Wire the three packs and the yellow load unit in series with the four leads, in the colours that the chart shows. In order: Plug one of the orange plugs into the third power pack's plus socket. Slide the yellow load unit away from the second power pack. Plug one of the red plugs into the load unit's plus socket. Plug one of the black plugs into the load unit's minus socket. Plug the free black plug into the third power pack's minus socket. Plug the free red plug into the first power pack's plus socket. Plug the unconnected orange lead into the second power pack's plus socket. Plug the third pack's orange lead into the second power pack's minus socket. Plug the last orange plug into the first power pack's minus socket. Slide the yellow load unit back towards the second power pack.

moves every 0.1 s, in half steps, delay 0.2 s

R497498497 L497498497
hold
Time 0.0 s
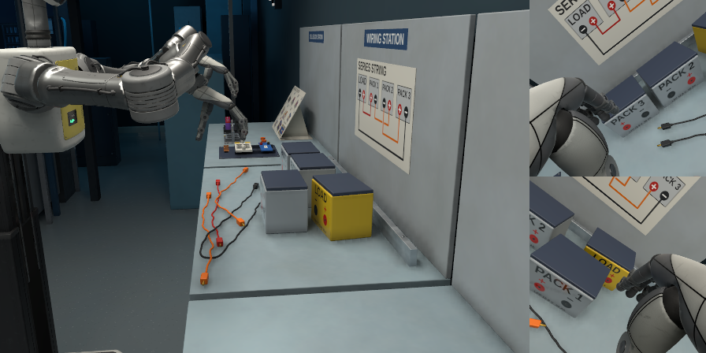C516 R471569598500600500600500509104t509490633i525612635m507613635r489613631e443528509 L459554723500600500400500491104t509510633i525388635m507387635r489387631e367542766

Lr499511501
Lr499545493
Li501500500r500563468
Lr501553444
Lr502524450
hold
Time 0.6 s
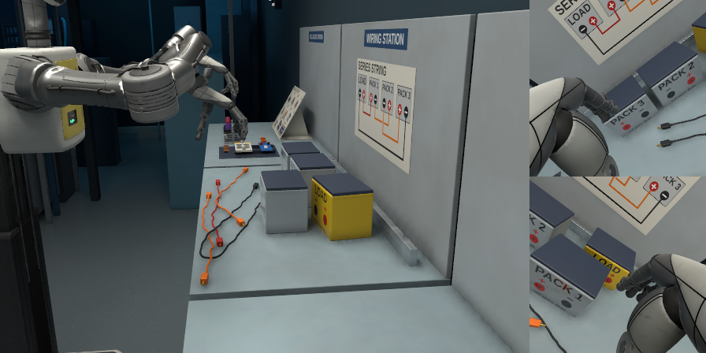C516 R471569598500600500600500509104t509490633i525612635m507613635r489613631e443528509 L459554723500600500400500491104t509510633i525388635m507387635r487445611e367542766

hold
Lr500499498
hold
Rr500489501
Rr499455493
Ri501500500r499437468
Rr500447443
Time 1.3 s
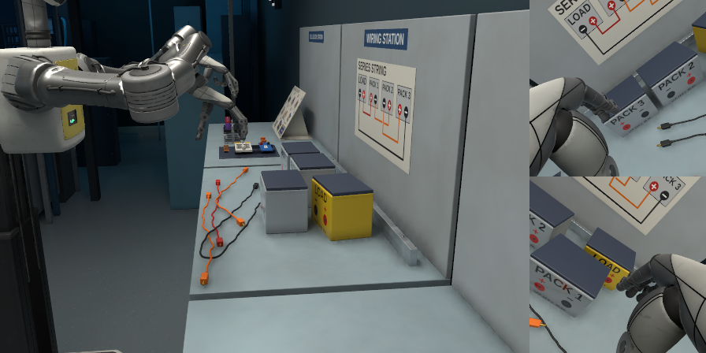C516 R471569598500600500600500509104t509490633i525612635m507613635r489610632e443528509 L459554723500600500400500491104t509510633i526388635m507387635r489456572e367542766

Rr500477450
Rr501496473
hold
Rt500502501i500499500r501500498 Lt500498501i500501500
R498498478503506499500t501506501i500496501m500496500 Lt501494501i500504501m500504500
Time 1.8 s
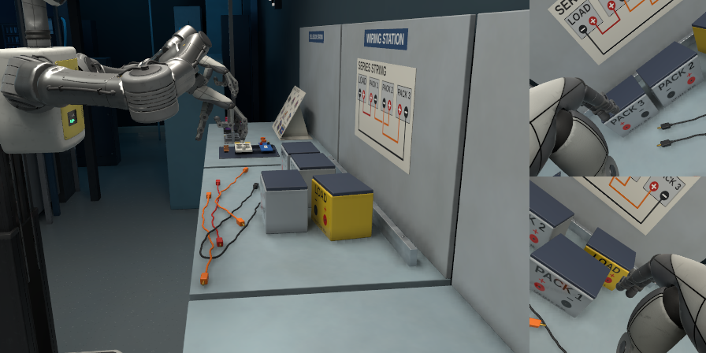C516 R471569598500600500600500509104t509490633i526612635m507613635r488543573e443528509 L459554723500600500400500491104t509510633i526388635m507387635r489456572e367542766

R498494444505516498500t501509501i500493500m500493500 Lt501491501i500507501m500507500
R499490408506526496500t502510500i500491500m500490500 L497496497t502490500i500510500m500510500
R497490383508532497500i500490500m500490500 Li500511500m500511500
R495490372510536497500i500490500m500489500 Li500509499m500511500
R497490368510540497500t500502499i500489500m500489500 Lt500498499i500509500m500511500
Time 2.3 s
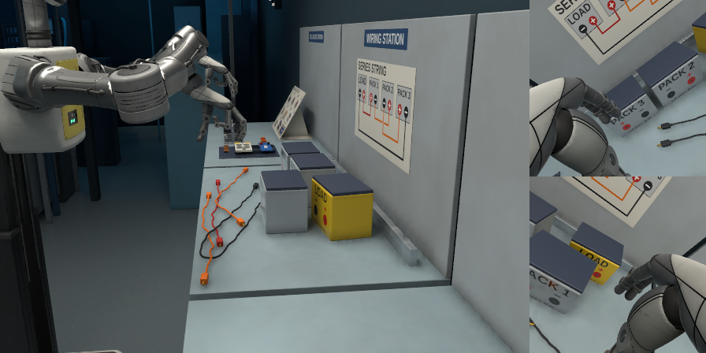C516 R471568588502600503600498498090t510499635i526604636m507606635r489543571e437527500 L459555723500600500400500491090t510501635i526396636m506394635r489456572e367542766

R498488371508540497500t501505500i500489500m500489500 Lt501495500i500510500m500510500
R500488371508540497500t501509500i500490500m500489500 Lt501491500i500511500m500511500
R498488371508540497500t502511500i500490500m500489500 Lt502489500i500511500m500511500
R496488370508540495500t502511500i500489500m500489500 Lt502489500i500511500m500511500
R496488370508540495500t502511500i500495500m500495500 Lt502489500i500505500m500505500
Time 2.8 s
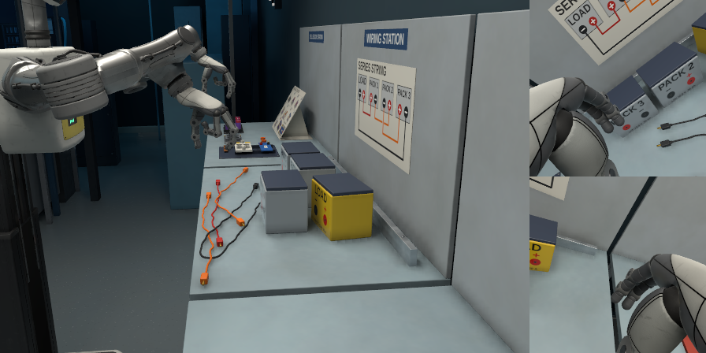C516 R471565554507599510593497463064t511507634i526587636m506588635r489543571e412520476 L459554722500600500400500491065t511493634i526412636m506412635r489456572e367542766

R496490370508540497500t502510500i500495500m500495500 Lt502490500i500505500m500505500
R499488373508540497500t500504499i500496499m500496499 Lt500496499i500504499m500504499
R498488375508538497500t501520495i499487497m500487496r500500498 Lt501480495i499514497m500513496r500500497
R497490390506532496500t500500501i499500500m500499500r501500500 Lt500500501i500501500m501500500r500501500
R497492413506526496500t499498501i500503501r500500501 Lt499502501m500498501r500500501
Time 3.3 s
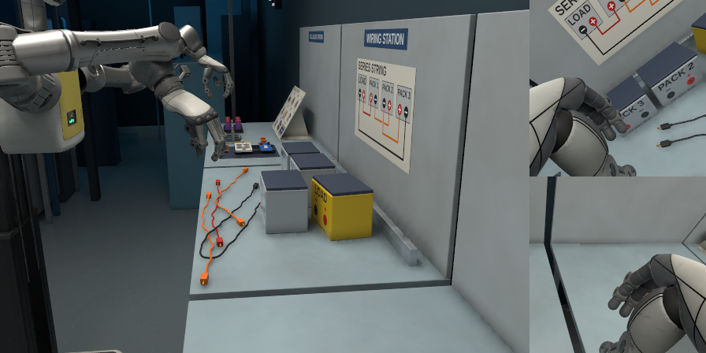C516 R471563522515598514575498434039t514522634i526577636m506577635r489543571e385507465 L459554722500600500400500491039t514478634i526423636m506423635r489456572e367542766

R495494445503518497500t499494502m500506502r500500501 Lt499506502i500493501m500494502
R498496478i501502500
R500498496 Li500499500
hold
hold
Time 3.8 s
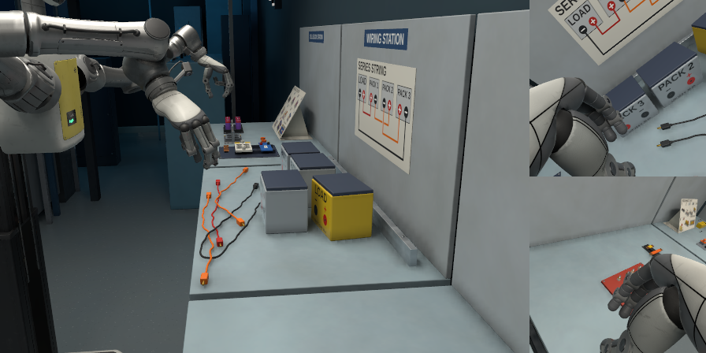C516 R471561500521596515557500418034t514525634i525575635m506575635r489543571e373499465 L459554722500600500400500491034t514475634i525425635m507425635r489456572e367542766

hold
R496496500
R494496500 L494496500
hold
R496498500 L496498500
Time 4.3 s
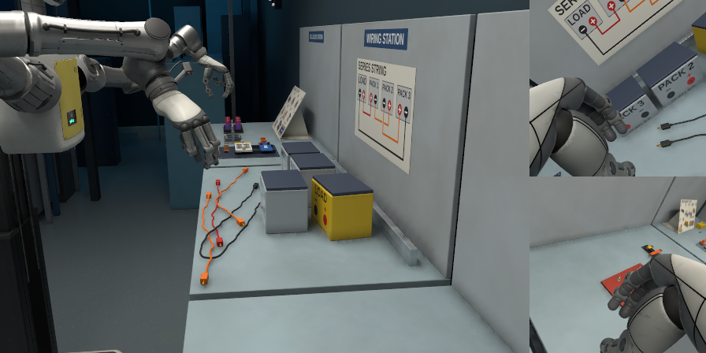C516 R471561500521597515557500418034t514526634i526576635m506576635r489543571e373499465 L459554722500600500400500491034t514474634i526424635m507424635r489456572e367542766

hold
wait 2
L500498500501500498500
L507494498502502494500
L517488496502506488500e504502500
L526484493505508481500e505504498
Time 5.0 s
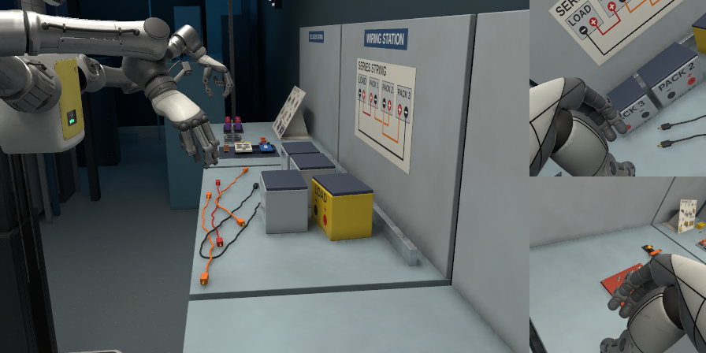C516 R471561500521597515557500418034t514526634i526576635m506576635r489543571e373498465 L459554722501600500400501491034t514474634i526424635m507424635r489456572e367542766

L536476490508510473500e508506497
L542468484508514467500e510510495
L547462477512518462500e510510497
L550452470517522455500e512510496
L549444461519526450500e513514494
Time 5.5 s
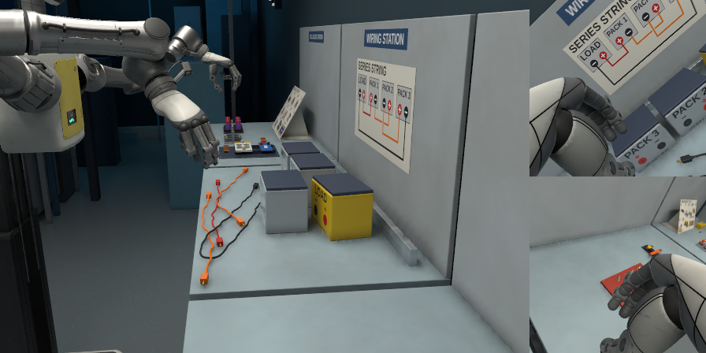C516 R471561500521597515557500418034t514526634i526576635m506576635r489543571e373498465 L469548719523597505403523502034t514474634i526424635m507424635r489456572e368543766

L543436448523532445500e513514494
L534428434529536440500e515514493
L521424416537542437500e521516491
L504426399542546435500e521518491
L485434383547552432500e521518489
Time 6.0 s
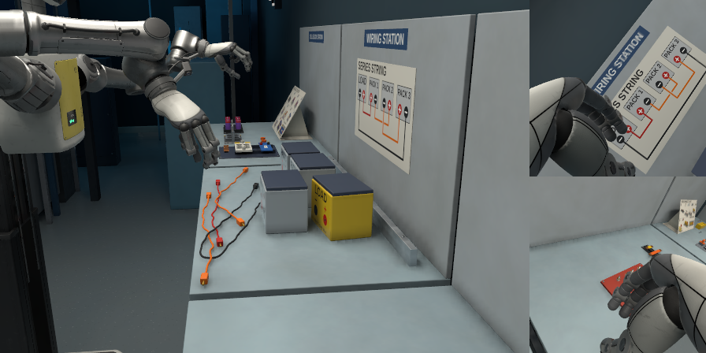C516 R471561500521597515557500418034t514526634i526576635m506576635r489543571e373498465 L483530706567573512429560536034t514474634i526424635m507424635r489456572e372544765

L461446365552556430500e521516489
L439464352559560430500e524516488
L419484343566562429500e531514486
L404506341572562425500e538510485
L395528342581562417500
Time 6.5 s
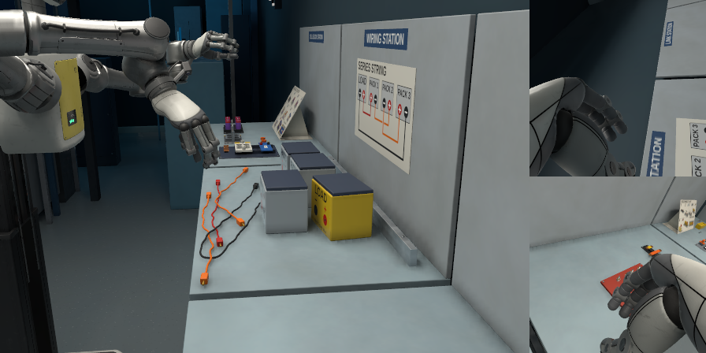C516 R471561500521597515557500418034t514526634i526576635m506576635r489543571e373498465 L476514670598516492498552585034t514474634i526424635m507424635r489456572e377547762

L392550350588562409500
L396566362594562399500e574476468
L410580378598560390500
L434588402594558388500
L457594428591556391500e587438452
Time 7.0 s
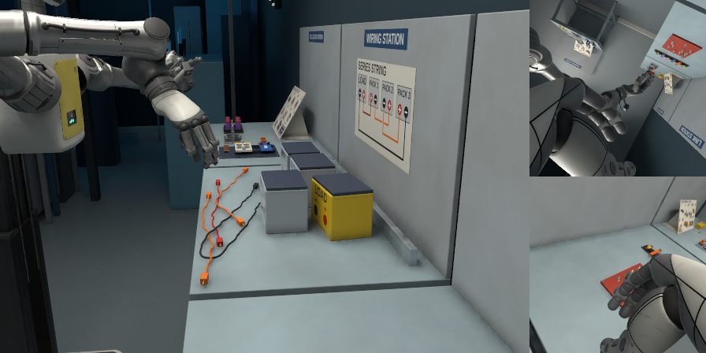C516 R471561499521597515557500418034t514526634i526576635m506576635r489543571e373498465 L447523628568468434549454574034t515474634i526424635m507424635r489456572e391545757

L477596453587554396500e579424451
Re504508500 L496596477586552404500e570416450
L515590499585550412500e563414447
L536578518582546420500e552414447
L550562532580540426500e543414448
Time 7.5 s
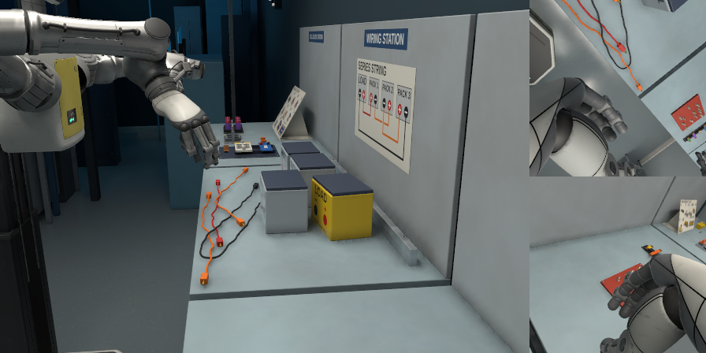C516 R471561499521597515557500418034t514526634i526576635m506576635r489543571e373498465 L438551612503503400485401497034t515474634i526424635m507424635r489456572e411529745

L561548542575536432500e535424453
L565530548570532439500e528430455
L569514550566526446500e523434457
L565500548561520453500e518438458
L558492544554514460500e514446463
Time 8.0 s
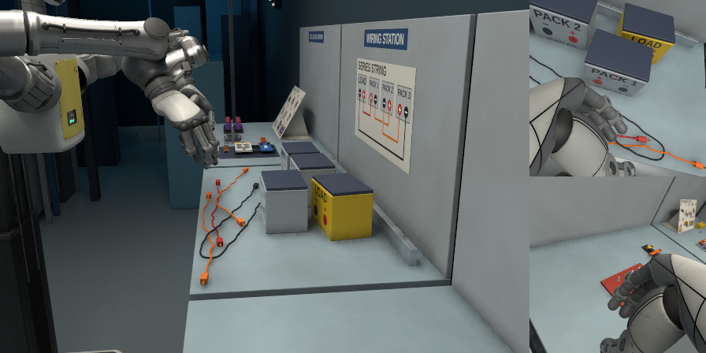C516 R471561499521597515557500418034t514526634i526576635m506576635r489543571e373498465 L454568623493568427423450460034t515474634i526424635m507424635r489456572e421509734

L550484538544510468500e510456469
L539482532535508475500e506464472
L528484523524506481500
L516488515515502489500
L505494508507500494500
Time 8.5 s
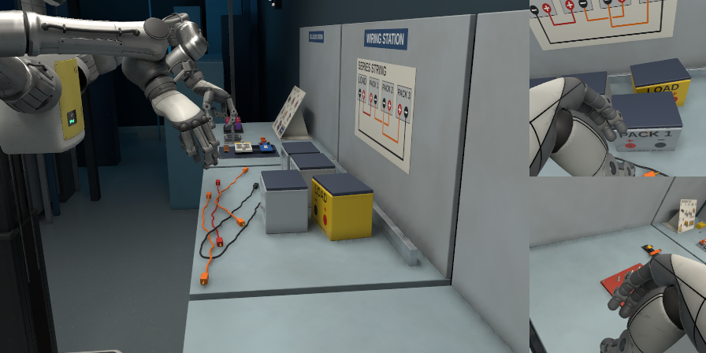C516 R471561499521597515557500418034t514526634i526576635m506576635r489543571e373498465 L469566635512591461409495459034t515474634i526424635m507424635r489456572e423495726

hold
hold
L496500500500500500500
R497506503e506512500 L496508500e503510497
R497520501e506526500 L497520503e503524499
R497534501e507540498 L497534503e503538499
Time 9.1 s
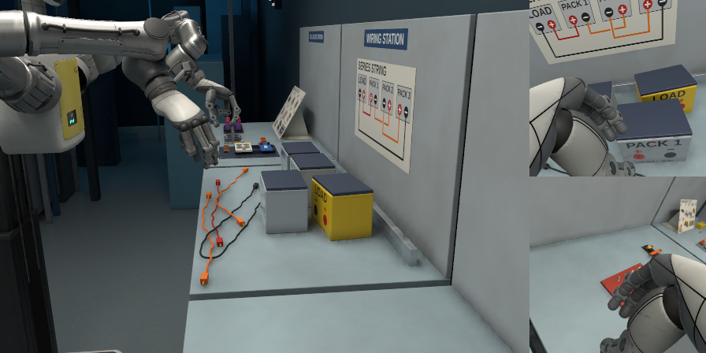C516 R471561499521597515557500418034t514526634i526576635m506576635r489543571e373498465 L471566636515593466408500460034t515474634i526424635m507424635r489456572e423493724

R497544501e509546499 L499544502e505546498
R497544503e509544499 L497546501e505546498
R497536503e506542500 L497538501e503540499
R497534503e506542500 L497536503e501538498
R497532503e504544500 L497534503e501540498
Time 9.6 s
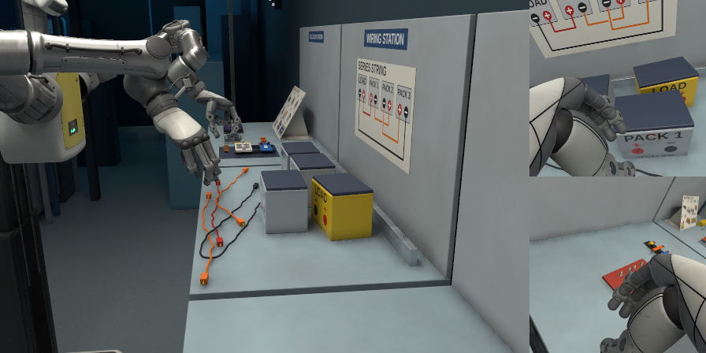C516 R471571499521597515557500418034t514526634i526576635m506576635r489543571e373507465 L471575636515593466408500460034t515474634i526424635m507424635r489456572e424502724

R497534501e504544500 L497536503e501542498
R497538501e504546500 L497540501e503544499
R497540501e506546500 L497540501e503544499
R497538501e504546500 L497536501e501540498
R497538503e504546500 L497538503e501542498
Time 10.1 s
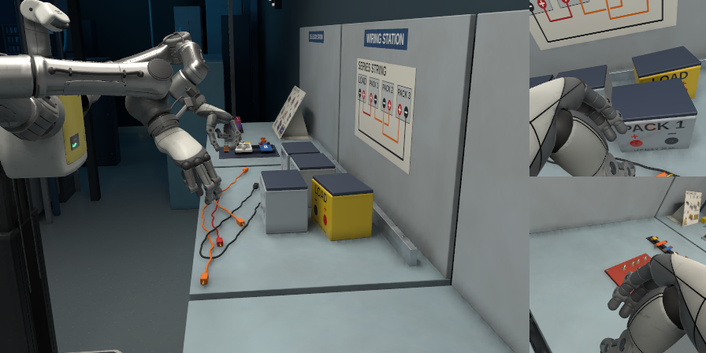C516 R471581499522596515557500418034t514526634i526576635m506576635r489543571e373517465 L471586636515593466409500460034t515474634i526424635m507424635r489456572e424513724

R497538503e506548500 L497540503e503544499
R497532501e504544500 L497534501e501540498
R497522501e502540501 L497524501e498534499
R497510501
hold
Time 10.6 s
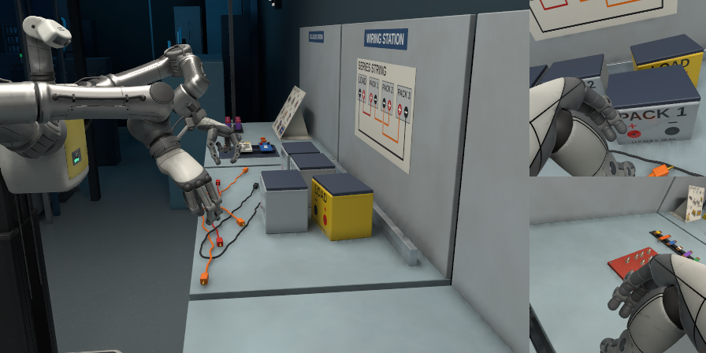C516 R471591499521597515557500418034t514526634i526576635m506576635r489543571e373528465 L471596636515593466409500460034t515474634i526424635m507424635r489456572e424524724

L497498503
R497500503
hold
L499504502
L504530501
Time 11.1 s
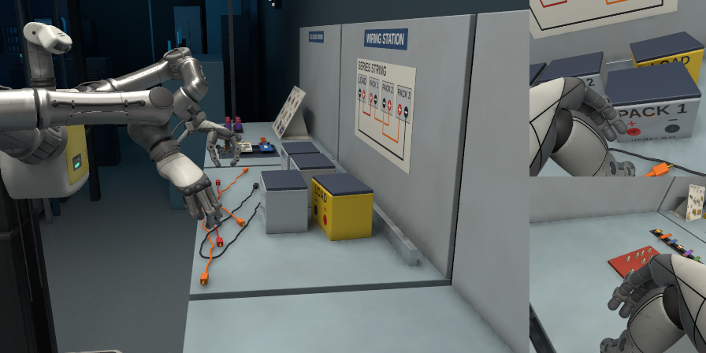C516 R471593499521597515557500418034t514526634i526576635m506576635r489543571e373531465 L471598636515593466409500460034t514474634i526424635m507424635r489456572e423526725

L510564502
L516596504
L519612505
L518602505
L511580504
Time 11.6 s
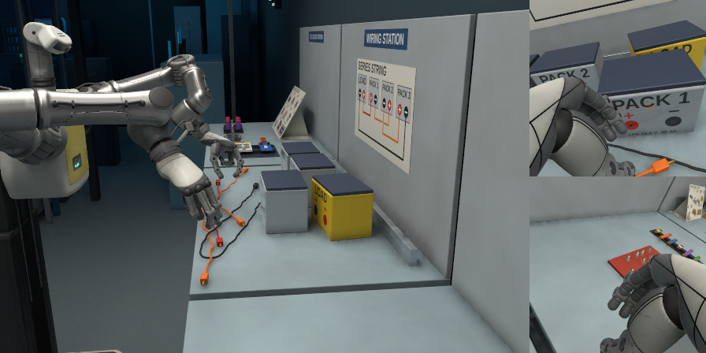C516 R470593499521597515557500418034t514526634i526576635m506576635r489543571e373531465 L473607636515593466408500460034t515474634i526424635m507424635r489456572e427534723

L503546503
L499516504
hold
hold
hold
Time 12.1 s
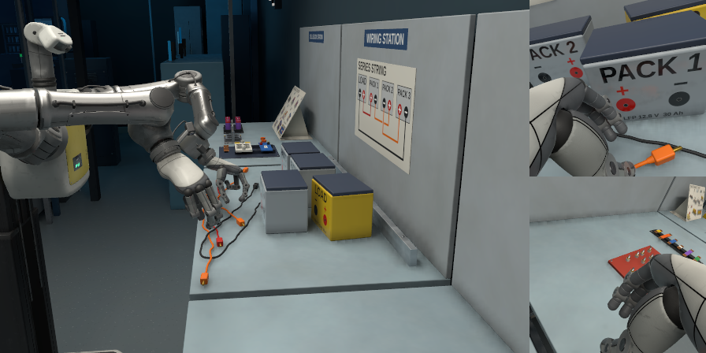C516 R471593499521597515557500418034t514526634i526576635m506576635r489543571e373531465 L476628637515593466408500460034t515474634i526424635m507424635r489456572e431546722

hold
hold
L499500502
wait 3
L505512482500498500500e516508476
L512528464e528520455
L515538456500496500500
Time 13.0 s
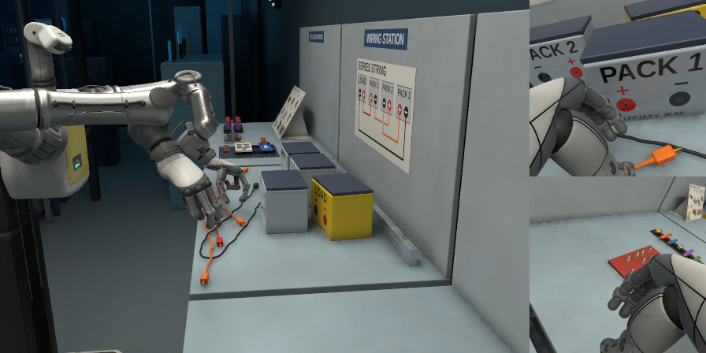C516 R471593499521597515557500418034t514526634i526576635m506576635r489543571e373531465 L477629637515593466409500460034t515474634i526424635m507424635r489456572e431546722

L512538462
L507532477
L502528490
L501526498
L499524497
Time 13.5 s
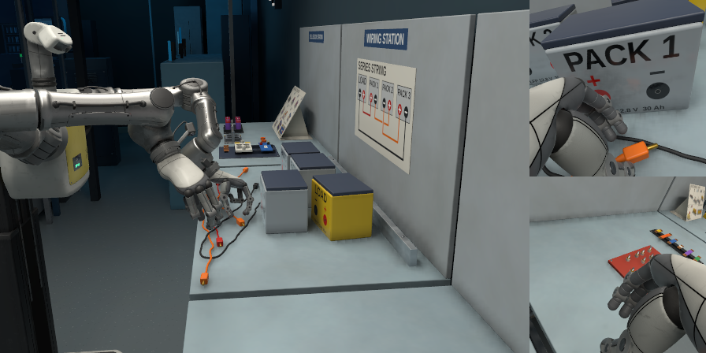C516 R471593499521597515557500418034t514526634i526576635m506576635r489543571e373531465 L480638627515593466409499458034t515474634i526424635m507424635r489456572e437553711

L498514499
hold
L497504501
hold
Lt500499500i500501500
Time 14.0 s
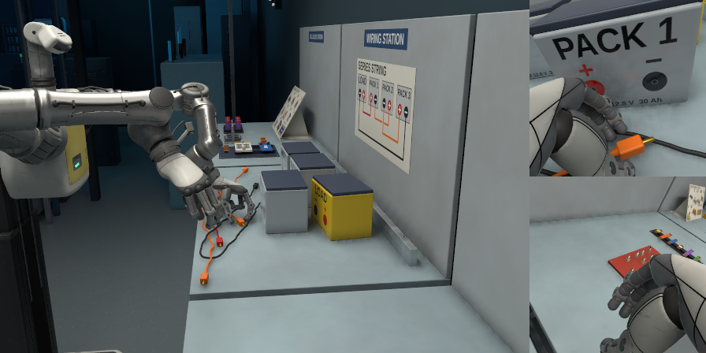C516 R471593499521597515557500418034t514526634i526576635m506576635r489543571e373531465 L481642627516593466409500458034t515474634i526424635m507425634r489456572e437557709

Lt501496500i500504500m500503501
hold
Lt501496500i500504500
Lt501497500i500504500m500503501
Lt500497500i500504500m500503501
Lt500497500i500504500m500503501
Lt500497500i500504500m500504500
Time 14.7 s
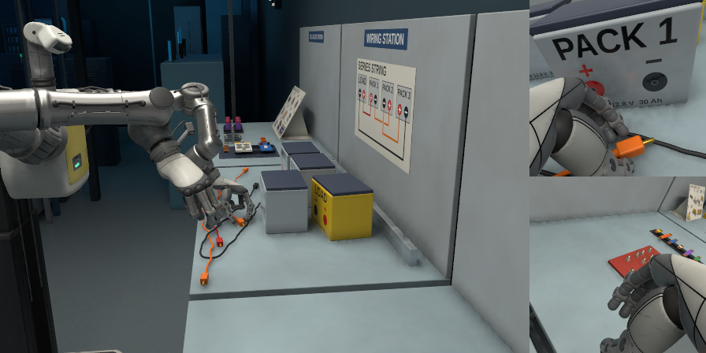C516 R471593499521597515557500418034t514526634i526576635m506576635r489543571e373531465 L481642627516593466409500458025t515469634i526430635m507427634r489456572e437557709

Lt501497500i500504500
Lt501497500i500504500m500504500
Lt500501500i500499500m499503501
Lm499503501
Lm500503501
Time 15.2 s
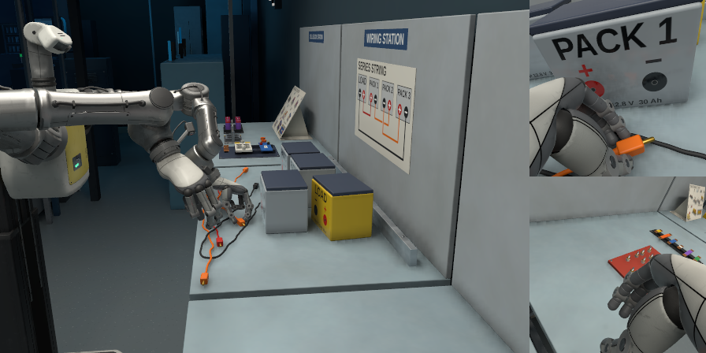C516 R471593499521597515557500418034t514526634i526576635m506576635r489543571e373531465 L481642627516593466409500458018t516466634i526434635m507431634r489456572e438557709

Lm500504501
Lm500504501
Lm500504500
Lt500495499i500502499m499501499r500500499
Lt501486496i499507498m499505498r500500497
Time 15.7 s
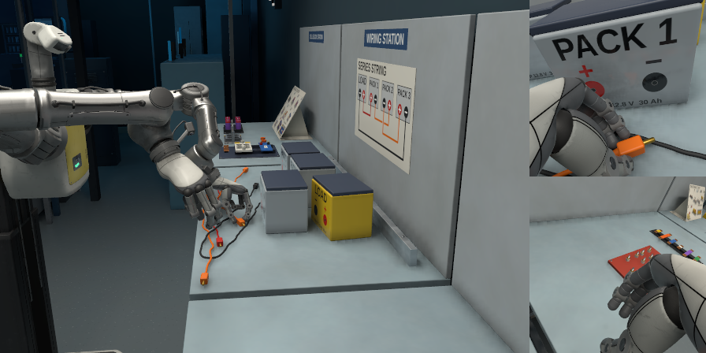C516 R471593499521597515557500418034t514526634i526576635m506576635r489543571e373531465 L481642627516593466409500458017t516468634i526433635m507435635r489456572e437557709

Lt502477493i498510497m499508496
Lt502478492i498511497m499510496r500500497
L495498502t501480493i498512496m499510496r500500497
L496474505t501480493r500500497
L498444510500496500500t501480493r500500497
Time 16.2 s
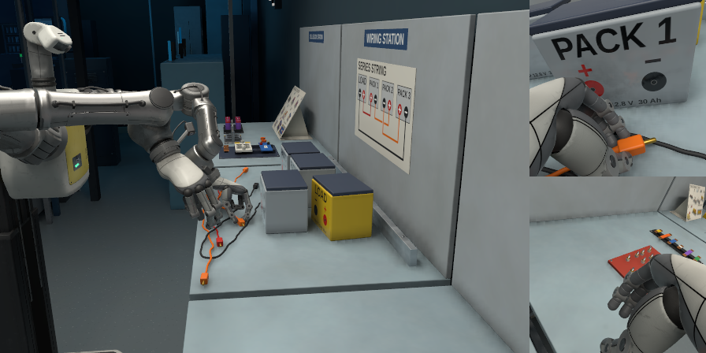C516 R471593499521597515557500418034t514526634i526576635m506576635r489543571e373531465 L481642626516593466409500458011t516463633i525435635m507437634r489456569e438557709

L496418533497484501500t501482494i498511496m500509496r500499497
L491406558494472504500t500485495i498510497m500508497r500499497
L490406582493464506500t500482494i498511496m500509496r500499497
L492418595493458508500t501480493i498512496m500510496r500499497
L494444605493450508500t500480492
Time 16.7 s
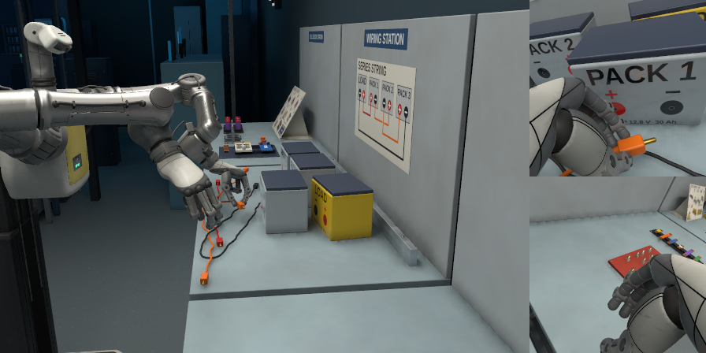C516 R471593499521597515557500418034t514526634i526576635m506576635r489543571e373531465 L480627633519592466415498448011t516463633i525435635m506437635r489455564e434547715

L500470613492446510500t500480492r500499498
L510490615492444510500t500480492r500499499e462490550
L520498617490444509500t500480493
L528500613493444508500t500480493i498512495
L532500613493444508500t500480493
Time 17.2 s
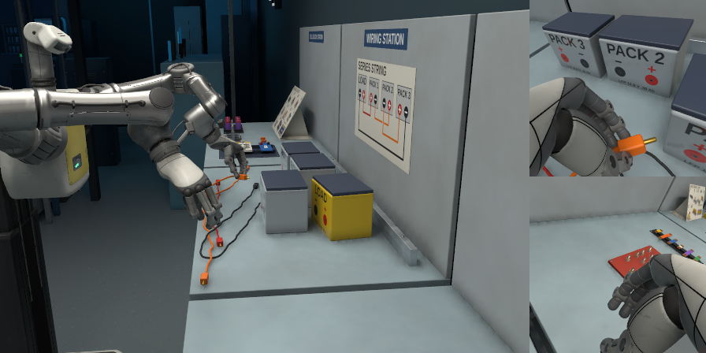C516 R471593499521597515557500418034t514526634i526576635m506576635r489543571e373531465 L481614661527591469447487416011t516463633i525435635m507437635r489454560e423539731

L530500612493446508500t500480493
L523498614493446508500t500480493
L513498618493450508500t499480493
L502498623493456506500t499480493
L495500626495470502500t499480493
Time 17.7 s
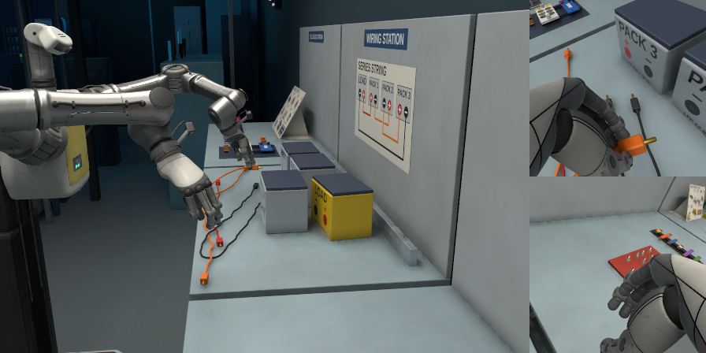C516 R471593499521597515557500418034t514526634i526576635m506576635r489543571e373531465 L489615691533592477496477403011t516464633i525435635m507438635r489453560e416541739

L489502629497486501500t499480493
L496508629500496500500t498483494i499510497m499508496e452500537
L504520624t498486495i499508497m500506496e464506527
L521550602t498486495
L532576579t498484494i498510496m500508496
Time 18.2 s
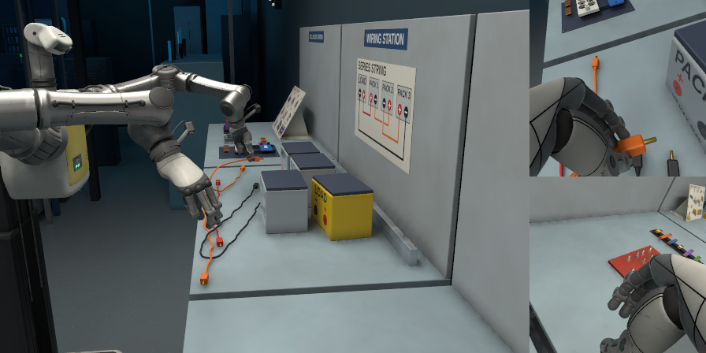C516 R470593500522596515557500418034t514526634i526576635m506576635r489543571e373531465 L489615725535592481520473406011t516464633i525435635m507438635r489453560e403542750

L532578557t498481493i498511496m499509496
L525562542t498480493
L511532521t498480493i498512496
Lt498480493
L499498497t498484495i499510497m500508497
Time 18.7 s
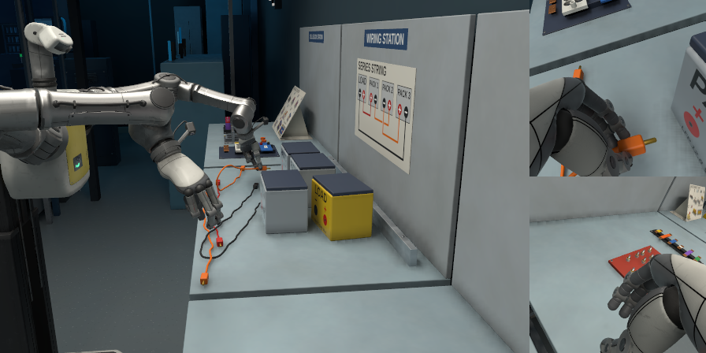C516 R471593500521597515557500418034t514526634i526576635m506576635r489543571e373531465 L496632746534592481520474406011t516464633i525435635m507437634r489453560e404551751

Lt497487496i499508497m500506498
L501500498501500498500t497487496
L503496497502498494500t497487496
L508490495501496492500t497486496
L512490496500498494500t497486496
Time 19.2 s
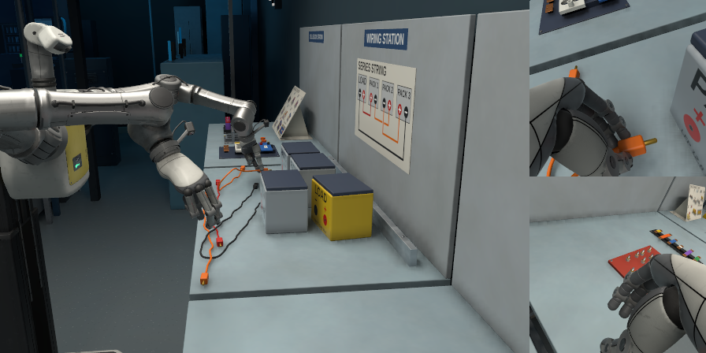C516 R471593500521597515557500418034t514526634i526576635m506576635r489543571e373531465 L497633747535592482519474405012t516464634i526436635m507438635r489453560e405552750

L513496501t497486496
L512500502t497486495
L512500502t497486495
L513498501t497486495
L513496501t496486496
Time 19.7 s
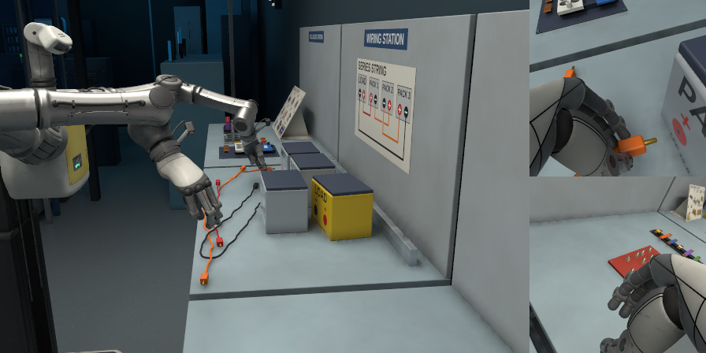C516 R471593500521597515557500418034t514526634i526576635m506576635r489543571e373531465 L501632746539590483520474406012t516464634i526436635m507438635r489453560e406552749

L512496502t496487496
L512498502t496487496
L513498501t496486496
L513498501t496486496
L512498502t496486496
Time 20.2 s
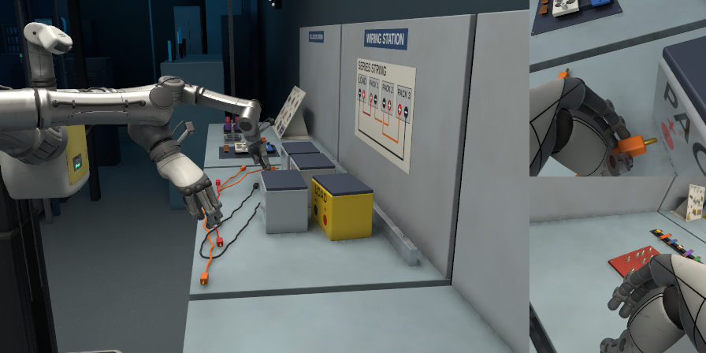C516 R471593500521597515557500418034t514526634i526576635m506576635r489543571e373531465 L505632747539591483520474406012t516464634i526436635m507438635r489453560e409553747

L512498502t496486495
L513498501t496486495
L513498501t496486495
Lt496484495i498509497
Lt497482494i498510497m499508497
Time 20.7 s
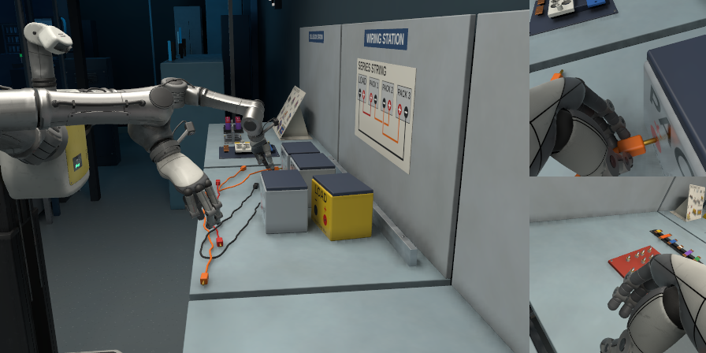C516 R470593500521597515557500418034t514526634i526576635m506576635r489543571e373531465 L508632747539591483520474406012t516464634i526436635m507438635r489453560e412554745

L509498499t497480493i498511496m499509496
Lt497480493
Lt497480493i499512496m500510495
Lt496480493
Lt496480493
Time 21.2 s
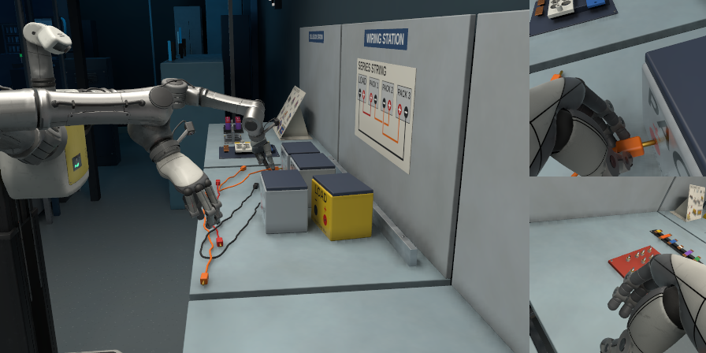C516 R470593500521597515557500418034t514526634i526576635m506576635r489543571e373531465 L509632748538591483520474406011t516464633i525436635m506437635r489453560e412555744

L500498496t496480493
L487498495t496480493
L484498496t496479493m500510496
L487496499t502481493i497509497m500509496
L492496499t501484495i498507498m500507497
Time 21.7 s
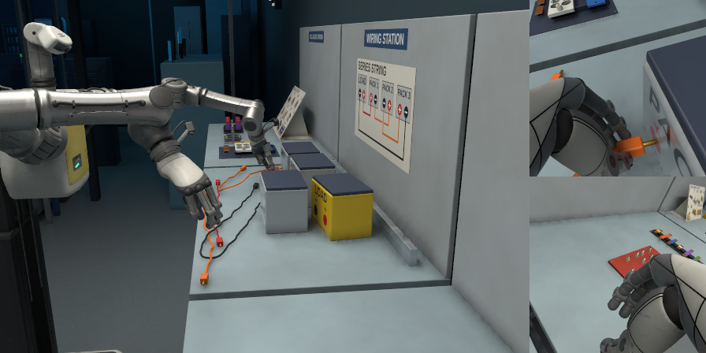C516 R471593500521597515557500418034t514526634i526576635m506576635r489543571e373531465 L508632747539591483520474406010t516464634i526437635m506438634r489453560e412554745

Lt501484495
Lt501484495
Lt501484495
Lt501484495m500508497
Lt501484495
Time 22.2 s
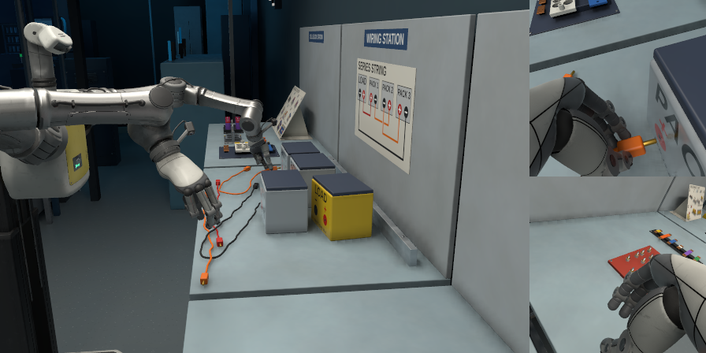C516 R471593500521597515557500418034t514526634i526576635m506576635r489543571e373531465 L507632747539590483520474406010t516463634i526436635m507438635r489453560e410554746

Lt501485495
Lt501484495i498509497
Lt501484495m499509496
Lt501484495
Lt501484495
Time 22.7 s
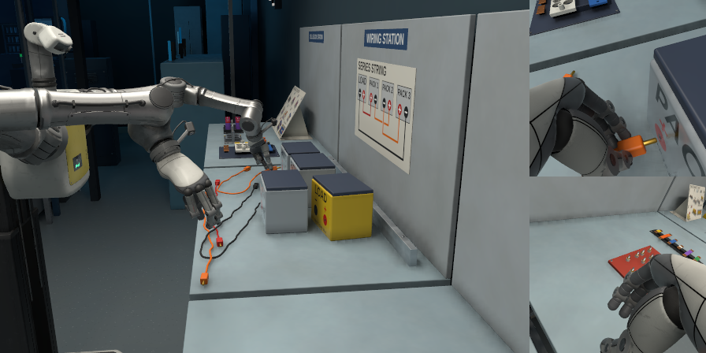C516 R471593500521597515557500418034t514526634i526576635m506576635r489543571e373531465 L506632747539590483520474406009t517462634i526436635m507438635r489453560e410554746

Lt501484494i498509497
L497498501499500502500t501484494
L499498502499498504500t501484494
L499496502t501484495
L500496500501500503500t501484495
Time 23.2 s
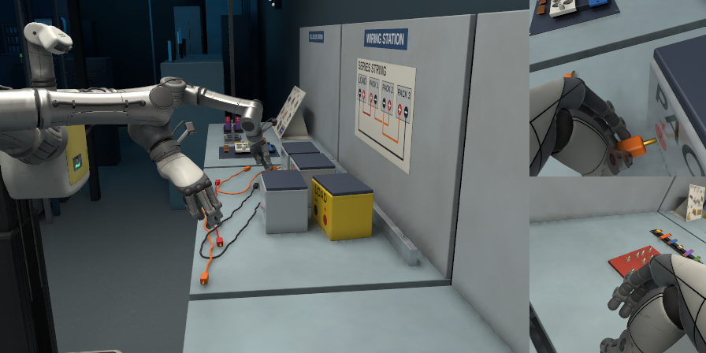C516 R471593500521597515557500418034t514526634i526576635m506576635r489543571e373531465 L506632747539591483520474406008t517462634i526437635m507438635r489453560e410554746

L497496501500500504500t501484495
L497498501t501484495
L499498504499500504500t501484494
Lt501484494
L497496501501500503500t501484494
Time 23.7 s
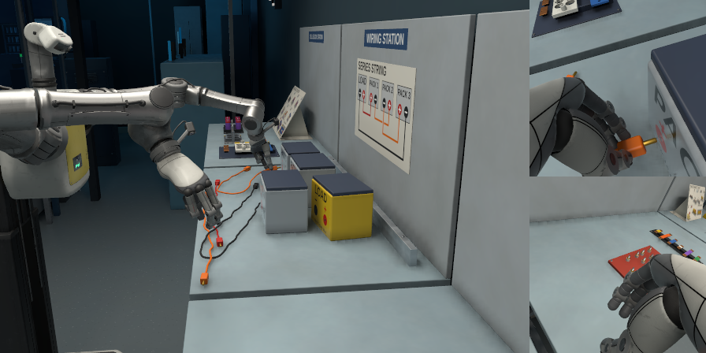C516 R471593500521597515557500418034t514526634i526576635m506576635r489543571e373531465 L507632747536592483522474406008t517462634i525437635m507439635r489453560e412554745

L502496501501500503500t501484495
L508498501t501484495
L511498500t501484495
L512498502t501484494
L510496502t501484494
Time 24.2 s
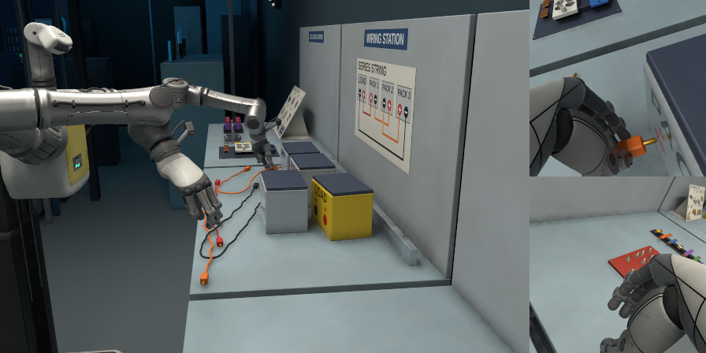C516 R471593500521597515557500418034t514526634i526576635m506576635r489543571e373531465 L508632748533593483523475406008t517462634i525437635m507439635r489453560e414555743

Lt502481494i499510497m500510496
Lt502479492i498511496m500511495
Lt502477491i498512495m499512494
Lt502476491i498513495
L507498498t502476491
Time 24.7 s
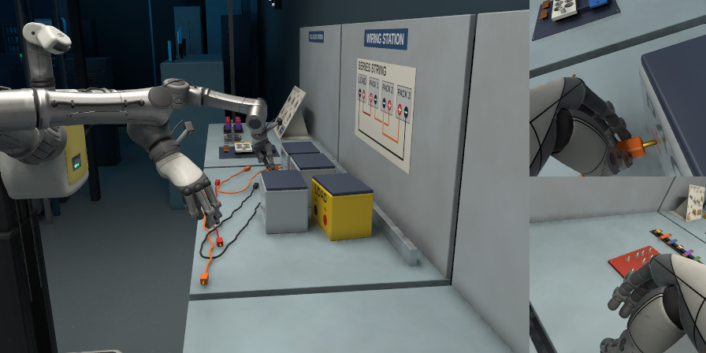C516 R470593500522597515557500418034t514526634i526576635m506576635r489543571e373531465 L508632748533593483523475406008t516462634i526437635m507438635r489453560e415555742

Lt503476491
L503498499t503476490
L492498499t503475490
L484498498t503475490
L484498498t503476491i497512496
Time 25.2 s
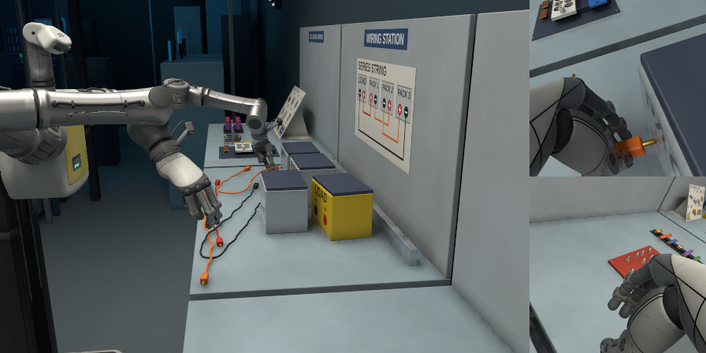C516 R470593500522597515557500418034t514526634i526576635m506576635r489543571e373531465 L508632748533593483523475406009t516463634i527437635m506438635r489453560e415555742

Lt502482494i497509497m500509496
Lt502482494
L497498501t502482494
Lt502481494
Lt502481494
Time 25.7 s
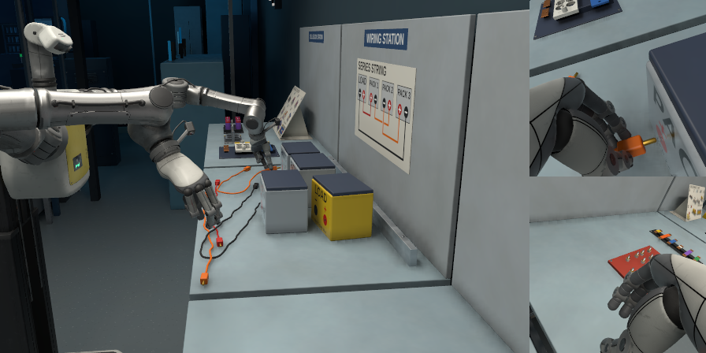C516 R471593500522597515557500418034t514526634i526576635m506576635r489543571e373531465 L507632747533593483522475406011t516464634i526436636m506438636r489453560e413554744

L498498499499500502500t502481494
L497498501499500504500t502481494
L497498501499500504500t502481494
L500500500499500504500t502481494
L500500500500500504500t502481494
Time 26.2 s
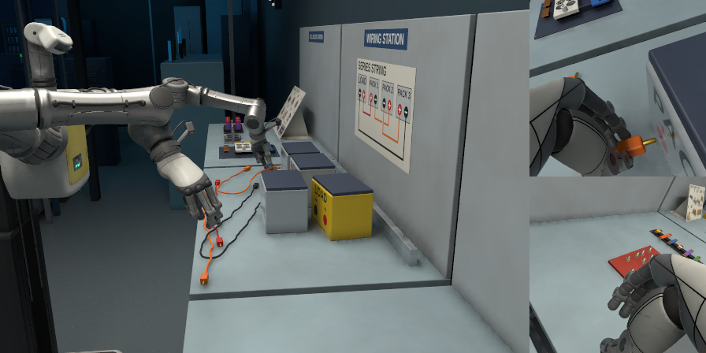C516 R471593500521597515557500418034t514526634i526576635m506576635r489543571e373531465 L506632747532593483523475406011t516464635i526436636m506438636r489453560e413554744

Lt502481494
L497498501499500502500t502481494m500510496
L499498502499500504500t502481494
L499498502500500504500t502481493i498511496
L498498499500500504500t502481493
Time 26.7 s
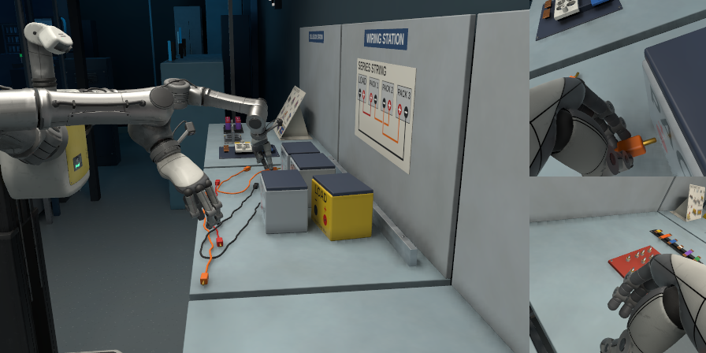C516 R471593500521597515557500418034t514526634i526576635m506576635r489543571e373531465 L507632747529594482524475406011t516464635i526436636m507438636r489453560e415555742

L498500499t502481494
L500500500499500502500t502481494
L506498502499500502500t502481494
L509498504t502480494m499510495
L512498502t502480494
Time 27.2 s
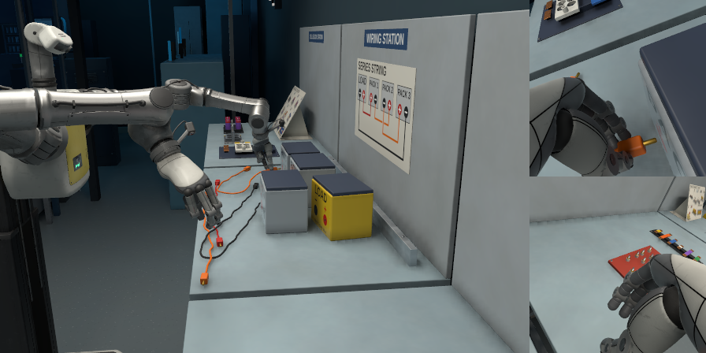C516 R471593500521597515557500418034t514526634i526576635m506576635r489543571e373531465 L507633747526595482525475406011t516464635i526436636m507438636r489453560e416555741

L511498500t502480494
L506498500t502480493
Lt502478492i498511496m499511494
Lt503476491i498512496m499512494
Lt503474490i497514495m499514493
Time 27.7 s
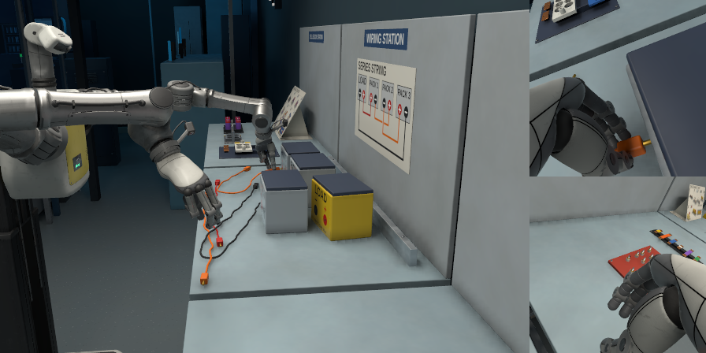C516 R470593500521597515557500418034t514526634i526576635m506576635r489543571e373531465 L510632748525595482525475406011t516464635i526437636m507438636r489453560e419557738

Lt504467485i496517493m499517491
Lt506458479i496522490m499521488
L506500502t506458478i496522490
L526500506t506458478m500521488
L540498502t506458478i493521491
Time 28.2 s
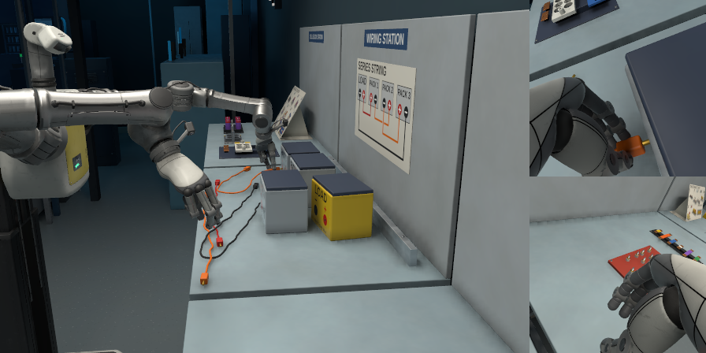C516 R470593499521597515557500418034t514526634i526576635m506576635r489543571e373531465 L510632748525595482525476406010t516464634i527437636m505438636r489453560e419557738

L533496504t506457478
L521502502501500498500t506458478i497523490
L509502499t506457478m500522488
L503500497t506457478i490520491
Lt506457478
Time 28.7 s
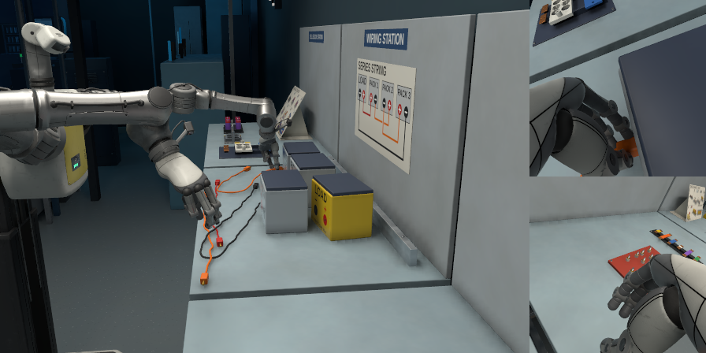C516 R470593500522596515558500418034t514526634i526576635m506576635r489543571e373531465 L513632749524595482525476406009t516464634i531439635m505438636r489453560e423559733

Lt506457478i492522491
Lt506457478i498524490
Lt506457478
L506500496t505461482i490519492m500521490
L501500496t504468487i496517493m500517492
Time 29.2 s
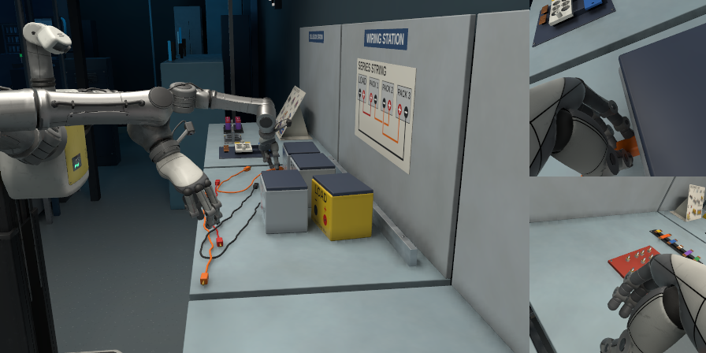C516 R470593500522596515557500418034t514526634i526576635m506576635r489543571e373531465 L513632749524595482525476406009t516463634i532438636m506438636r489453560e422558734

L497502497t503476491i498514495m501513494
Lt502480494i499512496m502511495
L497502497t502483495i498510497m501510496
L495500496t502485496i498509497m501509497
L491502495t501487496m501508497
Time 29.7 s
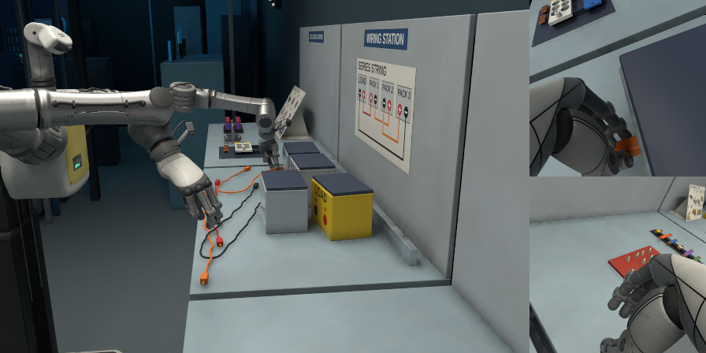C516 R471593500521597515557500418034t514526634i526576635m506576635r489543571e373531465 L513632749525595482525476406010t516464635i527436636m506438636r489453560e422558735

L489502496t501488497i498508497
L487500495t501489497
Lt501489497i498508498m499507497r500500501
Lt501490497
Lt501490497i498508498
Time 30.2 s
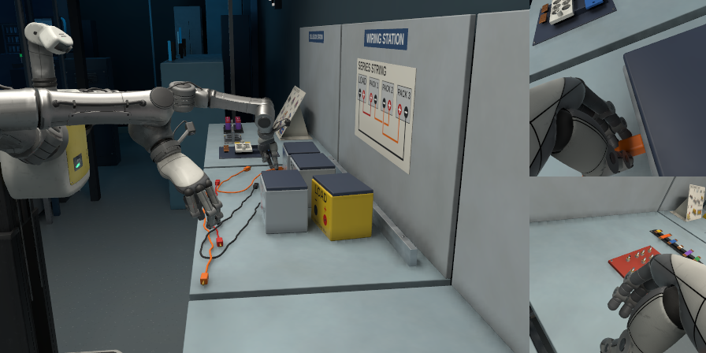C516 R471593500521597515557500418034t514526634i526576635m506576635r489543571e373531465 L512632748525595482525476406011t516464635i527436636m508438637r489453560e420557737

Lt501490497r500501501
Lt501491498i498507498m499506498r500501502
L490502498t500497498i499501498m500500498r500502504
Lt499505499i500493499m500491499r500502507
Lt498510499i500489499m500487499r500502507
Lt498511500i500489499m500488500r500501506
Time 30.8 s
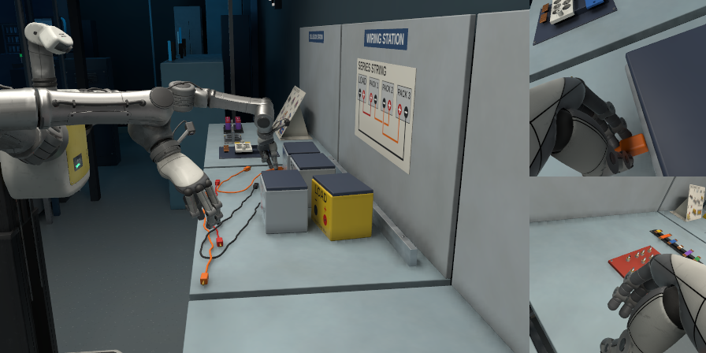C516 R471593500521597515557500418034t514526634i526576635m506576635r489543571e372531465 L511632748525595482525476406012t516464635i527435637m507437636r489455563e420557737

Lt499507500i499494500
Lt500502500m500498500
Li499500500
L492498499503496497500
L488498498506492496500
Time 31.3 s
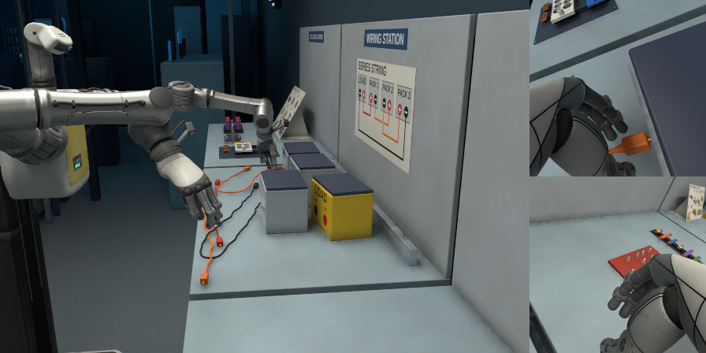C516 R471593500521597515557500418034t514526634i526576635m506576635r489543571e373531465 L511633748525595482525476406035t514475634i526423636m507424635r489457571e420557737

L488498498506490496500
L490500498505490498500
L490500498505492498500
L490500498506492496500
L488500498506490496500
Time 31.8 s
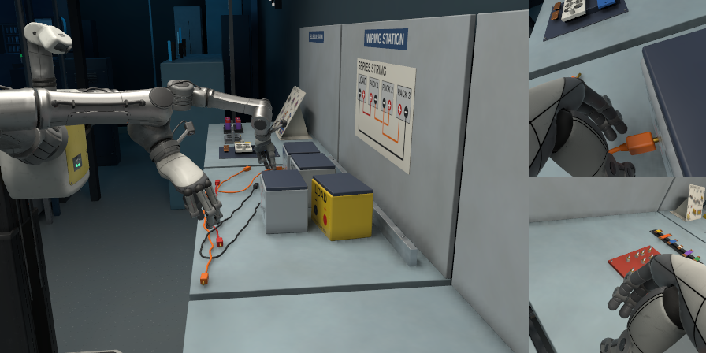C516 R471593500521597515557500418034t514526634i526576635m506576635r489543571e373531465 L509633748528595488530479407035t514475634i525424635m507424635r489457571e419556738

L489498500505492498500
L494498500503496499500
hold
hold
hold
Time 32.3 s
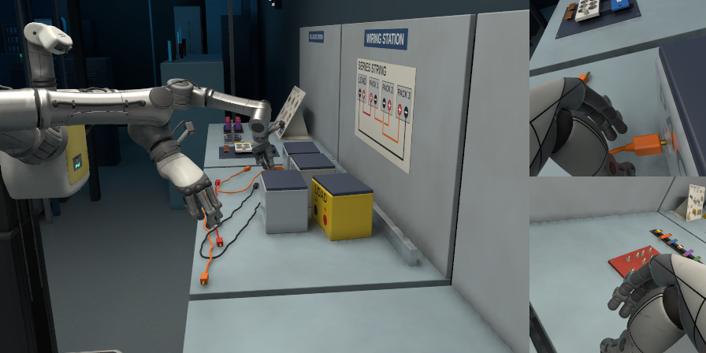C516 R471593500521597515557500418034t514526634i526576635m506576635r489543571e373531465 L507633748532595494536482408035t514475634i525424635m507424635r489457571e418555739

hold
hold
L496498499
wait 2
Lm500501500
Lt501496500i500504500m500504500
Lt501493500i500507500m500508500
Lt502490500i500510500m500510500
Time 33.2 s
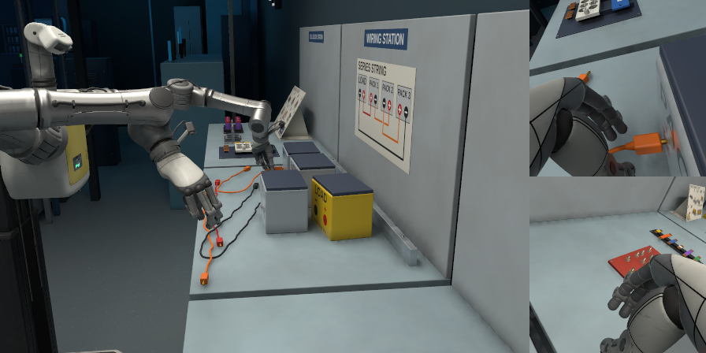C516 R471593500521597515557500418034t514526634i526576635m506576635r489543571e373531465 L507633748532595494536482408035t514475634i525424635m507424635r489457571e418555739

Lt502490500i500510500m500505500
Lt500497500i500505500m500505500
Lt500497500i500503500m500504500
Lt500496499i500503499m499504499
Lt500501500i500501500m500501500
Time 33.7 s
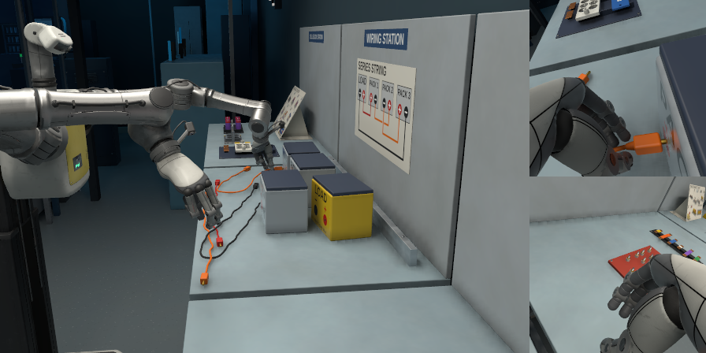C516 R471593500521597515557500418034t514526634i526576635m506576635r489543571e373531465 L507633748532595494536482408012t516464634i525436635m507435636r489457571e418555739

Lt500499500
Lt501489496i499505498m500506497r500500498
Lt500501500i500500501m500501500r500500499
Lt500501500i500500501m500501500r501500500
Lt500494499i500502499m499503499r500500499
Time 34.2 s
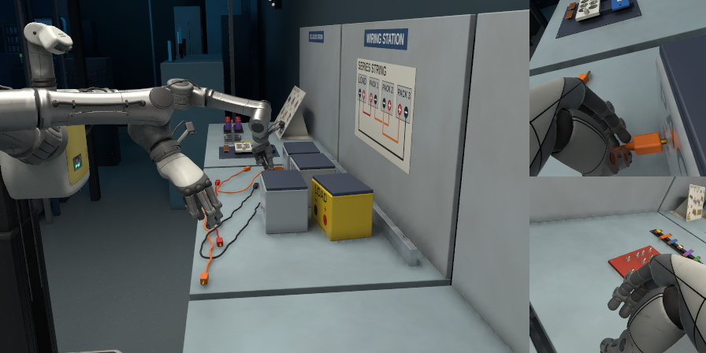C516 R471593500521597515557500418034t514526634i526576635m506576635r489543571e373531465 L507633748532595494536482408004t517459633i525440634m507439634r489457570e418555739

Lt500501501i500499499m500499500r500500499
Li500498500r500500501
hold
L502498501
L510498502
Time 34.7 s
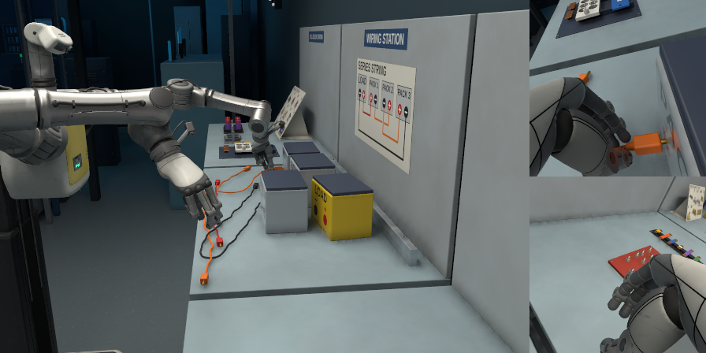C516 R471593500521597515557500418034t514526634i526576635m506576635r489543571e373531465 L507633748532595494536482408008t517461634i525437635m507437635r489457570e418555739

L516498502
L519498501
L521498502t500499500
L520500503
L511500500t501496499i500503499
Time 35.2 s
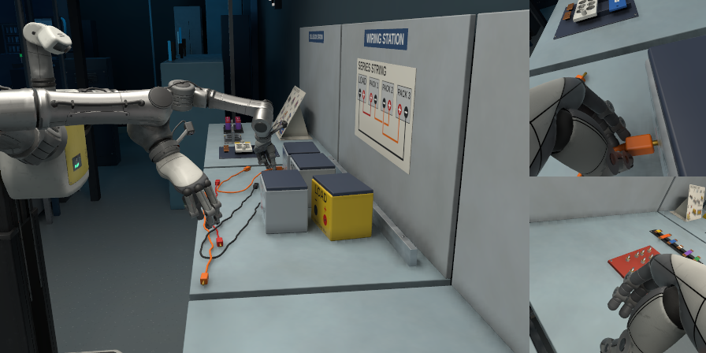C516 R470593500522596515557500418034t514526634i526576635m506576635r489543571e373531465 L509633748531595494536482408012t516464635i526435636m507437635r489457571e421556736

L502498501t501495499i500504499m500502500
Lt501495499
Lt501494499
Li499505499m500503499
Lt501493499
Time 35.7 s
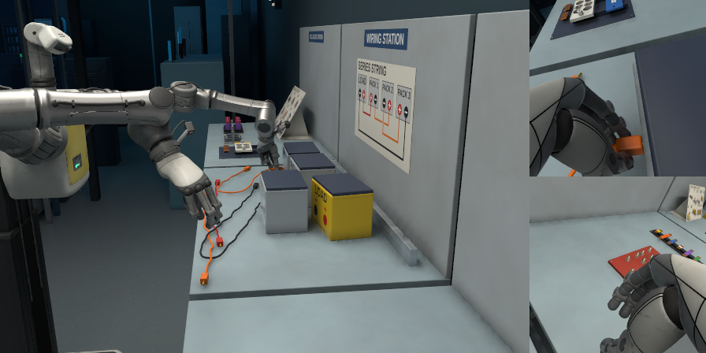C516 R470593500522597515557500418034t514526634i526576635m506576635r489543571e373531465 L512633748531595494536482409013t516465635i526435636m507436636r489457571e423557734

Lt501493498
Lt501496498i499502498m499500499
L496498499t500500498i499498498m499496499
Lt500504498i499493498m499491498
Lt499505498i499493499m500491499
L496498500t499505499i500494500m501495500
Lt499504501i501498501m501499501
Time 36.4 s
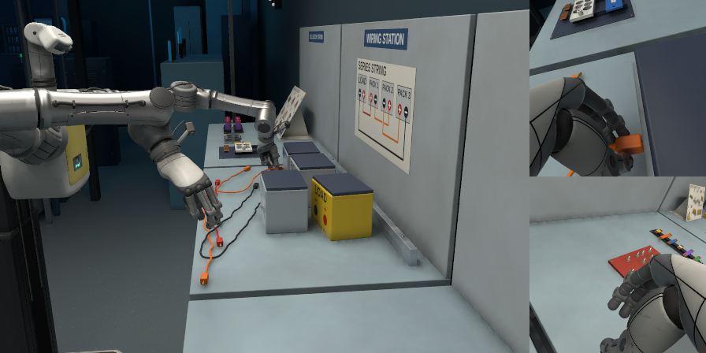C516 R471593500521597515557500418034t514526634i526576635m506576635r489543571e373531465 L512633748532595494536482408015t516465634i525434635m506434635r489457571e422557734

hold
hold
L489500500501502496500
L478500500503506493500
L474500501504508491500
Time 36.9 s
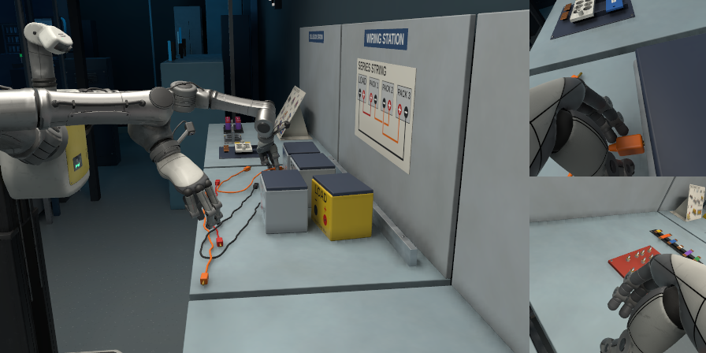C516 R471593500521597515557500418034t514526634i526576635m506576635r489543571e373531465 L512633748532595494536482408028t515471634i526428635m507427635r489457571e422557734

L476500502503508493500
L485502501
L493500502501502498500
hold
hold
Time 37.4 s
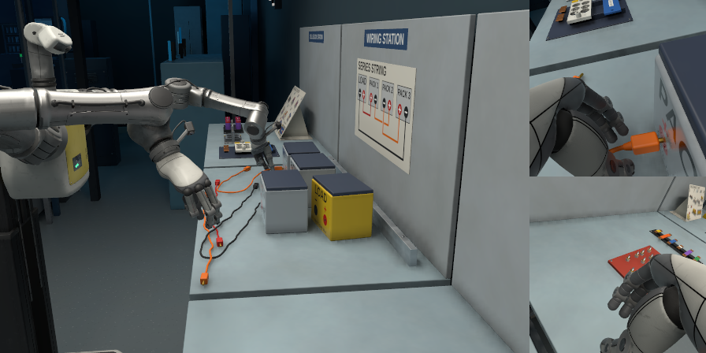C516 R470593500521597515557500418034t514526634i526576635m506576635r489543571e373531465 L508634748537593495530483406028t515471634i526428635m507427635r489457571e416555741

Lt500498500i500501500m500501500
Lt501495500i500504500m500504500
Lm500504500
Lt501496500i500504500m500505500
Lt500497500i500504500m500505500
Lt500497500i500504500m500505500
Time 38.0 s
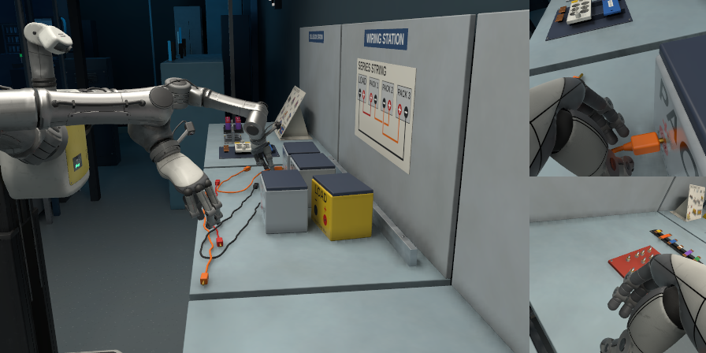C516 R471593500521597515557500418034t514526634i526576635m506576635r489543571e373531465 L508634748538593495529483406021t516467634i526431635m507430635r489457571e416554741

Lt500497500i500504500m500505500
Lt500497500i500504500m500505500
Lt500497500i500504500m500505500
Lt501497500i500504500m500505500
Lt501497500i500505500m500505500
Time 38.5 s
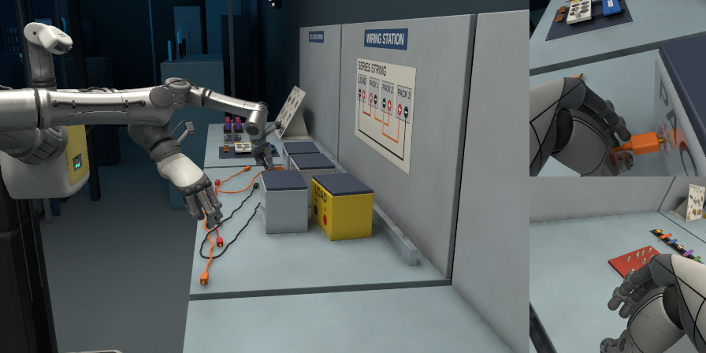C516 R471593500521597515557500418034t514526634i526576635m506576635r489543571e373531465 L508634748538593495529483406010t516463634i526437635m507438635r489457571e416554741

Lt500501500i499500500m500505500
Lm500506500
Lm500506500
Lt501490497i499505498m499504497
Lt502478493i498511497m498509494r500500497
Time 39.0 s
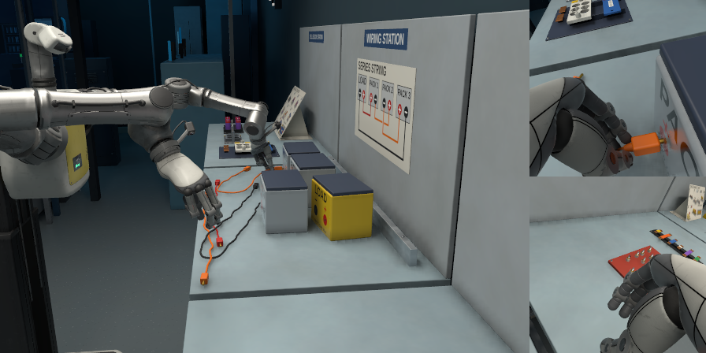C516 R471593500521597515557500418034t514526634i526576635m506576635r489543571e373531465 L508634748538593495530483406005t516463634i525439635m507444636r489457571e416554741

Lt503476491i498512496m498510493
Lt502478492r500500497
Lt502479492r500500497
Lt502479492m501508495r500500497
Lt502479492r500500497
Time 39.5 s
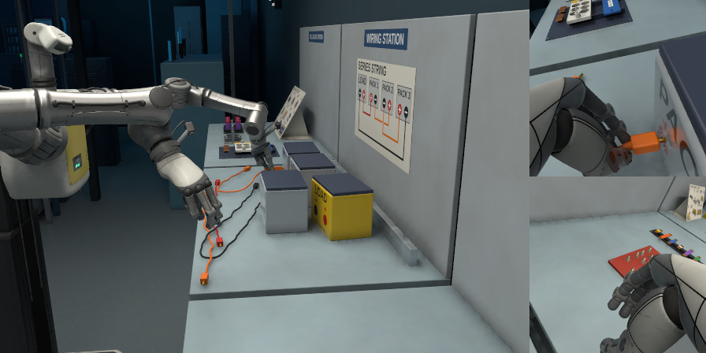C516 R471593500521597515557500418034t514526634i526576635m506576635r489543571e373531465 L508634748538593495529483406000t517459634i525441635m505447634r489457568e416554741

Lt502479492r500499497
L504500500t502479492r500499497
L511500500t502477490i498512495m499509495r500499497
L523498502t503472488i497515494m499511494
L531498503t504468485i497517493m499513492r500499498
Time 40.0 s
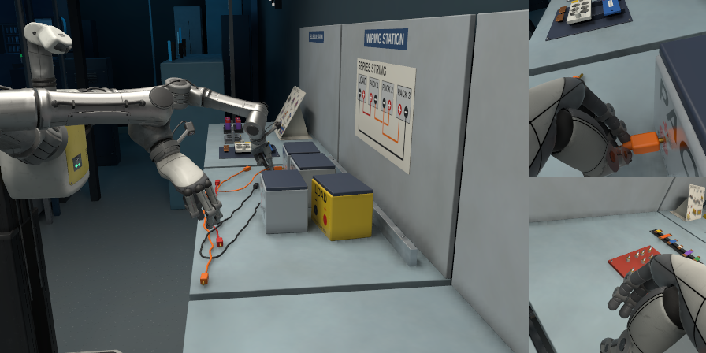C516 R471593500521597515557500418034t514526634i526576635m506576635r489543571e373531465 L508634748538593495529483406000t517459634i525441635m507447634r489456564e416555741

L528498500t504464481i496519491m499516490
L520498499499500497500t505461478i495522489m500517489r500498499
Lt506458475i494525488m499518488
L513498499t506459475
Lt506459475m498518488
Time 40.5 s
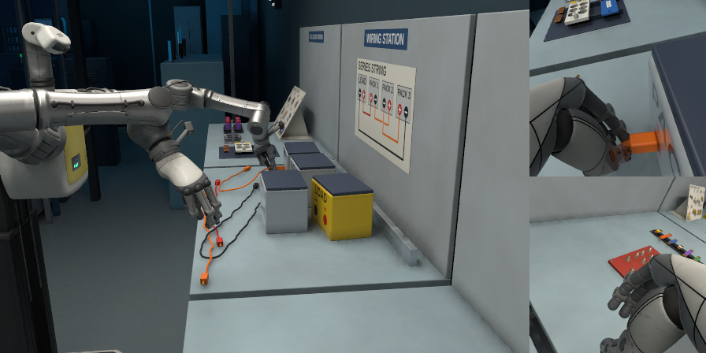C516 R470593500522596515557500418034t514526634i526576635m506576635r489543571e373531465 L510634748537593495530483406000t518456633i525440636m506449633r489454560e419556738

Lt506459475m498519488
Lt505460477m498518489
Lt503472486i496516492m499508494r500501502
Lt499498498i499498498m501489500r500501506
Lt497517501i500486500m500476502r500504508
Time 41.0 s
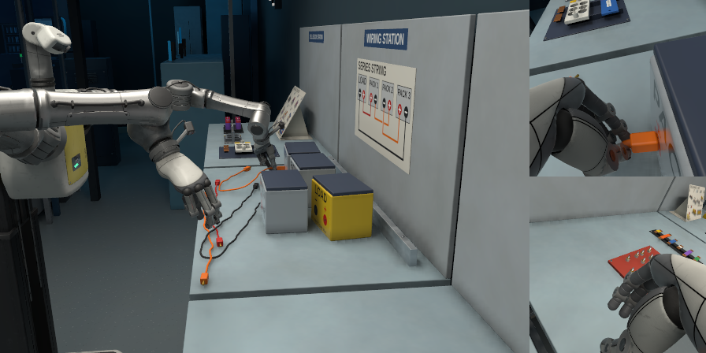C516 R470593500522596515557500418034t514526634i526576635m506576635r489543571e373531465 L511634749537593495531483406000t518456633i526440636m506450633r489453560e419556738

Lt496521502i501485500m500476503r500503507
Lt496522502i500485501m498479502r500501505
Lt499509501m499492501
Lt500501500i499499500m499499500
L493492502t500497500i500502500m501503500r500500501
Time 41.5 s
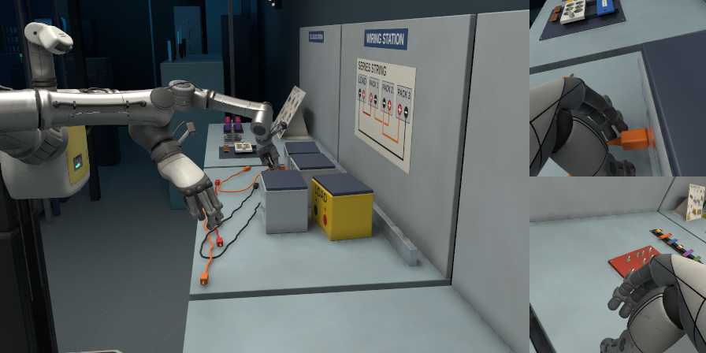C516 R471593499521597515557500418034t514526634i526576635m506576635r489543571e373531465 L513634748537593494530482406034t514474634i526424635m507424635r489457570e420556737

L487472501500502500500
L483446500502506501500
L491420496504522501500
L499408491506538502500
L507402488507548503500
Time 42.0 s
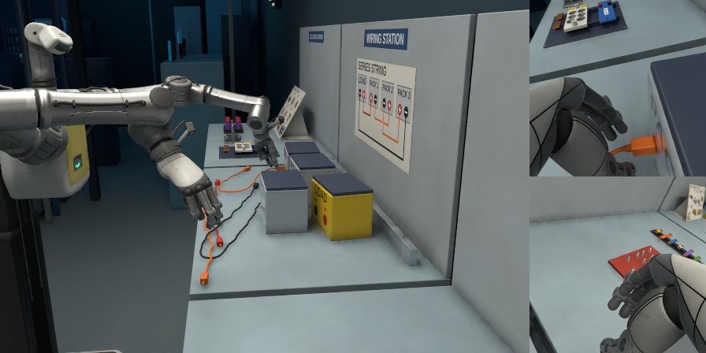C516 R471593500521597515557500418034t514526634i526576635m506576635r489543571e373531465 L511628748538592494528483406035t514475634i525424636m507424635r489457571e417552740

L510406485507552503500
L513424483507554503500
L512448485508552501500
L512466485508552501500
L513480483508552501500e492492505
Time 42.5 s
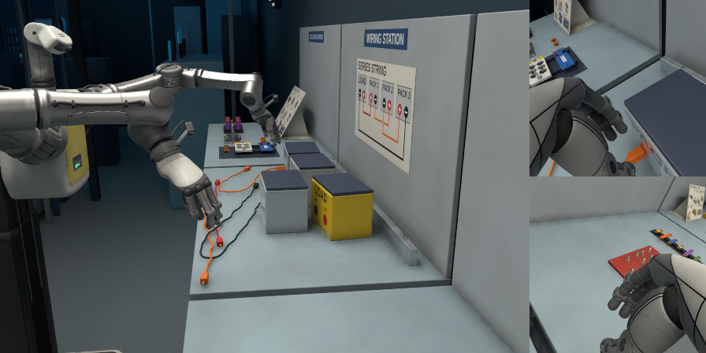C516 R470593500521597515557500418034t514526634i526576635m506576635r489543571e373531465 L513603744530594485481491402035t514475634i525424636m507424635r489457571e409541745

L512486485508552501500e493500506
L510486485508552501500
L510490485507552503500
L512490485507552503500
L513488483508552501500
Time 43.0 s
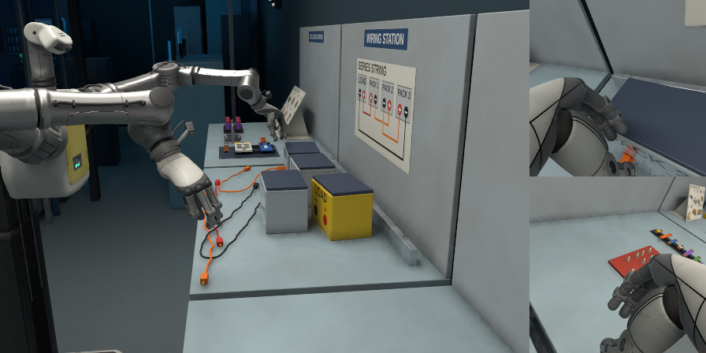C516 R471593500521597515557500418034t514526634i526576635m506576635r489543571e373531465 L517599739519596481437497422035t514474634i525424636m507424635r489457571e405539748

L511488483506550500500
L508490486504542500500
L506494489504532501500
L502496494502516501500
hold
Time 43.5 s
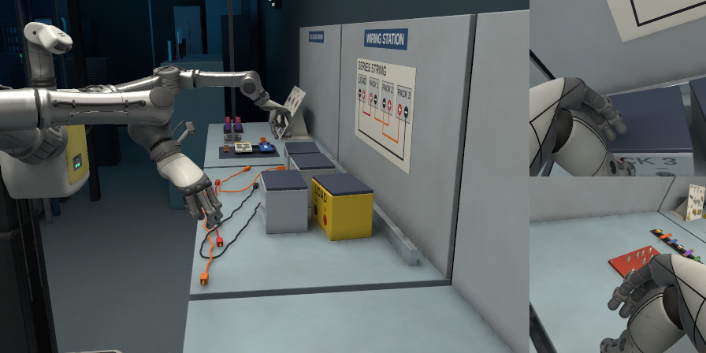C516 R471593500521597515557500418034t514526634i526576635m506576635r489543571e373531465 L520596735509598482410500456035t514474634i525424636m507424635r489457571e406543749

hold
hold
B500498500
B502491500
B504481500
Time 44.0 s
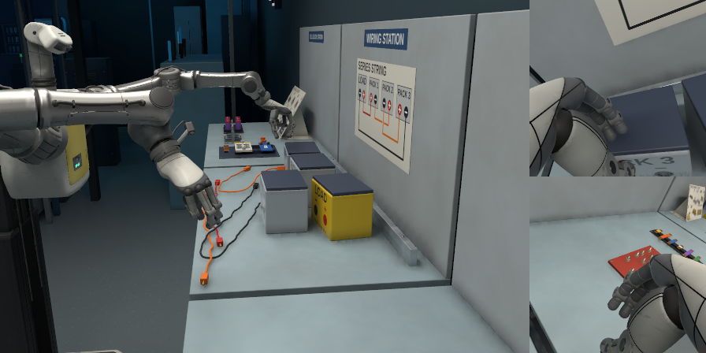C516 R471593500521597515557500418034t514526634i526576635m506576635r489543571e373531465 L520596734508598482408500460035t514474634i525424636m507424635r489457571e406544748

B506471500
B508461500
B510453500
B512446500
B513440500
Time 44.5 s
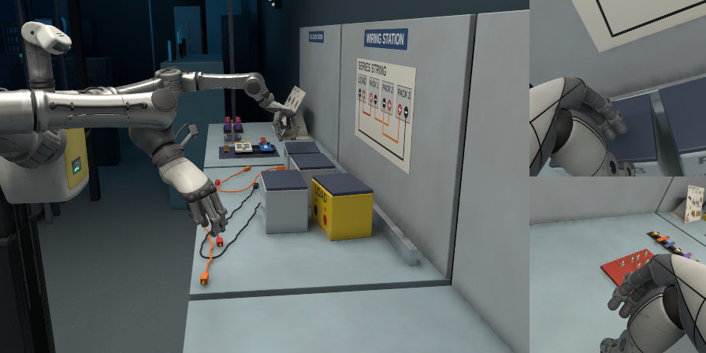C516 R475593486521597515557500418034t514526634i526576635m506576635r489543571e376531453 L524596720508598482408500460035t514474634i525424636m507424635r489457571e410544736

B513437500
B514434500
B514433499
B514433499
B514436500
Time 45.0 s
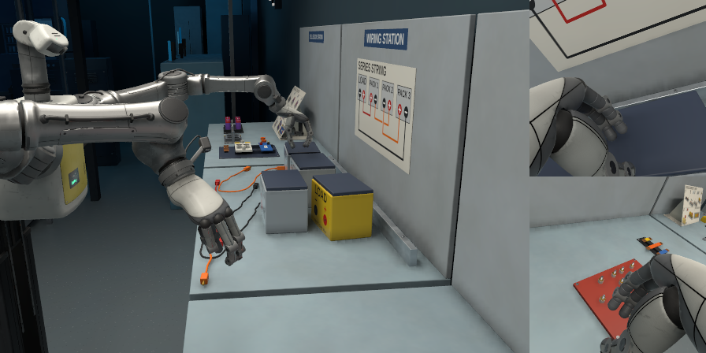C516 R485593453521597515557500418034t514526634i526576635m506576635r489543571e386531422 L534596688508598482408500460035t514474634i525424636m507424635r489457571e419544705

B513439500
B511445500
B510452500
B509460500
B507469500
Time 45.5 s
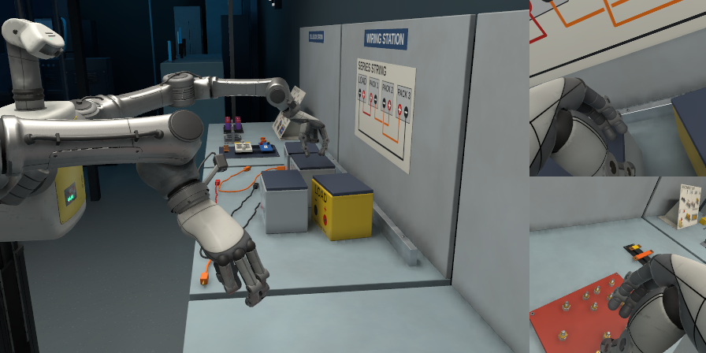C516 R495593420521597515557500418034t514526634i526576635m506576635r489543571e396531389 L544596655508598482408500460035t514474634i525424636m507424635r489457571e430544672

B504479500
B502490500
hold
hold
hold
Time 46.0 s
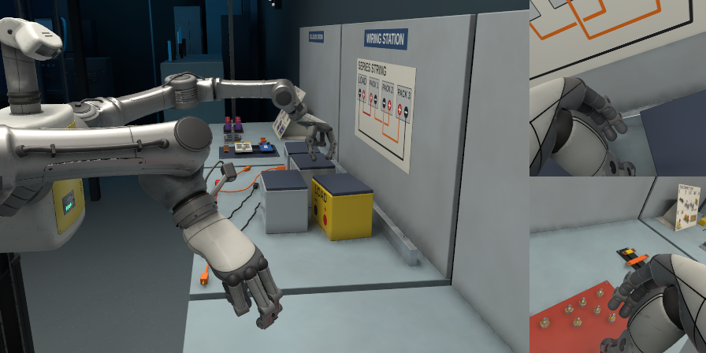C516 R498593409521596515557500418034t514526634i526576635m506576635r489543571e400531375 L548596643508598482408500460035t514474634i525424636m507424635r489457571e434544658

hold
hold
hold
hold
hold
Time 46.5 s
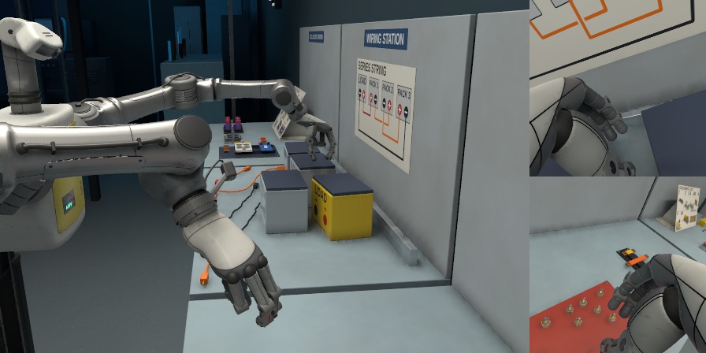C516 R498593409521597515557500418034t514526634i526576635m506576635r489543571e400531375 L548596644508598482408500460035t514474634i525424636m507424635r489457571e434544658

L506530500
L513564499
L511580498500502500500
L504582501
L497580501
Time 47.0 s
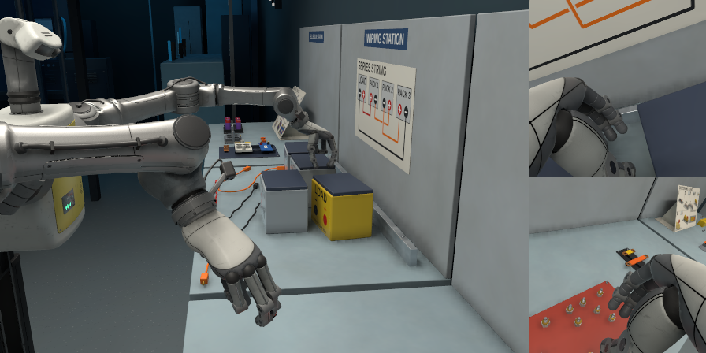C516 R498593409521597515557500418034t514526634i526576635m506576635r489543571e400531375 L550605644507598482408500460035t514474634i525424636m507424635r489457571e436547657

L496572499
L501548487
L504524474
L508506462
L511500455
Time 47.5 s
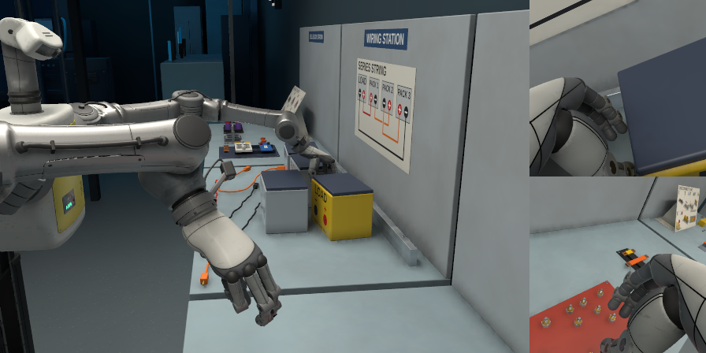C516 R498593410522597515557500418034t514526634i526576635m506576635r489543571e400531375 L550622643507598482408500461035t514474634i525424636m507424635r489457571e438557656

L512498451500498500500
L517498434i501500500
L522498421
L527498406
L532498399
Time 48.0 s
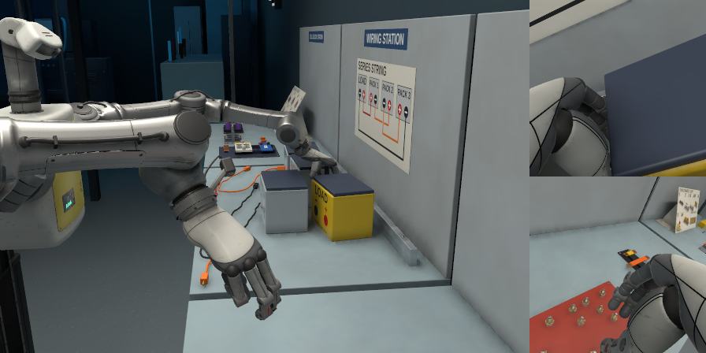C516 R498592412522597514558499418034t514526634i526576635m506576635r489543571e401531375 L551623638508598483408500460036t514476634i524425635m507424635r489457571e441556653

L497498507500500500500t500496499m500501499 B500500500
Lt501489498i503502500m499504499r500500498
L487498529t501484497i500507499m499507498r500500497
Lt501484496i499508498m499507498r500500497
Lt500489497r500500497
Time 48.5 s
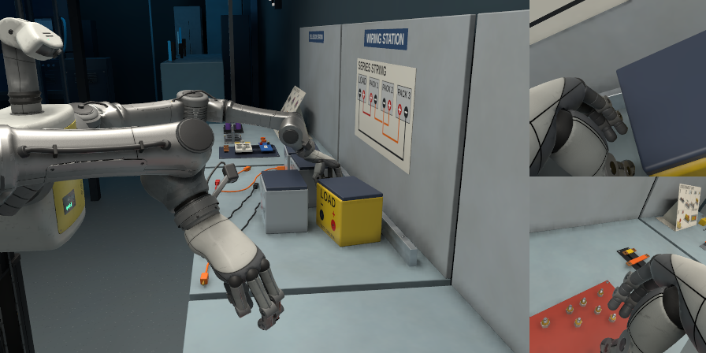C516 R498594409521597515557500418034t514526634i526576635m506576635r489543571e400531375 L554624633507598483408500461028t515470633i525426635m507426634r489457570e442557652

L497506501498498499500t498513502i501493501m501494502r500500503
L499524497491494496500t497516504i501492502
L498534493488492493500
R497498501 L500530489489494494500
L503516482493496497500
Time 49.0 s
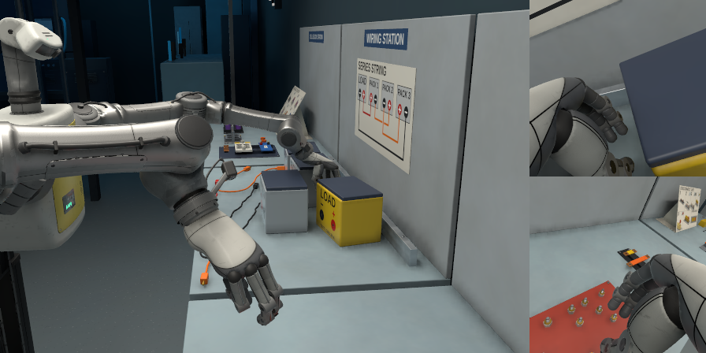C516 R498593410521597515558500418034t514526634i526576635m506576635r489543571e401531375 L552627634510597479410500457031t515472634i525425635m507425635r489457571e441558653

L506506474
L508500469500502500500
L511498466
L512498464
L514498452498504499500i501499500
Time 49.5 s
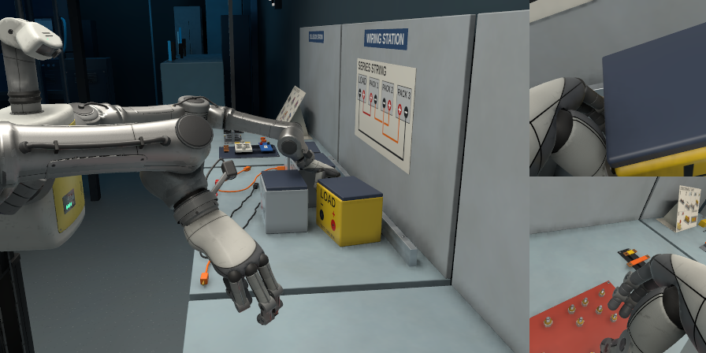C516 R498593410521597515558500418034t514526634i526576635m506576635r489543571e401531375 L554630629512596476410500456034t514475634i525424635m507425635r489457572e443561652

L518498441
L523498429496504499500
L526498420i503498501
L529498419497504497500t501497499i503497501
L526500420
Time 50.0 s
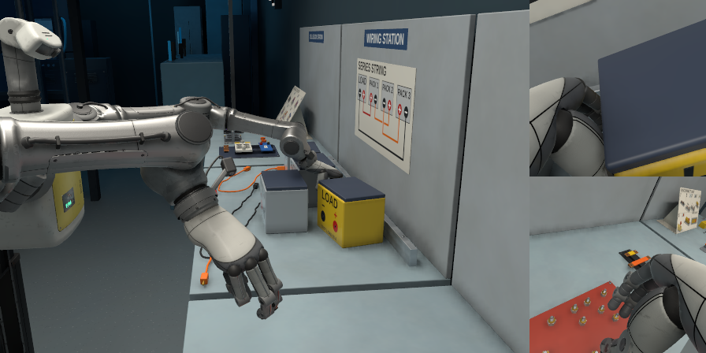C516 R498592412521597515558499419034t514526634i526576635m506576635r489543571e401531375 L556630625510597477409500457035t514477635i523426635m507424635r489457572e446561649

L523498428496504499500t501497499i504497501
L523498428494506498500t501496500
L525498424t501495500i505496501
L522498425496504499500i506496501
hold
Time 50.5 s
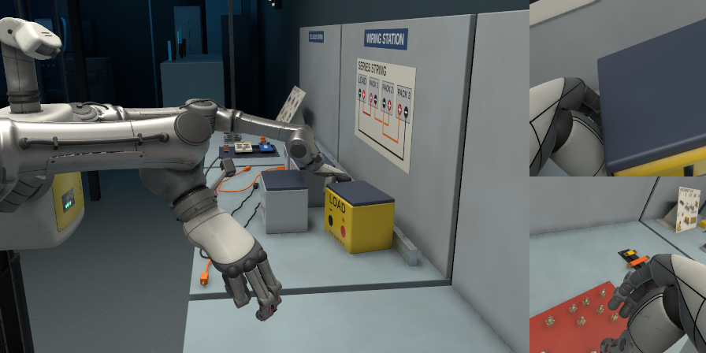C516 R498592412522597515558499418034t514526634i526576635m506576635r489543571e401531375 L561630616510597476408500460036t514476634i522425635m507424635r489457572e451562642

Lt501496500i506498501
Lt501496500i507499501
hold
Li507501500
hold
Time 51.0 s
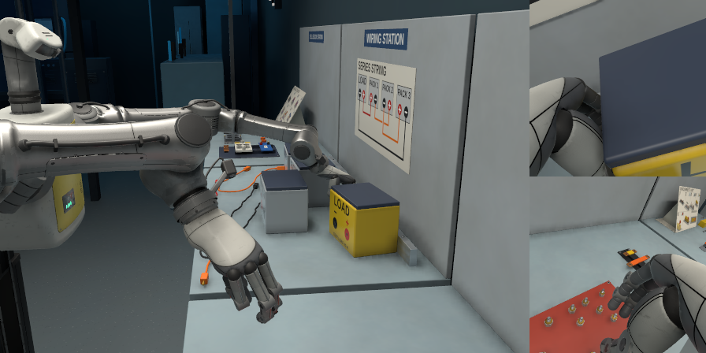C516 R498593411521597515558500418034t514526634i526576635m506576635r489543571e401531375 L563630611510597476408500460034t515473634i525422636m507424635r489457572e454562639

Lt500499500i506502500
Li506503500
Li505504499
Lt500500499
L496488481i505505499
L486474503t500501500
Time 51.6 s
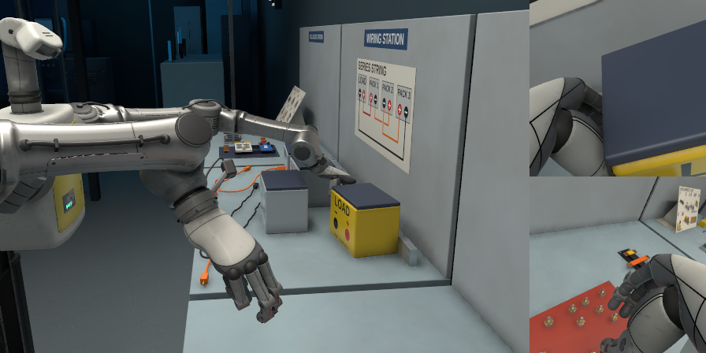C516 R498593411521597515558500418034t514526634i526576635m506576635r489543571e401531375 L563630611510597476409500459034t515473634i526421636m507424635r489457572e454562639

L481438510i504507499
L477398504499506497500
L469380497499506497500t500501500i499504500
L455386494498506499500i498502500
L428412492496506500500i498500500
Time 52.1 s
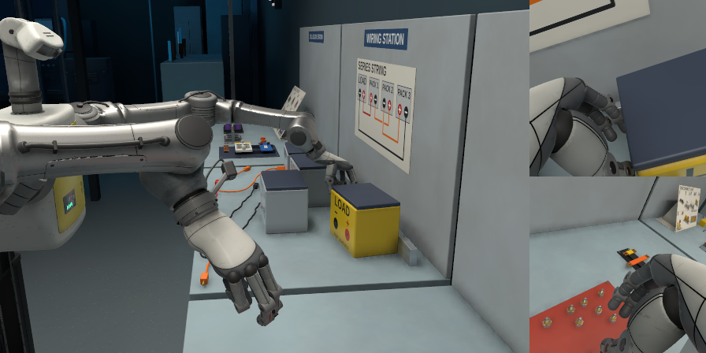C516 R498593410521597515557500418034t514526634i526576635m506576635r489543571e400530375 L560616612511596475408500461032t515474634i530427635m507424635r489457572e450556644

L399442489496508500500i498498500
L383468487496508500500i497497500
L375478486496510500500i498497500e419468555
L373486486496510500500
L373492484495510502500i499499500
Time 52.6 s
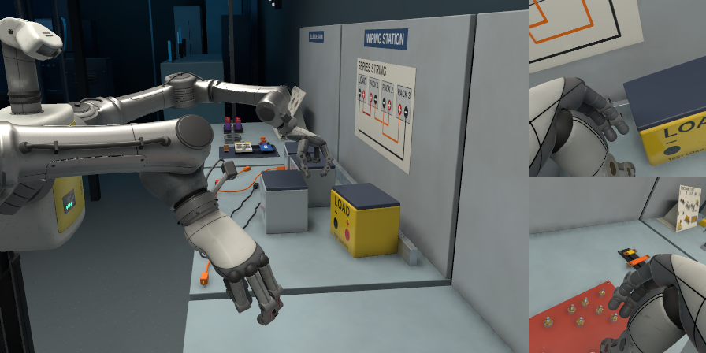C516 R498593410521597515558500418034t514526634i526576635m506576635r489543571e401531375 L536599609511595472406501466033t514475634i527426635m507424635r489457572e434543658

L375498485495508502500
L375500485495508502500
L377514485495510502500
L384534486495510502500
L392558487495508502500
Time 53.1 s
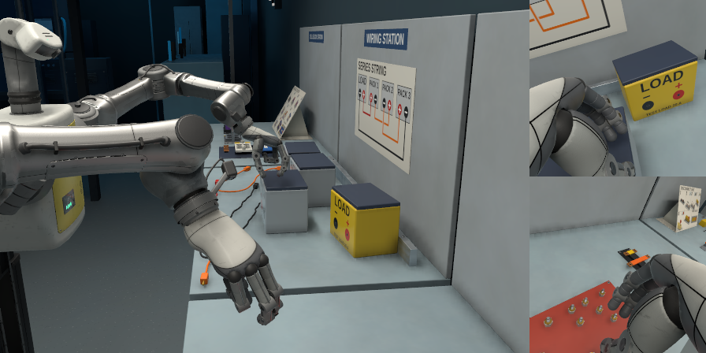C516 R498593410521597515558500418034t514526634i526576635m506576635r489543571e401531375 L504599605510594468404501473034t514475634i525424635m507424635r489457572e411537670

L404576489497506501500e456504513
L410586489497506501500
L414586489497506501500
L424576490497506501500
L438556494497504501500
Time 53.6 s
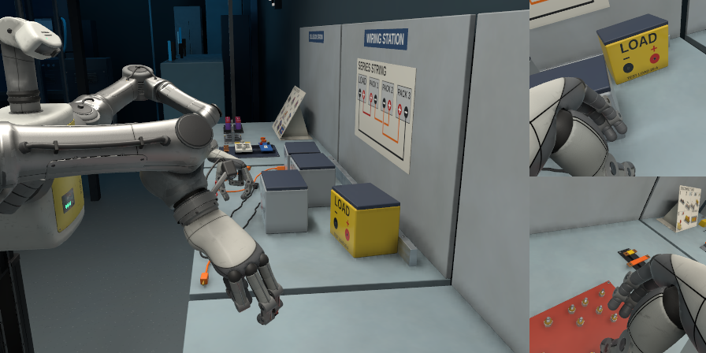C516 R498593410521597515558500418034t514526634i526576635m506576635r489543571e401531375 L480614602508593465402501479034t514475634i525424635m507424635r489457572e395538675

L461534496
L482514497
hold
hold
L500502496
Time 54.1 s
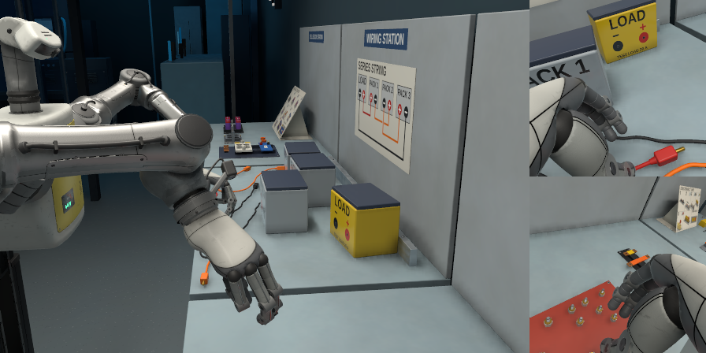C516 R498593410521597515558500418034t514526634i526576635m506576635r489543571e401531375 L466628600507593463402500481034t514475634i525424635m507424635r489457572e392541676

L502514479
L502528462
L504538455
L506540457
L502538471
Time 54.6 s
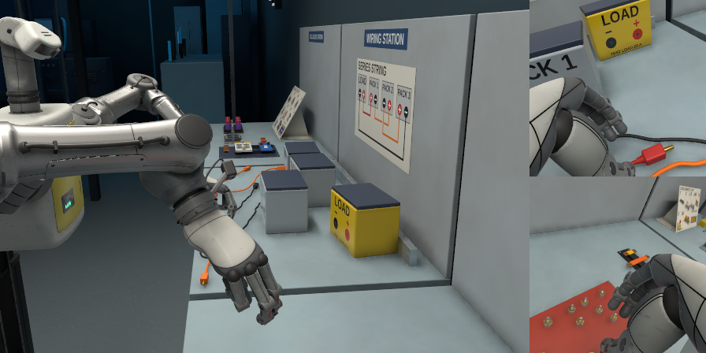C516 R498593410521597515558500418034t514526634i526576635m506576635r489543571e401531375 L467632594506593463402500482034t514475634i525424635m507424635r489457572e397546676

L499532485498500499500e526530493
L497526492e517520496
L498522495e517518494
L499514497e510512497
hold
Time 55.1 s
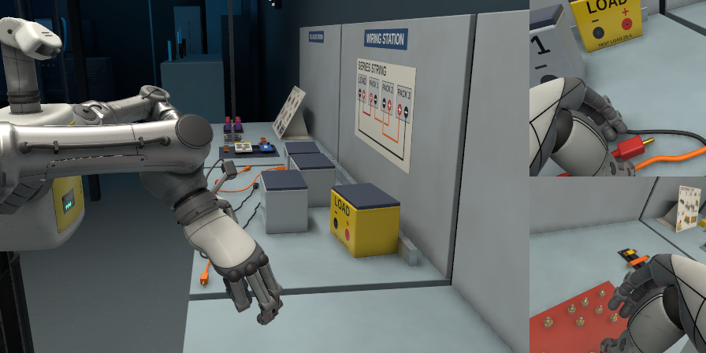C516 R498593410521597515558500418034t514526634i526576635m506576635r489543571e401531375 L468641588506592463402499482034t514475634i525424635m507424635r489457572e407555674

Lm499499501
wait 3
Lt500500501m500498502
hold
hold
Lm500497501
hold
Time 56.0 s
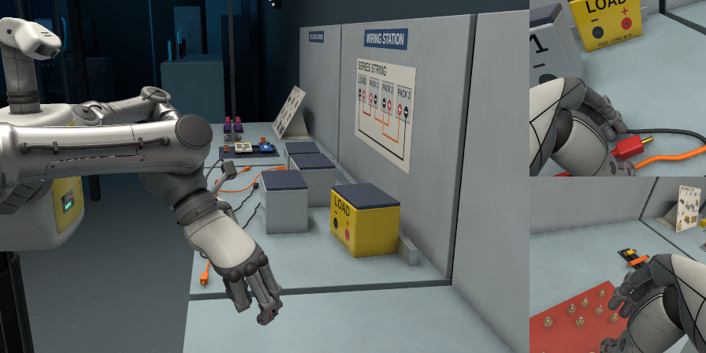C516 R498593410521597515558500418034t514526634i526576635m506576635r489543571e401531375 L468642588507593463402500482033t514474634i525424635m507425635r489457572e407556674

Lt500498500m500499501
Lt501495500i500503501m500504501
L498506499500500500500t501494500i500504501
Lt501494500i500505500m500505500
Lt501495500i500507500m500505500
Lt501495500i500507500m500505500
Lt501495500i500506500m500505501
Lt501494499i500507499m499505500
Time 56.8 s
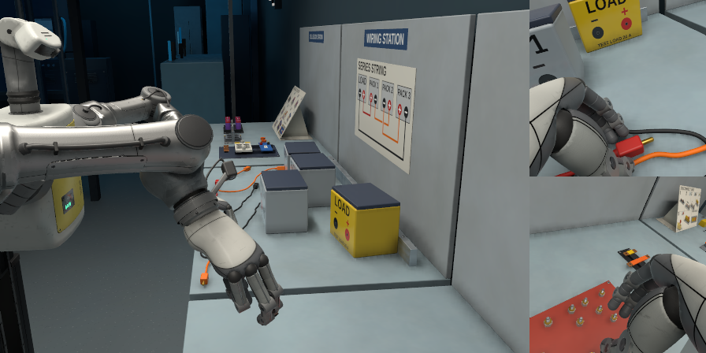C516 R498593410521597515558500418034t514526634i526576635m506576635r489543571e401531375 L468642588507593463402500482023t515469635i525430636m507429635r489457572e408556674

Lt501494499m499505500
L497506501t500498499i500501499m500505500
Lt500497499i500503499m500501500
Lt501487496i499507498m500504498r500500498
Lt502478493i498512496m499508496r500500497
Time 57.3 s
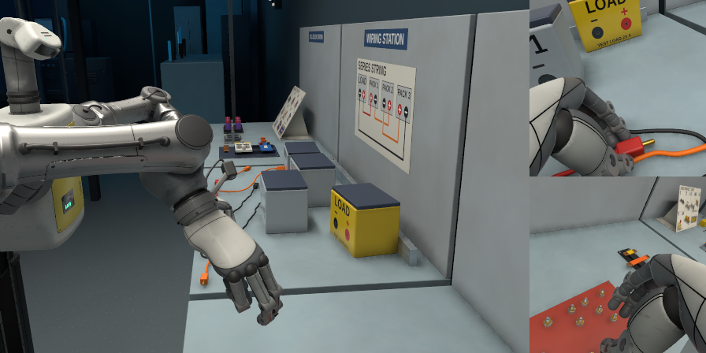C516 R498593410521597515558500418034t514526634i526576635m506576635r489543571e401531375 L468642588507593463402500482015t516466635i526436636m507435635r489457572e408556674

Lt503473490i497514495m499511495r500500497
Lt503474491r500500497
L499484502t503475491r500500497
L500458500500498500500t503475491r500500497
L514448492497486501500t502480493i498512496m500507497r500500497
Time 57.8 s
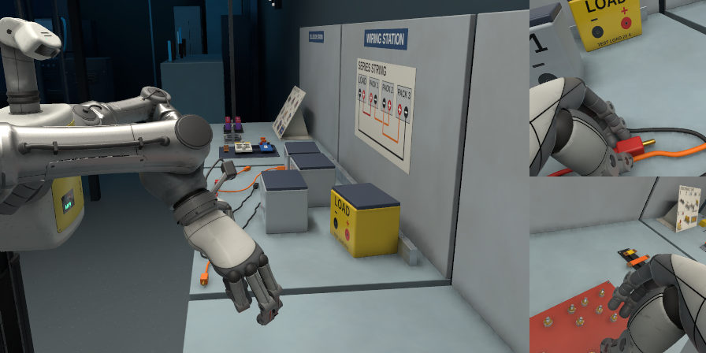C516 R498593410521597515558500418034t514526634i526576635m506576635r489543571e401531375 L468642588507593463402500482012t516464634i526437636m507436634r489456568e408557674

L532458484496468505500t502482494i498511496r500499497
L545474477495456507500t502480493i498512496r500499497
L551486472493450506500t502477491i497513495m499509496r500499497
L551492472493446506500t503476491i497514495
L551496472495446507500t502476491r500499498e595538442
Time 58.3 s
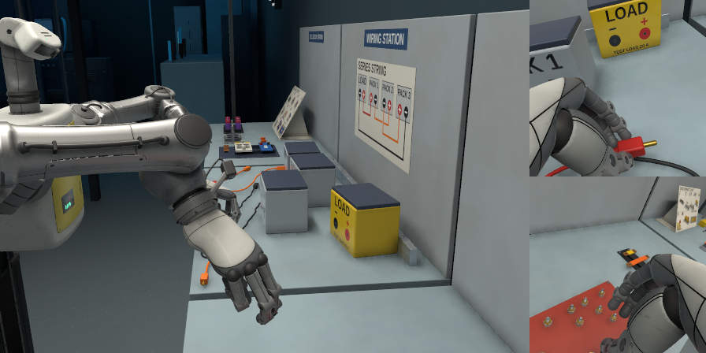C516 R498593410521597515558500418034t514526634i526576635m506576635r489543571e401531375 L474633585512592462408496462011t516464634i527436636m507436634r489456563e415556671

L551500472495448507500t502476491r499498499
L554500471493448506500t502476491
L553500473493446506500t502476491
L553498473496446505500t502476491
L553500473496448505500t502476491
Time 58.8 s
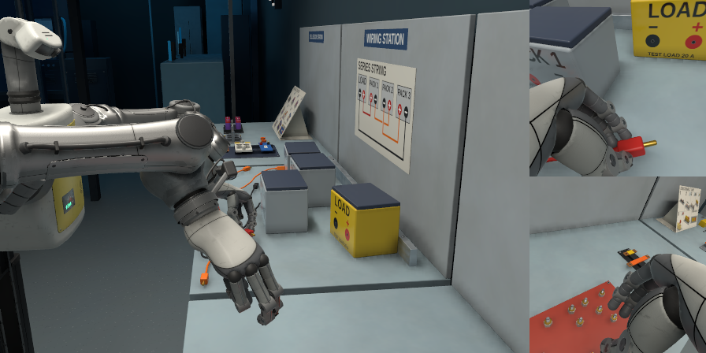C516 R498593410521597515558500418034t514526634i526576635m506576635r489543571e401531375 L489632578523591465437487424011t516463634i527436636m507436634r489453560e437566657

L552500475495448507500t502476491m499510496
L553500478493448506500t502476491e555506429
L555500480493448506500t502476491e553486428
L557498485493448506500t502476491e549474429
L563496487493448506500t502476491e547464426
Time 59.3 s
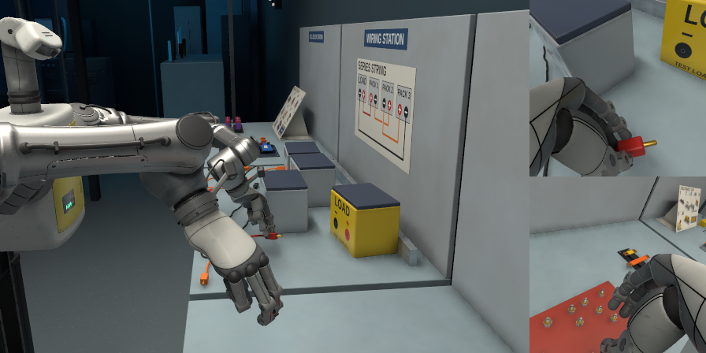C516 R498593410521597515558500418034t514526634i526576635m506576635r489543571e401531375 L504632571533591474481480404011t516463634i527436636m506436635r489453560e453572638

L576498491494452504500t502476491e541478426
L590500494496460505500t502476491
L587502497497474503500t502476491
L573504500t502476491
L546500503t503476491
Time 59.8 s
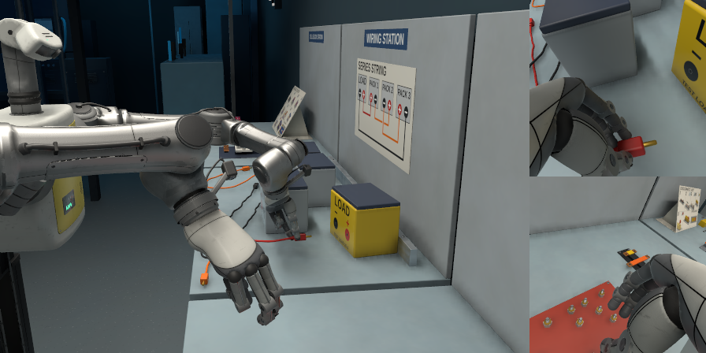C516 R498593410521597515558500418034t514526634i526576635m506576635r489543571e401531375 L525632568536592486526475407011t516463634i527436636m506437635r489453560e465566618

Lt503476491
L499498502t502476492
Lt502483494i497511496m500506497
Lt502483494
Lt502482494i497512496m500507497
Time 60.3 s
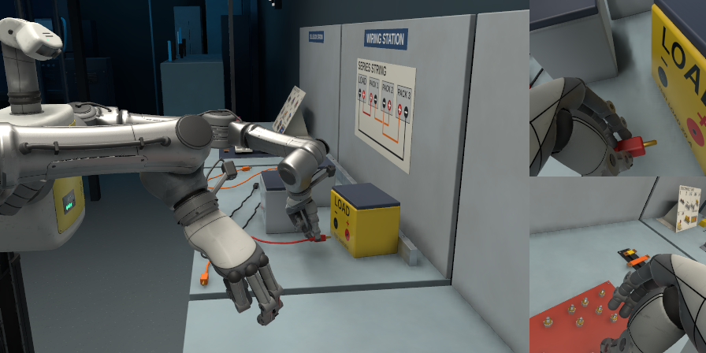C516 R498593410521597515558500418034t514526634i526576635m506576635r489543571e401531375 L535633568536592487531475408011t516463634i527436636m506437635r489453560e467567611

L499498504t502482494
L499498504t502482494
Lt502482494
Lt502482494
Lt502482494
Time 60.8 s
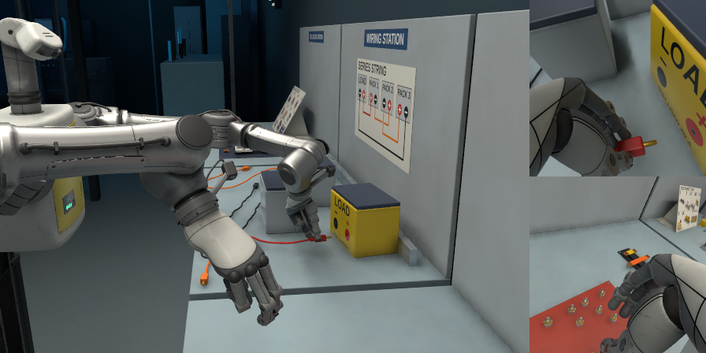C516 R498593410521597515558500418034t514526634i526576635m506576635r489543571e401531375 L536633568537592487530475408011t516463634i526436636m507437635r489453560e467567611

Lt502482494
L499498502500496500500t502482494
L503494497499490504500t502482494
L507492494498486506500t502482494
L510492495498488506500t502482494
L513494501499492502500t502482494
L514496503t502482494
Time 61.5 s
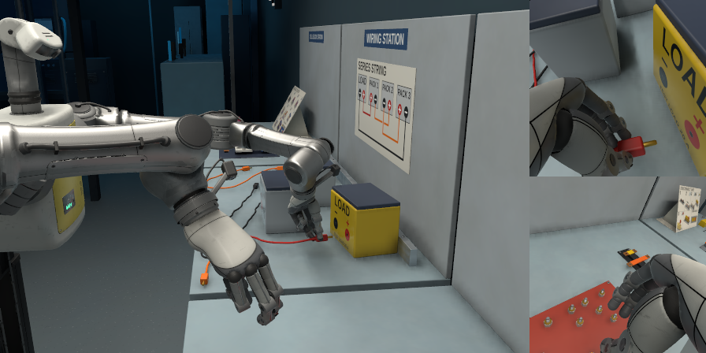C516 R498593410521597515558500418034t514526634i526576635m506576635r489543571e401531375 L537632567535593489538475411011t516463634i526436636m507436635r489453560e468567608

L512498507t502482494
L512498507t502482494
L513498505t502482494
L513498505t502482494
L513498505t502482494
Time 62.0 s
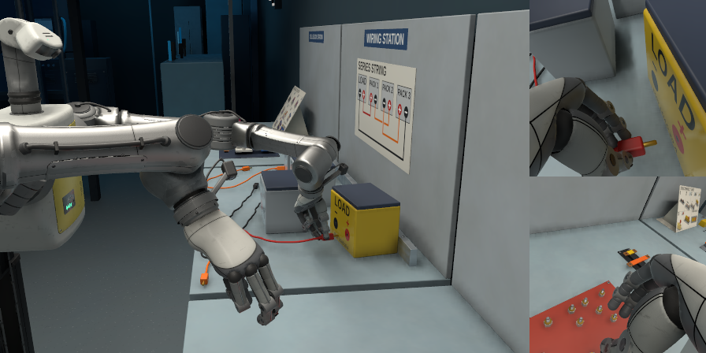C516 R498593410521597515558500418034t514526634i526576635m506576635r489543571e401531375 L541632568535593489540475412011t516463634i526436636m507436635r489453560e469566604

L513498505t502482494
L513498505t502482494
L513498505t502482494
L513498505t502482494
L511498504t502482494
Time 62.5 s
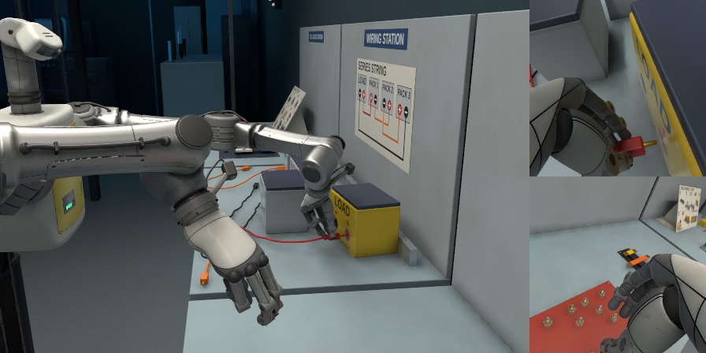C516 R498593410521597515558500418034t514526634i526576635m506576635r489543571e401531375 L546632569535593489540475412011t516463634i526436636m507436635r489453560e470566601

L511496506t502482494
Lt502482494
Lt502480494m500508497
Lt502478492i497514495m500509496
Lt503475491i497515495m499511495
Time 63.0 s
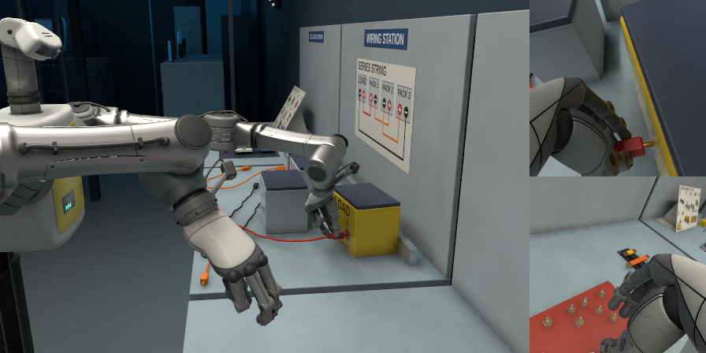C516 R498593410521597515558500418034t514526634i526576635m506576635r489543571e401531375 L548632569535593489540475412011t516463634i526436636m507436635r489453560e470566598

Lt503475491
Lt504469487i497519493m499514493
Lt505460480i495523490m499518490
L507500505t505460479m499519490
L525500507t505459479i496524489
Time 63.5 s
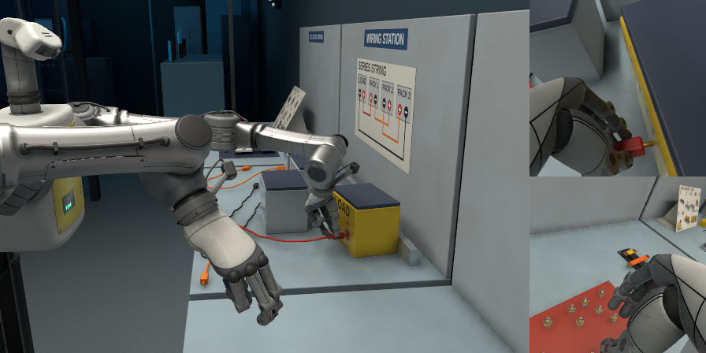C516 R498593410521597515558500418034t514526634i526576635m506576635r489543571e401531375 L548632569535593489540475412011t516463634i527436636m506436635r489453560e470566598

L535502515t506459479
L528504517t505459479m505515492
Lt506458479i491523490m505517492
L510502508t506457479i489521491
L500500504t506457478m504518491
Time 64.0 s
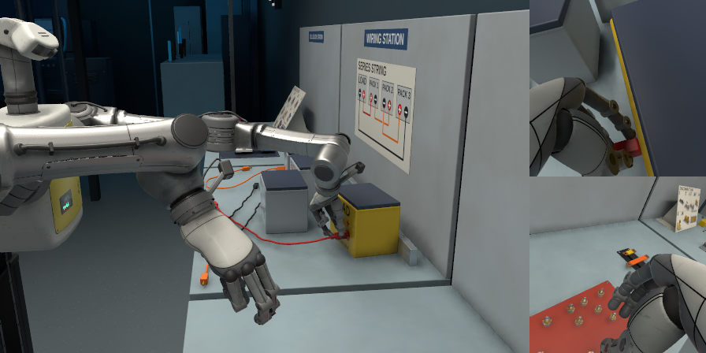C516 R498593410522596515558500418034t514526634i526576635m506576635r489543571e401531375 L552632570534593489540475412009t516464634i533439636m502438634r489453560e471566592

Lt506457478i490521491
L500502504t506457478i494524489
Lt506458478m502520490
Lt506458478
L504500506t505462482i493523490m501519491
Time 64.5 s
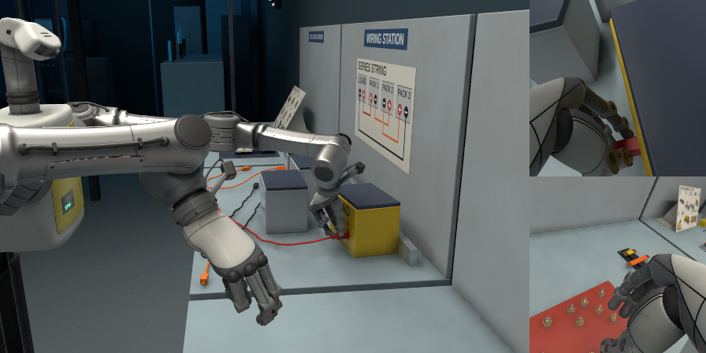C516 R498593410522596515558500418034t514526634i526576635m506576635r489543571e401531375 L551632570534593489540475412010t516462634i529437637m504436635r489453560e471565593

L502500505t503470488i494519493m501515494r500500499
L499500504t502477492i493515495m501512496
Lt502481494i493512496m501509497
L499500504t502484495i495512496m501508497
L495500502t502486496i497511497m502507498
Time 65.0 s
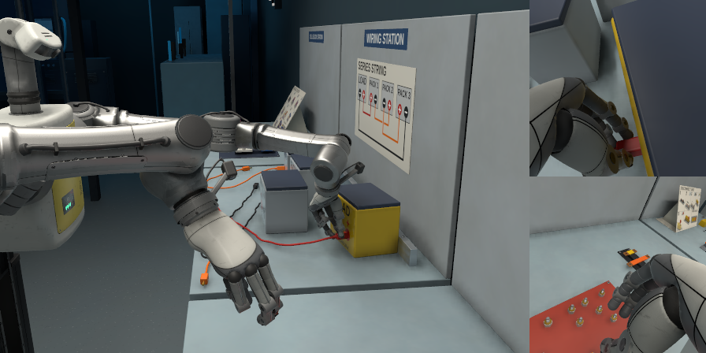C516 R498593410521597515558500418034t514526634i526576635m506576635r489543571e401531375 L551632570534593489540475412011t516463635i528437637m505436635r489453560e471565594

L491500501t501487496i497510497m502506498r500500501
L489500500t501488497i498509497
L489500500t501489497m500504498
Lt501489497
Lt501488497r500501501
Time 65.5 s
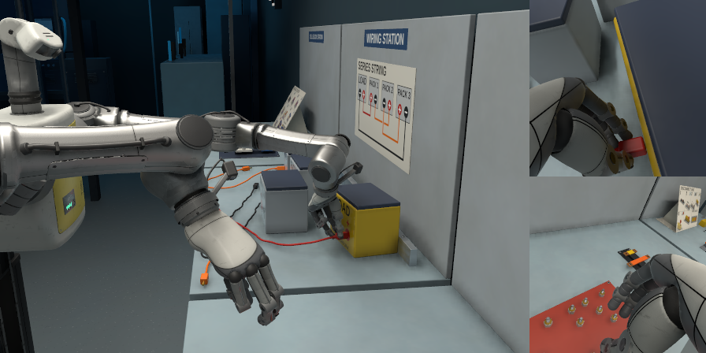C516 R499593410521597515558500418034t514526634i526576635m506576635r489543571e401531375 L550632570535593489540475412011t516464635i527437637m507437635r489453560e471565596

Lt501489497
Lt501489497i498508497m500503499r500501502
Lt501490497i498507497
Lt500496498i498501499m500498500r501501503
Lt499504499i500492499m500491500r501501506
Lt499509499i499488499m500487500r500501506
Lt498510500i499488499r500501506
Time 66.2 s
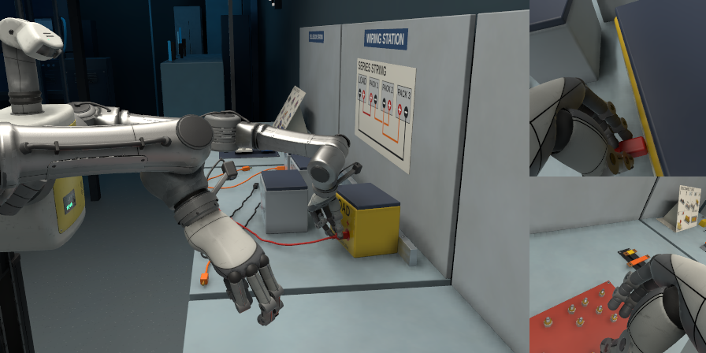C516 R499593410521597515558500418034t514526634i526576635m506576635r489543571e401531375 L550632570535593489540475412012t516465635i527437636m507437635r489455563e471565597

Lt499507500i499493500r500501504
Lt500502500
hold
R498498512500498500500 L493490502i500501500
R500498540501492498500 L485468507
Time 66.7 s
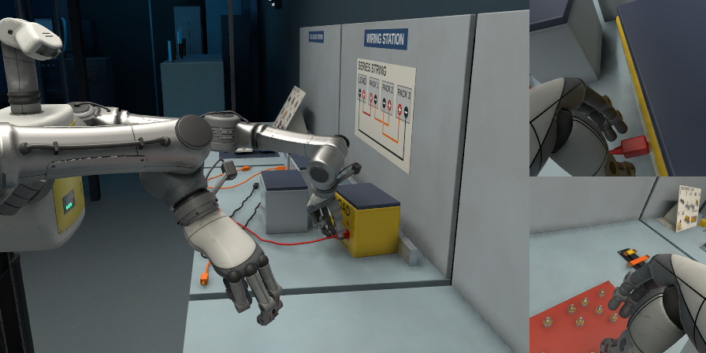C516 R498593410521597515558500418034t514526634i526576635m506576635r489543571e401531375 L550632569535593489540475412035t514475634i526424635m507424635r489457571e471566597

R504498574501486498500 L474444518500504500500
R506500603503482499500 L460428538502510501500
R508500621503478499500 L450420558504514501500
R509500628503478499500 L444416569506518502500
R509502628503478499500 L441416572506518502500e463432586
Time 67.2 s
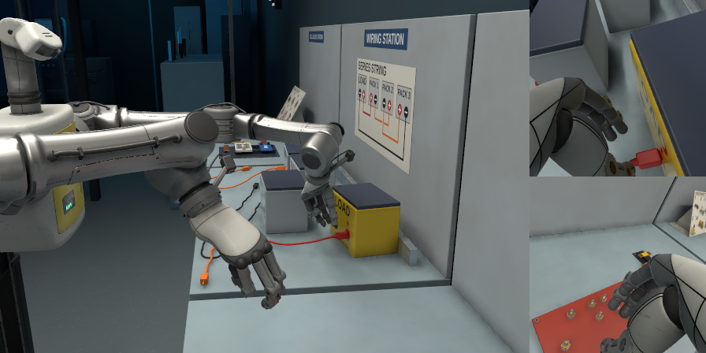C516 R500594424521596518565500424034t514526634i526576635m506576635r489543571e409537375 L545622573535593489537476410034t514475634i526424635m507424635r489457571e469560607

R509502628503476497500 L440418573506520502500e453416583
R507502627503476497500 L436426578506520502500e445424582
R507500627505476498500 L429446586507522503500e434452590
R509500628505476498500 L424466593507524503500
R509502628503476499500 L423482595507526503500
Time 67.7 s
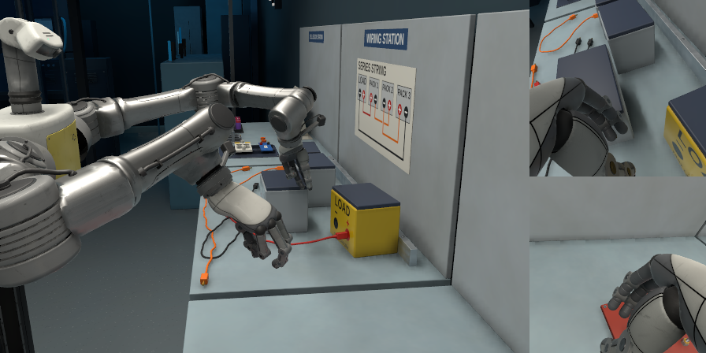C516 R503594455518595524578501438034t514526634i526576635m506576635r489543571e435552383 L531603590533593488522480405034t514475634i526424635m507424635r489457571e457541632

R509502628503476497500 L422490597507526503500
R509500628503476497500 L420494598507526503500
R508500625503476497500 L419492595507526503500
R508502625505476498500 L421492594508526501500
R508502625505476498500 L421492594508526501500
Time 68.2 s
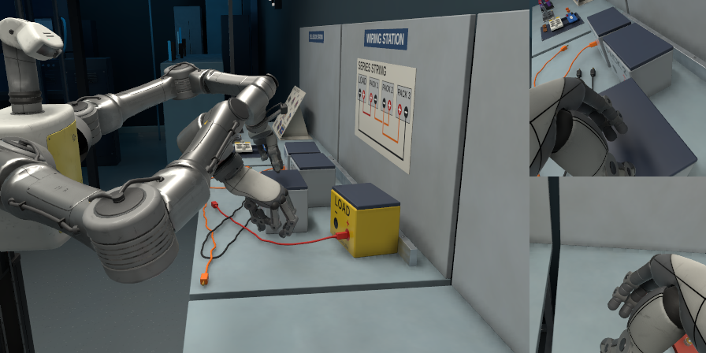C516 R506595493513594531591501459034t514526634i526576635m506576635r489543571e460561404 L509596617530595488497488401034t514475634i526424635m507424635r489457571e432535657

R509500623505476498500 L421492594508526501500
R508502614503478497500 L422492592508526501500
R508502591503482497500 L423492589508524501500
R506500564503488497500 L427492584508522501500
R502498529 L441492565506520502500
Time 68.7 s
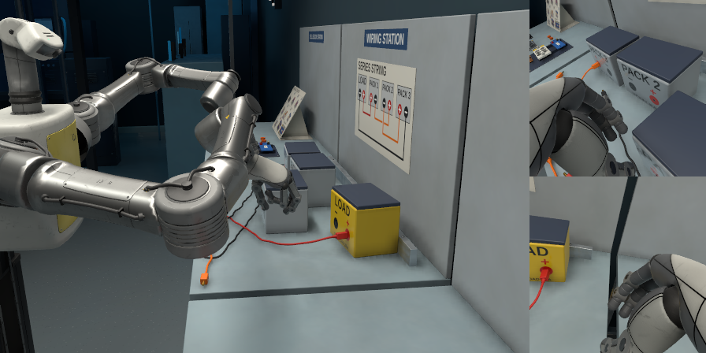C516 R508596527506594535598501480034t514526634i526576635m506576635r489543571e475565429 L489595643526596488473495404034t514475634i526424635m507424635r489457571e397531673

R500498504503498499500 L457492546504514501500
L479496522
L494498504
L499498497500500500500
hold
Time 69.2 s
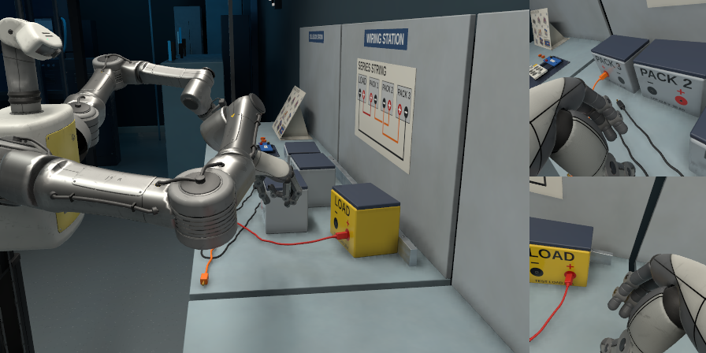C516 R509596536505593536599500486034t514526634i526576635m506576635r489543571e477565435 L475594659524597489459500409034t514475634i526424635m507424635r489457571e373529674

hold
hold
R498498495 L498496495
R498498493 L498496495
L498496495
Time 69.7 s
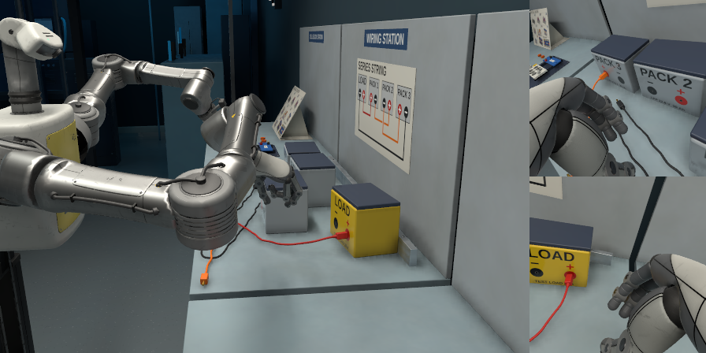C516 R509596536505593537599500486034t514526634i526576635m506576635r489543571e477565435 L475594659524596489459499409034t514475634i526424635m507424635r489457571e373528674

hold
hold
hold
B500501500
B500505500
B500510500
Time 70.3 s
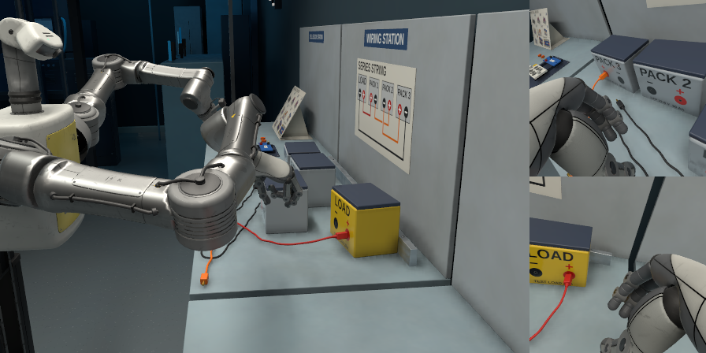C516 R509596535505593537599500486034t514526634i526576635m506576635r489543571e477565435 L475594659524596489459499409034t514475634i526424635m507424635r489457571e373528674

B499516500
B498522500
R497498503 B498528500
B499534500
B498539500
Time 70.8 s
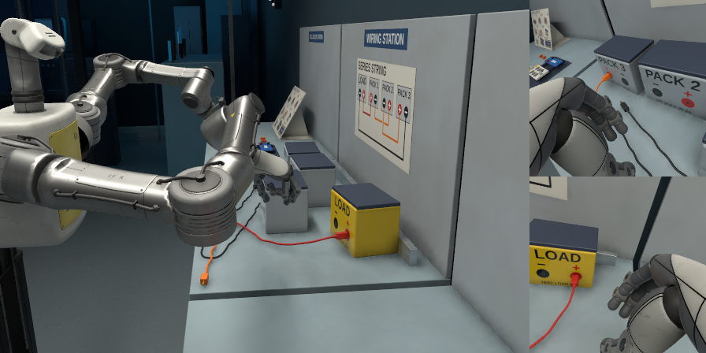C516 R509596542505593537599500486034t514526634i526576635m506576635r489543571e476565441 L474594665524597489459500409034t514475634i526424635m507424635r489457571e372528681

B498544499
B498548499
B497552500
B497556500
B497559499
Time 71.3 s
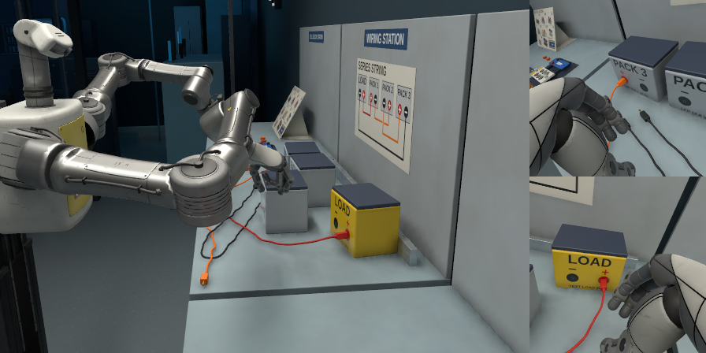C516 R506596563505593537599500485034t514526634i526576635m506576635r489543571e473565463 L472594686524596489458500409034t514475634i526424635m507424635r489457571e369528702

B497562499
B496565500
B496567500
B497568499
B497569499
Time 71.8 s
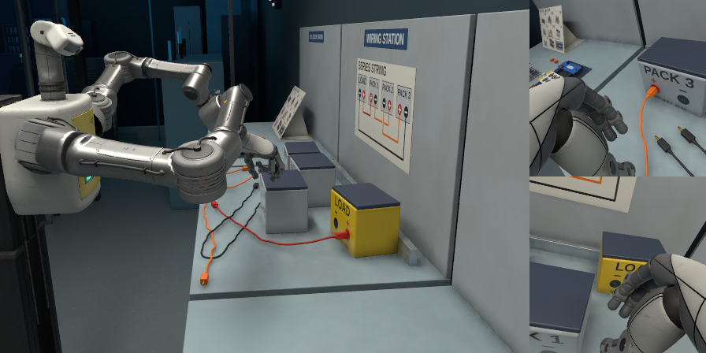C516 R501596591506593537599500485034t514526634i526576635m506576635r489543571e468565495 L468594715524596489458500409034t514475634i526424635m507424635r489457571e365528734

B496569500
B496570500
B497569499
B497568499
B496566500
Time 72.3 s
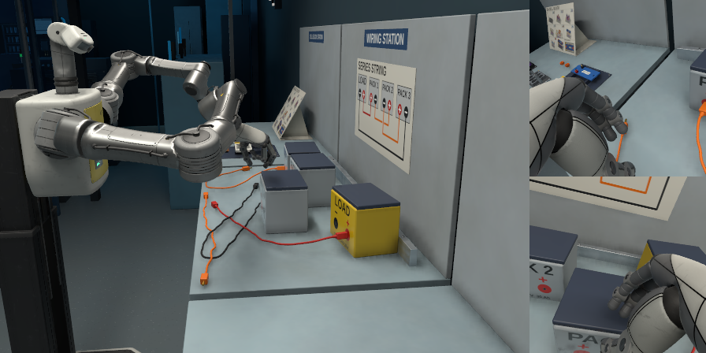C516 R496596628505593537599500485034t514526634i526576635m506576635r489543571e463565531 L463594751524597489458499409034t514475634i526424635m507424635r489457571e360528771

B496564500
B497562499
B497558499
B497555500
B498552500
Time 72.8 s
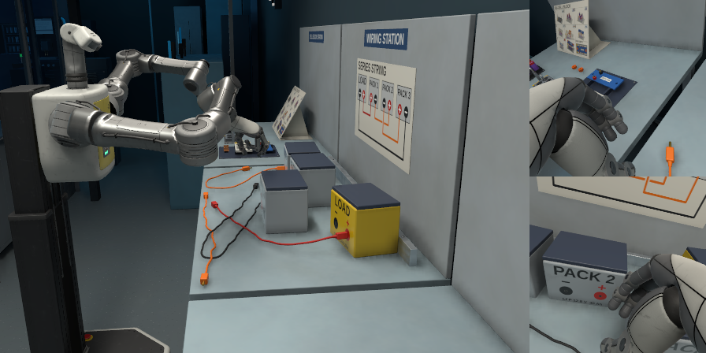C516 R491596666506593536599500485034t514526634i526576635m506576635r489543571e458565566 L457594790524596488458499409034t514475634i526424635m507424635r489457571e355528806

B498547499
B498542499
B498537500
B498532500
B498526500
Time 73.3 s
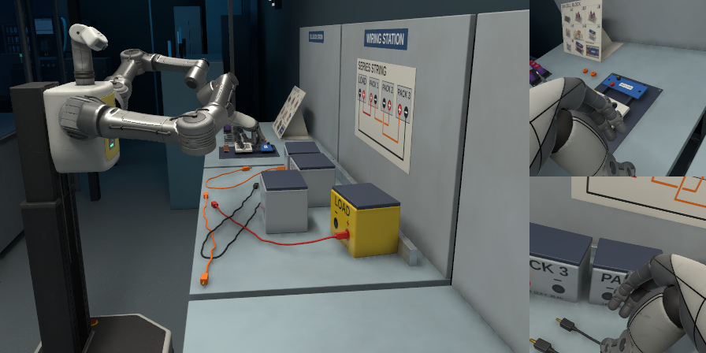C516 R487596693506593536599500485034t514526634i526576635m506576635r489543571e454565592 L454594816524596488458499409034t514475634i526424635m507424635r489457571e352528833

B499521500
B499515500
B500509500
hold
hold
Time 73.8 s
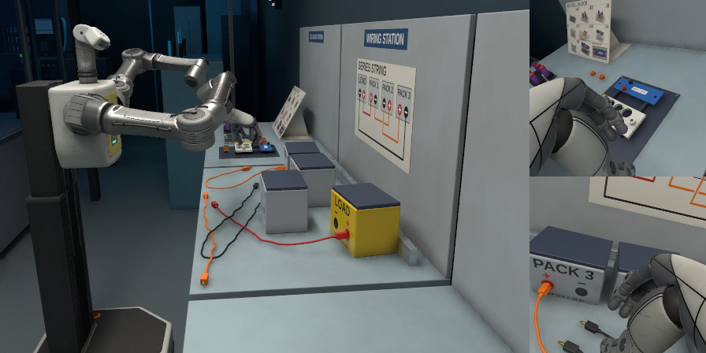C516 R485596705506593536599500485034t514526634i526576635m506576635r489543571e452565605 L452594829524596488458499409034t514475634i526424635m507424635r489457571e350528846

hold
hold
hold
hold
hold
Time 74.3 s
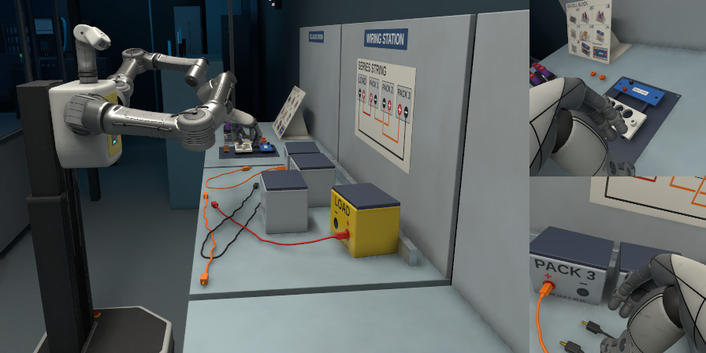C516 R486596706506593537599500485034t514526634i526576635m506576635r489543571e452565606 L452594830524596489458500409034t514475634i526424635m507424635r489457571e350528847

hold
hold
hold
R502522494
R508550490
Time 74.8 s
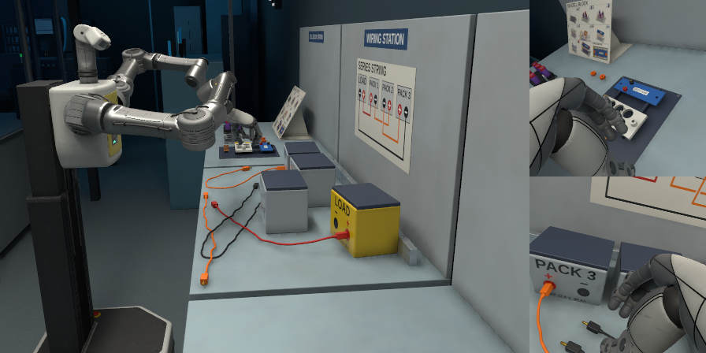C516 R486596707506593537599500485034t514526634i526576635m506576635r489543571e452565606 L452594830524596488458499409034t514475634i526424635m507424635r489457571e350528847

R516574487
R519586484
R517594483
R516590485503502499500
R513574488
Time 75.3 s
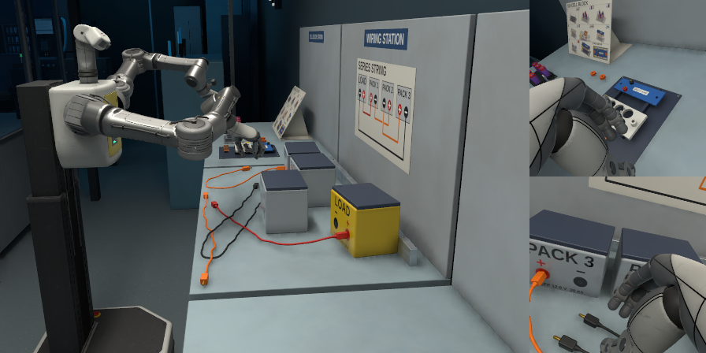C516 R488608705505593536599500485034t514526634i526576635m506576635r489543571e450573603 L452594830524596488458499409034t514475634i526424635m507424635r489457571e350528847

R509556488
R505528493e494522500
R500508496e497514503
hold
hold
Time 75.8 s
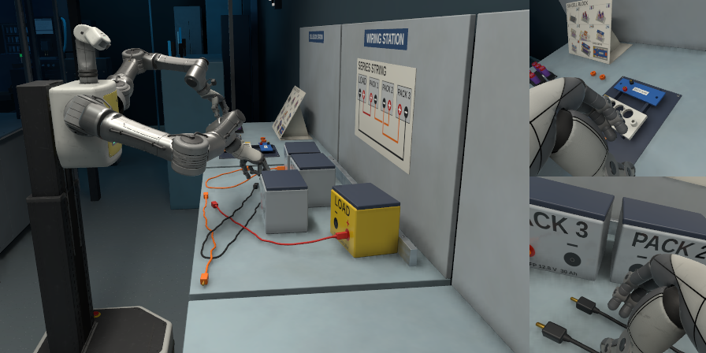C516 R492628702506593537599500484034t514526634i526576635m506576635r489543571e447583601 L452594830524596488458499409034t514475634i526424635m507424635r489457571e350528847

R497510525500502500500
R495524554500504500500
R495532569500506500500
R496534567500506500500
R496534545
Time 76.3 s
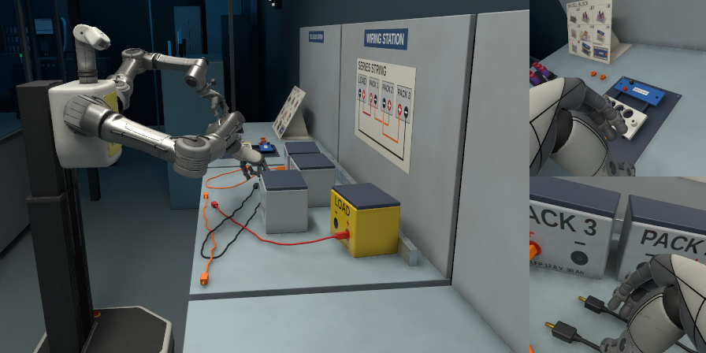C516 R492631707506593537598500483034t514526634i526576635m506576635r489543571e448586607 L452594830524596489458500409034t514475634i526424635m507424635r489457571e350528847

R496532522
R499530508500502500500
R500526504
R499516502
R497506501501500498500
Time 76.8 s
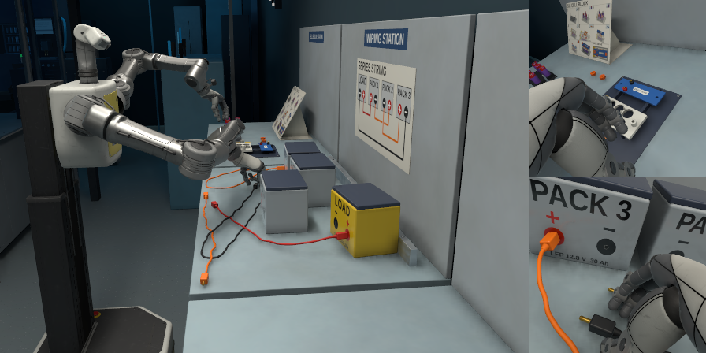C516 R492640719507593536598501480034t514526634i526576635m506576635r489543571e450591618 L452594830524596488458500409034t514475634i526424635m507424635r489457571e350528847

hold
hold
Rt500502500i500499500
Rt501505500i500496500m500497501
hold
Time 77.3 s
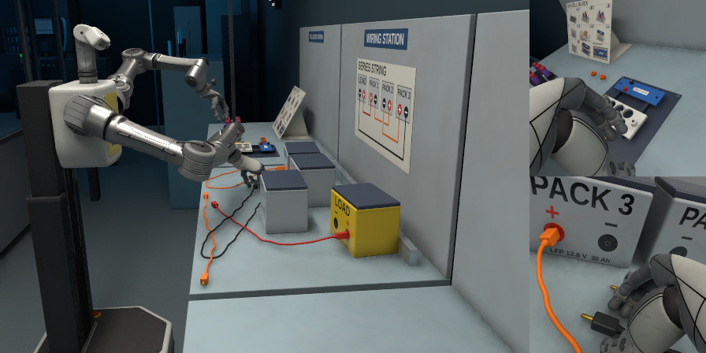C516 R492642719508593536598499479033t515526634i526576635m506575634r489543571e450592619 L452594830524596488458499409034t514475634i526424635m507424635r489457571e350528847

Rt501504500i500496500m500497501
Rt501503500i500496500m500496501
Rt500503500i500496500
Rt500503500i500496500m500496500
Rt500503500i500496500m500496500
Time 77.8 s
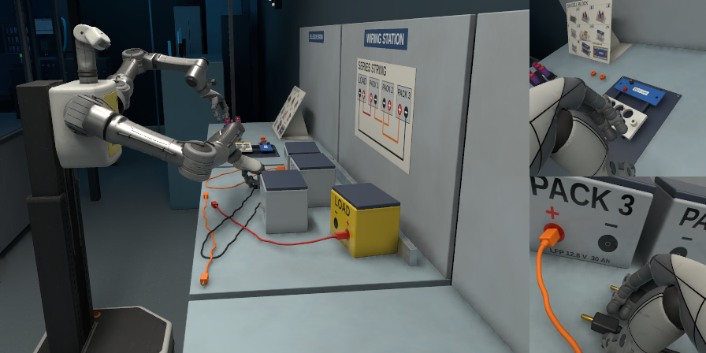C516 R492642719509593536598499479023t515532634i526570635m507572635r489543571e450592619 L452594830524596488458499409034t514475634i526424635m507424635r489457571e350528847

Rt500503500i500496500m500496500
Rt501503500i500498500m500496501
Rt500499500i499501500m500497501
Rm500496501
Rm500495500
Rt500504499i500498499m499499499
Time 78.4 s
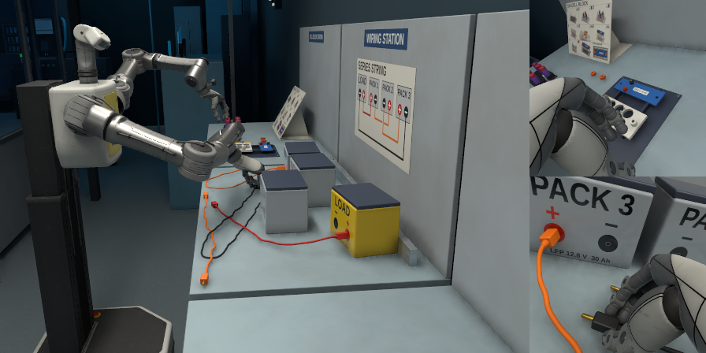C516 R492642719508593536598499479017t516534634i526567636m507566635r489543571e450592619 L452594830524596488458499409034t514475634i526424635m507424635r489457571e350528847

Rt501514496i499493498m499496498r500500498
Rt502523493i499489497m499493497r500500497
R497498497t502524491i498489496m499490496r500500497
R496474494t502522492r500500497
R495442490499502502500t501521492i498487495r500500497e507478494
R491416469501510503500t501518494i498488496m500491497r500500497
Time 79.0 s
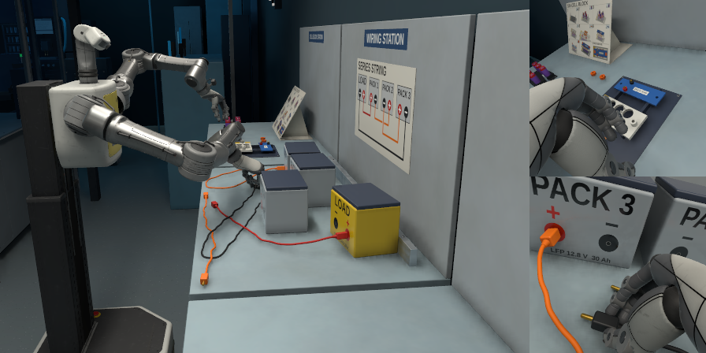C516 R492642719508593536598500479012t516537634i526566635m507565634r489544569e450592619 L452594830524596488458499409034t514475634i526424635m507424635r489457571e350528847

R485404443503518503500t500515495i498489497m500493497r500500497
R479406419502524505500t501518494i498488496m500492497r500501497
R476416405503530508500t501520493i498487496m500491496r500501497
R471444391503534508500t501521492i498487495r500501497
R470472377503538508500t501521492i497486495m500490495r500501498e472490423
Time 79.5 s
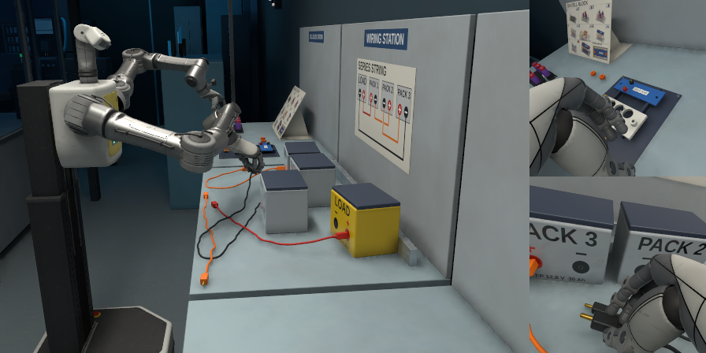C516 R490622708510592537595502468011t516537634i526566635m506564635r489544564e451582611 L452594830524596488458499409034t514475634i526424635m507424635r489457571e350528847

R471490369503540510500t501521492e466478416
R471496367505542510500t501521492r499502499e460468414
R475498369505542510500t501521492m499490496e452472411
R478500367503542510500t501521492e448458412
R480498366503542510500t501521492e441454413
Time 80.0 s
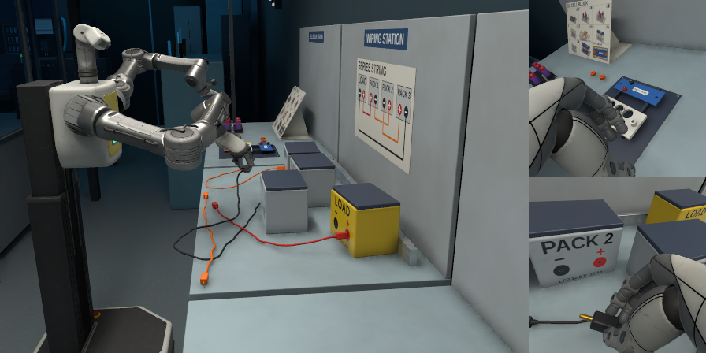C516 R482614677517591537577511437011t516537634i525565635m507564635r489546561e443575589 L452594830524596488458499409034t514475634i526424635m507424635r489457571e350528847

R482496367505542510500t500521492
R484498368505542510500t500521492
R485500366503542510500t500521492
R487500367503542510500t500521492
R490498368503540508500t500521492
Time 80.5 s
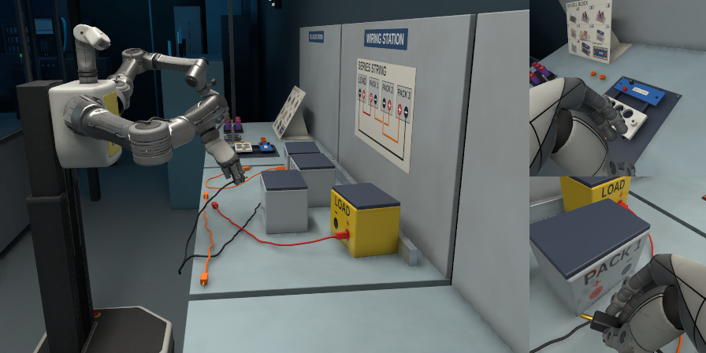C516 R478614642523591534547520414011t516537634i525565635m506563635r488547560e425566566 L452594830524596488458499409034t514475634i526424635m507424635r489457571e350528847

R499498369503536508500t500521492
R507498368502528507500t499514495i499490496m500494497
R521498371500516504500t498514495
R534498376500506500500t499515495i499489496
R557498389t499519494m500493497
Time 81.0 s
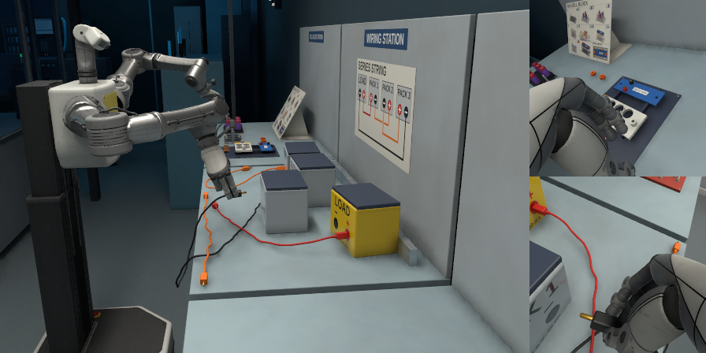C516 R477614610527592529516525405011t516537634i525565635m506563635r488547560e404556552 L452594830524596488458499409034t514475634i526424635m507424635r489457571e350528847

R582498409t499521493i497488496m500492496
R605500448t499522492i497487496m500491496
R622502484t499522492
R626508512t499521492i498486495
R623518525t499521492
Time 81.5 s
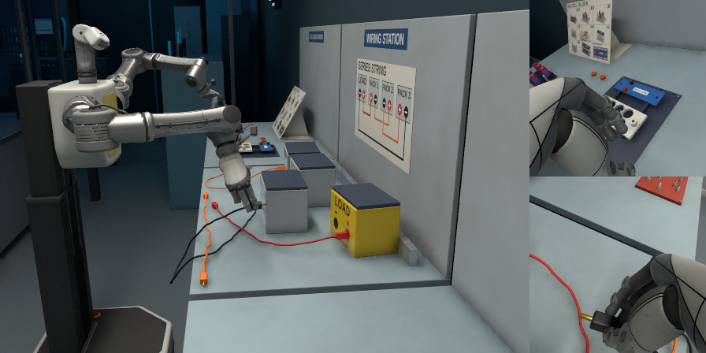C516 R495614580527592529512527404011t516537634i525565635m507564635r488547560e402556551 L452593830524596489458500409034t514475634i526424635m507424635r489457571e351528847

R604548531t499521492
R582576533t499521492
R562578528t499521492
R547560522t499521492
R525532514t499521492
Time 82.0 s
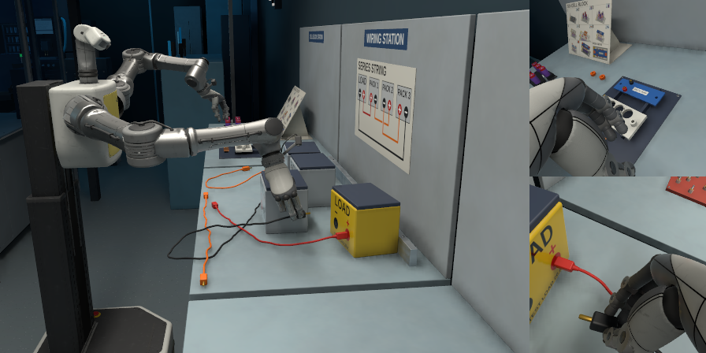C516 R525624584526592529511527404011t516537634i526565635m507564635r488547560e425568567 L453594830524597489458500409034t514475634i526424635m507424635r489457571e350528847

Rt499521492
Rt498518494i497488496m499492497
Rt498514495i497490496m499494497
Rt498514495
Rt498514495
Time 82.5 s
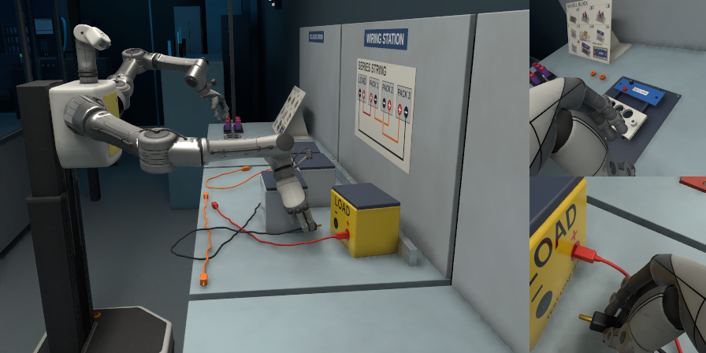C516 R531633587527592528512526404011t516537634i526565635m507564635r488547560e431573573 L452594830524596488458500409034t514475634i526424635m507424635r489457571e350528847

R501500503t498515495m500495498
R500500504t498515495
Rt498515495
Rt498515495
Rt498515495
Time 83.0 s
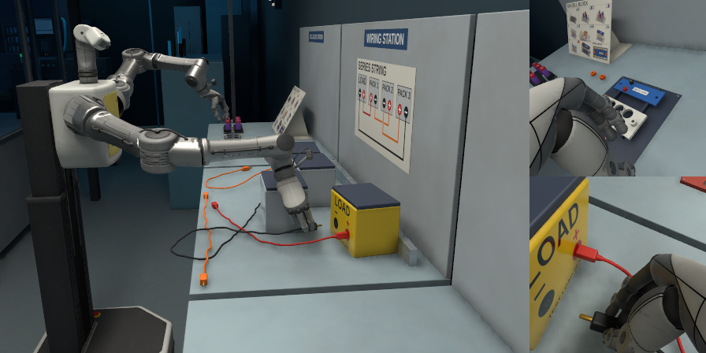C516 R532633588527592528512526404012t516536634i525564635m507563635r488547560e431573573 L452594830524596488458500409034t514475634i526424635m507424635r489457571e350528847

Rt498515495
R503496499499500502500t497515495
R510490497500502506500t497515495
R515488499500502506500t497515495
R516492504t497515495
R514496503t497515495
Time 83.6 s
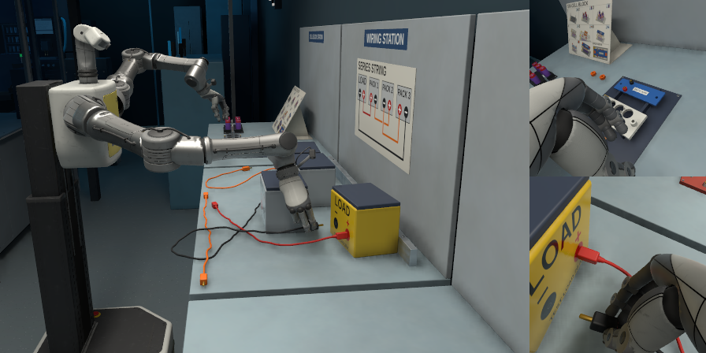C516 R533632587525593528510526404012t516536634i525564635m507563635r488547560e433573575 L452594830524596489458500409034t514475634i526424635m507424635r489457571e350528847

R513496505498500499500t497515495
R512498502t497515495
R512498502t497515495
R514498503t497515495
R514498503t497515495
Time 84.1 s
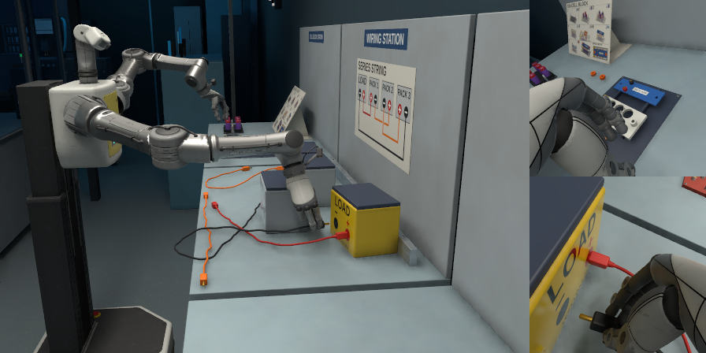C516 R538632588524593527510525404012t516536634i525564635m507563635r488547560e437572580 L452594830524596489458500409034t514475634i526424635m507424635r489457571e350528847

R512498502t497515495
R511498504t496515495
R511498504t496515495
R512498502t496515495
R510498502t496515495
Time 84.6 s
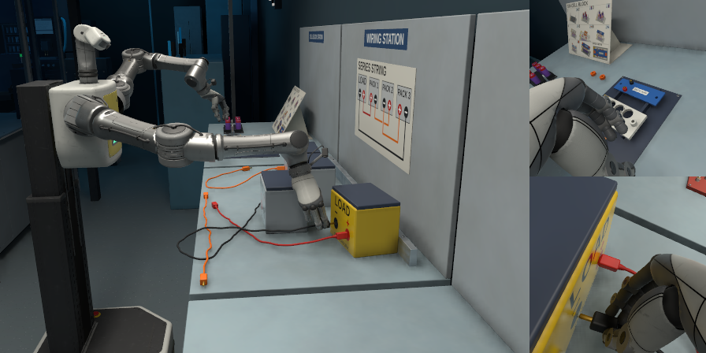C516 R542632589524593527510525404012t516536634i525564635m507563635r488547560e440572584 L452594830524596489458500409034t514475634i526424635m507424635r489457571e350528847

Rt496515495
Rt496517494i499489496m500494498
R500498500t497520493i498488495m500493497
Rt497522492i498487495m499492497
Rt499530487i497483493m499488494
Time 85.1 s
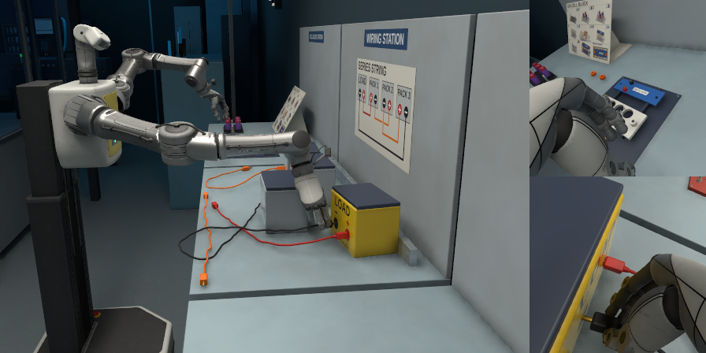C516 R543632590524593527510525404011t516536634i526564635m507563635r488547560e442571587 L452594830524596488458500409034t514475634i526424635m507424635r489457571e350528847

Rt500537482i497479491m499485492
R507498503t500538482m499484492
R529498507t500537482
R538498512t500537482m498483491
R529496513t505541480i493482493m498481490
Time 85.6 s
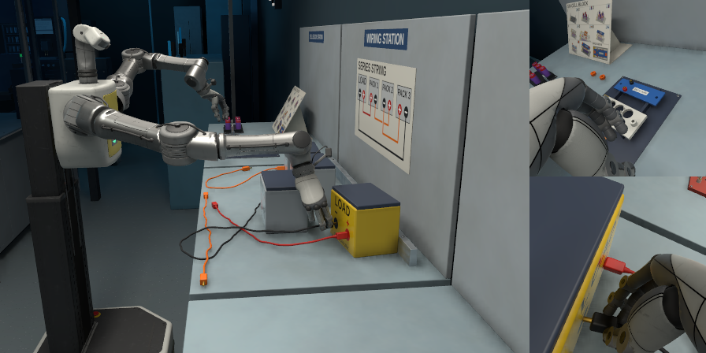C516 R545632589524593526509525404010t516537634i529563635m508564635r488547560e442571588 L452593830524596489458500409034t514475634i526424635m507424635r489457571e350528847

R522500509t505541479
R514502503t505541479i495481492
R502502501t505541479i498479491
Rt505541480
Rt505541480
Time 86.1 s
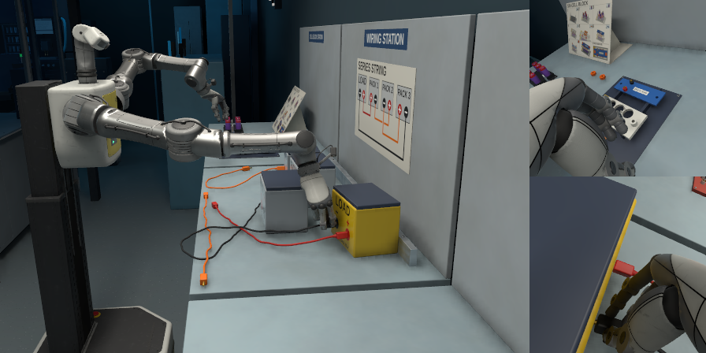C516 R548632591524593527510525404009t516537634i526564635m500561634r488547560e446571594 L452594830524596488458499409034t514475634i526424635m507424635r489457571e351529847

Rt505542479
Rt506542479
Rt505537483i494483493m505486493
Rt503530489i495486495m505489496
Rt502522493i496490497m505492497
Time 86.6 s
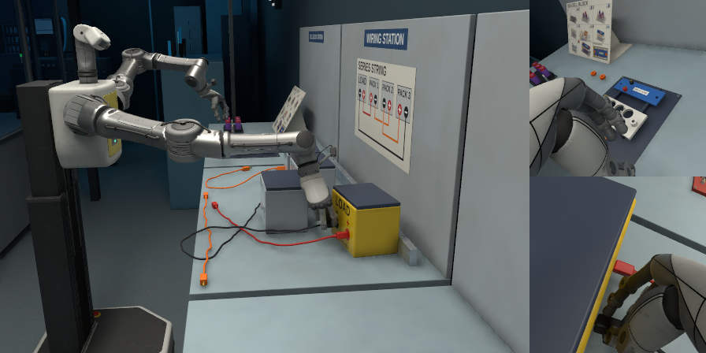C516 R548632591524593527510525404009t516536634i529563635m501561634r488547560e446571593 L452594830524596488458500409034t514475634i526424635m507424635r489457571e350528847

Rt502517495i497491497m504493497
R503500497t502515495i497491497m503493497
R499498497t501513496i497492497m502494498
R497498497t501512497i498493498m501495499
R495498496t501511497m501496499
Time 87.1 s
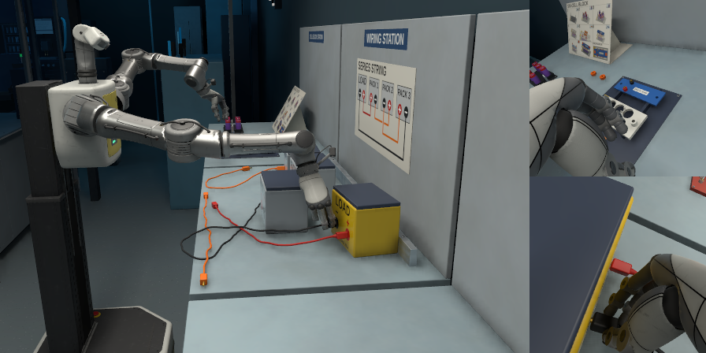C516 R546632591523594526509525404011t516536635i527564636m505562635r488547560e445571593 L452594830524596488458500409034t514475634i526424635m507424635r489457571e350528847

R493498497t501511497i499494498
Rt501511497
Rt501510497r501499501
Rt501510498m500497499
Rt501510498i499495499r500499502
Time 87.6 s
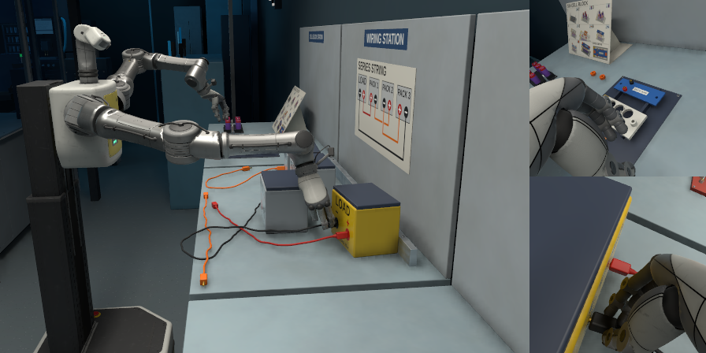C516 R546632591524593527510525404011t516535635i526564636m506562635r489547560e444571590 L452594830524596488458499409034t514475634i526424635m507424635r489457571e350528847

Rt501509498m500498499
R497500501t500504498i499500499m500502499r500499504
Rt499497499i500506499m500508500r500498507
Rt499494499i500508499m500510500r501497508
Rt499493500i499507500m500509501r500499506
Ri499504500m500504500
Rt500498500
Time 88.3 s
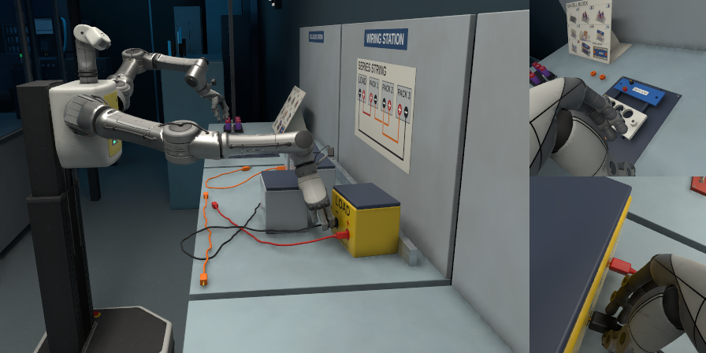C516 R546632591524593527510525404020t516532634i526569635m506569635r489543569e444571590 L452594830524596488458500409034t514475634i526424635m507424635r489457571e350528847

hold
hold
R496496499
hold
hold
hold
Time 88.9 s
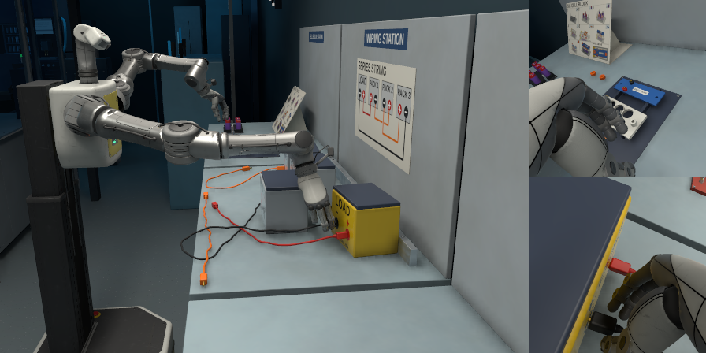C516 R546632591524593527510525404028t515528634i525573635m506573635r489543571e444571590 L452594830524596488458500409034t514475634i526424635m507424635r489457571e350528847

R491500501501506498500
R485504501502512494500
R481504499502514494500
R481504499502514494500
R481504499500514494500
R483504500500514494500
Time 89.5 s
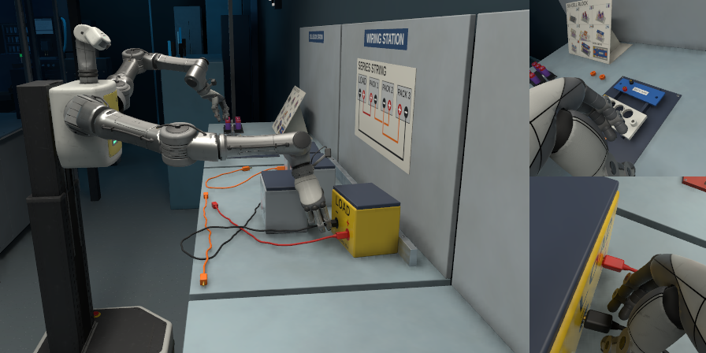C516 R544633591529592525504525403028t515528634i525573635m506573635r489543571e442572587 L452594830524596488458499409034t514475634i526424635m507424635r489457571e350528847

R489502500501508496500
hold
hold
hold
Rt500502500i500499500m500499500
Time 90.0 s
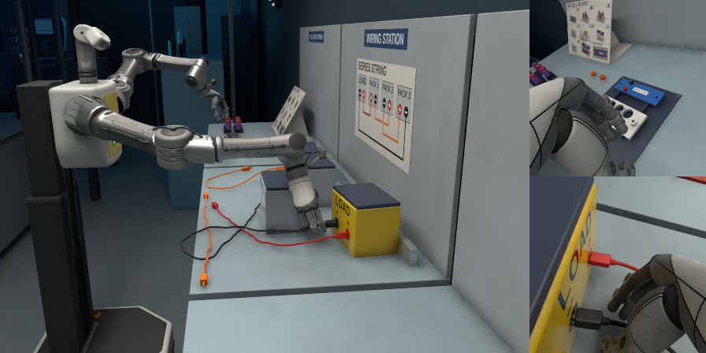C516 R541634591535591523496526404028t515528634i525573635m506573635r489543571e439573584 L452594830524596488458500409034t514475634i526424635m507424635r489457571e350528847

Rt501505500i500496500m500496500
hold
Rt501504500i500496500m500496500
Rt501504500i500496500m500496500
Ri500496500m500496500
Rt501504500i500496500m500495500
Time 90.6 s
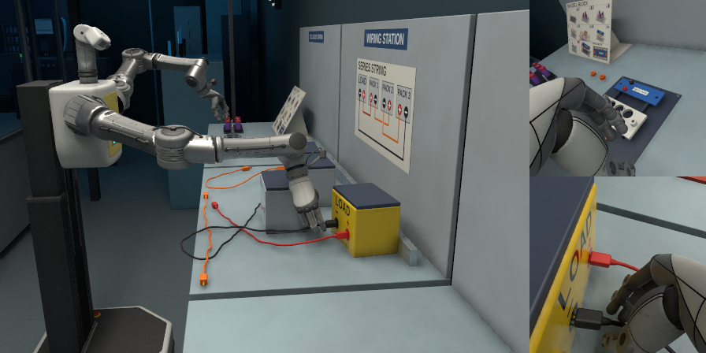C516 R541634591535591523496526404019t516534634i525568635m506568635r489543571e440573584 L452594830524596488458500409034t514475634i526424635m507424635r489457571e350528847

Rt501503500i500495500m500495500
Rt501504500i500495500m500495500
Rt501503500i500495500m500495500
Rt501503500i500495500m500495500
Rt501504500i500495500m500495500
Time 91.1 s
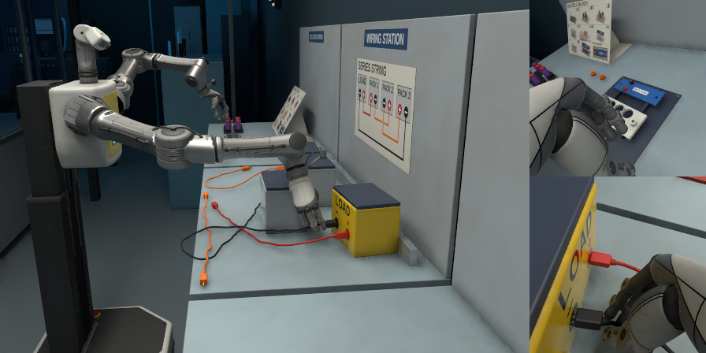C516 R541634591535591523496526404006t517539634i525561635m506561635r489543571e440573584 L452594830524596488458500409034t514475634i526424635m507424635r489457571e350528847

Rt500499500i500500499m500494500
R498498499i500500499m500494499
Rt500502500i500499500
Rt502519494i498490498m499492495r500500498
Rt504531487i496485494m499487491r500500497
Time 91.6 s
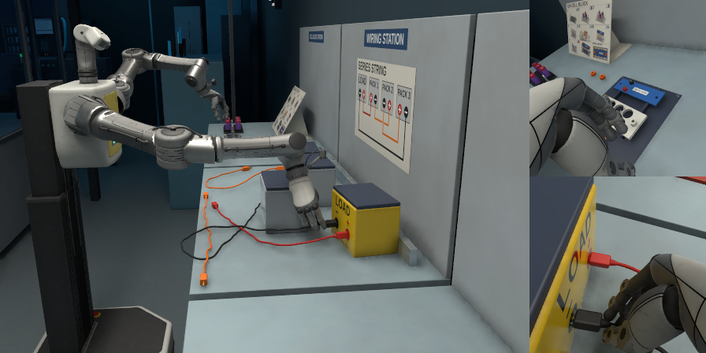C516 R541634590535591523496526404004t516538635i526559635m507556637r489543571e439573584 L452594830524596488458500409034t514475634i526424635m507424635r489457571e350528847

Rt503525490i497487495m499489493r500500497
Rt503525490m498489494r500500497
Rt503528487i497485493m497488493r500500497
Rt504533485i495482492m499485492r500500497
Rt505536481i495480490m501485490r500501497
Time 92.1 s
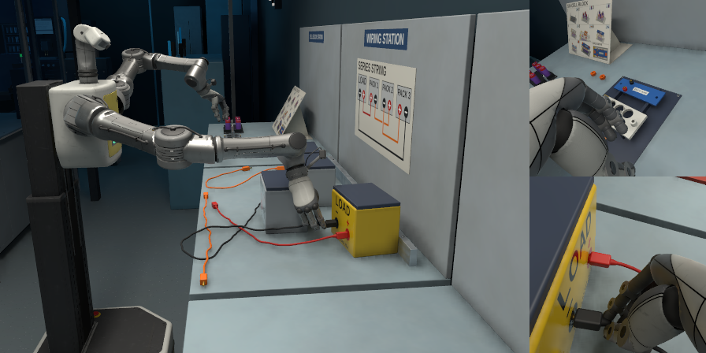C516 R541634591535591523496526404000t517542634i526558636m506554635r489544568e439573584 L452594830524596488458500409034t514475634i526424635m507424635r489457571e350528847

Rt505540478i495477489m500483489r500501497
Rt506543474i498474487m499483488r500501497
Rt506543474m499482488r500501497
R504498500t506541475
R509496499t506541475r500501498
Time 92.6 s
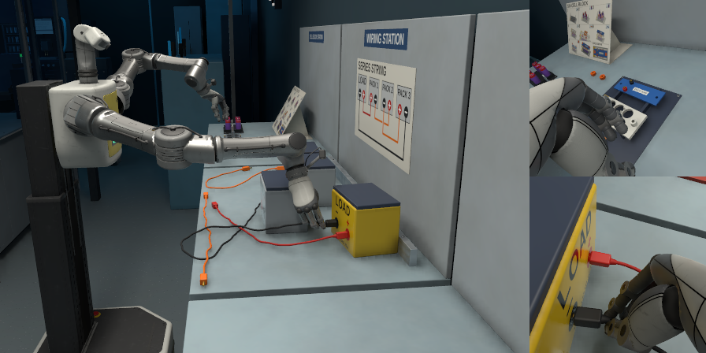C516 R541634591535591523496526404000t518546633i526559636m506550632r489545562e439573584 L452594830524596488458500409034t514475634i526424635m507424635r489457571e350528847

R516496502t506541475r500501499
R525496503t506541474
R523494502t506541474r500501500
R519494505t506541475
Rt506541475
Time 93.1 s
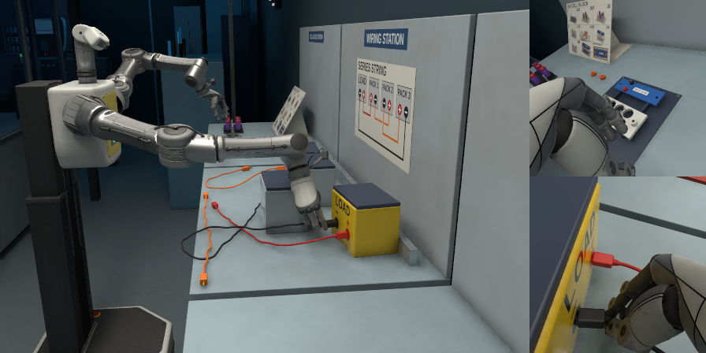C516 R542634591534591523496526404000t518546633i525559636m506549632r489546560e441573586 L452593830524596488458500409034t514475634i526424635m507424635r489457571e350528847

Rt506541475
Rt506541474
Rt506541474
Rt506541474
Rt506541474
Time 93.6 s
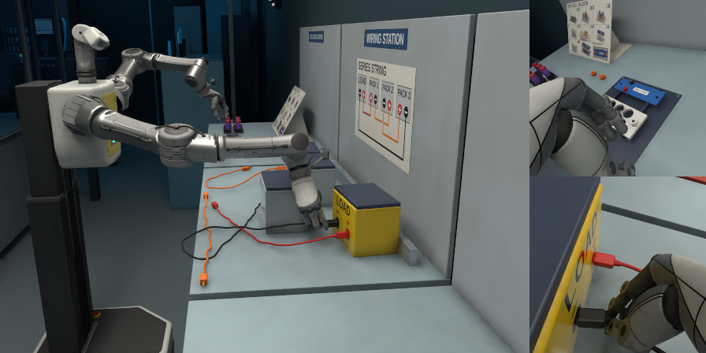C516 R543634591534591523496526403000t518546633i525559636m506548631r489547560e442573588 L452593830524596488458500409034t514475634i526424635m507424635r489457571e351529847

Rt506541474
Rt505536479i495477489m499489492r500499501
Rt501516492i499493496m500504499r500498504
Rt497490501i501514501m501519503r500499506
Rt497480501i501514499m501526504r500497508
Rt496477502i501519500m501527504r500498507
Rt497481500i500511499m500513501
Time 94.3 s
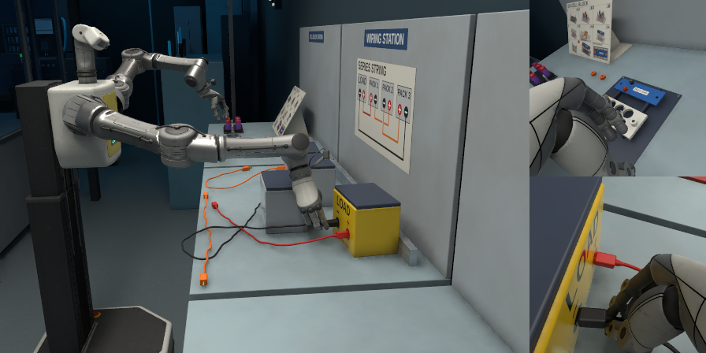C516 R544634591534591523496526403002t517542633i525562635m506559633r489545565e442573588 L452594830524596488458500409034t514475634i526424635m507424635r489457571e351529847

Rt497483500i500504500m500503500
Rt499495500m500498500
R489484496t501504501
R475460488i500499500
R449446483501492498500t501505500
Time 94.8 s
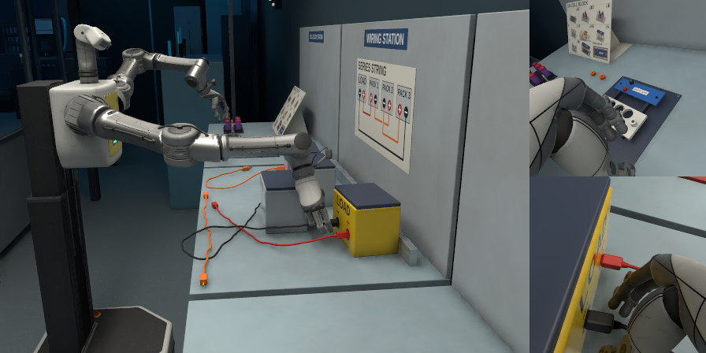C516 R546634592535591523496526404041t513519633i526577635m507576635r489543571e443573589 L453594830524597488458499409034t514475634i526424635m507424635r489457571e350528847

R417450483499482497500e434486410
R388460485497476497500t500501500e413486398
R376470487497472497500
R372476492497468497500
R372478498496468499500
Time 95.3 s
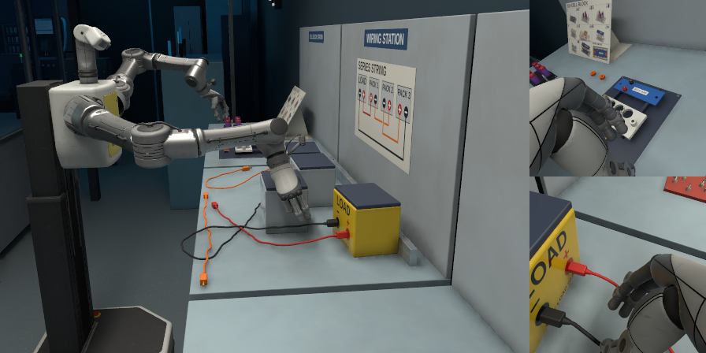C516 R529623588535590525507524403035t514525634i526576635m507576635r489543571e428568569 L452594830524596488458499409034t514475634i526424635m507424635r489457571e350528847

R376476517496468499500
R387476545498468499500
R407476576498468499500
R434478601496468499500
R454478615496468499500
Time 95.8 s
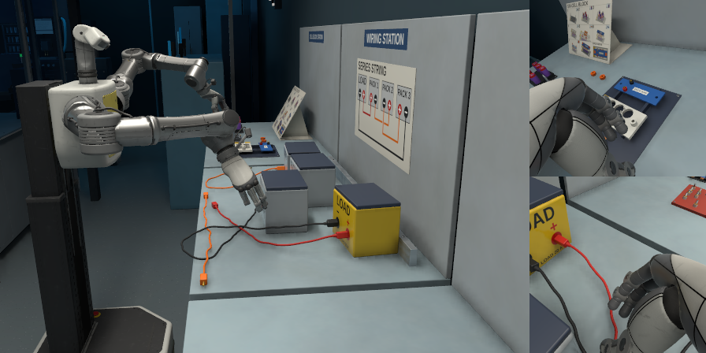C516 R494616594530590531537518409035t514525634i526576635m507576635r489543571e401556551 L452593830524596488458500409034t514475634i526424635m507424635r489457571e350529847

R466478622497468497500
R472478624497468497500
R476476624497468497500
R483476624497470497500
R493476626497470497500
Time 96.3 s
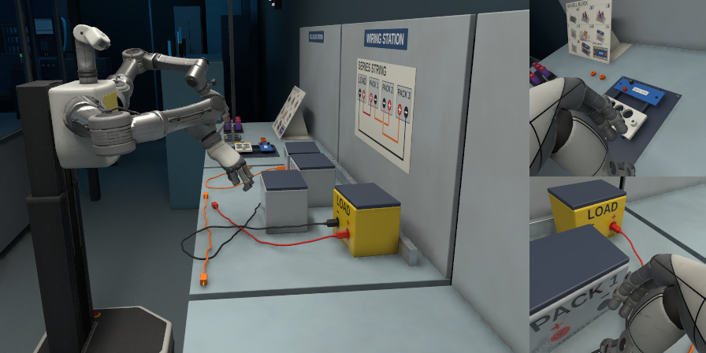C516 R483611626524591534562513423035t514525634i526576635m507576635r489543571e407557554 L453594830524597489458500409034t514475634i526424635m507424635r489457571e351529847

R508480625497468497500
R521482624497468497500
R532500617498470495500
R540526609498472495500
R544548603498472495500
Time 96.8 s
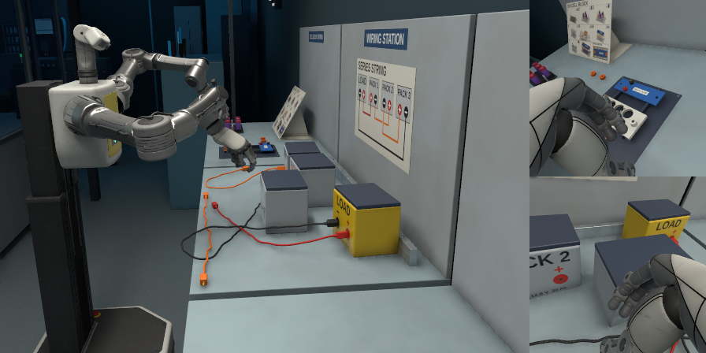C516 R485606660517592537582508443035t514525634i526576635m507576635r489543571e429564570 L453594830524597489458500409034t514475634i526424635m507424635r489457571e350529847

R548558600498472495500
R546560599498474495500
R545558596498476493500
R541552584498478493500
R532544568500482496500
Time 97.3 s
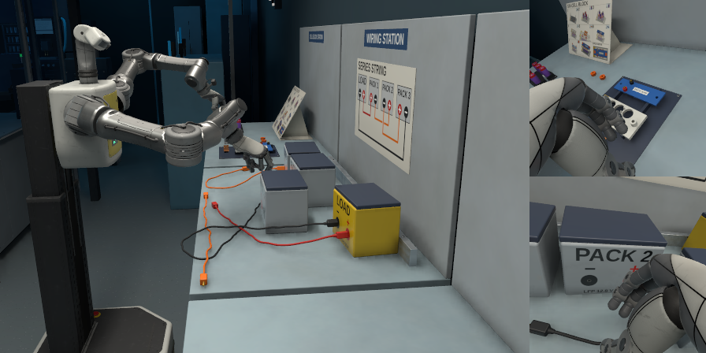C516 R496618685510593536593504464035t514525634i526576635m507576635r489543571e444574592 L452594830524597489458500409034t514475634i526424635m507424635r489457571e350529847

R520528542501488496500
R509512516
hold
hold
hold
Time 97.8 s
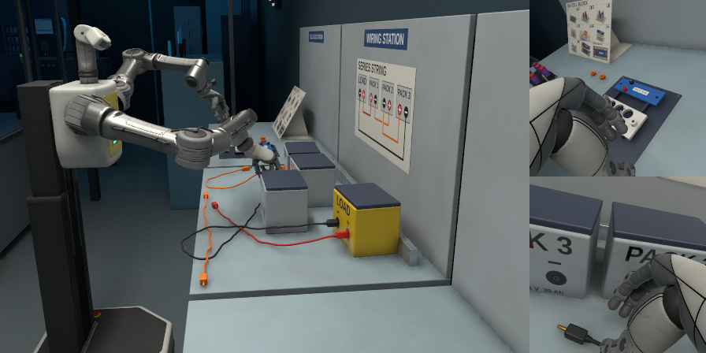C516 R504628701508593536597501477035t514525634i526576635m507576635r489543571e449579604 L452594830524596488458499409034t514475634i526424635m507424635r489457571e350529847

hold
hold
R500500494
hold
hold
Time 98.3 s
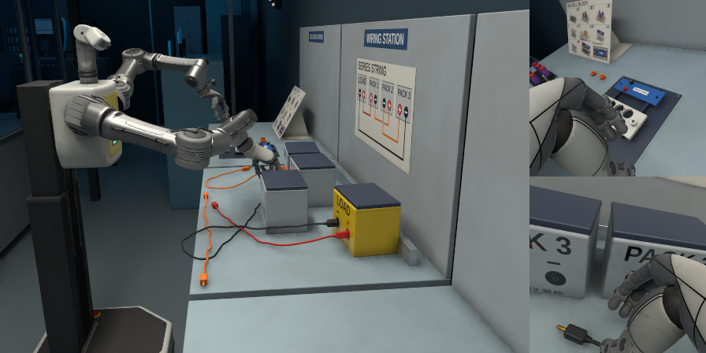C516 R504628701508593537597500477035t514525634i526576635m507576635r489543571e449579604 L452594830524596488458499409034t514475634i526424635m507424635r489457571e350529847

hold
R500514517
R502530535498500499500
R501540541
R502540535
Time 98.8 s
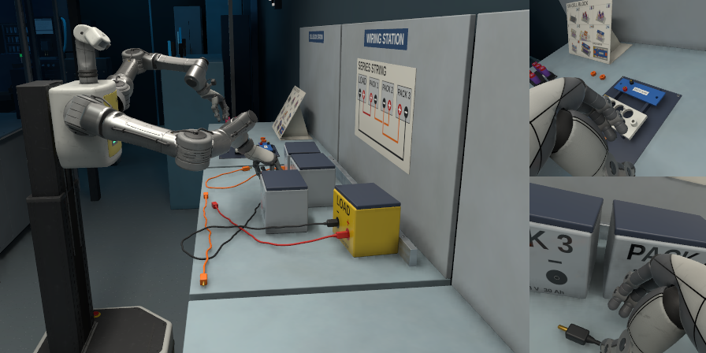C516 R504629702508593537597500477035t514525634i526576635m507576635r489543571e449580605 L452594830524596488458500409034t514475634i526424635m507424635r489457571e350529847

R500536522
R501530509
R499524504
R499520502
R499512502
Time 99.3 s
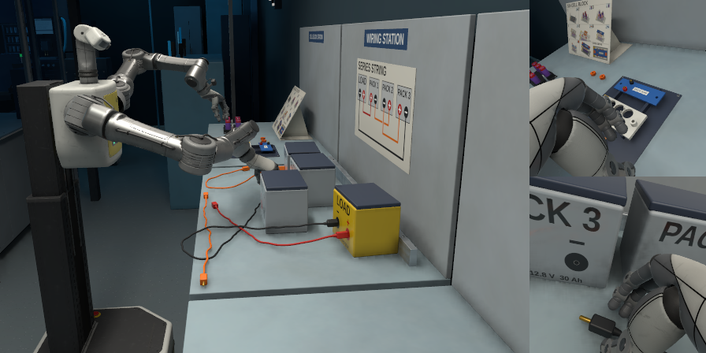C516 R505640710508593536597500477035t514525634i526576635m507576635r489543571e451586614 L452594830524596488458500409034t514475634i526424635m507424635r489457571e350529847

R498504499
Rm500501501
hold
Rt500502500i500499500m500500501
Rt501505500i500496500m500497501
Rm500496501
Rt501505500i500496500
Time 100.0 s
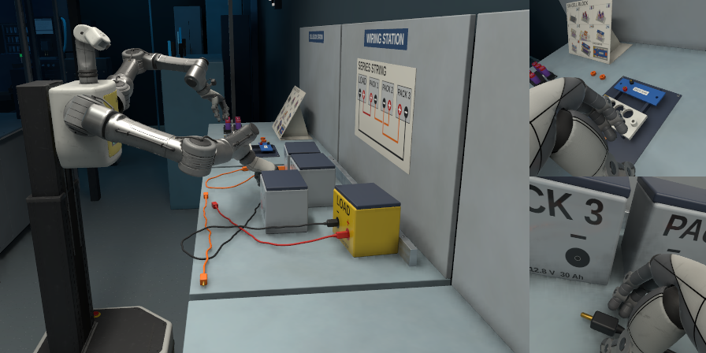C516 R506642711509593536597499477033t515526634i526575635m507575635r489543571e450587614 L452594830524596488458499409034t514475634i526424635m507424635r489457571e350529847

Rt501504500i500496500m500496500
Rt501504500i500496500m500495500
Rt501503500i500496500
Rt501504500i500496500m499496500
Ri500496500m499496500
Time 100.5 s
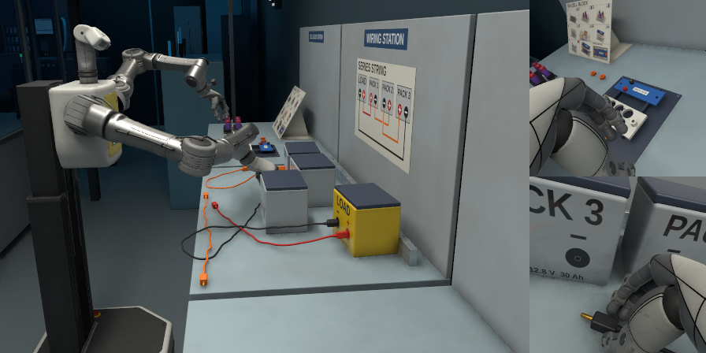C516 R506642711509593536597499477021t516533634i526569635m507571635r489543571e450587614 L452594830524596488458499409034t514475634i526424635m507424635r489457571e350529847

Rt500501500i499500500
Rt500499500m500497501
Rm500497501
Rt501506499i500497500m500499500
Rt502516495i499492498m500496498r500501498
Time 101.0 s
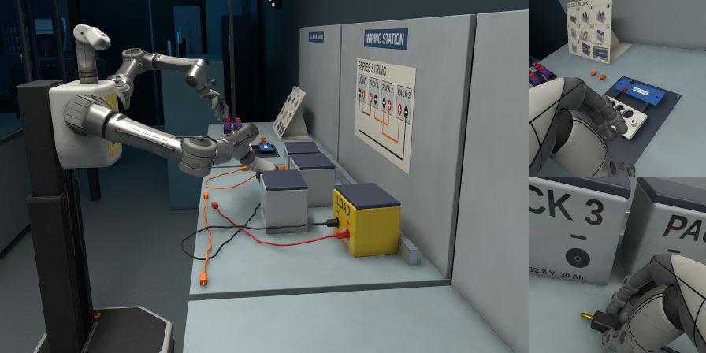C516 R506642711509593536597499477016t516534634i525567635m507566635r489543571e450587614 L452594830524596488458499409034t514475634i526424635m507424635r489457571e350529847

Rt503524492i499489497m499492496r500500497
Rt502523492i498488496m499491496r500500497
R496498499t502522492i498487495m499491496r500500497
R496476499500502500500t502521492r500500497
R497454501502506501500t502521492i498486495r500500497e506486507
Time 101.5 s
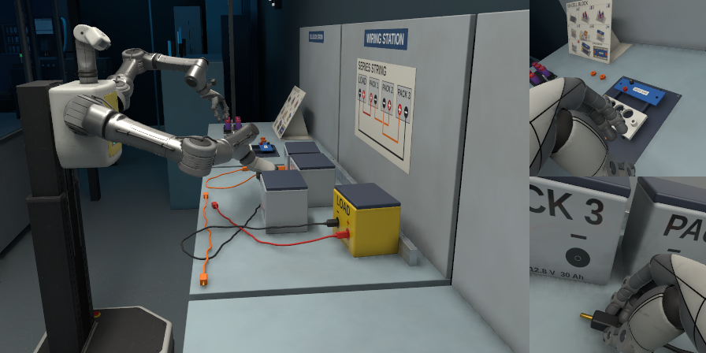C516 R506642711509593536597500477011t517538634i526566636m506565634r489543568e450587614 L452594830524596488458499409034t514475634i526424635m507424635r489457571e350529847

R495454507503520503500t501519493i498488496m500492497r500501497e509490523
R491468512504534506500t501516494i498489496m500493497r500501497e510498542
R489484517505544508500t501519493i498488496m500492497r500501497
R491494518505550508500t502521492i498486495m500491496
R491498518505552508500t502521492r500501498
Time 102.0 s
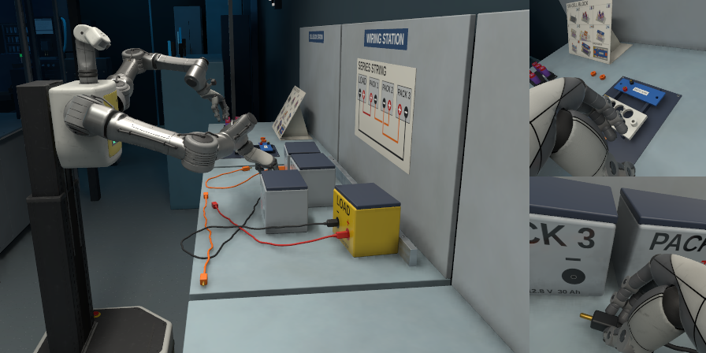C516 R505634712512592537593503464011t517538634i526566635m506565634r489544563e452585618 L452594830524596488458500409034t514475634i526424635m507424635r489457571e350528847

R491496518505552508500t501521492e512482569
R489496517505552508500t501521492r500502499e515462568
R489496517506552507500t501521492e512458569
R491496518505552508500t501521492e508460574
R491494518505550508500t501521492e505462570
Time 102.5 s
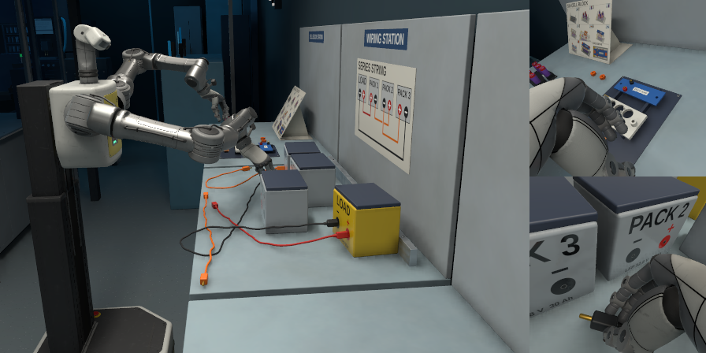C516 R503633718522591534562514423011t517538634i526566635m507565634r489546560e455582635 L452594830524596488458500409034t514475634i526424635m507424635r489457571e350529847

R491494518505550508500t501521492e502462569
R491496518505550508500t501521492e497466570
R491496518507550509500t501521492e494470566
R492496516505546508500t501521492e492470566
R492494514504538506500t501521492e491478557
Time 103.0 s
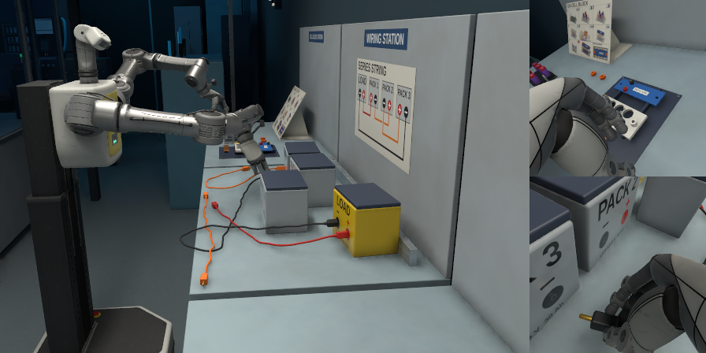C516 R501633723530592527519522404011t517538634i526566635m507565634r489547560e456572652 L452594830524596488458500409034t514475634i526424635m507424635r489457571e350528847

R494494511505530504500t502521492e493482542
R496498505503516503500t501517494i497488496m499492496
R498498499t501514496i498490497m499494497
Rt501514495
Rt501514495
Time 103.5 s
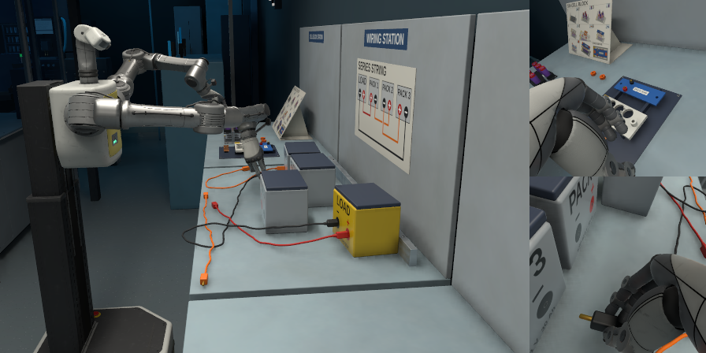C516 R500633726532592521492525404011t517538634i526566635m507565634r489547560e454567663 L452594830524596488458499409034t514475634i526424635m507424635r489457571e350529847

Rt501514495
Rt501514495
R504494500501504496500t501514495
R510492502500506494500t501514495
R515492501t501514495
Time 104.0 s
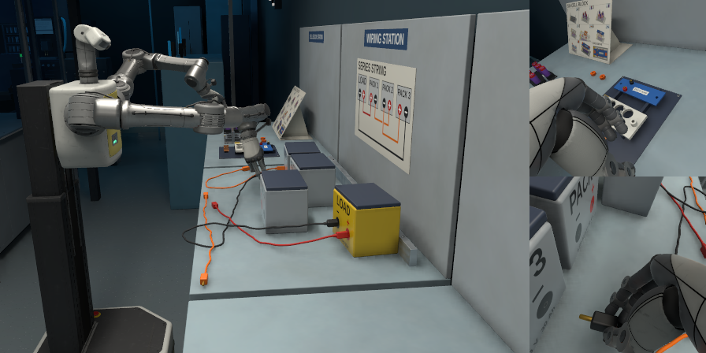C516 R501633726532592522492525404011t516538634i526566636m506565634r489547560e455567663 L452594830524596488458499409034t514475634i526424635m507424635r489457571e350529847

R513496499t501514496
R514498497501500498500t501514496
R513498499t501514496
R513498499t501514495
R513496499t501514495
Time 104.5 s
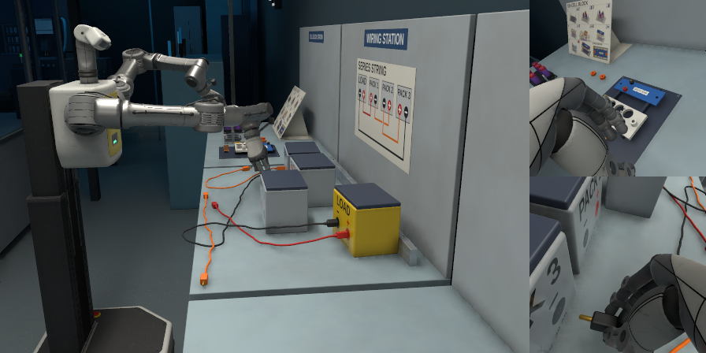C516 R505632726536591521490526404011t516538634i526566636m506565634r489547560e454566665 L452594830524596488458499409034t514475634i526424635m507424635r489457571e350529847

R513496499t501514495
R513498499t501514495
R514498497t501514495i498489496
R514496497t500514496
R513496499t500514496
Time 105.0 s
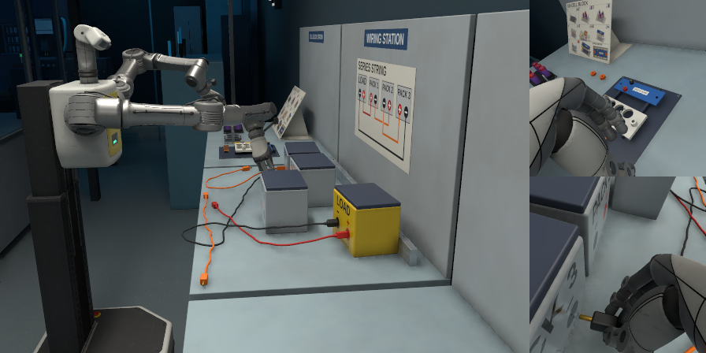C516 R510632727536591521490526404011t516538634i526566636m506565634r489547560e453566668 L452594830524596488458499409034t514475634i526424635m507424635r489457571e350529847

R511498498t500514496
R505498498t501514496
Rt501516495
R501498498t501518494i497488496m500493497
Rt501520492i497487495m500492496
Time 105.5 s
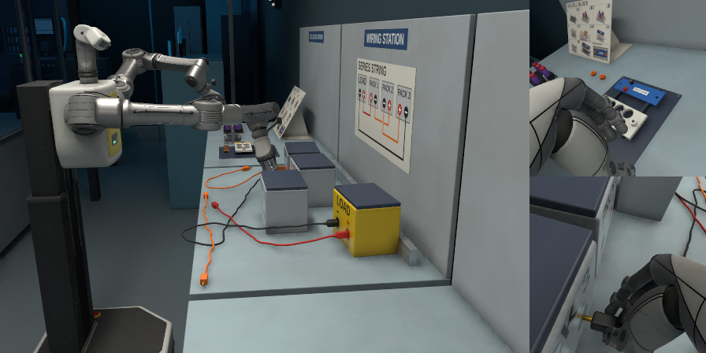C516 R512632727535591521490526404012t516537634i526565635m506565634r489547560e452565670 L452594830524596488458500409034t514475634i526424635m507424635r489457571e350529847

Rt501521492i497486495m500491496
Rt501521492
Rt501520492
Rt503534484i497479491m499485492
Rt505542477i496474488m499480490
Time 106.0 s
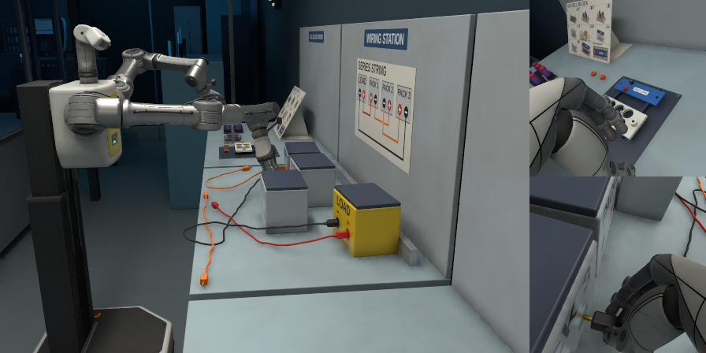C516 R513632727536591521490526404011t517538634i525566635m507565634r489547560e452565670 L452594830524596488458499409034t514475634i526424635m507424635r489457571e350529847

R514498497t505542476m499480489
R535498498t505543476i495473487m498479488
R536498501t505542477
Rt506543475i495475489m496478489
R512500496t506543475
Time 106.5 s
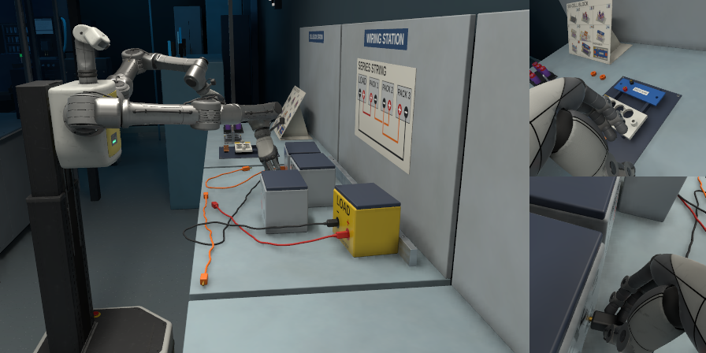C516 R516632727535591521490526404010t517539633i526566635m508565634r489547560e451565673 L452593830524596489458500409034t514475634i526424635m507424635r489457571e350529847

R504500495t506543475
R503498497t506543474
R503498497t506543474
Rt506543474
Rt506543474
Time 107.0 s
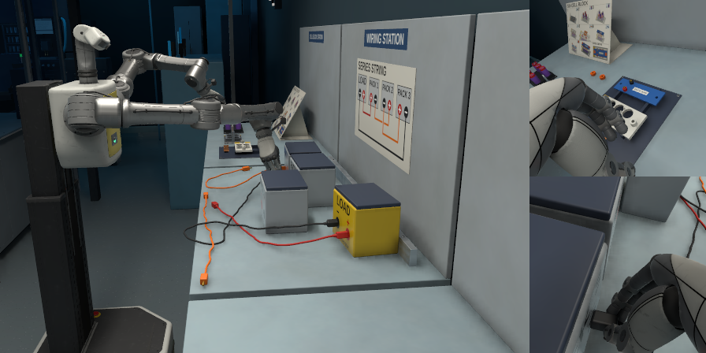C516 R516632727535591521490526404010t517540633i524567636m510566635r489547560e451565674 L452594830524596488458499409034t514475634i526424635m507424635r489457571e351529847

R503498497t506543475
R501498498t505536481i498478491m496481491
R499498497t503529486i499481493m496485493r500500499
Rt502522491i499486495m497489495
R497498497t501515495i498489497m498492497
R495498496t501511497i498490497m499494498
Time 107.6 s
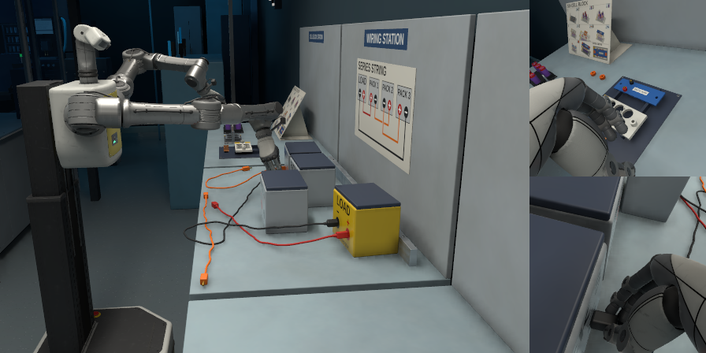C516 R516632727536591521490526404010t517540633i526567636m508566635r489547560e451565674 L453594830524596488458499409034t514475634i526424635m507424635r489457571e351529847

R491498496t500509497i499491497m499495498
R488498498t500505498i499494498m500498499r500500501
R485498499t500505498m500499499
R485498499t500506499r500499502
R488498498t500506499m500499500
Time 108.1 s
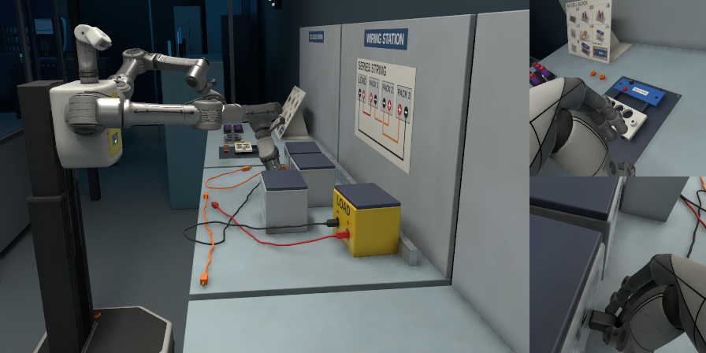C516 R516632727536591521490526404012t516538634i526567636m507565635r489547560e452565672 L453594830524597488458499409034t514475634i526424635m507424635r489457571e350529847

hold
hold
Rt500506498m500498499r500500501
Rt500504499i500496499m500500499r500499502
Rt499497499i500501499m500505500r500498505
Rt498490500i500507500m500510501r500499506
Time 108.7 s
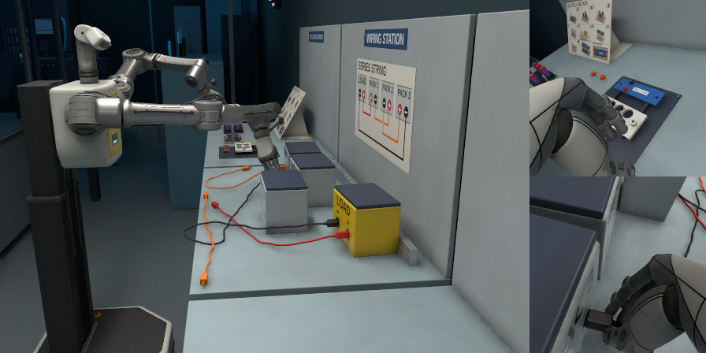C516 R515632726536591521490526404012t516538634i526567636m507565635r489546562e452565671 L452594830524596488458499409034t514475634i526424635m507424635r489457571e350529847

Rt498488500i500508499m500510501r500499506
Ri500507500r500499505
hold
hold
hold
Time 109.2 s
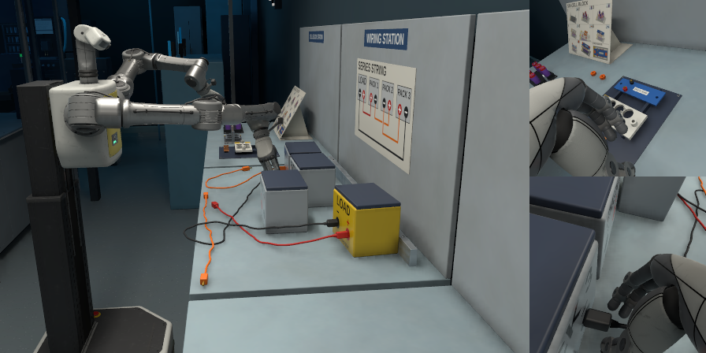C516 R514632727536591521490526404033t515526634i526576635m507576635r489543570e452565671 L452594830524596488458499409034t514475634i526424635m507424635r489457571e350529847

R488482491500498500500
R477458481500496500500
R468456460499482497500
R457476439498464495500
R450496423496450494500
R450502419496446494500
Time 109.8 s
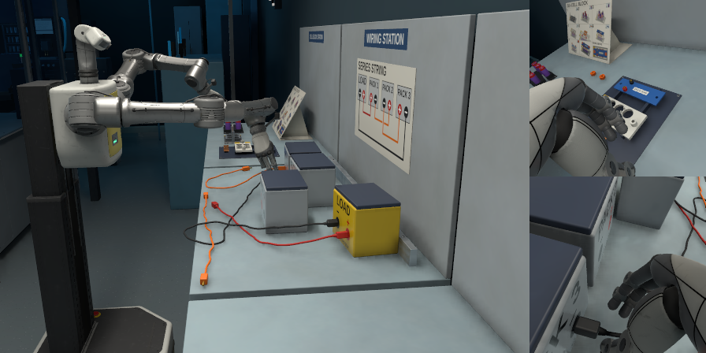C516 R511627724536591522493526404035t514525634i526576635m507576635r489543571e455561662 L452594830524596488458499409034t514475634i526424635m507424635r489457571e350529847

R452502424496444494500e502488377
R453502426496444494500e494488382
R454502429494444493500e488486391
R456502430494444493500
R457500432496444494500
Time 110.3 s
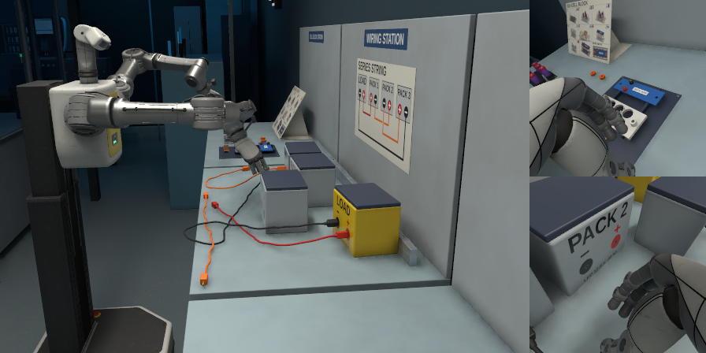C516 R497626704528589535545521413035t514525634i526576635m507576635r489543571e457557627 L452594830524596488458499409034t514475634i526424635m507424635r489457571e350529847

R457502432496444494500
R457502432496446494500
R457502432496446494500
R459502433496444494500
R459500433497444492500i500499500
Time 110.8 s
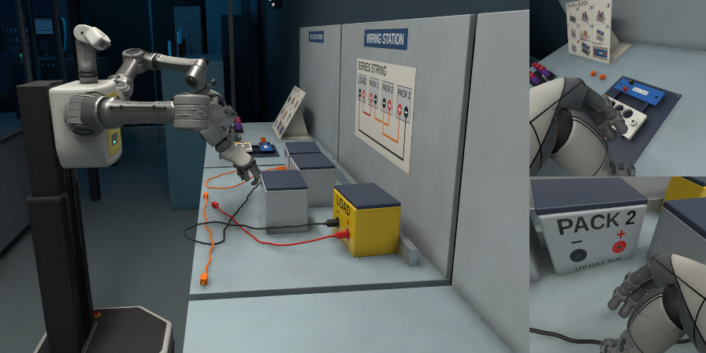C516 R486627687514590542583512446035t514525634i526576635m507576635r489543571e449552598 L452594830524596488458499409034t514475634i526424635m507424635r489457571e350529847

R457500432497444492500
R456500430496444494500
R454502429498446495500
R455502427498446495500e423458439
R457502432498452495500e434456455
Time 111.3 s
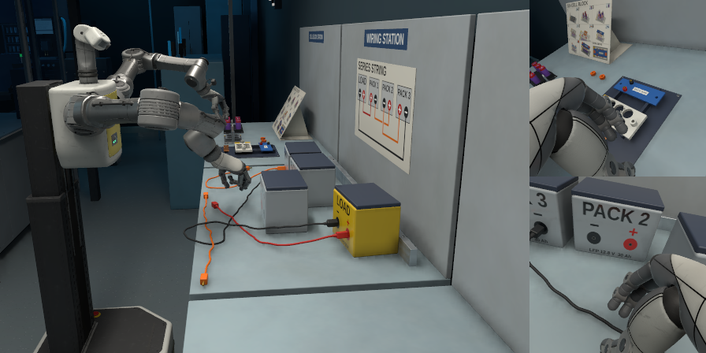C516 R474628669498591540600504495034t514525634i526576635m507576635r489543571e430545572 L452594830524596488458499409034t514475634i526424635m507424635r489457571e350529847

R466500444500462496500e451460473
R479500464501476498500e473474487
hold
R499500497500498500500
hold
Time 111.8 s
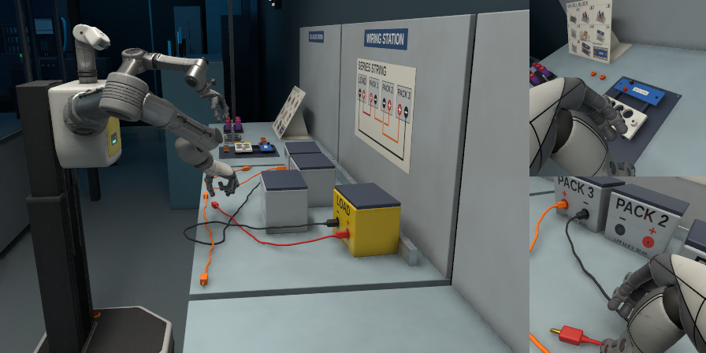C516 R463628654488593536594500533034t514525634i526575635m507576635r489543571e414536561 L452593830524596488458500409034t514475634i526424635m507424635r489457571e350528847

hold
hold
hold
hold
hold
hold
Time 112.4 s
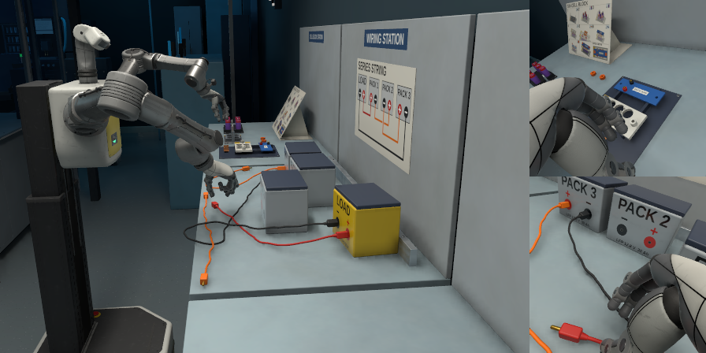C516 R463628653488593535594500534034t514525634i526575635m507576635r489543571e414536561 L452594830524596488458500409034t514475634i526424635m507424635r489457571e350528847

R490514520500496500500
R483528539500490500500
R481538544499488502500
R483540539499490502500
R486536527500494500500
R491530512
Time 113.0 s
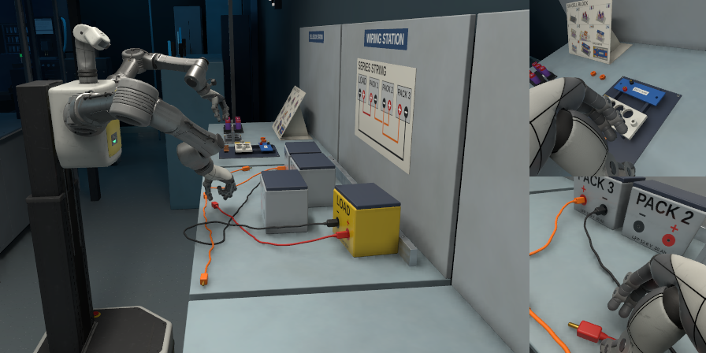C516 R460635661484593534591501540034t514525634i526575635m507576635r489543571e420540564 L452594830524596488458500409034t514475634i526424635m507424635r489457571e350528847

R494526504
R495522502
R497514501
hold
R496504499
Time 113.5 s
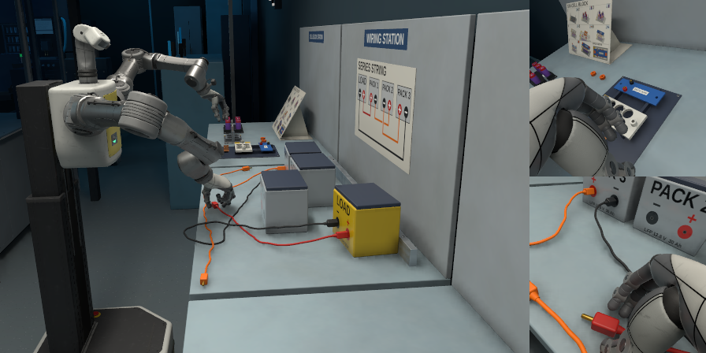C516 R459642664484593534591500542034t514525634i526575635m507575634r489543571e424548566 L452594830524596488458500409034t514475634i526424635m507424635r489457571e350528847

hold
Rt500501500i500498500
Rt501504500i500495500m500497501
Ri500495500
Rt501504500i500495500
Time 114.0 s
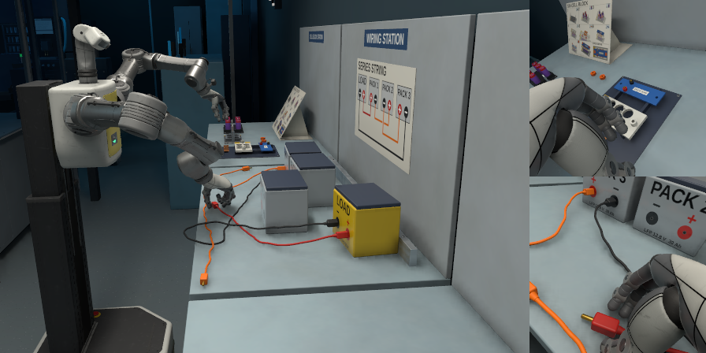C516 R459642664484593534591500542033t514526634i526574635m507575634r489543571e424549566 L452594830524596488458499409034t514475634i526424635m507424635r489457571e350528847

Rt501503500i500495500m500496501
Rt500503500i500495500
Rt500503501i500495500m499496501
Rt501503501i500494500m499496501
Rt501504500i500494500m499496500
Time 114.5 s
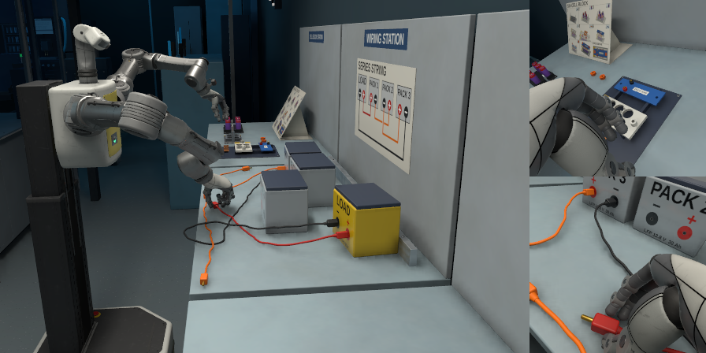C516 R459642664484593534591500542021t515531634i526566636m508571635r489543571e424549566 L452594830524596488458499409034t514475634i526424635m507424635r489457571e350528847

Rt500501499i499499499m500495500
Ri499500499m500495500
hold
Rm500496501
hold
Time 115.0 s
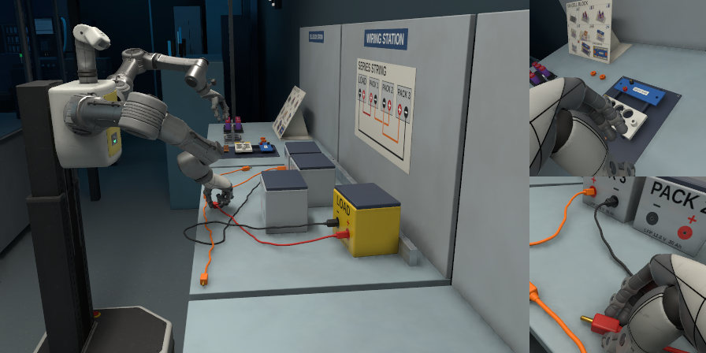C516 R459642664484593534591500542016t515532634i526564635m507565634r489543571e424549566 L452594830524596488458499409034t514475634i526424635m507424635r489457571e350528847

Rm500501501
Rt501510498i499496499m499498499r500500499
Rt502519495i498491497m499494497r500500497
Rt502524492i498488496m499490496
R497498497t502522492m499490496r500500497
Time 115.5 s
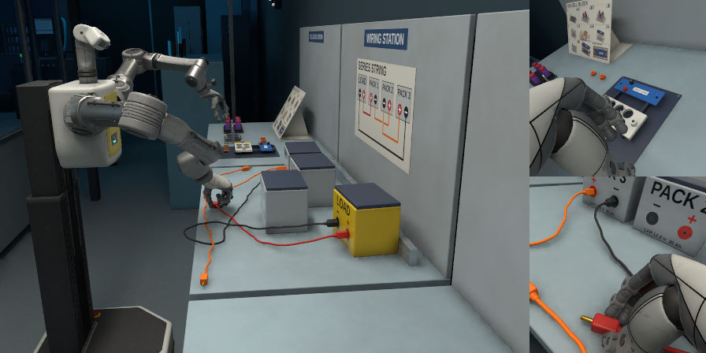C516 R459642664484593534591500542014t516533634i525564635m507564634r489543571e424549566 L452594830524596488458499409034t514475634i526424635m507424635r489457571e350528847

R497476497t502522492i498487495m499489496r500500497
R500454496500504500500t501518494i498488496m500492497r500500497
R501452487501520503500t500514496i498490497m500494498r500500497
R502466477502536505500t500514495r500501497e477494483
R502482471502546507500t501515495i498489496m499493497r500501497
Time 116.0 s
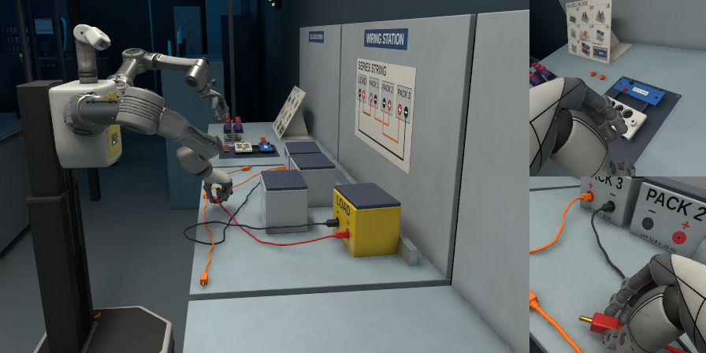C516 R459636664485593534592500539011t516536634i526563636m507563634r489543566e423546565 L453594830524596488458499409034t514475634i526424635m507424635r489457571e350528847

R506488468502550507500t501518494i498488495m500492496r500501497
R508492469502552507500t501520493i497487495m500491496r500501498
R508494469502552507500t501522493
R505496470502552507500t501522492r500502499
R507496471502552507500t501522492
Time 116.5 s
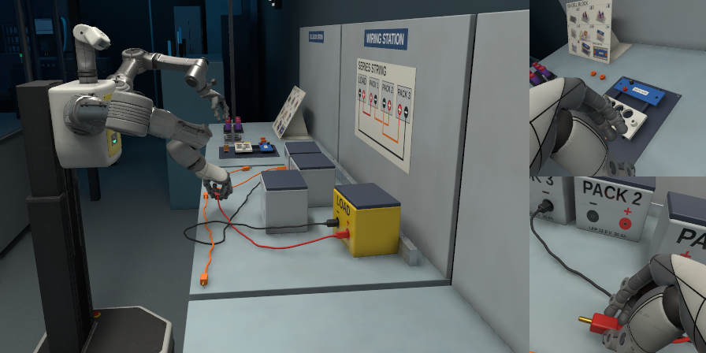C516 R461632657494591541600506501011t516535634i526563635m507562635r489545561e417547561 L452594830524596488458500409034t514475634i526424635m507424635r489457571e350528847

R507498471502552507500t501521492m499491495e515508510
R509500471502550507500t501521492e518508513
R508500473502550507500t501521492e522506515
R510500474501552509500t501521493i498486495
R514500475501552509500t501521493
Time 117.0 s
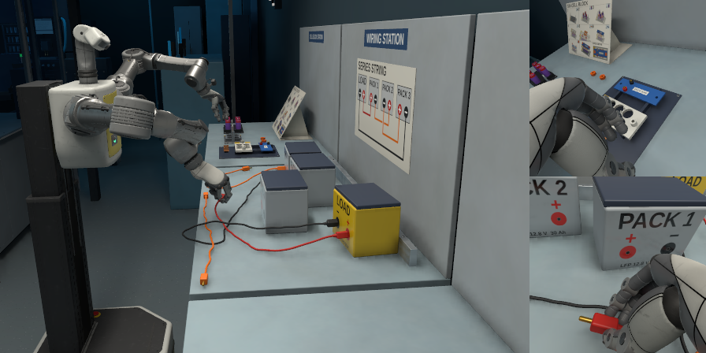C516 R464631648510590542586514451011t516536634i525563636m506562634r489547560e419549561 L452594830524596488458500409034t514475634i526424635m507424635r489457571e350529847

R515502478501552509500t500521493
R517500479502552507500t500521493
R519500479502552507500t500521492
R520500480501552509500t500522492
R520500480501550509500t500522492
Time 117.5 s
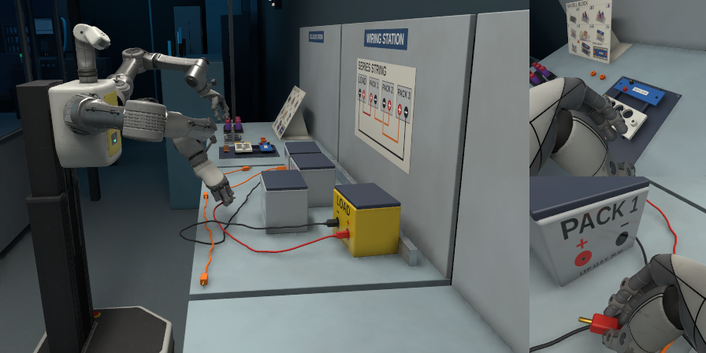C516 R469631642522590537552521417011t516535634i527563636m507562634r489547560e425552566 L452594830524596488458500409034t514475634i526424635m507424635r489457571e351528847

R520502482502550507500t500521493
R519504484502548507500t500521493
R518504487502540505500t500521493
R512502490500530504500t500521492
R505500493499516502500t500522492
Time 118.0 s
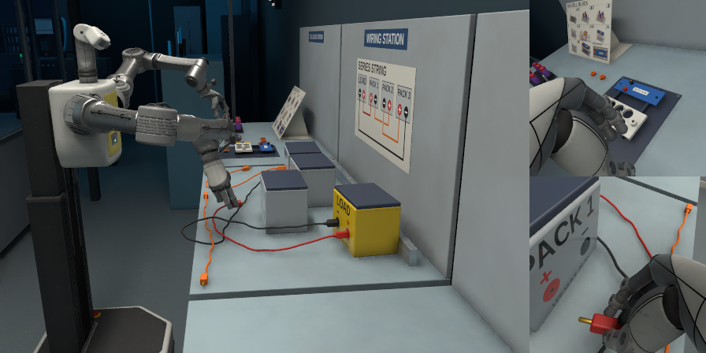C516 R475632637530592526508525404011t516535634i527563636m507562634r489547560e431556572 L452594830524596488458500409034t514475634i526424635m507424635r489457571e350528847

Rt499515495i497490496m500494497
R498500499t499514496m500494498
Rt499514496
R499500497t499514495
R504498495500506504500t499515495m500495497
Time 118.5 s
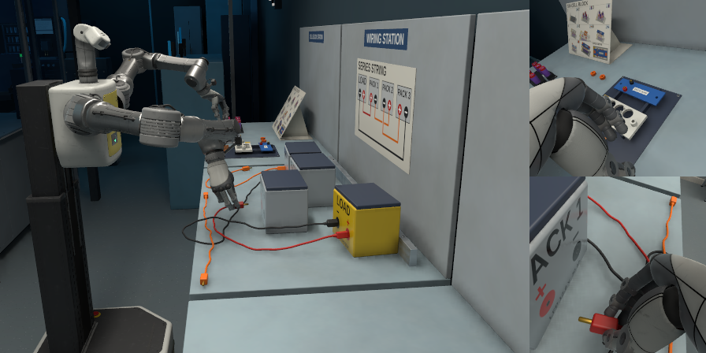C516 R477632636532592523498525403011t516535634i526563636m507562634r489547560e433558574 L452594830524596488458500409034t514475634i526424635m507424635r489457571e350528847

R509496493500512506500t499515495
R510496495500510504500t499515495
R511496498t499515496
R513496501t499515495m499495498
R513498501t499515495
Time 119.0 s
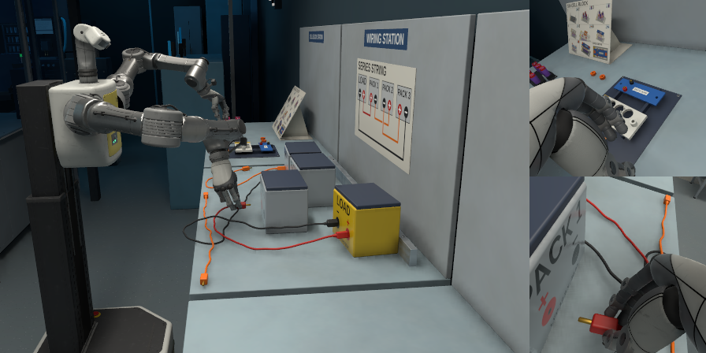C516 R479632635530593521492525403012t516535634i526562635m507562634r489547560e434558575 L452594830524596488458499409034t514475634i526424635m507424635r489457571e350528847

R513498501t499515495
R513498499t499515496
R513498501t499515496
R513500501t499515496
R513498501t499515495
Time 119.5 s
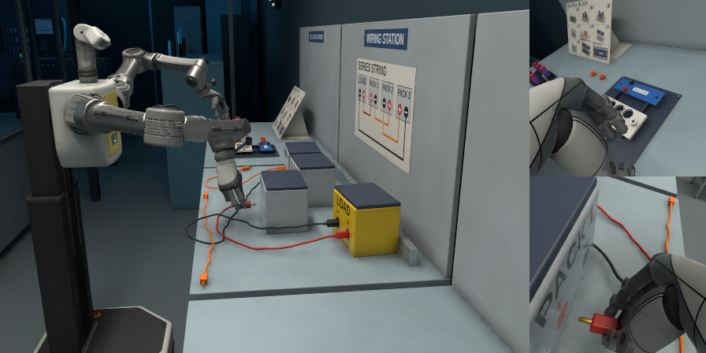C516 R483632635530593521491525404012t516535634i526562635m506562634r489547560e435558576 L452594830524596488458500409034t514475634i526424635m507424635r489457571e350528847

R511498498t498515495
R511498498t498515495
R513500501t498515495
R513498501t498515495
R511498500t498515495
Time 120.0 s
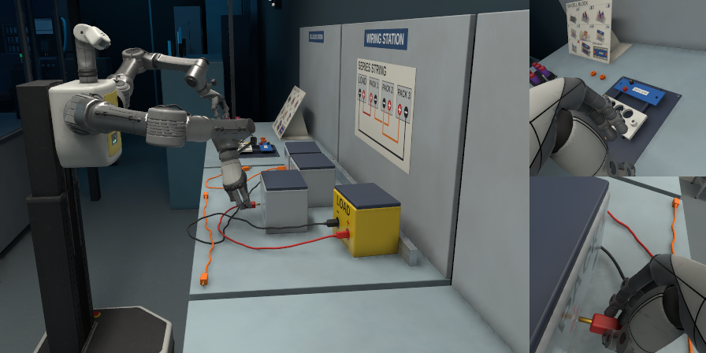C516 R487632635530593521491525404012t516535634i526563635m506562634r489547560e436558577 L452594830524596488458500409034t514475634i526424635m507424635r489457571e350528847

R506498500t498515495
Rt498516495m500494498
Rt498518494i498488495m500493497
Rt499521493i497487495m500492497
Rt500527489i497484493m500489494
Rt503540480i495477489m499482490
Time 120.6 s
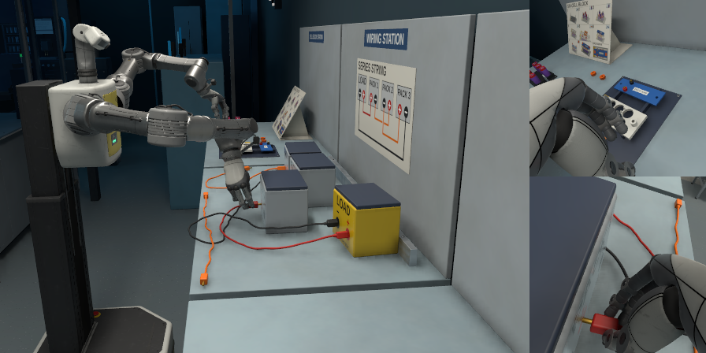C516 R489632636530593521491525403011t516535634i526562635m507562634r489547560e437559578 L452594830524596488458500409034t514475634i526424635m507424635r489457571e350528847

R504498500t503544477i495475488m498481489
R523500502t503544476i493474487m497479488
R540498507t503544476
R535498505t506545475i493476489m496478488
Rt506545475i495475488
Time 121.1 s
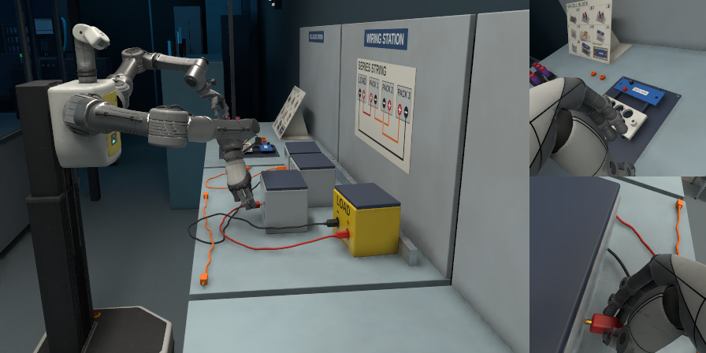C516 R490632636529593521491525403010t516536633i527562635m507563635r489547560e438559579 L452593830524596489458500409034t514475634i526424635m507424635r489457571e351528847

R513502499t506544475m500478488
R507502498t506544475
Rt506544475
Rt506544475m499478487
Rt506544475
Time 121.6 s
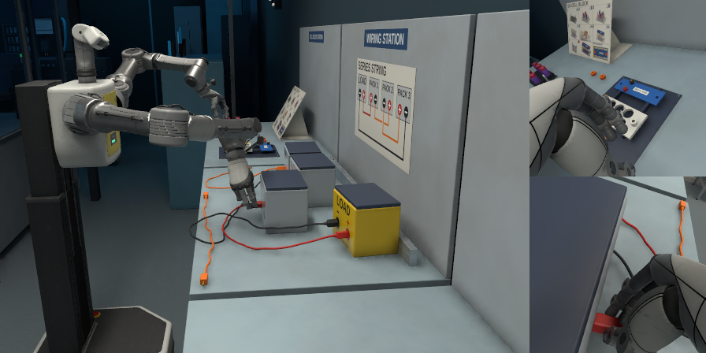C516 R492632636529593521492525403010t516537633i525564636m506563635r489547560e438559580 L452594830524596488458499409034t514475634i526424635m507424635r489457571e351528847

Rt506544475
R507502498t505541478i496475489m499479488
R503502497t504535484i497479491m500483491r500500499
R501502498t503528489i496483493m499486493r500501499
Rt502520493i495487495m498490495
R501500498t501514496i499490497m498493497
R497500497t501512497i499491497m500495498
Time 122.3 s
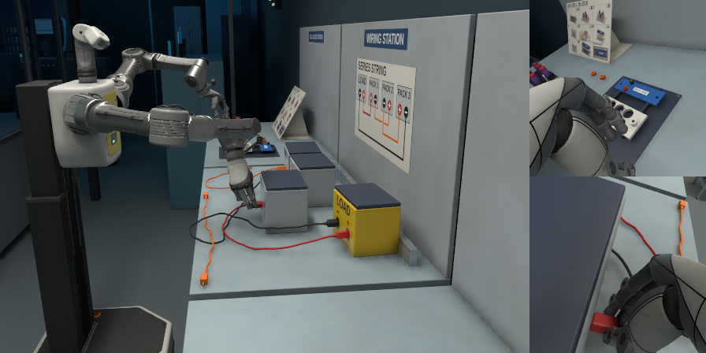C516 R491632636530593521491525404010t516537633i525564636m508563635r489547560e438559580 L452594830524596488458499409034t514475634i526424635m507424635r489457571e351528847

R493502497t501510497i499492497m500496498r500499500
R490502498t501509498i498493498m500497499
R488500498t501508498m500498499e501494503
Rt501507498i499494498r500500501
R491500496
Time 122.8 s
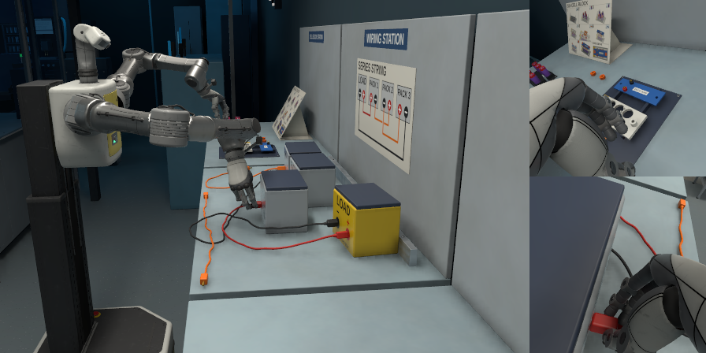C516 R491632636530593521492525404012t516535634i526564636m506562635r489547559e438559579 L453594830524596488458499409034t514475634i526424635m507424635r489457571e350528847

Rm500499500r500500502
Rt502507498
Rt501505499i499496499
Rt500502500i500499500r500500499
Rt500499500i500501500m500500499
Rm500501500
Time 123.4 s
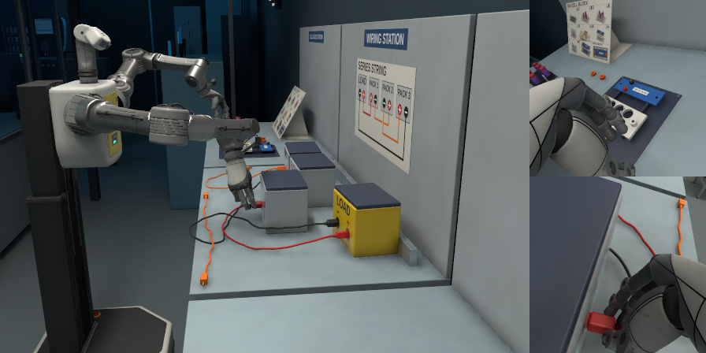C516 R490632636530593521492525404012t516535634i526564636m506562635r489547561e438558579 L452594830524596488458499409034t514475634i526424635m507424635r489457571e350528847

Rt500499500i500501500m500502500
Ri500501500m500502500
Rt500497500i500503500m500504500
Rt499493499i500508499m500508500r500499503
Rt499491500i499510500m500510501r500498506
Rt499494500i499508500m500508501r500497507
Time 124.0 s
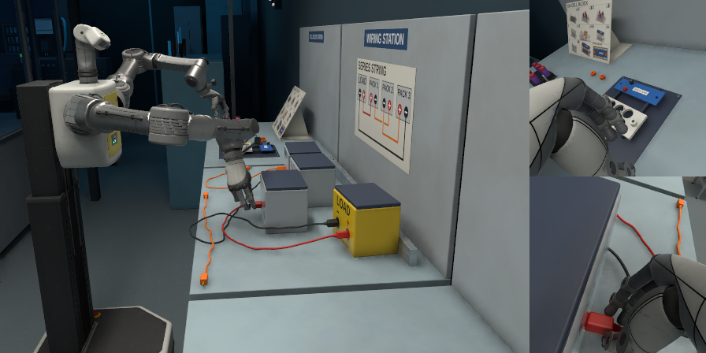C516 R490632636530593521491525404017t515532634i527566636m506565635r489547560e437558579 L452594830524596488458499409034t514475634i526424635m507424635r489457571e350528847

Rt500499500r500498507
Rt500501500
R496494499r500500503
R487472495500498500500
R479448494498492499500
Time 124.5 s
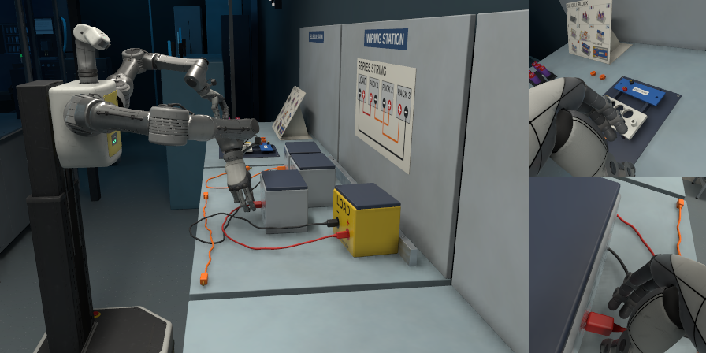C516 R490632636530593521491525404034t514525634i526576636m506575636r489543570e437558579 L452594830524596488458499409034t514475634i526424635m507424635r489457571e350528847

R468446511498476495500
R458460531498460493500
R454482542497450492500
R454498547497446492500
R456506548497446492500
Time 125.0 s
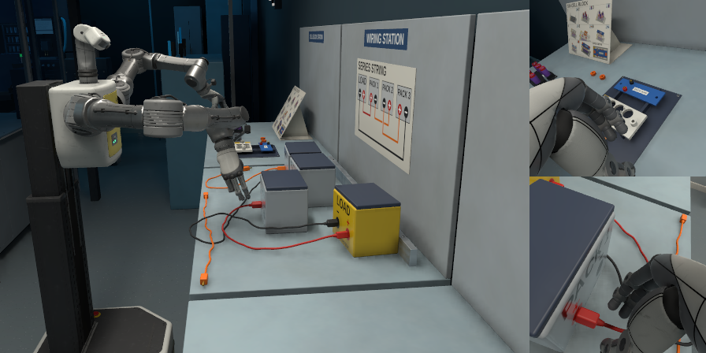C516 R484622639529592525509523403034t514525634i526576636m506575636r489543571e434551576 L452594830524596488458499409034t514475634i526424635m507424635r489457571e350528847

R457508546497446492500
R458508544497446492500
R458508542499446491500
R458506542499446491500
R458506542497448492500
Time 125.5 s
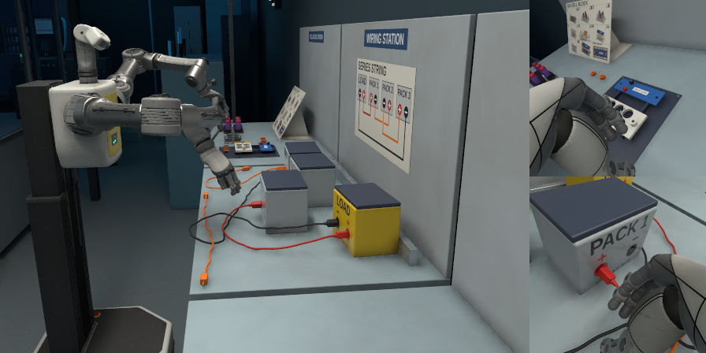C516 R472624652521592534556517419034t514525634i526576636m506575636r489543571e434551575 L452594830524596488458499409034t514475634i526424635m507424635r489457571e350528847

R458508542497448492500
R460508543499446491500e497494497
R460506544499446491500e499496502
R458506544497446492500
R458506544497448492500
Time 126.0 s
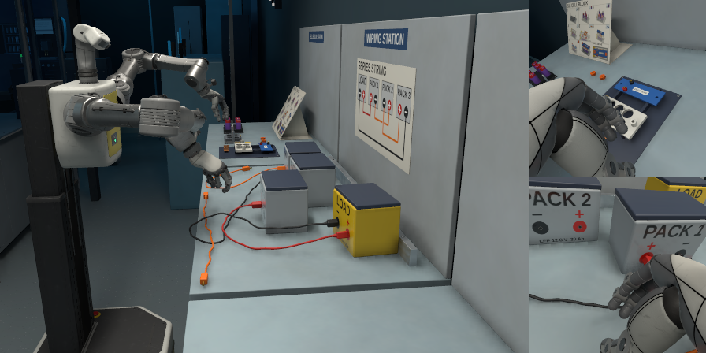C516 R461626664510592539589509456034t514525634i526576636m506575636r489543571e433551574 L452594830524596488458499409034t514475634i526424635m507424635r489457571e350528847

R460506544498450493500
R464506538500458494500
R472504528500468496500
R484502515499482497500
hold
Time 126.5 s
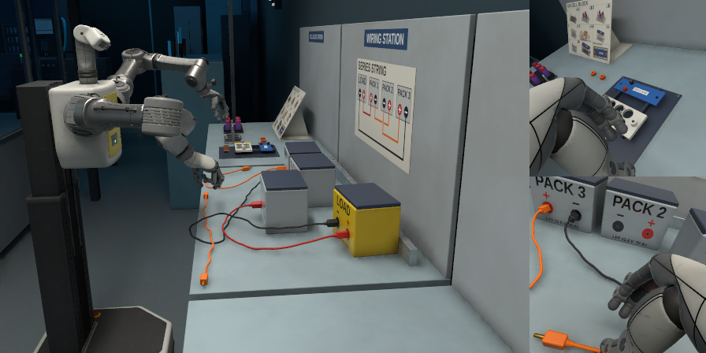C516 R450628677499593538600501501034t514525634i526576636m506575636r489543571e435552576 L452594830524596488458499409034t514475634i526424635m507424635r489457571e350529847

hold
hold
hold
R497514518502498501500
R497528542
R498538551500496500500
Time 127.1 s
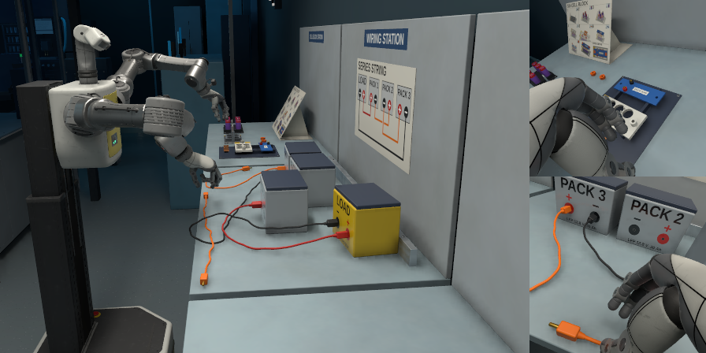C516 R448628679497593537600500509034t514525634i526576636m506575636r489543571e435552577 L452594830524596488458499409034t514475634i526424635m507424635r489457571e350529847

R499538547e536540552
R497536531
R497530514
R496528505
R497524503
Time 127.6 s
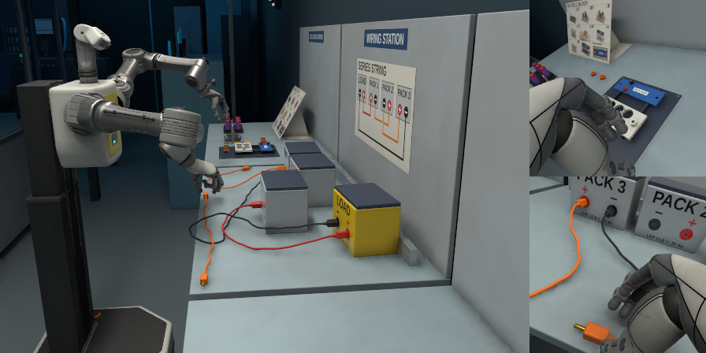C516 R448638690495593537599501511034t514525634i526576636m506575636r489543571e444562588 L453594830524596488458499409034t514475634i526424635m507424635r489457571e350528847

hold
hold
R496504499m500502501
Rm501502501
Rt500501500i500497500m501500501
Rt501505500i500494500m500497501
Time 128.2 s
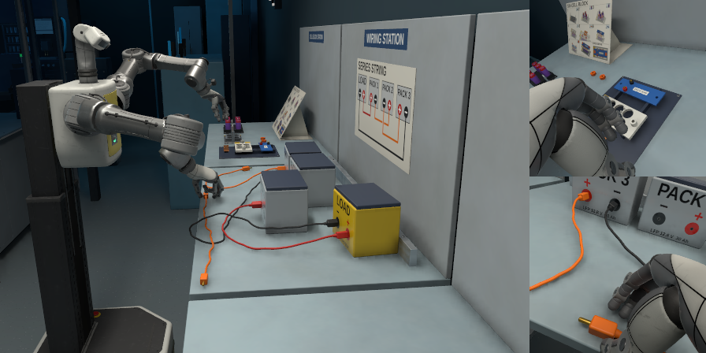C516 R448642691496593537599500511034t514525634i526576636m506575634r489543571e444567590 L452594830524596488458499409034t514475634i526424635m507424635r489457571e350528847

Ri500493500
Rt501504500i500493500m500496501
Rt501504500i500493499
Ri500493499m500496500
Rt501504500i500494499m499496500
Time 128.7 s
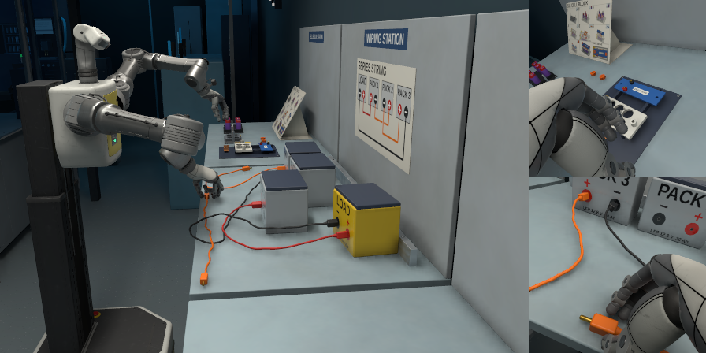C516 R448642691496593537599499511023t515530634i526568636m507572635r489543571e444567590 L452594830524596488458499409034t514475634i526424635m507424635r489457571e350528847

Rt500499500i500501500
Ri500501500m499496501
Rm500497501
Rm500497501
Rm500496500
Rm500496500
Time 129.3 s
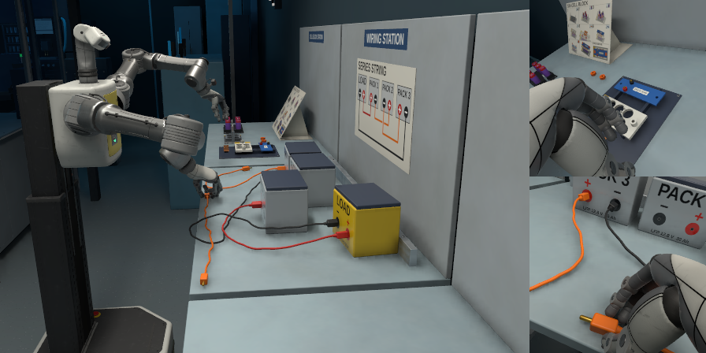C516 R448642691496593537599500511019t515531634i526565635m507567635r489543571e444567590 L452594830524596488458499409034t514475634i526424635m507424635r489457571e350528847

Rm500496501
Rm500497501
Rt500501500m500501501
Rt501510498i499496499m499498499r500500499
Rt502519495i498491497m499494497r500500497
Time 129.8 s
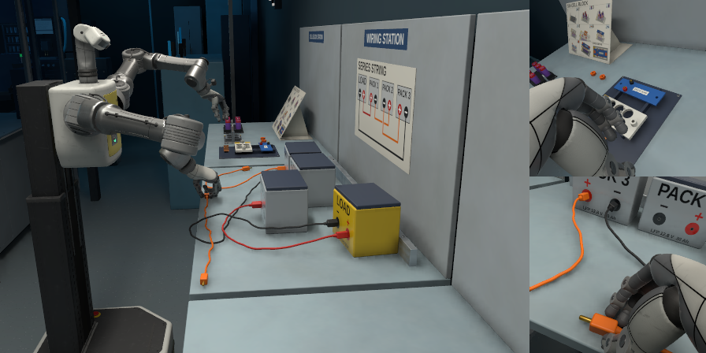C516 R448642691496593537599500511017t515531634i526565635m507562635r489543571e444567590 L452594830524596488458499409034t514475634i526424635m507424635r489457571e350528847

R497498497t502524492i498489496m499490495
R499474497t502521493i498488496r500500497
R506448496502504501500t501517494i498489496m500491496r500500497
R527440487502522501500t500513496i498490497m500492497r500500497
R549448478501540503500t500513496r500501497
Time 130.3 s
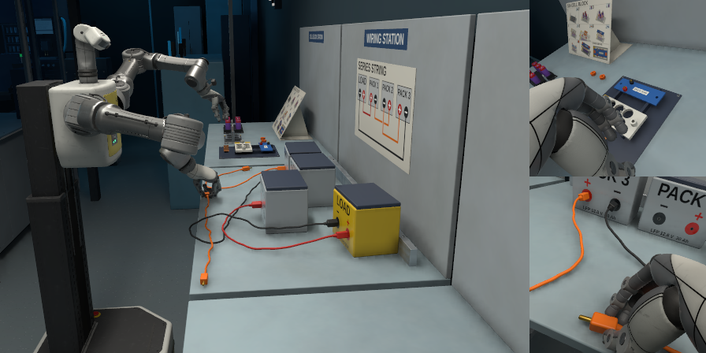C516 R448640691496593537599500511011t516536633i526564635m507562634r489543568e444565589 L452594830524596488458499409034t514475634i526424635m507424635r489457571e350528847

R564458473499550504500t500516495m499491496r500501497e510474512
R568468472499554504500t501519494i498489496r500501497e514482520
R570472473499556502500t501521492i498488495m499490495r500501497e516490525
R570474473499556502500t501521492
R570472473499558502500t501521492r500501499
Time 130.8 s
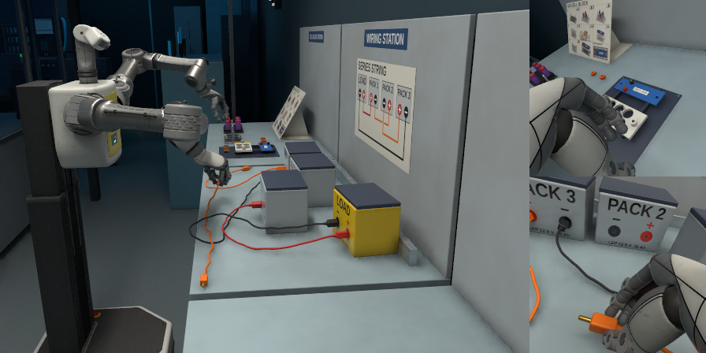C516 R462628686507592538597503476011t516535634i525563635m507561634r489544563e445557591 L452594830524596488458499409034t514475634i526424635m507424635r489457571e350528847

R570474473499558504500t501521493r500502499
R571474476500556504500t500520493
R572474478499556502500t500520493
R572472478499556502500t500521493
R572474480499556502500t500521493e519484550
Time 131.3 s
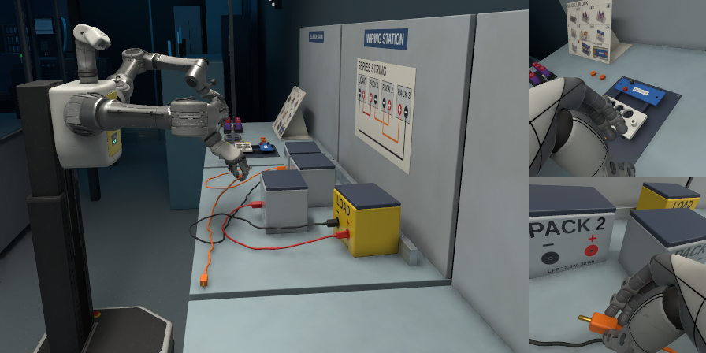C516 R480622680520593531576506435011t516535633i525563635m507561634r489547560e449556598 L452594830524596488458500409034t514475634i526424635m507424635r489457571e350528847

R572480480499556502500t500521493e519468557
R571490482499554502500t500521493e519468563
R567530483499550502500t500521493e519506563
R558572483499544502500t500521493e518546558
R542586486499534502500t500521493
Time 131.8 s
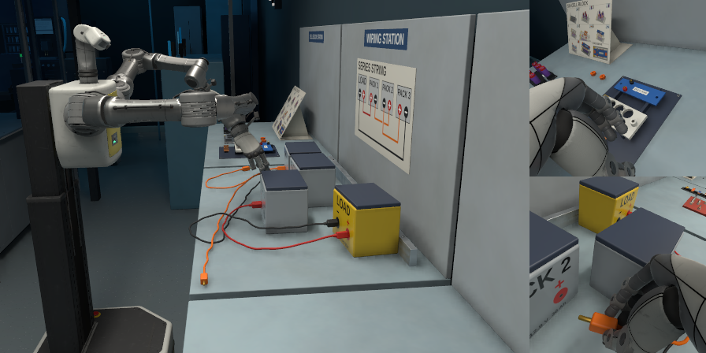C516 R500616674530594518533507406011t516535634i525563635m507561635r489547560e454551611 L452594830524596488458500409034t514475634i526424635m507424635r489457571e350529847

R527570491500522500500t499521493
R513538494501510498500t499521493
Rt499521493
Rt499517494i498490496m499491496
Rt498513496i499492497m500493497
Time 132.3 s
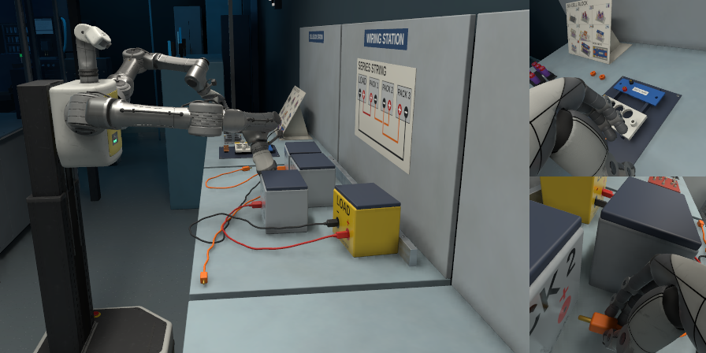C516 R513633671532595507501507400011t516535634i525563635m507561635r489547560e457561622 L453594830523597488458499409034t514475634i526424635m507424635r489457571e350528847

Rt498513496
Rt498513496
R503496497t498514495
R511490498500502500500t498514495
R513490499t498514496
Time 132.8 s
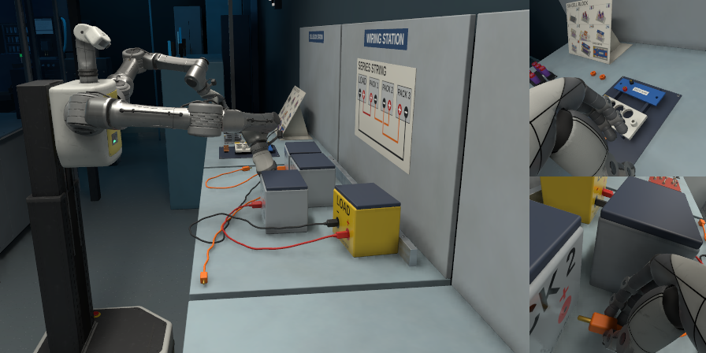C516 R513633671532594507501507400011t516535634i526563635m507562635r489547560e457561621 L452594830524596488458499409034t514475634i526424635m507424635r489457571e350528847

R513496499t498514496
R511498498t497514496
R511498500t497514496
R511498500t497514496
R511498500t497514496
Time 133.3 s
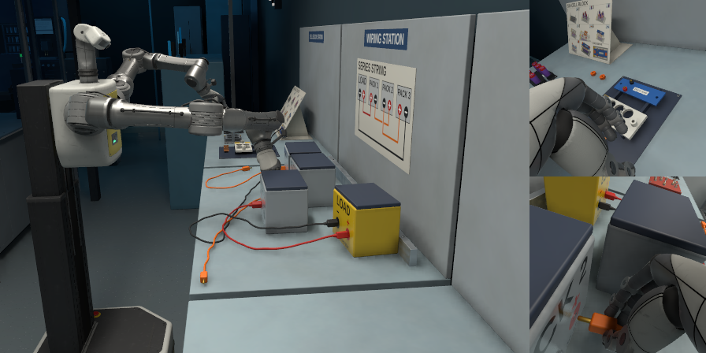C516 R517632671532594507500507400012t516534634i526563635m507562635r489547560e457561623 L452594830524596488458499409034t514475634i526424635m507424635r489457571e350528847

R511498500t498516495i498491497m499492496
Rt498519494i498490497m499491496
Rt498521493i498489496m499489495
Rt498520493
Rt498521493i498487496m499488494
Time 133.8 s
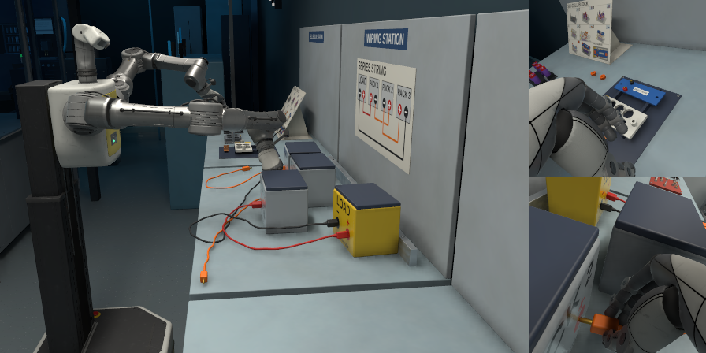C516 R518632670532595506500507400011t516535634i525563635m507562635r489547560e457561625 L452593830524596488458500409034t514475634i526424635m507424635r489457571e351528847

Rt498521493
Rt498521492
R500498500t498521492m500488494
R488498498t497520493
R482500497t497520493i497487495
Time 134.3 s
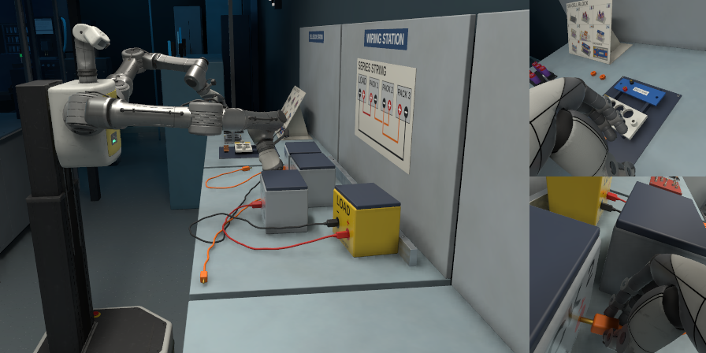C516 R518632671532595506500507400010t516536634i526562636m505561634r489547560e457561625 L452594830524596488458500409034t514475634i526424635m507424635r489457571e351528847

R484500496t497518494i497489495m500489495
Rt496516495i498490496m500490496
Rt496514495i498491496m500492496
Rt496515495i498491497
Rt496515495i498492497
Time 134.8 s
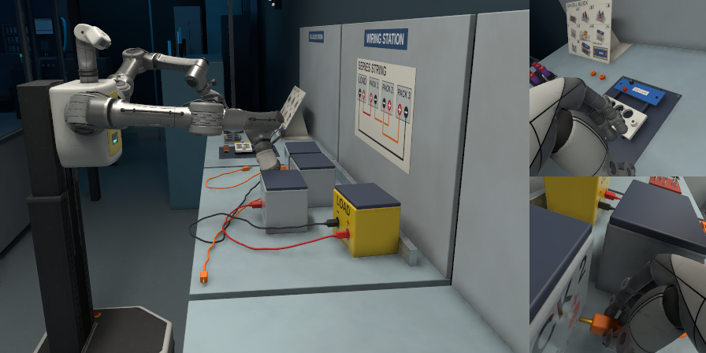C516 R516632671533594507500507400011t516535634i526562635m506561635r489547560e457561623 L452594830524596488458499409034t514475634i526424635m507424635r489457571e350528847

Rt496516495
Rt496516495
R499498497499502502500t496516495
R499498497499504502500t496516495
R498498499501504503500t496516495
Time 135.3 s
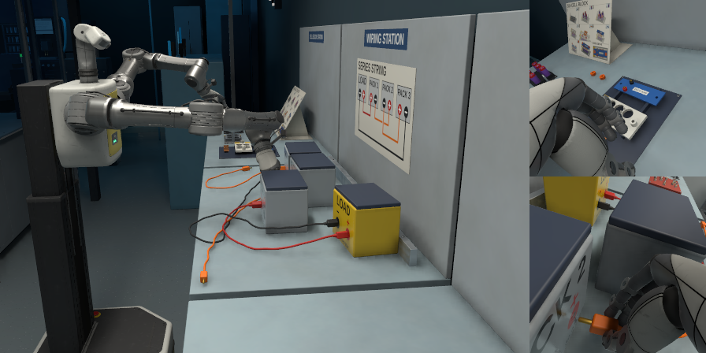C516 R516632671532594507500507400011t516534634i526562635m506561635r489547560e457561623 L452594830524596488458499409034t514475634i526424635m507424635r489457571e350528847

R498498499501502503500t496516495
R499498497499502502500t495516495
R499496497499504502500t495516495
Rt495516495
R499498497501502503500t495516495
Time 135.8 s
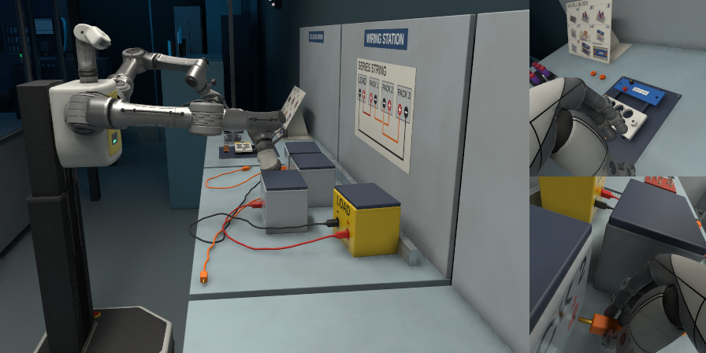C516 R516632670530595505497507400011t516534634i526562635m506561635r489547560e457561624 L452594830524596488458499409034t514475634i526424635m507424635r489457571e350528847

R499498497500502504500t495516495
R499498497499504504500t495516495
Rt495516495
R504498500500502500500t495516495
R509498499t495516495
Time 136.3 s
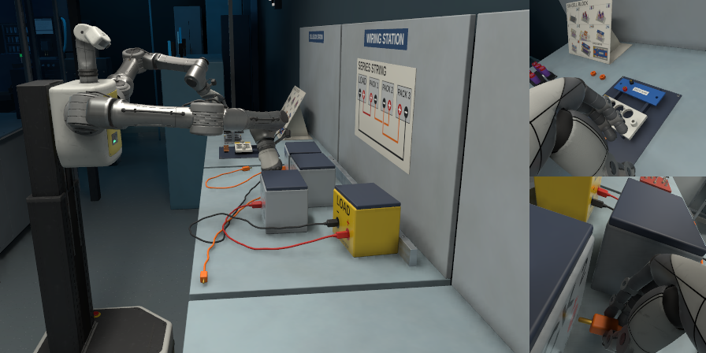C516 R516632670528596504494506400011t516534634i526562635m506561635r489547560e457561626 L452594830524596488458499409034t514475634i526424635m507424635r489457571e350528847

R513498499t495516495
R513498499t495516495
R507498498t494516495
Rt495517495i498491497
Rt495519493i498490496m500490495
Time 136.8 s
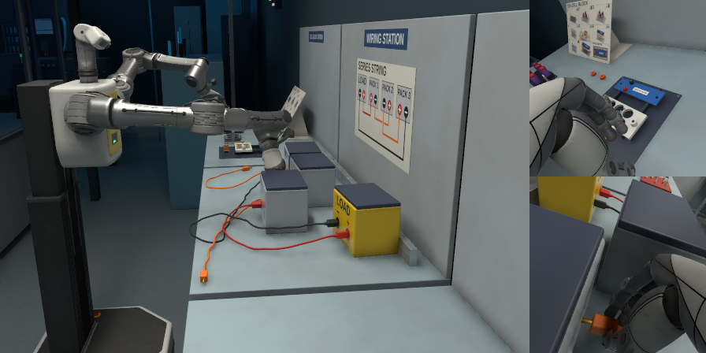C516 R519632671527596504493506400011t516534634i526562635m506561635r489547560e457561628 L452594830524596488458500409034t514475634i526424635m507424635r489457571e350528847

Rt495522493i498489496m500489495
Rt496526490i497486494m499487493
Rt499540481i496479490m498480489r500499501
R503498499t501545477i495477489m498478487
R519498501t501545476i493477489m498477486
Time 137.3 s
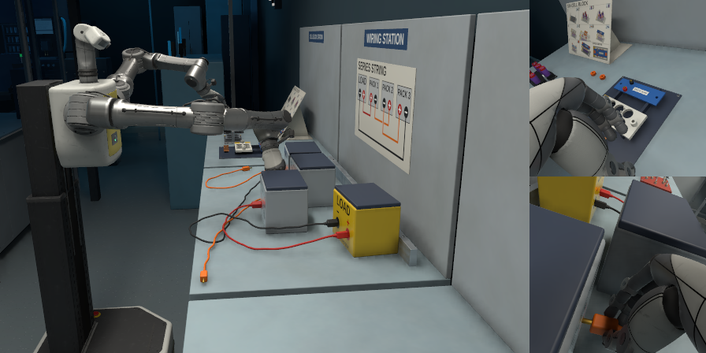C516 R519632671527596504493506400011t516534634i526562635m507561635r489547560e457561628 L452594830524596488458499409034t514475634i526424635m507424635r489457571e350528847

R539498504t501545476r500500499
R533498504t501544476
Rt506546475m498477487
R513500499t506545475
R508500497t506545475
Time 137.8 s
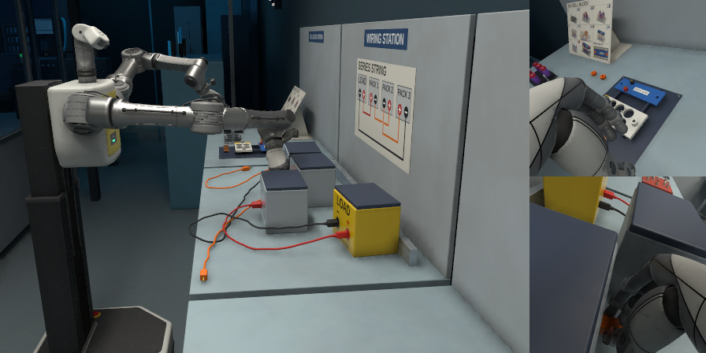C516 R522632671526596504493506400010t516536633i526562635m507562635r489546560e458562632 L452593830524596488458500409034t514475634i526424635m507424635r489457571e351528847

R505500498t506545475
Rt506545475
Rt506545475
Rt506545475
Rt506543477i495476489m499478487
R503500497t504537483i495480492m499481490r500501500
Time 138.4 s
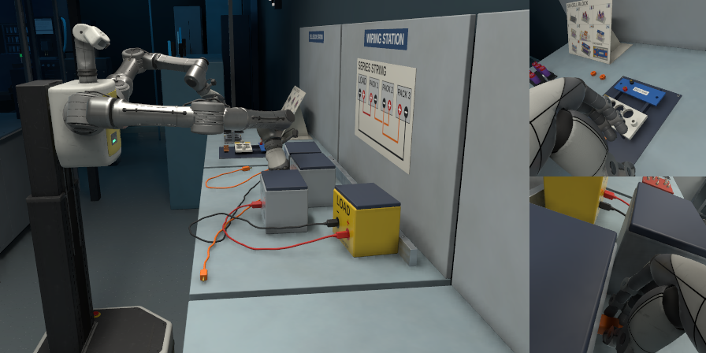C516 R522632671527596504493506400010t516536633i526563636m506562635r489546560e458561631 L452594830524596488458500409034t514475634i526424635m507424635r489457571e351528847

R499500497t503529488i497484493m500485492r500501499
R497500497t502521493i500487496m501489495
Rt501516495i501489496m500490496
R497498497t501514496i499490497m499492497
R493500497t501512497i499491497m500493497r500500501
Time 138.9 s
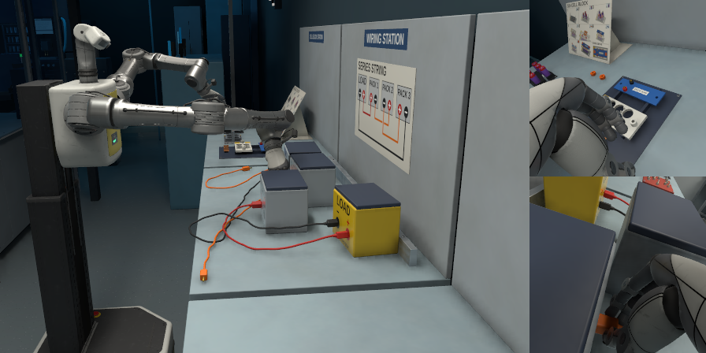C516 R522632671527596504493506400011t516536634i525563636m507562635r489547559e458561631 L452594830524596488458499409034t514475634i526424635m507424635r489457571e351528847

R491500496t501510498i499493498m500495498
R486498497t501508499i499494499m500496499r500499502
Rt501509498
Rt501509498i498494498m500495498
Rt501510498i498493498
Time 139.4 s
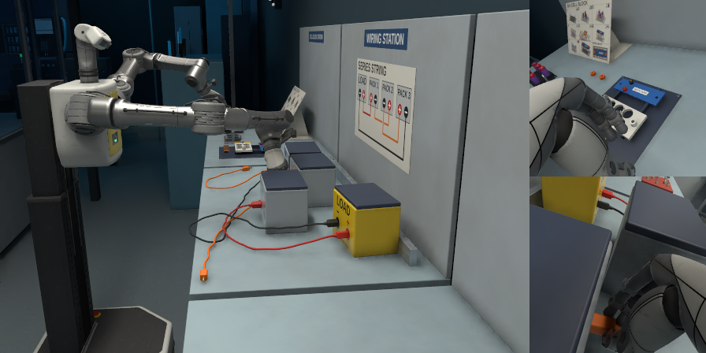C516 R521632671528596504493506400012t516534635i527563637m507561636r489547561e458561629 L453594830524596488458499409034t514475634i526424635m507424635r489457571e350528847

hold
Rt501510498r500499501
Rt501506498i499498498m499500499r500499503
Rt500498499i500506499m500508500r500499506
Rt499493499i501513499m500514500r500499506
Rt499491499i500512499m500514500r500499506
Rt499493500i499508500r500499505
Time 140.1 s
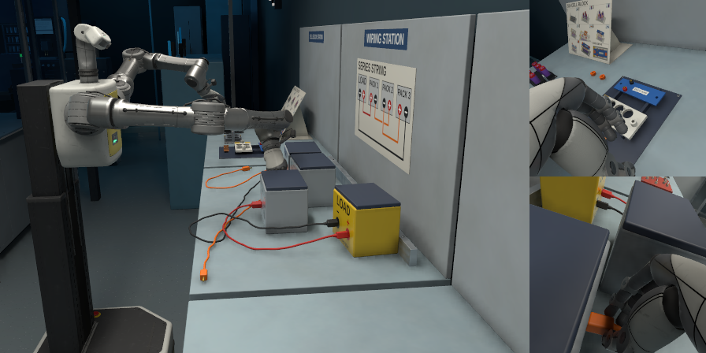C516 R520632671528596504493506400016t516533634i526566636m507565635r489545566e458561629 L452594830524596488458499409034t514475634i526424635m507424635r489457571e350528847

R499500497i499502500r500499503
hold
R497496497 L498500495500498500500
R491472496 L505512476501488498500
R485442494m500499500 L512528451501476496500
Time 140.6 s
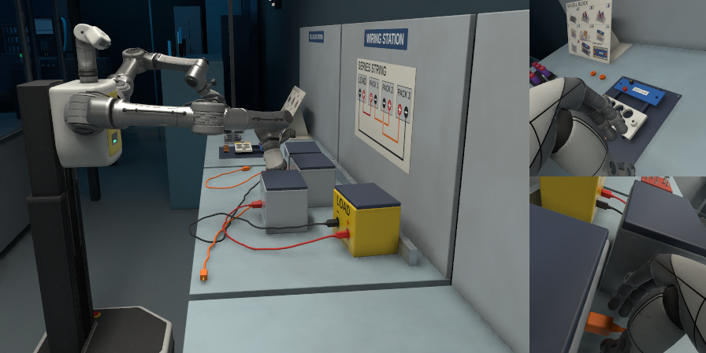C516 R520632671528596504493506400035t514525634i526576635m507577635r489543571e458561629 L452594830524596488458499409034t514475634i526424635m507424635r489457571e350528847

R485410488e498438484 L521544427501464496500
R487392482499496502500e493408485 L528556410500454494500
R482384468499492502500e484388470 L531560403500450494500
R473392447499490502500e475400448 L528560404502448494500
R459426418499484502500e465432412 L527560401502448494500
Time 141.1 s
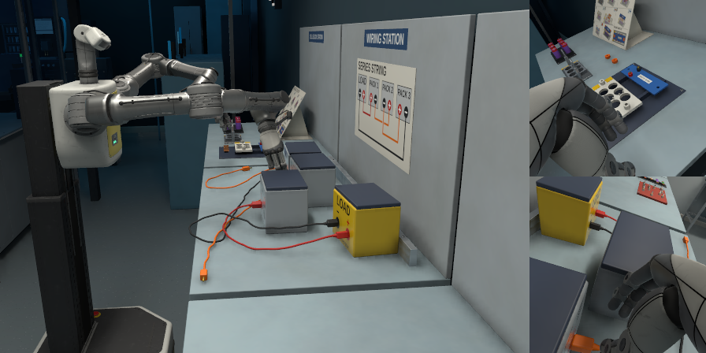C516 R517612668528596504495506400035t514525634i526576635m507576635r489543571e457548624 L458605814530595496487500401034t514475634i526424635m507424635r489457571e372533846

R447464392497478501500e454458384 L530560400502448494500e660550417
R443486380497476501500 L530560400501450496500e647528400
R442488377497476501500 L529558406501452496500e629516391
R441490379497476503500 L524548421501458496500e599508403
R440490381497476503500 L516536442500468496500e569502421
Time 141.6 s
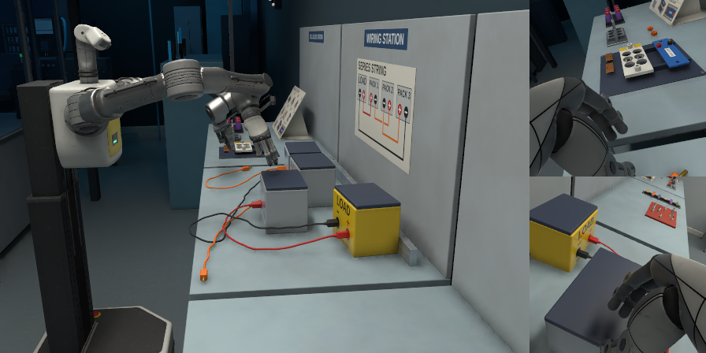C516 R505598644527596508514504401035t514525634i526576635m507576635r489543571e445530599 L466621789533594512534501406034t514475634i526424635m507424635r489457571e414545828

R440488383497476501500 L508520469500484496500e537500452
R439488385497476501500
R441488385497474501500 L498498499
R443488386497474501500 L497498501
R443490386497476501500
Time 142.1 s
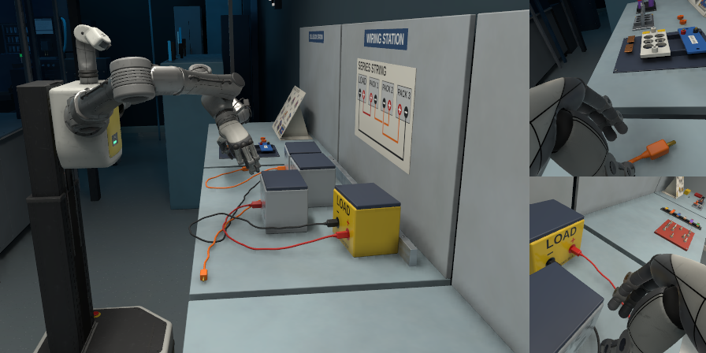C516 R490596612525596512536502407035t514525634i526576635m507576635r489543571e419526567 L470628779533592520551500414034t514475634i526424635m507424635r489457571e430546811

R446490389498478499500
R452490407498480499500
R462492430498486499500
R478494462498492499500
hold
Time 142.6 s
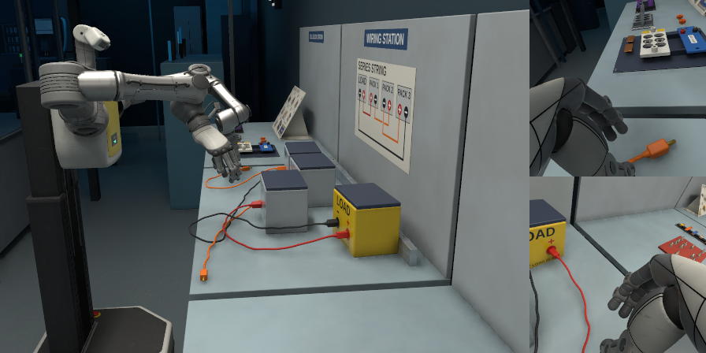C516 R476594584522596515555500416035t514525634i526576635m507576635r489543571e383528550 L470628779533593519551500414034t514475634i526424635m507424635r489457571e430546811

R500498500
L499500502500498500500
hold
L496498500500500500500
hold
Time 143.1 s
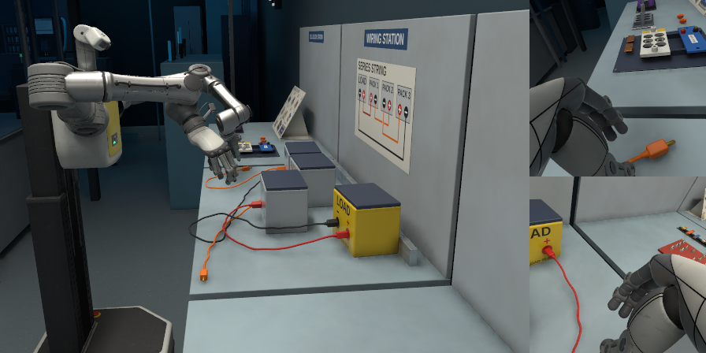C516 R475594580522597515557500418035t514525634i526576635m507576635r489543571e376528548 L470628779532593520552500414034t514475634i526424635m507424635r489457571e430546811

hold
R499496504 L500500504
R498496506 L500500506
L498500506
hold
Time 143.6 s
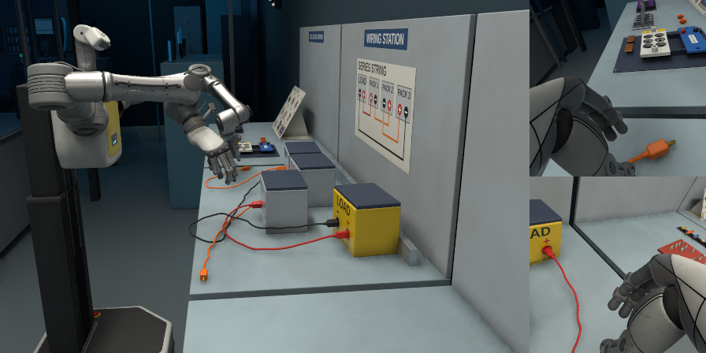C516 R475594580522597515557500418035t514525634i526576635m507576635r489543571e376528548 L470628779532593520551500414034t514475634i526424635m507424635r489457571e430546811

hold
hold
L512514513500498500500e505490491
L526530527498496499500e509498486
L531538531498494499500e507514494
L525540529
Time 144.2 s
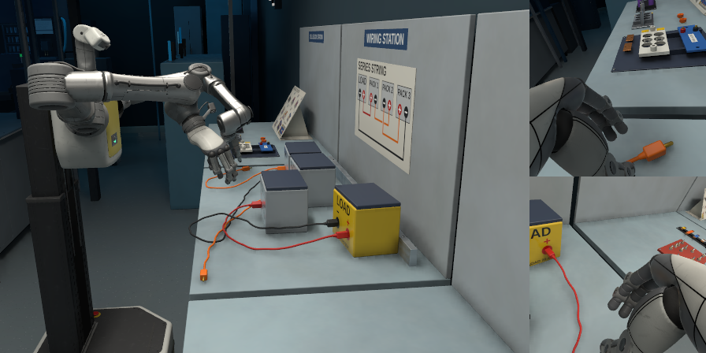C516 R474593581522596515557500418035t514525634i526576635m507576635r489543571e376528548 L472630781532593520552500415034t514475634i526424635m507424635r489457571e430545811

L514534518500498500500
L505528508
L502524505
L502522505
L501514503
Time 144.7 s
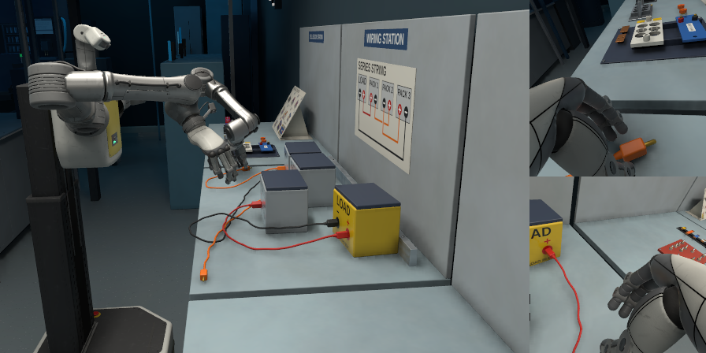C516 R475593581522597515557500418035t514525634i526576635m507576635r489543571e376528548 L477639786531593520555500416034t514475634i526424635m507424635r489457571e431550809

hold
L497502501
Lm499500501
Lt500498500i500502500
Lt501495500i500505500m500503501
Li500505500m500504501
Lt501496500i500505500
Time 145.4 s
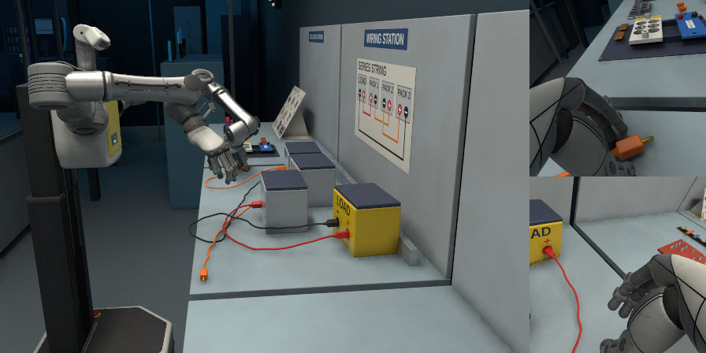C516 R475594581522596515557500418035t514525634i526576635m507576635r489543571e376528548 L478642786531593521555500416033t514474634i526425635m507424635r489457571e432552809

Lt501496500i500505500m500505500
Li500505500m500505500
Lt501497500i500506500m499505500
Lt501496500i500506500m499504500
Lt500499500i500501499m499504500
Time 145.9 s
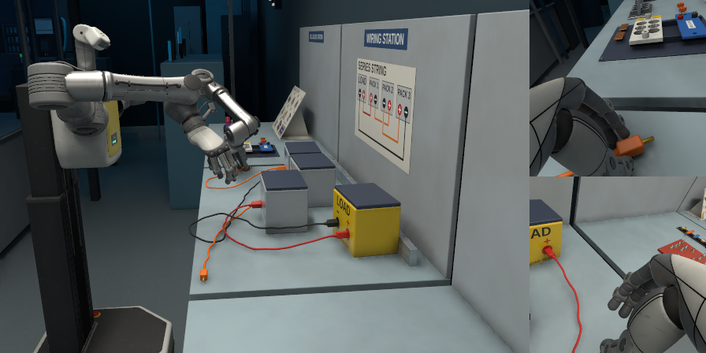C516 R475594581522596515557500418035t514525634i526576635m507576635r489543571e376528548 L478642786531593521555500416020t516467634i526433636m507430635r489457571e432552809

Lt500501500m500504501
Lm500504501
Lm500504501
Li500499501m500505501
Lt500498500m500501500
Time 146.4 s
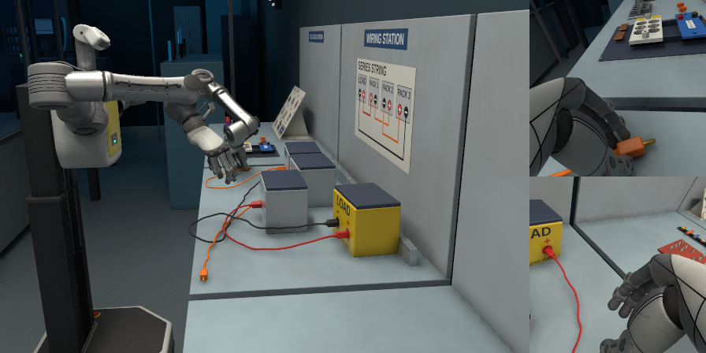C516 R474593581522596515557500418035t514525634i526576635m507576635r489543571e376528548 L477642786531593521555500416017t516468634i526435635m507435635r489457571e432552809

Lt501488497i499503499m500503498r500500499
Lt502479494i498508497m499506496r500500497
L500498500t502476491i498511496m499511495
L498474499t502479492r500500497
L498444495498500499500t501482494i499510497m499510496r500500497
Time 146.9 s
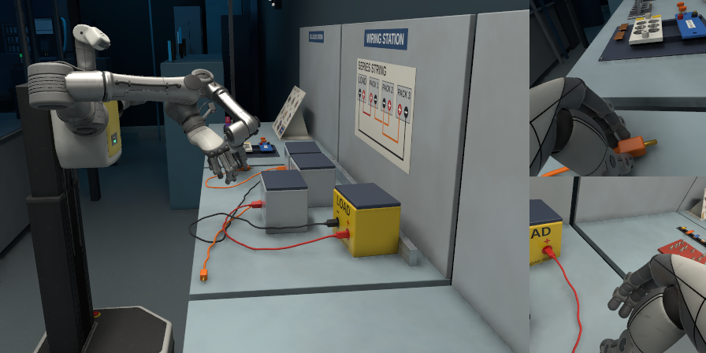C516 R475594581522597515557500418035t514525634i526576635m507576635r489543571e376528548 L478642786531593521555500416012t516464634i525435635m507437634r489457570e432552809

L497418473496502499500t500487496i499509497m499509496r500500497
L501408447496506499500t500486495r500500497e505446481
L504420416494508500500t501483494i498510496m500510495r500499497e520438452
L506442395494510500500t501480493i498511496m500511495r500499497e531454435
L507468385492512499500t501479493i498511496r500499497e535480432
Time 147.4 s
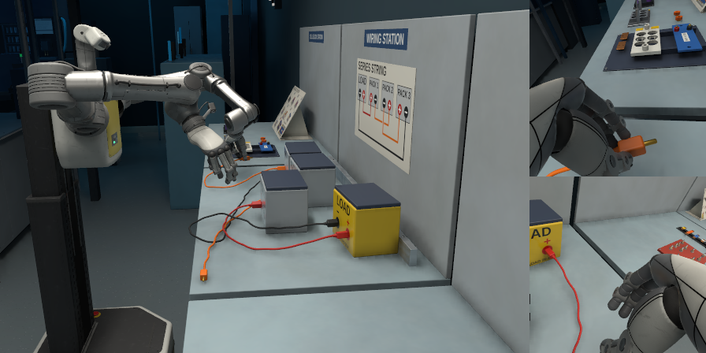C516 R474593581522597515557500418035t514525634i526576635m507576635r489543571e376528548 L478627780533593518553498415011t516464634i526435635m506437635r489457565e431542808

L508486379490512498500t501479492
L508494377490512498500t501479492r500499498
L510496378490512498500t500482494i498510497
L511498376488514498500t501479492i498511496m499512494r500498499
L514498375488514498500t501479493
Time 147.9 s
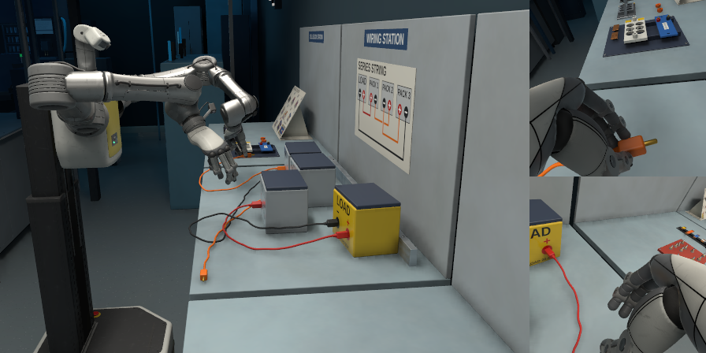C516 R475594581522597515557500418035t514525634i526576635m507576635r489543571e376528548 L480619749535594508544491410011t516463633i526436635m507437635r489455561e440537789

L515498377490514498500t501479493
L518498379490514498500t500479493
L530498383488514498500t500479492
L545502393489514496500t500479492
L565526420489512496500t500479492
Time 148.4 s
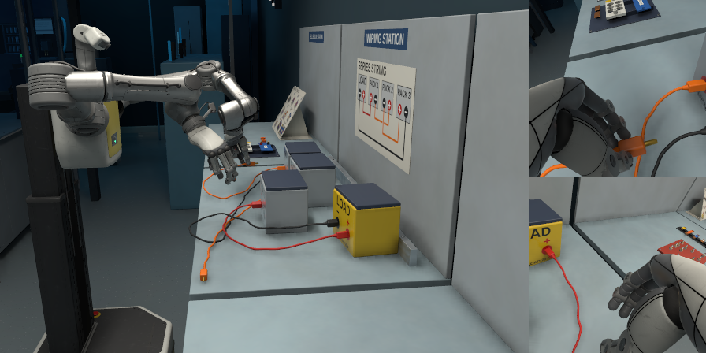C516 R475594581522597515557500418035t514525634i526576635m507576635r489543571e376528548 L485618714535593495532483407011t516463634i526436635m507437635r489453560e447540765

L575554449491510496500t500479492
L568562474493508497500t500480492
L549554489495506496500t500480492
L526530499496504494500t500480493
Lt500480493
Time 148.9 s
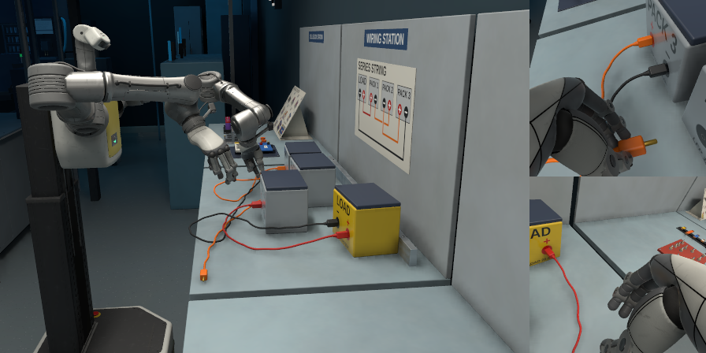C516 R475594581522597515557500418035t514525634i526576635m507576635r489543571e376528548 L501628693535593485524476406011t516463634i526436635m507437635r489453560e448551746

Lt500480493
Lt499486496i498508497m500508496
L499498502t499487496
Lt499486495
Lt499485495
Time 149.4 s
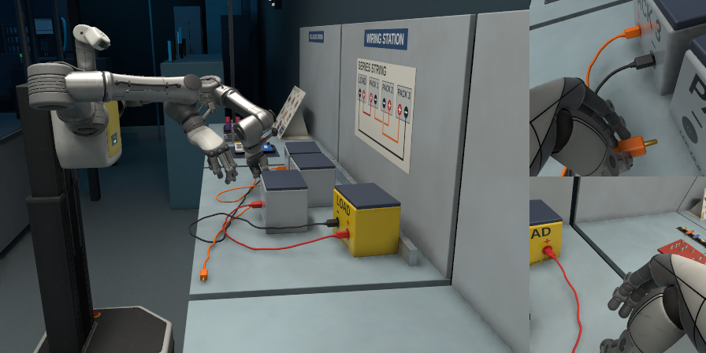C516 R474593581522596515557500418035t514525634i526576635m507576635r489543571e376528548 L504632693536591482521474406011t516464634i526436635m507437635r489453560e448553745

Lt499486496i499507498
Lt498486496
L500498504499498502500t498486496
L507500505499494504500t498486495
L513502505500492504500t498486495
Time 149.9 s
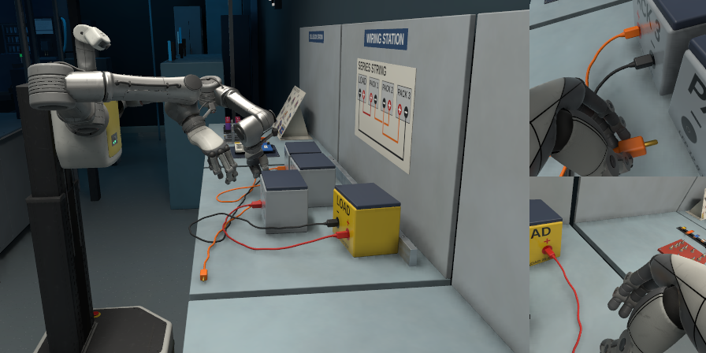C516 R475593581522597515557500418035t514525634i526576635m507576635r489543571e376528548 L505632693536591482521473406012t516464634i526436635m507437635r489453560e448553744

L513500505t498486495
L511498504500498500500t498486496
L513498505t498486496
L513498505t498486496
L513498505t498486495
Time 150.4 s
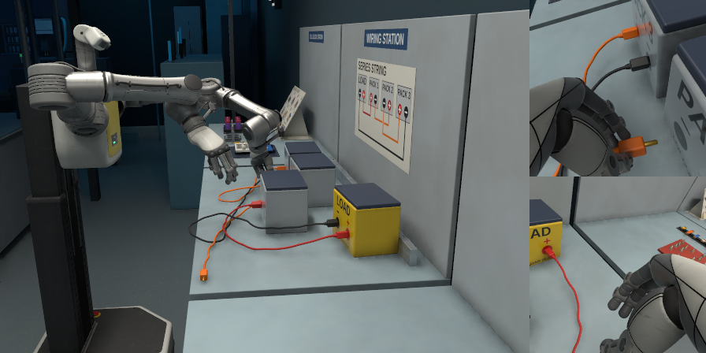C516 R475594581522597515557500418035t514525634i526576635m507576635r489543571e376528548 L508632693535592484526474407012t516464634i526436635m507438635r489453560e448555742

L512498502t498486495
L512498502t498486495
L514498503t498486496
L513498505t498486496
L513498505t498486496
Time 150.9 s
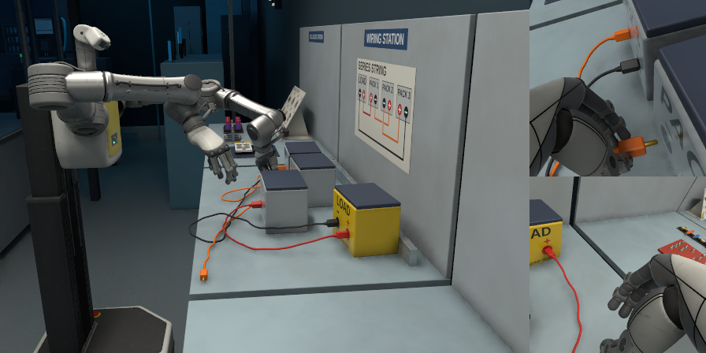C516 R475594581522597515557500418035t514525634i526576635m507576635r489543571e376528548 L513632694535592484526474407011t516464634i526436635m507438635r489453560e447556739

L511498504t498486496
L509498504t498486496
Lt498486496
Lt498483494i498508497m499509496
Lt498481493i498509496m499510495
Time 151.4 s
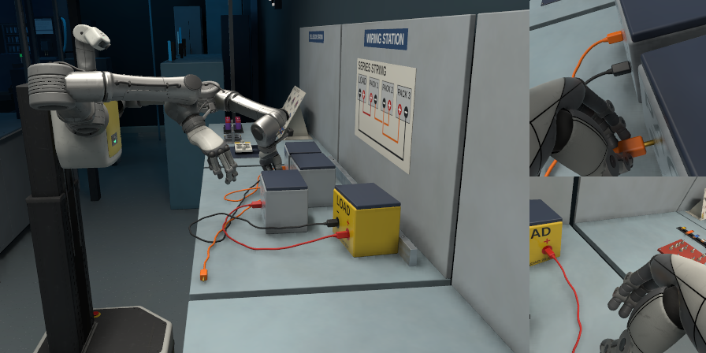C516 R474593581522596515557500418035t514525634i526576635m507576635r489543571e376528548 L516632694534592484526474407012t516464634i526436635m507438635r489453560e447558736

Lt499479492i498510496m499511495
Lt500470487i498515494m499515492
Lt503457477i496522490m498522487
L509498504t503457477
L528498506t503457477i497523490m497523487
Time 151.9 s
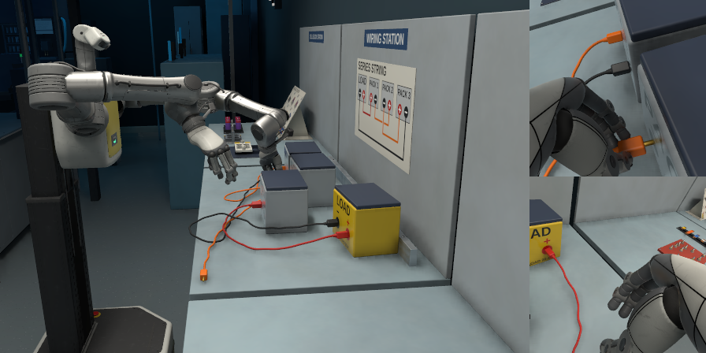C516 R475594581522596515557500418035t514525634i526576635m507576635r489543571e376528548 L516632694535592484526474407011t516463633i526436635m508437635r489453560e447558736

L537498510t503457477i501525489
L528498511t506456475i502524489
L524502511t506456475
L510504508t506456475i502524489
L503502508t506456475
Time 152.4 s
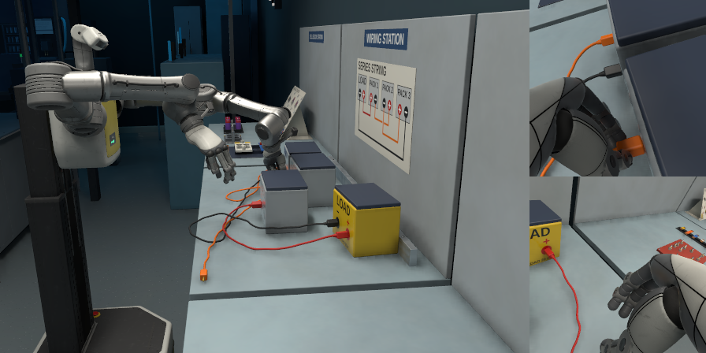C516 R473593581522596515557500418035t514525634i526576635m507576635r489543571e377528548 L519632694534593484526474407010t516462633i519435635m507438635r489453560e445560731

Lt506456475
Lt506456475m498522487
Lt506456475
Lt506456475
L504500506t505461479i503522491m499520489
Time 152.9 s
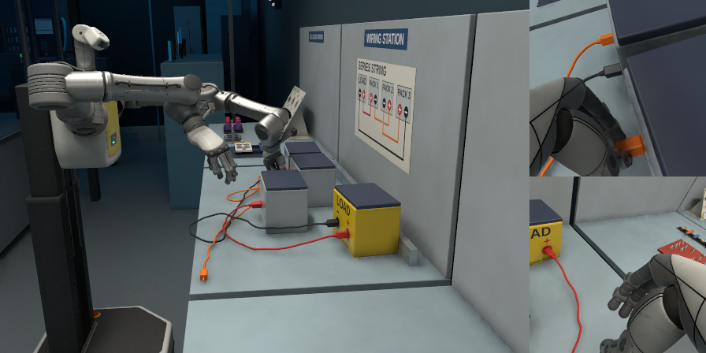C516 R474593581522596515557500418035t514525634i526576635m507576635r489543571e377528548 L519632694534592484525474407010t517462633i519435635m507438635r489453560e446559732

L500500506t504468485i503518493m499516491r500500499
L498502506t502475490i502514495m500513494
Lt502482494i499511497m502509496
L498500506t501487497i500508498m500508498
L496500505t501489497i500507498m501506498
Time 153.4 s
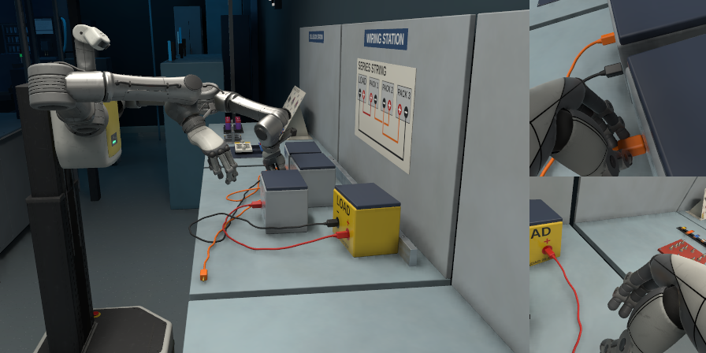C516 R475594581522597515557500418035t514525634i526576635m507576635r489543571e377528548 L519632694535592484526474407010t516462633i525435635m506438635r489453559e446559733

L492500503t501490498r500500501
L489500502t501490498m500505498
L489498502t501491498i499505499
Lt501491498
Lt501491498m500504499r500500501
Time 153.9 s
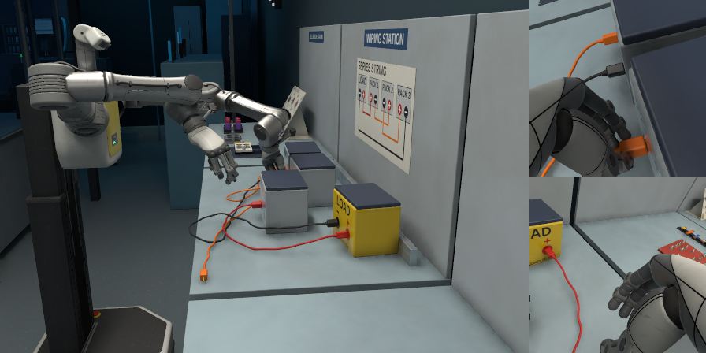C516 R475594581522597515557500418035t514525634i526576635m507576635r489543571e376528548 L519632695535592484526474407012t516465634i526436635m507438635r489453560e446558735

Lt501491498r500501501
Lt501491498r500501501
Lt501492498i499504499m500503498r500501501
Lt500498499i499499499m500497499r500501504
Lt499505499i500492499m500489499r500501506
Lt499509499i500489499m500486500r500500507
Lt498510499i500490500r500501506
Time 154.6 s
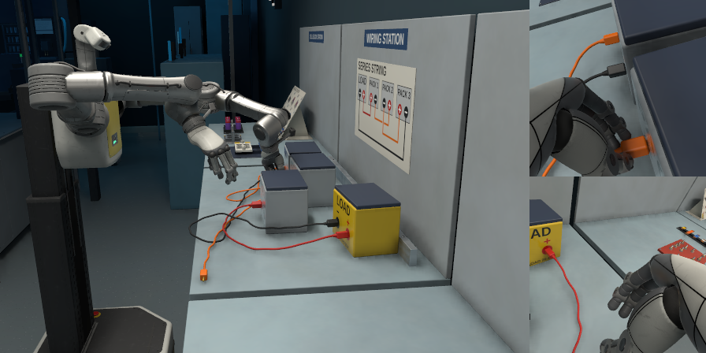C516 R475594581522597515557500418035t514525634i526576635m507576635r489543571e376528548 L518632695535592484526474407013t516465635i526435636m507438635r489455562e447558735

Lt499506500r500501504
Lt500502500i500499500
hold
L490488503
L478464507501504498500
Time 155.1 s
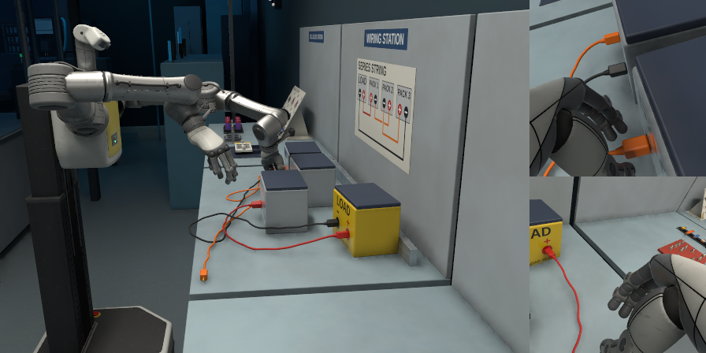C516 R475593581522597515557500418035t514525634i526576635m507576635r489543571e376528548 L518632695535592484526474407035t514475634i526424635m507424635r489456571e447558735

L462446505501512498500
L443448493501530496500
L428458481505546493500
L423462477507554494500
L424464475507556494500
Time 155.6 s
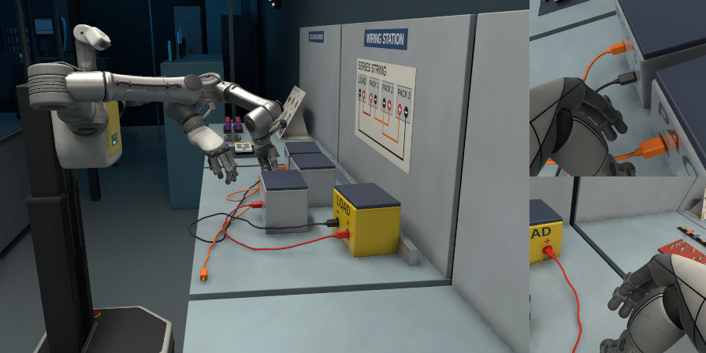C516 R475594581522597515557500418035t514525634i526576635m507576635r489543571e376528548 L512625695535592482519474405035t514475634i526424635m507424635r489456571e448549745

L426466476507556494500
L428468477507556494500
L429468477507554494500
L429468477507556494500
L431468478505556493500
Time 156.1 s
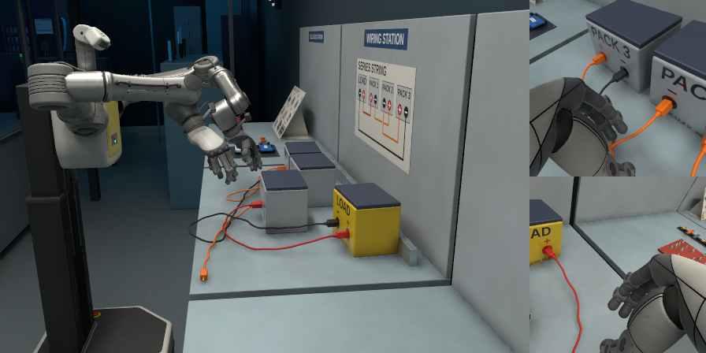C516 R475594581522596515557500418035t514525634i526576635m507576635r489543571e376528548 L491615687529591470464481409035t514475634i526424635m507424635r489456571e446534755

L431468478505554493500
L431468478507554494500
L431466478507556494500
L430466476505556493500
L428466475505554493500
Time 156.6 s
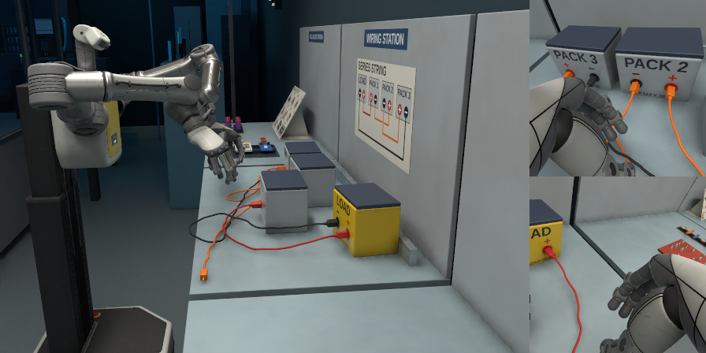C516 R475593581522596515557500418035t514525634i526576635m507576635r489543571e376528548 L472607680518591463422490438035t514475634i526424635m507424635r489456571e443523761

L426468476505554493500
L432468476505550493500
L443472481504540495500
L458480486503528497500
L477490493500514500500
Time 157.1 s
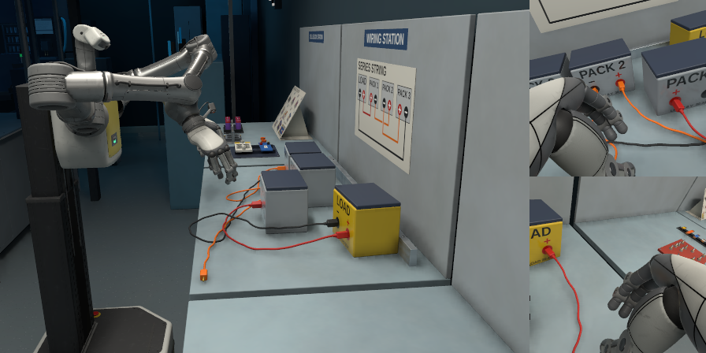C516 R475594581522596515557500418035t514525634i526576635m507576635r489543571e376528548 L455599674506592461402498478035t514475634i526424635m507424635r489456571e439514765

hold
hold
L499498504500500500500
B500497500
B501492500
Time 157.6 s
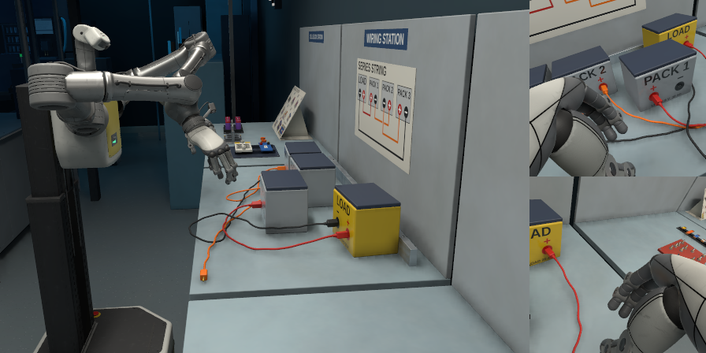C516 R475594581522597515557500418035t514525634i526576635m507576635r489543571e377528548 L447596671501593462400500495035t514475634i526424635m507424635r489456571e438513765

B502485500
B503478500
B504471500
B505465500
R497498501 B505459500
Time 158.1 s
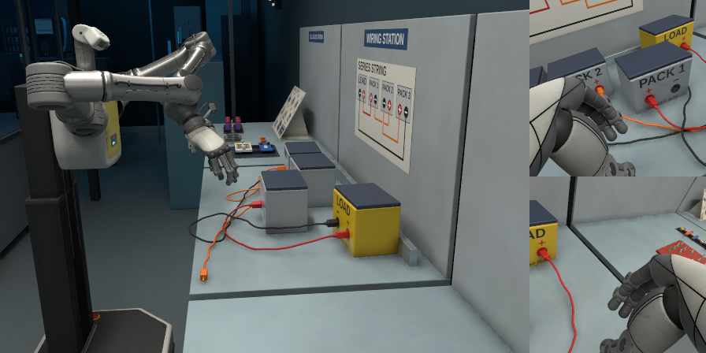C516 R475593577522597515557500418035t514525634i526576635m507576635r489543571e378528542 L448595667502593462400500496035t514475634i526424635m507424635r489456571e439512759

B506454501
B506449501
B507445500
B507441500
B508438500
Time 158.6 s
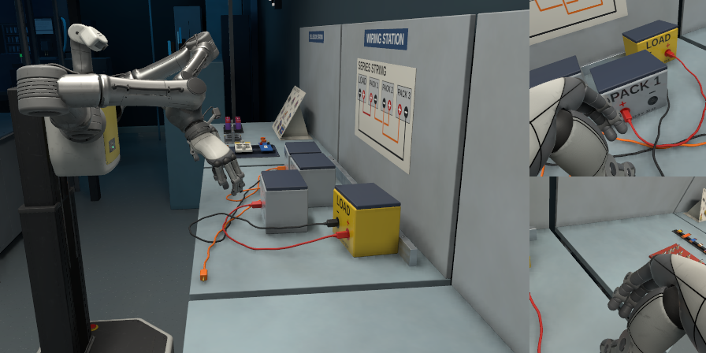C516 R481593553522597515557500418035t514525634i526576635m507576635r489543571e383528520 L453596643502593462400500495035t514475634i526424635m507424635r489456571e444512737

B508437500
B508436500
B508436500
B508437500
B508438501
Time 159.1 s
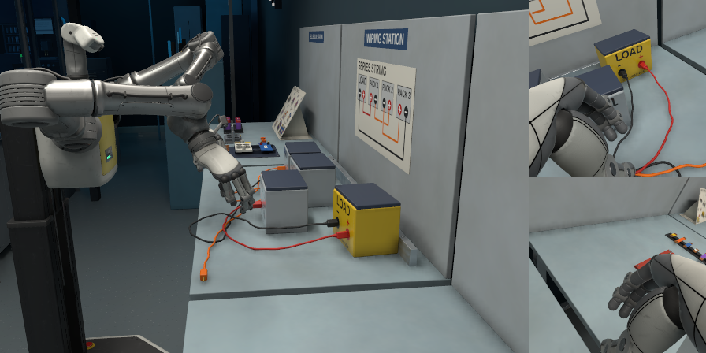C516 R488594520522597515557500418035t514525634i526576635m507576635r489543571e390528487 L460596610502593462400500495035t514475634i526424635m507424635r489456571e451512704

B508439501
B507442500
B507446500
L497498503 B506450500
B506455500
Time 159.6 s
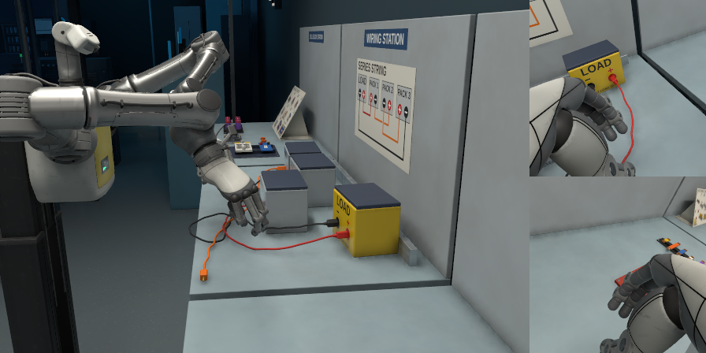C516 R494594490522597515557500418035t514525634i526576635m507576635r489543571e397528455 L467596581502593463400500495035t514475634i526424635m507424635r489456571e457512672

B505461500
B504466500
B503473500
B503479500
B502486500
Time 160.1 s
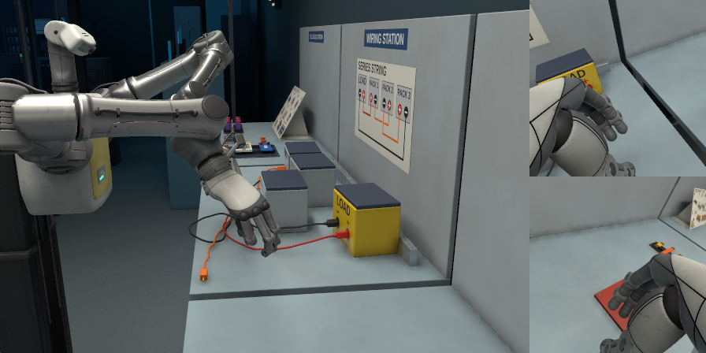C516 R500594465522596515557500418035t514525634i526576635m507576635r489543571e402528432 L472596555502593463400500495035t514475634i526424635m507424635r489456571e462512650

hold
hold
hold
hold
hold
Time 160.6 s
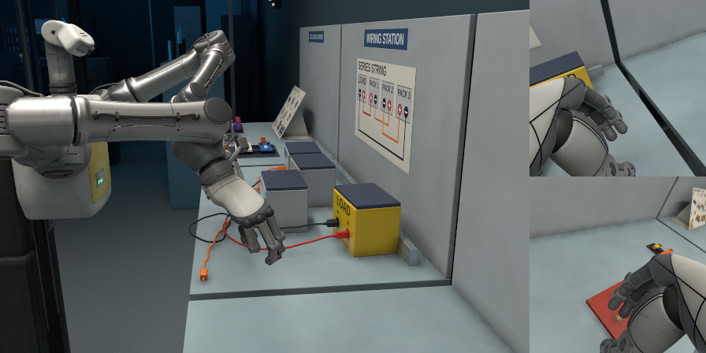C516 R501594458522597515557500418035t514525634i526576635m507576635r489543571e403528426 L474596549502593463400500495035t514475634i526424635m507424635r489456571e464512643

R499500497 L491524496
L481550499
L472574500
L468588499
L465594497
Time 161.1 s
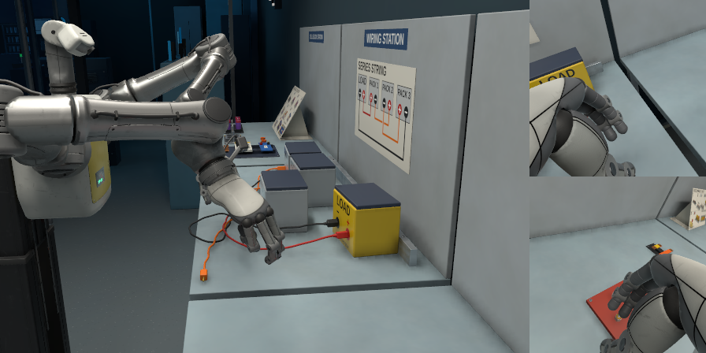C516 R501594458522596515557500418035t514525634i526576635m507576635r489543571e403528426 L472601549501593463400500495035t514475634i526424635m507424635r489456571e465516641

L465590497
L471574498
L478554500
L487528501
L495508502
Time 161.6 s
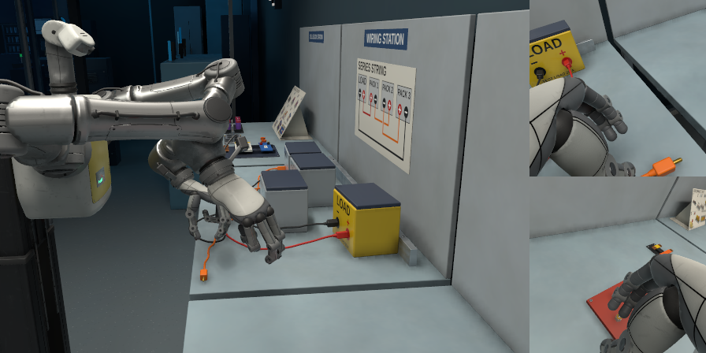C516 R501594459522597515557500418035t514525634i526576635m507576635r489543571e403528426 L464624548501593462400500495035t514475634i526424635m507424635r489456571e472534630

hold
hold
L496514483500498500500e500510472
L495530464500496500500
L495538457501496498500
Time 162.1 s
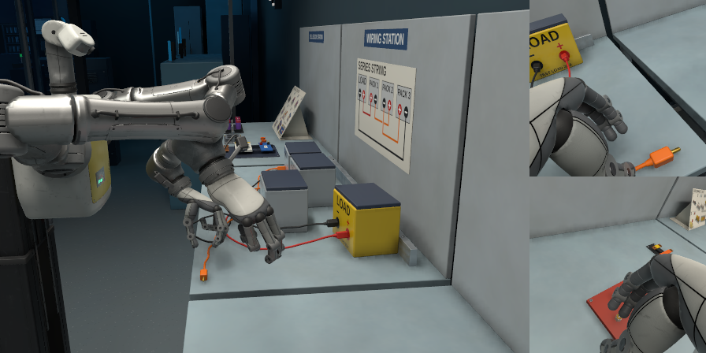C516 R501593459522596515557500418035t514525634i526576635m507576635r489543571e403528426 L463628548502593462400500495035t514475634i526424635m507424635r489456571e473537628

L496538464501496498500
L497534480
L497530492
L497524497
L499520497
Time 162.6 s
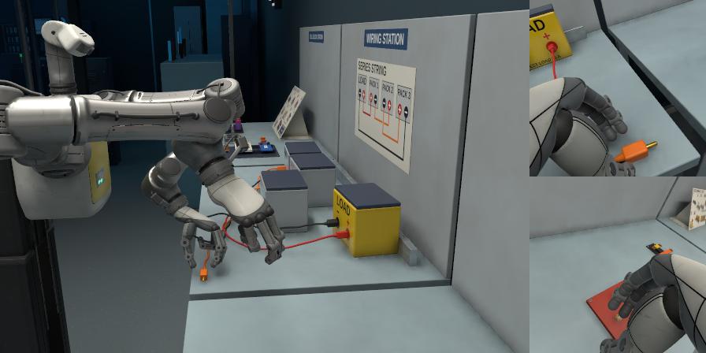C516 R501594459522596515557500418035t514525634i526576635m507576635r489543571e403528426 L462639538503593463400500492035t514475634i526424635m507424635r489456571e473546616

L499514497
hold
Lm499499501
L496502500499500502500
hold
Lt500499500m500500501
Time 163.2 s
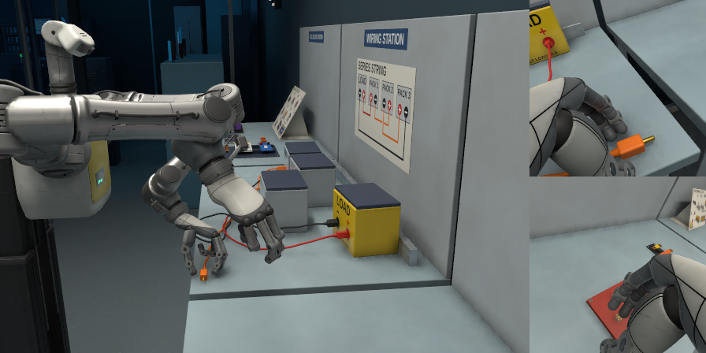C516 R501593459522596515557500418035t514525634i526576635m507576635r489543571e403528426 L463642537504593463400501492035t514475634i526424635m507425634r489456571e473549615

Lt501496500i500504500m500503501
hold
Lm500504501
Lt500497500i500504500m500504500
Lm500504500
Lt500497500i500504500m500504500
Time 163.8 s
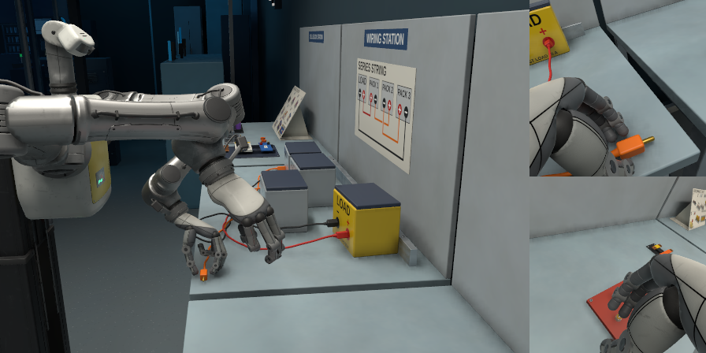C516 R501593459522597515557500418035t514525634i526576635m507576635r489543571e403528426 L463642537504593463400501492028t515471634i526428635m507426635r489456571e473549615

Lt500497501i500504501m500504501
L497502503i500504501
Lt501497500i500505500m499504501
Lt501495500i500507500m499504501
Lt500499499i500502499m499505500
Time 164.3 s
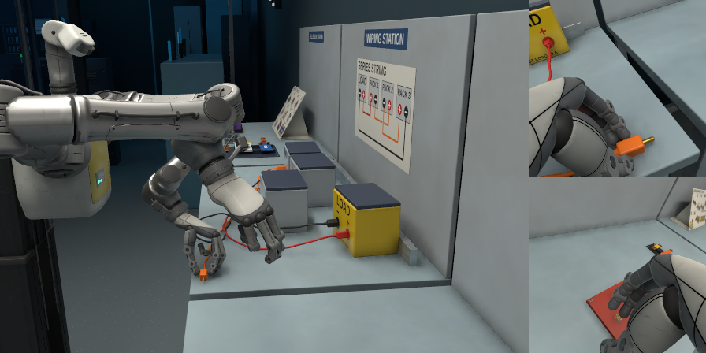C516 R501593459522596515557500418035t514525634i526576635m507576635r489543571e403528426 L463642537504593463400501492019t516467635i526434636m508431635r489456571e473549615

Lt500499500m500505500
Li499501499m500505500
Lm500504501
Lt501493498i499504499m500501500
Lt502483495i498508497m499504497r500500497
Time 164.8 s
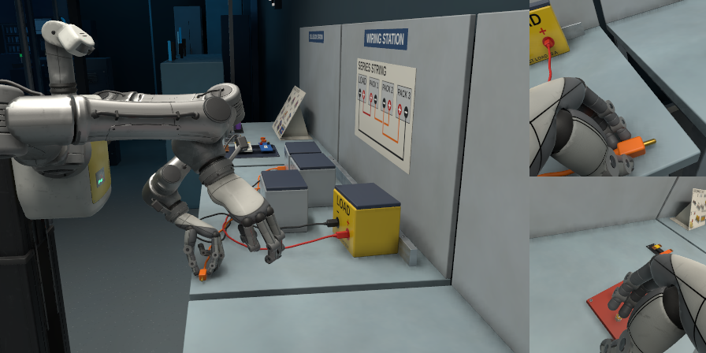C516 R501593459522597515557500418035t514525634i526576635m507576635r489543571e403528426 L463642537503593463400500492015t516467635i526436636m507436635r489456571e473549615

Lt503475491i498511495m499508495
L497498501t502476491i498513495m499510495r500500497
L497474503t502477491m499509496r500500497
L499448508500496500500t501481494i498512496m500508497r500500497
L502430524497480503500t501486496i497511497m500506498r500500497
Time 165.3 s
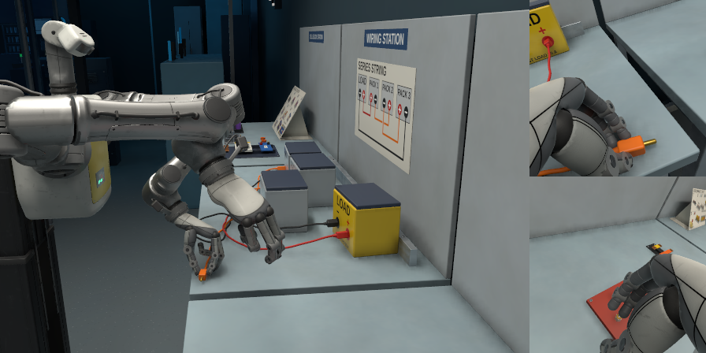C516 R501594459522597515557500418035t514525634i526576635m507576635r489543571e403528426 L462642537503593463400500492011t516464634i526436635m507437634r489456568e473549615

L503426542496464505500t501485495i497511496m500507497r500499497
L507440554495456507500t501482494i497512496m499508497r500499497
L509458561495450509500t501479492i498513495m499509496r500499497
L510478564495446509500t501478492i498514495
L508490563495446507500t501478492r500499498
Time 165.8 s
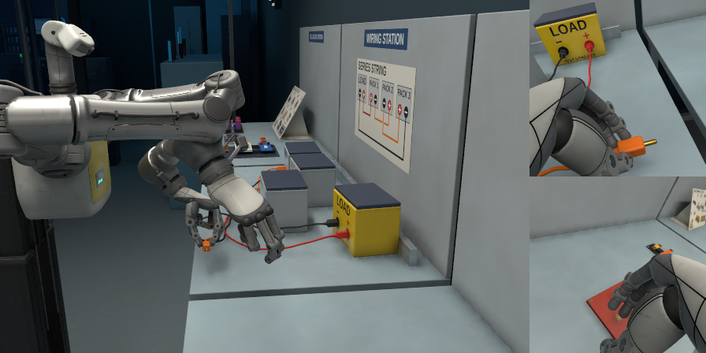C516 R501593459522596515557500418035t514525634i526576635m507576635r489543571e403528426 L464626545509592462405496470011t516464634i526436636m507437634r489455563e473540621

L508496563495448507500t501478492
L507498560495448509500t501478492r500499499
L507498560495446509500t501478492e502508529
L508498559497446507500t501478492e499486519
L510496557497446507500t501478492e498488523
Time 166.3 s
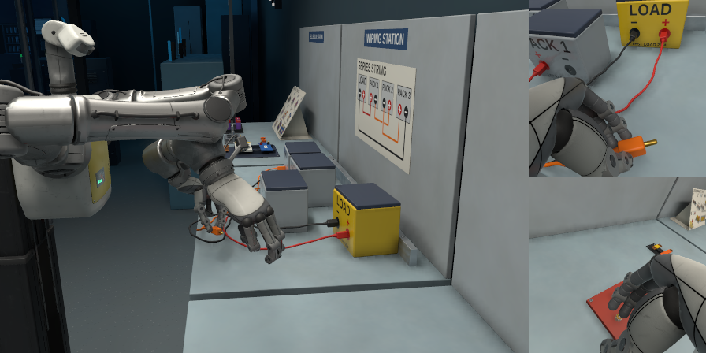C516 R501593459522596515557500418035t514525634i526576635m507576635r489543571e403528426 L467623561520591463430487430011t516464634i527437636m506437635r489454560e474543631

L508496559495448509500t501478492e496486533
L509498561495448509500t501478492e495482536
L509496561495446509500t501478492e495492541
L510496559495446509500t501478492
L510496564495450507500t500478492
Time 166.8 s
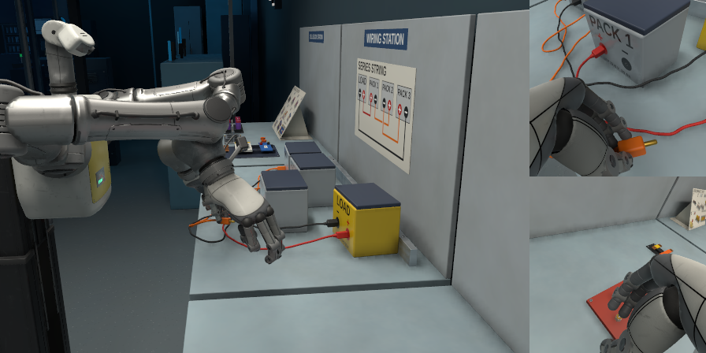C516 R501594459522596515557500418035t514525634i526576635m507576635r489543571e403528426 L471622579530591472477478405011t516464634i527437636m506437635r489454560e473539639

L515498578497456507500t500478492
L516502594498464506500t500482493i497512495m500508496
L517522601499480504500t499486495i497510496m500506497
L516544598t499485495
L511550577t499484495i497511496
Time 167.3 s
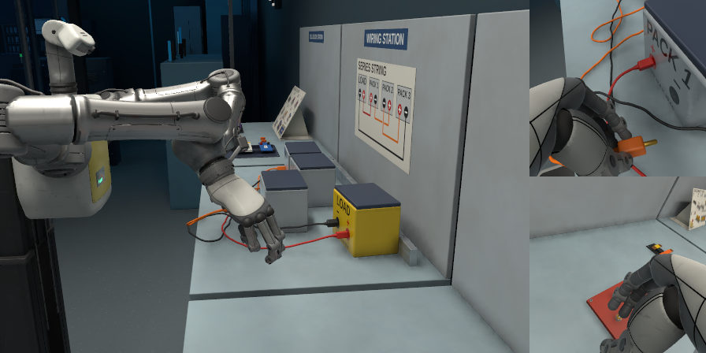C516 R501594459522596515557500418035t514525634i526576635m507576635r489543571e403528426 L475623600534592481518474405011t516464634i527437636m507437634r489454560e470541657

R497498501 L507544554501500498500t500481494i498512496m500507497
L503524527t500479493i498513495m500508496
L499506508t500478492i497514495
Lt499481494i497512496m499507497
Lt499485495i497510496m499506497
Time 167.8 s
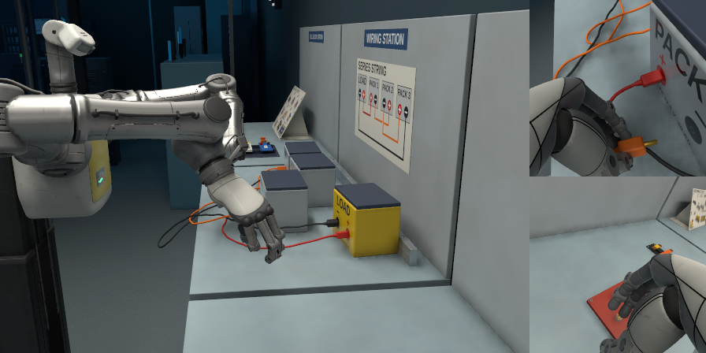C516 R501593459522597515557500418035t514525634i526576635m507576635r489543571e403528426 L478633615534592481519474405011t516464634i527437636m507437634r489454560e465546673

Lt499485495
Lt499485496
Lt499485495
Lt499485495
Lt498485495m500505498
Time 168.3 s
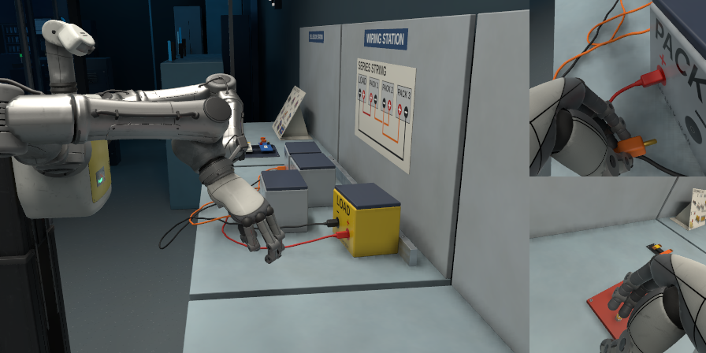C516 R501593459522597515557500418035t514525634i526576635m507576635r489543571e403528426 L478633614534592482518474405012t516465634i525436635m506437634r489454560e465546673

Lt498485495
Lt498485495
Lt498485496
Lt498485496
Lt498485495
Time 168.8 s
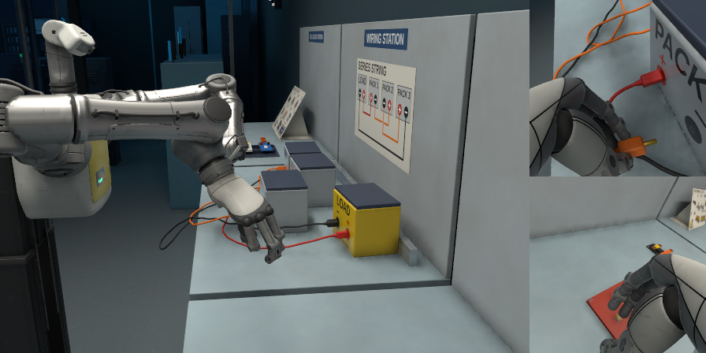C516 R501593459522597515557500418035t514525634i526576635m507576635r489543571e403528426 L478633614534592482518474405012t516465634i525437635m507438634r489454560e465546673

Lt498485495
Lt498485495
Lt498485495
L502496501499494504500t497485495
L509494499499490508500t497485495
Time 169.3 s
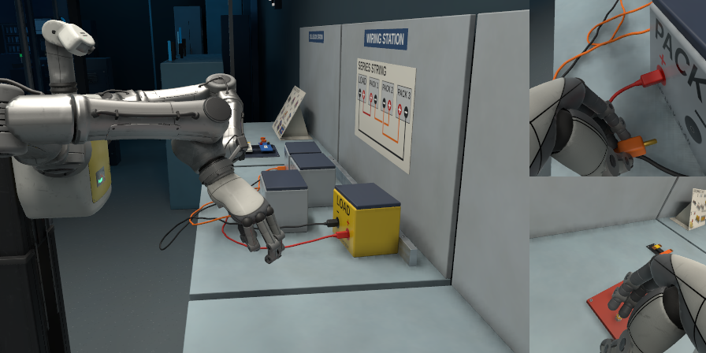C516 R501593459522597515557500418035t514525634i526576635m507576635r489543571e403528426 L478633614534592482518474405012t516465634i525437635m507437634r489454560e465546673

L513494499499492508500t497485495
L513498501t497485495
L512498502t497485495
L513498505t497485495
L514498503t497485495i499510497
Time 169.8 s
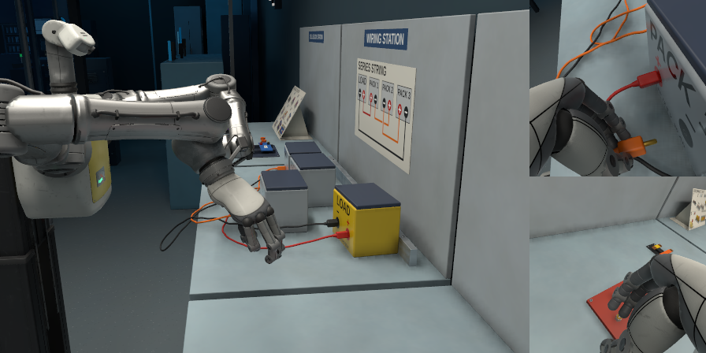C516 R501594459522597515557500418035t514525634i526576635m507576635r489543571e403528426 L481632614530594483525475406012t516465634i525437635m507437634r489454560e465547673

L514500503t497485495
L514498503t496485495
L513498505t496485495
L512498502t496485495
L512498502t496485495
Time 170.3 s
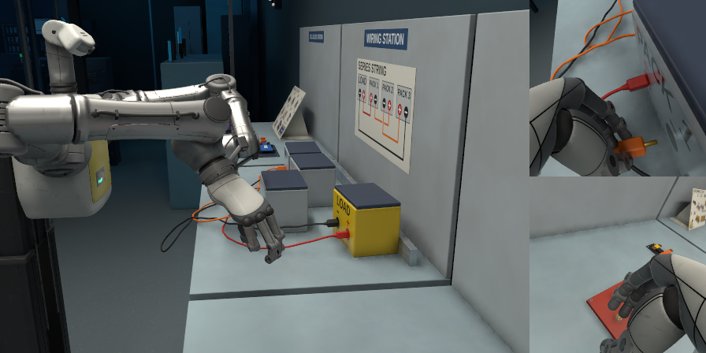C516 R501593459522597515557500418035t514525634i526576635m507576635r489543571e403528426 L485632615530594483525475406012t516465634i527437636m507437635r489454560e465547673

L514498503t496485495
L514498503t496485495
L512498502t496485495
L512498502t496485495
L507500503t496485495
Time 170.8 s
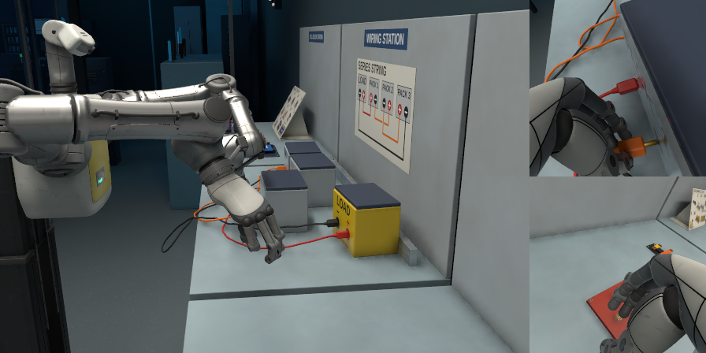C516 R501593459522597515557500418035t514525634i526576635m507576635r489543571e403528426 L489632615530594483524475406012t516465634i527437636m507437635r489454560e465546673

Lt496484495i497510496m500506497
Lt497482494i497511496m500507497
Lt497479493i497513495m499508496
Lt497478492m499509496
Lt498475490i497515494m499511495
Lt501461481i496522490m499517491r500500501
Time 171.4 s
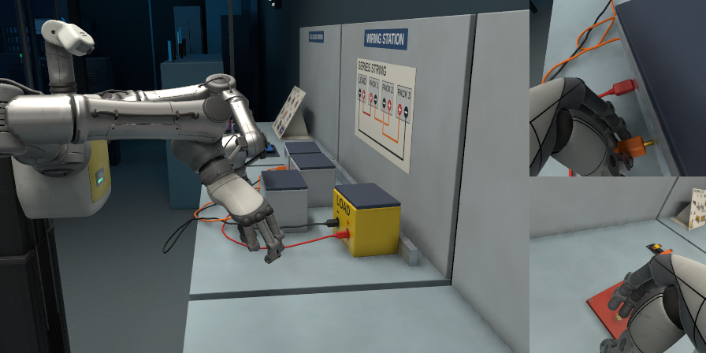C516 R501593459522596515557500418035t514525634i526576635m507576635r489543571e403528426 L491632615530594483524475406011t516464634i526437636m507437635r489454560e465547673

L503498503t502456477i495525488m499520489
L520500503t502456476i493525488m499522488
L539500504t507454474i491524489r500500499
L533500504501498498500t507453473i493525488m500521488
Lt507453474
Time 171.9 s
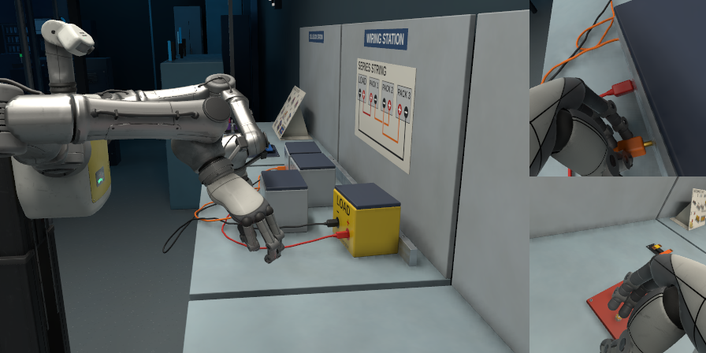C516 R501593459522596515557500418035t514525634i526576635m507576635r489543571e403528426 L492632615530594483524475406009t516464634i528438635m505439634r489454561e465547673

L515502506t507453474i494527488m500522488
L509502505t507453474
Lt507453473
Lt507453473i495528487
Lt507453473m499523487
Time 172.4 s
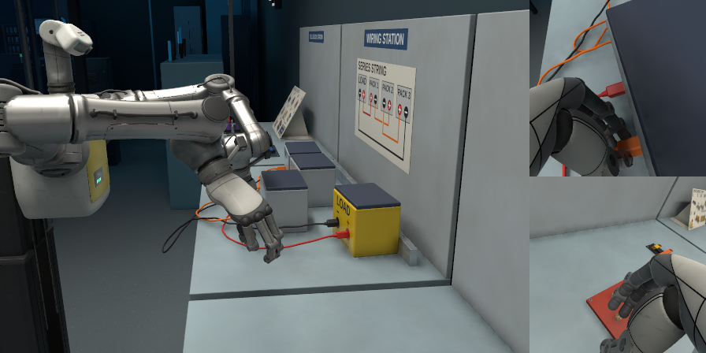C516 R501593459522596515557500418035t514525634i526576635m507576635r489543571e404528426 L493632615530594483525475406009t516463634i526437636m506438635r489454560e465547673

Lt507453473
L509502505t506455475i495527488m499522488
L505502504t505461481i496523490m499518490r499499500
L500502504t504468487i496519492m499515493r499499499
L501500503t503476491i496515494m499511495
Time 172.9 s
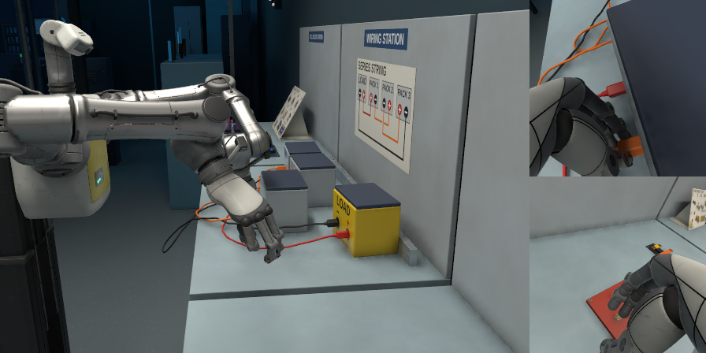C516 R501593459522596515557500418035t514525634i526576635m507576635r489543571e404528426 L493632615530594483525475406009t516463634i526437636m506438635r489454560e465547673

L501500503t502482495i496512496m499508497
L495500502t502484496i498510497m500506498
L493500502t501486496i498509497r500500501
L489500500t501487496m500505498
L487500501t501488497i498508498m500504498
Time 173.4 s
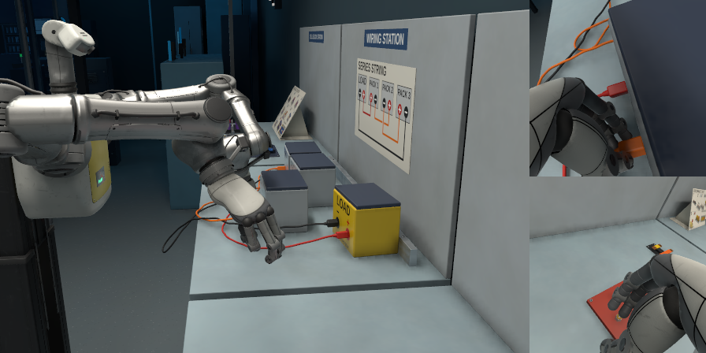C516 R501593459522597515557500418035t514525634i526576635m507576635r489543571e403528426 L493632615531594483525475406011t516465635i527437636m507439635r488453559e465547673

L487500501t501488497
Lt501489498i498507498r501501501
hold
Lm500503499r500501501
Lt501489497r500501501
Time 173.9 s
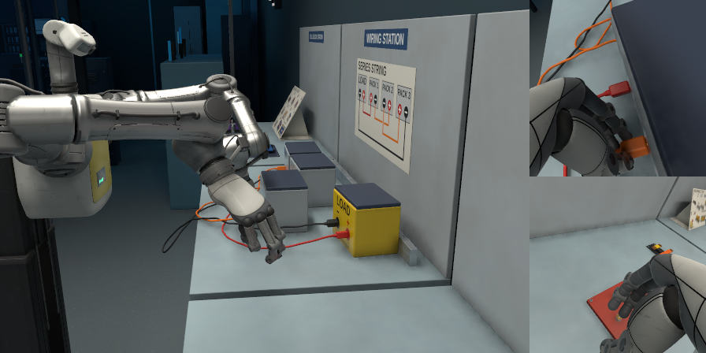C516 R501594459522597515557500418035t514525634i526576635m507576635r489543571e403528426 L492632615532593483525475406011t516466635i527437637m507439635r489453560e465547673

Lt501493497i499503498m500500499r500501503
Lt500502499i500495499m500492500r500501506
Lt499508499i501488499m500486500r500501506
Lt499509499i500488499r500501506
Lt499507500i499491500r500501505
Li498497500
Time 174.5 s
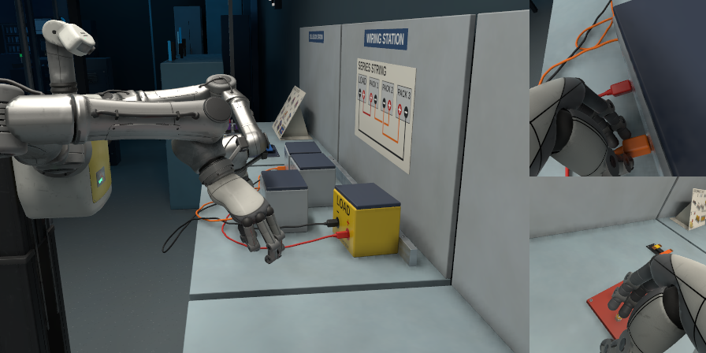C516 R501593459522596515557500418035t514525634i526576635m507576635r489543571e403528426 L491632615531594483525475406020t515468634i527432636m507431635r489455567e465547673

Lm500499500
R500498504 L497496501
R515498523500494500500 L489476506500502500500
R532500546500488500500 L480450518500504500500e485462518
R545502562501484498500 L473436548504516500500
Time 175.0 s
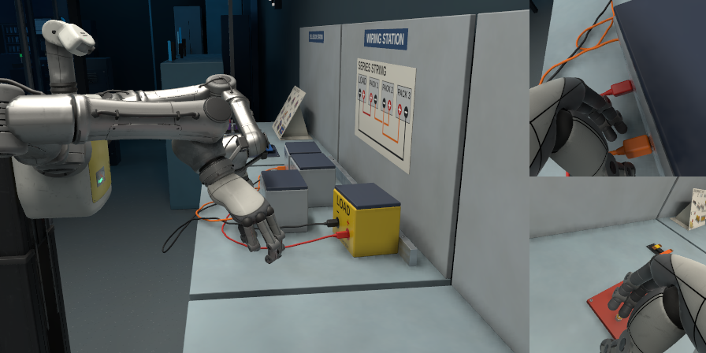C516 R501594459522597515557500418035t514525634i526576635m507576635r489543571e403528426 L491632615531594483525475406035t514475634i525424635m507424635r489456571e465547673

R551502569501480498500 L469434576511528500500
R551500573501480498500 L465434592513536499500
R551500573501480498500 L462432599515540499500
R552502571501480498500 L463432602517542500500
R553502569503480499500 L464434600516542498500
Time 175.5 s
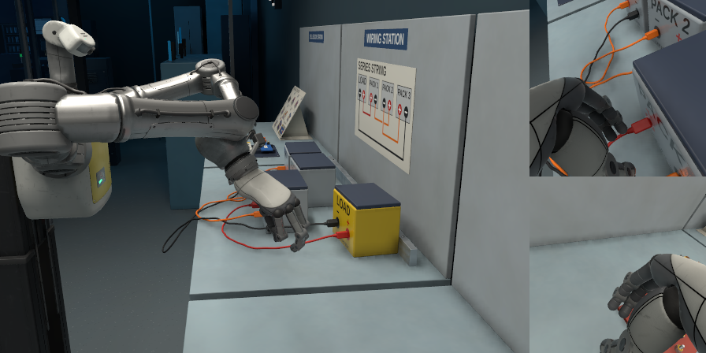C516 R514595475519596519569500428035t514525634i526576635m507576635r489543571e419528430 L485617629529594483507481402035t514475634i525424635m507424635r489456571e454533687

R553502569503482499500e568500535 L466434596516540498500e374456583
R553502569501480498500 L466436594515538499500e362466576
R553502569501480498500 L469446580513532499500
R555502570501480496500 L475460561511526500500
R555502570501480496500 L487476534506514500500
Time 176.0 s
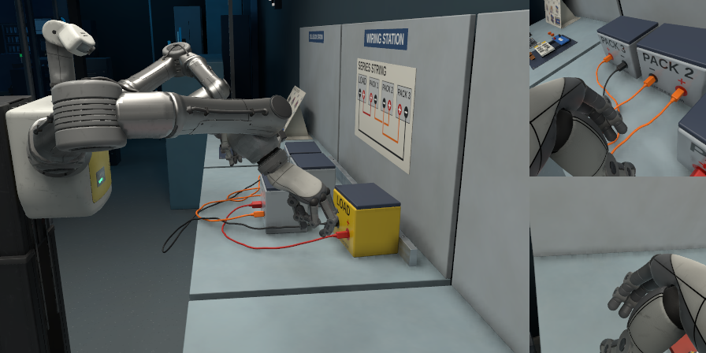C516 R527596492516596523580501440035t514525634i526576635m507576635r489543571e437529438 L477601653525596486472494404035t514475634i525424635m507424635r489456571e421520710

R553504567501480498500 L496490511
R556506566503480499500
R556504566503480499500
R553500569501480496500
R551500569501480496500
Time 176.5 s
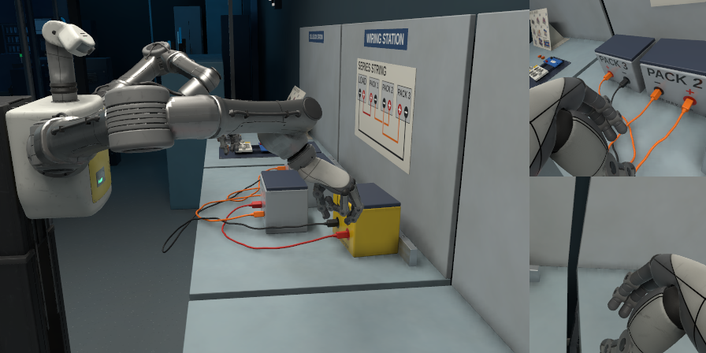C516 R544597512511596526591501458035t514525634i526576635m507576635r489543571e453533449 L473594664523597488457499410035t514475634i525424635m507424635r489456571e406520717

R553502569503482497500e551518558
R553502567503482497500
R555502568501480496500
R553504567501480498500
R553502567503482499500
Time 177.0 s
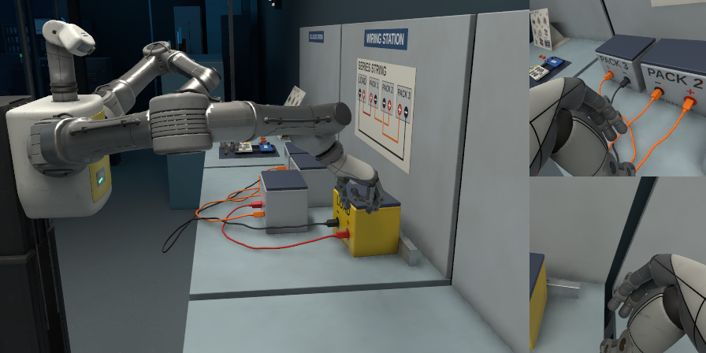C516 R557598530507596529596501473035t514525634i526576635m507576635r489543571e467537464 L473593664523597488458499409035t514475634i525424635m507424635r489456571e406520717

R553502567503482497500
R550510564501482496500
R543524555501484496500
R528540534501490496500
R511556511
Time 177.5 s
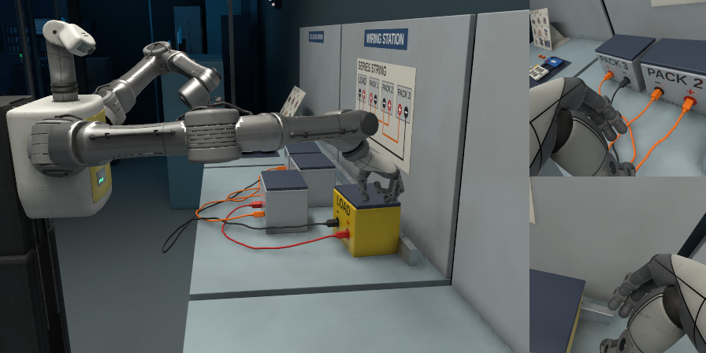C516 R573600550501595530600501493035t514525634i526576635m507576635r489543571e478546483 L473594664523597488458499409035t514475634i525424635m507424635r489456571e406520717

R501564498
R497564497 L497498497
R497564497
R499564497
R498564499
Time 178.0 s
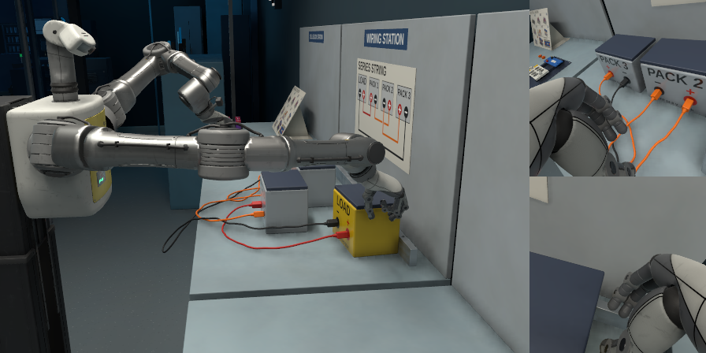C516 R577613555500595531600500498035t514525634i526576635m507576635r489543571e481557489 L473594664523597488458499409035t514475634i525424635m507424635r489456571e406520717

R496558499
R497534497
hold
hold
hold
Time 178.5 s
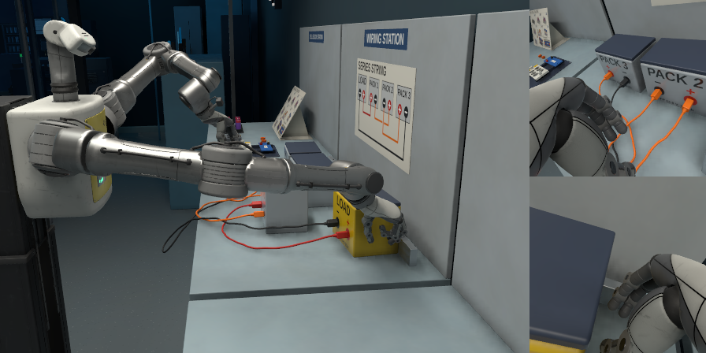C516 R577631555500595531600500498035t514525634i526576635m507576635r489543571e481565491 L473594665523597488458499409035t514475634i525424635m507424635r489456571e406520717

hold
hold
R496498499 L499498497
R495498496 L500496494
R496498494
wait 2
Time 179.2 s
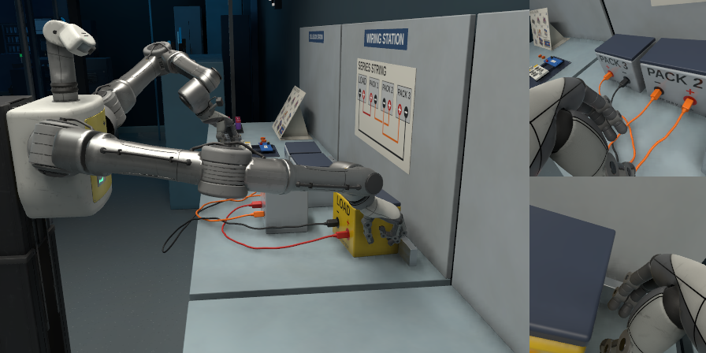C516 R577630554501595531600500498035t514525634i526576635m507576635r489543571e481565490 L473594664523597488457499409035t514475634i525424635m507424635r489456571e407520717

hold
R495496513
R492496527
R492498533
R492498533
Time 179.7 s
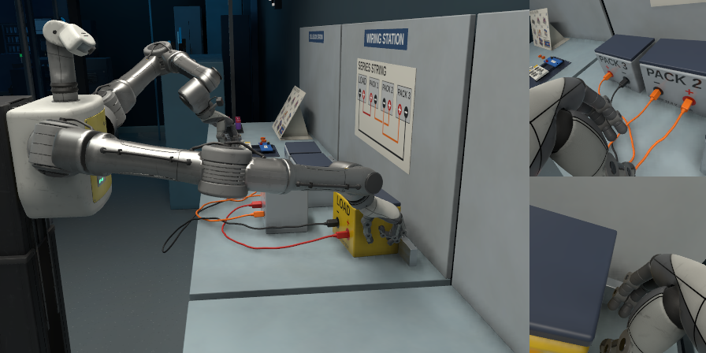C516 R577630555501595531600500498035t514525634i526576635m507576635r489543571e481565491 L473593664523597488458499409035t514475634i525424635m507424635r489456571e407520716

R492498533
R489498547502500501500t500501500
R486498559 L497500503
R484498571
R482498581i501501500
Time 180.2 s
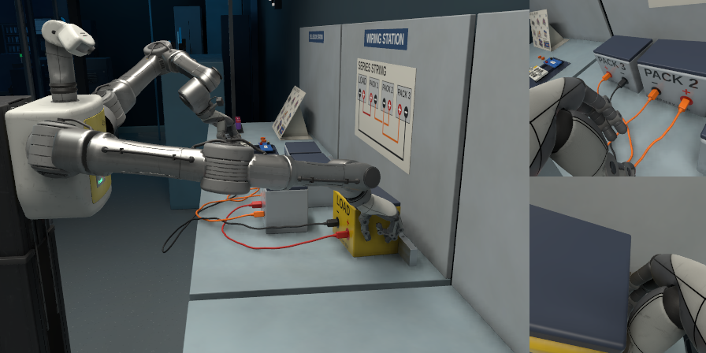C516 R576630559501595530600500497035t514525634i525575635m507576635r489543571e482564495 L473593662523597489457500410035t514475634i525424635m507424635r489456571e407520716

R482498587t500502500
R482498585
R483498577t500503500
R483498577i503501501
R483498579
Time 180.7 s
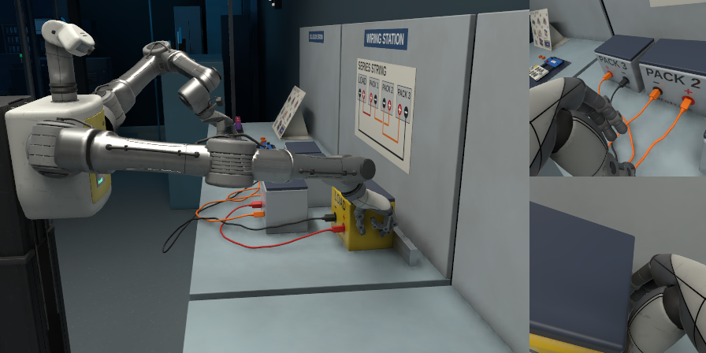C516 R575630570501596529600500497035t514525634i523576635m507576635r489543571e483563502 L473593663523597489458499409035t514475634i525424635m507424635r489456571e406520717

R483498573t500502500i504500501
R483498562502502501500i503499500
R481498561t500499500i503498500
R482498559i502497500
R485496550t500497500i501496500
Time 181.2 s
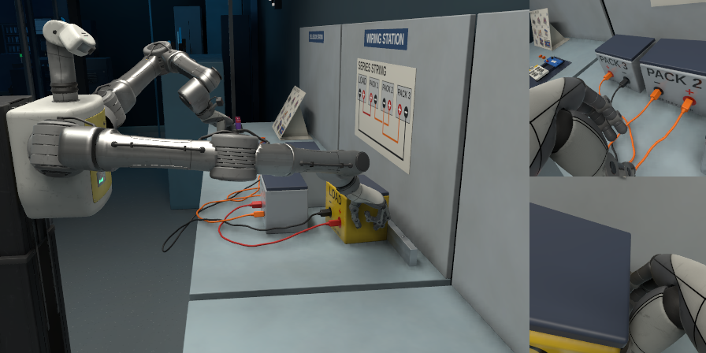C516 R573631582501596529600500497033t515528634i526579636m507576635r489543571e484563510 L473593664523597489458499409035t514475634i525424635m507424635r489456571e406520717

Ri501495499
Rt499497500
Ri500496499
R486494520i500495499
R482486497t499497501
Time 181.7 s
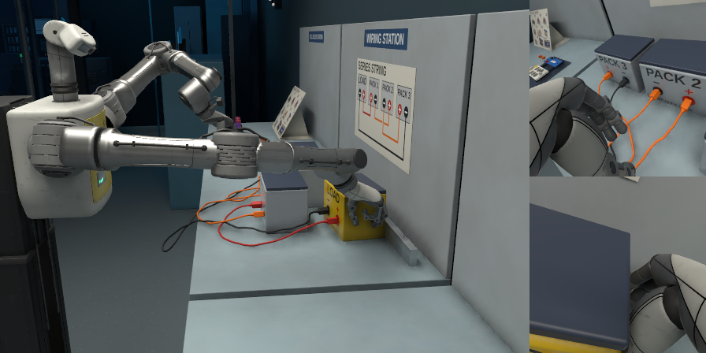C516 R573631586501596529600500496034t515527634i527578636m507576635r489543571e484562514 L473593664523597489458499409035t514475634i525424635m507424635r489456571e407520716

R475472471504496500500t499496501i500494499
R455446449502490501500t499495501
R439426434502486501500t500499500i499500500
R432416431501482503500t500501499i499503500
R429414434501480503500
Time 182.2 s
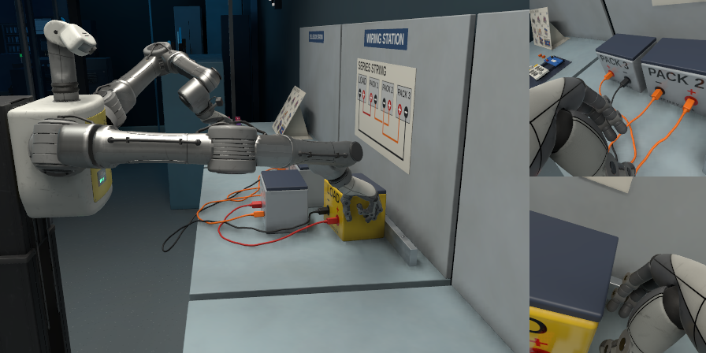C516 R566623580500595530600499502034t514524635i527572635m507576635r489543571e484557503 L472594665523597488458499409035t514475634i525424635m507424635r489456571e406520717

R429412439501480503500t500501500
R430416441499480502500
R441428452499482504500e465468435
R455446461500486504500e474478456
R474470477
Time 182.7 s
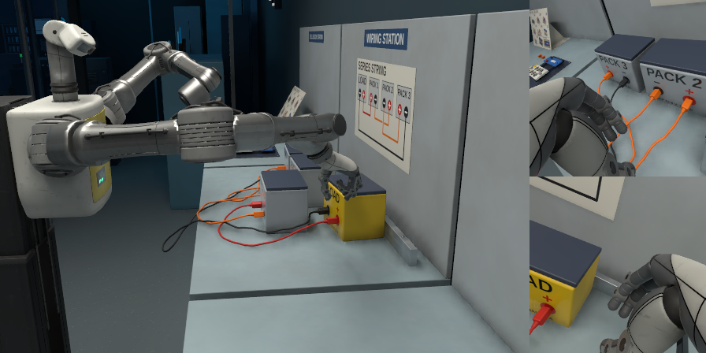C516 R548601564496595530598498518034t514525634i526575635m507576635r489543571e475544476 L473594664523597488457499409035t514475634i525424635m507424635r489456571e407520717

hold
hold
hold
hold
hold
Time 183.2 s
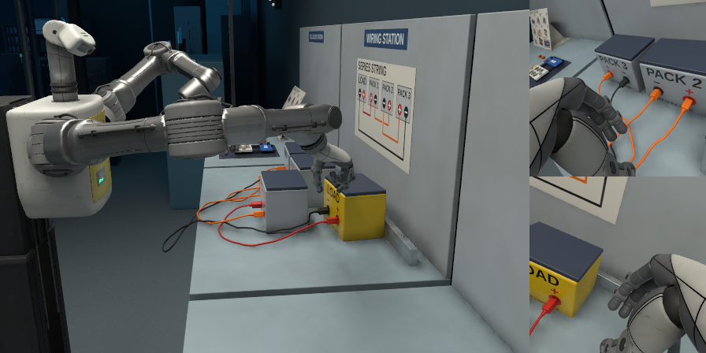C516 R544596560493595530597500522034t514525634i526575635m507576635r489543571e470540469 L473594664523597488458499409035t514475634i525424635m507424635r489456571e407520716

hold
hold
hold
hold
hold
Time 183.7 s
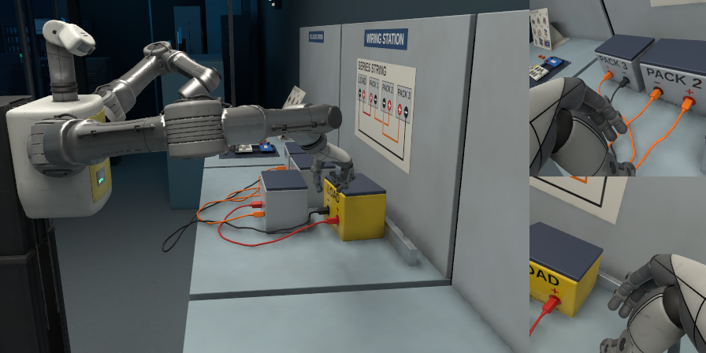C516 R544596560493595530597500522034t514525634i526575635m507576635r489543571e470540469 L473594664523597488458499409035t514475634i525424635m507424635r489456571e407520716

hold
hold
hold
hold
hold
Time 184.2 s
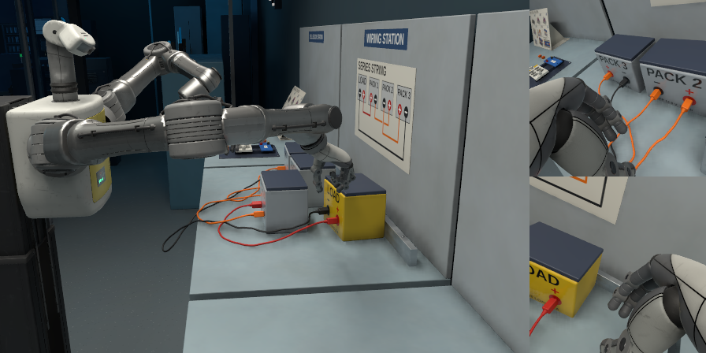C516 R544596560493595530597500522034t514525634i526575635m507576635r489543571e470540469 L473594664523597488458499409035t514475634i525424635m507424635r489456571e407520716

done
